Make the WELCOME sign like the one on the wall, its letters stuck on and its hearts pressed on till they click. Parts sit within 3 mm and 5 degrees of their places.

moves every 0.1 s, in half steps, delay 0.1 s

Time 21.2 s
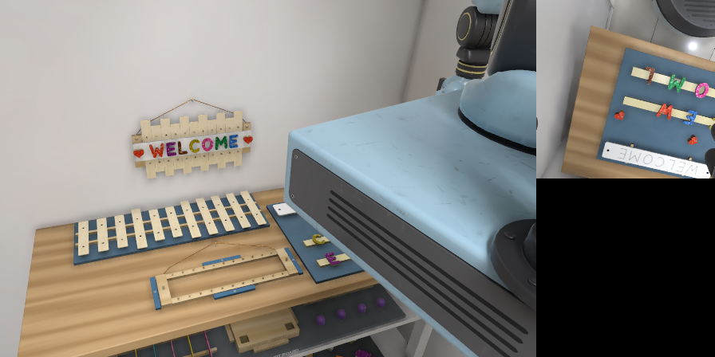C531 R616609477500600500417500444152t500408676i530590678m500590678r470590678e612433433

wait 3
R500498500e500502494
Re499502489
Re499504487
Re499504487
Re500506485
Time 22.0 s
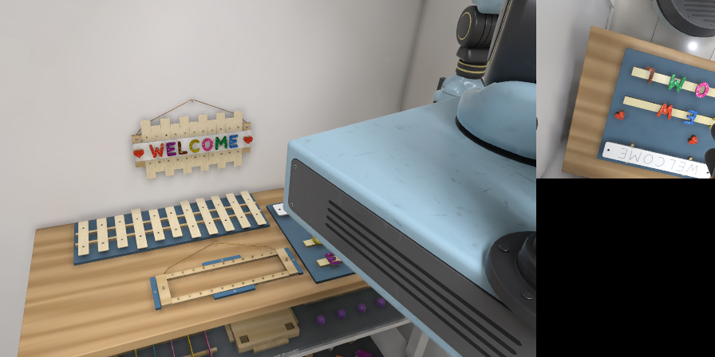C531 R616609477500600500417500444152t500408676i530590678m500590678r470590678e612434431

Re499508481
Re499508479
Re498510477
Re498512475
Re499512473
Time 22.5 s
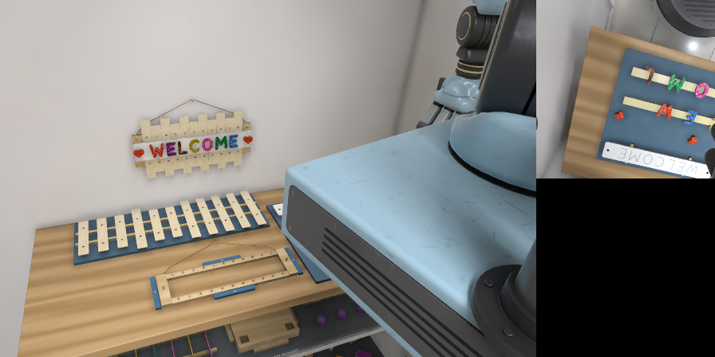C531 R616609477500600500417500444152t500408676i530590678m500590678r470590678e611436426

Re497514472
Re495514472
Re495516472
Re496516470
Re496518470
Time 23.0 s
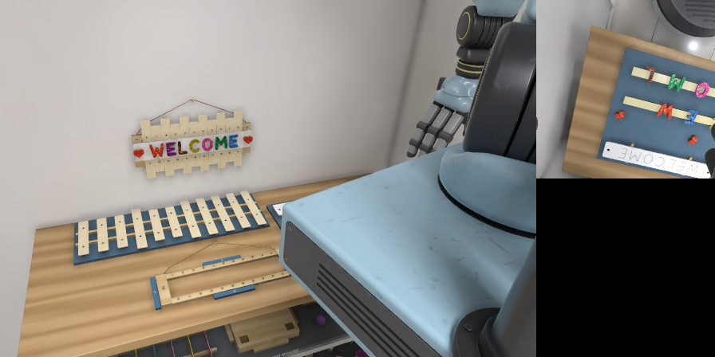C531 R616609477500600500417500444152t500408676i530590678m500590678r470590678e610440419

Re496518470
Re495520472
Re493520471
Re493520471
Re493520471
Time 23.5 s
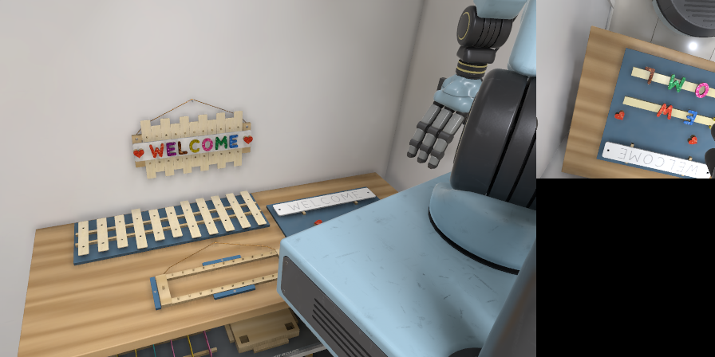C531 R616609477500600500417500444152t500408676i530590678m500590678r470590678e609445411

Re493522473
Re491522473
Re491524473
Re491524473
Re490524475
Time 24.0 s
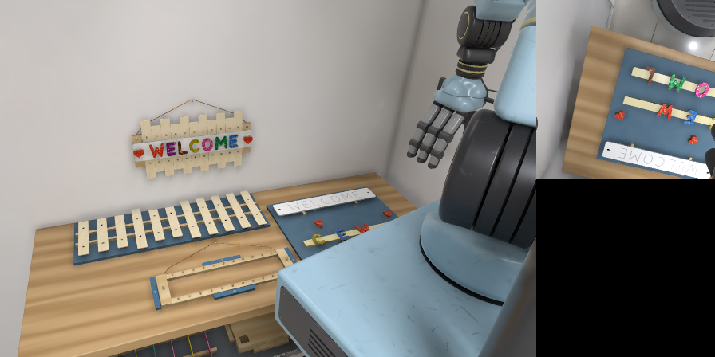C531 R615609477500600500417500444152t500408676i530590678m500590678r470590678e606451404

Re490524475
Re490526477
Re491524479
R500502500e492520481
Re493518486
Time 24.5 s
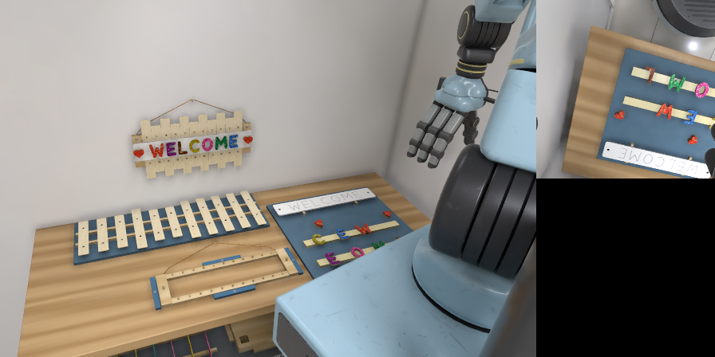C531 R615609477500600500417500444152t500408676i530590678m500590678r470590678e603457397

Re495514488
hold
Re497508495
hold
hold
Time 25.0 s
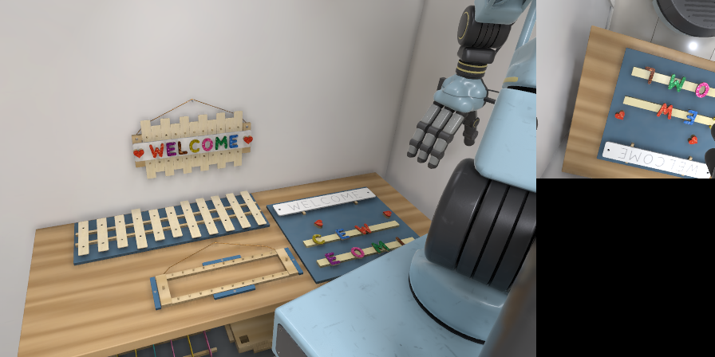C531 R616609477500600500417500444152t500408676i530590678m500590678r470590678e602460394

hold
hold
hold
Ri500505498r500505498
Ri500516492r500516492
Ri500522488r500522488
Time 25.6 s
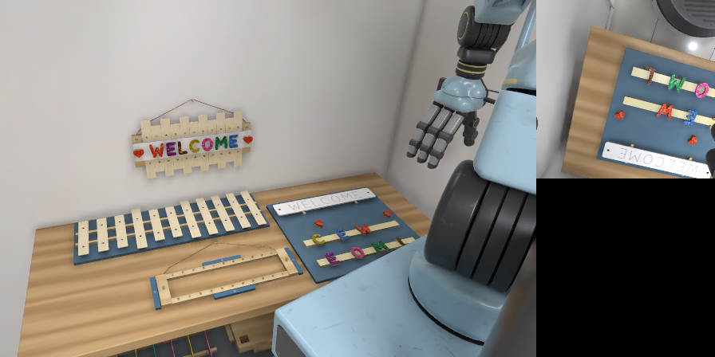C531 R615609477500600500417500444152t500408676i530593677m500590678r470593677e602461394

Ri500523486r500523486
Ri500516489r500516489
Ri500513490r500513490
Ri500509493r500509493
hold
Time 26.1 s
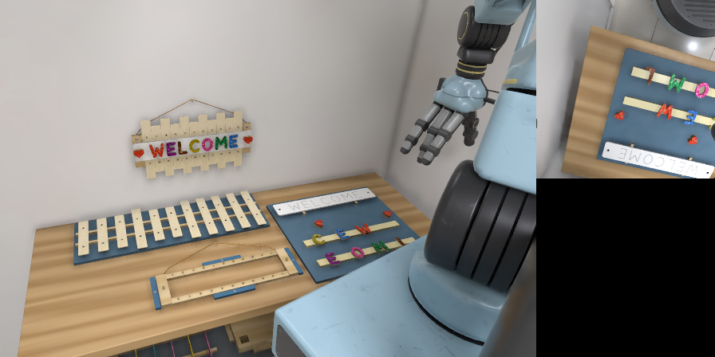C531 R615609477500600500417500444152t500407676i530621660m500590678r470621660e602461394

R498500499t500502500m500499500
R485502494500502500500t500505500m500495500
R466506487500504500500t500508500m500492500
R444510479500504500500t500510500m500490500
R427512472500504500500t500510500m500490500
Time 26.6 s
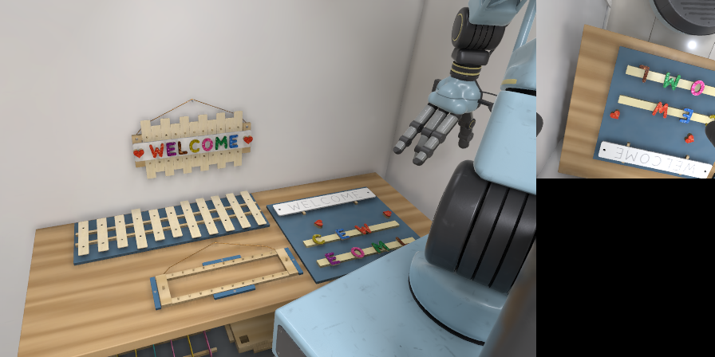C531 R611610475500600500416500446146t500414676i530625657m500583679r470625657e600460393

R413514469500504500500t500509499m500490499
R404516464500504500500t500507499m500490499
R398516463500504500500t500506500m500490500
R396516462500504500500t500506500m500490500
R398518463499504502500t500507500m500489500
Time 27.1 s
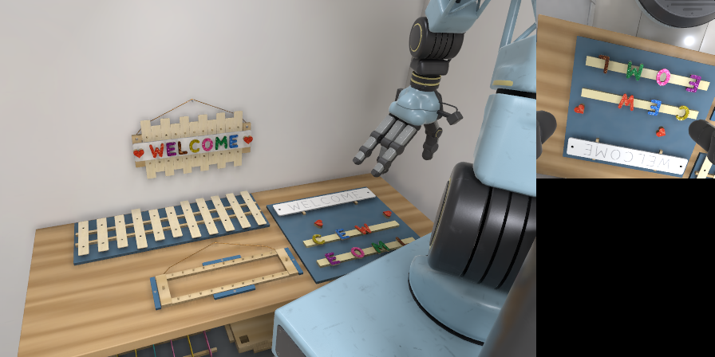C531 R586614466501600500414501449118t500425676i530625657m500567678r470625657e590457391

R398518465499504502500t500508500m500488500
R398518463499504502500t500508500m500488500
R398518463499504502500t500509500m500489500
R400518463499504502500t500509500m500495500
R400518463498504501500t500509500m500496500
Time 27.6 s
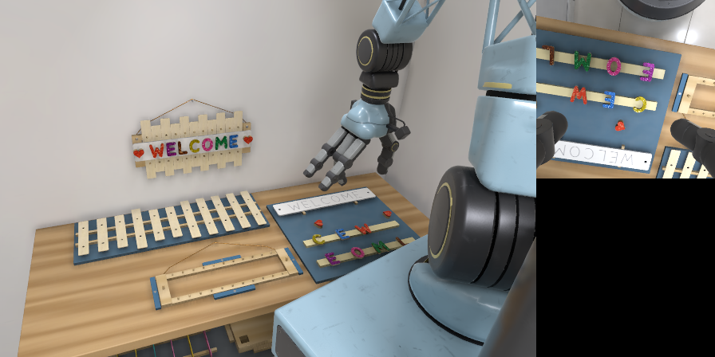C531 R558619456501600501412501453091t500436676i530625657m500550678r470625657e579456391

R398520463498504501500t500509500
R398520463499504502500t500509500
R400520463500504500500t500503500i500499501m500491499r500499501
R401520461500504500500t500499500i500499500m500499500r500499500
R398522463499504502500t500501499m500502500
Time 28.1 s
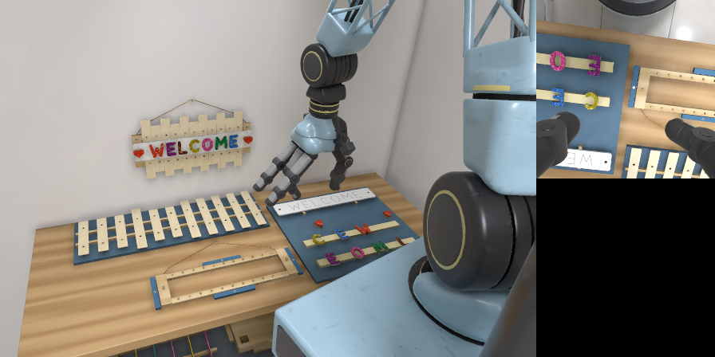C531 R531625446501600500410501457075t500446676i530625657m500545678r470625657e567458395

R398522463499504502500t500502499m500501500
R400524463499504502500t500511499i500500499m500486498r500500499
R400526463499504502500t500502500i500505495m500501500r500505495
R401526466499504502500t500501501i500508493r500508493
R404528464499504502500t500498500m500509501
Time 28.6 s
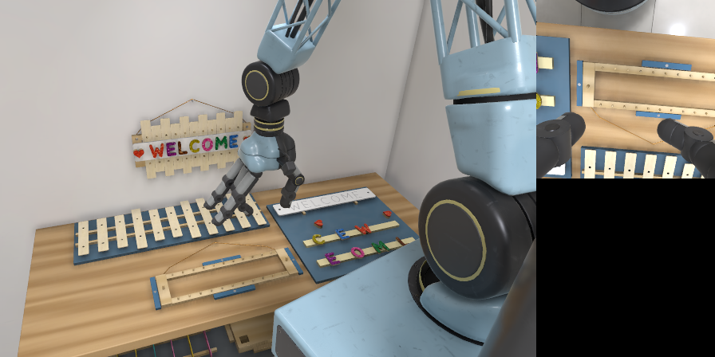C531 R504631437501600500408501461067t500451676i530618663m500541677r470618663e550462399

R415528469499504502500t500499500i500505496r500505496
R432528476499504502500
R455526484
R474524489
R487514494
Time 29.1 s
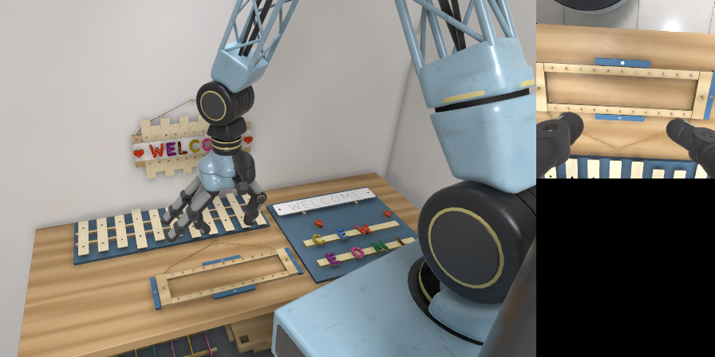C531 R485639430500600499407500463075t500450676i530624657m500548678r470624657e534468402

hold
hold
R502500501
Rt500501500m500499500
R493502502t500505495m500495495
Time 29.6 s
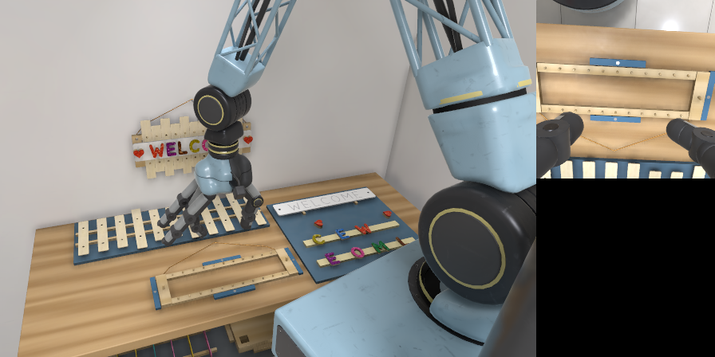C531 R484640430500600500407500463075t500450676i530624657m500548678r470624657e532469403

R482504506t500509490m500492489
R464510511t500511485m500490485
R448514515t500511486m500490487
R428518522t500509490m500490492
R412522526t500506495m500490497
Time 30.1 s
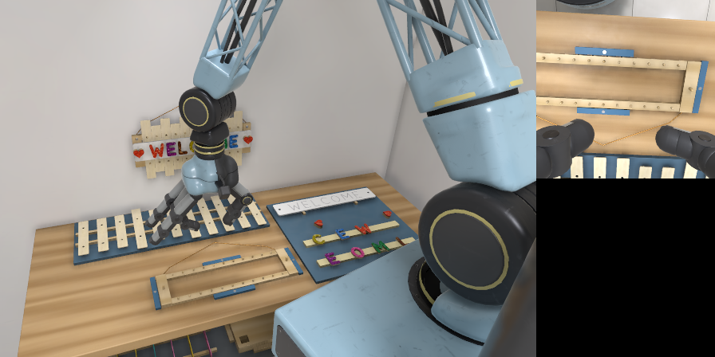C531 R475642432500600499407500463047t500463661i530624657m500534662r470624657e528472405

R403524530502500501500m500494499
R399526529t500502501m500495500
R397526529t500504502m500496500
R397528531t500506501m500497500
R399528531t500504500i500499500m500498499r500499500
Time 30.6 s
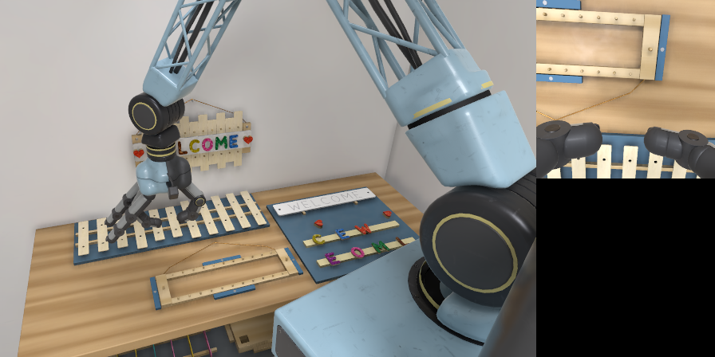C531 R449649441501600500407500463031t500470658i530624657m500525660r470624657e512485411

R399530531t500501500i500501499m500499500r500501499
R399530531502502501500t500502500i500501499r500501499
R399532531t500500499i500500501m500497499r500500501
R399532531t500501500i500500501m500501500r500500501
R399534529t500501500m500501500
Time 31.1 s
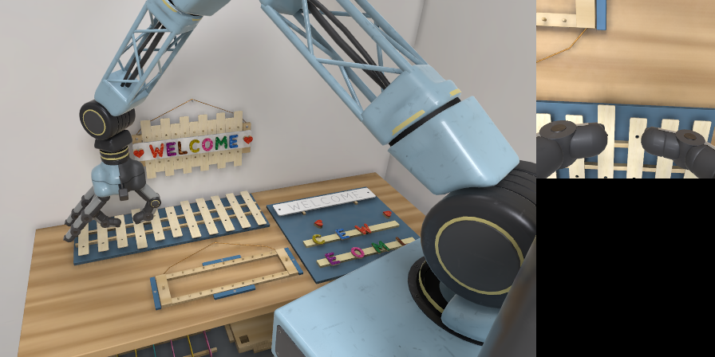C531 R421657449501600500407501464026t500473658i530625657m500522659r470625657e496504416

R401536530
R401538530i500501499r500501499
R412540528
R424542523
R446542517
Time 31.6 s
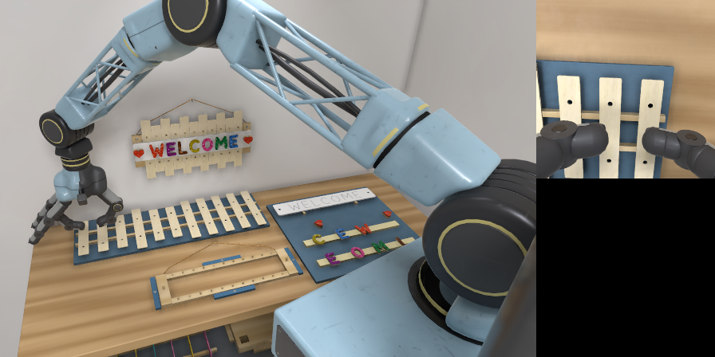C531 R396667457502600500407501464026t500474658i530624657m500524660r470624657e482529418

R466538510
R486528505
R497516503
R500506500
hold
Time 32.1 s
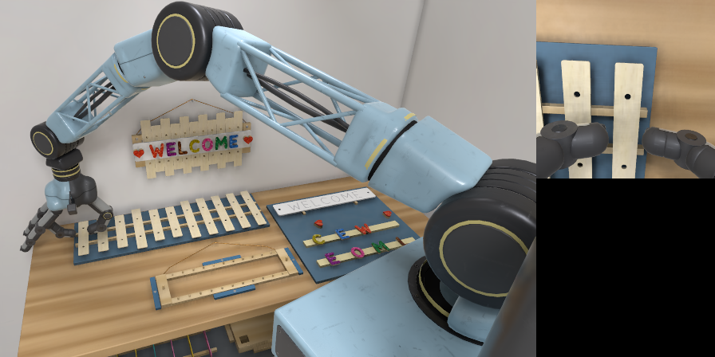C531 R389675459501600500407501464026t500474658i530624657m500524660r470624657e476542418

hold
R502500501
hold
hold
R501506496
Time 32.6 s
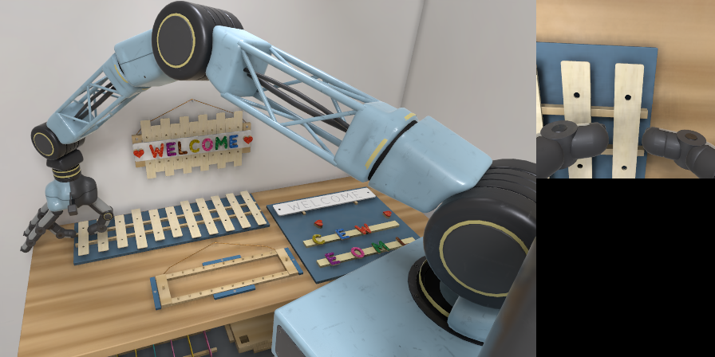C531 R389675459500600501407501464026t500474658i530624657m500524660r470624657e476542418

R503514490499500502500
R503516490
R503514497
R502514501
R500514500
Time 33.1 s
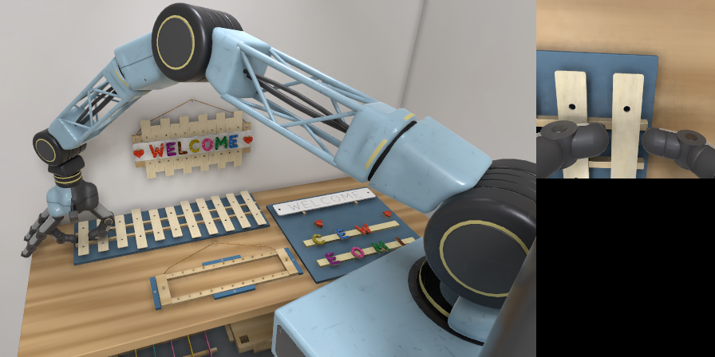C531 R390679457500600500407500464026t500474658i530624657m500524660r470624657e476543418

R500508500
hold
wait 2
Rt500503500m500497500
Rt500504500m500496500
Rt500504500m500496500
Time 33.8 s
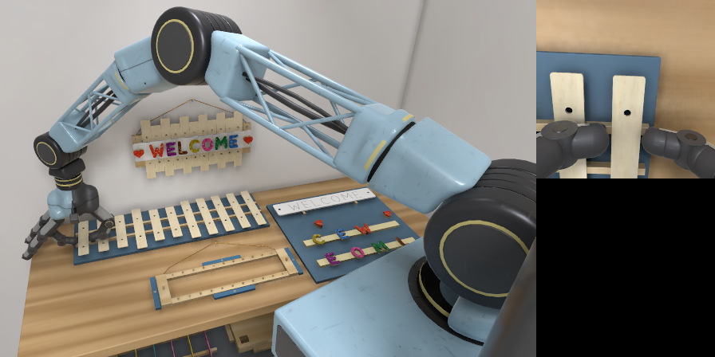C531 R390680457500600500407500464025t500475657i530624657m500523660r470624657e476544418

Rt500504500m500496500
Rm500496501
Rt500503500
Rt500499500i500499501m500498499r500499501
Rt500501498i500495504m500496497r500495504
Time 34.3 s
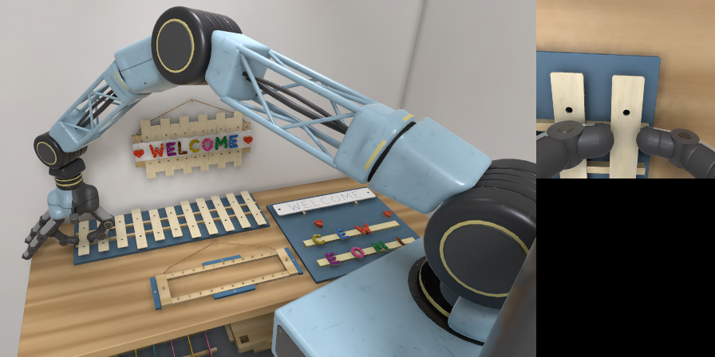C531 R390680457500600500407500464017t500478658i530624657m500519661r470624657e476544418

Rt500503498i500493506m500493496r500493506
Ri500492506r500492506
R500494500t500505498i500492506m500492497r500492506
R500484500i500492506r500492506
R500480500i500492505r500492505
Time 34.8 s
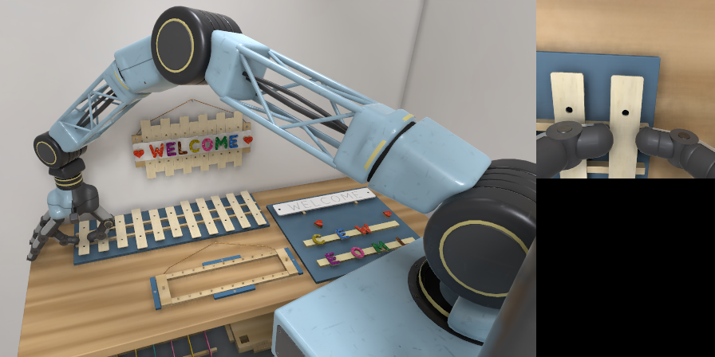C531 R390679457500600500407500464017t500478658i530615665m500518660r470615665e476544418

Ri500492505r500492505
R500498500498500499500i500492505r500492505
Ri500492505m500492496r500492505
Ri500492505r500492505
R505490497t500504498i500492504m500494497r500492504
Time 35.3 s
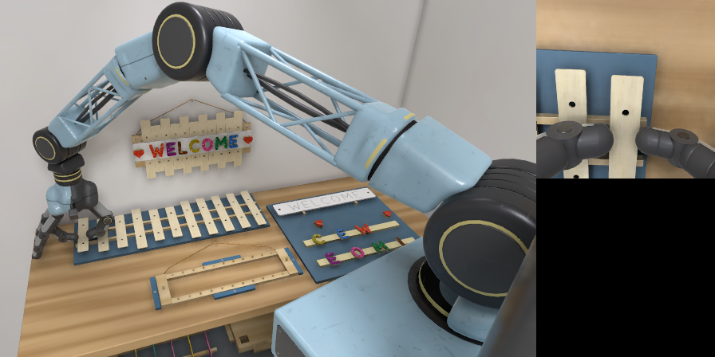C531 R390677457500600500407500464017t500478658i530603672m500518660r470603672e476542419

R514472493t500503499m500495498
R533464486i500499500m500496498r500499500
R557468474499500502500t500502499i500504498r500504498
R578482463i500508496m500497498r500508496
R592490456i500509495r500509495
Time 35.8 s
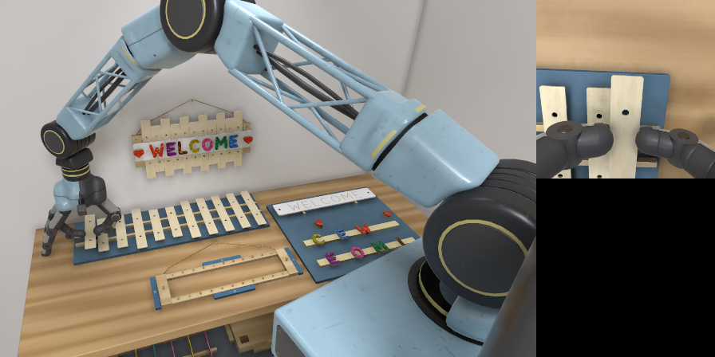C531 R399671453499600500407499464017t500478658i530599674m500518660r470599674e481531418

R599496454i500508495m500497499r500508495
R599498454498500499500i500507496r500507496
R599500454i500506496m500498499r500506496
R599500454498500499500i500505497r500505497
R599500454
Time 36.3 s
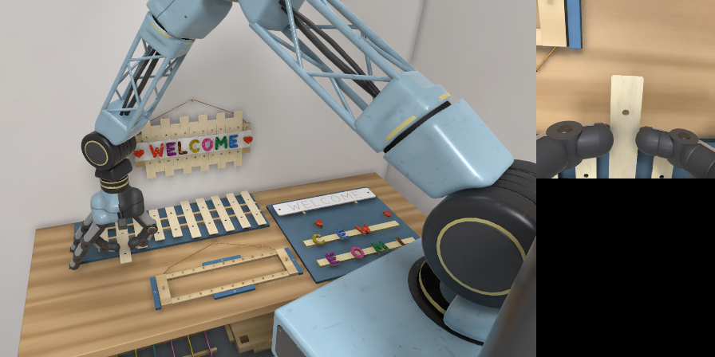C531 R425670441498600500407498464017t500478658i530610668m500518660r470610668e491511416

R599498454i500503498r500503498
R599500454500500500500t500501500
R599500454
R594504457498500499500i500501499r500501499
R585512460t500502499
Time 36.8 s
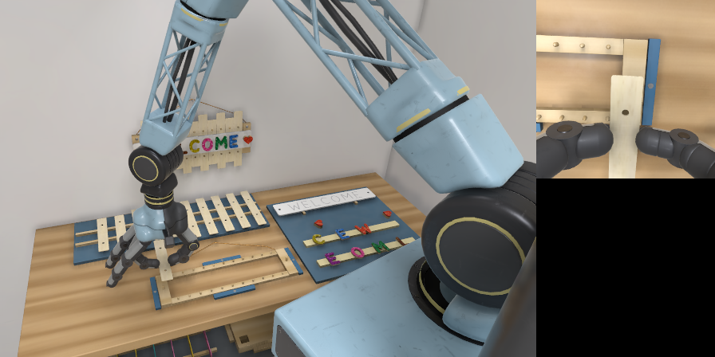C531 R451670428497600500407497464017t500478658i530614665m500518660r470614665e499498412

R563526471498500499500
R536536483
R517534492
R507524498
R502510499
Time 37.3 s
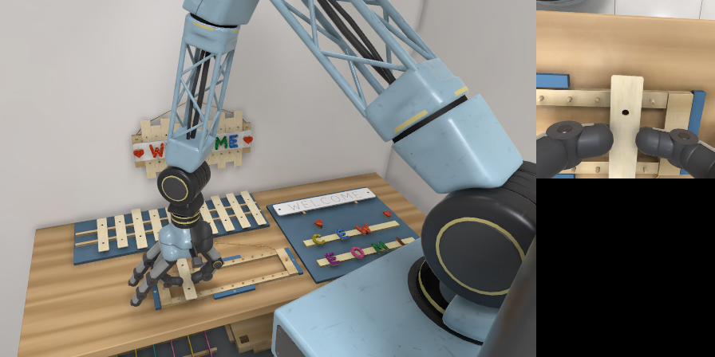C531 R463678422496600499407496464017t500478658i530614665m500518660r470614665e498498412

hold
hold
R498508499500498500500
R499516498
R499516498
R500512500
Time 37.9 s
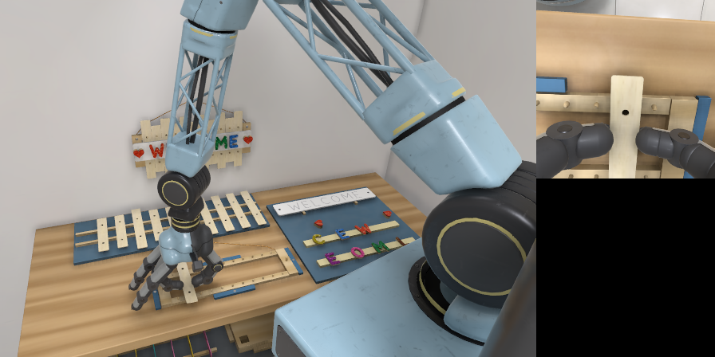C531 R463680422497600499407496463017t500478658i530614665m500518660r470614665e496500413

R502506501
R504502501
hold
hold
hold
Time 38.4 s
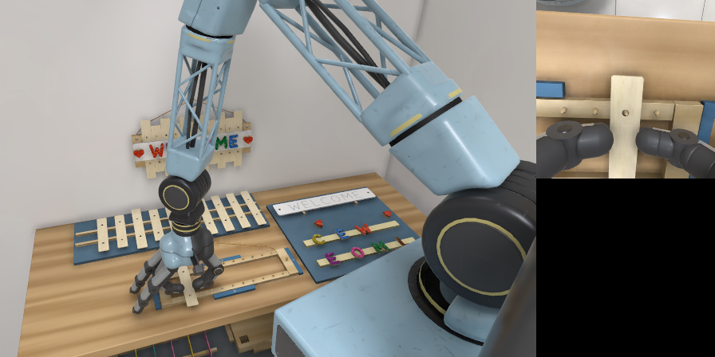C531 R464682422497600499407496463017t500478658i530614665m500518660r470614665e495502413

Rt500501500m500499500
R500498500t500501500m500499500
Rt500499500m500501500
R500496500
R500490500t500498500m500502500
R500482500t500496500i500505497m500505500r500505497
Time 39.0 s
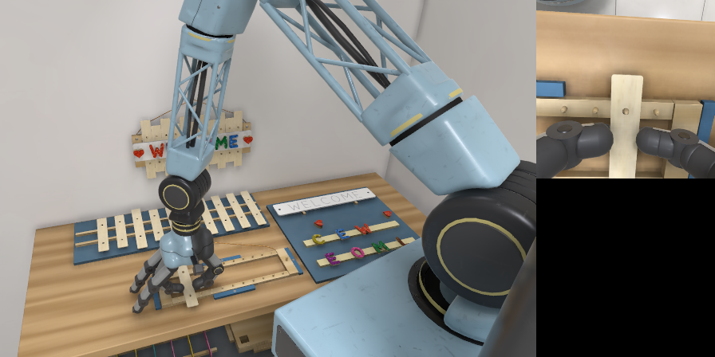C531 R463681422497600499407496463018t500477658i530614665m500519660r470614665e496501413

R497466503t500497500i500507495r500507495
R490450508i500507494r500507494
R470442519501500498500i500504496r500504496
R448446532i500503497r500503497
R426466545i500503497r500503497
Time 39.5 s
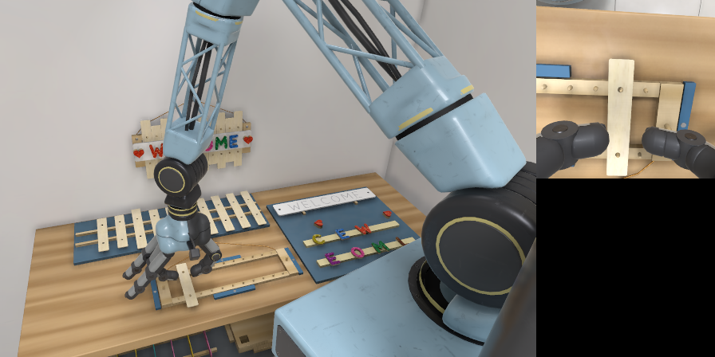C531 R461671424497600499407497463026t500474658i530619662m500524660r470619662e501494411

R418488553i500506495r500506495
R413498554
R411500553501500498500
R411500553
R413502556
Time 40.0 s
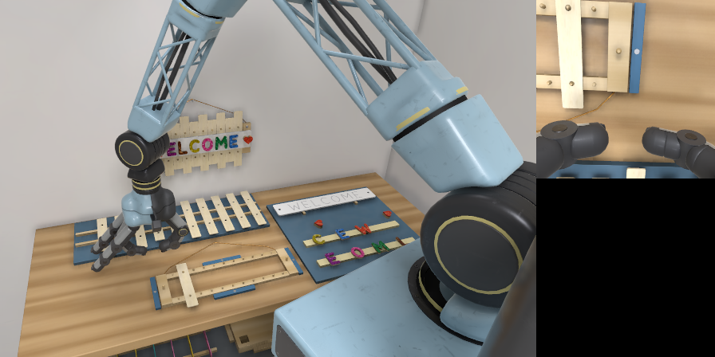C531 R439667437499600499407498463026t500474658i530623658m500524660r470623658e499501416

R413500556
R413500554
R411500553502500501500
R414504552
R423512548
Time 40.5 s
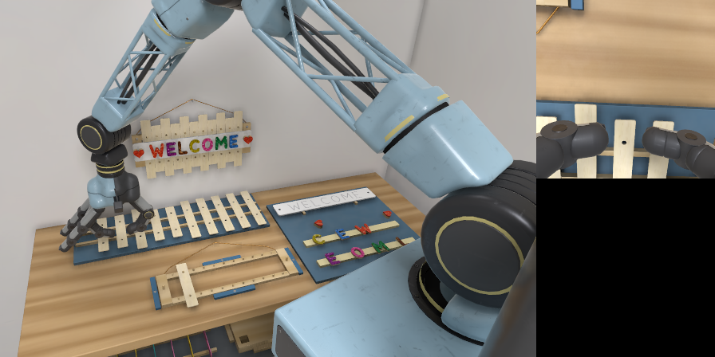C531 R416667452500600499407499464026t500474658i530624657m500524660r470624657e491516421

R435520543
R457530528502500501500
R478536513
R493528504
R499516504
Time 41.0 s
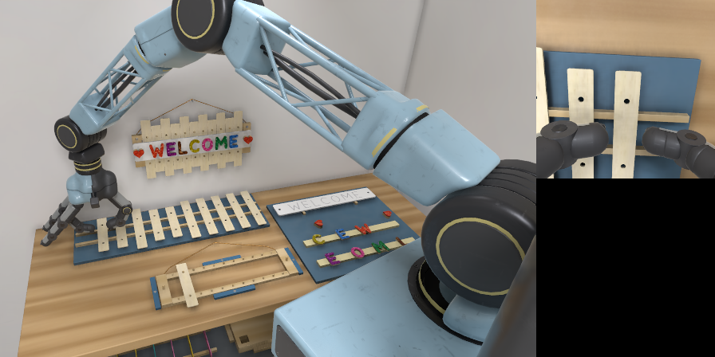C531 R401673461500600499407500464026t500474658i530624657m500524660r470624657e483533423

hold
hold
hold
hold
hold
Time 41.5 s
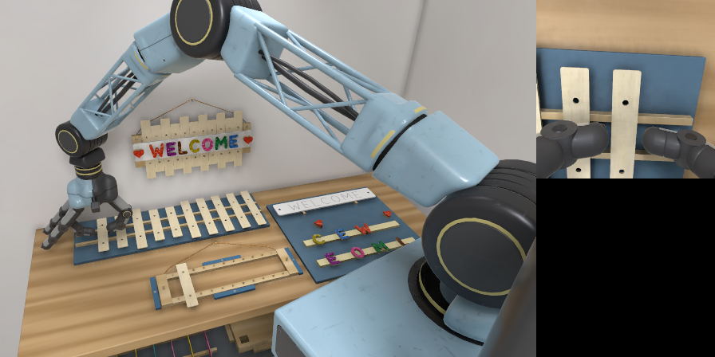C531 R401675462500600500407500464026t500474658i530624657m500524660r470624657e483534423

R500514500
R499528502
R499530502
R499518502
hold
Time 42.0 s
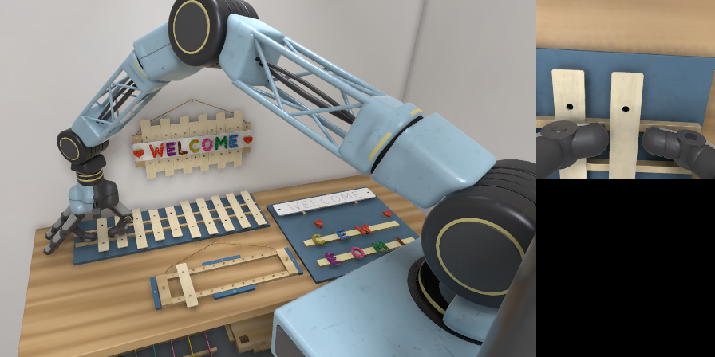C531 R400680462500600500407500464026t500474658i530624657m500524660r470624657e482538424

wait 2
Rt500503500m500497500
Rt500505500m500495500
hold
Rt500504500m500495500
hold
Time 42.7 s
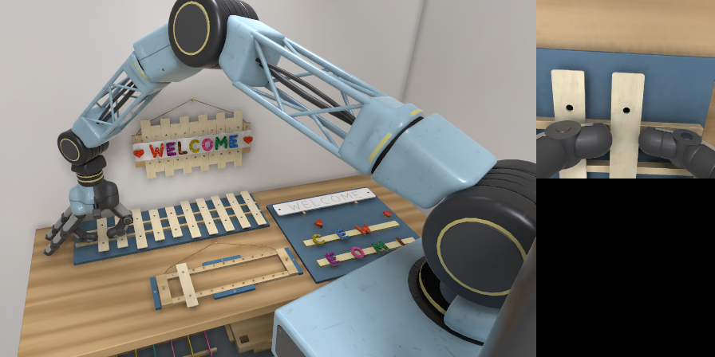C531 R401680462500600500407500463019t500478658i530624657m500520660r470624657e482538424

Rt500498500m500499500
Rt500500499i500499501m500496498r500499501
Rt500502498i500495505m500494497r500495505
R501496498t500503498i500490508m500493496r500490508
R502484501t500505499m500492497
R500480500t500505498i500492506r500492506
Ri500492506r500492505
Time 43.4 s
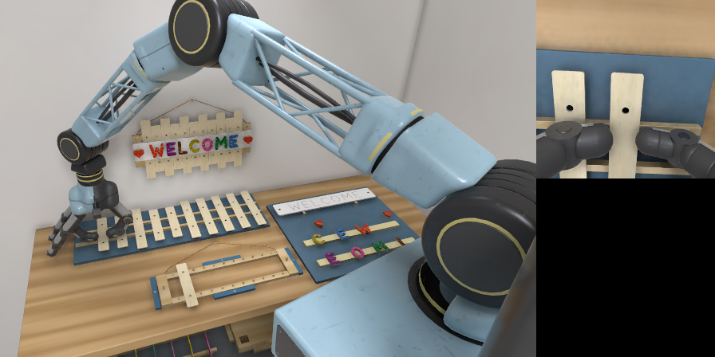C531 R401679462500600500407500463017t500478658i530616664m500518660r470616664e482537424

Ri500492505r500492505
Ri500492505r500492505
Ri500493504r500492505
Ri500493504r500492505
R502496501i500494503m500493497r500493504
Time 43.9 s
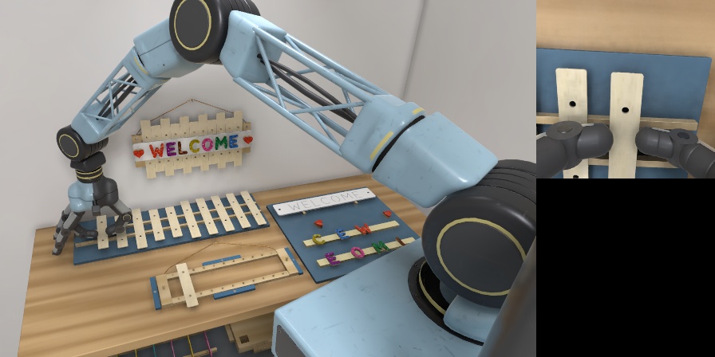C531 R400677462500600500407500464017t500478658i530605671m500518660r470605671e482536423

R509482496t500504498i500495502m500495497
R523466490t500503499m500496498r500499500
R547466479499500502500i500501499r500501499
R568476468t500502499i500505498m500497499r500505497
R587488459i500507496r500507496
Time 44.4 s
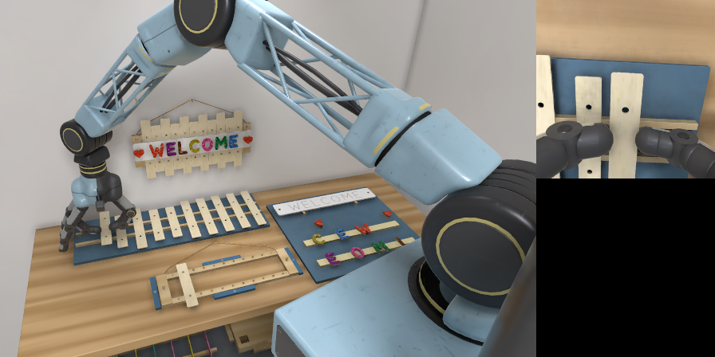C531 R406672460499600500407499464017t500478658i530599674m500518660r470599675e486528423

R597496455499500502500i500508496r500508495
R602500452i500507496m500498499r500507496
R602498452i500506496r500506496
R601498454498500499500t500501499i500504497r500505497
R603500455i500504497r500504497
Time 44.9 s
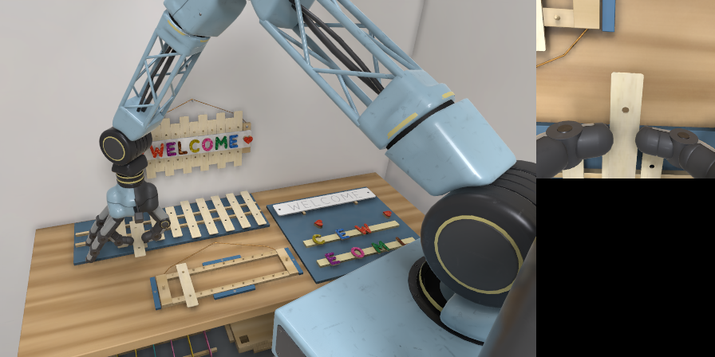C531 R431671448497600500407497463017t500478658i530609669m500518660r470609669e496509421

R603500455498500501500r500503498
R599500454i500503498r500503498
R599500454
R599502454498500499500
R590508458i500501499
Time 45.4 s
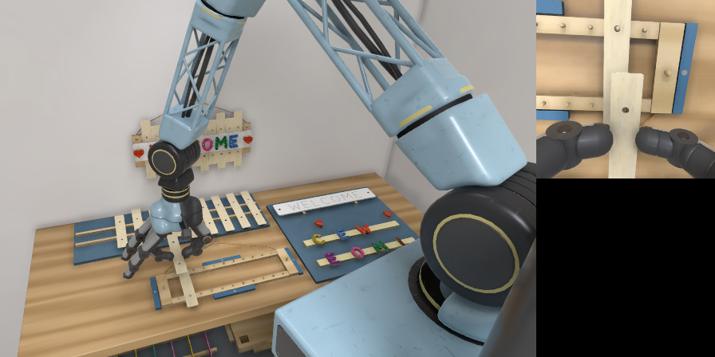C531 R458671435495600499407495463017t500478658i530614666m500518660r470614665e505497418

R578520465498500499500r500501499
R551532478498502499500
R526538488
R510530494498500499500
R503518497
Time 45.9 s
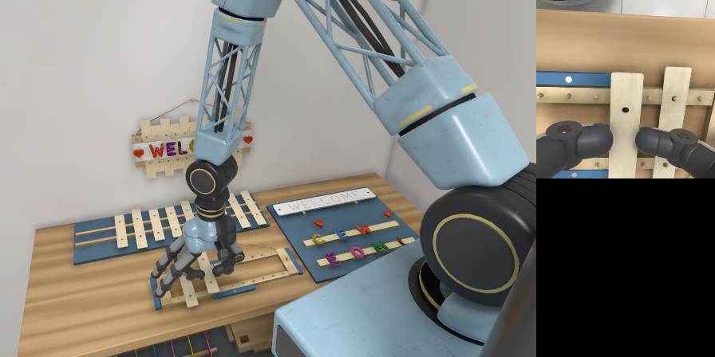C531 R475677427495600498407494464017t500478658i530614665m500518660r470615665e506496418

hold
R499502502
hold
R500500500
hold
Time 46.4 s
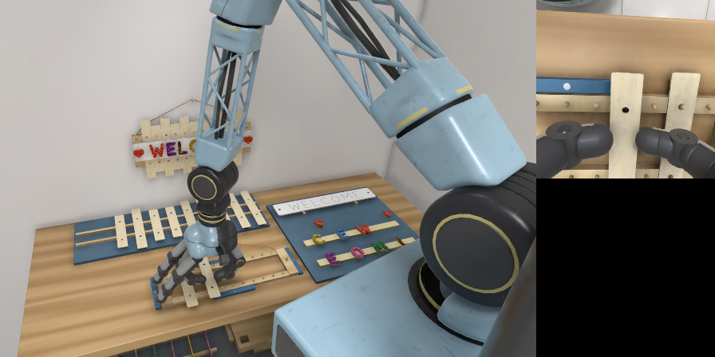C531 R475680427495600498407494464017t500478658i530614665m500518660r470615664e505498420

R498502499
R498508501500498500500
R499512502
R500512500
R502506501
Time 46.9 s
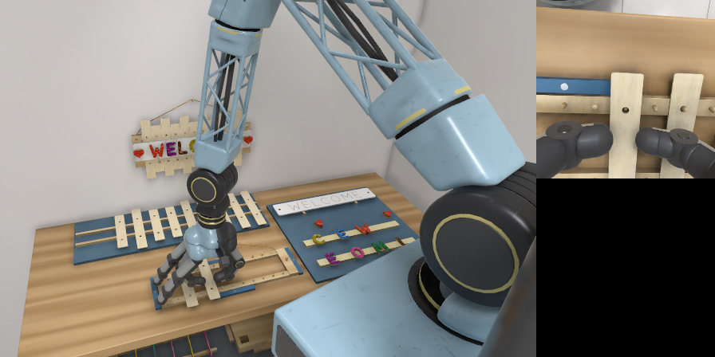C531 R475681427495600497407494463017t500478658i530614665m500518660r470615664e504500420

R502502501
hold
R502500501
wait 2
R500498500i500501500
Ri500501500m500499500
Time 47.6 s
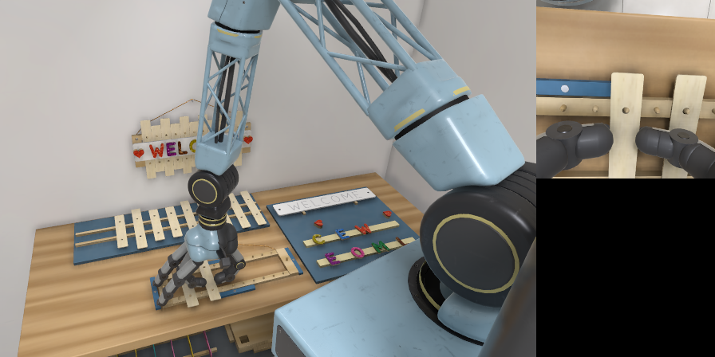C531 R475682427495600498407494463017t500478658i530614665m500518660r470615664e504500420

R500496500t500499500i500499500m500501500
R500496500
R500490500t500498500m500502500
R500482500t500496500i500505496m500505500r500504497
R498466501502500499500t500497500i500507496r500507495
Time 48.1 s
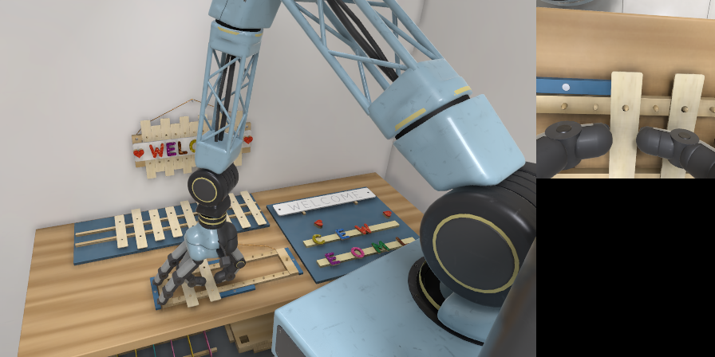C531 R475681427495600498407494463019t500477658i530614665m500519660r470615664e505499420

R488452507i500506496r500508494
R466444518501500498500i500506496
R446448533i500503497r500503497
R428468545r500502498
R416488552501500498500i500505496
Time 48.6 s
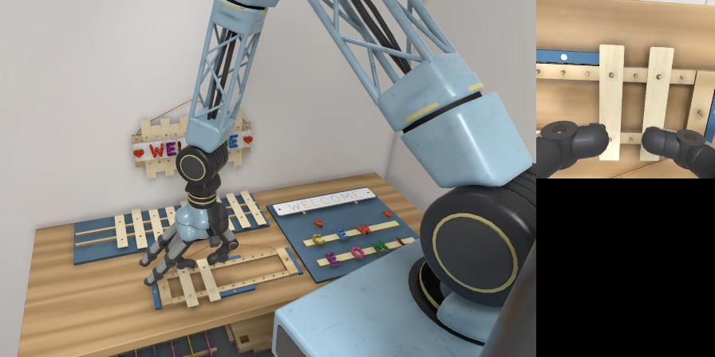C531 R469669431496600499407496463026t500474658i530620661m500524660r470623658e510492417

R411498555
R410500553
R411500553
R411502553502502499500
R410502553
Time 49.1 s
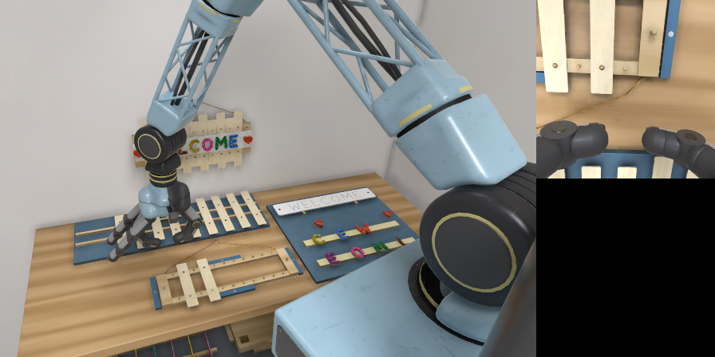C531 R446667446497600499407497463026t500474658i530625657m500524660r470624657e505501422

R410500551
R413500554502500501500
R415502554
R419510547
R434520540502500501500
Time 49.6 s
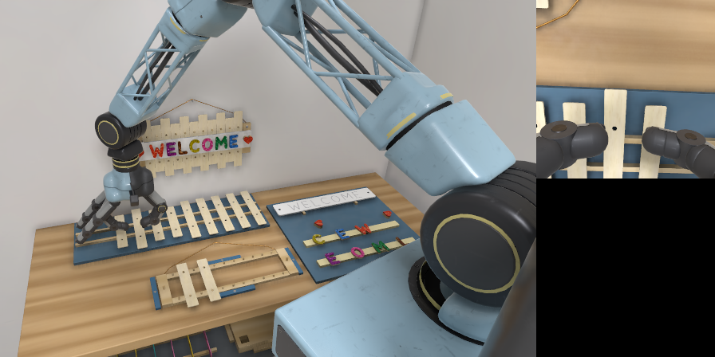C531 R422667460499600499407499464026t500474658i530625657m500524660r470624657e496516426

R458532526502500499500
R478536513
R491528504
R499516504
hold
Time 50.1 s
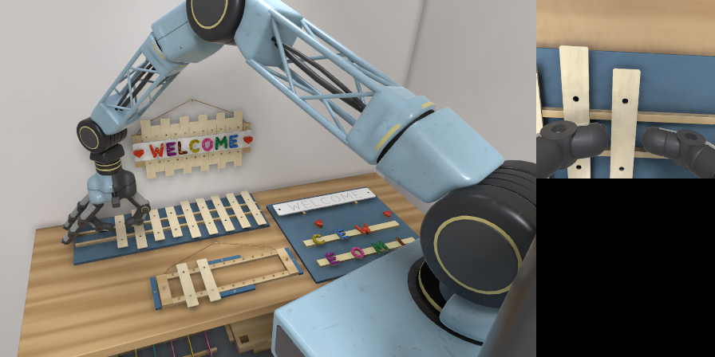C531 R411674466500600500407500464026t500474658i530625657m500524660r470624657e489529427

hold
hold
R502514499
R502526499
R502528499
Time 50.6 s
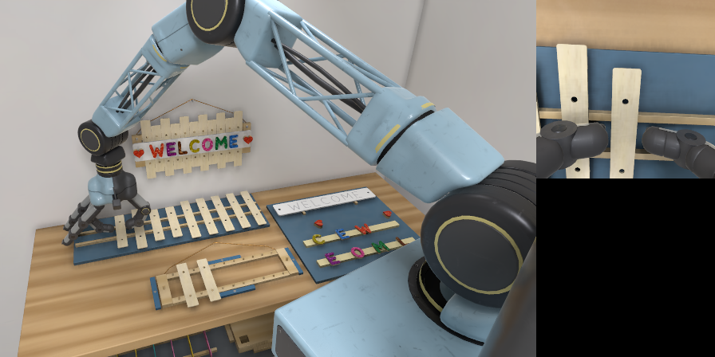C531 R411676466500600500407500464026t500474658i530625657m500524660r470624657e489530427

R500518500
R500508500
hold
hold
hold
Rt500501501
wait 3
Rt500503500m500497500
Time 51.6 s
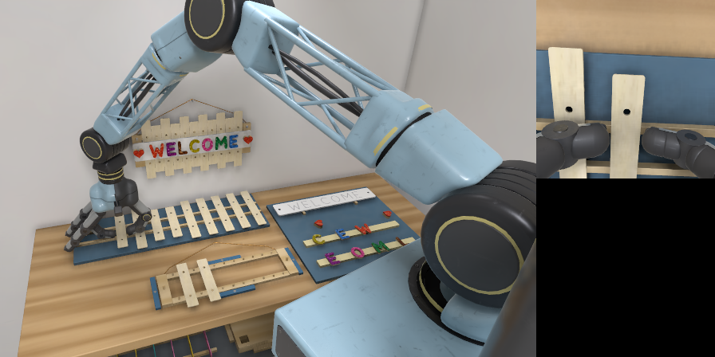C531 R412680466500600500407500464025t500475658i530625657m500523660r470624657e488533428

Rt500504500m500495500
hold
Rt500503501m500496501
Rt500503501m500497501
Rt500498500m500499500
Rt500500499i500497502m500497498r500498502
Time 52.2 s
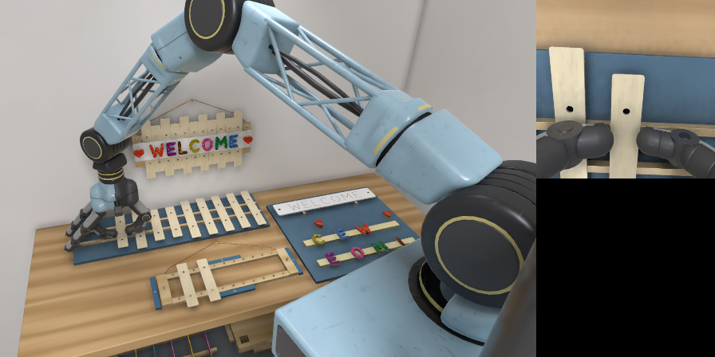C531 R412680466500600501407500464017t500478658i530625657m500519660r470624657e488533428

Rt500502498i500493506m500494497r500493506
Rt500503498i500493506m500493497
Rt500505498i500492506r500492506
R500496500i500492506r500492506
R500484500i500492506r500492506
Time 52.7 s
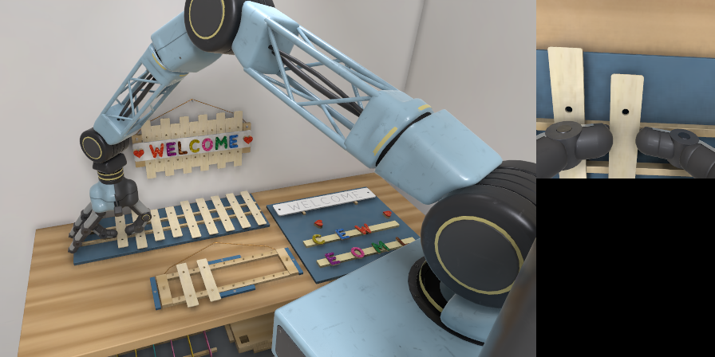C531 R411680466500600500407500464017t500478657i530616664m500518659r470617663e488533428

R500482500i500492505m500492497r500492505
R500488500i500492505r500492505
Ri500492505r500492505
Ri500492505r500492505
Ri500492504m500492496r500492505
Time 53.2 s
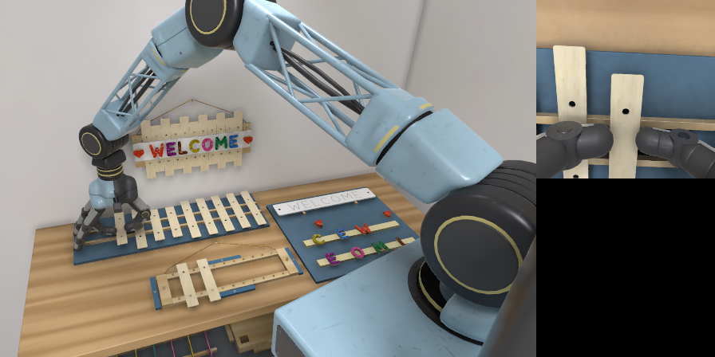C531 R411678466500600500407500464017t500478657i530604672m500518660r470605671e488531427

R507488498t500503499i500495502m500493497r500494503
R516472494m500495497r500497501
R538466483t500502499i500501499m500496498r500500499
R561472473t500502499i500504498r500504498
R582484464498498501500i500507497r500507496
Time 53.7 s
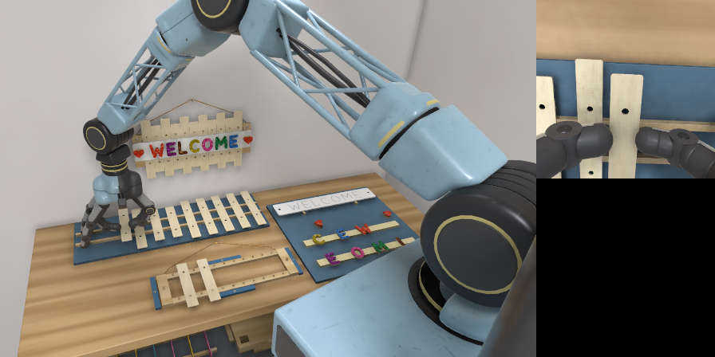C531 R417672464500600501407500464017t500477658i530598674m500518660r470598674e491525427

R594492457i500508496m500497499r500508496
R603498455i500507496r500508496
R602500452t500501500i500506496m500498499r500507496
R602500452i500506496r500505497
R603498455i500505497r500504497
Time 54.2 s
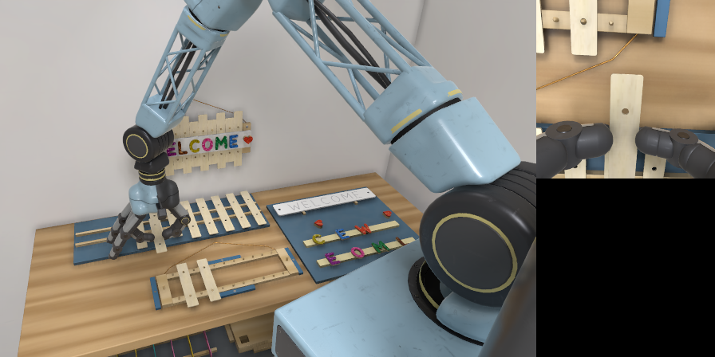C531 R443671452498600500407498463017t500477658i530609669m500518660r470610669e502508425

R603498455498500499500t500502499i500504497
R601500454498500501500r500502498
R603500455i500502499r500502498
R603500455i500502499
R594506457
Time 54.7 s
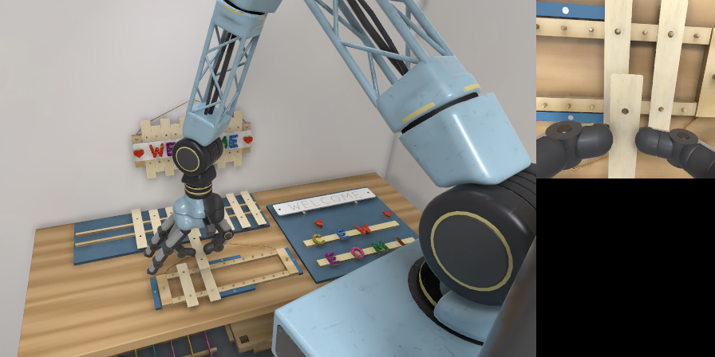C531 R470671440497600499407497463017t500477658i530615665m500518660r470613666e511496422

R584514462500500500500i500501499
R563526473
R538536483
R515536491498500499500
R504524499
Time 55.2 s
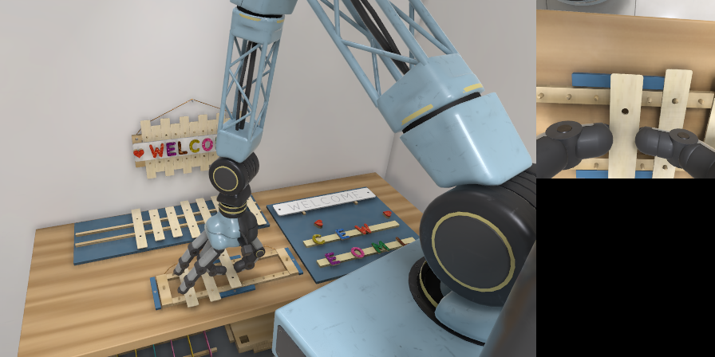C531 R487677432496600499407496463017t500477658i530616664m500518660r470614665e511494421

R502510501
hold
hold
hold
hold
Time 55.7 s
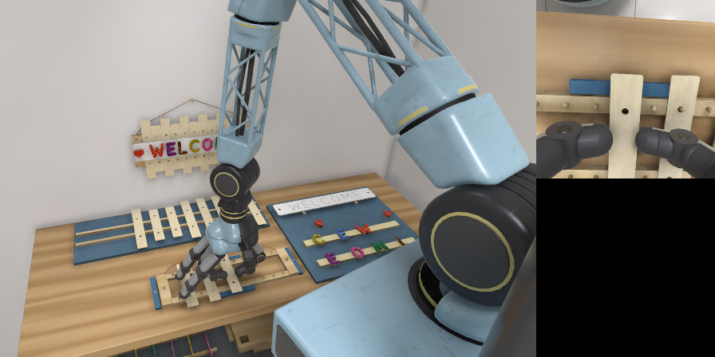C531 R487680432496600499407496463017t500477658i530616664m500518660r470614665e510497422

R499502502
R499506502
R499510502
R499512502
hold
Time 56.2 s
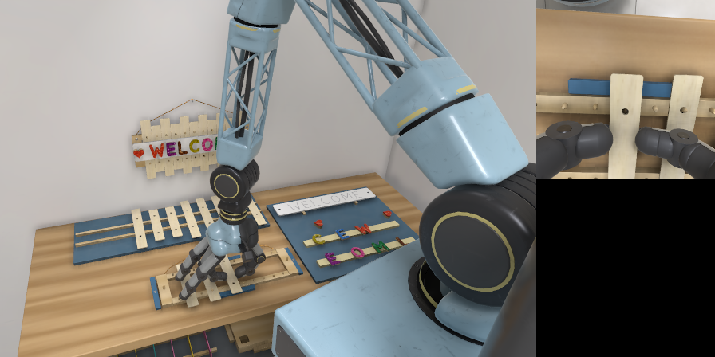C531 R487681432496600499407496463017t500477658i530616664m500518660r470614665e509498423

R502502501
hold
hold
R502500501r500501500
R502498501t500501500m500499500
Rt500499500m500501500r500499500
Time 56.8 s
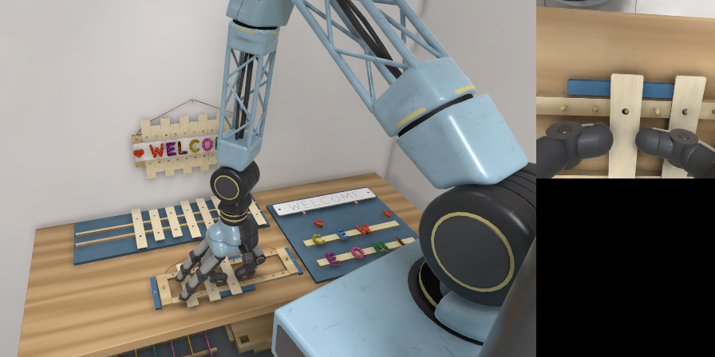C531 R487682432496600499407496463017t500478658i530616664m500518660r470615665e509499423

R500496500
R500490500t500498500
R500482500t500497500i500502498m500503500r500503498
R495466503501500498500t500497500i500505496m500505500r500506496
R488450507i500507495m500504500r500508494
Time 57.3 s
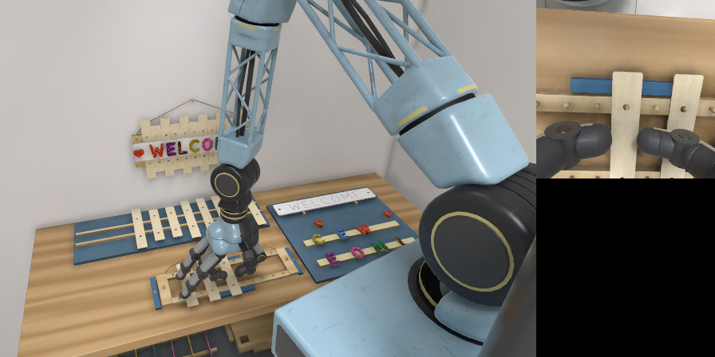C531 R488680432496600499407496463020t500476658i530616664m500520660r470614665e510497423

R466444520i500506495r500507495
R444450533i500503497r500505496
R424470544501500498500i500502498r500503498
R413490549i500503497
R408500552i500503497r500501499
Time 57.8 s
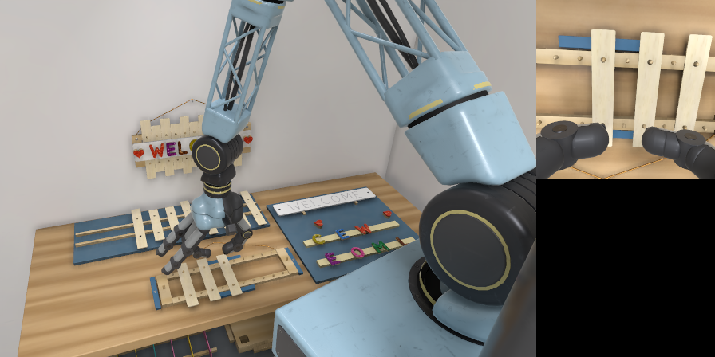C531 R476667439498600499407498463026t500474658i530620661m500523660r470624658e516491421

R411500555500502500500i500505496
R411500553
R410500551502500501500i500505496r500503497
R410500553i500504496
R410500553i500502498
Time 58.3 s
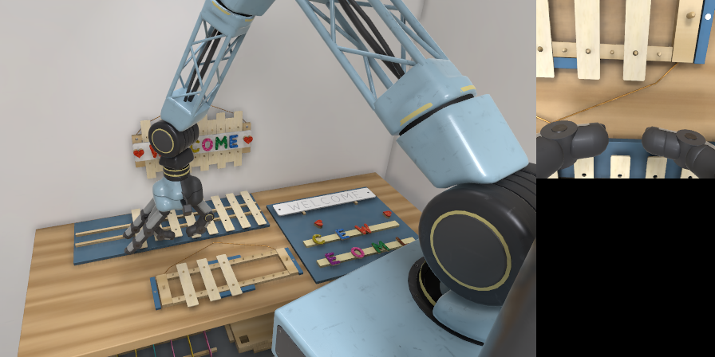C531 R452667453499600499407499464026t500474658i530623659m500523660r470621660e509501426

R411502553
R414504552502500501500
R419510547
R432520540502500501500
R456530526
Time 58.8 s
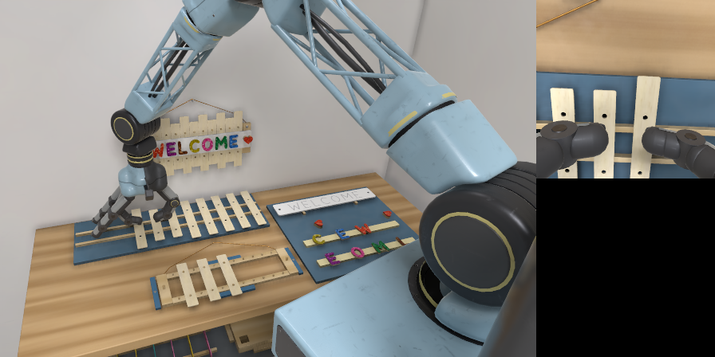C531 R429668467500600500407500464026t500474658i530625657m500523660r470622659e500516430

R478536513502500501500
R493528504
R499516502
hold
R502502501500500500500
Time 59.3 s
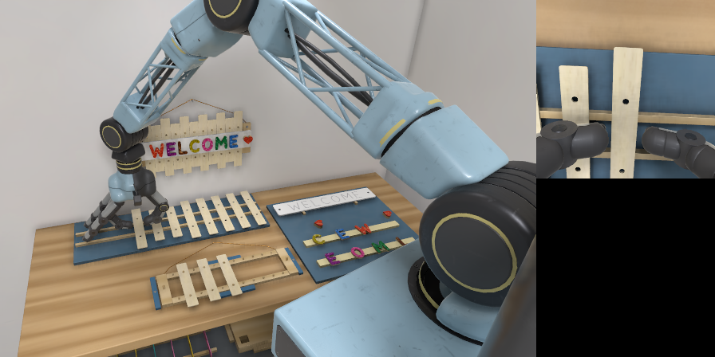C531 R422675471500600500407500464026t500474658i530625657m500523660r470622659e495526431

hold
hold
R501510498
R501522498
R501526498
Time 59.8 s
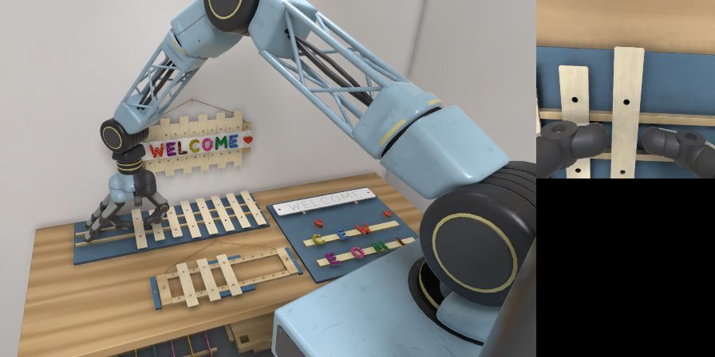C531 R422676471500600500407500464026t500474658i530625657m500523660r470622659e495527431

R500518500
R500508500
hold
hold
Rt500503500m500497500r500503498
Rt500505500m500495500
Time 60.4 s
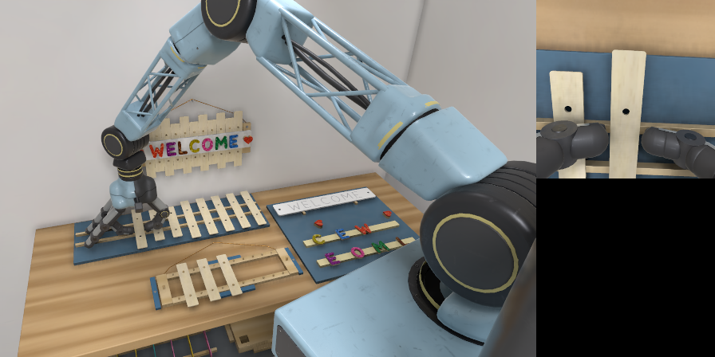C531 R422680471500600500407500464026t500474658i530625657m500523660r470622659e494529432

hold
Rm500496500
Rt500503501
Rt500499500m500499500
Rt500500499i500497503m500496498r500497503
Rt500502498i500493506m500493497r500493506
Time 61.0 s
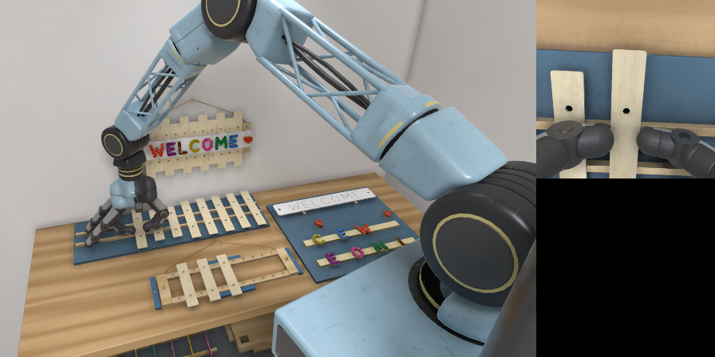C531 R422680471500600500407500464017t500478658i530625657m500519660r470624657e494529432

R501496498t500503498i500493506m500493497r500493506
R501484498t500504498i500492506m500492497r500492506
R500480500t500505498i500492506r500492506
Ri500492506r500492506
Ri500492505r500492505
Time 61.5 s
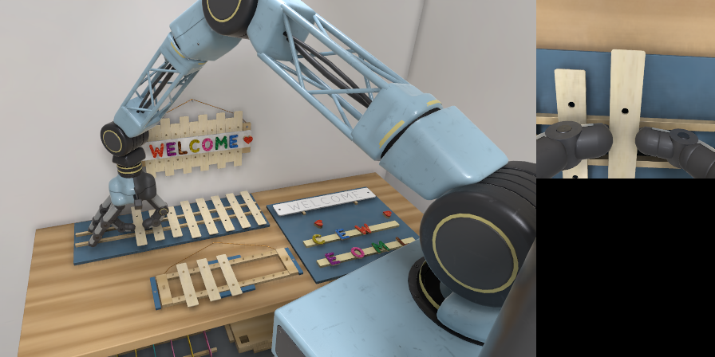C531 R422677470500600500407500464017t500477657i530614666m500518660r470614666e494527431

Ri500492505r500492505
Ri500492505r500492505
R503490495t500504498i500492505m500494497r500492505
R509474488499500502500t500503499m500495498r500493504
R520464472i500498501m500496498r500498501
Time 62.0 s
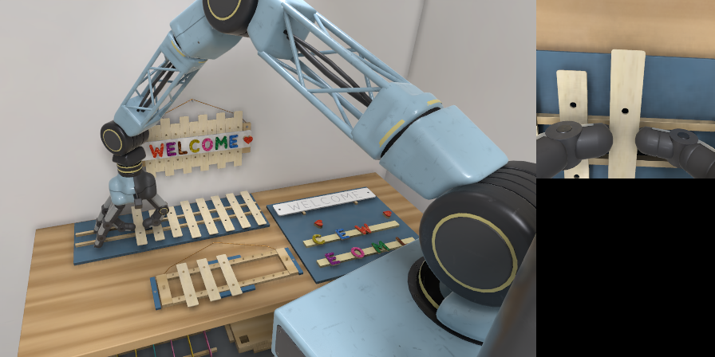C531 R423676470500600500407500464017t500477658i530602673m500518660r470602673e495527431

R535470455t500502499i500502498r500502499
R545484438i500504497m500497499r500505497
R552494427i500506496r500506496
R556496422498500501500i500507496m500498499r500507495
R556498422t500501499i500507496r500507496
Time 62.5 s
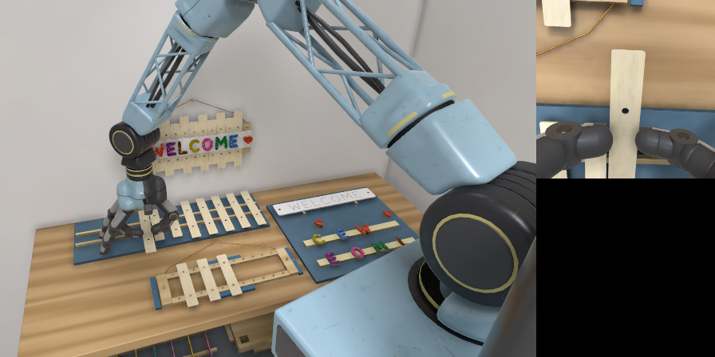C531 R433671455499600500407499464017t500477658i530605671m500518660r470605671e499512426

R556500422i500506497r500506496
R554500419t500501500i500504497r500504497
R556500420500500500500i500503498r500503498
R558500422i500502498r500503498
R552506427t500502499
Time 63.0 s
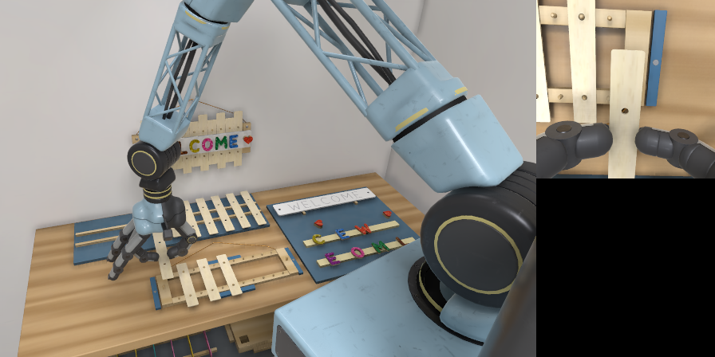C531 R448671433497600500407497464017t500477658i530613667m500518660r470613666e500500417

R546516436498500499500i500502499r500501499
R536526451r500501499
R522534471498498499500
R509532488i500501499
R503522497
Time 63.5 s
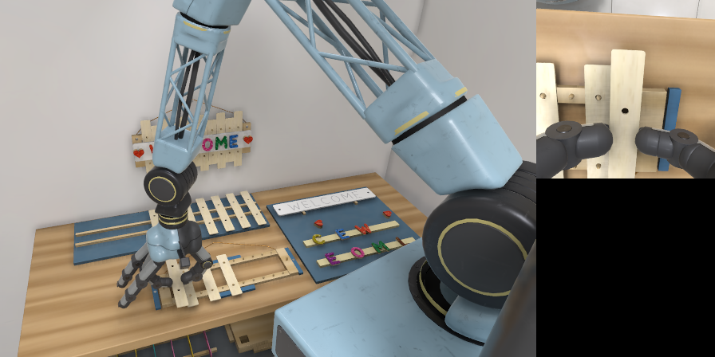C531 R458677420497600499407497463017t500477658i530615665m500518660r470614665e496498410

R500510500
hold
R500500500
hold
hold
R499504502499502502500
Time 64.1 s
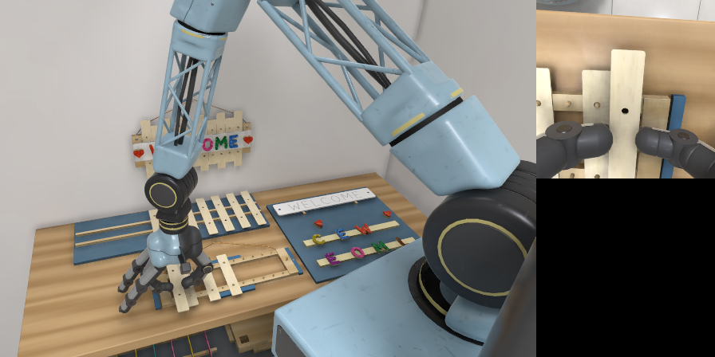C531 R458679420497600499407497463017t500477658i530616664m500518660r470614665e495500411

R498510501
R498512499500500500500
R498510499
R502506501
hold
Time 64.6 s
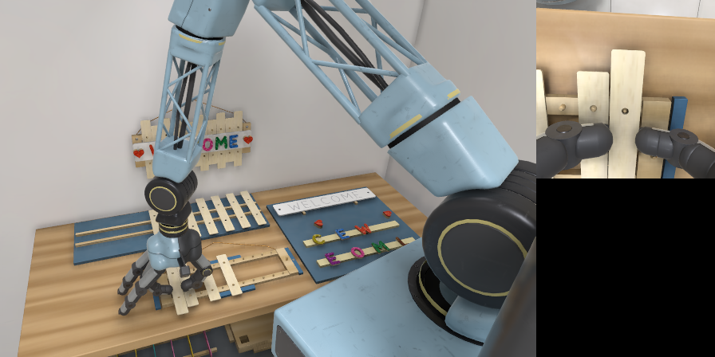C531 R457682420497600499407496464017t500477658i530616664m500518660r470614665e493502411

hold
R502500501
hold
hold
Rt500501500i500499500m500498499
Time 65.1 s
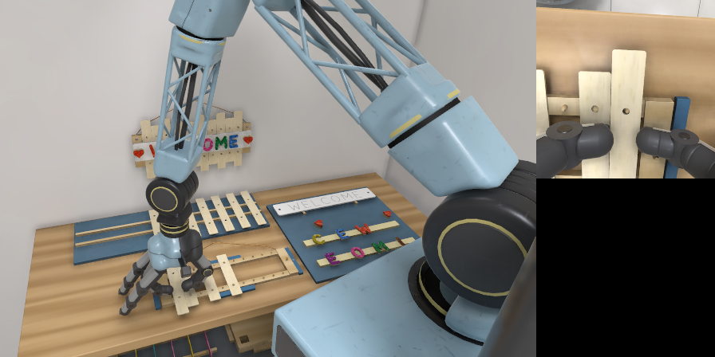C531 R458682420497600499407496464017t500478657i530616664m500519660r470614665e493502411

Rt500501500i500499500m500499500
R500498500t500499500i500501500m500501500
R500496500
R500490500t500498500m500501500
R500480500t500496500i500502498m500504500r500504497
R498462506t500497500i500505496m500504500r500507495
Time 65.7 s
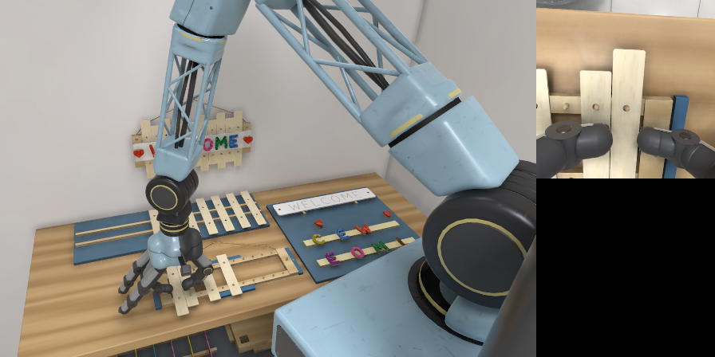C531 R458680420497600499407496464019t500477658i530617664m500520660r470615665e494502411

R493448517501500498500i500505496r500508494
R481444542i500508493r500506495
R467452570i500505496
R460472591i500504496r500502498
R455490600
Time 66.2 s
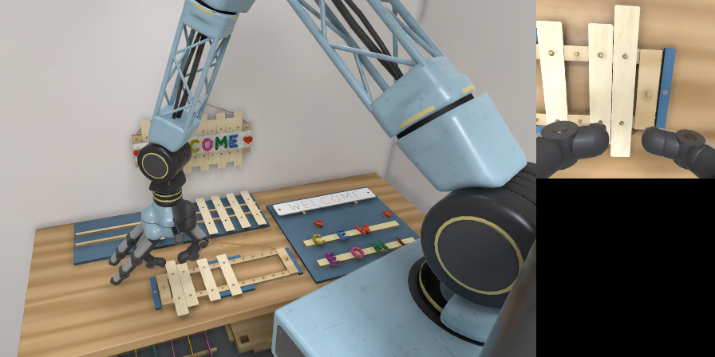C531 R453668431498600499407498464026t500474657i530623659m500523660r470623658e503495414

R452500603501500498500r500501499
R452502605
R452500603
R454502604
R458510595502502501500
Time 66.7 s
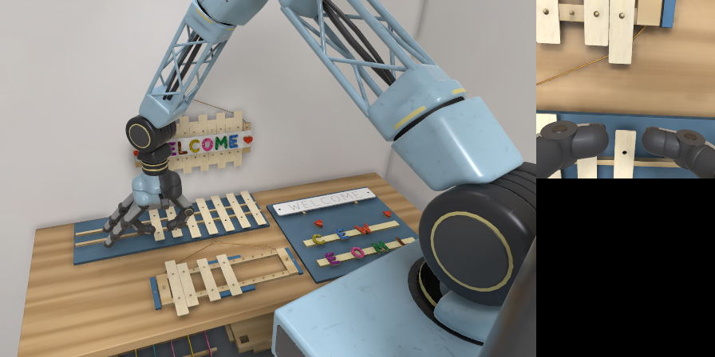C531 R440667459499600499407499464026t500474657i530625657m500523660r470624657e505506427

R464520580
R476530554502500501500
R487536527
R496530509
R498518501
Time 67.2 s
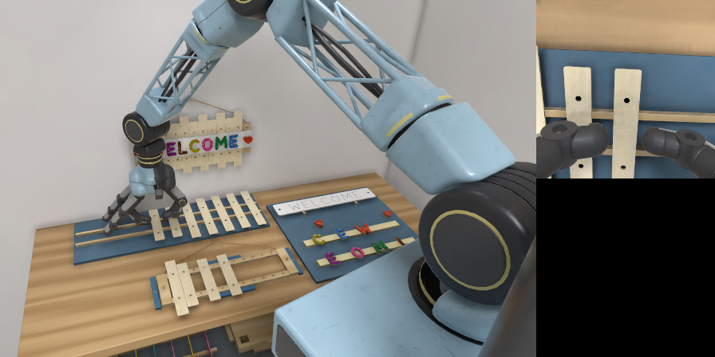C531 R433674475500600499407499464026t500474657i530625657m500523660r470624657e503521435

R500506500502500501500
hold
hold
hold
R500510500
R501522498
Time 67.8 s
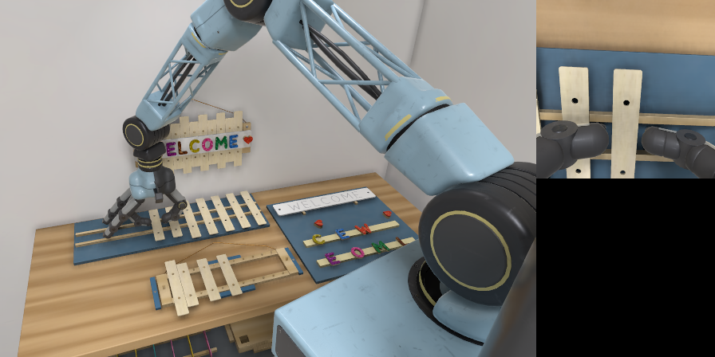C531 R433676475499600500407499464026t500474657i530625657m500523660r470624657e502522435

R501524498501500498500
R500518500
R500508500
hold
hold
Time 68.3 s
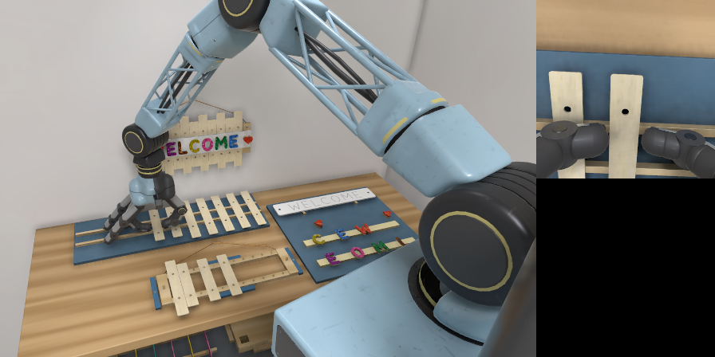C531 R433680475500600500407500464026t500474657i530625657m500523660r470624657e500526436

Rt500503500m500497500
Rt500505500m500495500
hold
Rt500504500m500496500
hold
Rt500499500i500499501r500500501
Rt500501499i500496504m500495498r500496504
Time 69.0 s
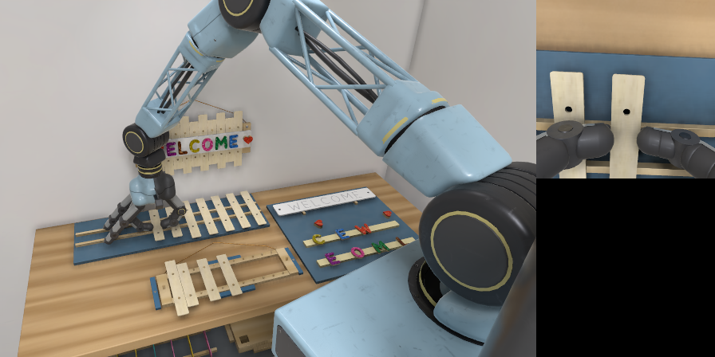C531 R433680475500600500407500464017t500478658i530625657m500519660r470624657e500526435

Rt500502498i500493506m500493496r500493506
R500494500t500503498i500493506r500493506
R502484501t500505498i500492506m500492497r500492506
R500480500i500492506r500492506
R500488500i500492506r500492506
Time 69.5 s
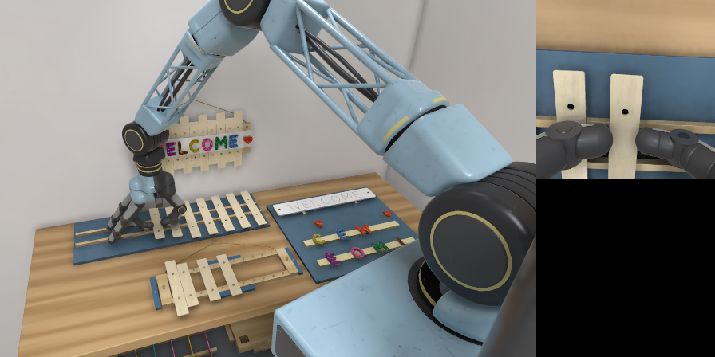C531 R433678475500600500407500464017t500477658i530616664m500518660r470616664e501525435

Ri500492505r500492505
Ri500492505r500492505
Ri500492505r500492505
R505490497t500504498i500492505m500494497r500492505
R514474493t500503499i500494503m500495498r500494503
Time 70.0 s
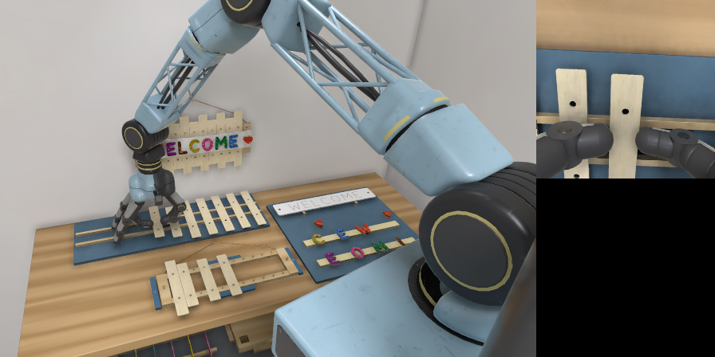C531 R433677475500600500407500464017t500478658i530604672m500518660r470604672e501524435

R531466483499500502500t500502499i500499500m500496498r500499500
R551470470i500502498r500502498
R570482461i500505497m500497499r500505497
R581492453i500506496r500506496
R588498449498500499500i500507496m500498499r500507496
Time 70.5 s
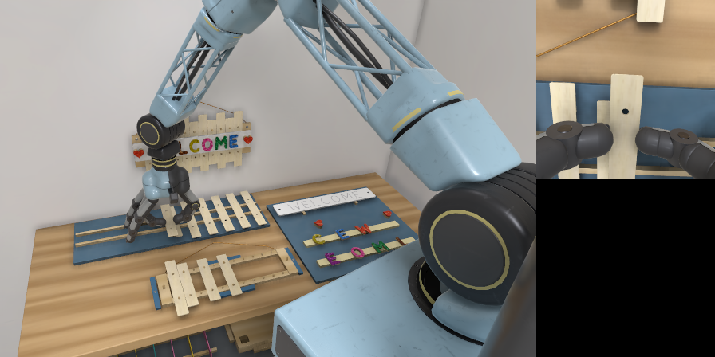C531 R446671468499600500407499464017t500478658i530603672m500518660r470603672e507512433

R590500449t500501499i500507496r500507496
R590498449498498501500i500506497r500506497
R590500449i500504497r500504497
R590500449i500503498r500503498
R588500449
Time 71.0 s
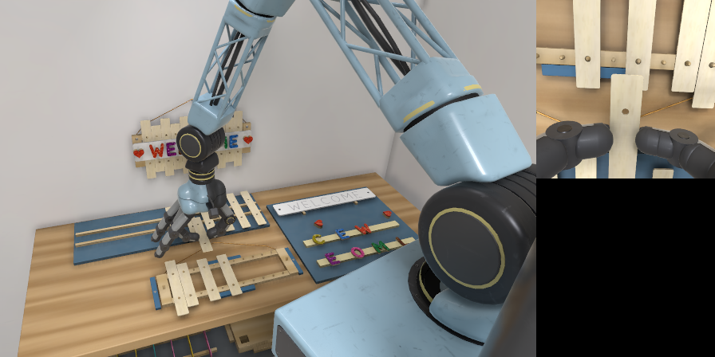C531 R470671454498600500407498463017t500478658i530612667m500518660r470612667e516499429

R588500449i500502498r500502498
R590500449500500500500i500501499r500501499
R583506452
R575516458498500499500i500501499r500501499
R556526469498500499500
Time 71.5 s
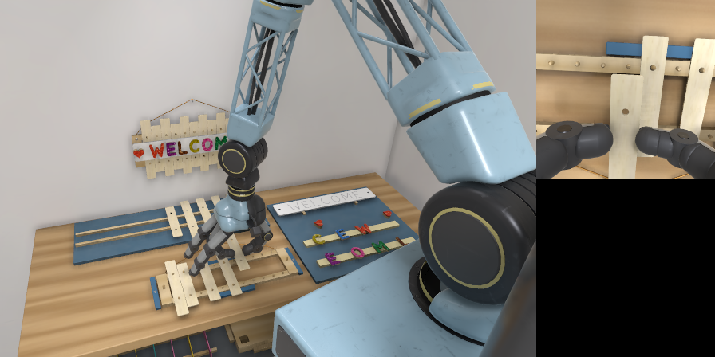C531 R493672440497600500407497463017t500478658i530614665m500518660r470614665e521491425

R534534482
R513532491
R503524497
R502512501
hold
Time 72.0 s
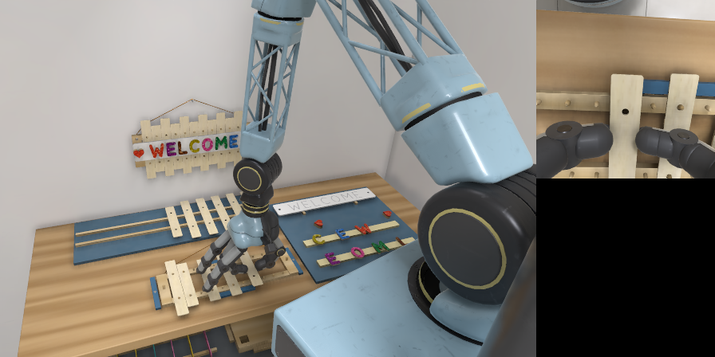C531 R499679437497600499407497463017t500478658i530614665m500518660r470614665e518496427

hold
hold
R498504499
R498510499
R498512499
R499512502
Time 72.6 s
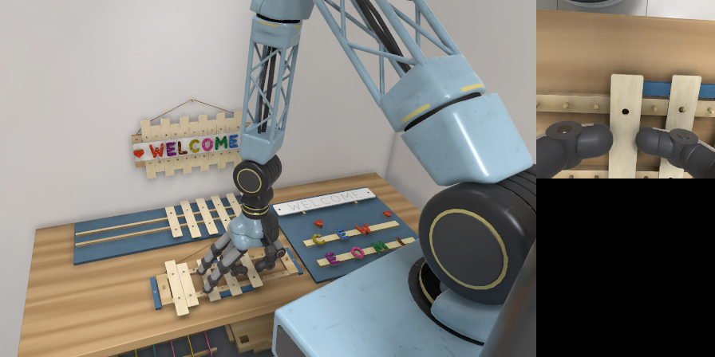C531 R499680437497600499407497463017t500478658i530614665m500518660r470614665e516497427

R501506502499500502500
R502502501
hold
Rt500501500i500501500r500501500
hold
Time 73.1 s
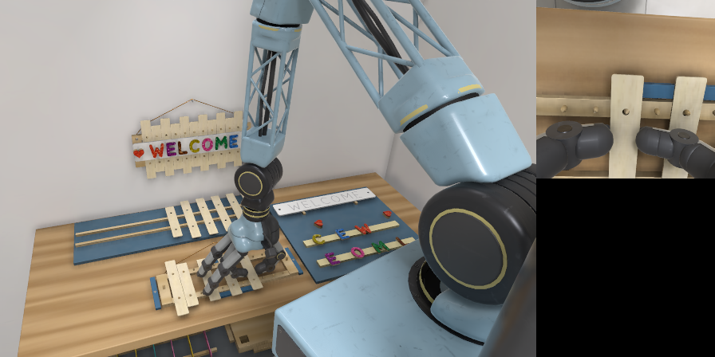C531 R499682437497600499407496463017t500478657i530614665m500518660r470614664e516499429

hold
Rm500499500
R500498500t500500499m500499500
Rt500499500m500501500
R500496500
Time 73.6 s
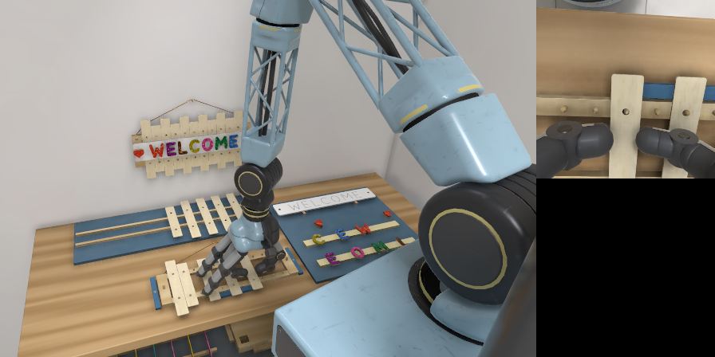C531 R499682437497600499407496463017t500478658i530616664m500518661r470616664e516498428

R500490500t500498500m500502500
R499480502501500498500t500496500i500503497m500505500r500503497
R497464503t500497500i500506495r500506495
R487448509i500507494r500507494
R466444526i500506495r500506495
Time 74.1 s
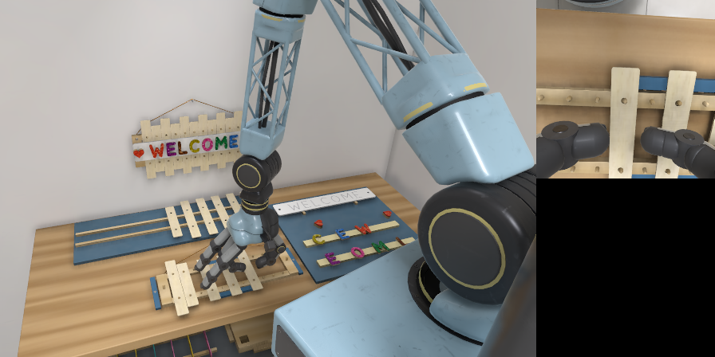C531 R499676437497600499407497463025t500475658i530619661m500523660r470619661e519495426

R443450543i500504497r500504497
R425470559
R415488564i500501499r500501499
R412500568501500498500
R410502567
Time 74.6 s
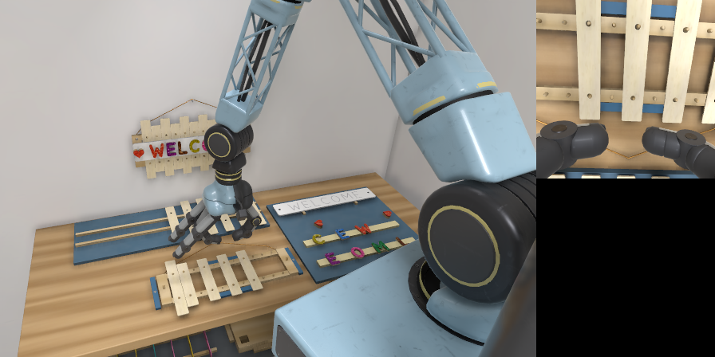C531 R481667451498600499407498463026t500474657i530624657m500524660r470624657e525492428

R410500565e471542517
R410500567
R412500568
R414504566502502501500
R420510560
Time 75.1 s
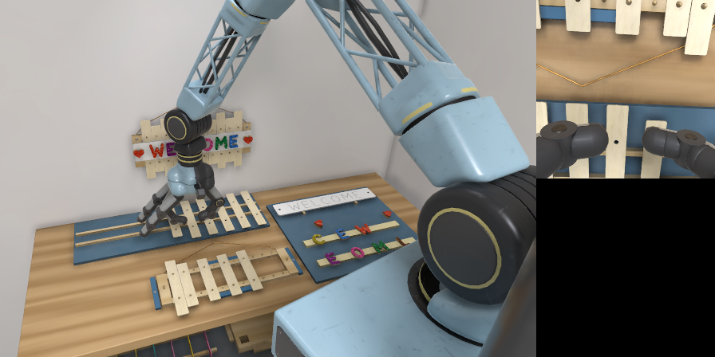C531 R457667469499600499407499464026t500474657i530624657m500524660r470624657e518504433

R431518550502500501500
R454530533
R476538519502500501500
R492530506
R498516501
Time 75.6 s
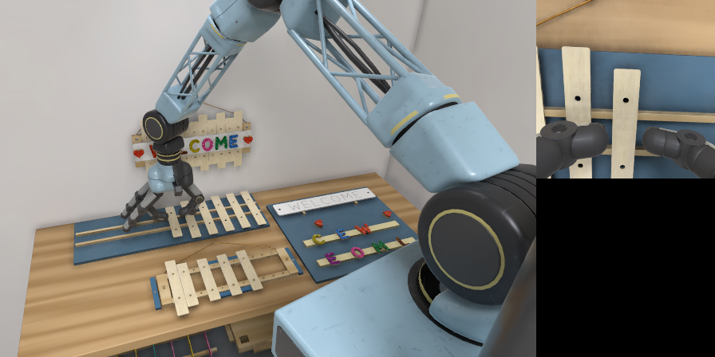C531 R444674479500600499407500464026t500474657i530624657m500524660r470624657e509518438

R502506501
hold
hold
hold
R500512500
R500524500
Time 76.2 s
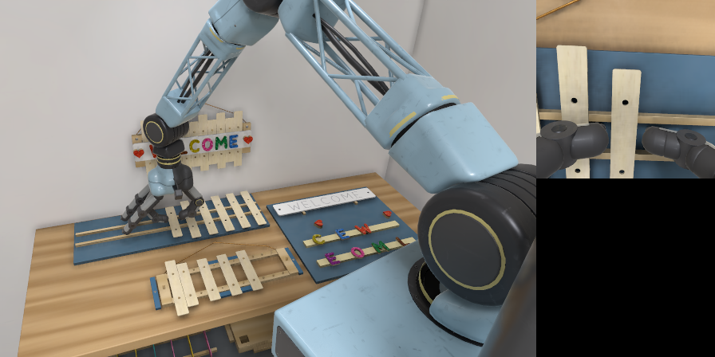C531 R444675479499600500407499464026t500474657i530624657m500524660r470624657e509520438

R502526501501498498500
R502516501
R501506498500500500500
R500502500
hold
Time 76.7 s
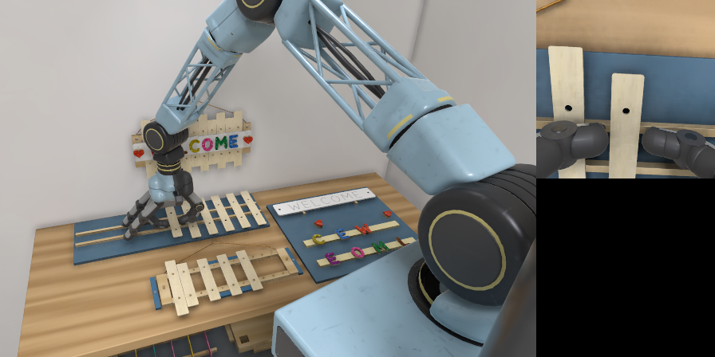C531 R444680479500600500407500464026t500474657i530624657m500523660r470624657e507523439

hold
Rt500502500m500498500
Rt500505500m500495500
hold
Rm500495500
Rt500503500
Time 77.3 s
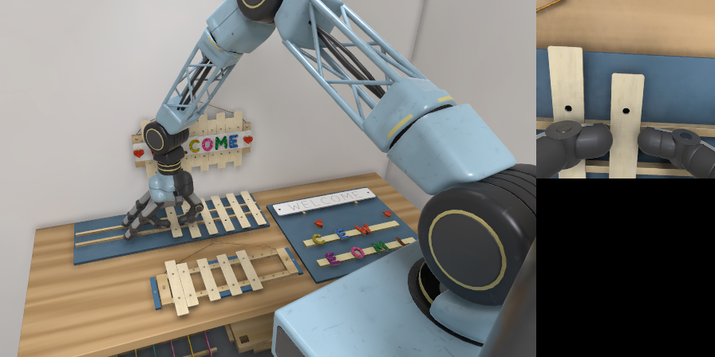C531 R444680479500600500407500464018t500478657i530624657m500519660r470624657e507523439

Rt500498500m500499500
Rt500500499i500498502m500497498r500498502
Rt500502498i500494505m500494497r500494505
Rt500505498i500493506m500492496r500493506
R500488500i500492506m500492497r500492506
R500480500i500492506r500492506
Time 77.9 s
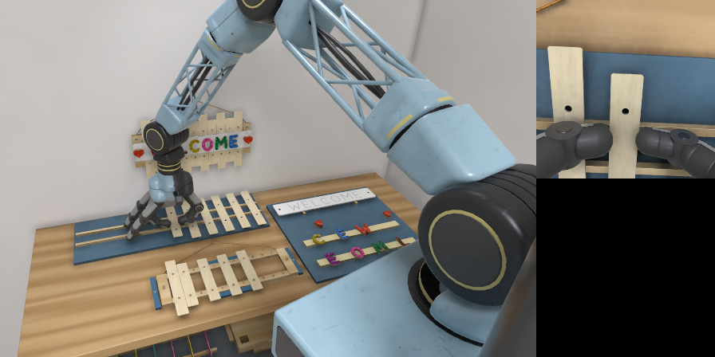C531 R444680479500600500407500464017t500478657i530619662m500518660r470619662e507523439

R500482500i500492506r500492506
Ri500492505r500492505
Ri500492505r500492505
Ri500492505r500492505
R502496499t500504498i500492505m500493497r500492505
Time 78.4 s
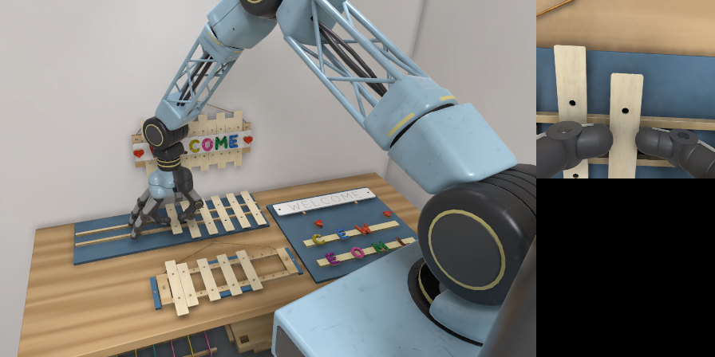C531 R444677479500600500407500464017t500478658i530607670m500518660r470607670e508521438

R510482494t500503498i500492504m500494497r500492504
R521468489t500503499i500494503m500496498r500494503
R542468476499500502500t500502499i500499500r500499500
R561478464i500504498m500497498r500504498
R578488456i500507496m500497499r500507496
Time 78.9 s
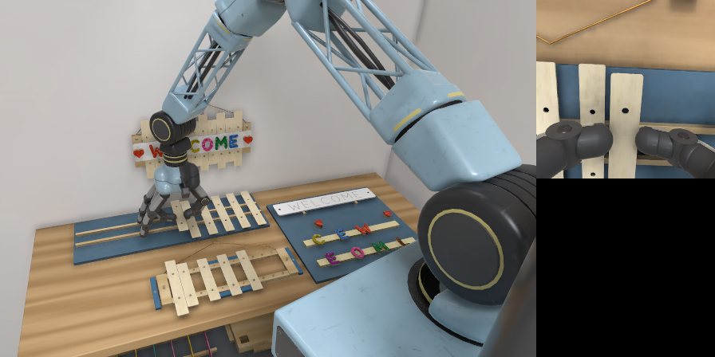C531 R451672475499600500407499464017t500477658i530599674m500518660r470599674e512514437

R587494453t500501499i500508496r500508496
R592498450i500508496m500498499r500508496
R590500449498500499500i500507496r500507496
R590500449498500501500i500505497r500505497
R591500452i500504497r500504497
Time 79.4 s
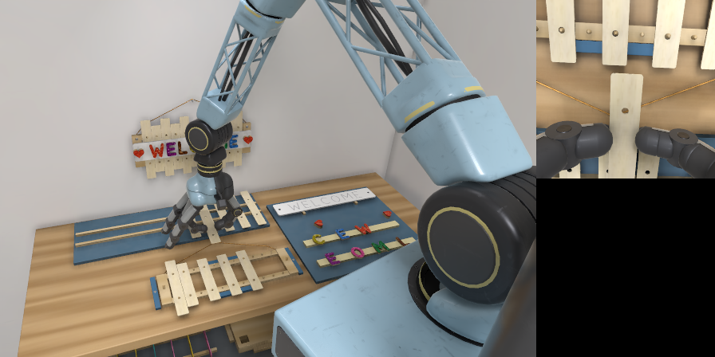C531 R474671462498600500407498464017t500477658i530610668m500518660r470610668e521501433

R592500450
R590500449i500502498r500502498
R590500449r500502499
R587502451i500502499
R580510455498500499500r500501499
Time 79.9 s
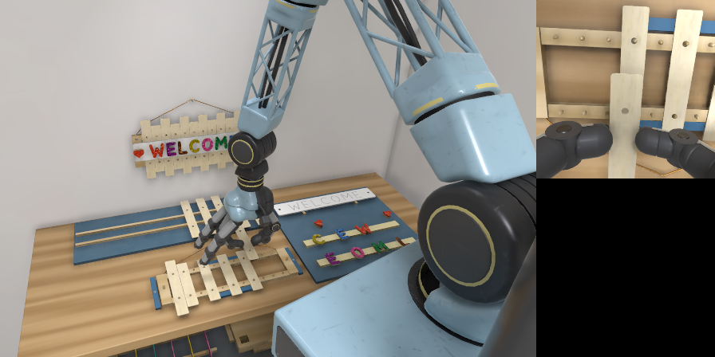C531 R498671449498600499407497464017t500477658i530614665m500518660r470615665e528492430

R568520462498500501500
R545532477
R524536488
R507528496i500501499
R502516499
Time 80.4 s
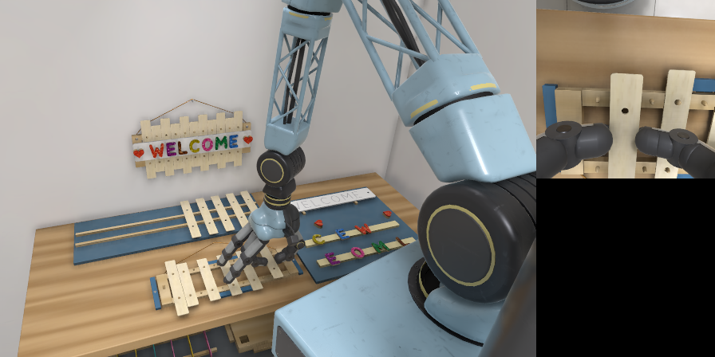C531 R511678441497600498407496464017t500477658i530615665m500518660r470615665e529494432

R500506500
hold
hold
hold
R500504500
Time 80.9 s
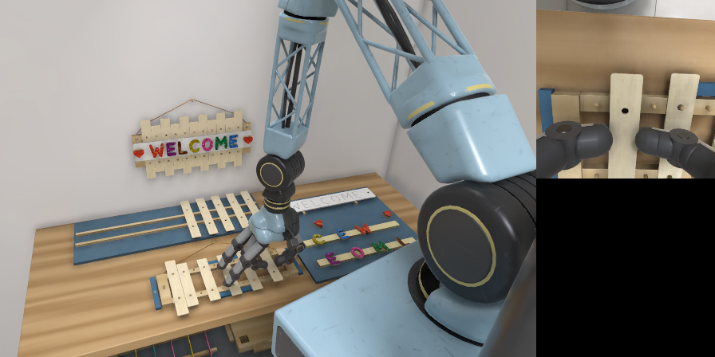C531 R511679441497600498407497464017t500477658i530616664m500518660r470615665e527496432

R499510502
R499514502
R500512500
R501506498
R502502501
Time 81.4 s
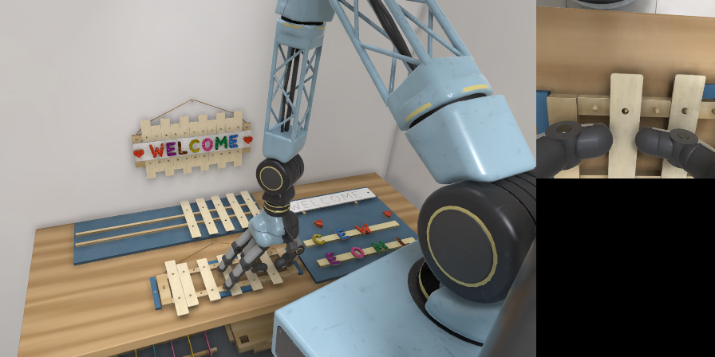C531 R511682442497600498407497464017t500477658i530616664m500518660r470615665e526498433

hold
R502500501
Rt500501500i500499501
hold
Ri500499500m500498499
Rt500500499i500500499m500499500
R502498501t500499500i500501499m500501500
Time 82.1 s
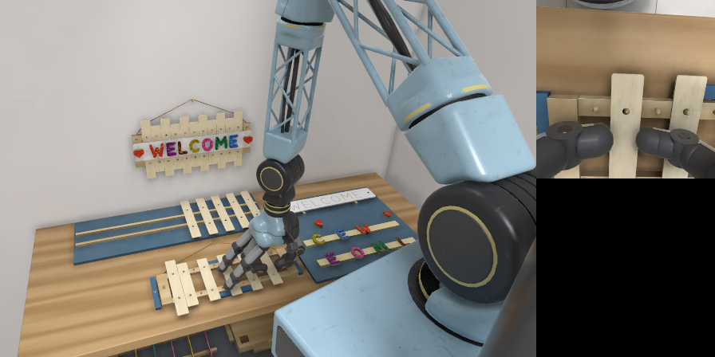C531 R511682442497600498407497464017t500478657i530615665m500519660r470615664e526498434

hold
R500496500t500498500
R498490499t500498500m500501499
R498482499t500496500m500503500r500501500
R495464503t500498500i500504497m500504500r500505496
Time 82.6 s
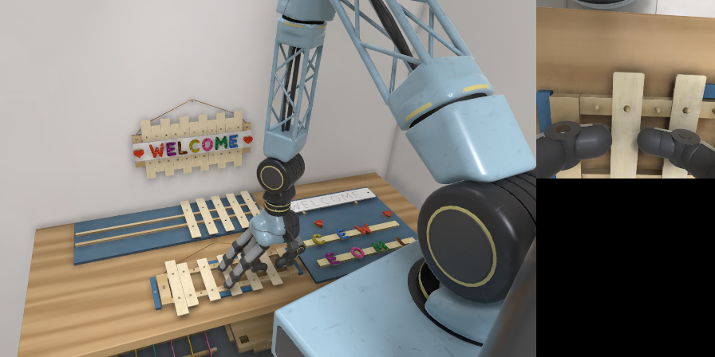C531 R511681442497600498407497464020t500476657i530616664m500520660r470615664e526497433

R487448509502500499500t500499501i500506495r500507495
R466442526i500507495r500507494
R441450542i500505496
R422472560r500502498
R412490566i500501499
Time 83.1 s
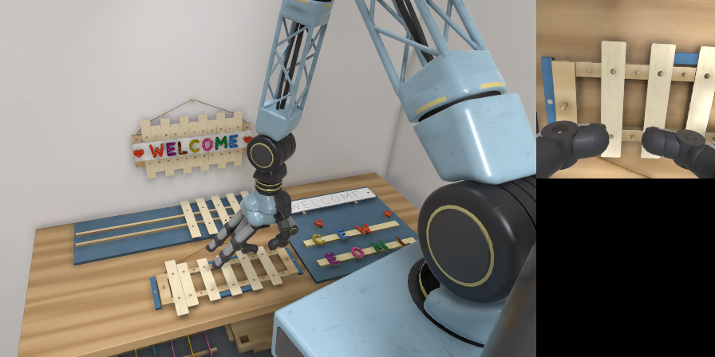C531 R504668447498600500407498464026t500474658i530623658m500523660r470621660e532489428

R410500565r500503497
R410500565501500498500r500505496
R410500567
R408500567
R410502565
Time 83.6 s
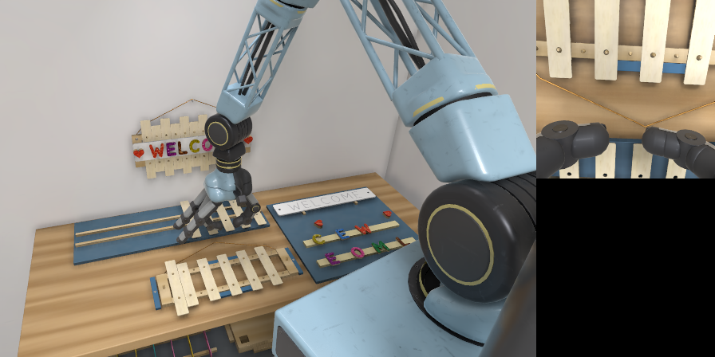C531 R481667465499600499407499464026t500474658i530624657m500524660r470622659e528497434

R414502566502500501500
R420510560r500502498
R431518550
R454530533502500501500
R476536519
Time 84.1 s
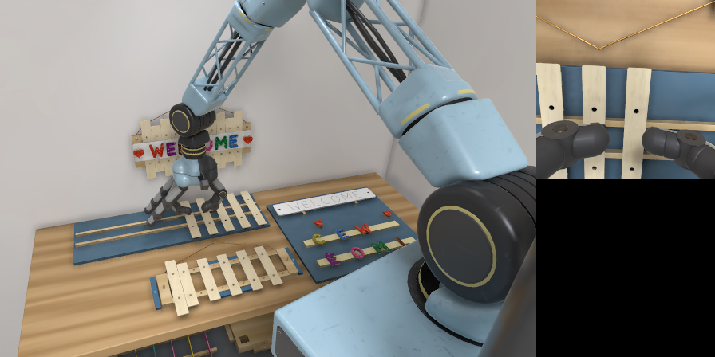C531 R458669481500600499407499464026t500475658i530624657m500524660r470623658e520511440

R492530506
R498518501
hold
hold
hold
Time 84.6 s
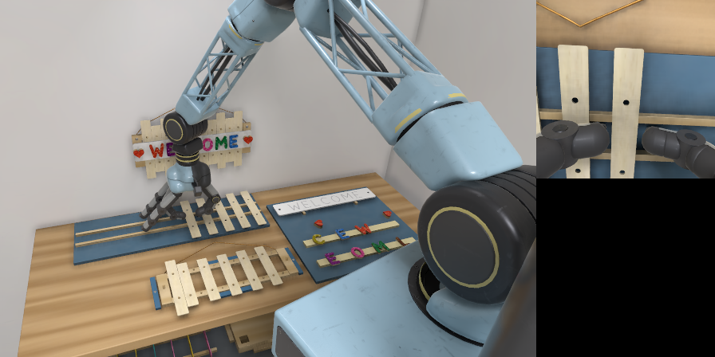C531 R455676484500600500407500464026t500475658i530624657m500524660r470623659e516518442

hold
R500512500
R500524500501502498500
R500524500
R500516500
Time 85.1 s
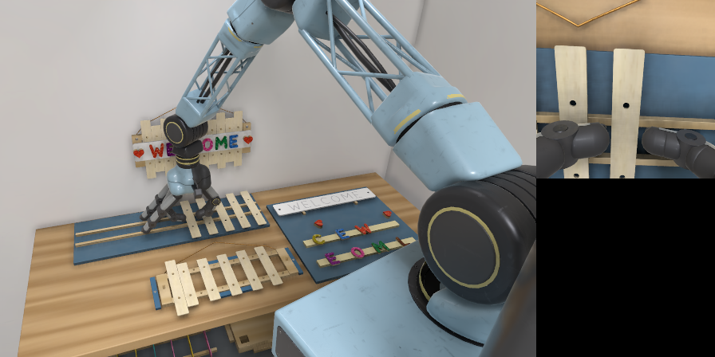C531 R455678484500600500407500464026t500475658i530624657m500524660r470623659e515519442

R504508501
R502504501
hold
Rt500499500
Rt500501500m500499500r500502498
Rt500505500m500495500
hold
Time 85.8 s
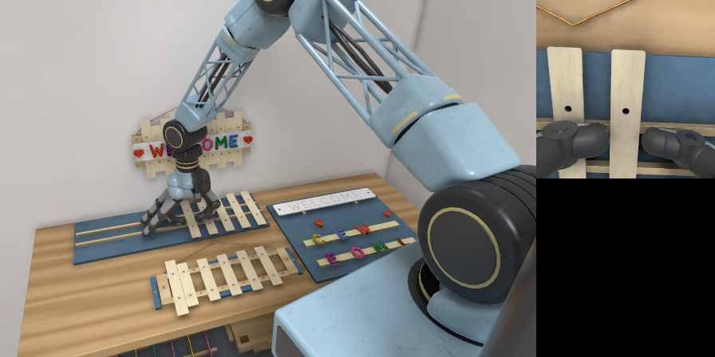C531 R455680484500600500407500464025t500475658i530624657m500523660r470623659e514521442

Rm500495500
Rt500503500
Rt500499500m500499500
Rt500500499i500497503m500496498r500501499
Rt500502498i500493506m500493497r500497503
R502500501t500503498i500493506m500493497r500493506
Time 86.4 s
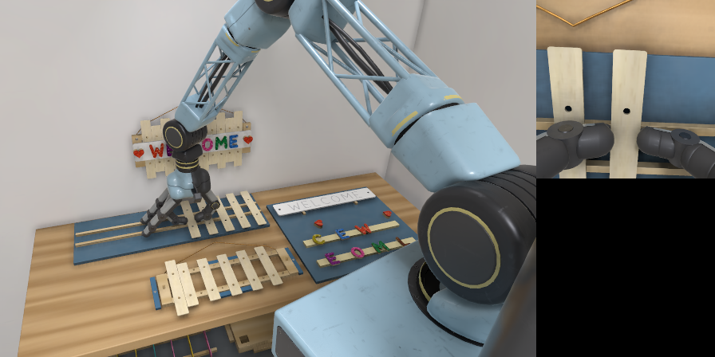C531 R455680484500600500407500464017t500478658i530624657m500519660r470622660e514521442

R502490501t500504498i500492506m500492497r500491507
R500480500t500505498i500492506r500491507
R500482500i500492506r500493505
Ri500492505r500495503
Ri500492505r500497502
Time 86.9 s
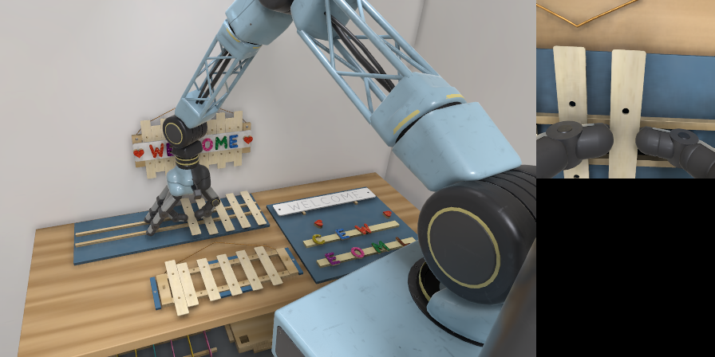C531 R455677484500600500407500464017t500478658i530612667m500518660r470611668e515519442

Ri500493504r500496503
R501496498t500504498i500492504m500493497r500495503
R503482490m500494497r500497501
R506468477499500502500t500503499i500495502m500495498r500501499
R511466449t500502499i500499500m500496498r500501499
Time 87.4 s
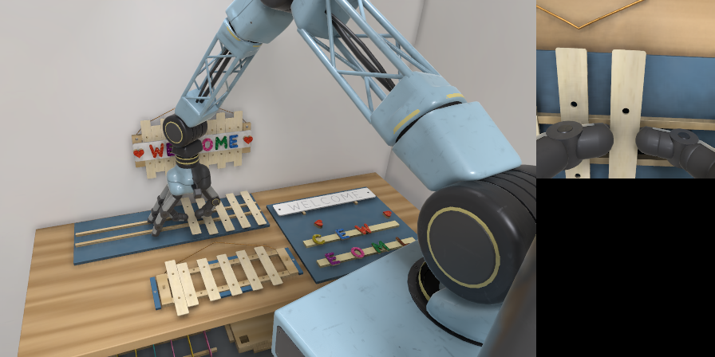C531 R456676483500600500407500464017t500478658i530601674m500518660r470604672e515517441

R520476425i500504498r500499500
R523488405i500507496m500497499r500501499
R526496393499498502500i500508496r500503498
R527500389t500501499i500507496m500498499r500505497
R529500390i500506496r500505497
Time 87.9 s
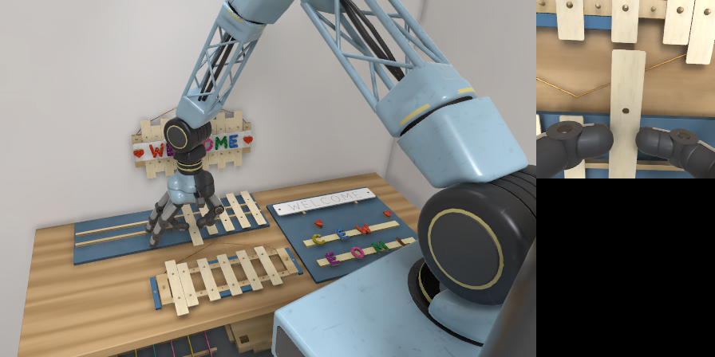C531 R460671462499600500407499464017t500478658i530605671m500518660r470606671e515504432

R527500391498500499500i500505497r500505497
R527502391i500505497r500504497
R526510401r500503498
R522520417498500501500r500502498
R514530446i500501499r500502499
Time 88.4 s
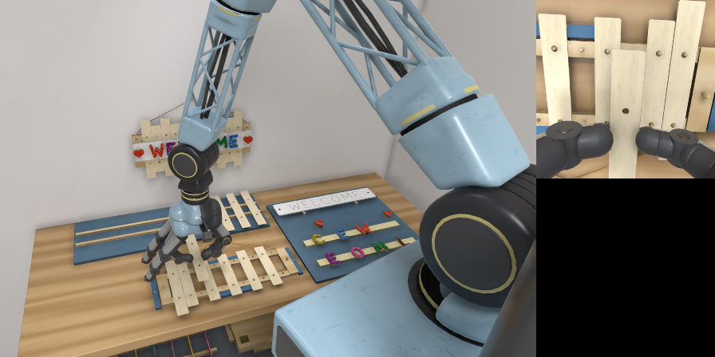C531 R468672433498600500407498464017t500478658i530613666m500518660r470612667e507495418

R510536472i500501499r500502499
R503530488
R501518496i500501499
R500506500r500501499
R500502500
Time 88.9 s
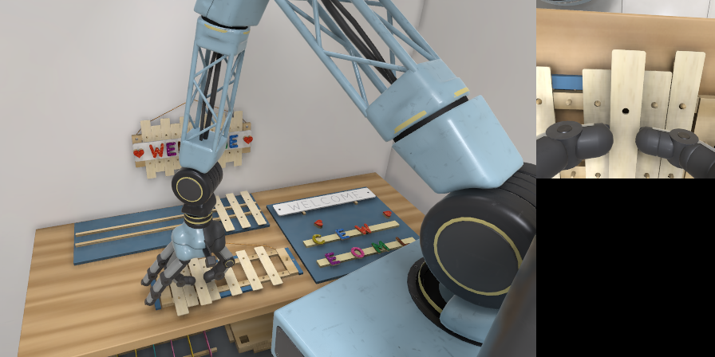C531 R470679425497600499407497464017t500478658i530614665m500518660r470615665e501499415

hold
hold
R498504499
R498508499
R498512499
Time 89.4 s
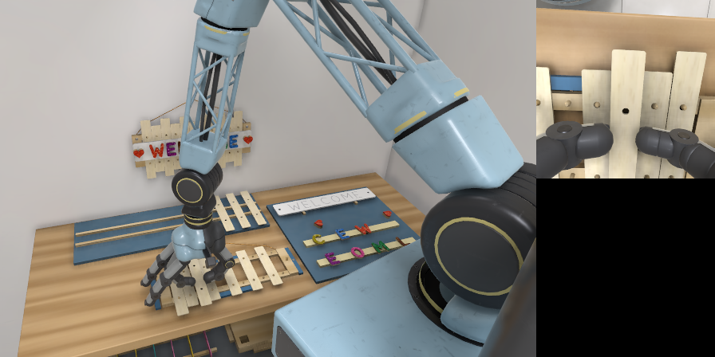C531 R469680425497600499407497464017t500478658i530615665m500518660r470616664e500499415

R500512500
hold
R504502501
hold
hold
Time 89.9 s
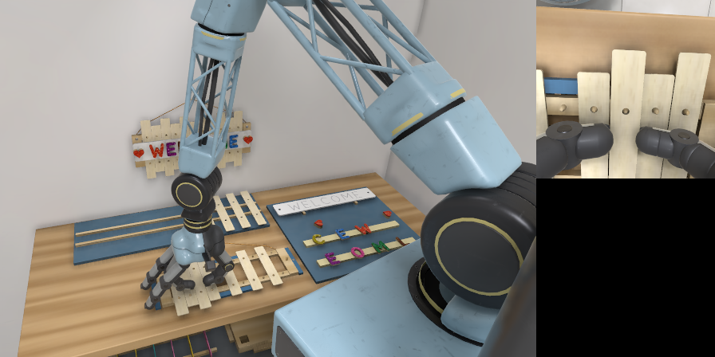C531 R469682425497600499407497464017t500478657i530615665m500518660r470616664e499501416

hold
Rm500499499
R500498500t500500501m500499500
R500496500t500499500m500501500
R500496500
R500490500t500498500m500502500
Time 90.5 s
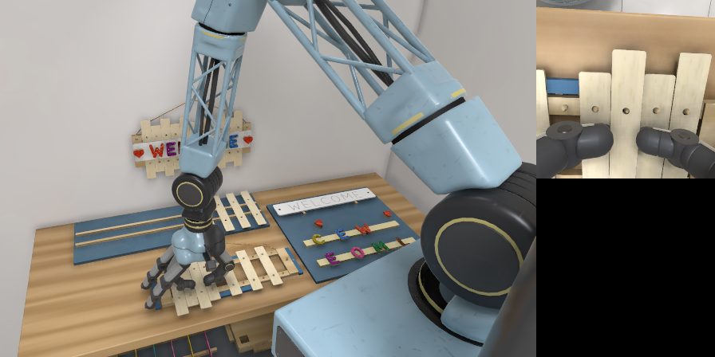C531 R470681425497600499407497464018t500478658i530615665m500519660r470616664e499501416

R500482500t500496500i500504497m500504500r500503497
R501466504t500497500i500507495m500504500r500506495
R501452513i500508494r500507494
R497444536501500498500i500506495
R498450564r500503497
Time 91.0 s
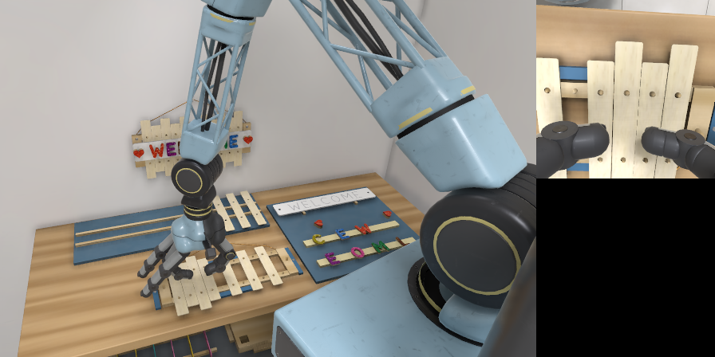C531 R470673427497600499407497464025t500475657i530622659m500523660r470622659e504495415

R494468585i500502498r500502498
R495486598
R494498602
R492500601
R494500602
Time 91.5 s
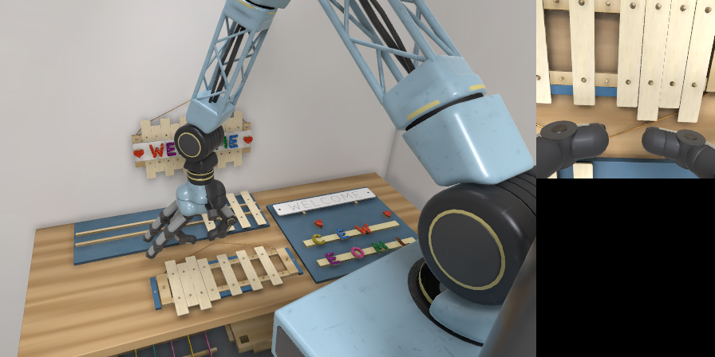C531 R468667451498600499407498464026t500474657i530624657m500524660r470624657e517495426

R494500602502500499500
R494502602
R493504597
R497510590
R496520578
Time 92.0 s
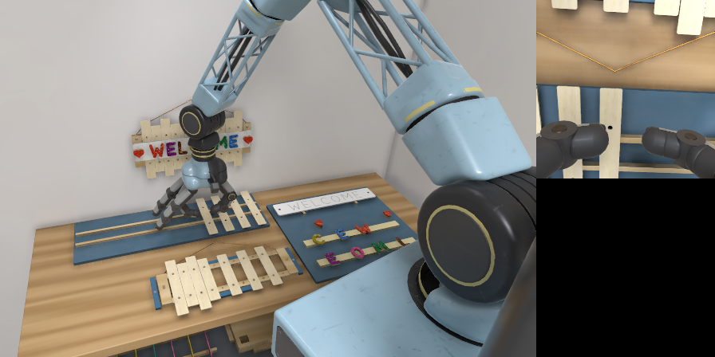C531 R467668478499600500407499464026t500474657i530624657m500524660r470624657e524505438

R497532551
R497536526502502499500
R500526508
R500516500
R500506500
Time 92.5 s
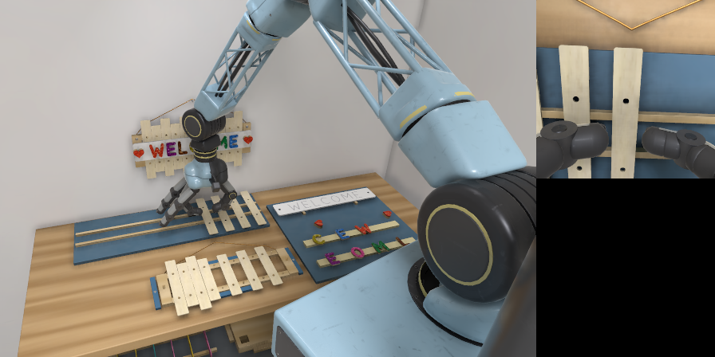C531 R466675488500600500407500464026t500474657i530624657m500524660r470624657e523515444

hold
hold
hold
R501512498498498499500
R499524498
R501526498
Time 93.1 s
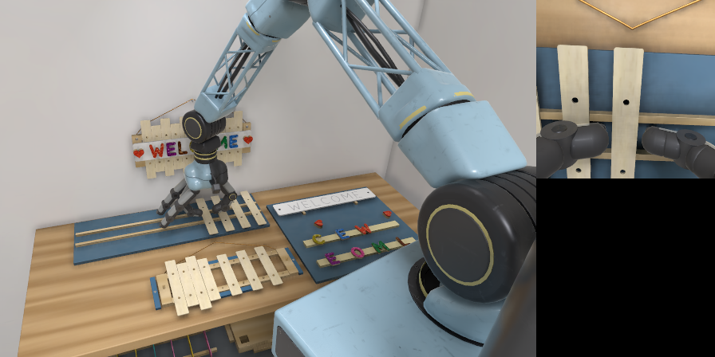C531 R466676488500600500407500464026t500474657i530624657m500524660r470624657e523516445

R501516498
R500506500
hold
R500502500
hold
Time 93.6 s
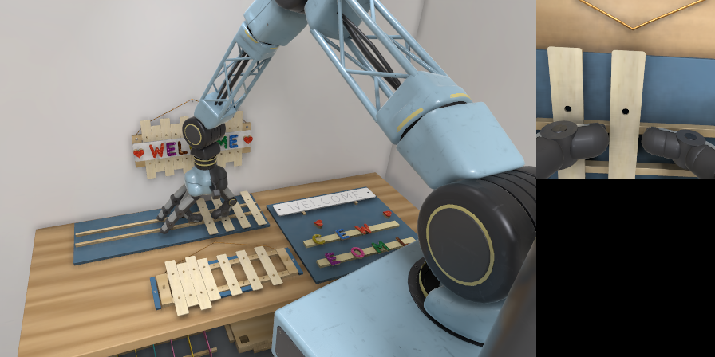C531 R466680488500600500407500464026t500474657i530624657m500523660r470624657e522519446

Rt500502500m500499500
Rt500505500m500495500
hold
Rm500495500
Rt500503501
Rt500498500m500499500
Rt500500499i500498502m500496498r500498502
Rt500502498i500493505m500493497r500496504
R500498500t500503498i500493506m500493497r500492506
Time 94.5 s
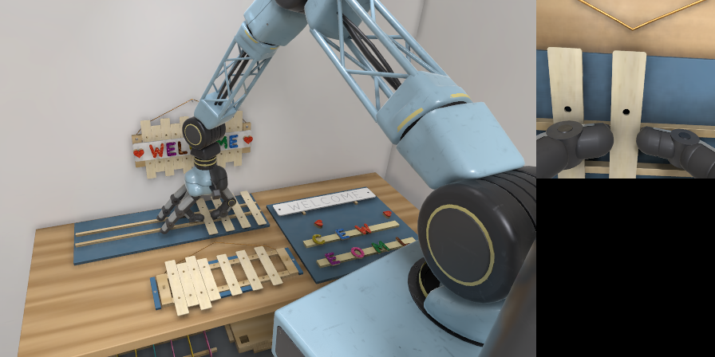C531 R466680488500600500407500464017t500478657i530624657m500519660r470624657e522519446

R500488500t500505498i500492506m500492497r500492506
R500480500i500492506r500492506
R500484500i500492506r500492505
Ri500492505r500492505
R500500500i500492505r500492505
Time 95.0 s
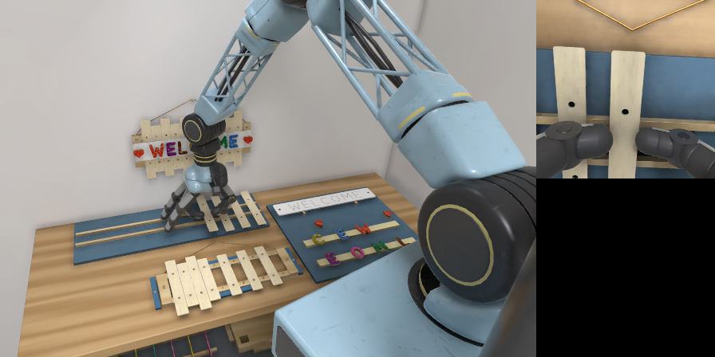C531 R466677488500600500407500464017t500478658i530612666m500518660r470613666e522517445

Ri500492505r500493504
R501496498t500504498i500492505m500493497r500493504
R503482490499500502500t500503499i500492504m500494498r500494504
R506468477m500496498
R515466452499500502500t500502499i500499500
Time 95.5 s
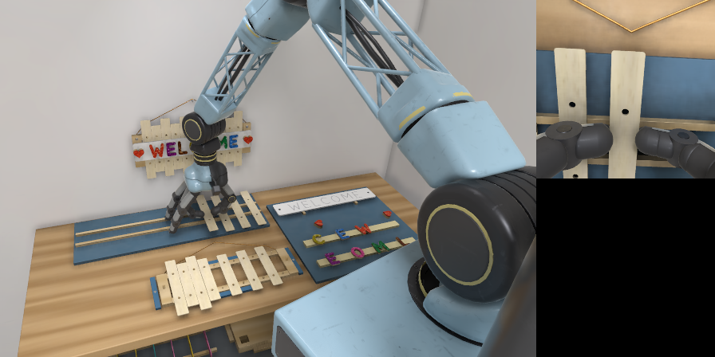C531 R466676487500600499407500464017t500477658i530600674m500518660r470602672e523516445

R522476425499500502500i500505498m500497498r500502499
R527488406499500502500i500508496r500505497
R528496394498500501500i500509495m500498499r500508496
R529500390498500501500i500507496r500508496
R531500392498500501500i500506496r500506496
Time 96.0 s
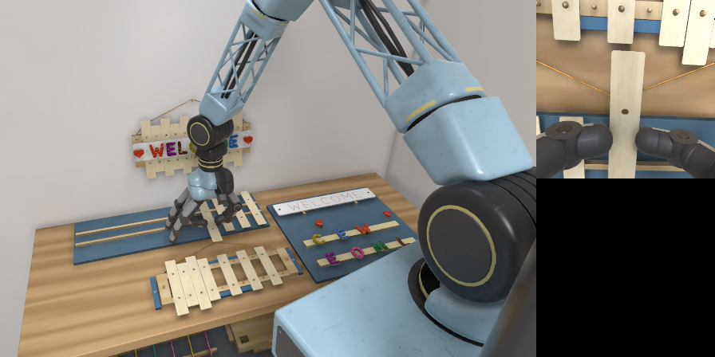C531 R472671466497600499407497464017t500477658i530605671m500518660r470605671e524502436

R531498392498500501500i500505497r500504497
R529502392498500501500t500501500i500504497r500504497
R526510401498500501500i500503498
R522520417i500503498
R517532444498500501500t500502499r500502499
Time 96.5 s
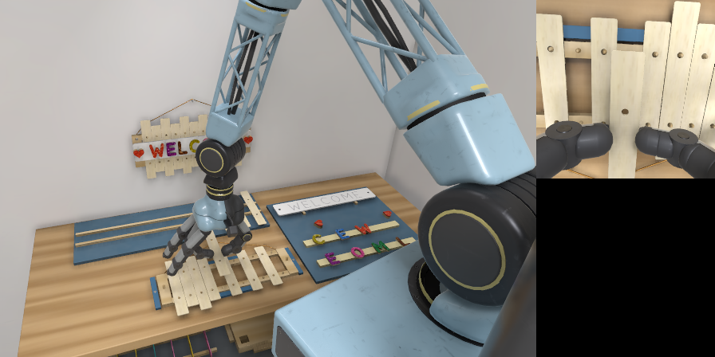C531 R479672438495600498407495464017t500477658i530612666m500518660r470613666e517493424

R510538470
R503530490r500501499
R501516498
R500506500
hold
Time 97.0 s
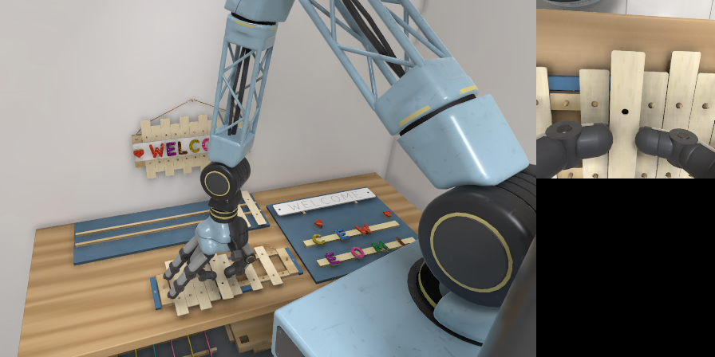C531 R481679430494600497407494464017t500477658i530615665m500518660r470614665e510498423

R500500500
hold
R500500500
R500504500
R500508500
R500510500
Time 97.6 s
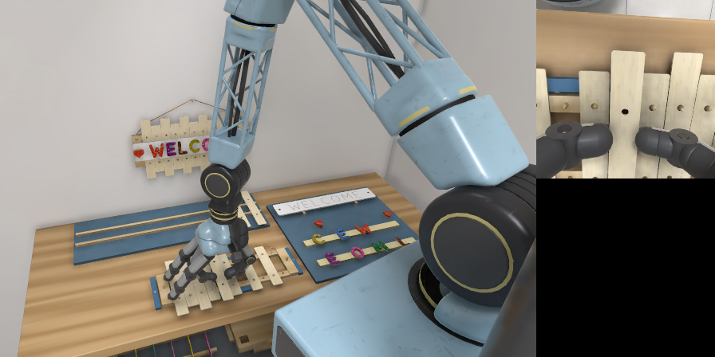C531 R481680430494600497407494464017t500477658i530615665m500518660r470615665e510498423

R500510500
R502508501
hold
R502502501
hold
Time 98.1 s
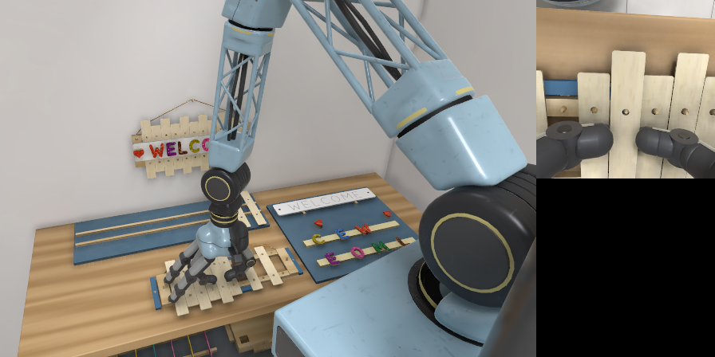C531 R481682430494600497407494464017t500478658i530615665m500518660r470615665e508500423

hold
R502500501t500501500
R502498501m500499500
Rt500499500m500501500
R500496500
R500490500t500498500m500501500
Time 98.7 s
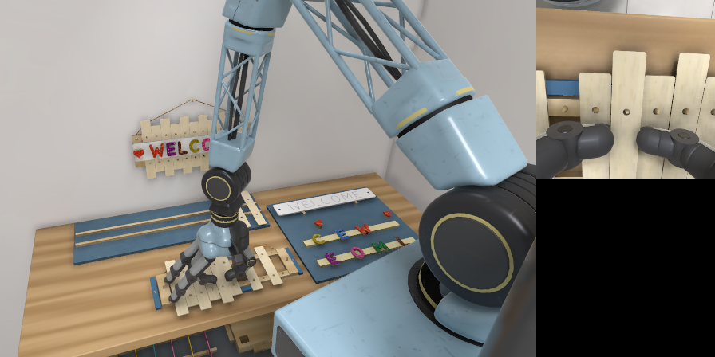C531 R482682430495600497407494464018t500478657i530615665m500519661r470615665e509500423

R500482500t500497500i500503498m500504500r500503498
R499466504502498499500t500497500i500506495r500506495
R498452514i500507494r500507494
R497446536501500498500i500506495r500506495
R496448563i500505496r500505496
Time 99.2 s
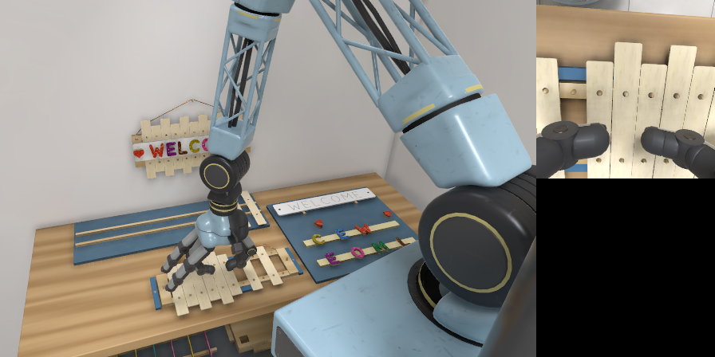C531 R481673432495600499407495463025t500475657i530620660m500523661r470620660e512494421

R494466585
R491486595501500498500
R492500601
R492502601501500498500
R494500602
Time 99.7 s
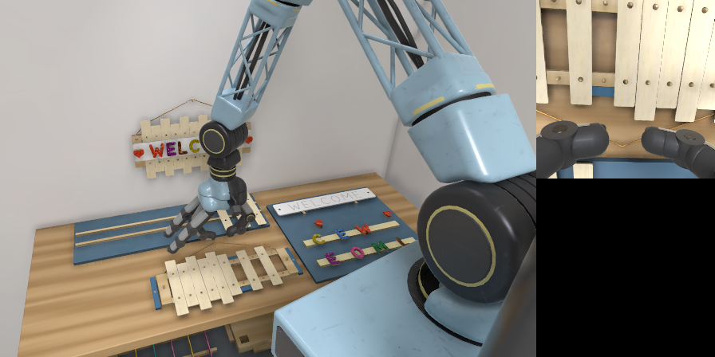C531 R480667456497600498407497463025t500474657i530624657m500523661r470625657e526494430

R492500601502500499500
R490502601
R490504599
R494510592502500499500
R495520575
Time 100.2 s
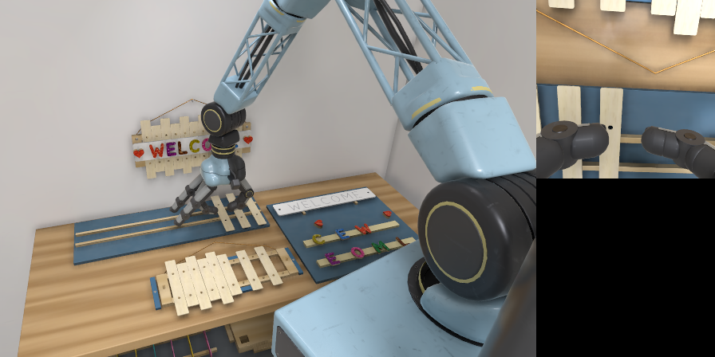C531 R478668483498600499407498463025t500474657i530624657m500523661r470625657e533504441

R494530548
R498534524502500499500
R500528508
R498516501
R500506500
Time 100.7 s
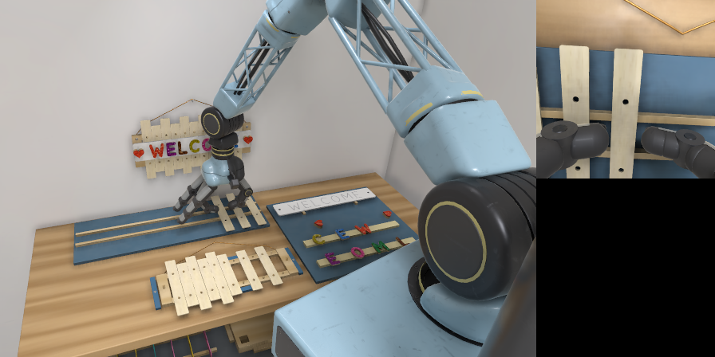C531 R477675492500600500407500463025t500474657i530624657m500523661r470625657e531514447

hold
hold
R500500500
R502502501
R501512502500502500500
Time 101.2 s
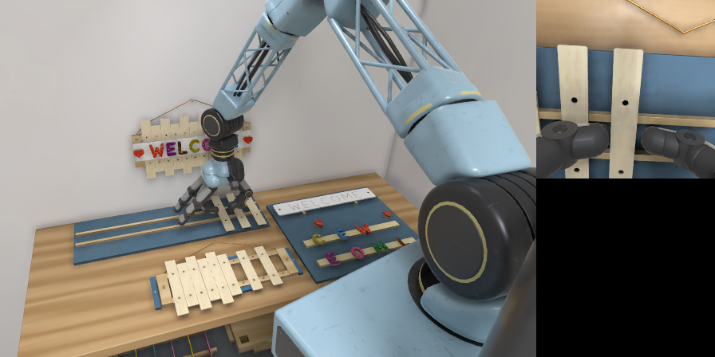C531 R477675492500600500407500463025t500474657i530624657m500523661r470625657e531514447

R499522502
R500524500
R501520498
hold
hold
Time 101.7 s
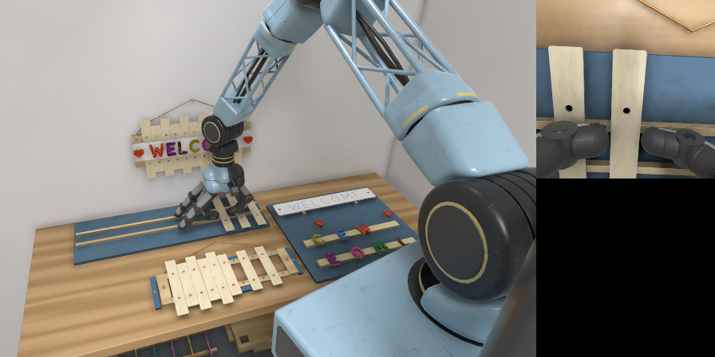C531 R477680492500600500407500464025t500474657i530624657m500523660r470625657e529518449

R500502500m500501500
Rt500500501
Rt500502501m500499501
Rt500505501m500496501
hold
Rt500504500m500495500
Rt500503500
Rt500499499m500498499r500499501
Rt500501498i500495504m500495497r500495504
Rt500503498i500493506m500492496r500493506
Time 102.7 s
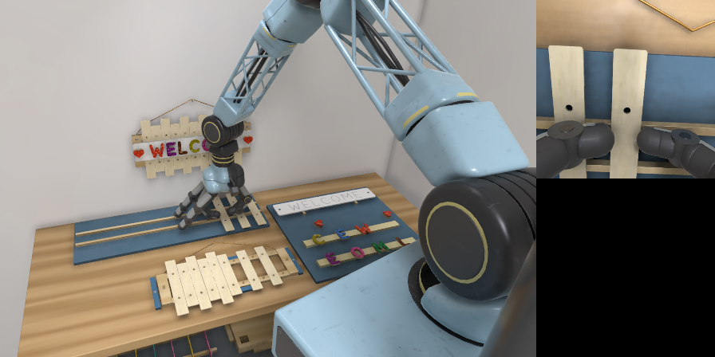C531 R477680492500600500407500464017t500478658i530624657m500519660r470624657e529518449

R500500500i500493506m500493497r500492506
R500490500i500492506m500492497r500492506
R500480500t500505498i500492506r500492506
R500482500i500492506r500492505
Ri500492505r500492505
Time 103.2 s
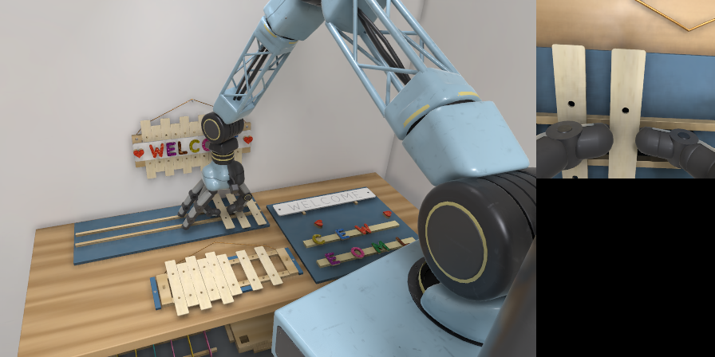C531 R477678492500600500407500464017t500478658i530613666m500518660r470613666e530516448

Ri500492505r500492505
Ri500493504r500492505
R501496498t500504498i500493504m500493497r500492505
R503482488m500495498r500492504
R508468477t500503499m500496498r500495502
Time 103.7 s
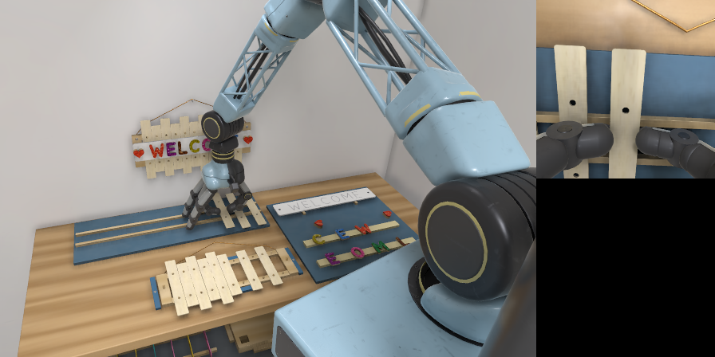C531 R477677492500600500407500464017t500478658i530602673m500518660r470600674e530516448

R515466452499500502500i500500499r500501499
R522478425t500502499i500503498m500497499r500506497
R527490406i500506496r500509496
R530496394i500508496r500509495
R531498390498500501500i500507496m500498499r500507496
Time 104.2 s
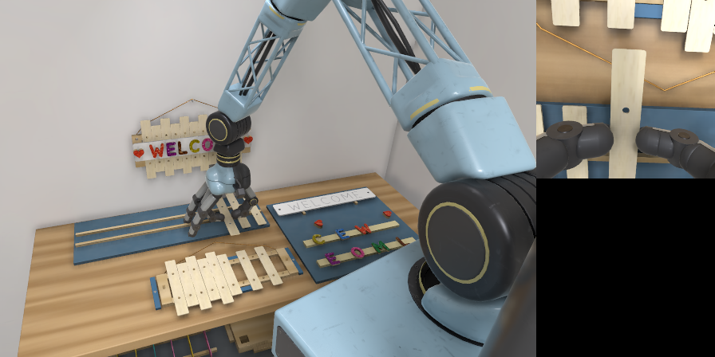C531 R482671474499600500407499464017t500478658i530604672m500518660r470604672e531504441

R533498391i500506496r500506496
R531500390t500501499i500504497r500505497
R530502394i500504497r500504497
R527510404500500500500i500503498r500503498
R526520418498500501500i500503498r500502498
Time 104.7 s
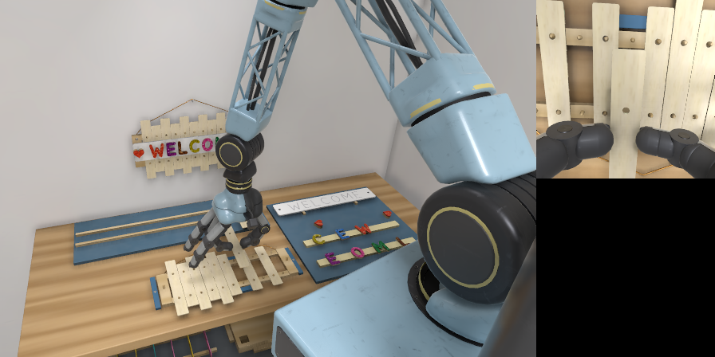C531 R490671445497600500407498464017t500478658i530612667m500518660r470612667e525493428

R517532444r500502499
R510538472i500502499
R503530488r500501499
R501518496500500500500
hold
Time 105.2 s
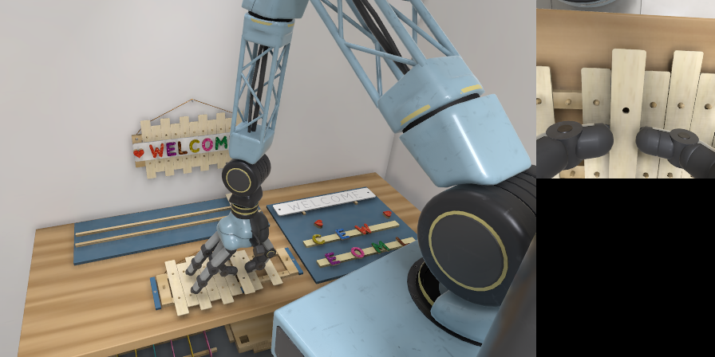C531 R493679435497600499407497464017t500478658i530615665m500518660r470614665e515496425

hold
hold
R500504500
R500508500
R498512499
R500512500
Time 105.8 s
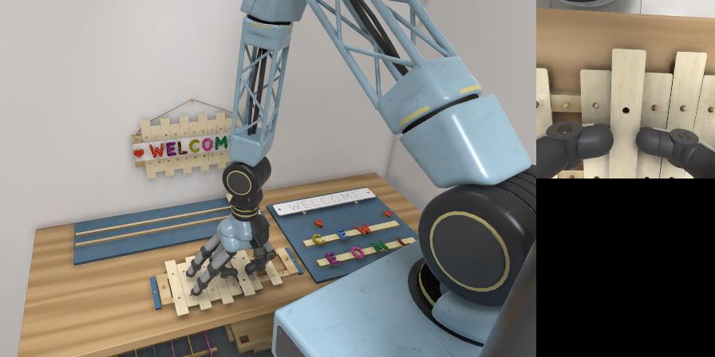C531 R493680435497600499407496464017t500478658i530615665m500518660r470615665e514498425

hold
R503502503
hold
hold
hold
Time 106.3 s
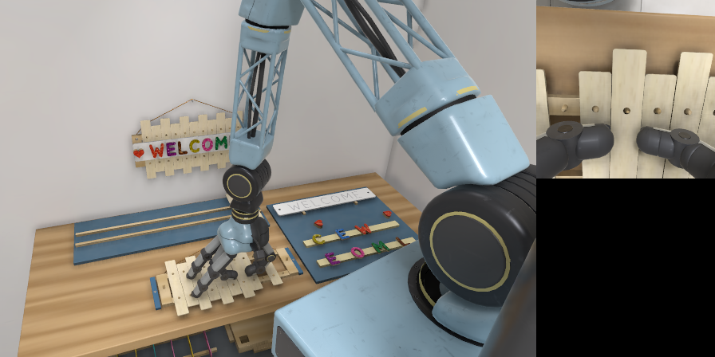C531 R493682435497600499407496464017t500478657i530615665m500519660r470615665e513499426

Rm500499499
R500498500m500499500
Rt500499500m500501500
R500496500
R500490500t500498500m500502500
R500482500t500496500i500503497m500504500r500504497
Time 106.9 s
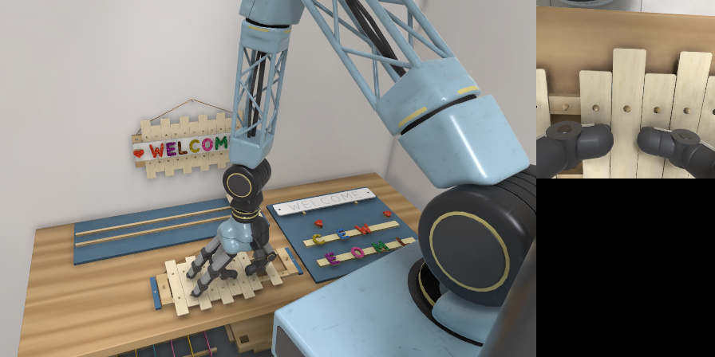C531 R494681435497600499407496464019t500478657i530615665m500520660r470615665e513499426

R501466504i500506495r500507495
R499452512501500498500t500498501i500508494r500508494
R497446536i500507495
R492450560r500503497
R492466585i500501499r500502498
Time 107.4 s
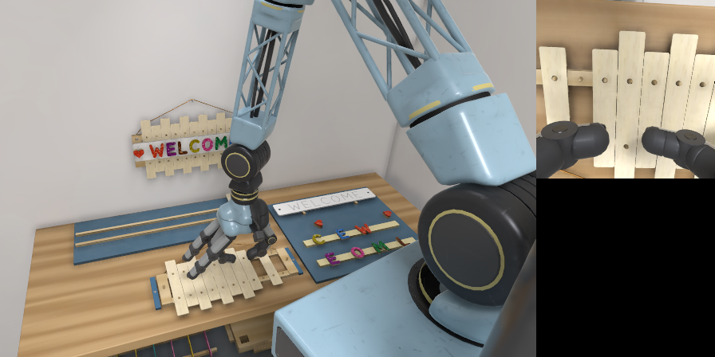C531 R493670440498600500407498464026t500474658i530624658m500523661r470623659e521491424

R491486597i500501499
R490498601501500498500i500502498
R490500601e525530538
R490500601e523532537
R490500601i500503497
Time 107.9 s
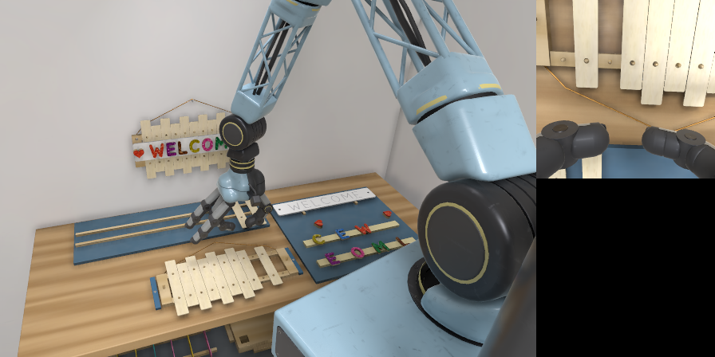C531 R491667466499600499407499464026t500474658i530623659m500523661r470624657e534495434

R490502601
R491504597
R491510589502500499500
R492520577
R495530550
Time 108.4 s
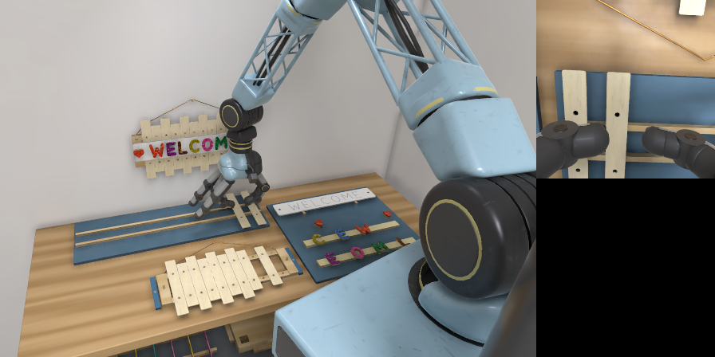C531 R488669491500600499407499464026t500474658i530622659m500523661r470624657e539505445

R498536524
R498528508
R499516502
R502506499
hold
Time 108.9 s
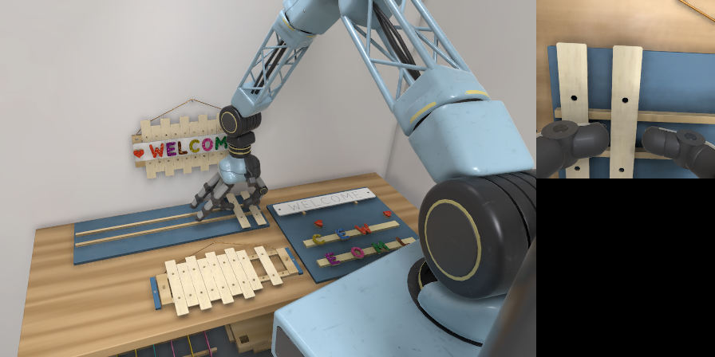C531 R488675497500600500407500464026t500474658i530622659m500523661r470624657e538513449

hold
hold
R500512500
R501524498501500498500
R499526498
R498518499
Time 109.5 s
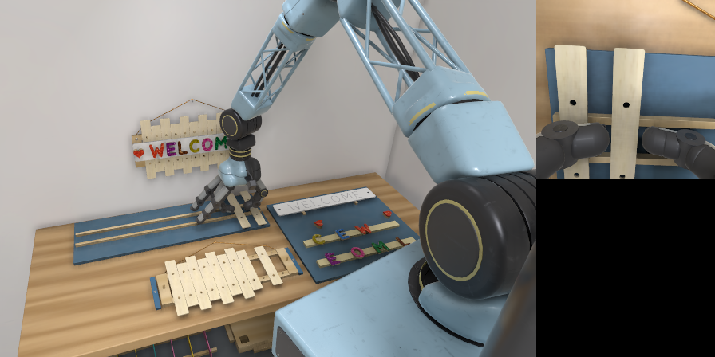C531 R488678497500600500407500464026t500474658i530622659m500523661r470624657e537515450

hold
hold
hold
Rt500502500i500502498m500498500
Rt500505500m500495500
hold
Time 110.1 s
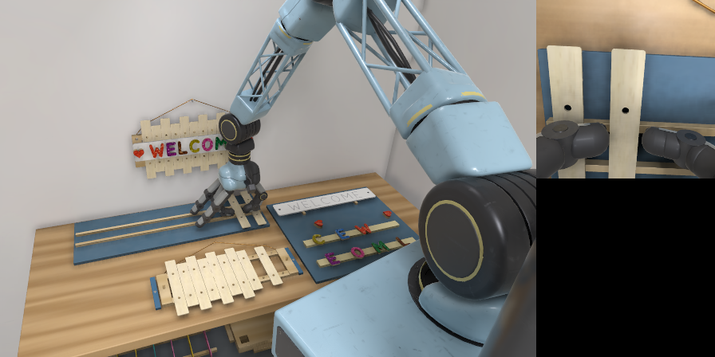C531 R488680497500600500407500464025t500475658i530622659m500523660r470624657e536517450

Rt500504500m500495500
Rt500503500
Rt500499499m500498499
Rt500501498i500501499m500495497r500496503
Rt500503497i500496503m500493496r500493506
R500500500i500493506r500492506
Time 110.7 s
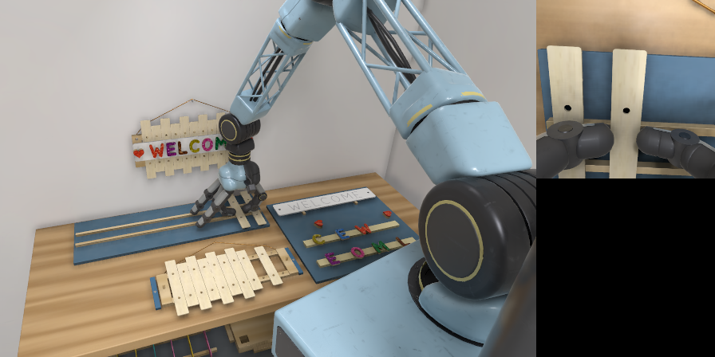C531 R488680497500600500407500464017t500478658i530621660m500519660r470623658e536517450

R500490500t500504498i500492506m500493497r500492506
R500480500i500495504r500492506
R500482500i500496503m500492497r500492505
Rt500505498i500495503r500492505
Ri500497502r500492505
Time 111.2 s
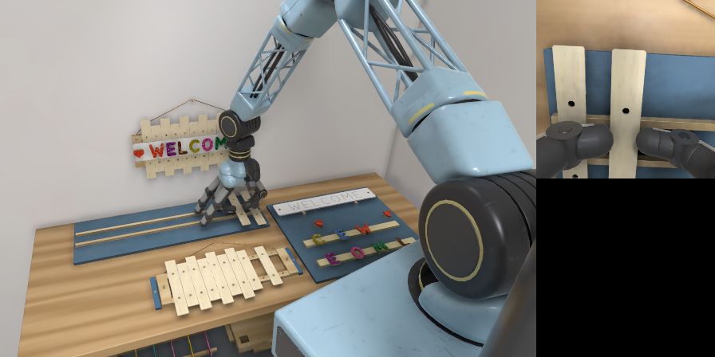C531 R488677496500600500407500464017t500478657i530611668m500518660r470611667e536515450

R500500500r500492505
R501496498t500504498i500497502m500493497r500492504
R503482490t500503499i500498501m500495498r500492504
R508468477499500502500t500502499i500499500m500496498r500495503
R515466452i500502498r500501500
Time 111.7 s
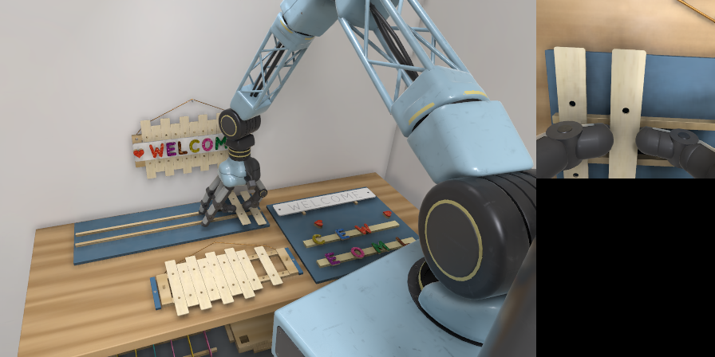C531 R488676496500600500407500464017t500478658i530606672m500518660r470599674e537513449

R524476426i500501499m500497498r500505498
R529490406m500497499r500508496
R532496395498500501500t500501500i500501499m500498499r500508495
R532500393i500503498r500508495
R534500393i500505497r500507496
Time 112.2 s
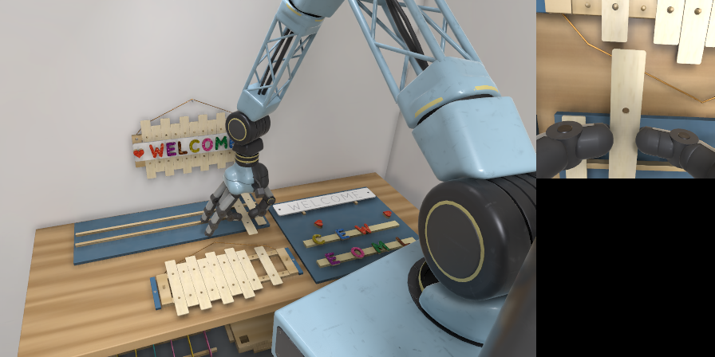C531 R494671475499600500407499464017t500478658i530607670m500518660r470605671e537500440

R533500391t500502499i500505497r500505497
R532502393i500504497r500504498
R529508404498500501500r500502498
R526518418i500502498r500502498
R519532445
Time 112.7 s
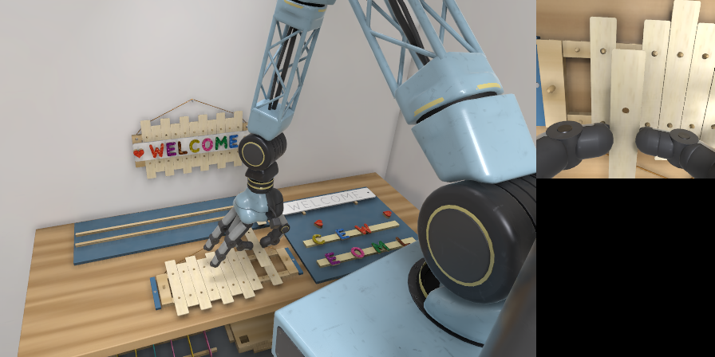C531 R503672447498600500407498464017t500478658i530612666m500518660r470613666e530491430

R510538472i500502499
R503532490r500501499
R501518496
R500506500
hold
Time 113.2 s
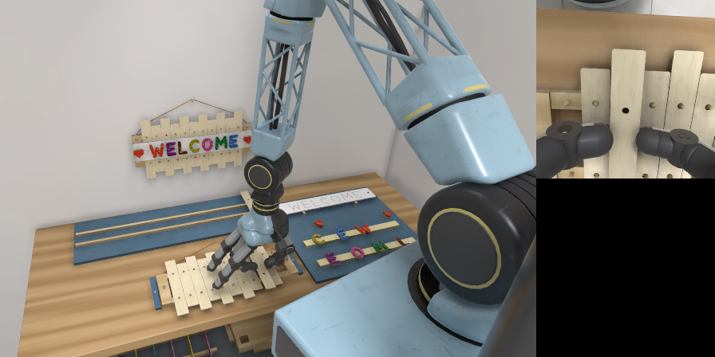C531 R505679439497600499407497464017t500478658i530615665m500518660r470614665e522496429

hold
hold
R501504498
R502508499499498502500
R502512501
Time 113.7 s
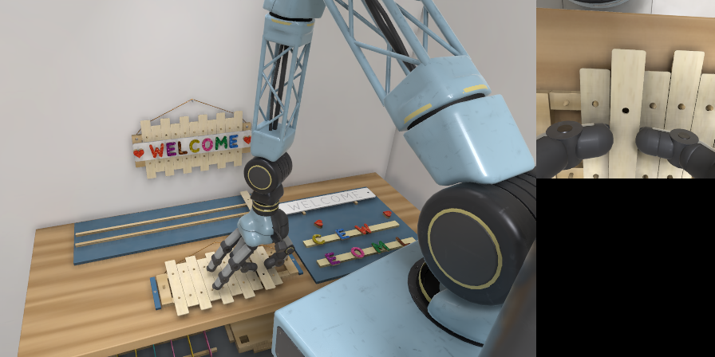C531 R505680439497600499407497464017t500478658i530615665m500518660r470614665e521496430

R502512501
hold
R502502501
hold
hold
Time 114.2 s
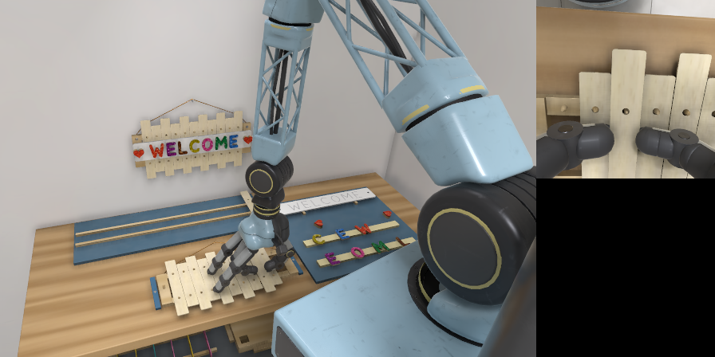C531 R505682439497600499407496463016t500479657i530615665m500519660r470614665e521498431

hold
Rm500498499
R500498500m500499500
Rt500499500m500501500
R500496500
R500490500t500498500m500502500
R499482502501500498500t500497500i500501499m500503500r500501499
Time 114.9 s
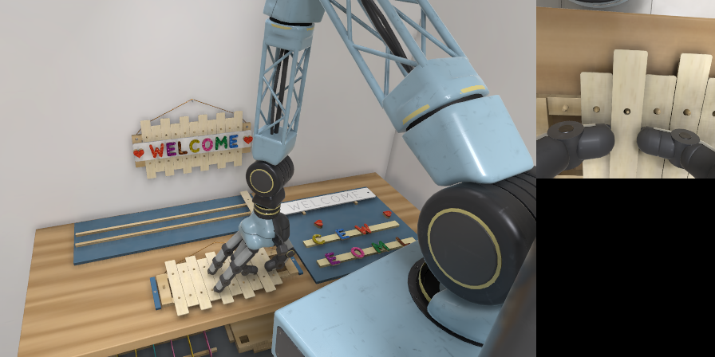C531 R506682439497600499407496463017t500479657i530615665m500519660r470614665e521498431

R501466504t500496500i500505496m500504500r500506496
R499452512i500507494r500507495
R497446536i500507494r500507495
R494450562t500499501i500505496r500505496
R490468584500500500500i500503497
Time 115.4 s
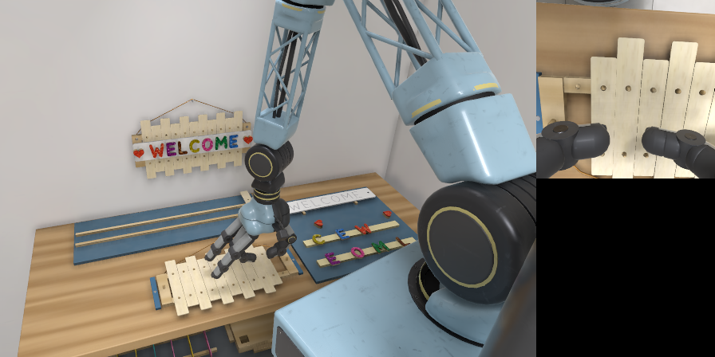C531 R505672443498600499407497463025t500475657i530621660m500524660r470621660e529490428

R489486596
R489496598i500501499
R488500600501500498500
R488500600
R488502598
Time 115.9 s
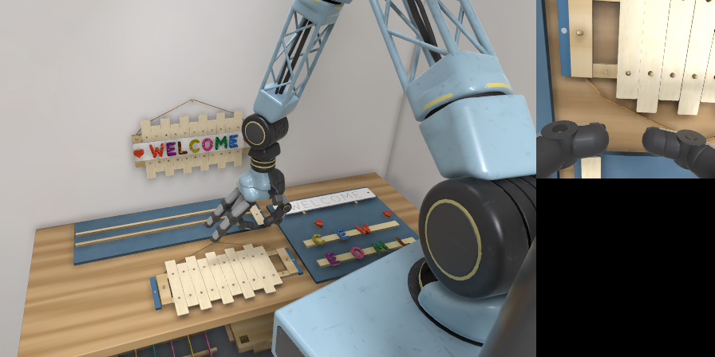C531 R503667468499600499407498463026t500474658i530625657m500524660r470624658e543494437

R490502599
R491504597
R489510588
R490520576
R495530550502502499500
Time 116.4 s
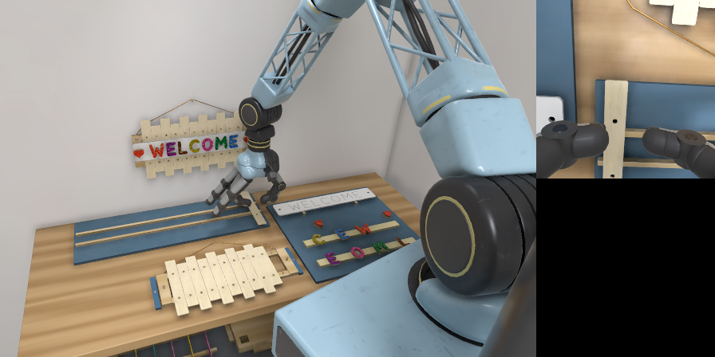C531 R500668493499600499407499463026t500474658i530625657m500524660r470624658e549505447

R498536524
R498528508
R499516502
hold
hold
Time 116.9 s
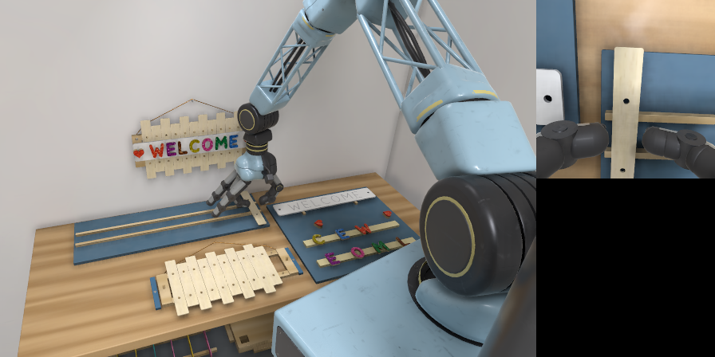C531 R499675501500600499407500464026t500474658i530625657m500524660r470624658e547513452

hold
hold
R500512500
R500524500502498501500
R502526501
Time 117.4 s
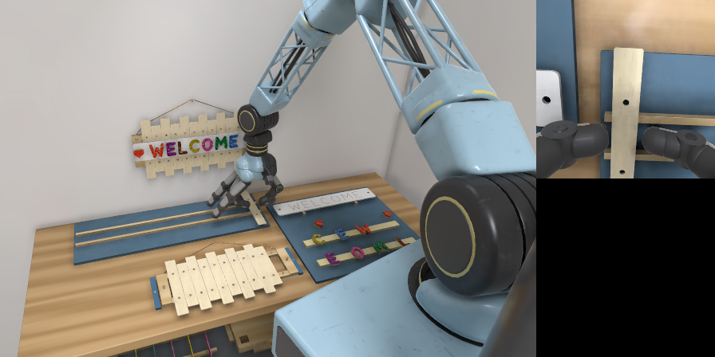C531 R499676501500600500407500464026t500474658i530625657m500524660r470624658e546514452

R502518501
hold
R501504498
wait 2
Rt500503500m500497500
Rt500505500m500495500
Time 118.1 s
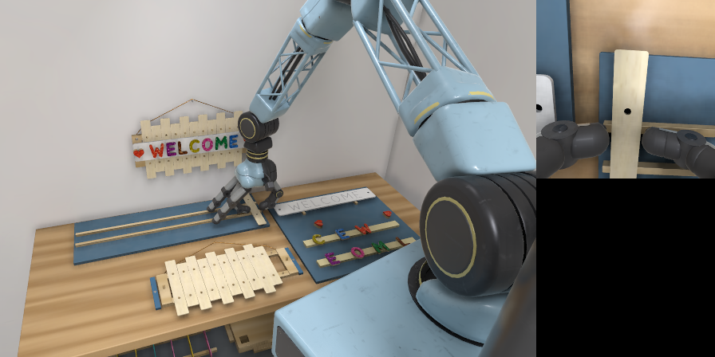C531 R499680501499600501407500463026t500474658i530625657m500524660r470624658e545516453

hold
Rm500496500
R498502499t500503500m500497500
Rt500498500m500499500
Rt500500499i500498502m500497499r500498501
Rt500502498i500493506m500494497r500494505
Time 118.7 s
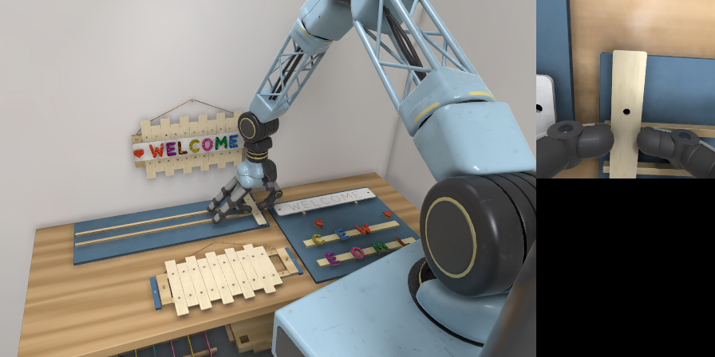C531 R499680501500600501407500463017t500478658i530625657m500519660r470624658e545516453

Rt500503498i500493506m500493497r500493506
Ri500492506m500494497r500492506
R500496500t500505498i500492506m500493497r500492506
R500484500i500492506r500492506
R500480500i500492505r500492505
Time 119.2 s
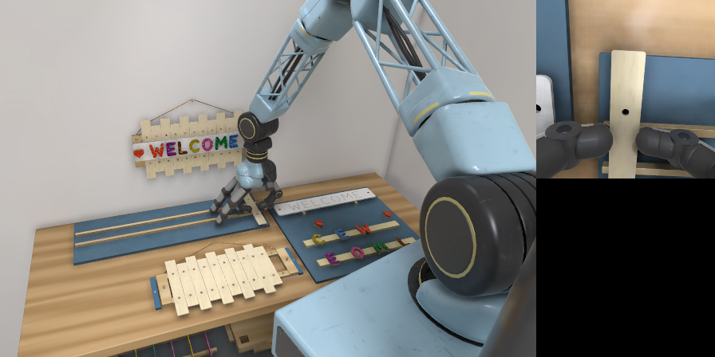C531 R499680501500600501407500463017t500477657i530615664m500518659r470615665e545516453

Ri500492505r500492505
Ri500492505m500492497r500492505
R500500500i500492505r500492505
Ri500492505r500492504
R503490495t500503499i500494503m500494497r500495502
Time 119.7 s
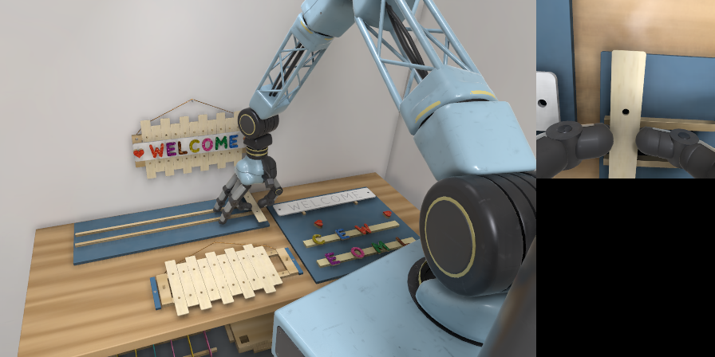C531 R499678501499600500407500463017t500478657i530603672m500518660r470603673e546514452

R506474485i500497501m500495498
R511466466t500502499i500500499m500496498
R520472439498500501500i500504498m500497498r500504498
R526484416i500507496r500507497
R532492401t500501500i500508496m500498499r500509495
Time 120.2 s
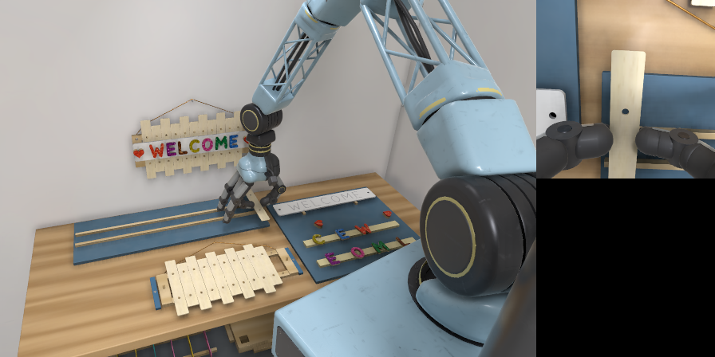C531 R501672493499600500407499463017t500478658i530599674m500518660r470598675e548507448

R534496393i500508495r500508495
R535498391i500507496r500506496
R537500392498500501500t500502499i500506496r500506496
R535500391i500505497
R533506399r500504498
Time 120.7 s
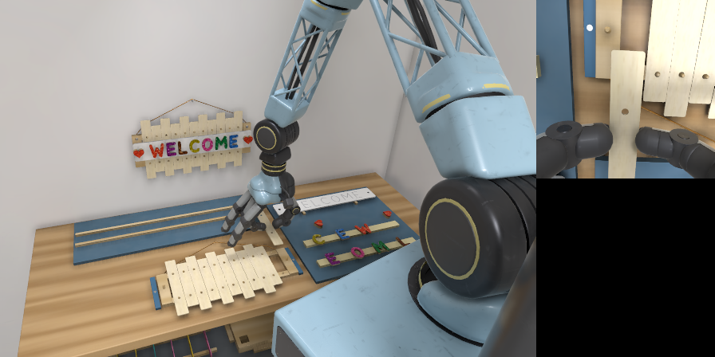C531 R510671465498600500407498463017t500477658i530610668m500518660r470610668e544494438

R528514410i500503498r500503498
R522526431498500501500
R515536458r500501499
R507536481i500501499
R502524494
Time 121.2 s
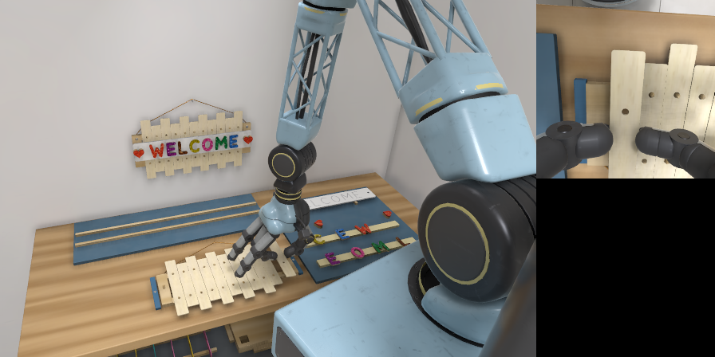C531 R517676445496600499407496463017t500478658i530614665m500518660r470614665e534493433

R501512498
hold
hold
hold
R498504501
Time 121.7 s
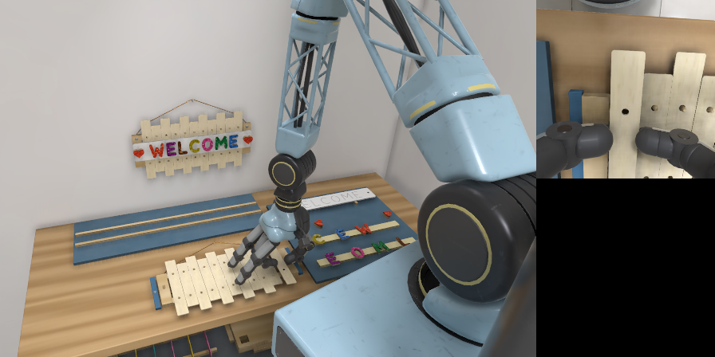C531 R517680444497600499407496463017t500478658i530615665m500518660r470614665e532496435

R498508501500502500500
R498510501
R500510500
R502508501
hold
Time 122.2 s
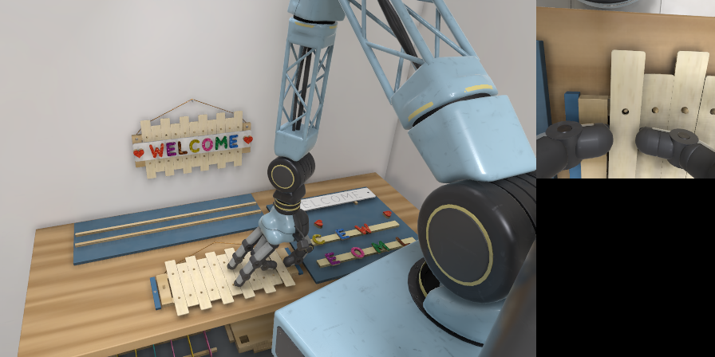C531 R517682444497600499407496464017t500478658i530615665m500518660r470614665e530498436

hold
Rt500501500m500498499
R502498501t500501500m500499500
Rt500499500m500501500
R500496500
R500490500t500498500m500501500
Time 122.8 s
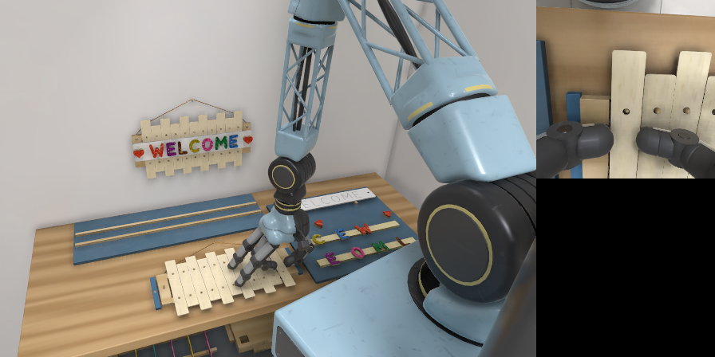C531 R517682444497600499407496464017t500478657i530615665m500519660r470615665e530498436

R500484500t500497500i500503498m500504500r500503498
R500474500503500497500i500506495m500504500r500506495
R498466499504500493500i500508494r500507494
R496470499i500507495r500507495
R502482501r500505496
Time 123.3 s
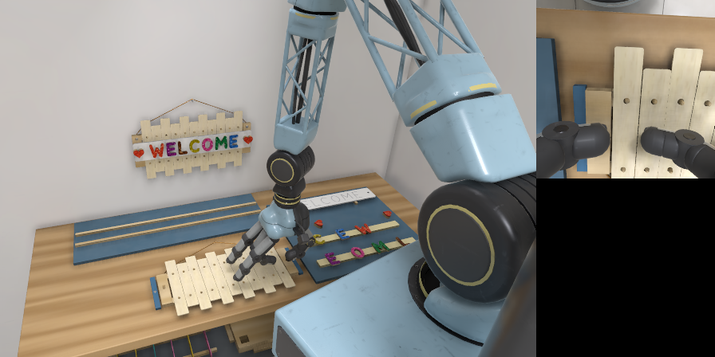C531 R517676444499600500407499464024t500475657i530620661m500523660r470619661e530493431

Ri500501499
Ri500501499
hold
Ri500503497
R500496500t500498501m500502500
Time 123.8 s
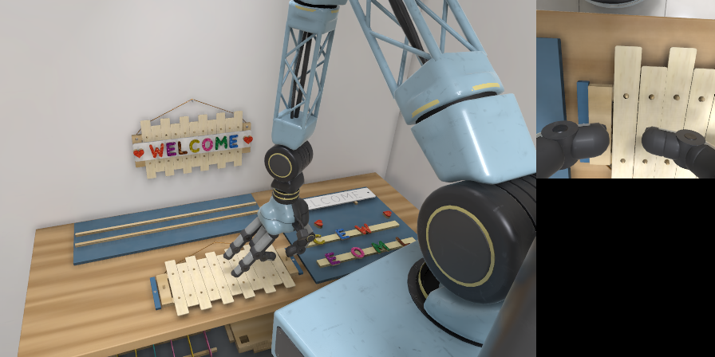C531 R517674444500600501407500464025t500475657i530622659m500523660r470624657e531491429

R501482504t500495501m500505500
R505464512500498500500t500491501i500504497m500508500
R517456531500488500500t500489501m500510501
R525460552500476500500i500502498m500508501
R534474569500464500500t500495501e589494523
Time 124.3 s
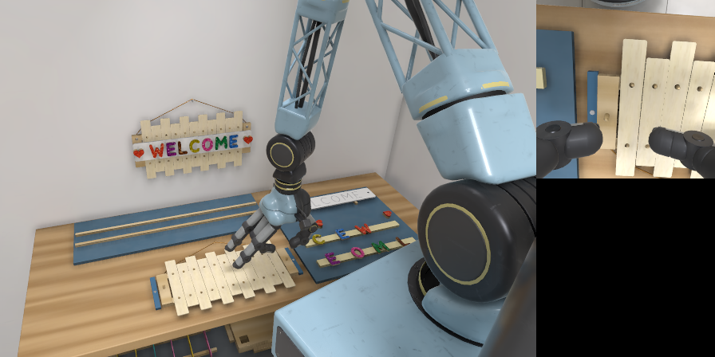C531 R519668447500600501408500461040t500468658i530624657m500531661r470624657e538486428

R537488578498456499500e588510536
R541498581498452499500
R542500585499450502500
R542500590501448502500
R545500595502446501500
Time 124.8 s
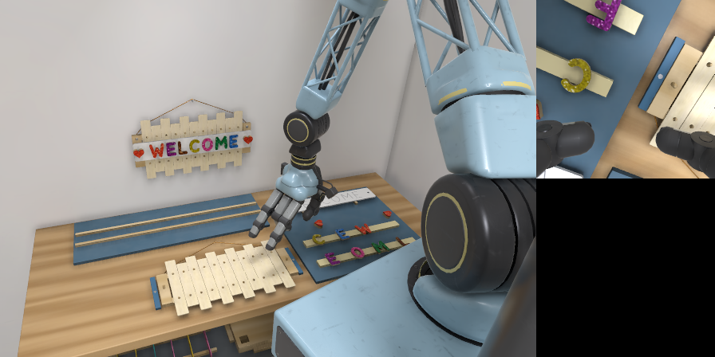C531 R529664468500600500431500427049t500462659i530625657m500535661r470624657e563489437

R548502600500442500500
R550500602500440500500
R552500603502440501500
R548500602502440501500
R546504599502440501500
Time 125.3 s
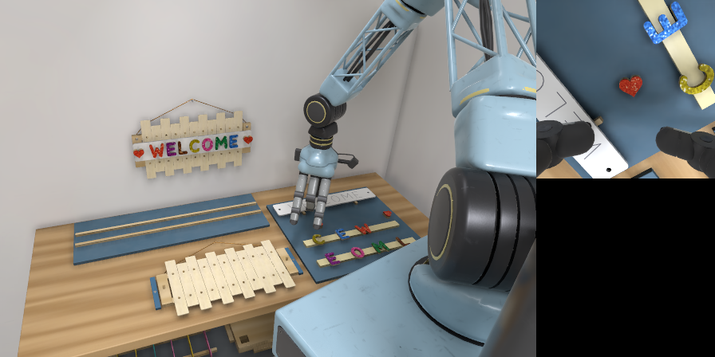C531 R542664495500600499479499402049t500462659i530625657m500535661r470624657e589501446

R544512590502440501500
R536520574502444501500
R522530549502454501500
R512536526502468501500
R502530509502484501500
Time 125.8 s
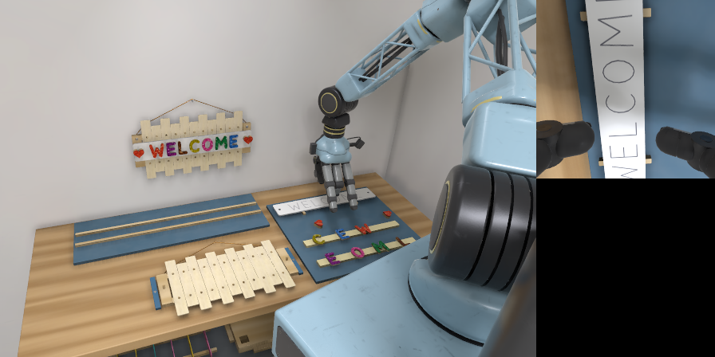C531 R553668516500600499531499405049t500462659i530625657m500535661r470624657e605518453

R499516502
R499506498502500499500
R499502498
hold
hold
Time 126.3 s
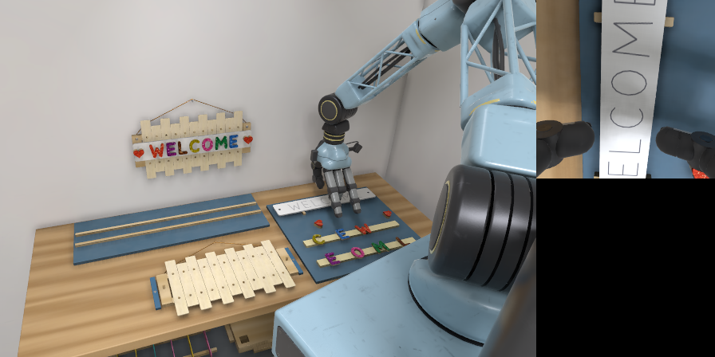C531 R553672517500600500538500407049t500462659i530625657m500535661r470624657e605522454

R501512498
R501524498
R501528498499502502500
R501524498
R501520498
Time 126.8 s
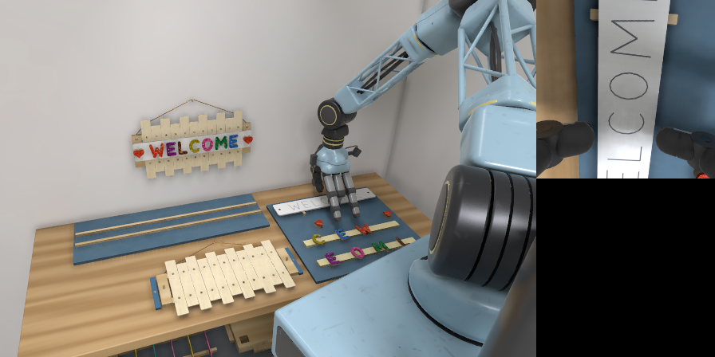C531 R553676517500600500537500407049t500462659i530625657m500535661r470624657e605524456

R498516499
R500510500
hold
hold
hold
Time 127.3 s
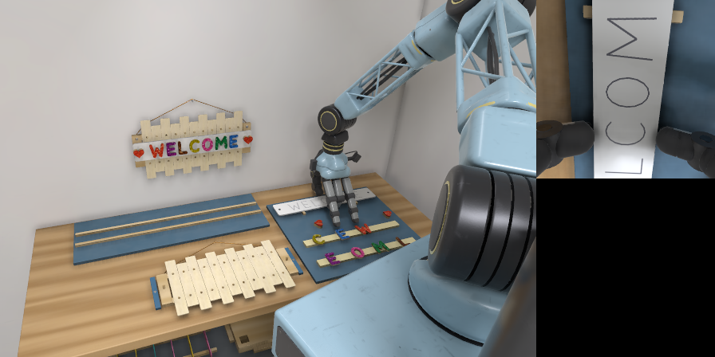C531 R553680517500600500537500407049t500462659i530625657m500535661r470624657e605526457

Rt500504499m500497499
Rt500505499m500495499
hold
Rt500499500m500499500
Rt500500499i500495504m500497499r500495504
Ri500493506r500493506
R498498499t500502498i500493506m500496498r500492506
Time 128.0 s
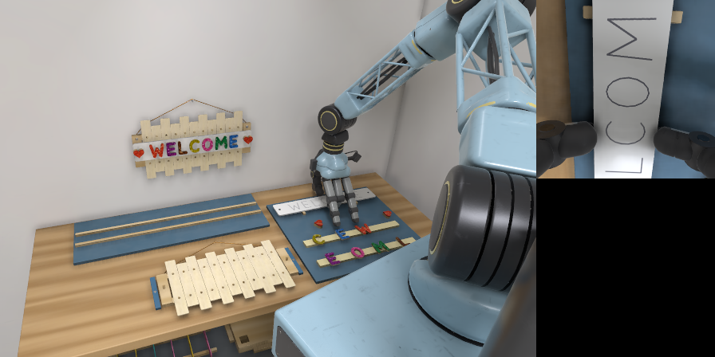C531 R553680517500600500537500407045t500464659i530624658m500533661r470623658e605526457

R498492499i500492506r500492506
R501482498i500492506m500497499r500492506
R503472495i500492505r500492505
R503474495i500493505r500492505
R501486498i500494504
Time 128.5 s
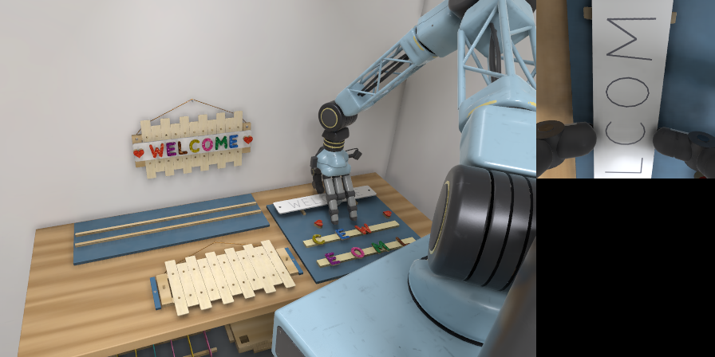C531 R554677516500600500537500407045t500464658i530612667m500533660r470611667e605524455

hold
hold
hold
R492488492t500502500
R482476481i500501499m500498499r500501500
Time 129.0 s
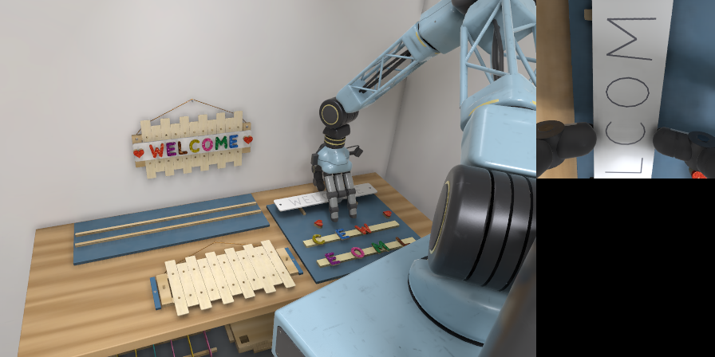C531 R554675516500600500537500407045t500464658i530606671m500533660r470606670e605522455

R468476463i500502499r500502499
R456482447i500503498r500503498
R441492433i500503498r500503498
R433496424i500503498r500503498e452468494
R429500417e446472494
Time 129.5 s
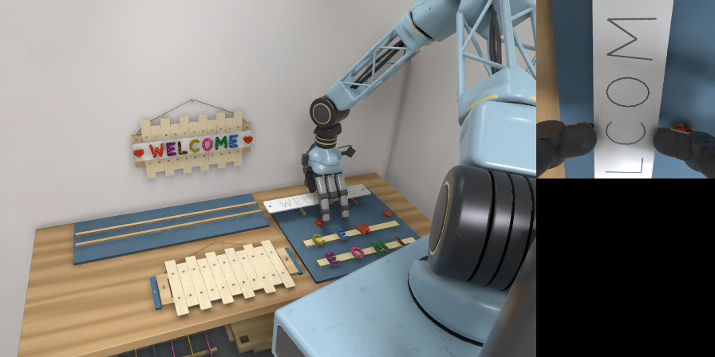C531 R544670505500600500537500407045t500465658i530609669m500533660r470609669e599514452

R429498417t500501499r500502499e438472494
R429498417e436472493
R429498417i500501499e434474493
R431500418i500502499r500501499e430478492
R430500420e426480489
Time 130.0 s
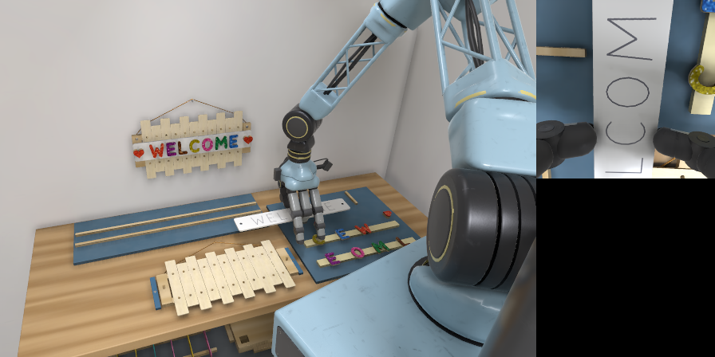C531 R525670483500600501537501407045t500464658i530611668m500533660r470612667e582506450

R429500417t500501500i500501499e425482486
R429498417i500501499e424484484
R431500418e422484483
R430500420i500500499e420488481
R428500419e419490477
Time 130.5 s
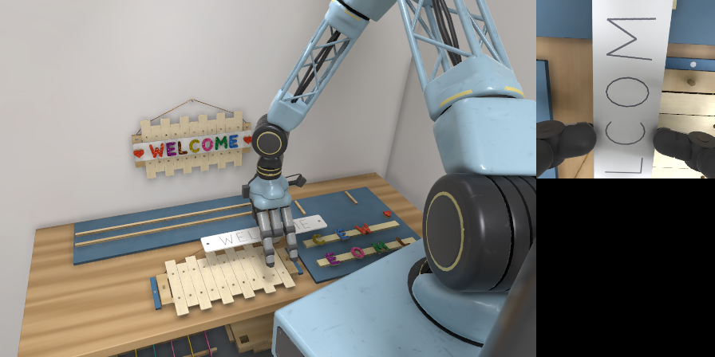C531 R506670461500600501537501407045t500464658i530613666m500533660r470612666e560500446

R430500420e420492475
R437506424e423498478
R447514436
R464526455498500499500
R480532474
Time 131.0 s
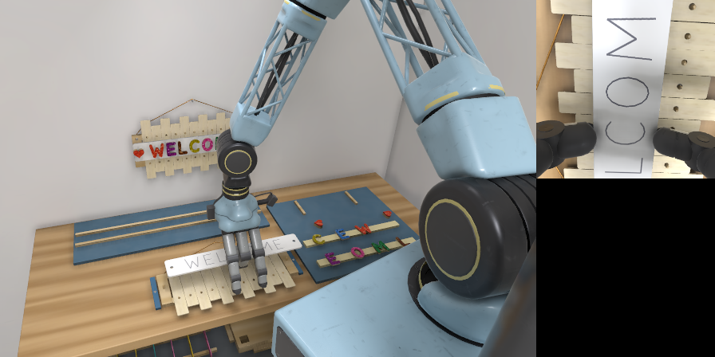C531 R488672441499600501537501407045t500464658i530612666m500533660r470612666e539499440

R492526490
R496514499
R500506500
hold
hold
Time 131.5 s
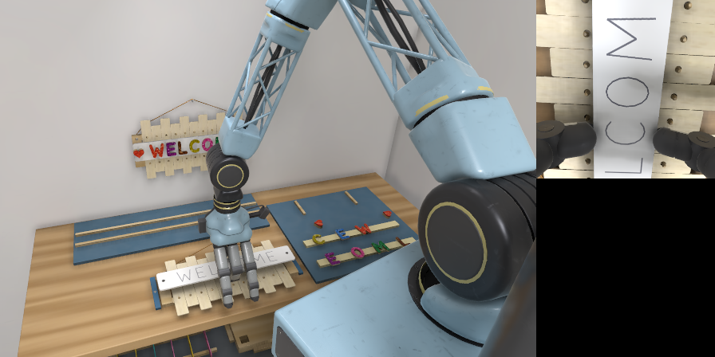C531 R485677437500600500537500407045t500464658i530612666m500533660r470612666e532503440

hold
R501500498
R502502494501502498500
R502504494
R501506498
R500508500
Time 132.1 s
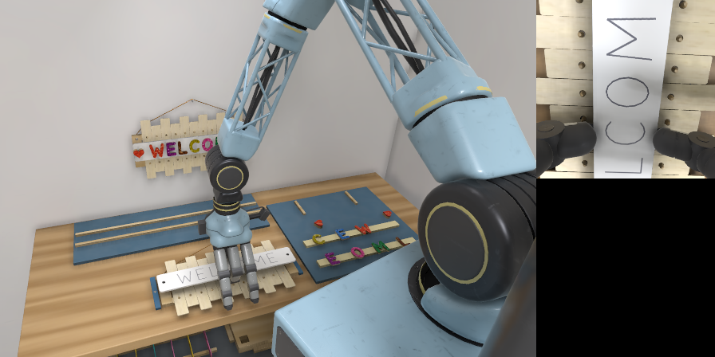C531 R485678436501600500536500407045t500464658i530612666m500533660r470612666e530503439

R500510500
R500512500
R500510500
hold
R500500500
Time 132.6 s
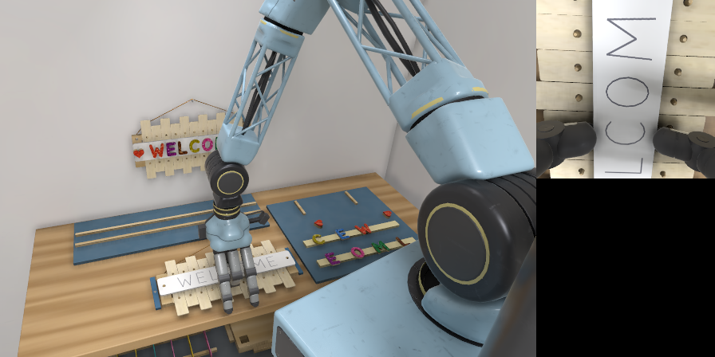C531 R485681436501600500536500407045t500464658i530612666m500533660r470612666e528505440

R500500500
hold
Rm500499500
Rt500501500
R500498500t500500501m500501500
R500496500t500499500
Rt500499501m500501500
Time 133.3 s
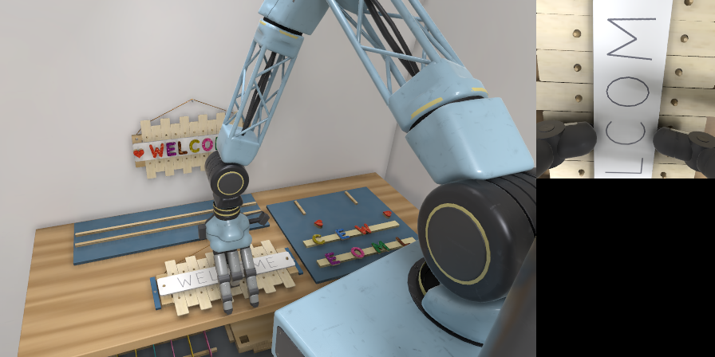C531 R485681437501600500536500407045t500464658i530612666m500533660r470612666e528505440

R500498500i500506496m500502501r500506496
R500496500t500499501i500508495r500509493
R500492500i500509493m500502501r500509493
R502486501502502501500i500506495m500501501r500507495
R502474501500516500500i500504496
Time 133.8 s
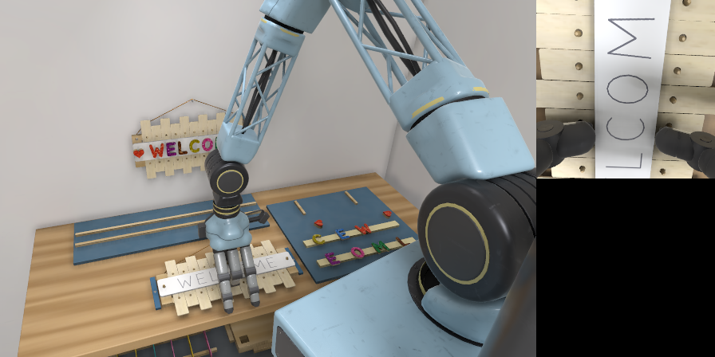C531 R485680436501600500536500407048t500463659i530620661m500535661r470620661e529504440

R503464503500532500500i500503498r500502498
R514456510500552500500
R523452514498568499500r500502498
R536458522498574499500r500504496
R548470529498576499500
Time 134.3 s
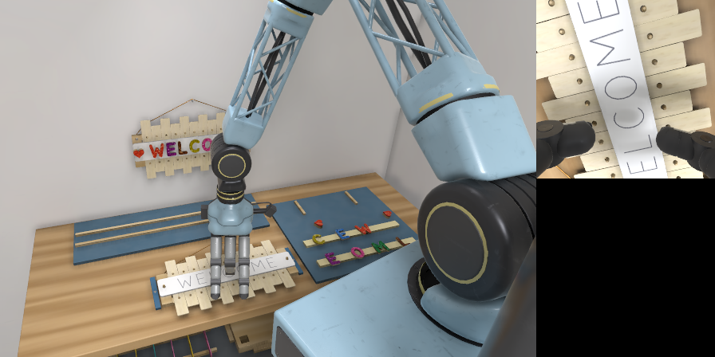C531 R488670438500600500500500400049t500463660i530625657m500535662r470621660e534495435

R555484533498576499500
R557494534498574499500r500503497
R559500534500574500500
R559500534500574500500r500503497
R559498534500574500500
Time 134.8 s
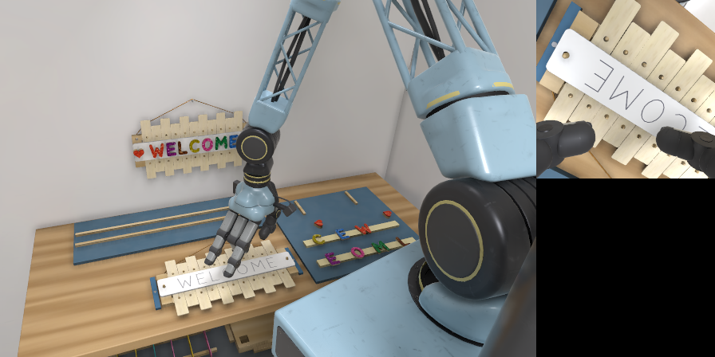C531 R502666447499600499434499425049t500463660i530624657m500535662r470621660e541489432

R561500535500574500500
R559500534499576502500r500503497
R560500532500574500500
R561500535500574500500
R559500534500574500500r500503497
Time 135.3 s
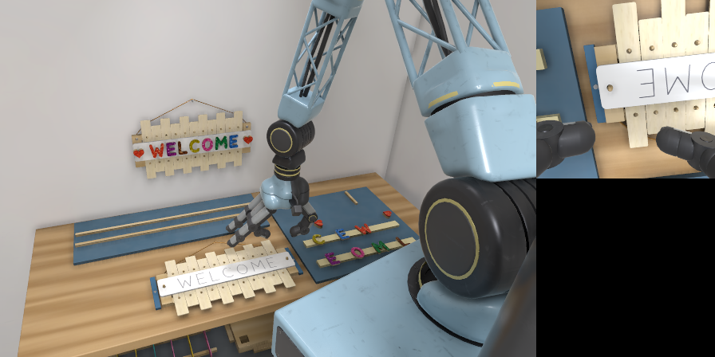C531 R518666456498600500401498486049t500463660i530624657m500535662r470620661e547487432

R558500532500574500500
R560500532500574500500r500503497
R558502532500574500500r500503497
R558508532502576501500r500506495
R551516528502576501500
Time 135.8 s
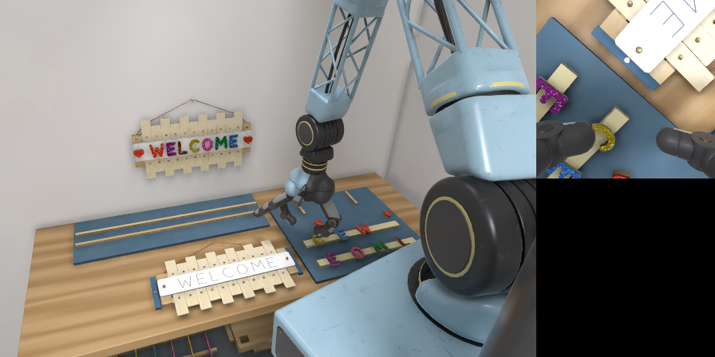C531 R534666465497600501416497554049t500463660i530624657m500535662r470618663e554487434

R540524521500572500500r500508493
R526528513500558500500r500503497
R511528505502540499500
R502520501502520499500
R501514498500506500500
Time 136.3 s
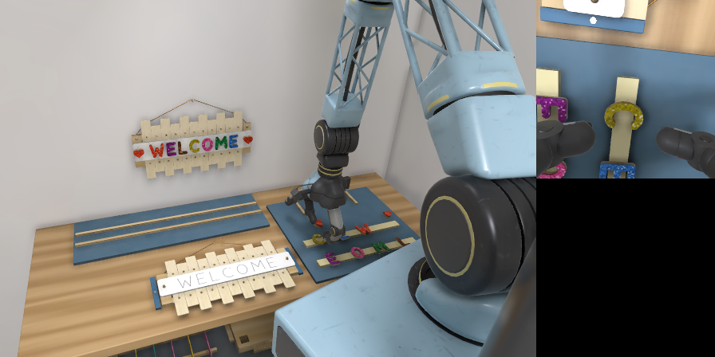C531 R544672470498600503460496592049t500463660i530624657m500535662r470624657e553491438

R500506500
hold
hold
hold
R505508503t500501498m500498498
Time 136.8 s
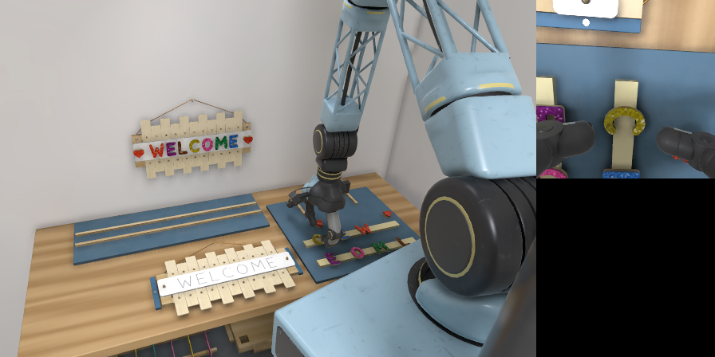C531 R543674469498600503462496593049t500463660i530624657m500535662r470624657e553493439

R507518504502498499500t500500499m500499500
R505522503t500501499i500498502m500497499r500496503
R502518501i500500499m500499499r500501500
R500516500t500499501m500501500r500501499
R500514500t500501499i500499501m500498499r500499501
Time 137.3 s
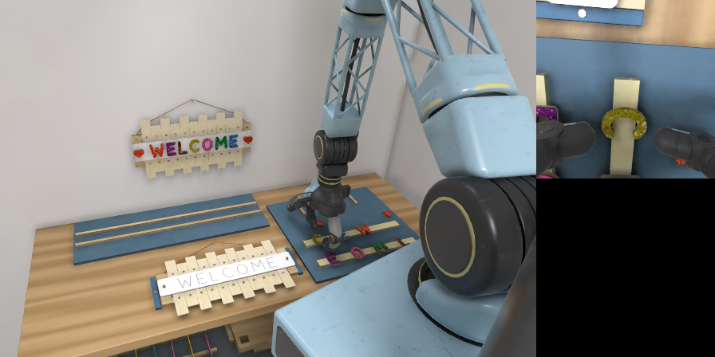C531 R544678470499600504462496592046t500464658i530624658m500533660r470622659e552496441

R500510500t500500499i500503497m500498500r500501499
Rt500500501m500499499
Rt500501500i500502498m500498499r500498502
Ri500499500r500495504
Rt500502499m500497500r500494505
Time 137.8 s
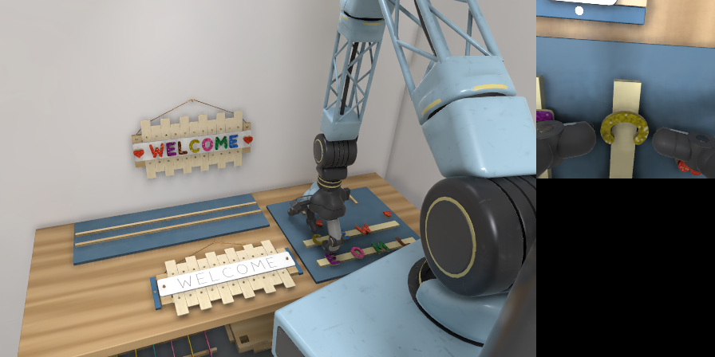C531 R545680470499600504462496592045t500464658i530620661m500532659r470624657e551498443

Rt500504498i500499501m500494498r500492506
R500502500t500507498i500498501m500490497r500492506
Rt500509498i500497502m500489497r500492506
Rt500508498i500495504m500491497r500492505
Ri500492505m500491498r500492505
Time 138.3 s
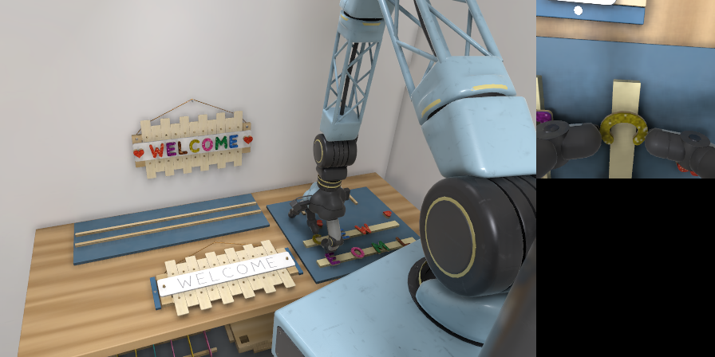C531 R544680470499600504462496592033t500469657i530614666m500526658r470613666e551498443

Rt500507498i500492505m500490497r500492505
Rm500489497r500492505
Rt500507498i500494504r500492504
Ri500494503r500493504
Rr500494503
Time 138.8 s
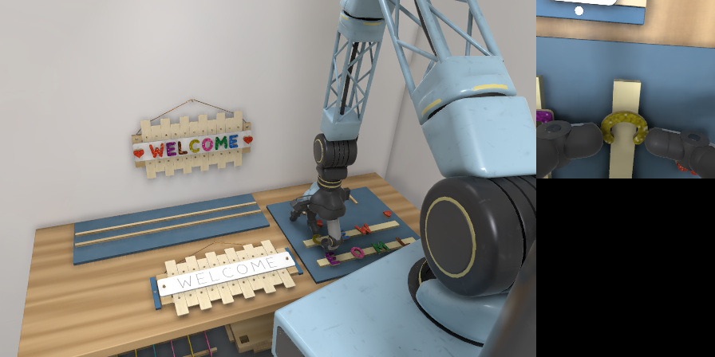C531 R545680470499600504462495592033t500470657i530605672m500526659r470601673e551498443

R501500498
R500496500i500497501
R500488500t500508497i500496502m500487495
R500482500
R501486498i500497501r500499500
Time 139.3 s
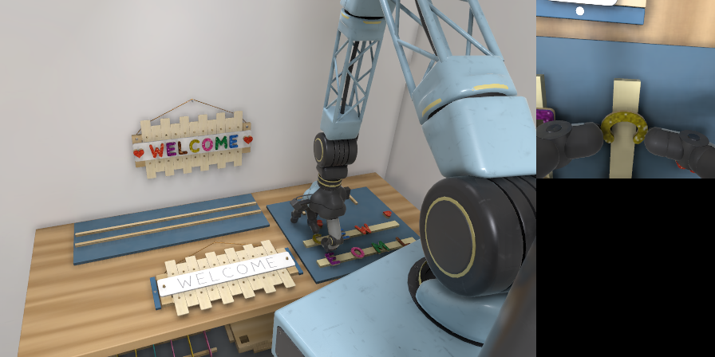C531 R545678470499600504462495592032t500470658i530598675m500526660r470595676e552497442

hold
hold
hold
R492482498t500507497m500490496
R484466492t500506498m500492497
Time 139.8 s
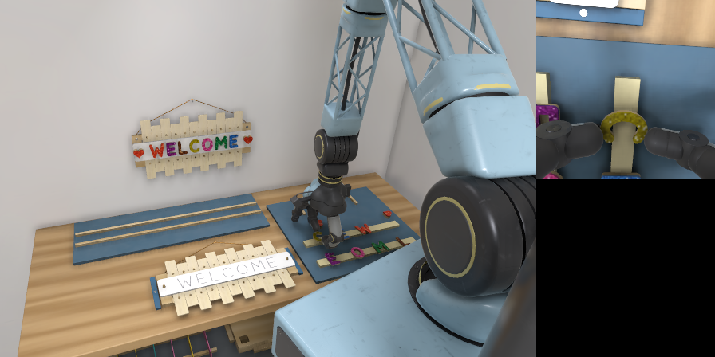C531 R545676470499600504462496592032t500470658i530595676m500525660r470594676e552495441

R462464478t500505498m500493497
R443474466t500504498
R422486457m500494498
R412494450500502500500t500504499i500502499r500502499
R407498444i500503499m500495498r500504498
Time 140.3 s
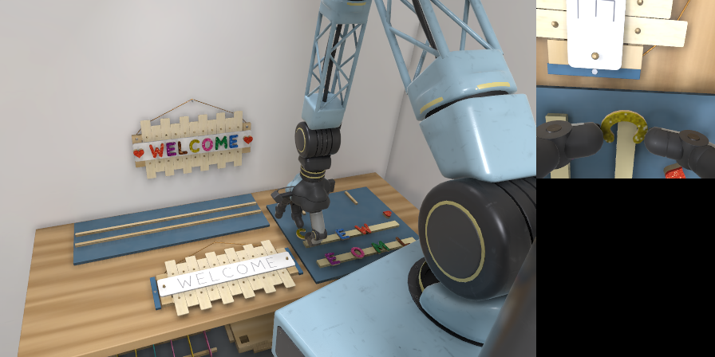C531 R530669462499600505462495592032t500470658i530595676m500526660r470594676e543489432

R407500446t500503499i500504498r500505498
R406500448i500505498r500505498
R407500446498500499500i500504498r500504498
R407500446i500504498r500503498
R410502447i500503498r500503498
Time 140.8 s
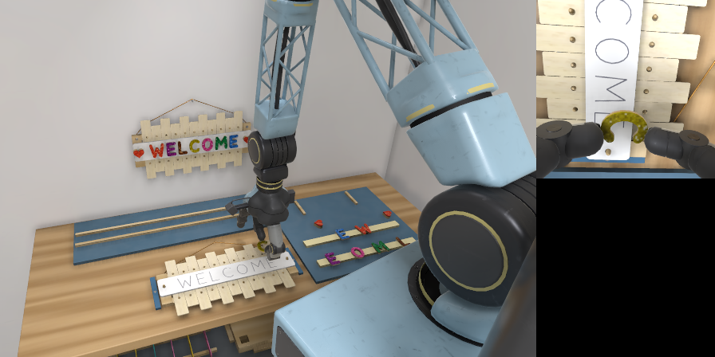C531 R505669448499600504463496593032t500470658i530601673m500526660r470601673e521488421

R418510451
R430520459500502500500i500502499r500502499
R453530473
R474536487
R491528496
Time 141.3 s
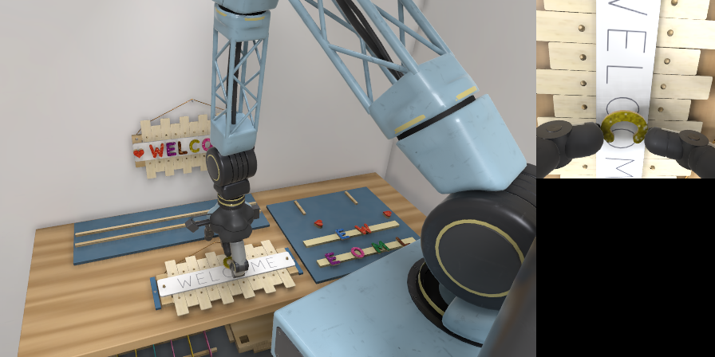C531 R487674437500600504464496593032t500470658i530604672m500526660r470604672e503492411

R498516499
R500506500
R502502501
hold
hold
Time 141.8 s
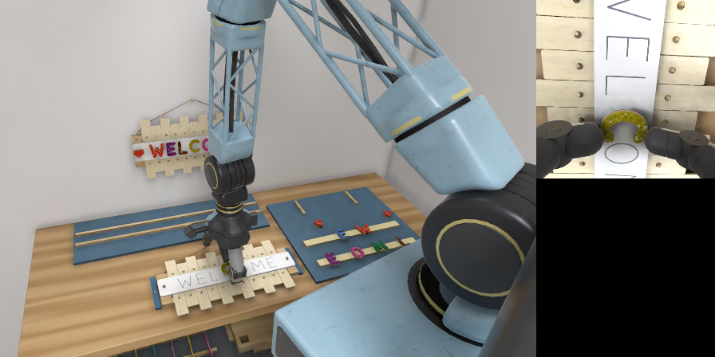C531 R486678437499600504464496593032t500470658i530604672m500526660r470604672e501496413

R500506500500498500500
R502512501500496500500
R502514501500496500500
R500512500
R500508500
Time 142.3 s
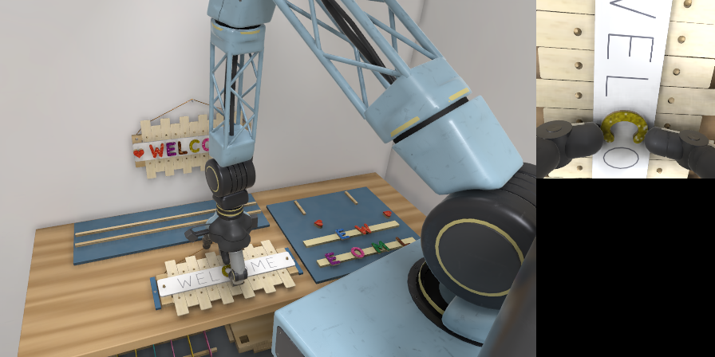C531 R486680437499600504461496592032t500470658i530604672m500526660r470604672e501498414

hold
R500502500
hold
Rt500502499i500501500m500496498r500501500
Rt500501500i500501500m500499500
R500500500t500499500i500499500m500501500r500499500
Ri500499500r500499500
R500498500t500498500m500501500
R500490500t500498500m500502500
R502480501t500496500i500506497m500504500r500506497
R505466503t500497500i500513492m500504500r500512493
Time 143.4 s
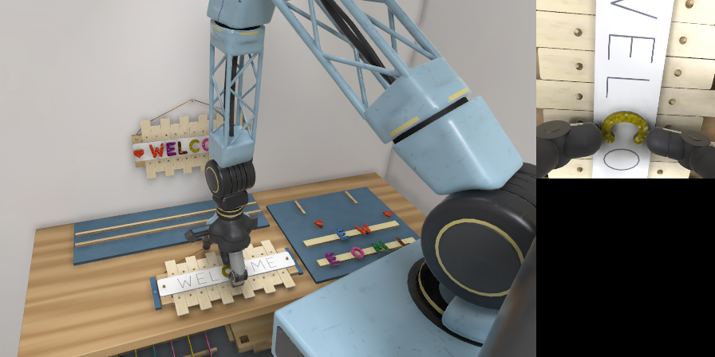C531 R486680437499600504461496592035t500469658i530604671m500527660r470604671e501498414

R513452507t500498500i500515490r500514491
R535446517i500512490m500502500r500513490
R558452530i500508493r500509492
R576470541499502502500i500505495r500506495
R585488547i500504497r500504497
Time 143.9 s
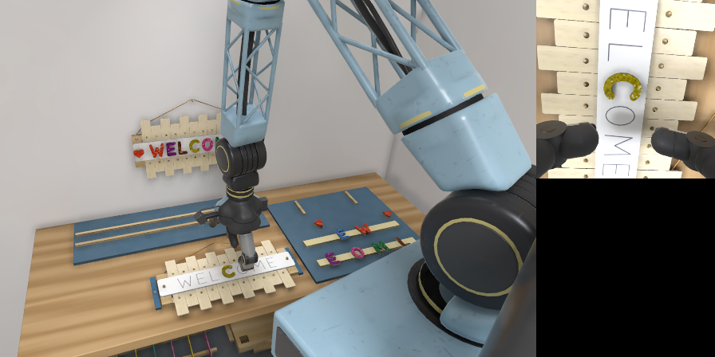C531 R493668441499600504461495592042t500466658i530621660m500531660r470620660e510488412

R589498548
R591500549
R591500547
R591500549
R591500549
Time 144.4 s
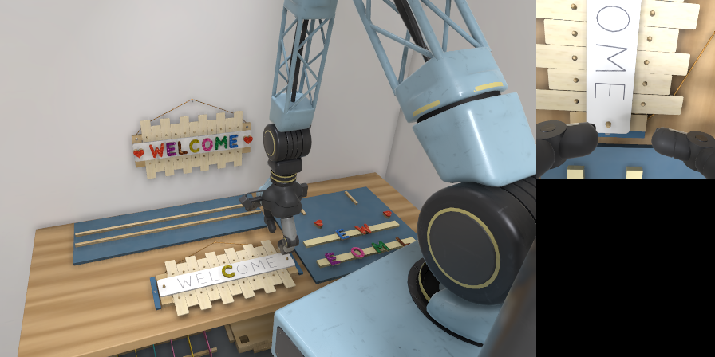C531 R517666454498600504462495592042t500466658i530625657m500532660r470625657e531486424

R591500549
R589500548
R589500548
R589500548
R589502546500502500500
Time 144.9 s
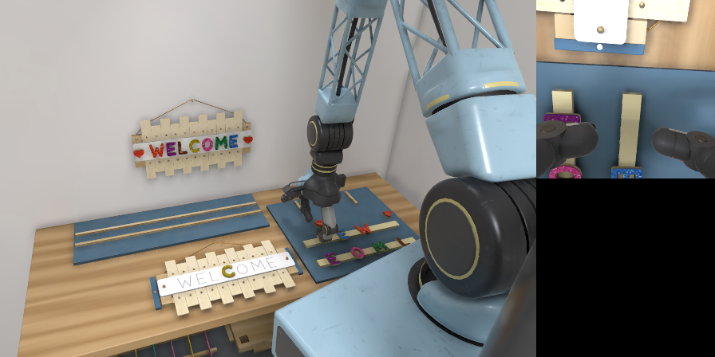C531 R541666466498600504462496592042t500466658i530625657m500532660r470625657e552486433

R579510544
R567520536
R543530524
R524534512
R507528504
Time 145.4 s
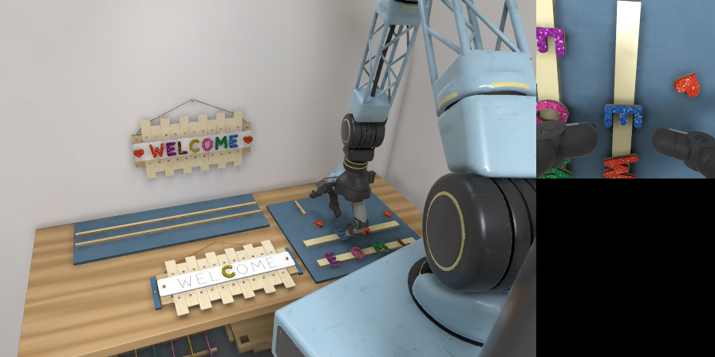C531 R561670477498600504463496593042t500466658i530625657m500532660r470625657e568491440

R502516501
R501506498
hold
hold
R498514499
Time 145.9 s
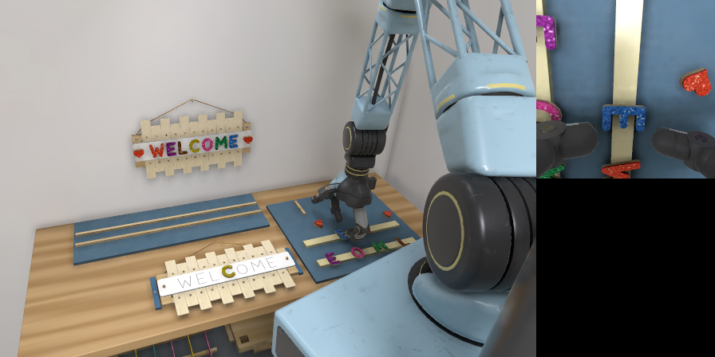C531 R562675477498600504463496593042t500466658i530625657m500532660r470625657e568495443

R498528499
R500528500
R500518500
R501508498
hold
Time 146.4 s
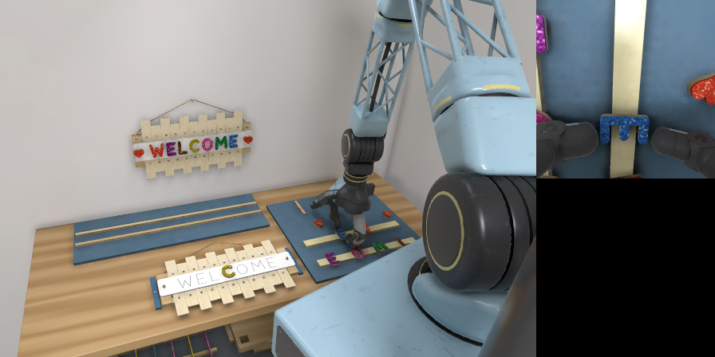C531 R562680477498600504463496593042t500466658i530625657m500532660r470625657e567499446

hold
Rt500505500m500497500
Rt500506500m500495500
hold
Rt500504500m500495500
Rt500499500m500498499
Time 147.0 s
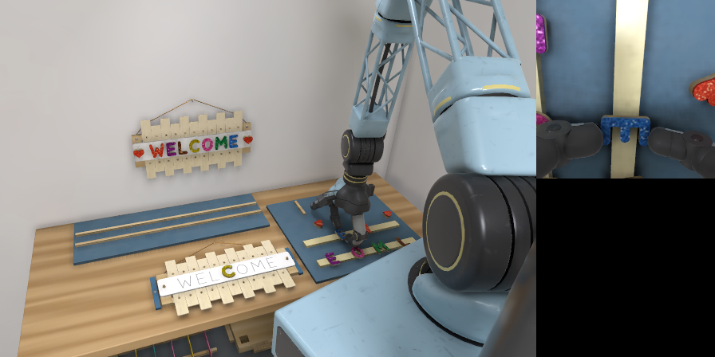C531 R562680477498600503463496593034t500470658i530625657m500528660r470625657e567499446

R499502502502500501500t500501499i500498502m500495498r500498502
Ri500496504m500496498r500496503
Rt500503499i500495504m500496499r500495504
R500500500i500495504r500496503
R500496500i500496503r500494505
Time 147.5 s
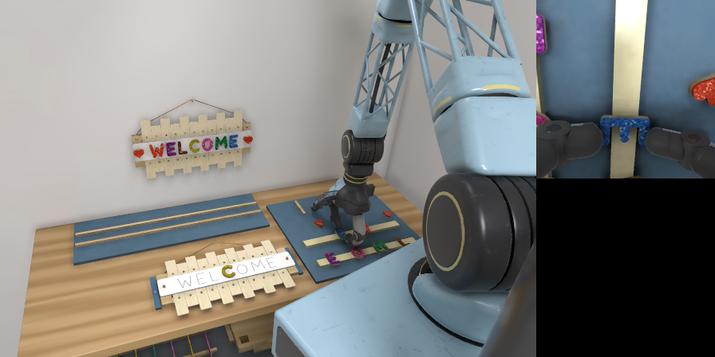C531 R562680477498600504463495593033t500470657i530620661m500526659r470620661e567499446

R500490500t500504499i500495504m500496499r500493505
R500482500i500495504m500495499
R500482500t500504499i500495504m500494498
Rt500505498m500493497r500496503
Ri500497502m500492497r500494504
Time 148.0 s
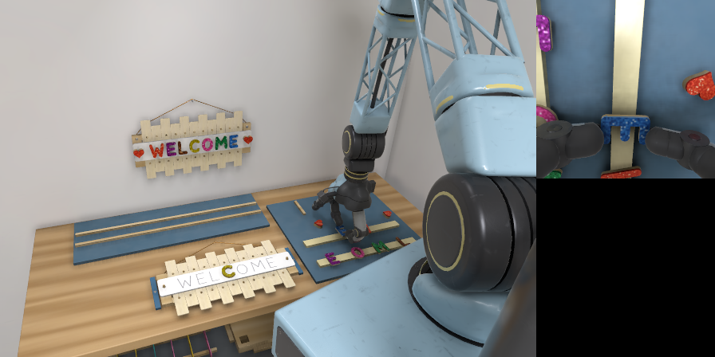C531 R562677477498600505463495593033t500470658i530613666m500526660r470612666e568496444

Rt500506498m500491497r500493504
Ri500497502m500490496r500494503
R497490497t500507498i500495503r500493504
R491474494t500506498i500493504m500491496r500493504
R475464485t500505498i500494504m500492497r500493504
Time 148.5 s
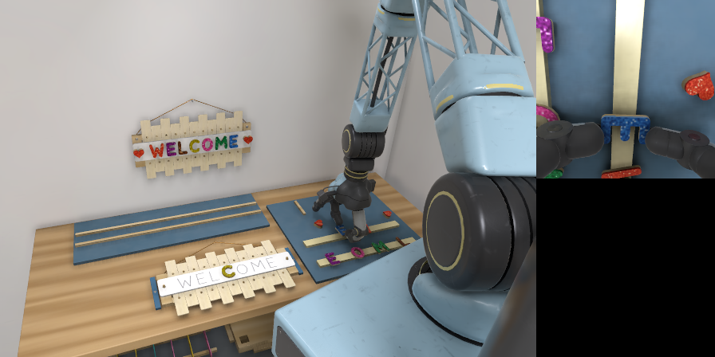C531 R561676477498600504463495593032t500471658i530608670m500526660r470603672e568496443

R452466471t500504498i500493504m500493497r500494503
R431478457m500494497
R414490448i500498501m500494498r500499500
R408498442500502500500i500499500m500495498r500502499
R404500441t500503499r500504498
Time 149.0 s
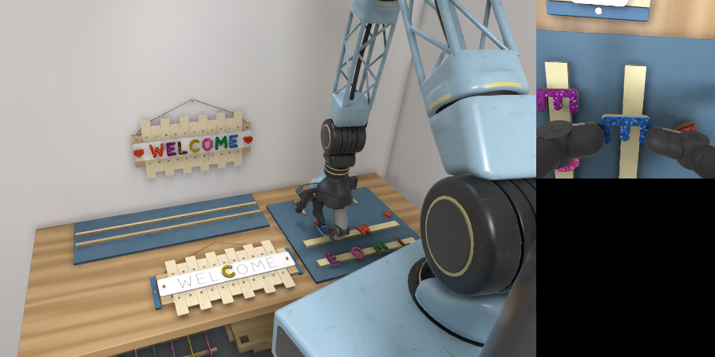C531 R544669467498600505463495593032t500471658i530601674m500526660r470596675e556489436

R404500441i500500499r500504498
R406500440i500502499r500504498
R411506444r500504498
R420512452i500503499
R439524463i500502499r500502499
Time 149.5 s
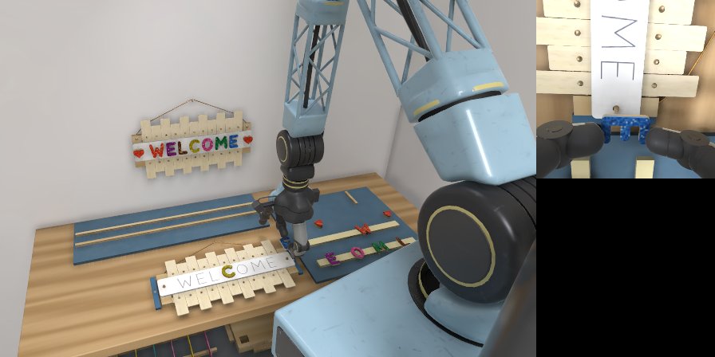C531 R519670452498600505464495593032t500470658i530602673m500526660r470602673e532488427

R463536476r500502499
R482534489
R495522497500500500500
R500510500
hold
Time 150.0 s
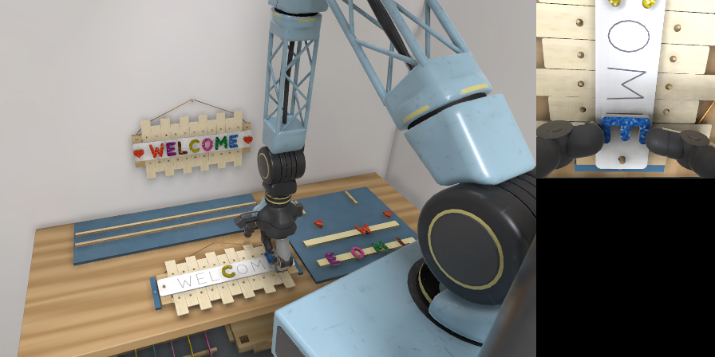C531 R512677447499600505464495593032t500470658i530604672m500526660r470604672e521494427

hold
hold
Ri500501499r500501499
R500504500
R502510501
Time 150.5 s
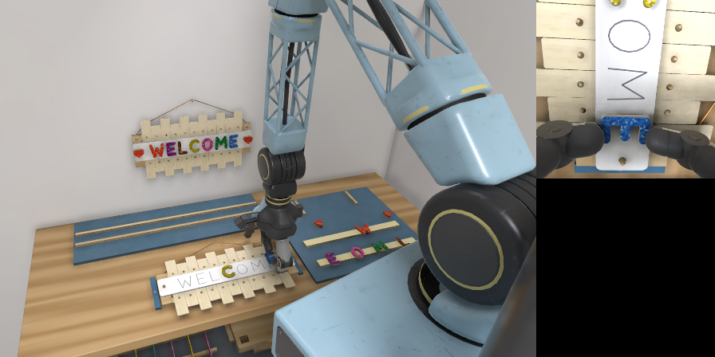C531 R512678447498600505464495593032t500470658i530604672m500526660r470604671e521494427

R502514501
R502514501
R500510500
hold
hold
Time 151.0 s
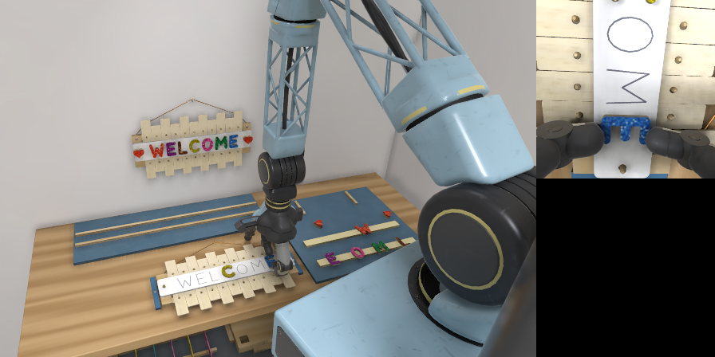C531 R512680447498600505464495593033t500471658i530605671m500527660r470605671e521497429

Rt500502499m500497499
Rt500501500m500499500
R501500498t500499500m500501500
R501498498
R500492500500498500500t500498500m500501500
R502482501500496500500t500497500i500506496m500504500r500507496
R507464504500494500500t500496500i500513492m500504500r500512492
R516448510500494500500t500497500i500515490r500513491
R541444523498494499500i500512491r500512491
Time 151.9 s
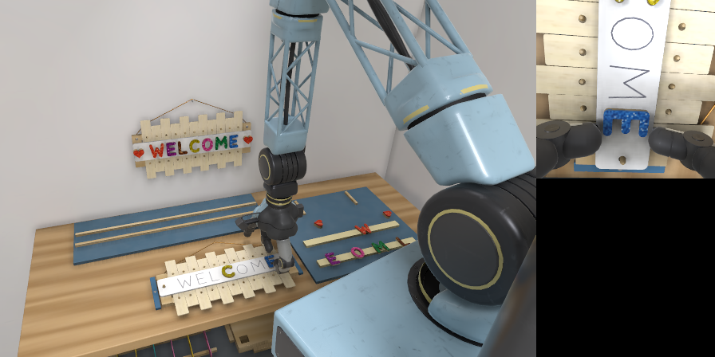C531 R513676447498600505461495592038t500468658i530610668m500530660r470610668e523493427

R566452538498494499500i500507494r500508494
R586472550500492500500i500505496r500506495
R595490554500492500500
R597500557498494499500r500502498
R599500557498494499500
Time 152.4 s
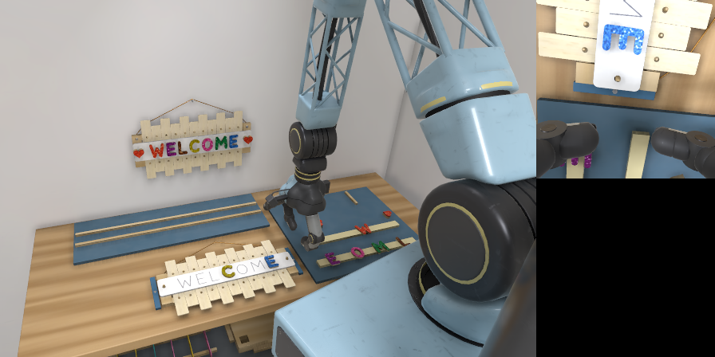C531 R531666458498600505455495589042t500466658i530624657m500531660r470623658e542485429

R599500557500494500500
R599500557500494500500
R598500559500494500500
R597502557500494500500
R589508548502494501500
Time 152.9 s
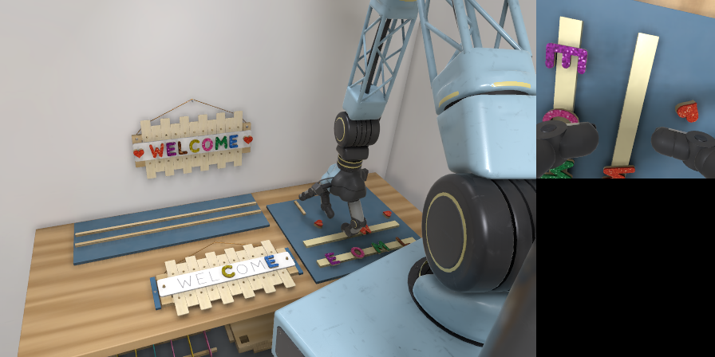C531 R558666473498600503450496586042t500466658i530624657m500531660r470624657e567487436

R576518543502494501500
R550530530500494500500
R527538515500496500500
R509530506
R502516501
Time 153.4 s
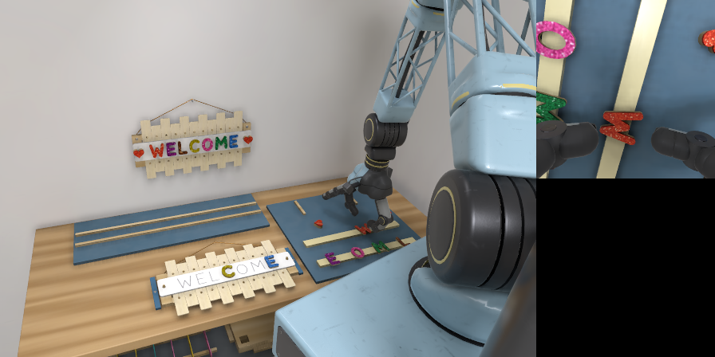C531 R575672483497600503445496584042t500466658i530624657m500531660r470624657e583495442

hold
R498502499501498498500
hold
R500500500500500500500
hold
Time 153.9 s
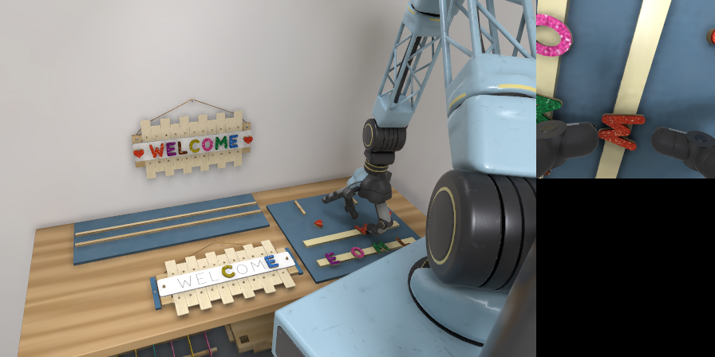C531 R575675483498600503445496583042t500466658i530624657m500531660r470624657e582496444

hold
R500514500
R500526500502500501500
R500526500
R501518498
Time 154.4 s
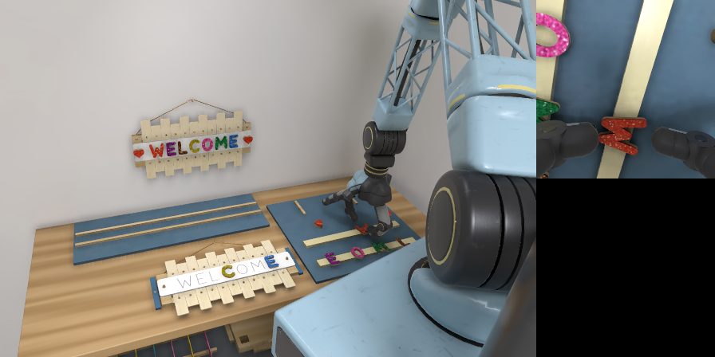C531 R575678483497600504445496583042t500466658i530624657m500531660r470624657e582498445

hold
R500504500
hold
hold
Rt500503500m500498500
Rt500506500m500495500
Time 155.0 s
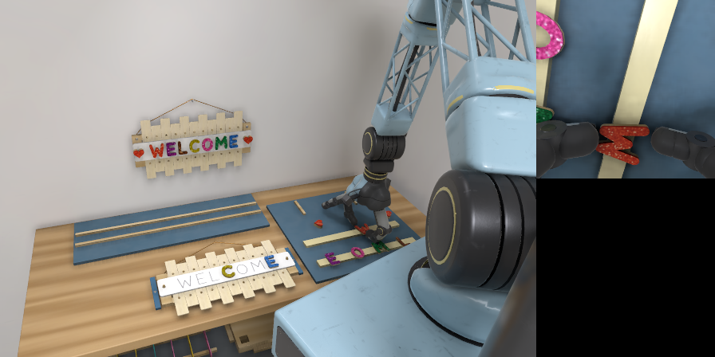C531 R575680483497600504445495583042t500466658i530624657m500531661r470624657e582500447

Rm500494500
Rt500505500m500495500
Rt500500499m500499499
Rt500502498i500498502m500496497r500497503
Ri500496503r500496504
Rt500504499i500495504m500495498r500494505
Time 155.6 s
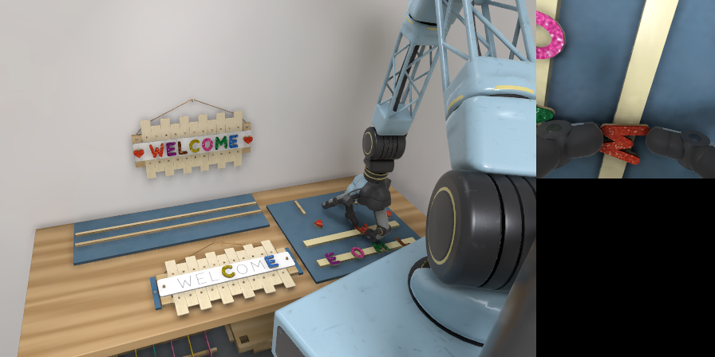C531 R575680483497600504445495583034t500470658i530624658m500527660r470624657e582500447

Ri500495504m500494498r500492506
R500496500i500492506r500492506
R500492500i500492506m500495499r500492506
R501486498i500492506r500492505
R501482498i500492505r500492505
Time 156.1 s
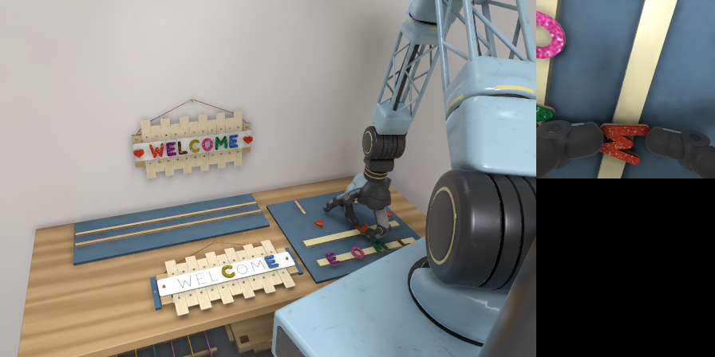C531 R575679483497600504445495583033t500470658i530614665m500527660r470613666e582500446

R500486500i500492505m500494498r500492505
Ri500493504r500492505
Ri500493504r500492504
hold
R500496500t500503499i500496502m500495498
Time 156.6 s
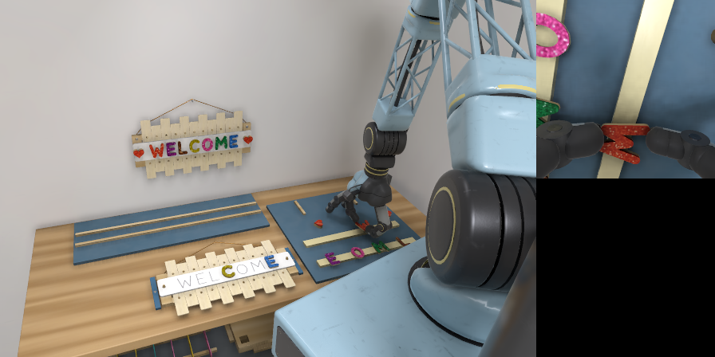C531 R575677483497600504445495583033t500470658i530603672m500527661r470601673e582498445

R494482498t500502499i500499500m500496498r500502499
R484468492i500503498r500505498
R460466479t500501499i500506497m500497498r500507496
R436472469i500507496r500507496
R418486460i500506497m500497499r500506496
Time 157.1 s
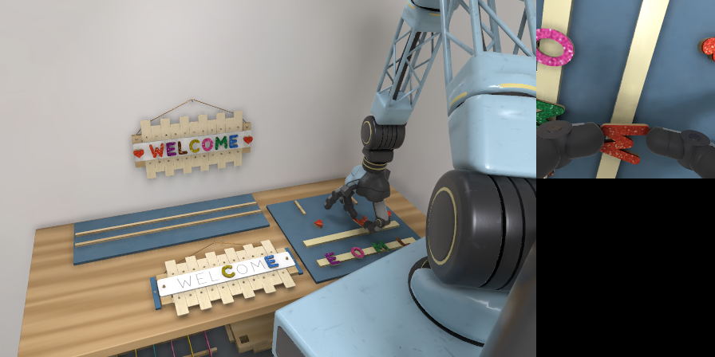C531 R571671481497600504445495583033t500470658i530603672m500527660r470603672e579493441

R406494455t500502499i500504497r500505497
R401500451
R397500450498500499500
R399500451
R401498453t500503499i500501500m500496499
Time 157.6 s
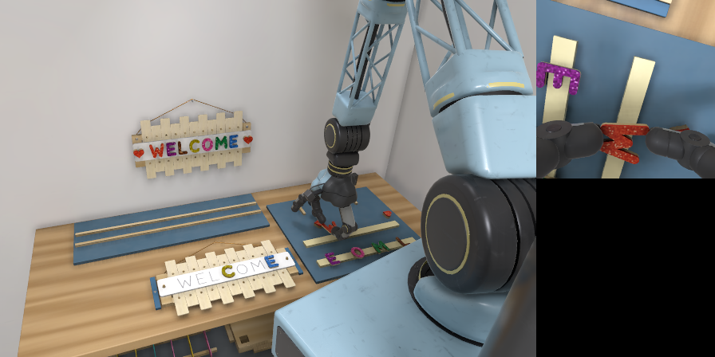C531 R546670469497600504445495583033t500470658i530609669m500526660r470609668e557489437

R401500451i500500501r500499501
R400500449i500498502r500498502
R401500451i500496502r500497502
R401500451i500498501r500497502
R401500451i500498501
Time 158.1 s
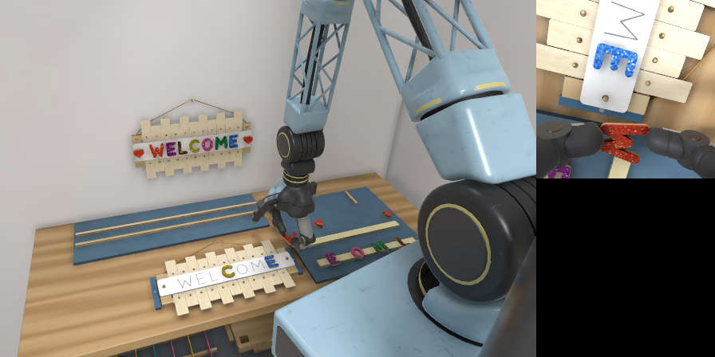C531 R519669456498600504445496583033t500470658i530608670m500527660r470608670e534488428

R399500451
R399500453
R401500451
R401500451
R401500451
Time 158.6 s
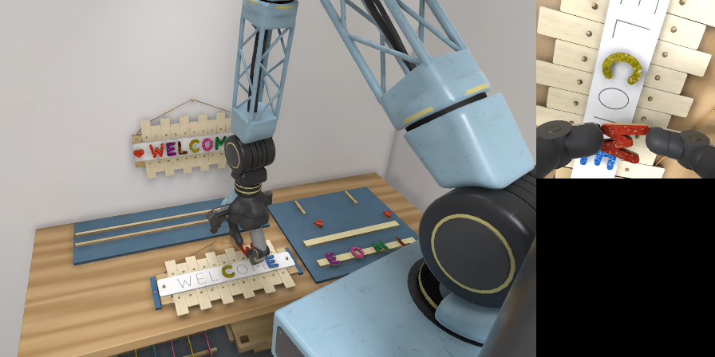C531 R492670443498600503445496583033t500470658i530606671m500527660r470606671e512489415

R401500451
R403502454
R412508456
R425518462
R448530476
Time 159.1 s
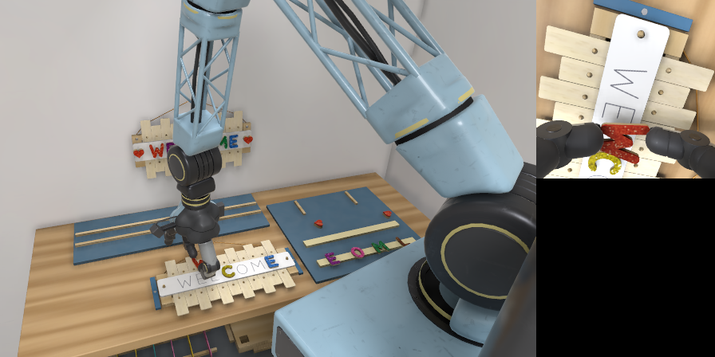C531 R466670430498600503445496583033t500470658i530606671m500527660r470606671e495492400

R473536487i500502499r500502499
R491530496i500503498r500503498
R498518499
Ri500502498r500502498
hold
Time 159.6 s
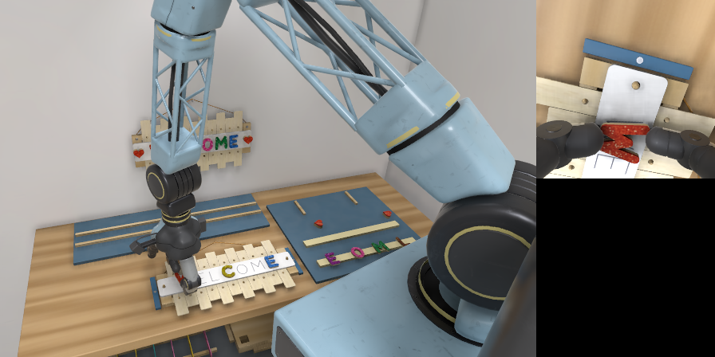C531 R459678426498600503445496583033t500470658i530608669m500527660r470608669e487499399

hold
R502506501
R504512499
R504514499
R502512501
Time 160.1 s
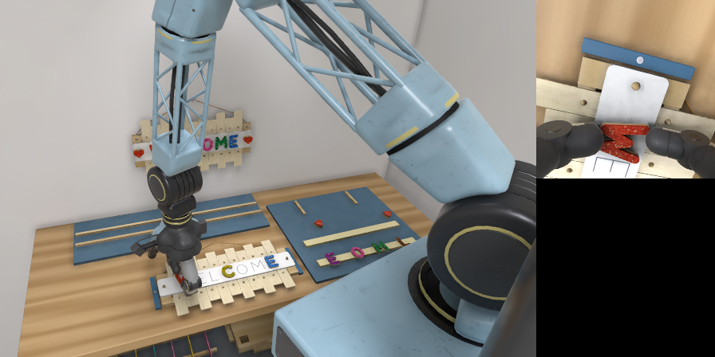C531 R459679426497600504445496583033t500470658i530609668m500527660r470609668e487500400

hold
R498502499
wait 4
R500500500t500502500i500501500m500497499r500501500
Rt500501500m500499500
R500498500t500499500i500499500m500501500r500499500
R500496500i500499500r500499500
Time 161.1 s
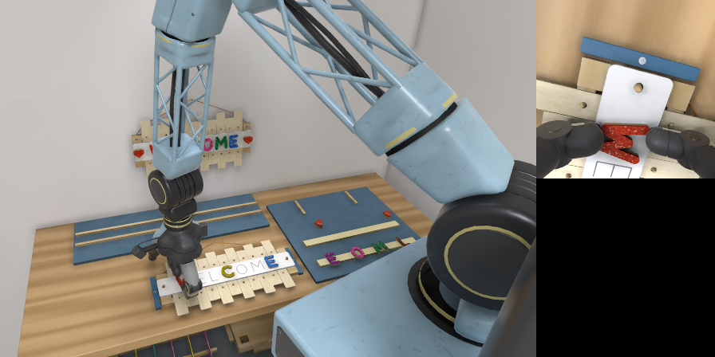C531 R459680426497600503445496583033t500470658i530611668m500527661r470611668e487501400

R500490500500502500500
R502482501500504500500t500496500i500507496m500504500r500507496
R508464502501506498500t500497500i500509494m500504500r500509494
R517448505501506498500i500510493r500510493
R544444512500506500500i500509493r500509493
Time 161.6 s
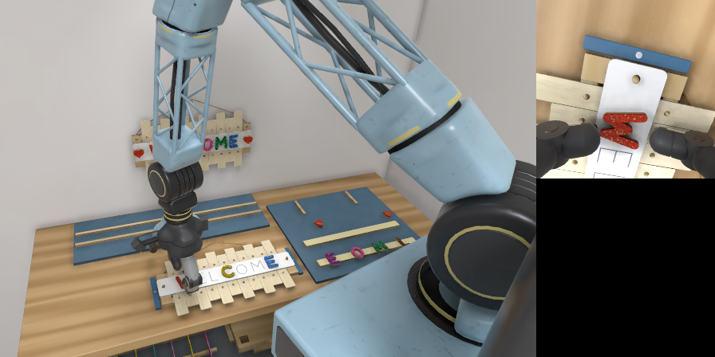C531 R460675427498600504448496585040t500467658i530616664m500530661r470616664e488498398

R577454522
R598472528500504500500i500504496r500504497
R606490530500506500500i500502498r500502498
R608500529
R610500531498506499500
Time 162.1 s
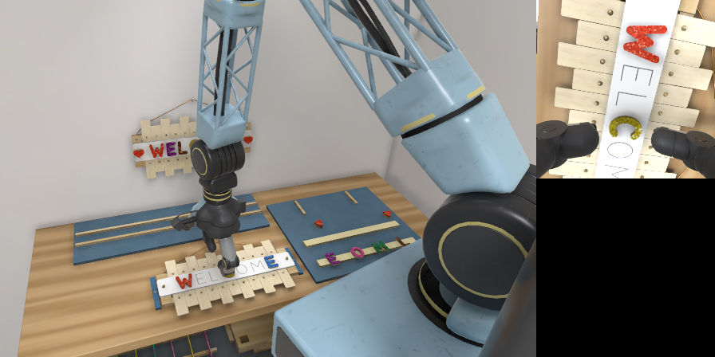C531 R483666433497600504452495587041t500466658i530624657m500531661r470624658e503487403

R610500531
R610500529501506498500
R608500529501506498500
R608500531500506500500
R610500531
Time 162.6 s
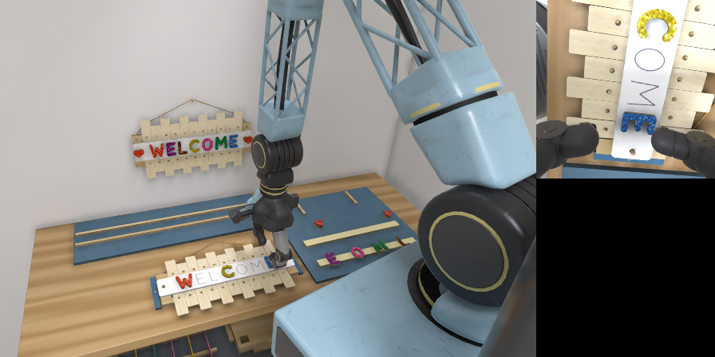C531 R512666441498600504456495590042t500466658i530624657m500531661r470624657e522484417

R610500531500504500500
R608500529501506498500
R606500530501506498500
R596508527500506500500
R583518524500506500500
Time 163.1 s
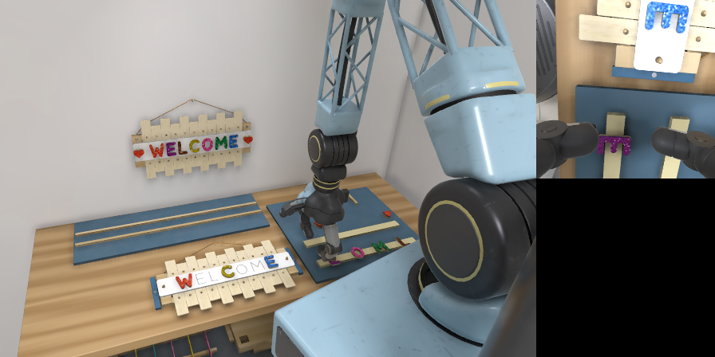C531 R541667449498600505460495591042t500466658i530624657m500531661r470624657e546483428

R556530515
R529538508501504498500
R512530503501504498500
R502518501
R500506500
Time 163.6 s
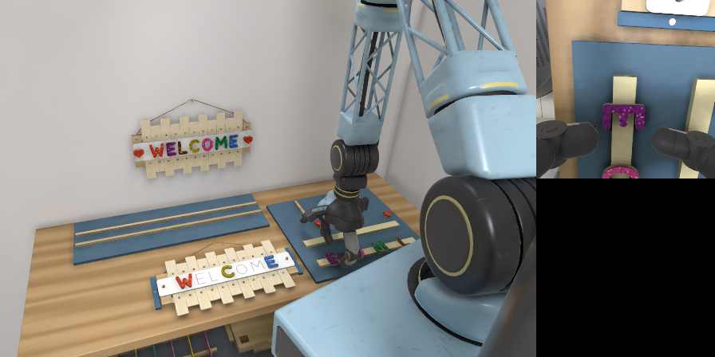C531 R552674452498600504464495593042t500466658i530624657m500531661r470624657e556490437

hold
hold
hold
R498514499
R498526499498498499500
R498526499
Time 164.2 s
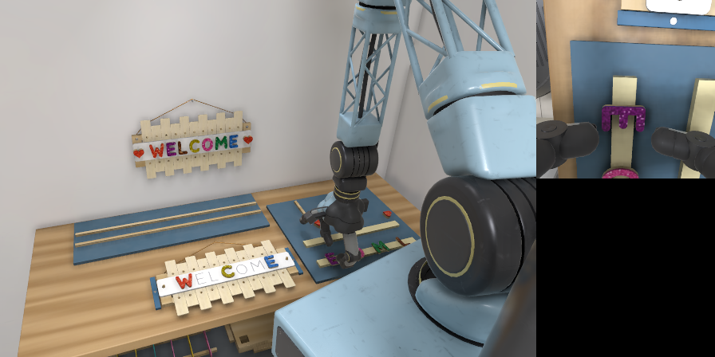C531 R552676452499600505463495593042t500466658i530624657m500531661r470624657e554492438

R500518500
hold
hold
hold
R501500498
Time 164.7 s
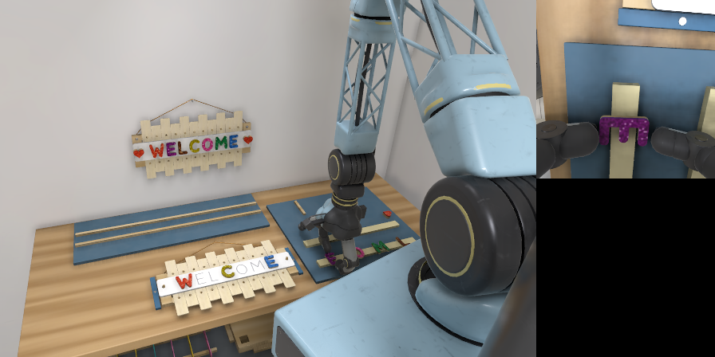C531 R551680452499600504463496593042t500466658i530624657m500531661r470624657e553496441

Rt500503500m500498499
Rt500506500m500494499
hold
Rm500495500
Rt500500499m500499499
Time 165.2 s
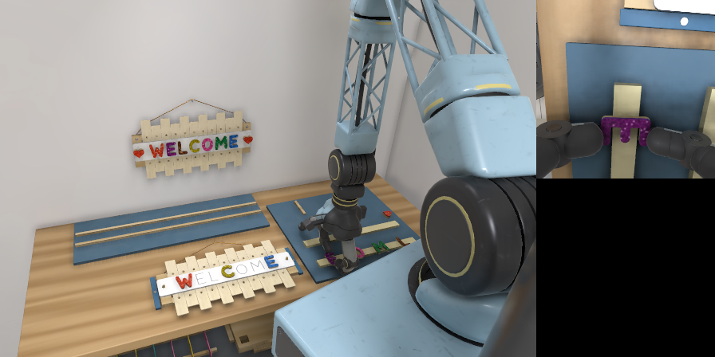C531 R552680451499600504463496593034t500470658i530624657m500527660r470624657e553496441

Rt500502498i500496504m500496498r500496504
Ri500494505r500493506
Rt500503499i500493506m500496499r500493506
Ri500494505
R500498500i500494504r500496503
R500494500
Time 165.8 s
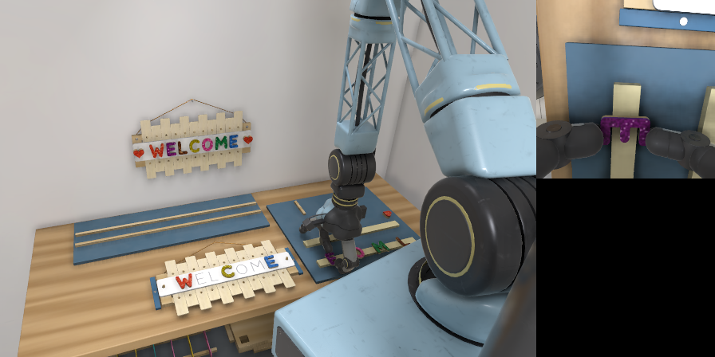C531 R552680451499600504463496593033t500470657i530618663m500526659r470618663e554496441

R500486500t500504499i500497502m500495499r500496502
R500480500i500497502m500494498r500496503
R500486500t500505499i500495503m500493498r500494504
Rt500505498i500494504m500492497r500494504
Rt500506498i500494504m500491497r500494504
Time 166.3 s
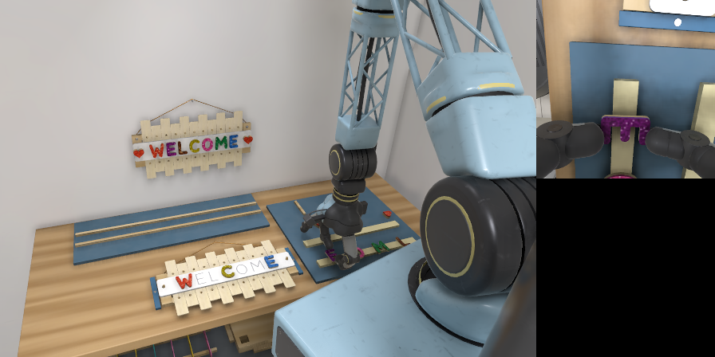C531 R552677451499600504463496593033t500470658i530611667m500526660r470612667e554493439

Ri500494504m500490496r500494503
R498496499t500507497i500494504m500489495r500494504
R494482498t500506498i500493504m500490496r500493504
R485468496t500505498i500494503m500492497r500493504
R458464487r500495502
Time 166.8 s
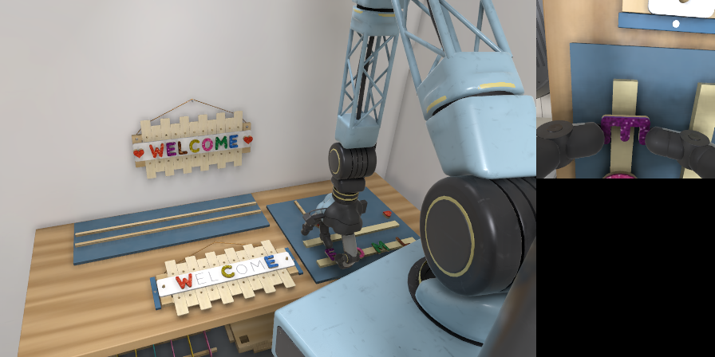C531 R551675452499600504463496593032t500471658i530602673m500526660r470603673e554491438

R430472482t500504498i500496502m500493497r500496501
R407486475m500494497r500498501
R396494472500502500500i500499500m500494498r500501500
R390498471t500503499i500502499r500502499
R388500470i500504498m500495498r500503498
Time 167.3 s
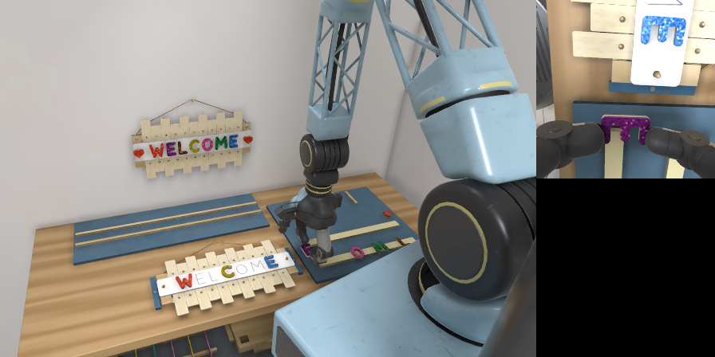C531 R532669446499600504463496593032t500470658i530596676m500526660r470597675e538486428

R390500471i500505498r500503498
R390500471i500504498r500504498
R390500471i500503498
R390500471i500502498r500503499
R390500471i500502499r500502499
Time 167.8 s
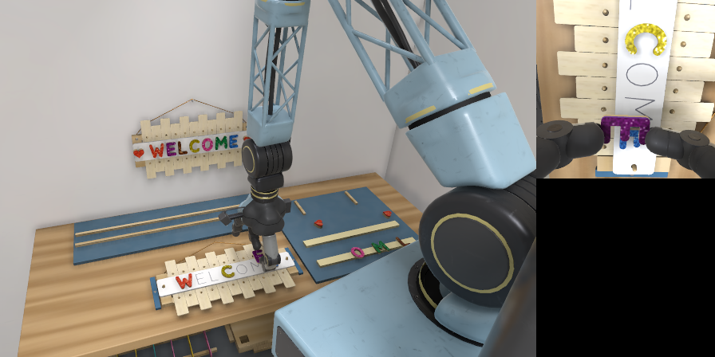C531 R502669439499600504464496593032t500470658i530602673m500526660r470602673e515487415

R392502471i500502499r500502499
R401510474
R415518478
R444530485
R471536492
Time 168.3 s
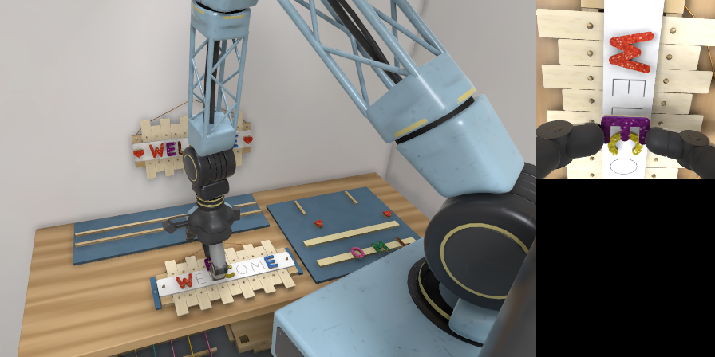C531 R474671431499600504464496593032t500470658i530604672m500526660r470604672e496492402

R490530497
R496518499
R500506500
hold
hold
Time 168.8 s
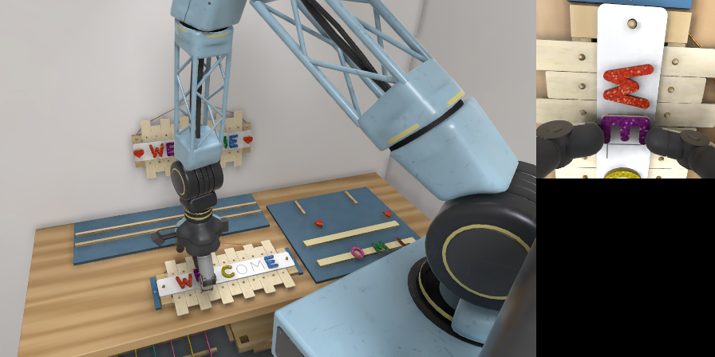C531 R470678430499600504464496593032t500470658i530604672m500526660r470604672e491498403

hold
R502508501500502500500
R501514502
R501516502
R499512502
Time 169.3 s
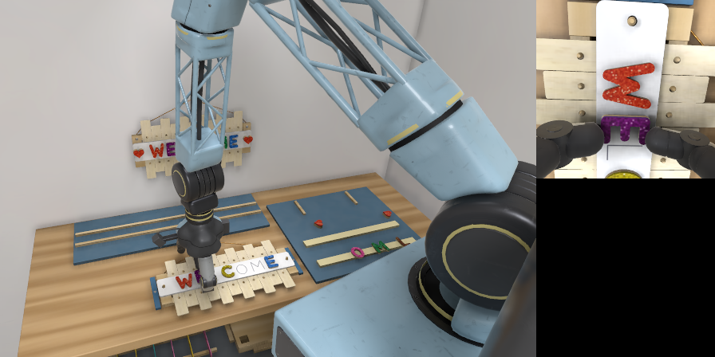C531 R470679431499600504464496593032t500470658i530604672m500526660r470604672e491499404

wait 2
Rt500501499m500497499
R502502501t500501500m500499500
R502500501t500499500m500501500
R500498500
R500492500t500498500m500502500
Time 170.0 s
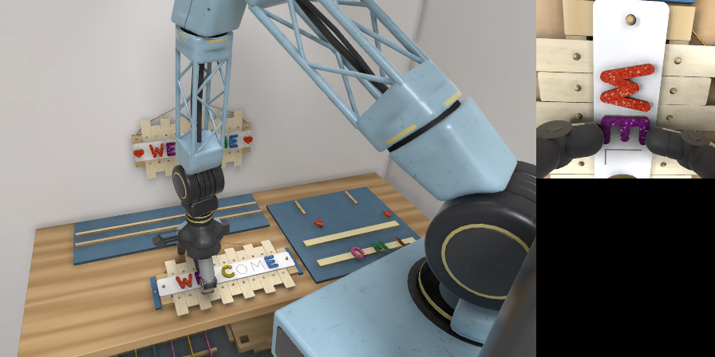C531 R470680431499600504464496593033t500470658i530604672m500527660r470604672e491500404

R502482501t500497500i500506497m500504500r500506497
R506464502t500497500i500513492m500504500r500513492
R515450504i500515489r500515489
R543446511i500512491m500502500r500510492
R569452520t500499500i500508493r500505496
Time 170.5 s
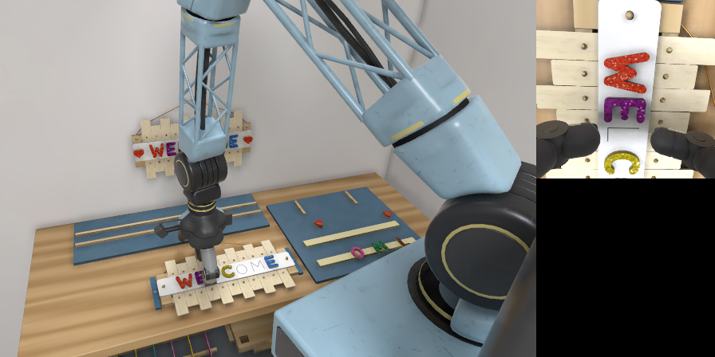C531 R473672431498600504464496593040t500467658i530617663m500531660r470617664e494494402

R588470527i500505495r500509492
R600488528i500502498
R604500529i500505496r500505496
R603500531i500505496r500504496
R604500530r500503497
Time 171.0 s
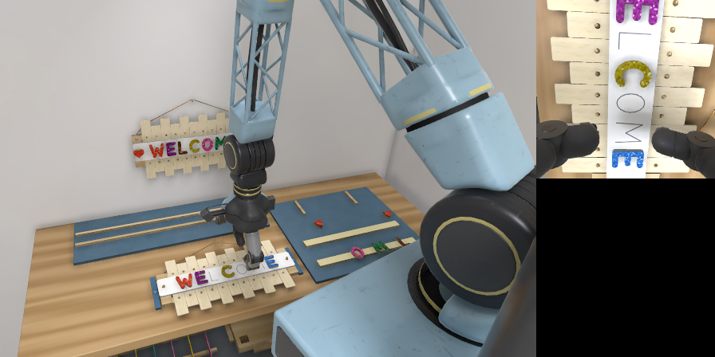C531 R498667439498600504464496593042t500467658i530623659m500532660r470623659e512486410

R604500530500498500500
R604500530i500501499
R604500530
R604500530
R604500529
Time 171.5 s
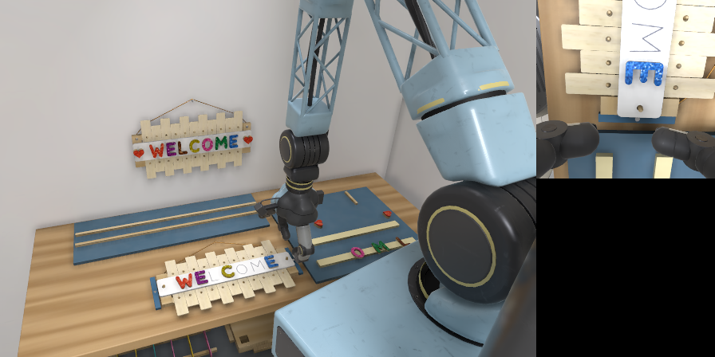C531 R526667447498600504463495593042t500467658i530623658m500532660r470625657e533484423

R604498530
R602498529
R601500531
R601504531500500500500
R594510527
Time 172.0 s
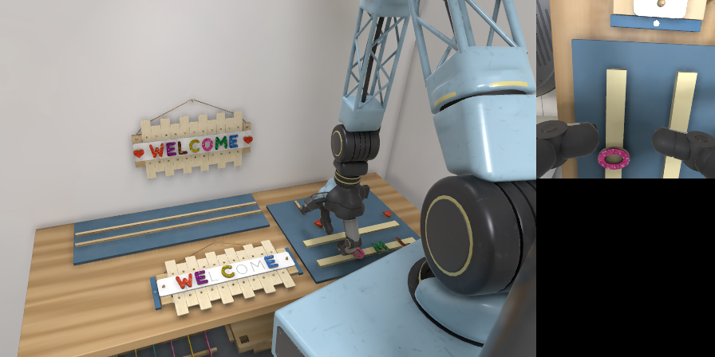C531 R554667454498600504463496593042t500467658i530623658m500532660r470625657e557484431

R579518521
R550530513
R527536509
R509530504
R502516501
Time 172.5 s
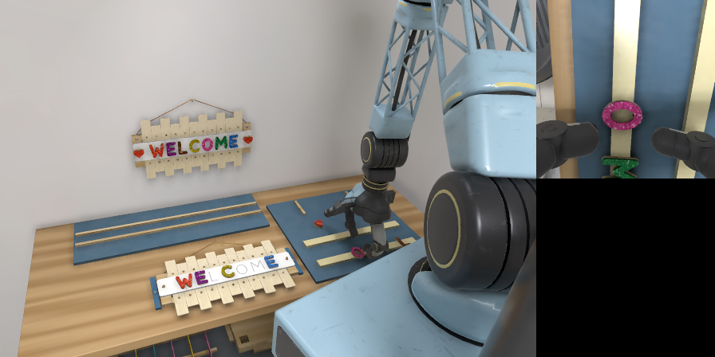C531 R569673459498600504463496593042t500467658i530623658m500532660r470625657e573489438

R500506500
hold
hold
hold
R501514498
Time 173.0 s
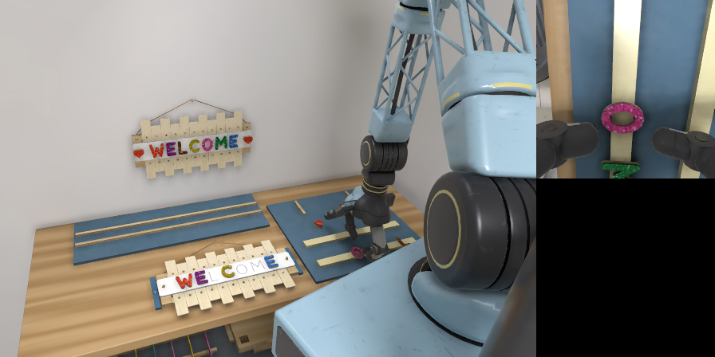C531 R569675459498600504463496593042t500467658i530623658m500532660r470625657e573491440

R501528496
R501528498
R500518500
R500508500
hold
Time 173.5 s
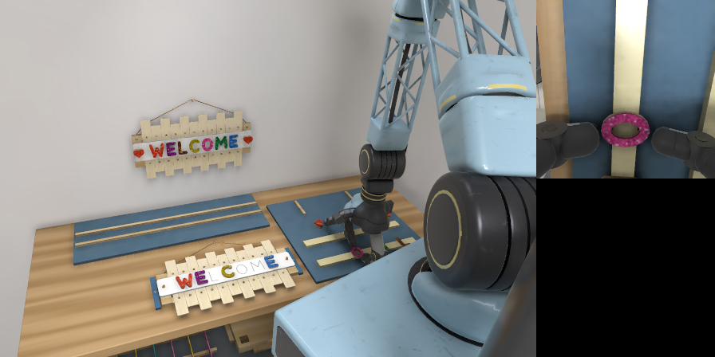C531 R569680458498600504463496593042t500467658i530623658m500532660r470625657e572496444

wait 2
Rt500504500m500496500
Rt500506500m500495500
Rm500495500
Rt500504500m500495500
Rt500500499i500501499m500497498r500499501
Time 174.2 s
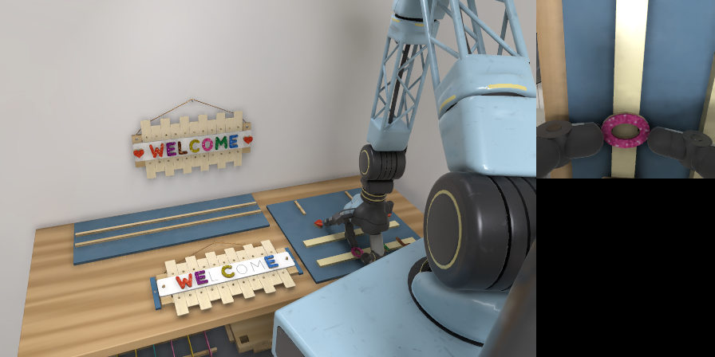C531 R569680458498600504463496593034t500470658i530623658m500528660r470625657e572496444

Rt500501499i500498501m500495498r500495505
Rt500503498i500497503m500494497r500493506
Rt500503499i500497502m500496499r500493506
Ri500499501
R498496499r500496503
R498490499i500496503
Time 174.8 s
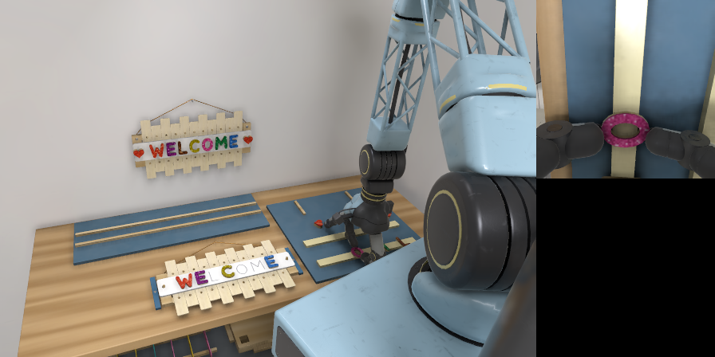C531 R569680459498600504463496593033t500470658i530619662m500526660r470618663e572496444

R500482500t500504499i500498501m500495499r500497502
R500484500i500497502m500494498r500495504
R500492500i500493505r500492505
Ri500492505r500492505
Ri500492505r500495503
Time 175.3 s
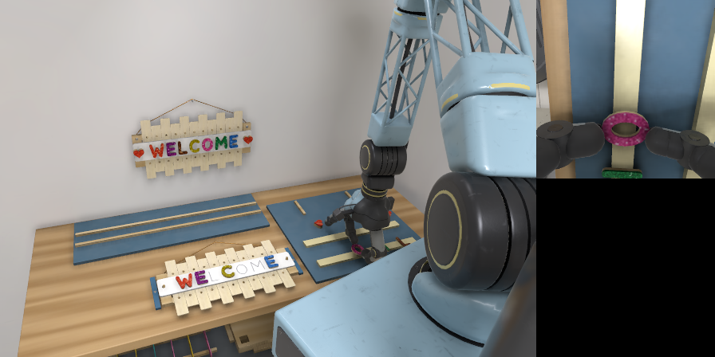C531 R569677458498600504463496593032t500471658i530614665m500526660r470611668e572493442

Ri500493504r500494503
R498490499i500493504m500495498
R492474498t500502499i500496502m500496499r500497502
R473464493i500501500r500502499
R448466486i500505497m500497499r500504497
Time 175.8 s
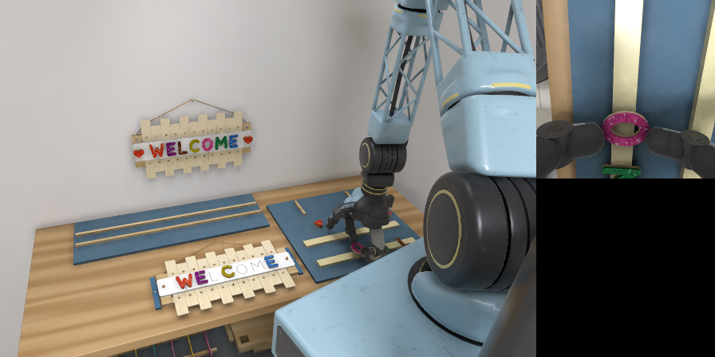C531 R569675458498600504463496593032t500471658i530603672m500526660r470603672e572491440

R425478480i500505497r500505497
R407490475i500504497r500505497
R399496473i500503498
R397498475
R397500475
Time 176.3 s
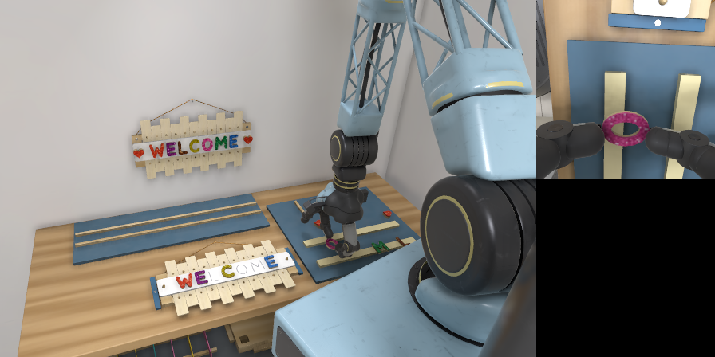C531 R548670453498600504463496593032t500471658i530609669m500526661r470609669e554486433

R398500473
R398500473t500503499i500499501m500496498r500499500
R399500473i500498501m500495498r500498501
R399500475i500497502r500497502
R397500475i500497502
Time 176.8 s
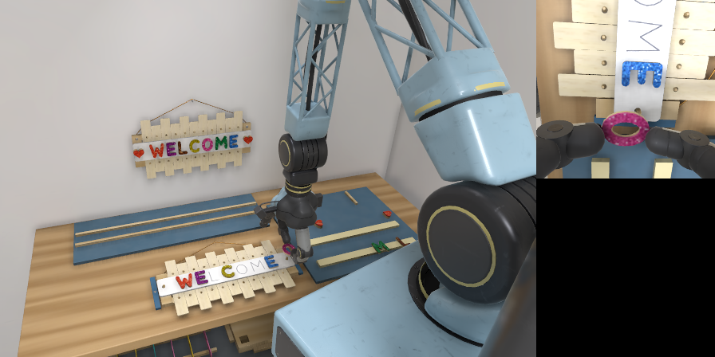C531 R520669446498600504463496593032t500471658i530609669m500526660r470608669e530487425

R403506474
R413514477
R436526483
R463534492500500500500i500502499m500496499r500501499
R484532498i500503498r500503498
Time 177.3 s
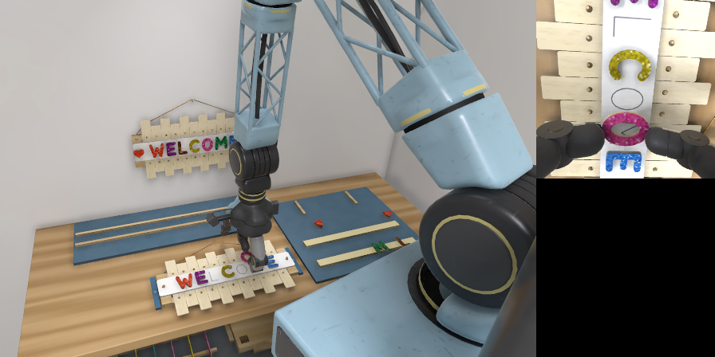C531 R496672440498600504463496593032t500471658i530606671m500526660r470606671e511491416

R496522499i500503498
R501512498t500502499r500503498
hold
hold
hold
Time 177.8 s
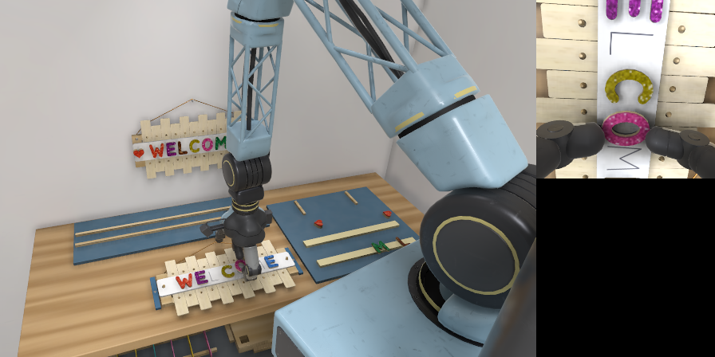C531 R494678440498600504463496593032t500471658i530609669m500526661r470609668e507495418

R502506501500502500500
R501512502
R501514502
R502512501
hold
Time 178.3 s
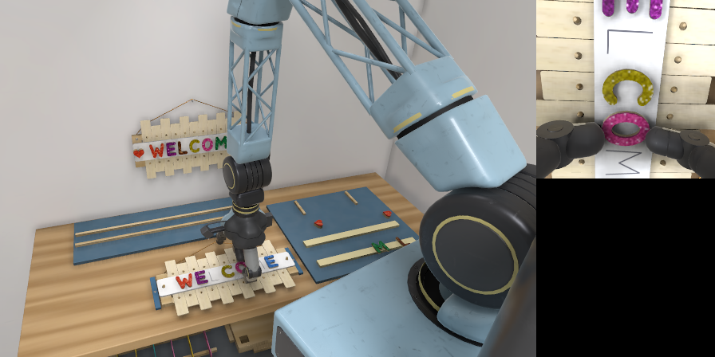C531 R495680440499600504464496593032t500471658i530609669m500526661r470610668e507497419

R500502500
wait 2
Rt500501499m500498499
R500500500t500501500m500499500
Rt500499500m500501500
R500496500
R500490500t500498500m500502500
R500482500500502500500t500497500i500504497m500504500r500504497
R506466502t500496500i500510493m500505500r500509494
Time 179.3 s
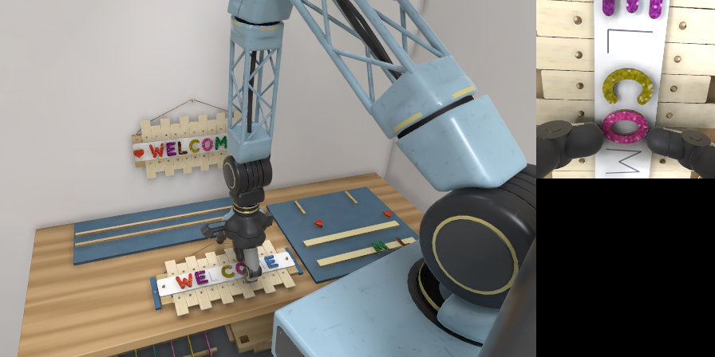C531 R495679440498600504464496593035t500470658i530609669m500528661r470610668e507497419

R515450504i500512491r500511492
R543444511t500498500i500510492r500510493
R569452520500502500500i500506495r500507495
R590470526i500504497m500500499
R600488528r500501499
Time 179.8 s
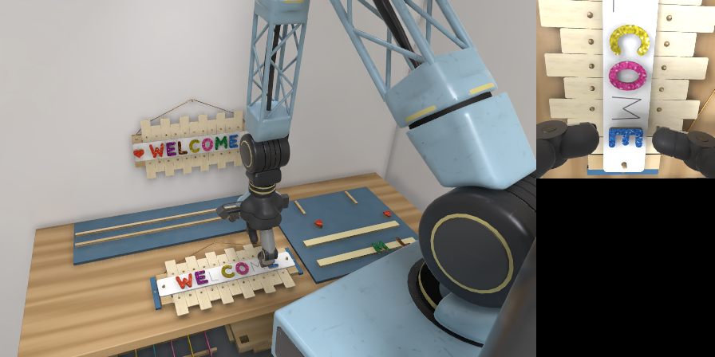C531 R505667443498600504466495594042t500466658i530623659m500532661r470624658e517486416

R604500528i500501499r500501498
R604502529500502500500
R604500528r500504496
R604498530r500503497
R604500530500502500500r500503497
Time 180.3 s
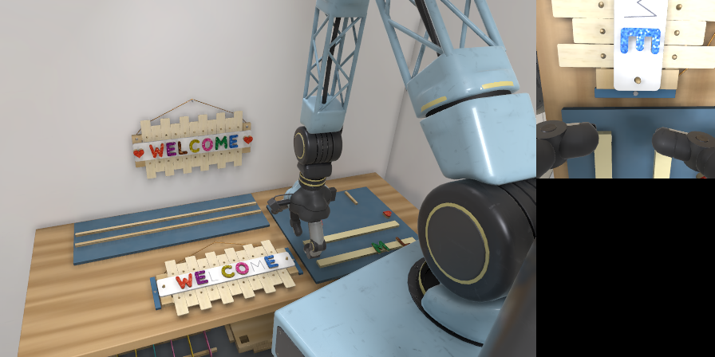C531 R534666451498600504466495594042t500466658i530624657m500532660r470621661e540484426

R602500529r500503497
R602500527r500503497
R604500528501502498500r500503497
R604500529
R602502529r500503497
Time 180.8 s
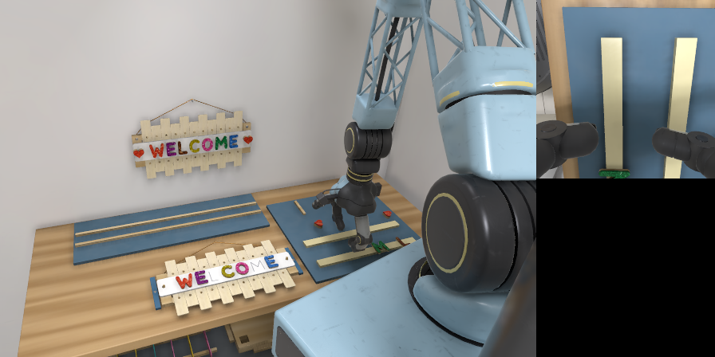C531 R562666458498600504468495595042t500466658i530624657m500532660r470618663e564484433

R592510526500502500500r500503497
R579518521
R552530514r500505496
R527536507
R510530503501502498500r500505496
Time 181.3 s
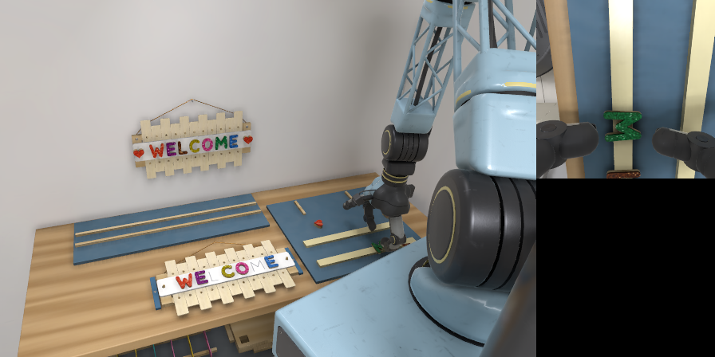C531 R582671463498600504469496595042t500466658i530624657m500532660r470617664e584488436

R501516502r500505496
R498506499r500504496
hold
Rr500504496
hold
R500502500
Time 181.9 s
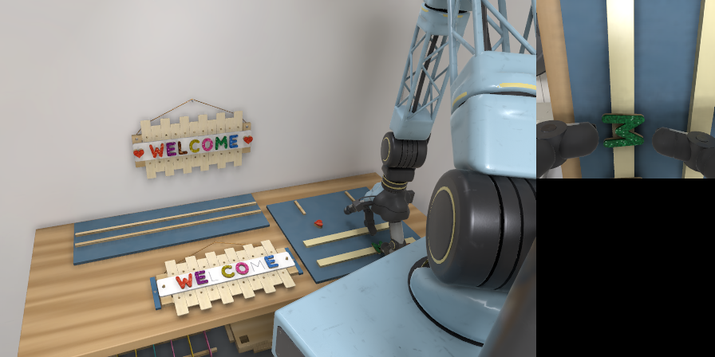C531 R582675464499600504469496595042t500466658i530624657m500532660r470621661e583492440

R501514498
R501524498499498502500
R500526500
R501518498
R498508499
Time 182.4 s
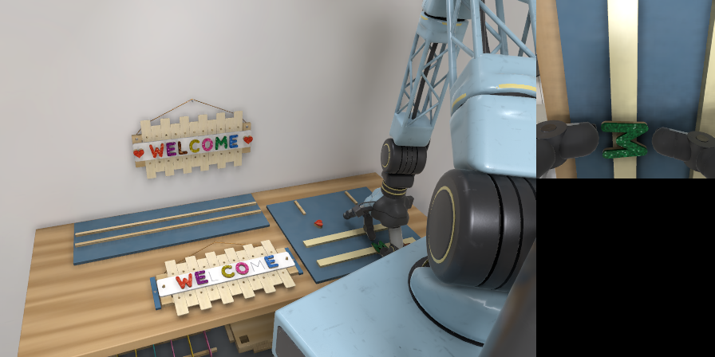C531 R583679464498600504469496595042t500466658i530624657m500532660r470621660e585496443

hold
hold
hold
R501500498t500503500m500499500r500504497
Rt500506500m500495500
hold
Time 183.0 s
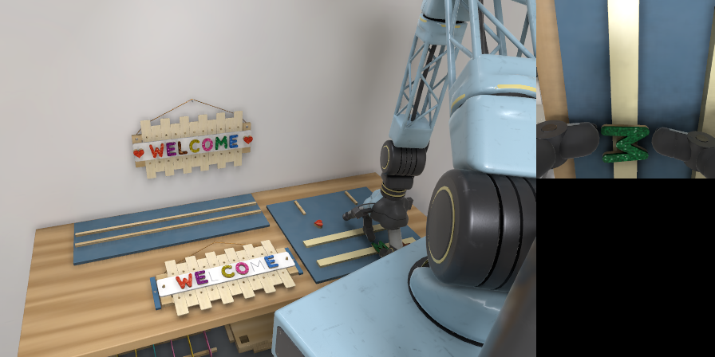C531 R582680464498600504469496595041t500467658i530624657m500531660r470623659e585497443

Rm500495500
Rt500499500m500495500
Rt500499500i500499501m500499500r500499501
Rt500502498i500495504m500495497r500495504
Rt500505497i500493506m500491495r500493506
Ri500492506r500493506
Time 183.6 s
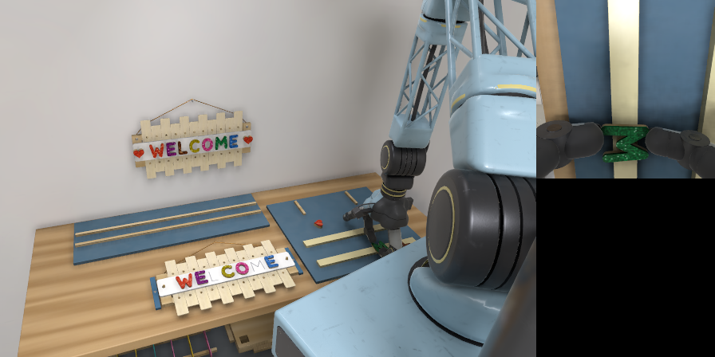C531 R582680464498600504469496595033t500470658i530622659m500526660r470622659e585497443

Rt500508497i500492506m500489496r500492506
Ri500492506r500492506
R500498500i500492505r500492506
R500494500i500492505r500492505
R500486500i500492505m500488495r500492505
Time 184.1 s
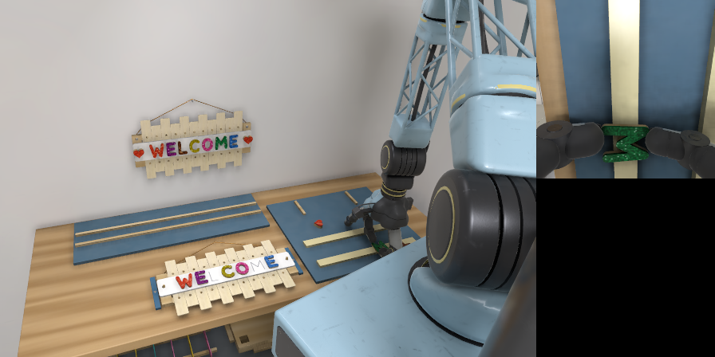C531 R583680464498600504469496595033t500470658i530610668m500526660r470611668e585496443

R500480500i500492505r500494504
R500486500i500492505r500493504
Ri500492504r500495502
Rr500498501
Rr500497501
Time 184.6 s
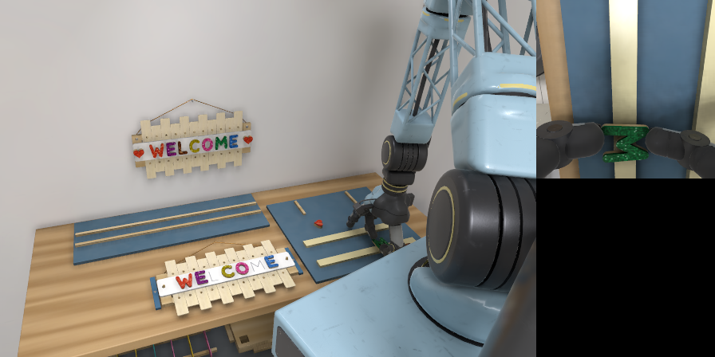C531 R583677464498600504469496595033t500470658i530598675m500526660r470600674e585494441

R498496499i500497501m500489496r500496502
R492482498t500505498m500491497r500496501
R485468496m500492497r500497501
R463464490t500504498m500493497r500497501
R440472484t500504499m500494498
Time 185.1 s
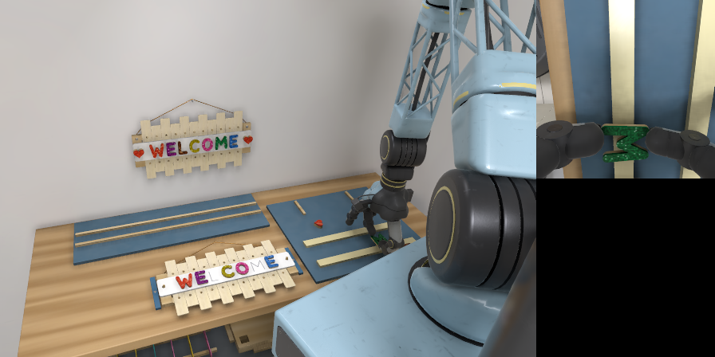C531 R580672463498600504469495595032t500470658i530594676m500526660r470596676e584491439

R419484479t500503499i500501499m500495498r500500501
R407494475i500503499r500502499
R401498474i500505498r500504498
R401500474i500505498r500504497
R403500474i500504498m500496498r500505498
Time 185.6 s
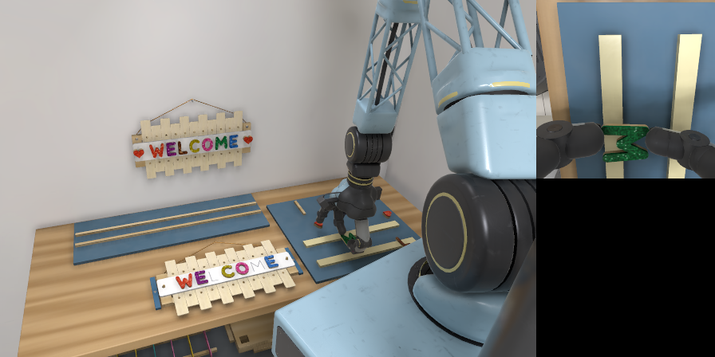C531 R557669457498600504469496595033t500470658i530598675m500526660r470597675e564486435

R403500474i500504498r500504498
R403500474500500500500r500503498
R401500474i500503498r500502499
R401500474r500502499
R403500474t500502499i500502499r500502499
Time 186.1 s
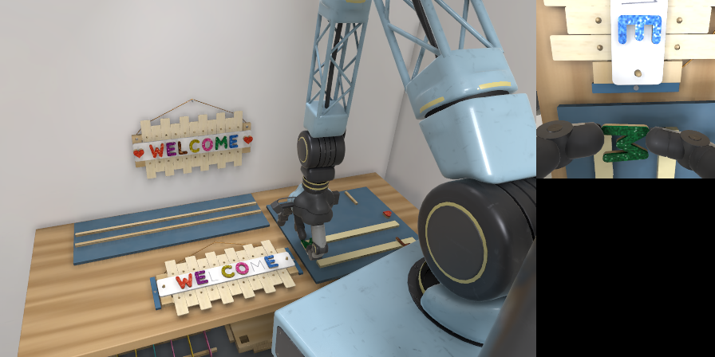C531 R530669450498600504469496595033t500470658i530603672m500526660r470603672e541486429

R403500474
R406502473
R413510475
R427520481
R452530487
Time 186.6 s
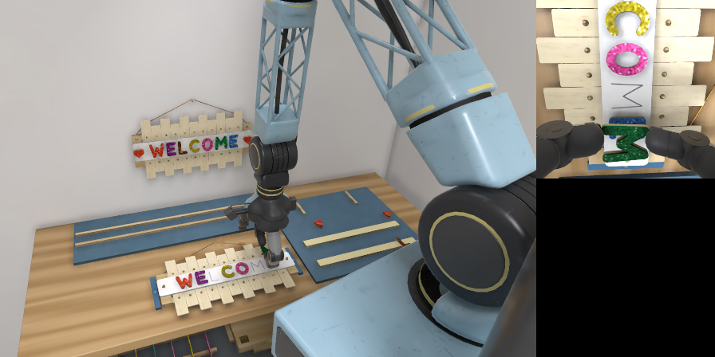C531 R506671443499600504469496595033t500470658i530604672m500526660r470604672e520488420

R474534495500502500500
R492528498
R500516500
R502506499
hold
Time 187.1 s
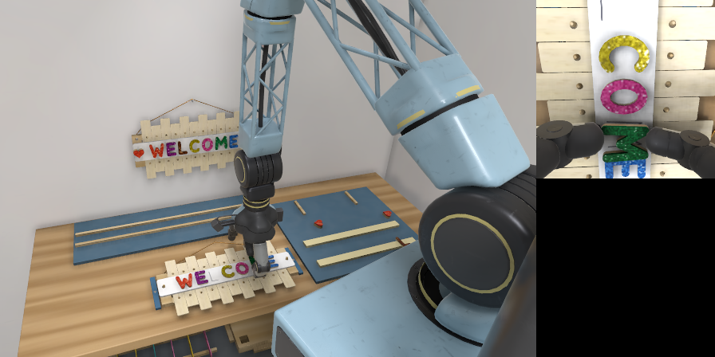C531 R501677442499600504470496595033t500470658i530604672m500526660r470604672e512495421

R500500500
hold
R499502502
R499508502
R500514500
R502516501
R502512501
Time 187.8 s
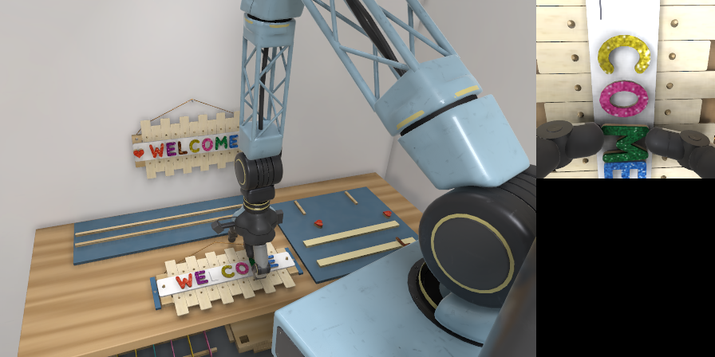C531 R500679442499600504470496595033t500470658i530604672m500526660r470604672e511496422

R500508500
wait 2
R501502498i500501500m500497499r500501500
R501500498t500501500i500501500m500499500
Rt500499500i500499500m500501500r500499500
R500498500i500499500r500499500
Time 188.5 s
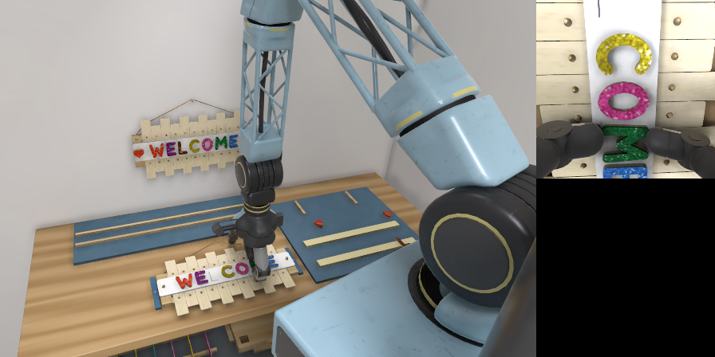C531 R501681443499600504470496595033t500470658i530605671m500527660r470605671e511498423

R500490500t500498500m500501500
R500482500500498500500t500497500i500505497m500503500r500505497
R506464502t500497500i500512492m500504500r500512493
R515448504i500514490r500516490
R542444513500498500500i500513491r500513490
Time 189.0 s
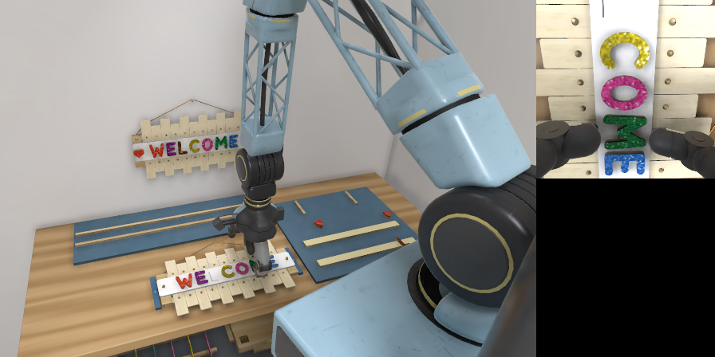C531 R501675443498600504469495595039t500467657i530611667m500530660r470612667e513494421

R571452521500498500500i500509493r500509493
R592472528i500506495r500506495
R601490531
R603498531500498500500i500503498
R603500531
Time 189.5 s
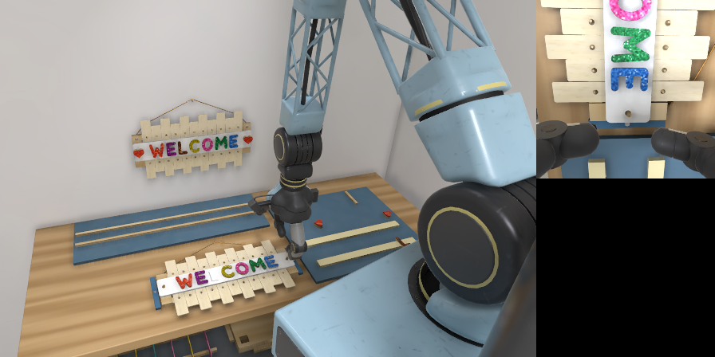C531 R523667449498600504468495594041t500466658i530623658m500531660r470624657e531485423

R606500530500498500500
R606500530
R605500532
R605500532
R605500532500498500500
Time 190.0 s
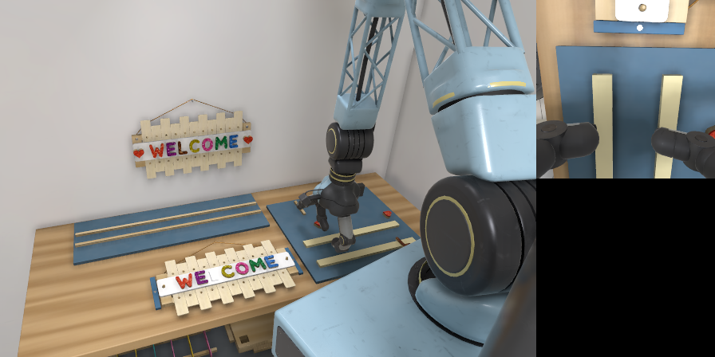C531 R551667457498600504466495594041t500466658i530625657m500531660r470624657e556484432

R604500530
R604500530
R603500531501498498500
R605500532
R604502530
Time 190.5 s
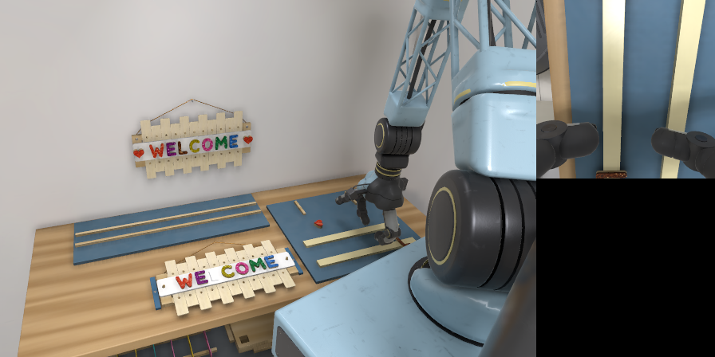C531 R580667465498600504464495593041t500466658i530625657m500531660r470624657e581485434

R594508527500500500500
R578518525500498500500
R554530516
R529536508
R510530503
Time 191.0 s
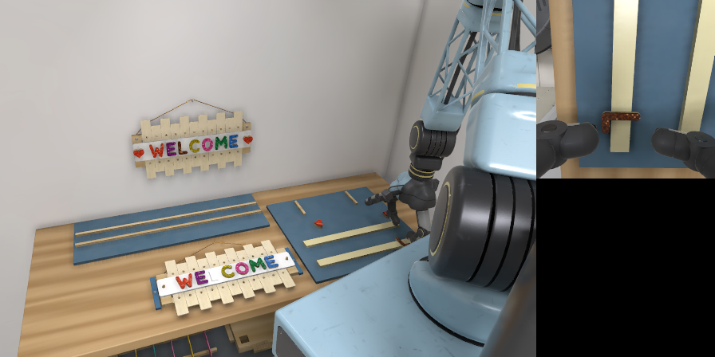C531 R600671471498600504463496593041t500466658i530625657m500531660r470624657e600491435

R502518501
hold
hold
hold
R499512498
R499526496502498499500
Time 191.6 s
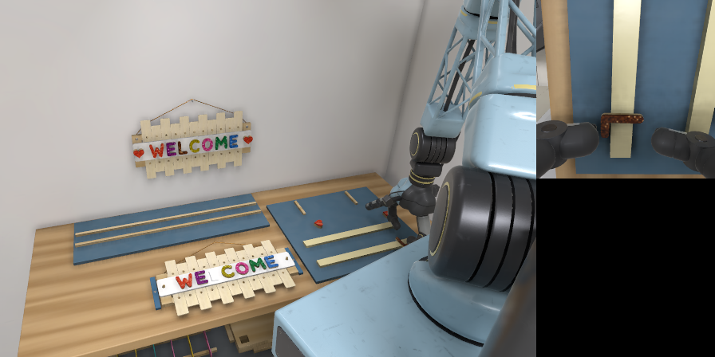C531 R601675472498600504463496593041t500466658i530625657m500531660r470624657e601494438

R499526498
R498518499500500500500
hold
hold
R500500500
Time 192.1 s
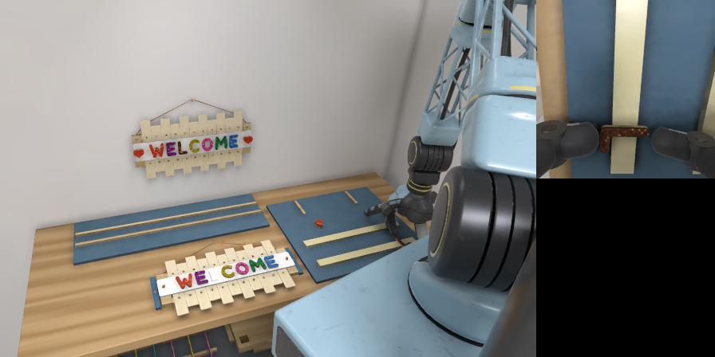C531 R601680471498600504463495593041t500466658i530625657m500531660r470624657e601498442

hold
Rt500503500m500499500
Rt500506500m500495500
hold
Rm500496500
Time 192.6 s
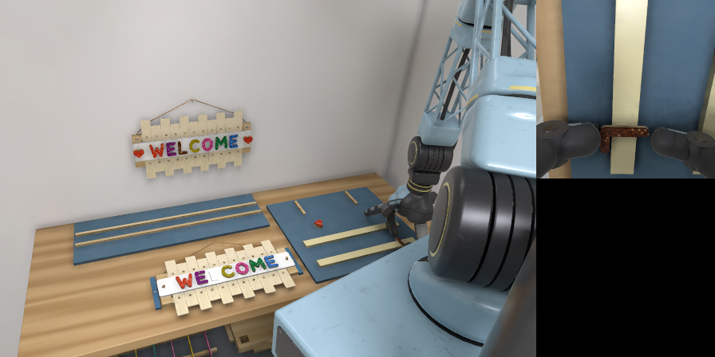C531 R601680471498600505463495593038t500468658i530625657m500530660r470625657e601499442

Rt500499500m500500501
Rt500501499i500498501m500496499r500499501
Ri500496503r500497503
Rt500503499i500494505m500495498r500495504
Rt500504499i500494505r500495504
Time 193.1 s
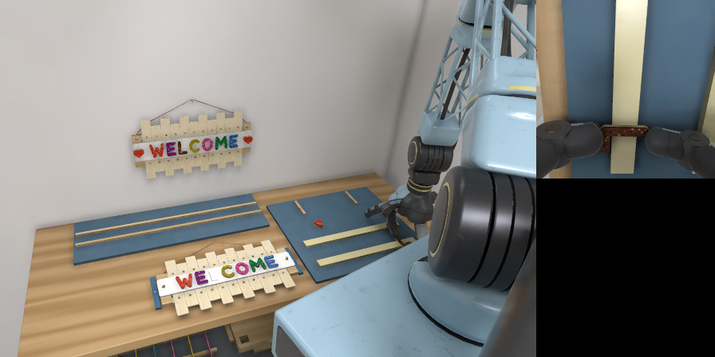C531 R601680471498600505463495593033t500469658i530622659m500526660r470623659e601498442

R500498500i500494505r500496503
R500494500i500494505r500495504
R500486500i500495504r500494504
R500480500t500504498i500496503m500494498r500494504
Rt500505498m500493498r500495503
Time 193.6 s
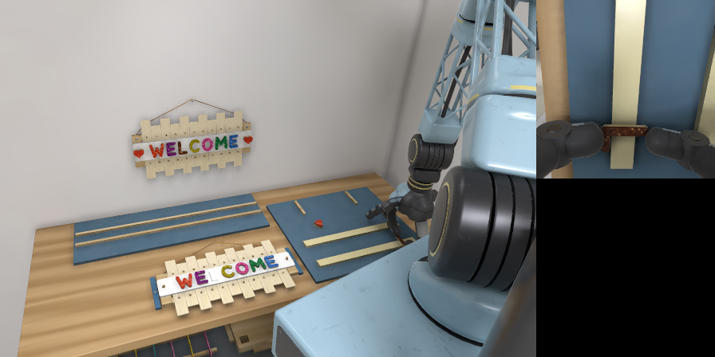C531 R601678471498600505463495593033t500470658i530614666m500526660r470614665e600497441

Ri500497502m500492497r500494504
R500500500t500506498i500496502m500491497r500494504
Ri500495503m500490496r500493504
Rt500507498i500494503r500494504
Rt500508497i500493504m500488495r500494503
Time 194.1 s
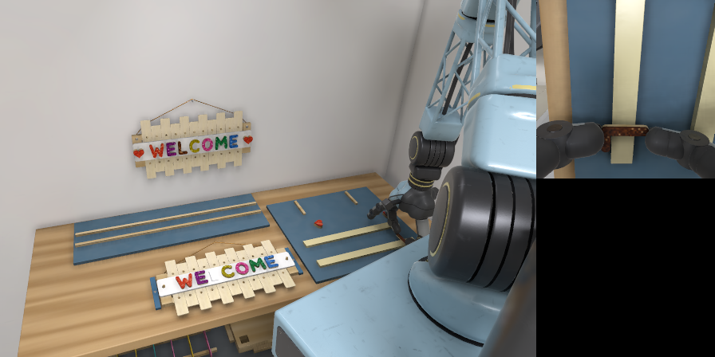C531 R601677471498600505463495593032t500470658i530608669m500526660r470605671e600496440

R496490499t500507497i500492504m500490496r500493503
R491474496t500506497i500492504m500491496r500494503
R472464490t500505498i500493503m500492497r500495502
R444468483m500493497r500497502
R419478477t500504498
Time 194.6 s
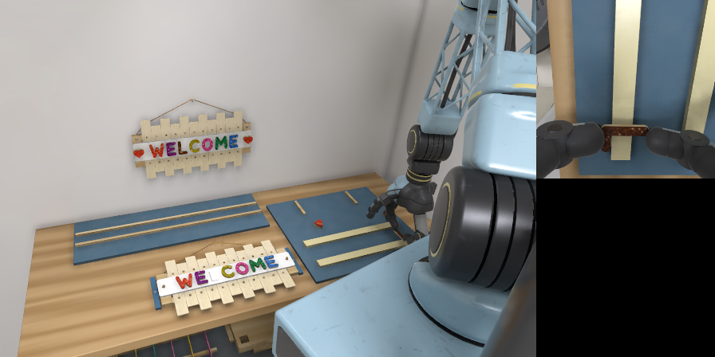C531 R597671470498600505463495593032t500471658i530597675m500526660r470597675e598492437

R402490470i500500501m500494498r500501500
R395496466i500502499r500502499
R393500466i500503499m500495498r500503498
R393500466t500503499i500504498r500504498
R393500466i500504498r500504498
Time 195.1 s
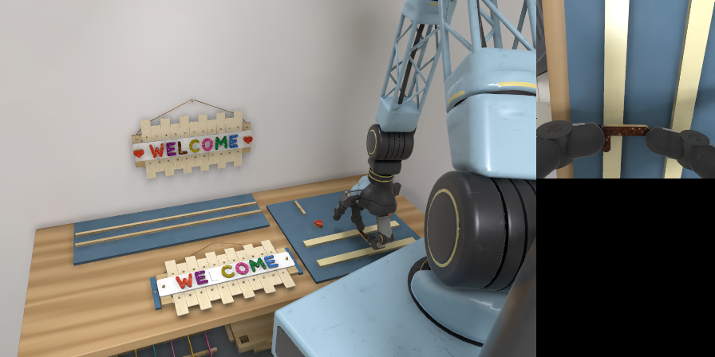C531 R570669462498600505463495593032t500471658i530598675m500526660r470598675e576487436

R393500468i500504498r500504498
R393500466r500503498
R393500466i500503499r500503499
R391500467i500502499r500502499
R391500467
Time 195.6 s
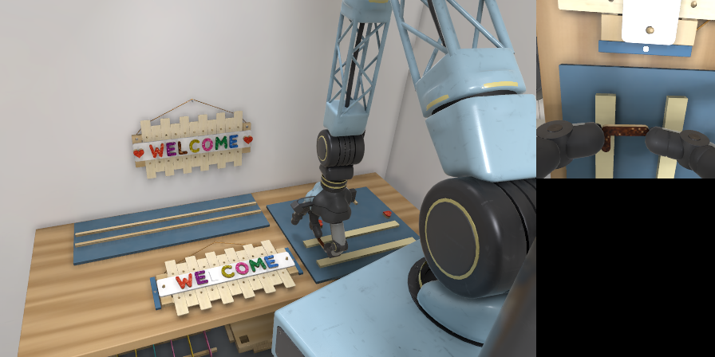C531 R541669453499600505463495593032t500471658i530604672m500526660r470604672e550486432

R393500466
R395498466
R393498468
R393500468
R393502466
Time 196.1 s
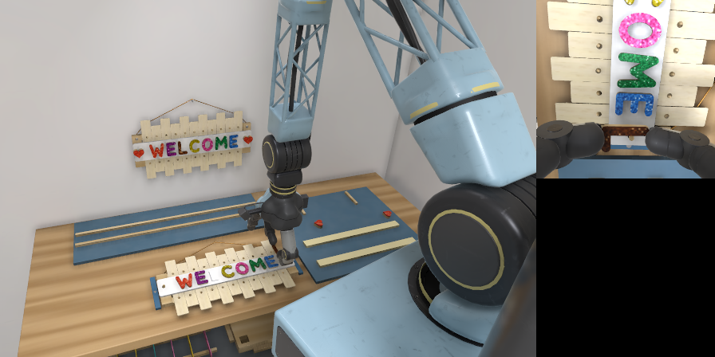C531 R512669444498600505463495593032t500471658i530604672m500526660r470604672e525487422

R393500466
R393500466500502500500
R399504469i500501499r500501499
R410514472
R431524480
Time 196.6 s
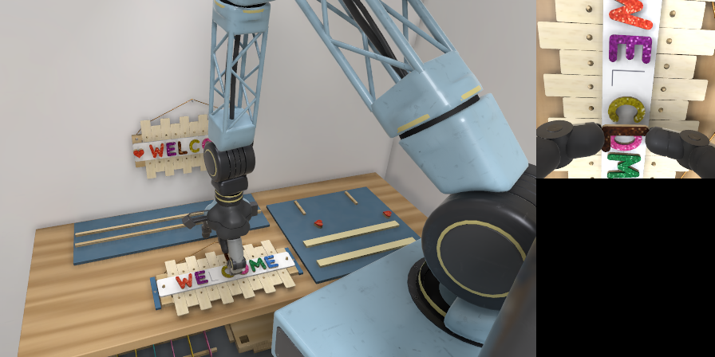C531 R483670435499600504464495593032t500471658i530604671m500526660r470604671e504489407

R458534487
R481534495
R496524499
R500510500
hold
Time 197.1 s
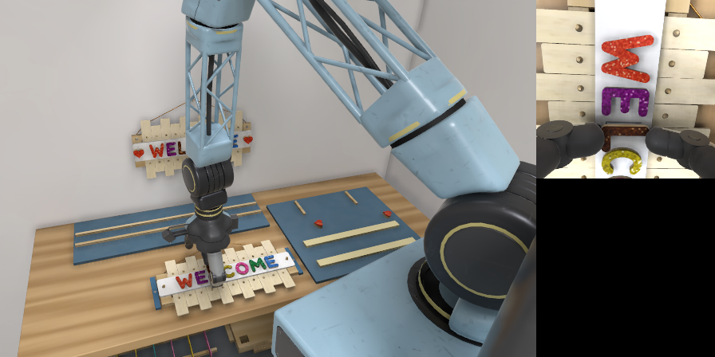C531 R475677433499600505464495593032t500471658i530605671m500526660r470605671e494497405

hold
hold
R502508501500502500500
R504516501500504500500
R502518501
R500512500
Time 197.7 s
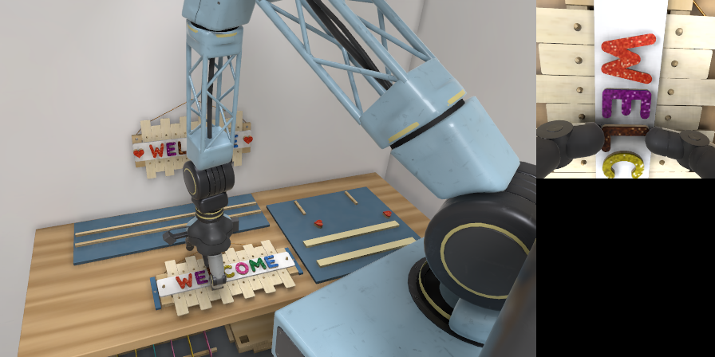C531 R476679433499600505465495594032t500471658i530605671m500526660r470605671e494498406

R501506498
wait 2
R500502500t500501500m500497499
Rt500500501m500499500
R500500500t500499500m500500501
R500498500m500500501
R500492500m500500499
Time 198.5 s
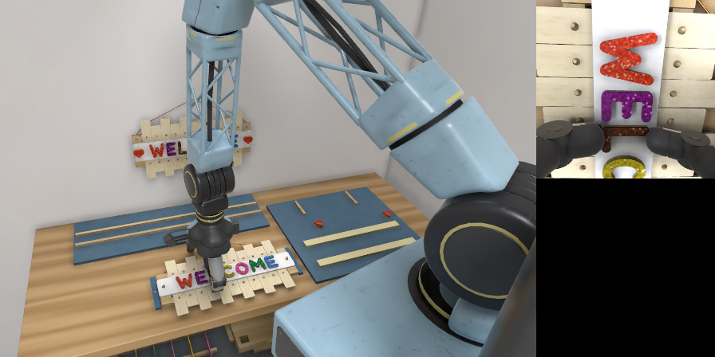C531 R476680433499600505465495594033t500470658i530605671m500527661r470605671e493499407

R502482501t500501500m500500499
R507464504500502500500t500501500i500507496r500507496
R515450512500504500500i500512492r500512492
R536450528500506500500i500515490r500513491
R558458546500508500500i500512491r500511492
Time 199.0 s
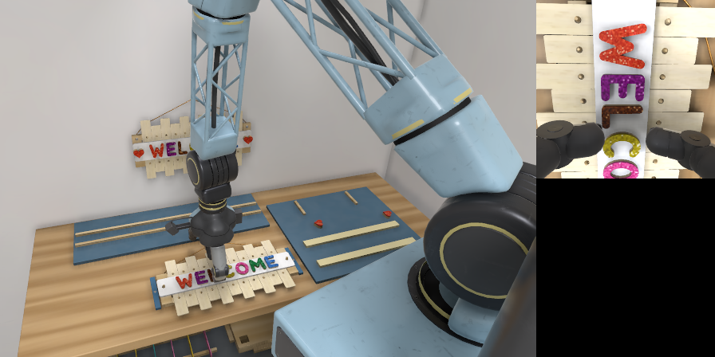C531 R478672434498600505467495594032t500471658i530613666m500527660r470613666e497493404

R573476559500510500500i500508494r500508494
R582490565500510500500i500504496r500506495
R584500568498510499500i500503498r500504497
R585500568498510499500
R585500568500508500500i500503497
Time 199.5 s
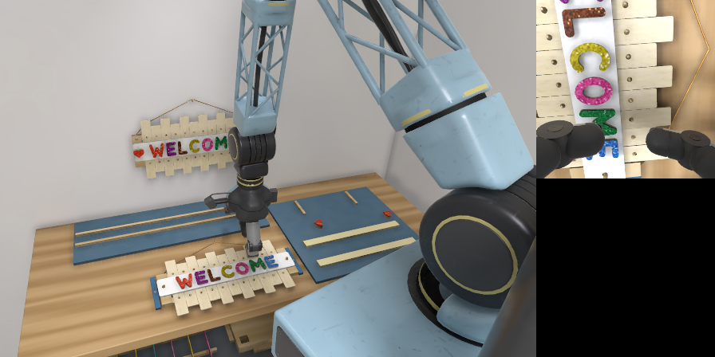C531 R499668451499600504476495597033t500471658i530623659m500527660r470625657e513488415

R584500568502508501500i500502498
R584500568500510500500i500501499
R584500568500510500500
R584500566501510498500
R584500566502510499500
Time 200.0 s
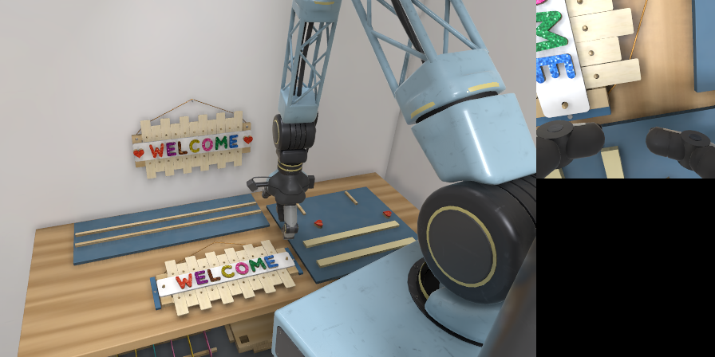C531 R522668469499600504484495599033t500471658i530625657m500527660r470625657e531489428

R584500568502510501500
R582502565500510500500
R575510559500510500500
R563520552500508500500
R543530534500506500500
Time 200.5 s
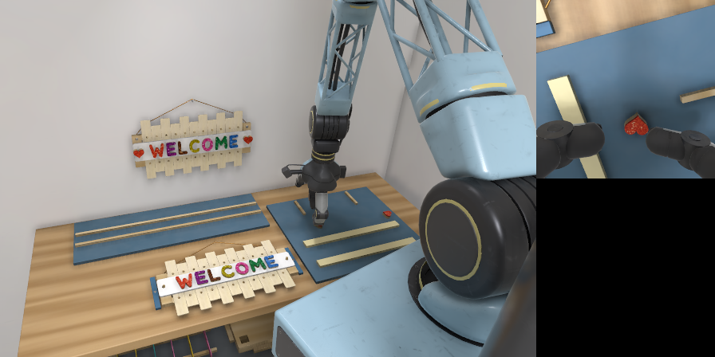C531 R543669486499600505493495600033t500471658i530625657m500527660r470625657e546493437

R525536517502506501500
R507528506
R500516500
R498506499
hold
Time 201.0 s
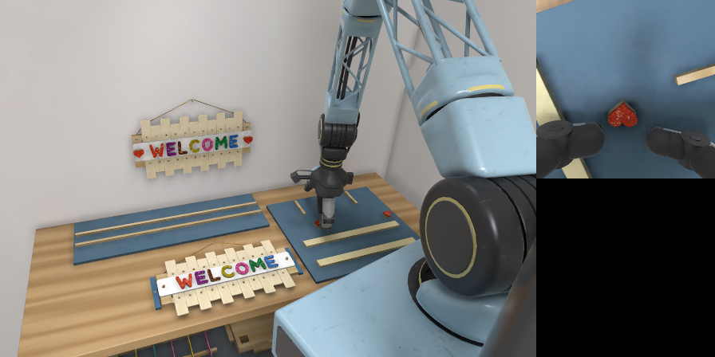C531 R548676489499600505497495600033t500471658i530625657m500527660r470625657e551499444

hold
hold
R500512500501500498500
R501522498
R501524498
R502518499
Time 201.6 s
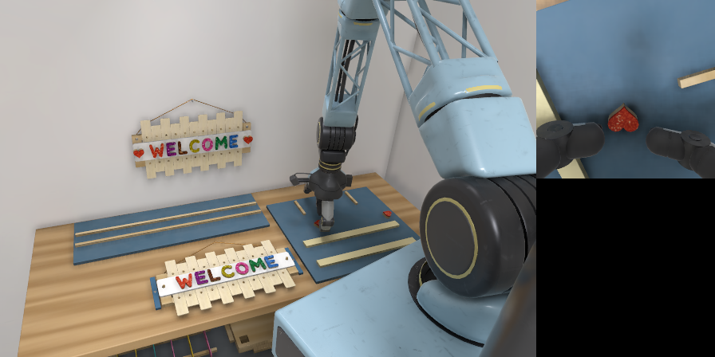C531 R547678489500600505496495600033t500471658i530625657m500527660r470625657e550501445

R500510500
hold
hold
hold
Rt500502500m500499500
Rt500505500m500495500
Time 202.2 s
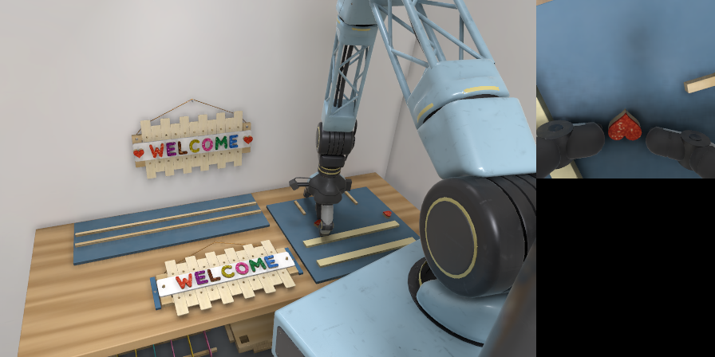C531 R547681489500600505496495600032t500471658i530625657m500527660r470625657e549503446

hold
Rt500504500m500495500
Rt500503500m500495500
Rt500503500m500495500
Rt500498500m500499500
Rt500500499i500498502m500497499r500499501
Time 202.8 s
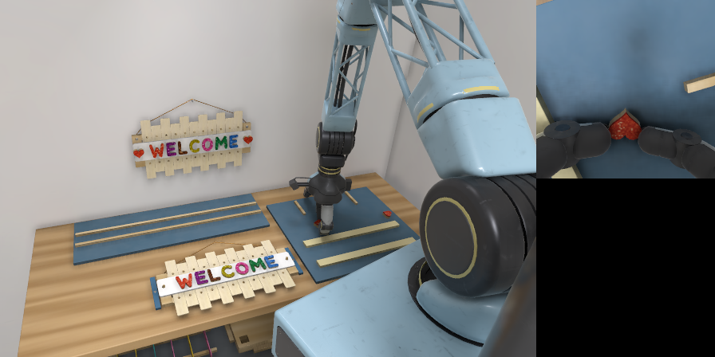C531 R547681489500600506496494600021t500476658i530625657m500520660r470625657e549503446

R500500500t500501498i500493506m500496497r500496504
R500496500r500493506
R500488500t500503499i500492506m500496499r500493506
R500478500t500504499i500492506m500495499r500494505
R500474500t500503499i500492506m500497499r500495504
R500482500i500492505m500497499
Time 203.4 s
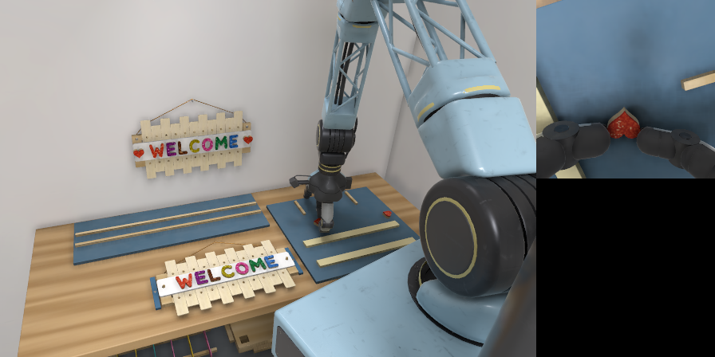C531 R547678489500600506496494600020t500476658i530615664m500519660r470617663e550501445

R501494498t500502499
hold
hold
R497480497r500501499
R487464493498498499500i500501500
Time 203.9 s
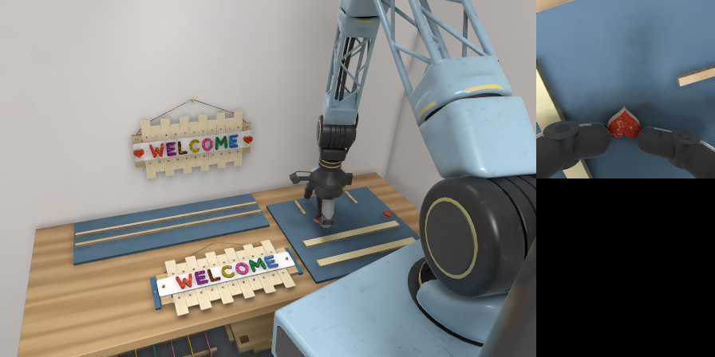C531 R547676489500600506496494600020t500476658i530607669m500519660r470614666e550499443

R466460479500488500500i500502499r500502498
R444468462500478500500r500500499
R425480449500464500500i500501499r500498501
R412492442500454500500i500501499r500496503
R407500438500450500500
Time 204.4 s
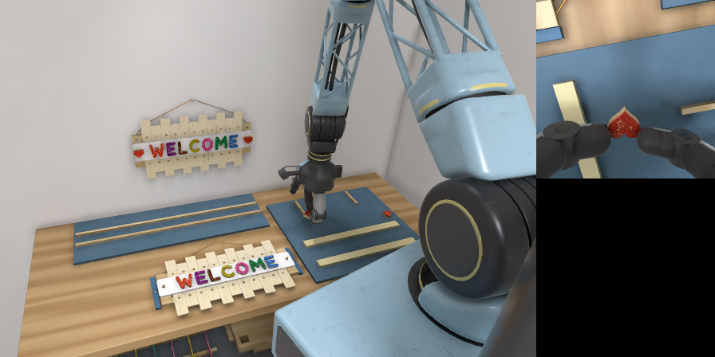C531 R536668482499600505481495598020t500476658i530609669m500519660r470614665e544491436

R407500438498450499500
R405500438498450499500
R406500440500450500500
R407500438500450500500
R407500438499450502500
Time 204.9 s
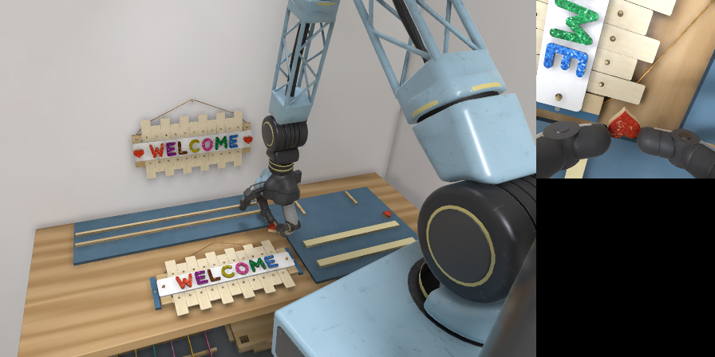C531 R511668465498600504438495578020t500476658i530610668m500519660r470611668e530490428

R407500438499450502500
R409500439500450500500
R407498438500450500500
R405498438499450502500
R407500438498450501500
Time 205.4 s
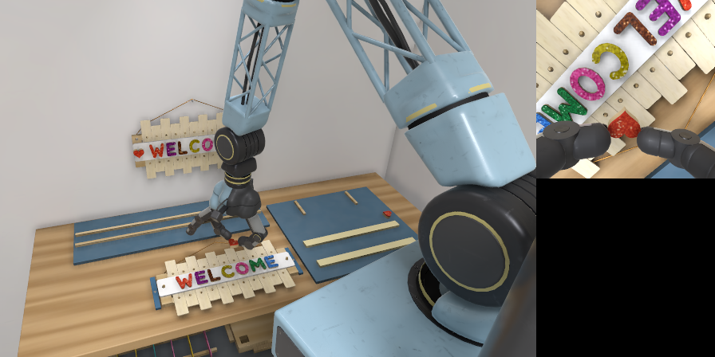C531 R485668449496600503409495541020t500476658i530610668m500519660r470611668e517490420

R407500438498450499500e450510468
R407500438500450500500
R407502438499450502500
R417510445499450502500
R429518454499452502500
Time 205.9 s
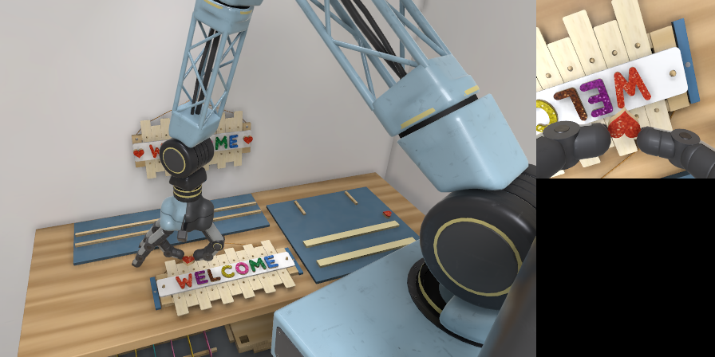C531 R460668432495600500400495495020t500476658i530610668m500519660r470611668e504493412

R453530467499460502500
R474536483500472500500
R491530494500486500500
R496516499
R502506501
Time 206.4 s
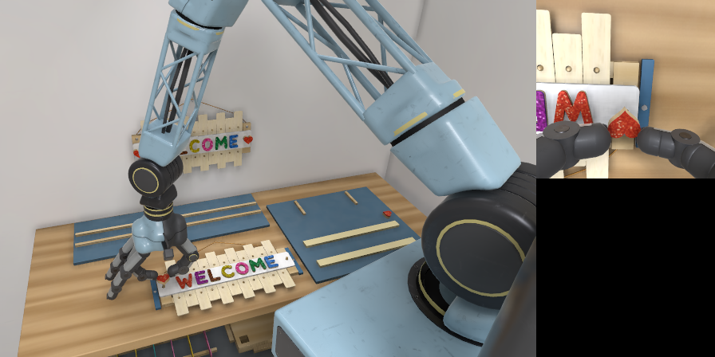C531 R448675424496600498407496464020t500476658i530610668m500519660r470611668e496500412

hold
hold
hold
R500502500
R500506500
R500510500
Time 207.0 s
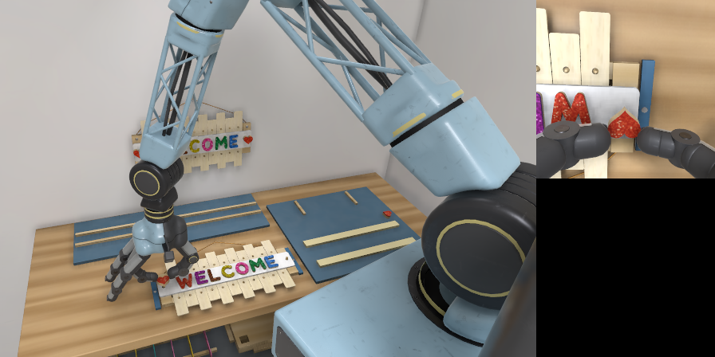C531 R449676424495600498407495464020t500476658i530610668m500519660r470611668e496501412

R500510500
R500508500
R500508500
hold
hold
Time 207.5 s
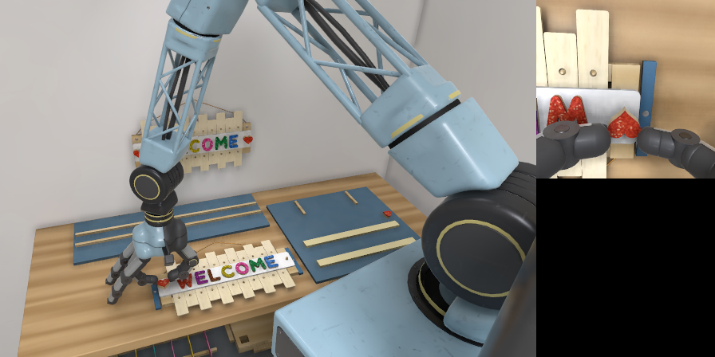C531 R448679424495600498407495464020t500476658i530610668m500519660r470611668e494503413

Rt500501500m500497498
hold
Rt500502500m500496498
Rt500504499i500496503m500494497r500497501
Ri500493504m500493497r500495503
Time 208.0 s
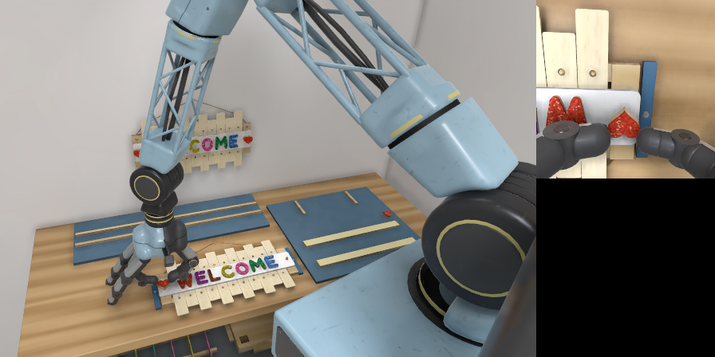C531 R448679424495600498407495464020t500476658i530610668m500519660r470611668e494503413

R502502501t500505498i500492505r500493504
R502504501i500492505r500492505
R500508500i500492504m500492496r500492504
R500512500t500506497m500490495r500494503
R500514500t500507497m500488494r500496502
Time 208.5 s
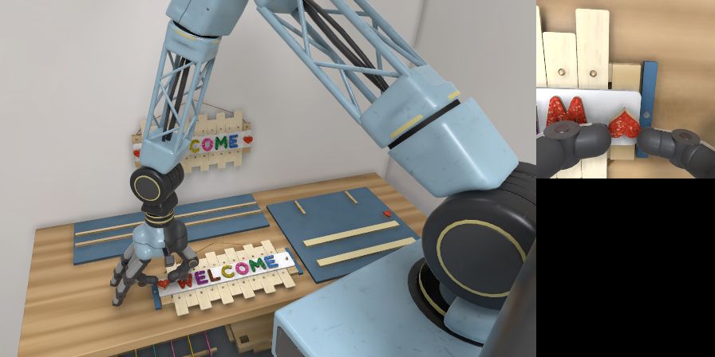C531 R448679424495600498407495464020t500476658i530600674m500519660r470601674e494503413

R501514498t500508497i500498501m500487494r500496502
R501514498t500509497m500485493
Rm500483493
R501508498t500510496m500484493
R501502498i500499500
R501496498r500499500
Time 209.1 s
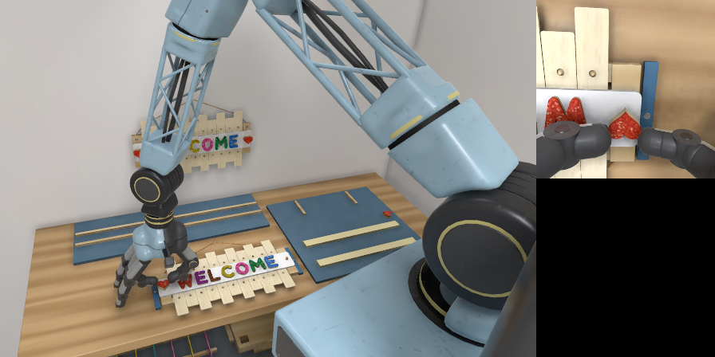C531 R448680424495600498407495464020t500476657i530595676m500520659r470595676e494504413

R501492498
R500492500t500508496m500486494
R500494500t500506497i500499501m500491496r500499500
Rt500505498m500492497
hold
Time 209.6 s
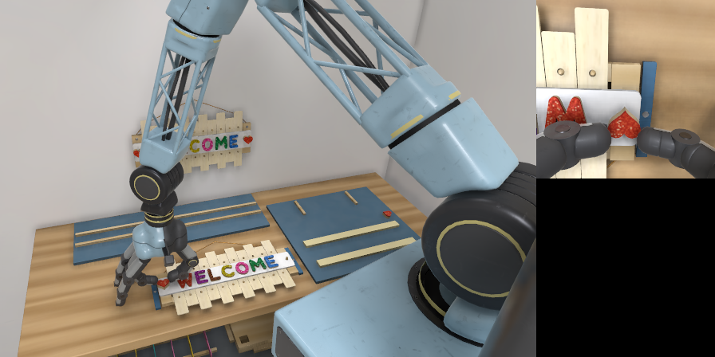C531 R448678424495600498407495464020t500476658i530594676m500519660r470594676e494503413

Ri500501500r500501500
hold
Rt500504498m500493497
R502504501t500503498i500501499m500495497r500501499
R502508501i500504498m500496498r500505498
Ri500508496r500508496
Rt500502499i500510495r500510495
R500502500i500509495r500509495
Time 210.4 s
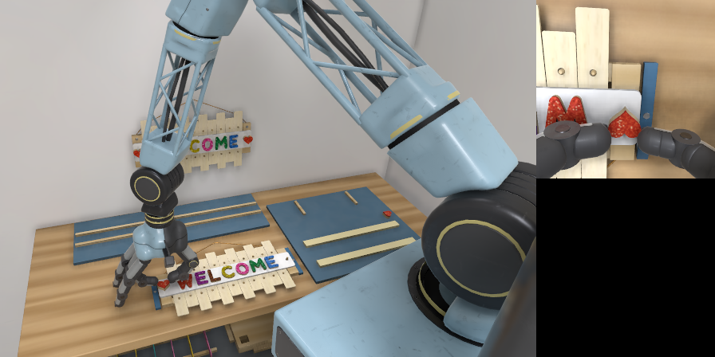C531 R449679424495600498407495464020t500476658i530598675m500520660r470599674e494503413

Ri500507496r500507496
Ri500503498m500497499r500503498
R500500500t500501500i500498501m500499500r500498501
Rt500499500i500496502m500501500r500496502
R500498500
Rt500498500m500502500
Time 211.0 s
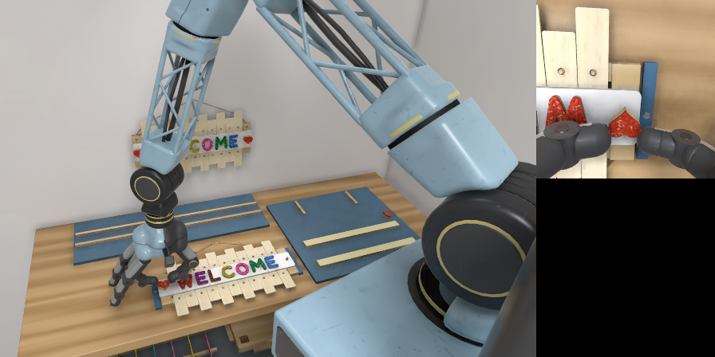C531 R449679424495600498407495464021t500476658i530605671m500520660r470605671e494503413

R500498500t500498500i500503499m500503500r500503499
R500496500t500495500i500511493m500506500r500511494
R500490500t500496500i500515490r500514491
R502484501i500514490m500504500r500514490
R509468504500498500500i500510492r500510492
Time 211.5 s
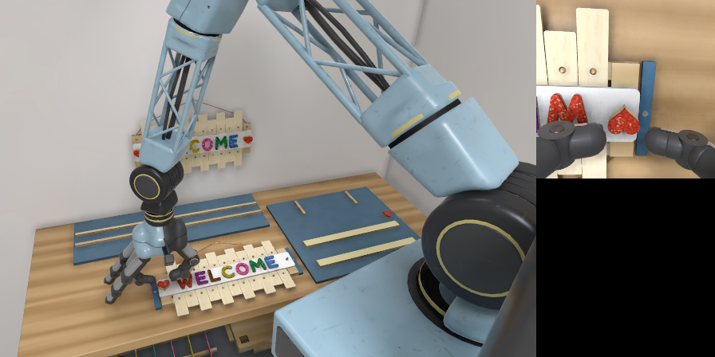C531 R448678424495600498407495464031t500472658i530616664m500526660r470615665e495502413

R522452512500494500500i500506495r500507494
R549452527500490500500
R574464540500488500500i500504496
R592482551500486500500i500502498r500502498
R598494553500486500500
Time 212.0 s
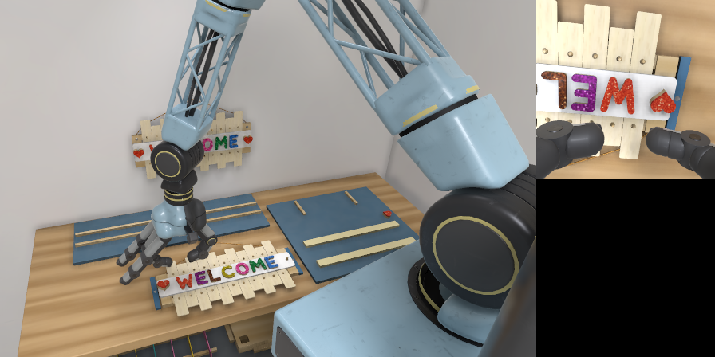C531 R461668431495600499410495457033t500471658i530623658m500527660r470622659e506494415

R600500553498486499500i500503497r500503497
R600500553498486499500
R602500554500488500500
R600500553500488500500
R598500553500486500500
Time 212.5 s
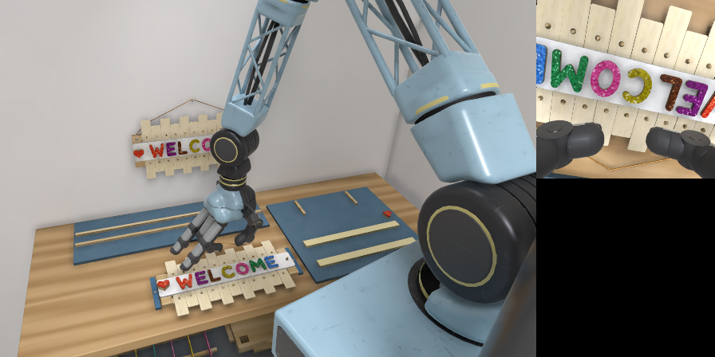C531 R488667445495600498416495446033t500470658i530622659m500527660r470622659e527491428

R599502555500486500500
R600500553500486500500
R600500553500486500500
R600500553501486498500
R600500553501488498500
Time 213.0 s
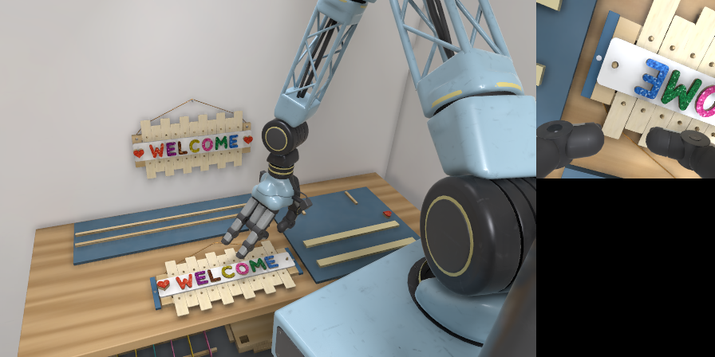C531 R515667459495600497424494435033t500470658i530622659m500527660r470622659e552491437

R599500555500488500500
R601500556500486500500
R599500555500486500500
R598500553500486500500r500504496
R600500553500486500500
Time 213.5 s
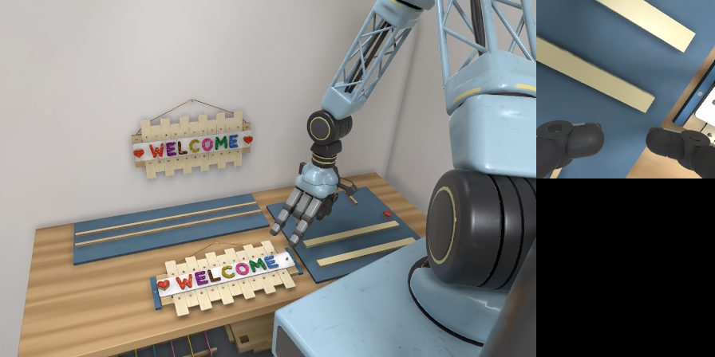C531 R542667474496600496434494425033t500470658i530622659m500527660r470622659e579494442

R600500553500488500500
R599500555502488501500
R599500555502486499500
R600500553501486498500
R598502553500486500500
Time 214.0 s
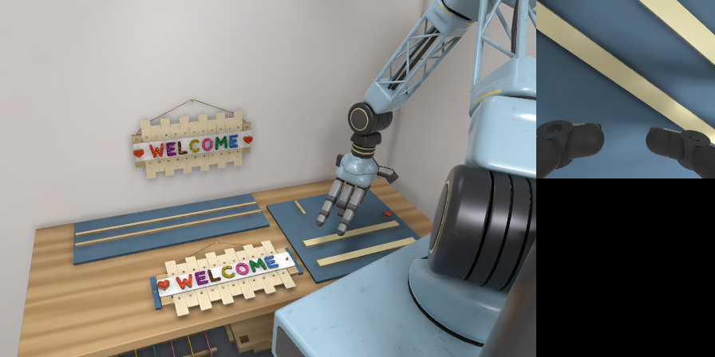C531 R569667488497600496444495417033t500471658i530622659m500527660r470622659e604500442

R600500553502488501500
R598502553502488501500
R591508549500486500500
R576520541501486498500
R551530528502490499500
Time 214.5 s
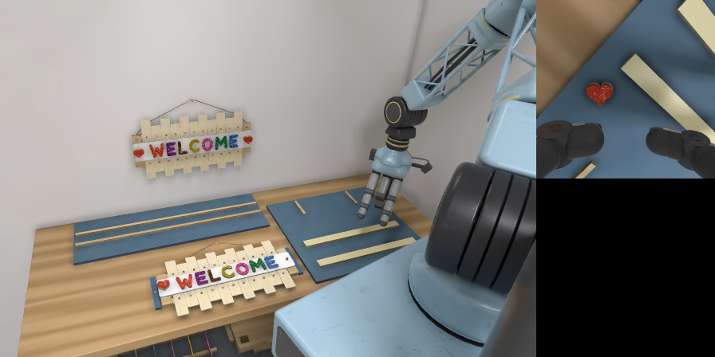C531 R595669502497600494455494411033t500471658i530622659m500527660r470622659e625509439

R525536515502492499500
R509530504
R504518501
hold
R498502499
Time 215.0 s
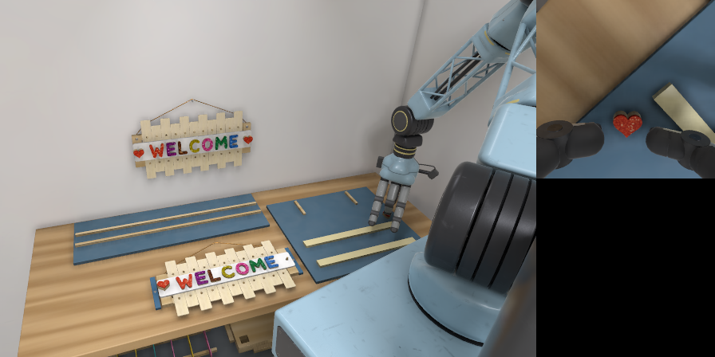C531 R600676505498600495460495409033t500471658i530622659m500527660r470622659e629516442

R498500501500500500500
hold
R498500499
R497512497500502500500
R493522496
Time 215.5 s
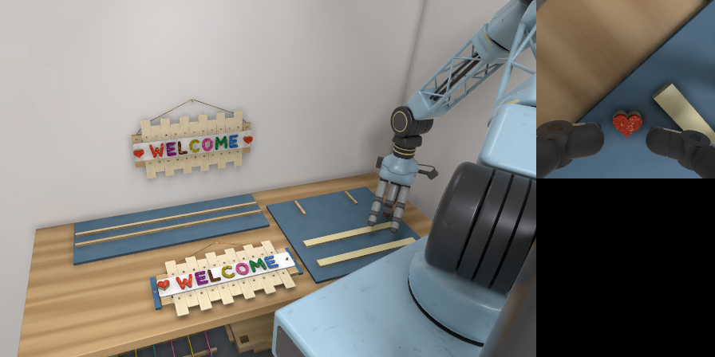C531 R600676505498600495459495409033t500470658i530622659m500527660r470622659e629516442

R495524497500502500500
R499516498
R501508498
hold
hold
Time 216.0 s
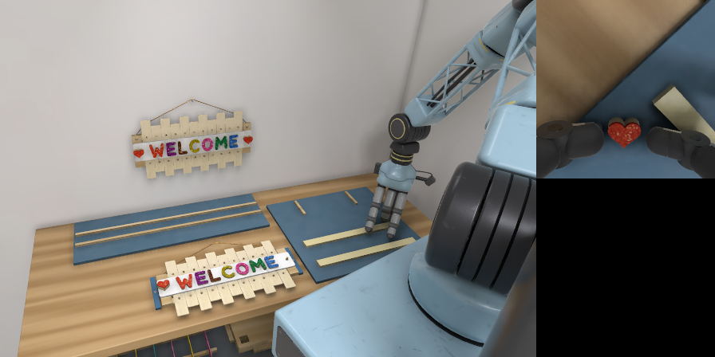C531 R599681504497600495458495409033t500471658i530622659m500527660r470622659e628519444

R500500500
Rt500502500i500502498m500498500r500503498
Rt500505500m500495500
Rm500495500
Rt500504500i500503497m500495500
Rt500503500m500495500
Rt500503500m500496500
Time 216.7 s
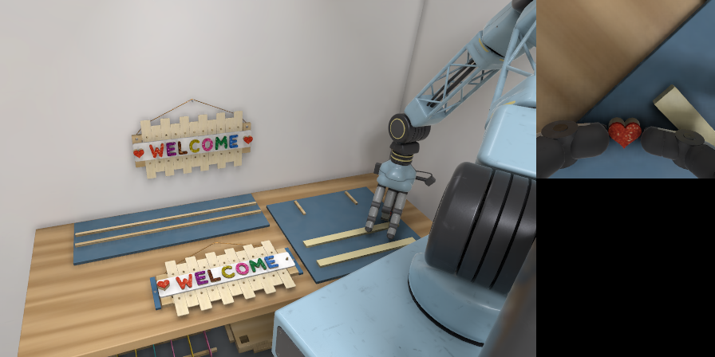C531 R599681504497600495458495409024t500475658i530621660m500522660r470624657e628519444

Rt500503500m500497500
Rt500500499i500503497m500498499r500499501
Rt500501498i500501499m500495497r500495504
Ri500498501r500493506
R500500500t500503499i500497502m500494498r500492506
R500496500t500504499i500496503r500492506
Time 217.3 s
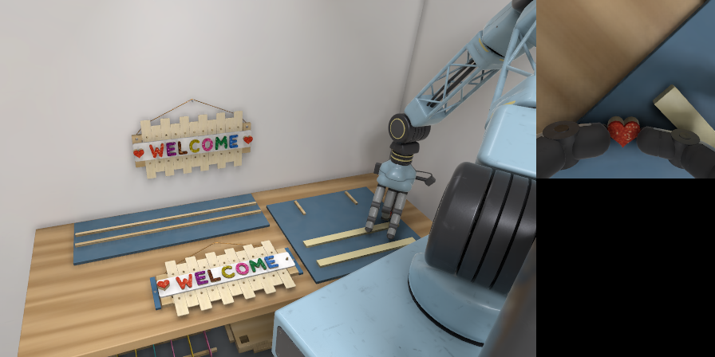C531 R599681504497600495458495409020t500475658i530617664m500519660r470620661e628519444

R500488500t500503499i500499501m500496499r500492506
R500478500r500493505
R500474500r500493505
R500482500i500502498
R500492500
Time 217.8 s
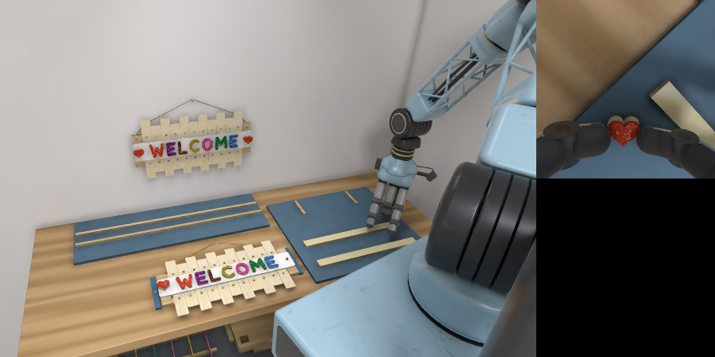C531 R599676504497600495458495409020t500476658i530614666m500519660r470609669e628516442

hold
R500500500
R498498499
R495482497t500502499i500506495r500502499
R489466493500502500500i500507495r500502498
R479464486500516500500r500502498
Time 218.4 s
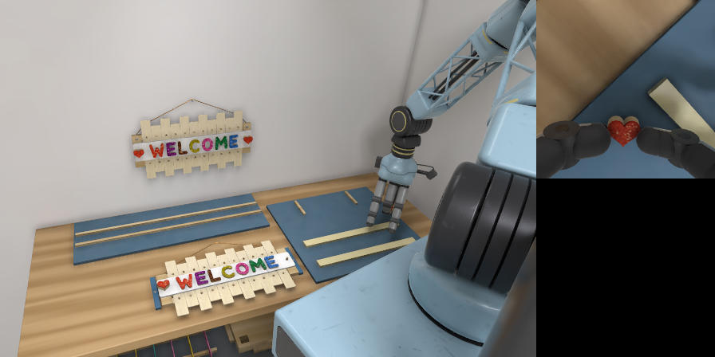C531 R599675504497600495458495409020t500476658i530609669m500519660r470607670e628515441

R468472479498532499500r500502499
R458482472498552499500
R453488467500566500500
R450494464500572500500
R448498463498574499500r500501499
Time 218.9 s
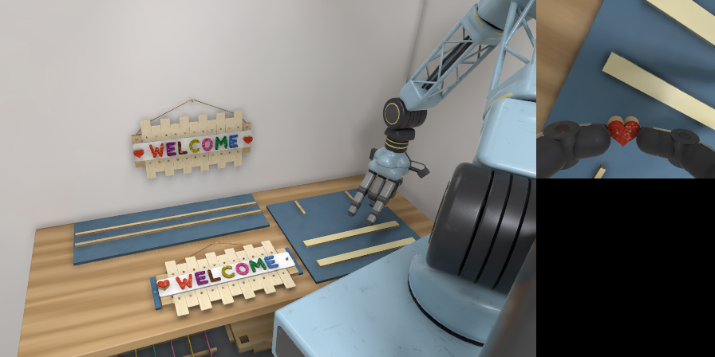C531 R590668498496600497429495430020t500476658i530616665m500519660r470610668e618504439

R448500463498574499500
R447498465500574500500
R448500463500574500500r500499500
R448500463500574500500
R448500461498574499500
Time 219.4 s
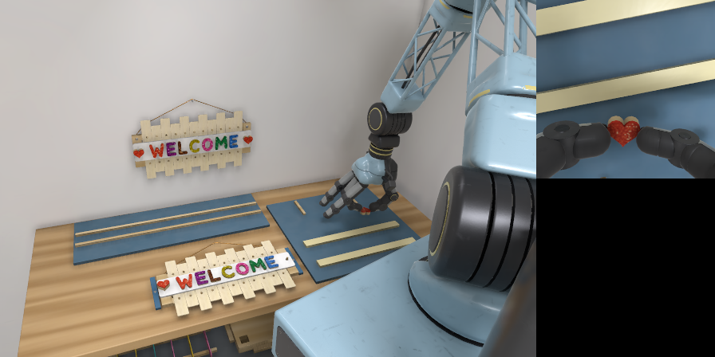C531 R576668489495600500400495493020t500476658i530616665m500519660r470611668e597495440

R448498461498574499500
R448500463500572500500
R448500463500572500500
R448500461498574499500
R448500461498574499500
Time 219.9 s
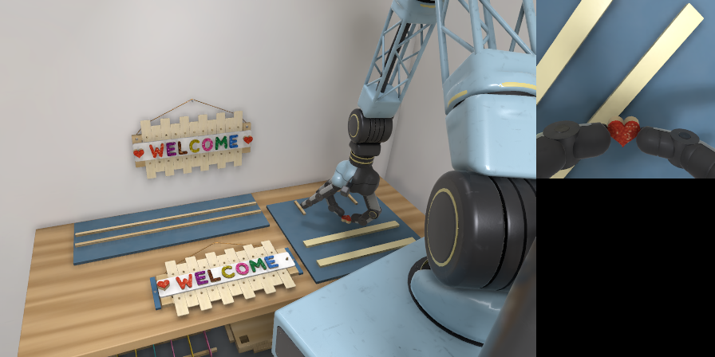C531 R561668479495600504419494558020t500476658i530616665m500519660r470610668e574490439

R448498463500572500500
R448500461500572500500
R448500461499572498500
R446500463499572498500
R446500463500572500500
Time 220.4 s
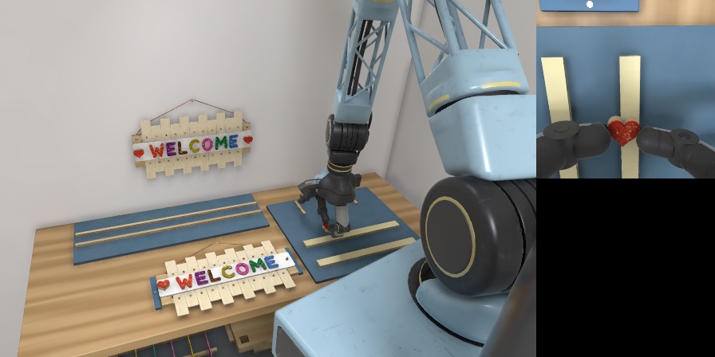C531 R547668469499600505475495597020t500476658i530616665m500519660r470610668e552487434

R448500461500574500500
R448500463500574500500
R444500462501572498500
R446504461501572498500
R448508463500572500500
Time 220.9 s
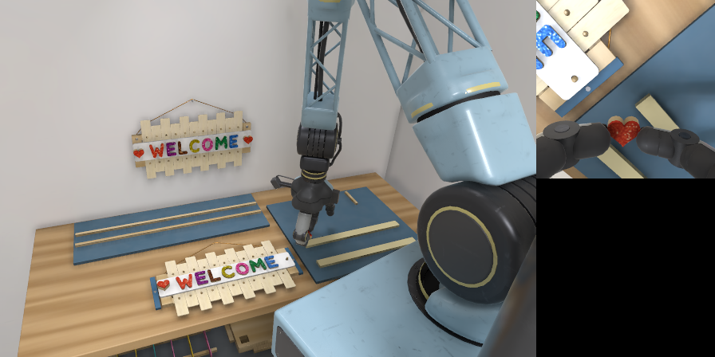C531 R533668459502600505543495590020t500476658i530616665m500519660r470610668e529487425

R456518470500574500500
R465524476500570500500
R477528486500556500500
R489526493500542500500
R499520498500524500500
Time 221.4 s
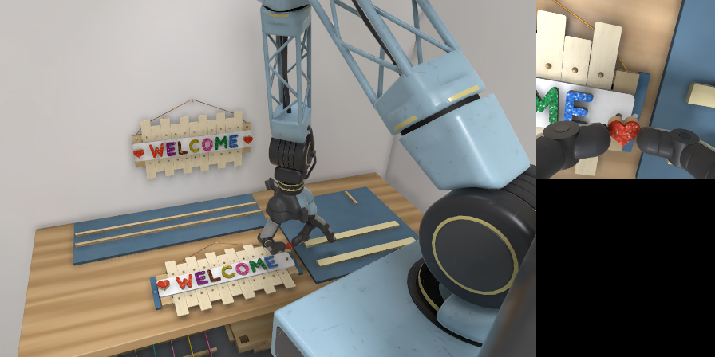C531 R522673451505600503589494546020t500476658i530616665m500519660r470610668e511493418

R500514500
hold
hold
hold
R501502496
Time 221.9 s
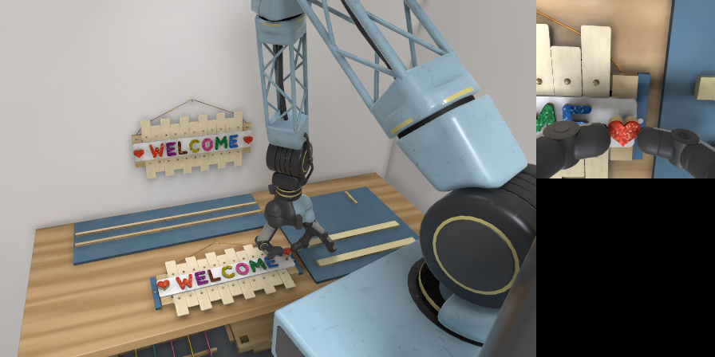C531 R522676451505600502593494536020t500476658i530616665m500519660r470610668e509496420

R503506497500498500500
R503508497
R502508499
R500508500
R500508500
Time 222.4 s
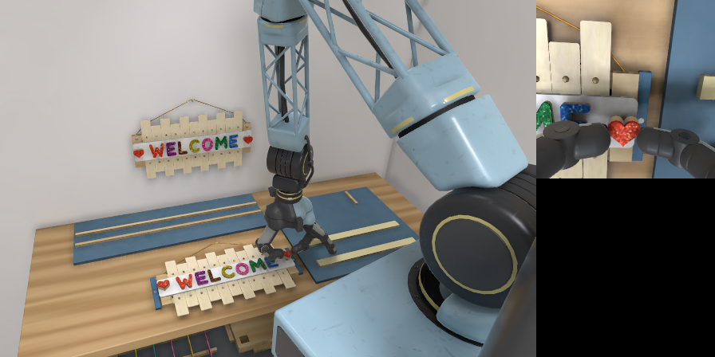C531 R522677450505600502593494537020t500476658i530616665m500519660r470610668e510496422

R500506500
hold
hold
hold
Rt500503499i500499500m500494497r500499501
Rt500504498i500497502m500492496r500494504
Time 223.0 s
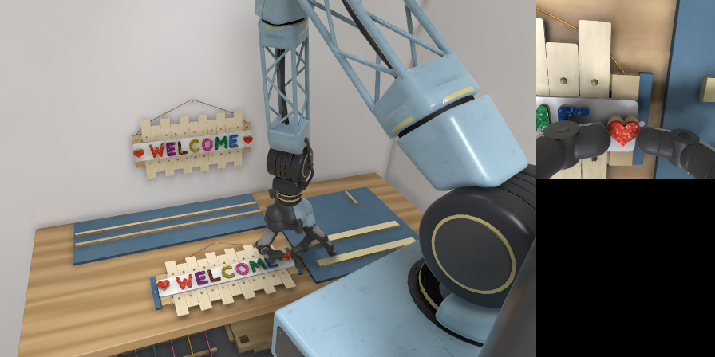C531 R522679451505600502593494537020t500476658i530616665m500519660r470610668e511497423

Ri500495503r500492505
R500502500t500505498i500497502r500492505
R500506500r500492504
R500508500i500502499r500494503
R500510500t500506497m500490495r500494503
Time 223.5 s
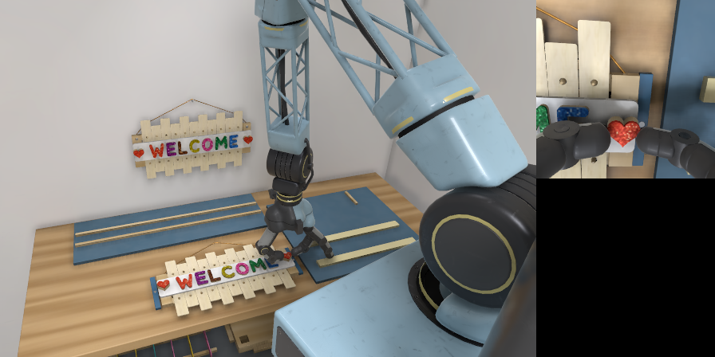C531 R522679451505600502593494537020t500476658i530606672m500519660r470602673e511497423

R500514500t500507497m500489494r500493503
R500514500t500508497m500487494
R500514500t500509496m500486493
R500510500t500510496m500484493
R500504500
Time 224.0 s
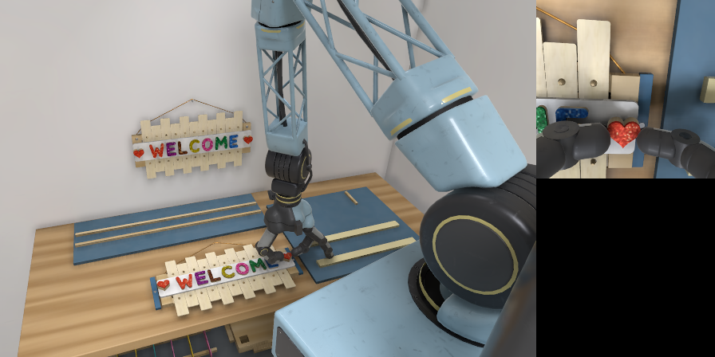C531 R522679451506600503593493537020t500476657i530608670m500519659r470602672e509498423

R500498500
R500494500i500499500m500483492
R500492500
Rt500508496i500499501m500488494r500494503
R500496500i500495503
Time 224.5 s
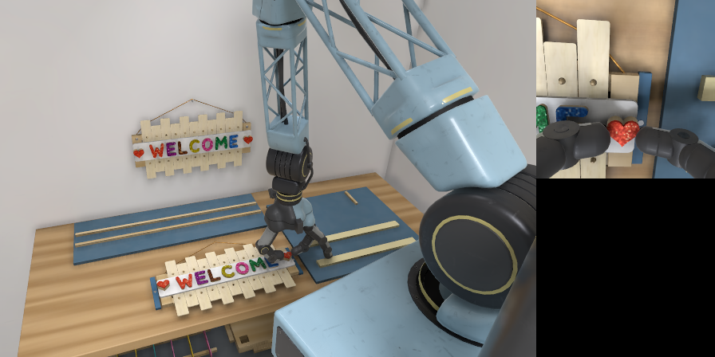C531 R522678451506600502593494537020t500475658i530607671m500518661r470597675e510497422

hold
Ri500498501r500498501
Ri500499500
Ri500499500
R498502499t500506497i500497501m500491496
R498506499t500505497i500496502m500493496
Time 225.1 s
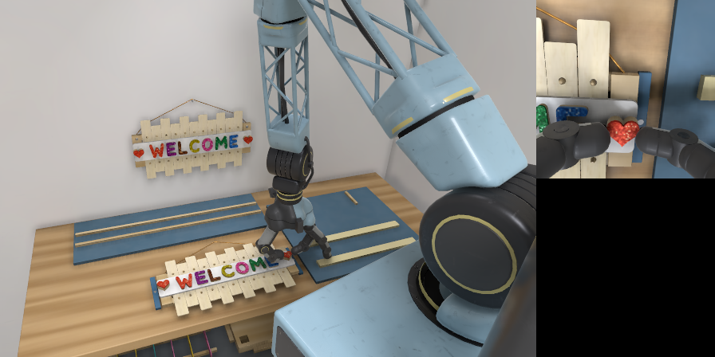C531 R522678451505600502593494537020t500475658i530602673m500518660r470595676e510497422

R500508500t500504498i500496502m500494497
Rm500495497r500501500
Ri500498500r500502499
Ri500500499r500504499
Ri500501499r500504498
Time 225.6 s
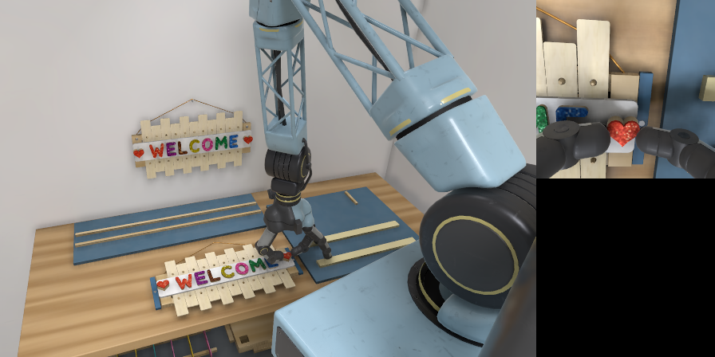C531 R522679450507600502593493537020t500475658i530600674m500519661r470597675e508498421

Rt500502499m500497499r500501500
Rt500499500i500498501m500499500r500498501
R499498502i500498501m500501500r500497501
Rr500498501
R500498500t500498500m500502500r500498501
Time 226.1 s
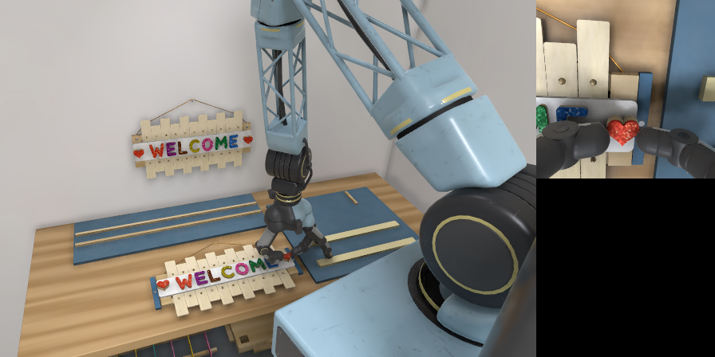C531 R522679451506600502593493537020t500475658i530600673m500519661r470599674e509498422

R500498500i500499501m500502500r500498501
R500494500t500495500i500500501m500506500r500499500
R500486500499500504500t500492500i500513493m500509500r500507496
R498472499t500490501i500518489m500511499r500517490
R496452499i500516489m500509499r500517490
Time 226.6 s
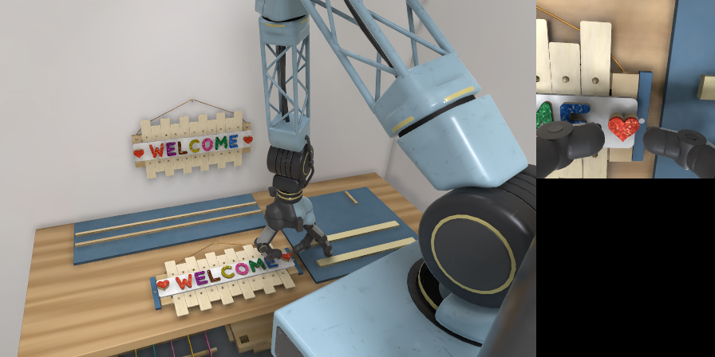C531 R522676451504600502593495537033t500469658i530606671m500526661r470602673e511496422

R483434495499500502500t500496500i500513490r500515489
R469420492499500504500i500509493m500503500r500511491e485446417
R453416490i500506495r500508493e490446413
R440422486498502501500r500505496e488452412
R426430483r500503498e479464414
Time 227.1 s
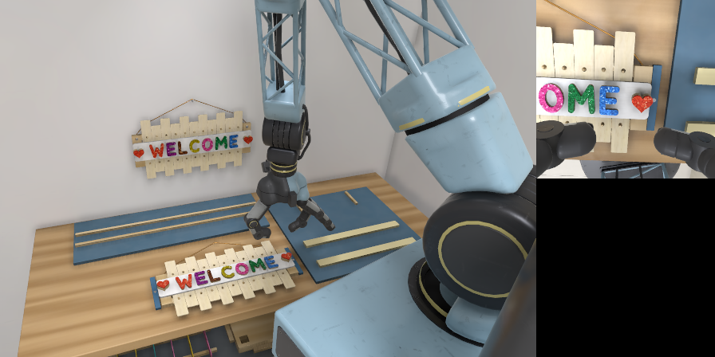C531 R514657449502600502593498537046t500464658i530624658m500533660r470622658e509483404

R420438481498500501500i500501499e475472415
R423448480e478480428
R432460482499500502500e486486445
R445470488
R459480491
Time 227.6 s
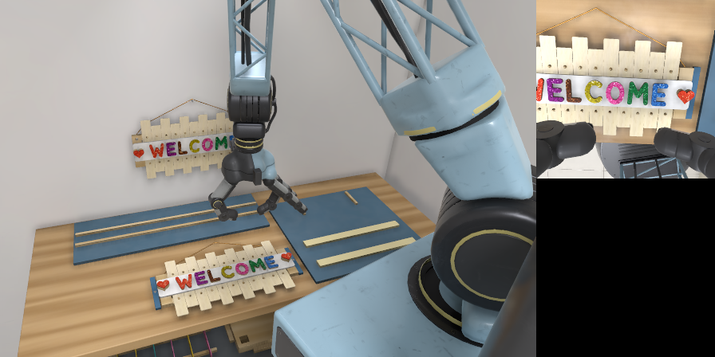C531 R496643444500600501593500536046t500464658i530625657m500533660r470625657e505476384

R474488495
R488496497
hold
hold
hold
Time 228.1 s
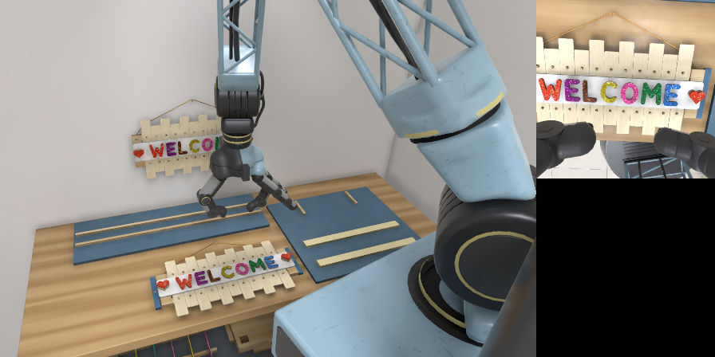C531 R490640443500600500593500536046t500464658i530625657m500533660r470625657e503475379

hold
hold
hold
hold
hold
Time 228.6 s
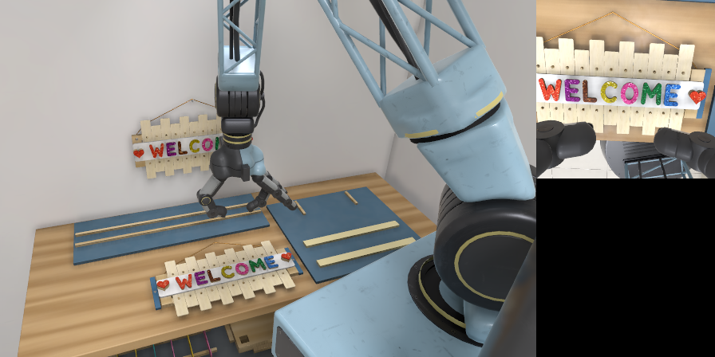C531 R490640443500600500593500536046t500464658i530625657m500533660r470625657e503475380

hold
hold
hold
hold
hold
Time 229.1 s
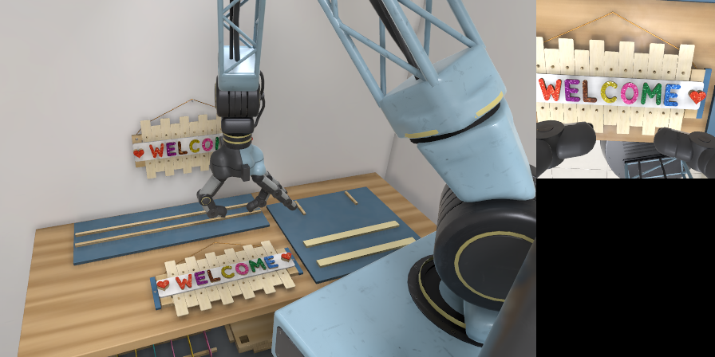C531 R490640443500600500593500536046t500464658i530625657m500533660r470625657e503475380

done
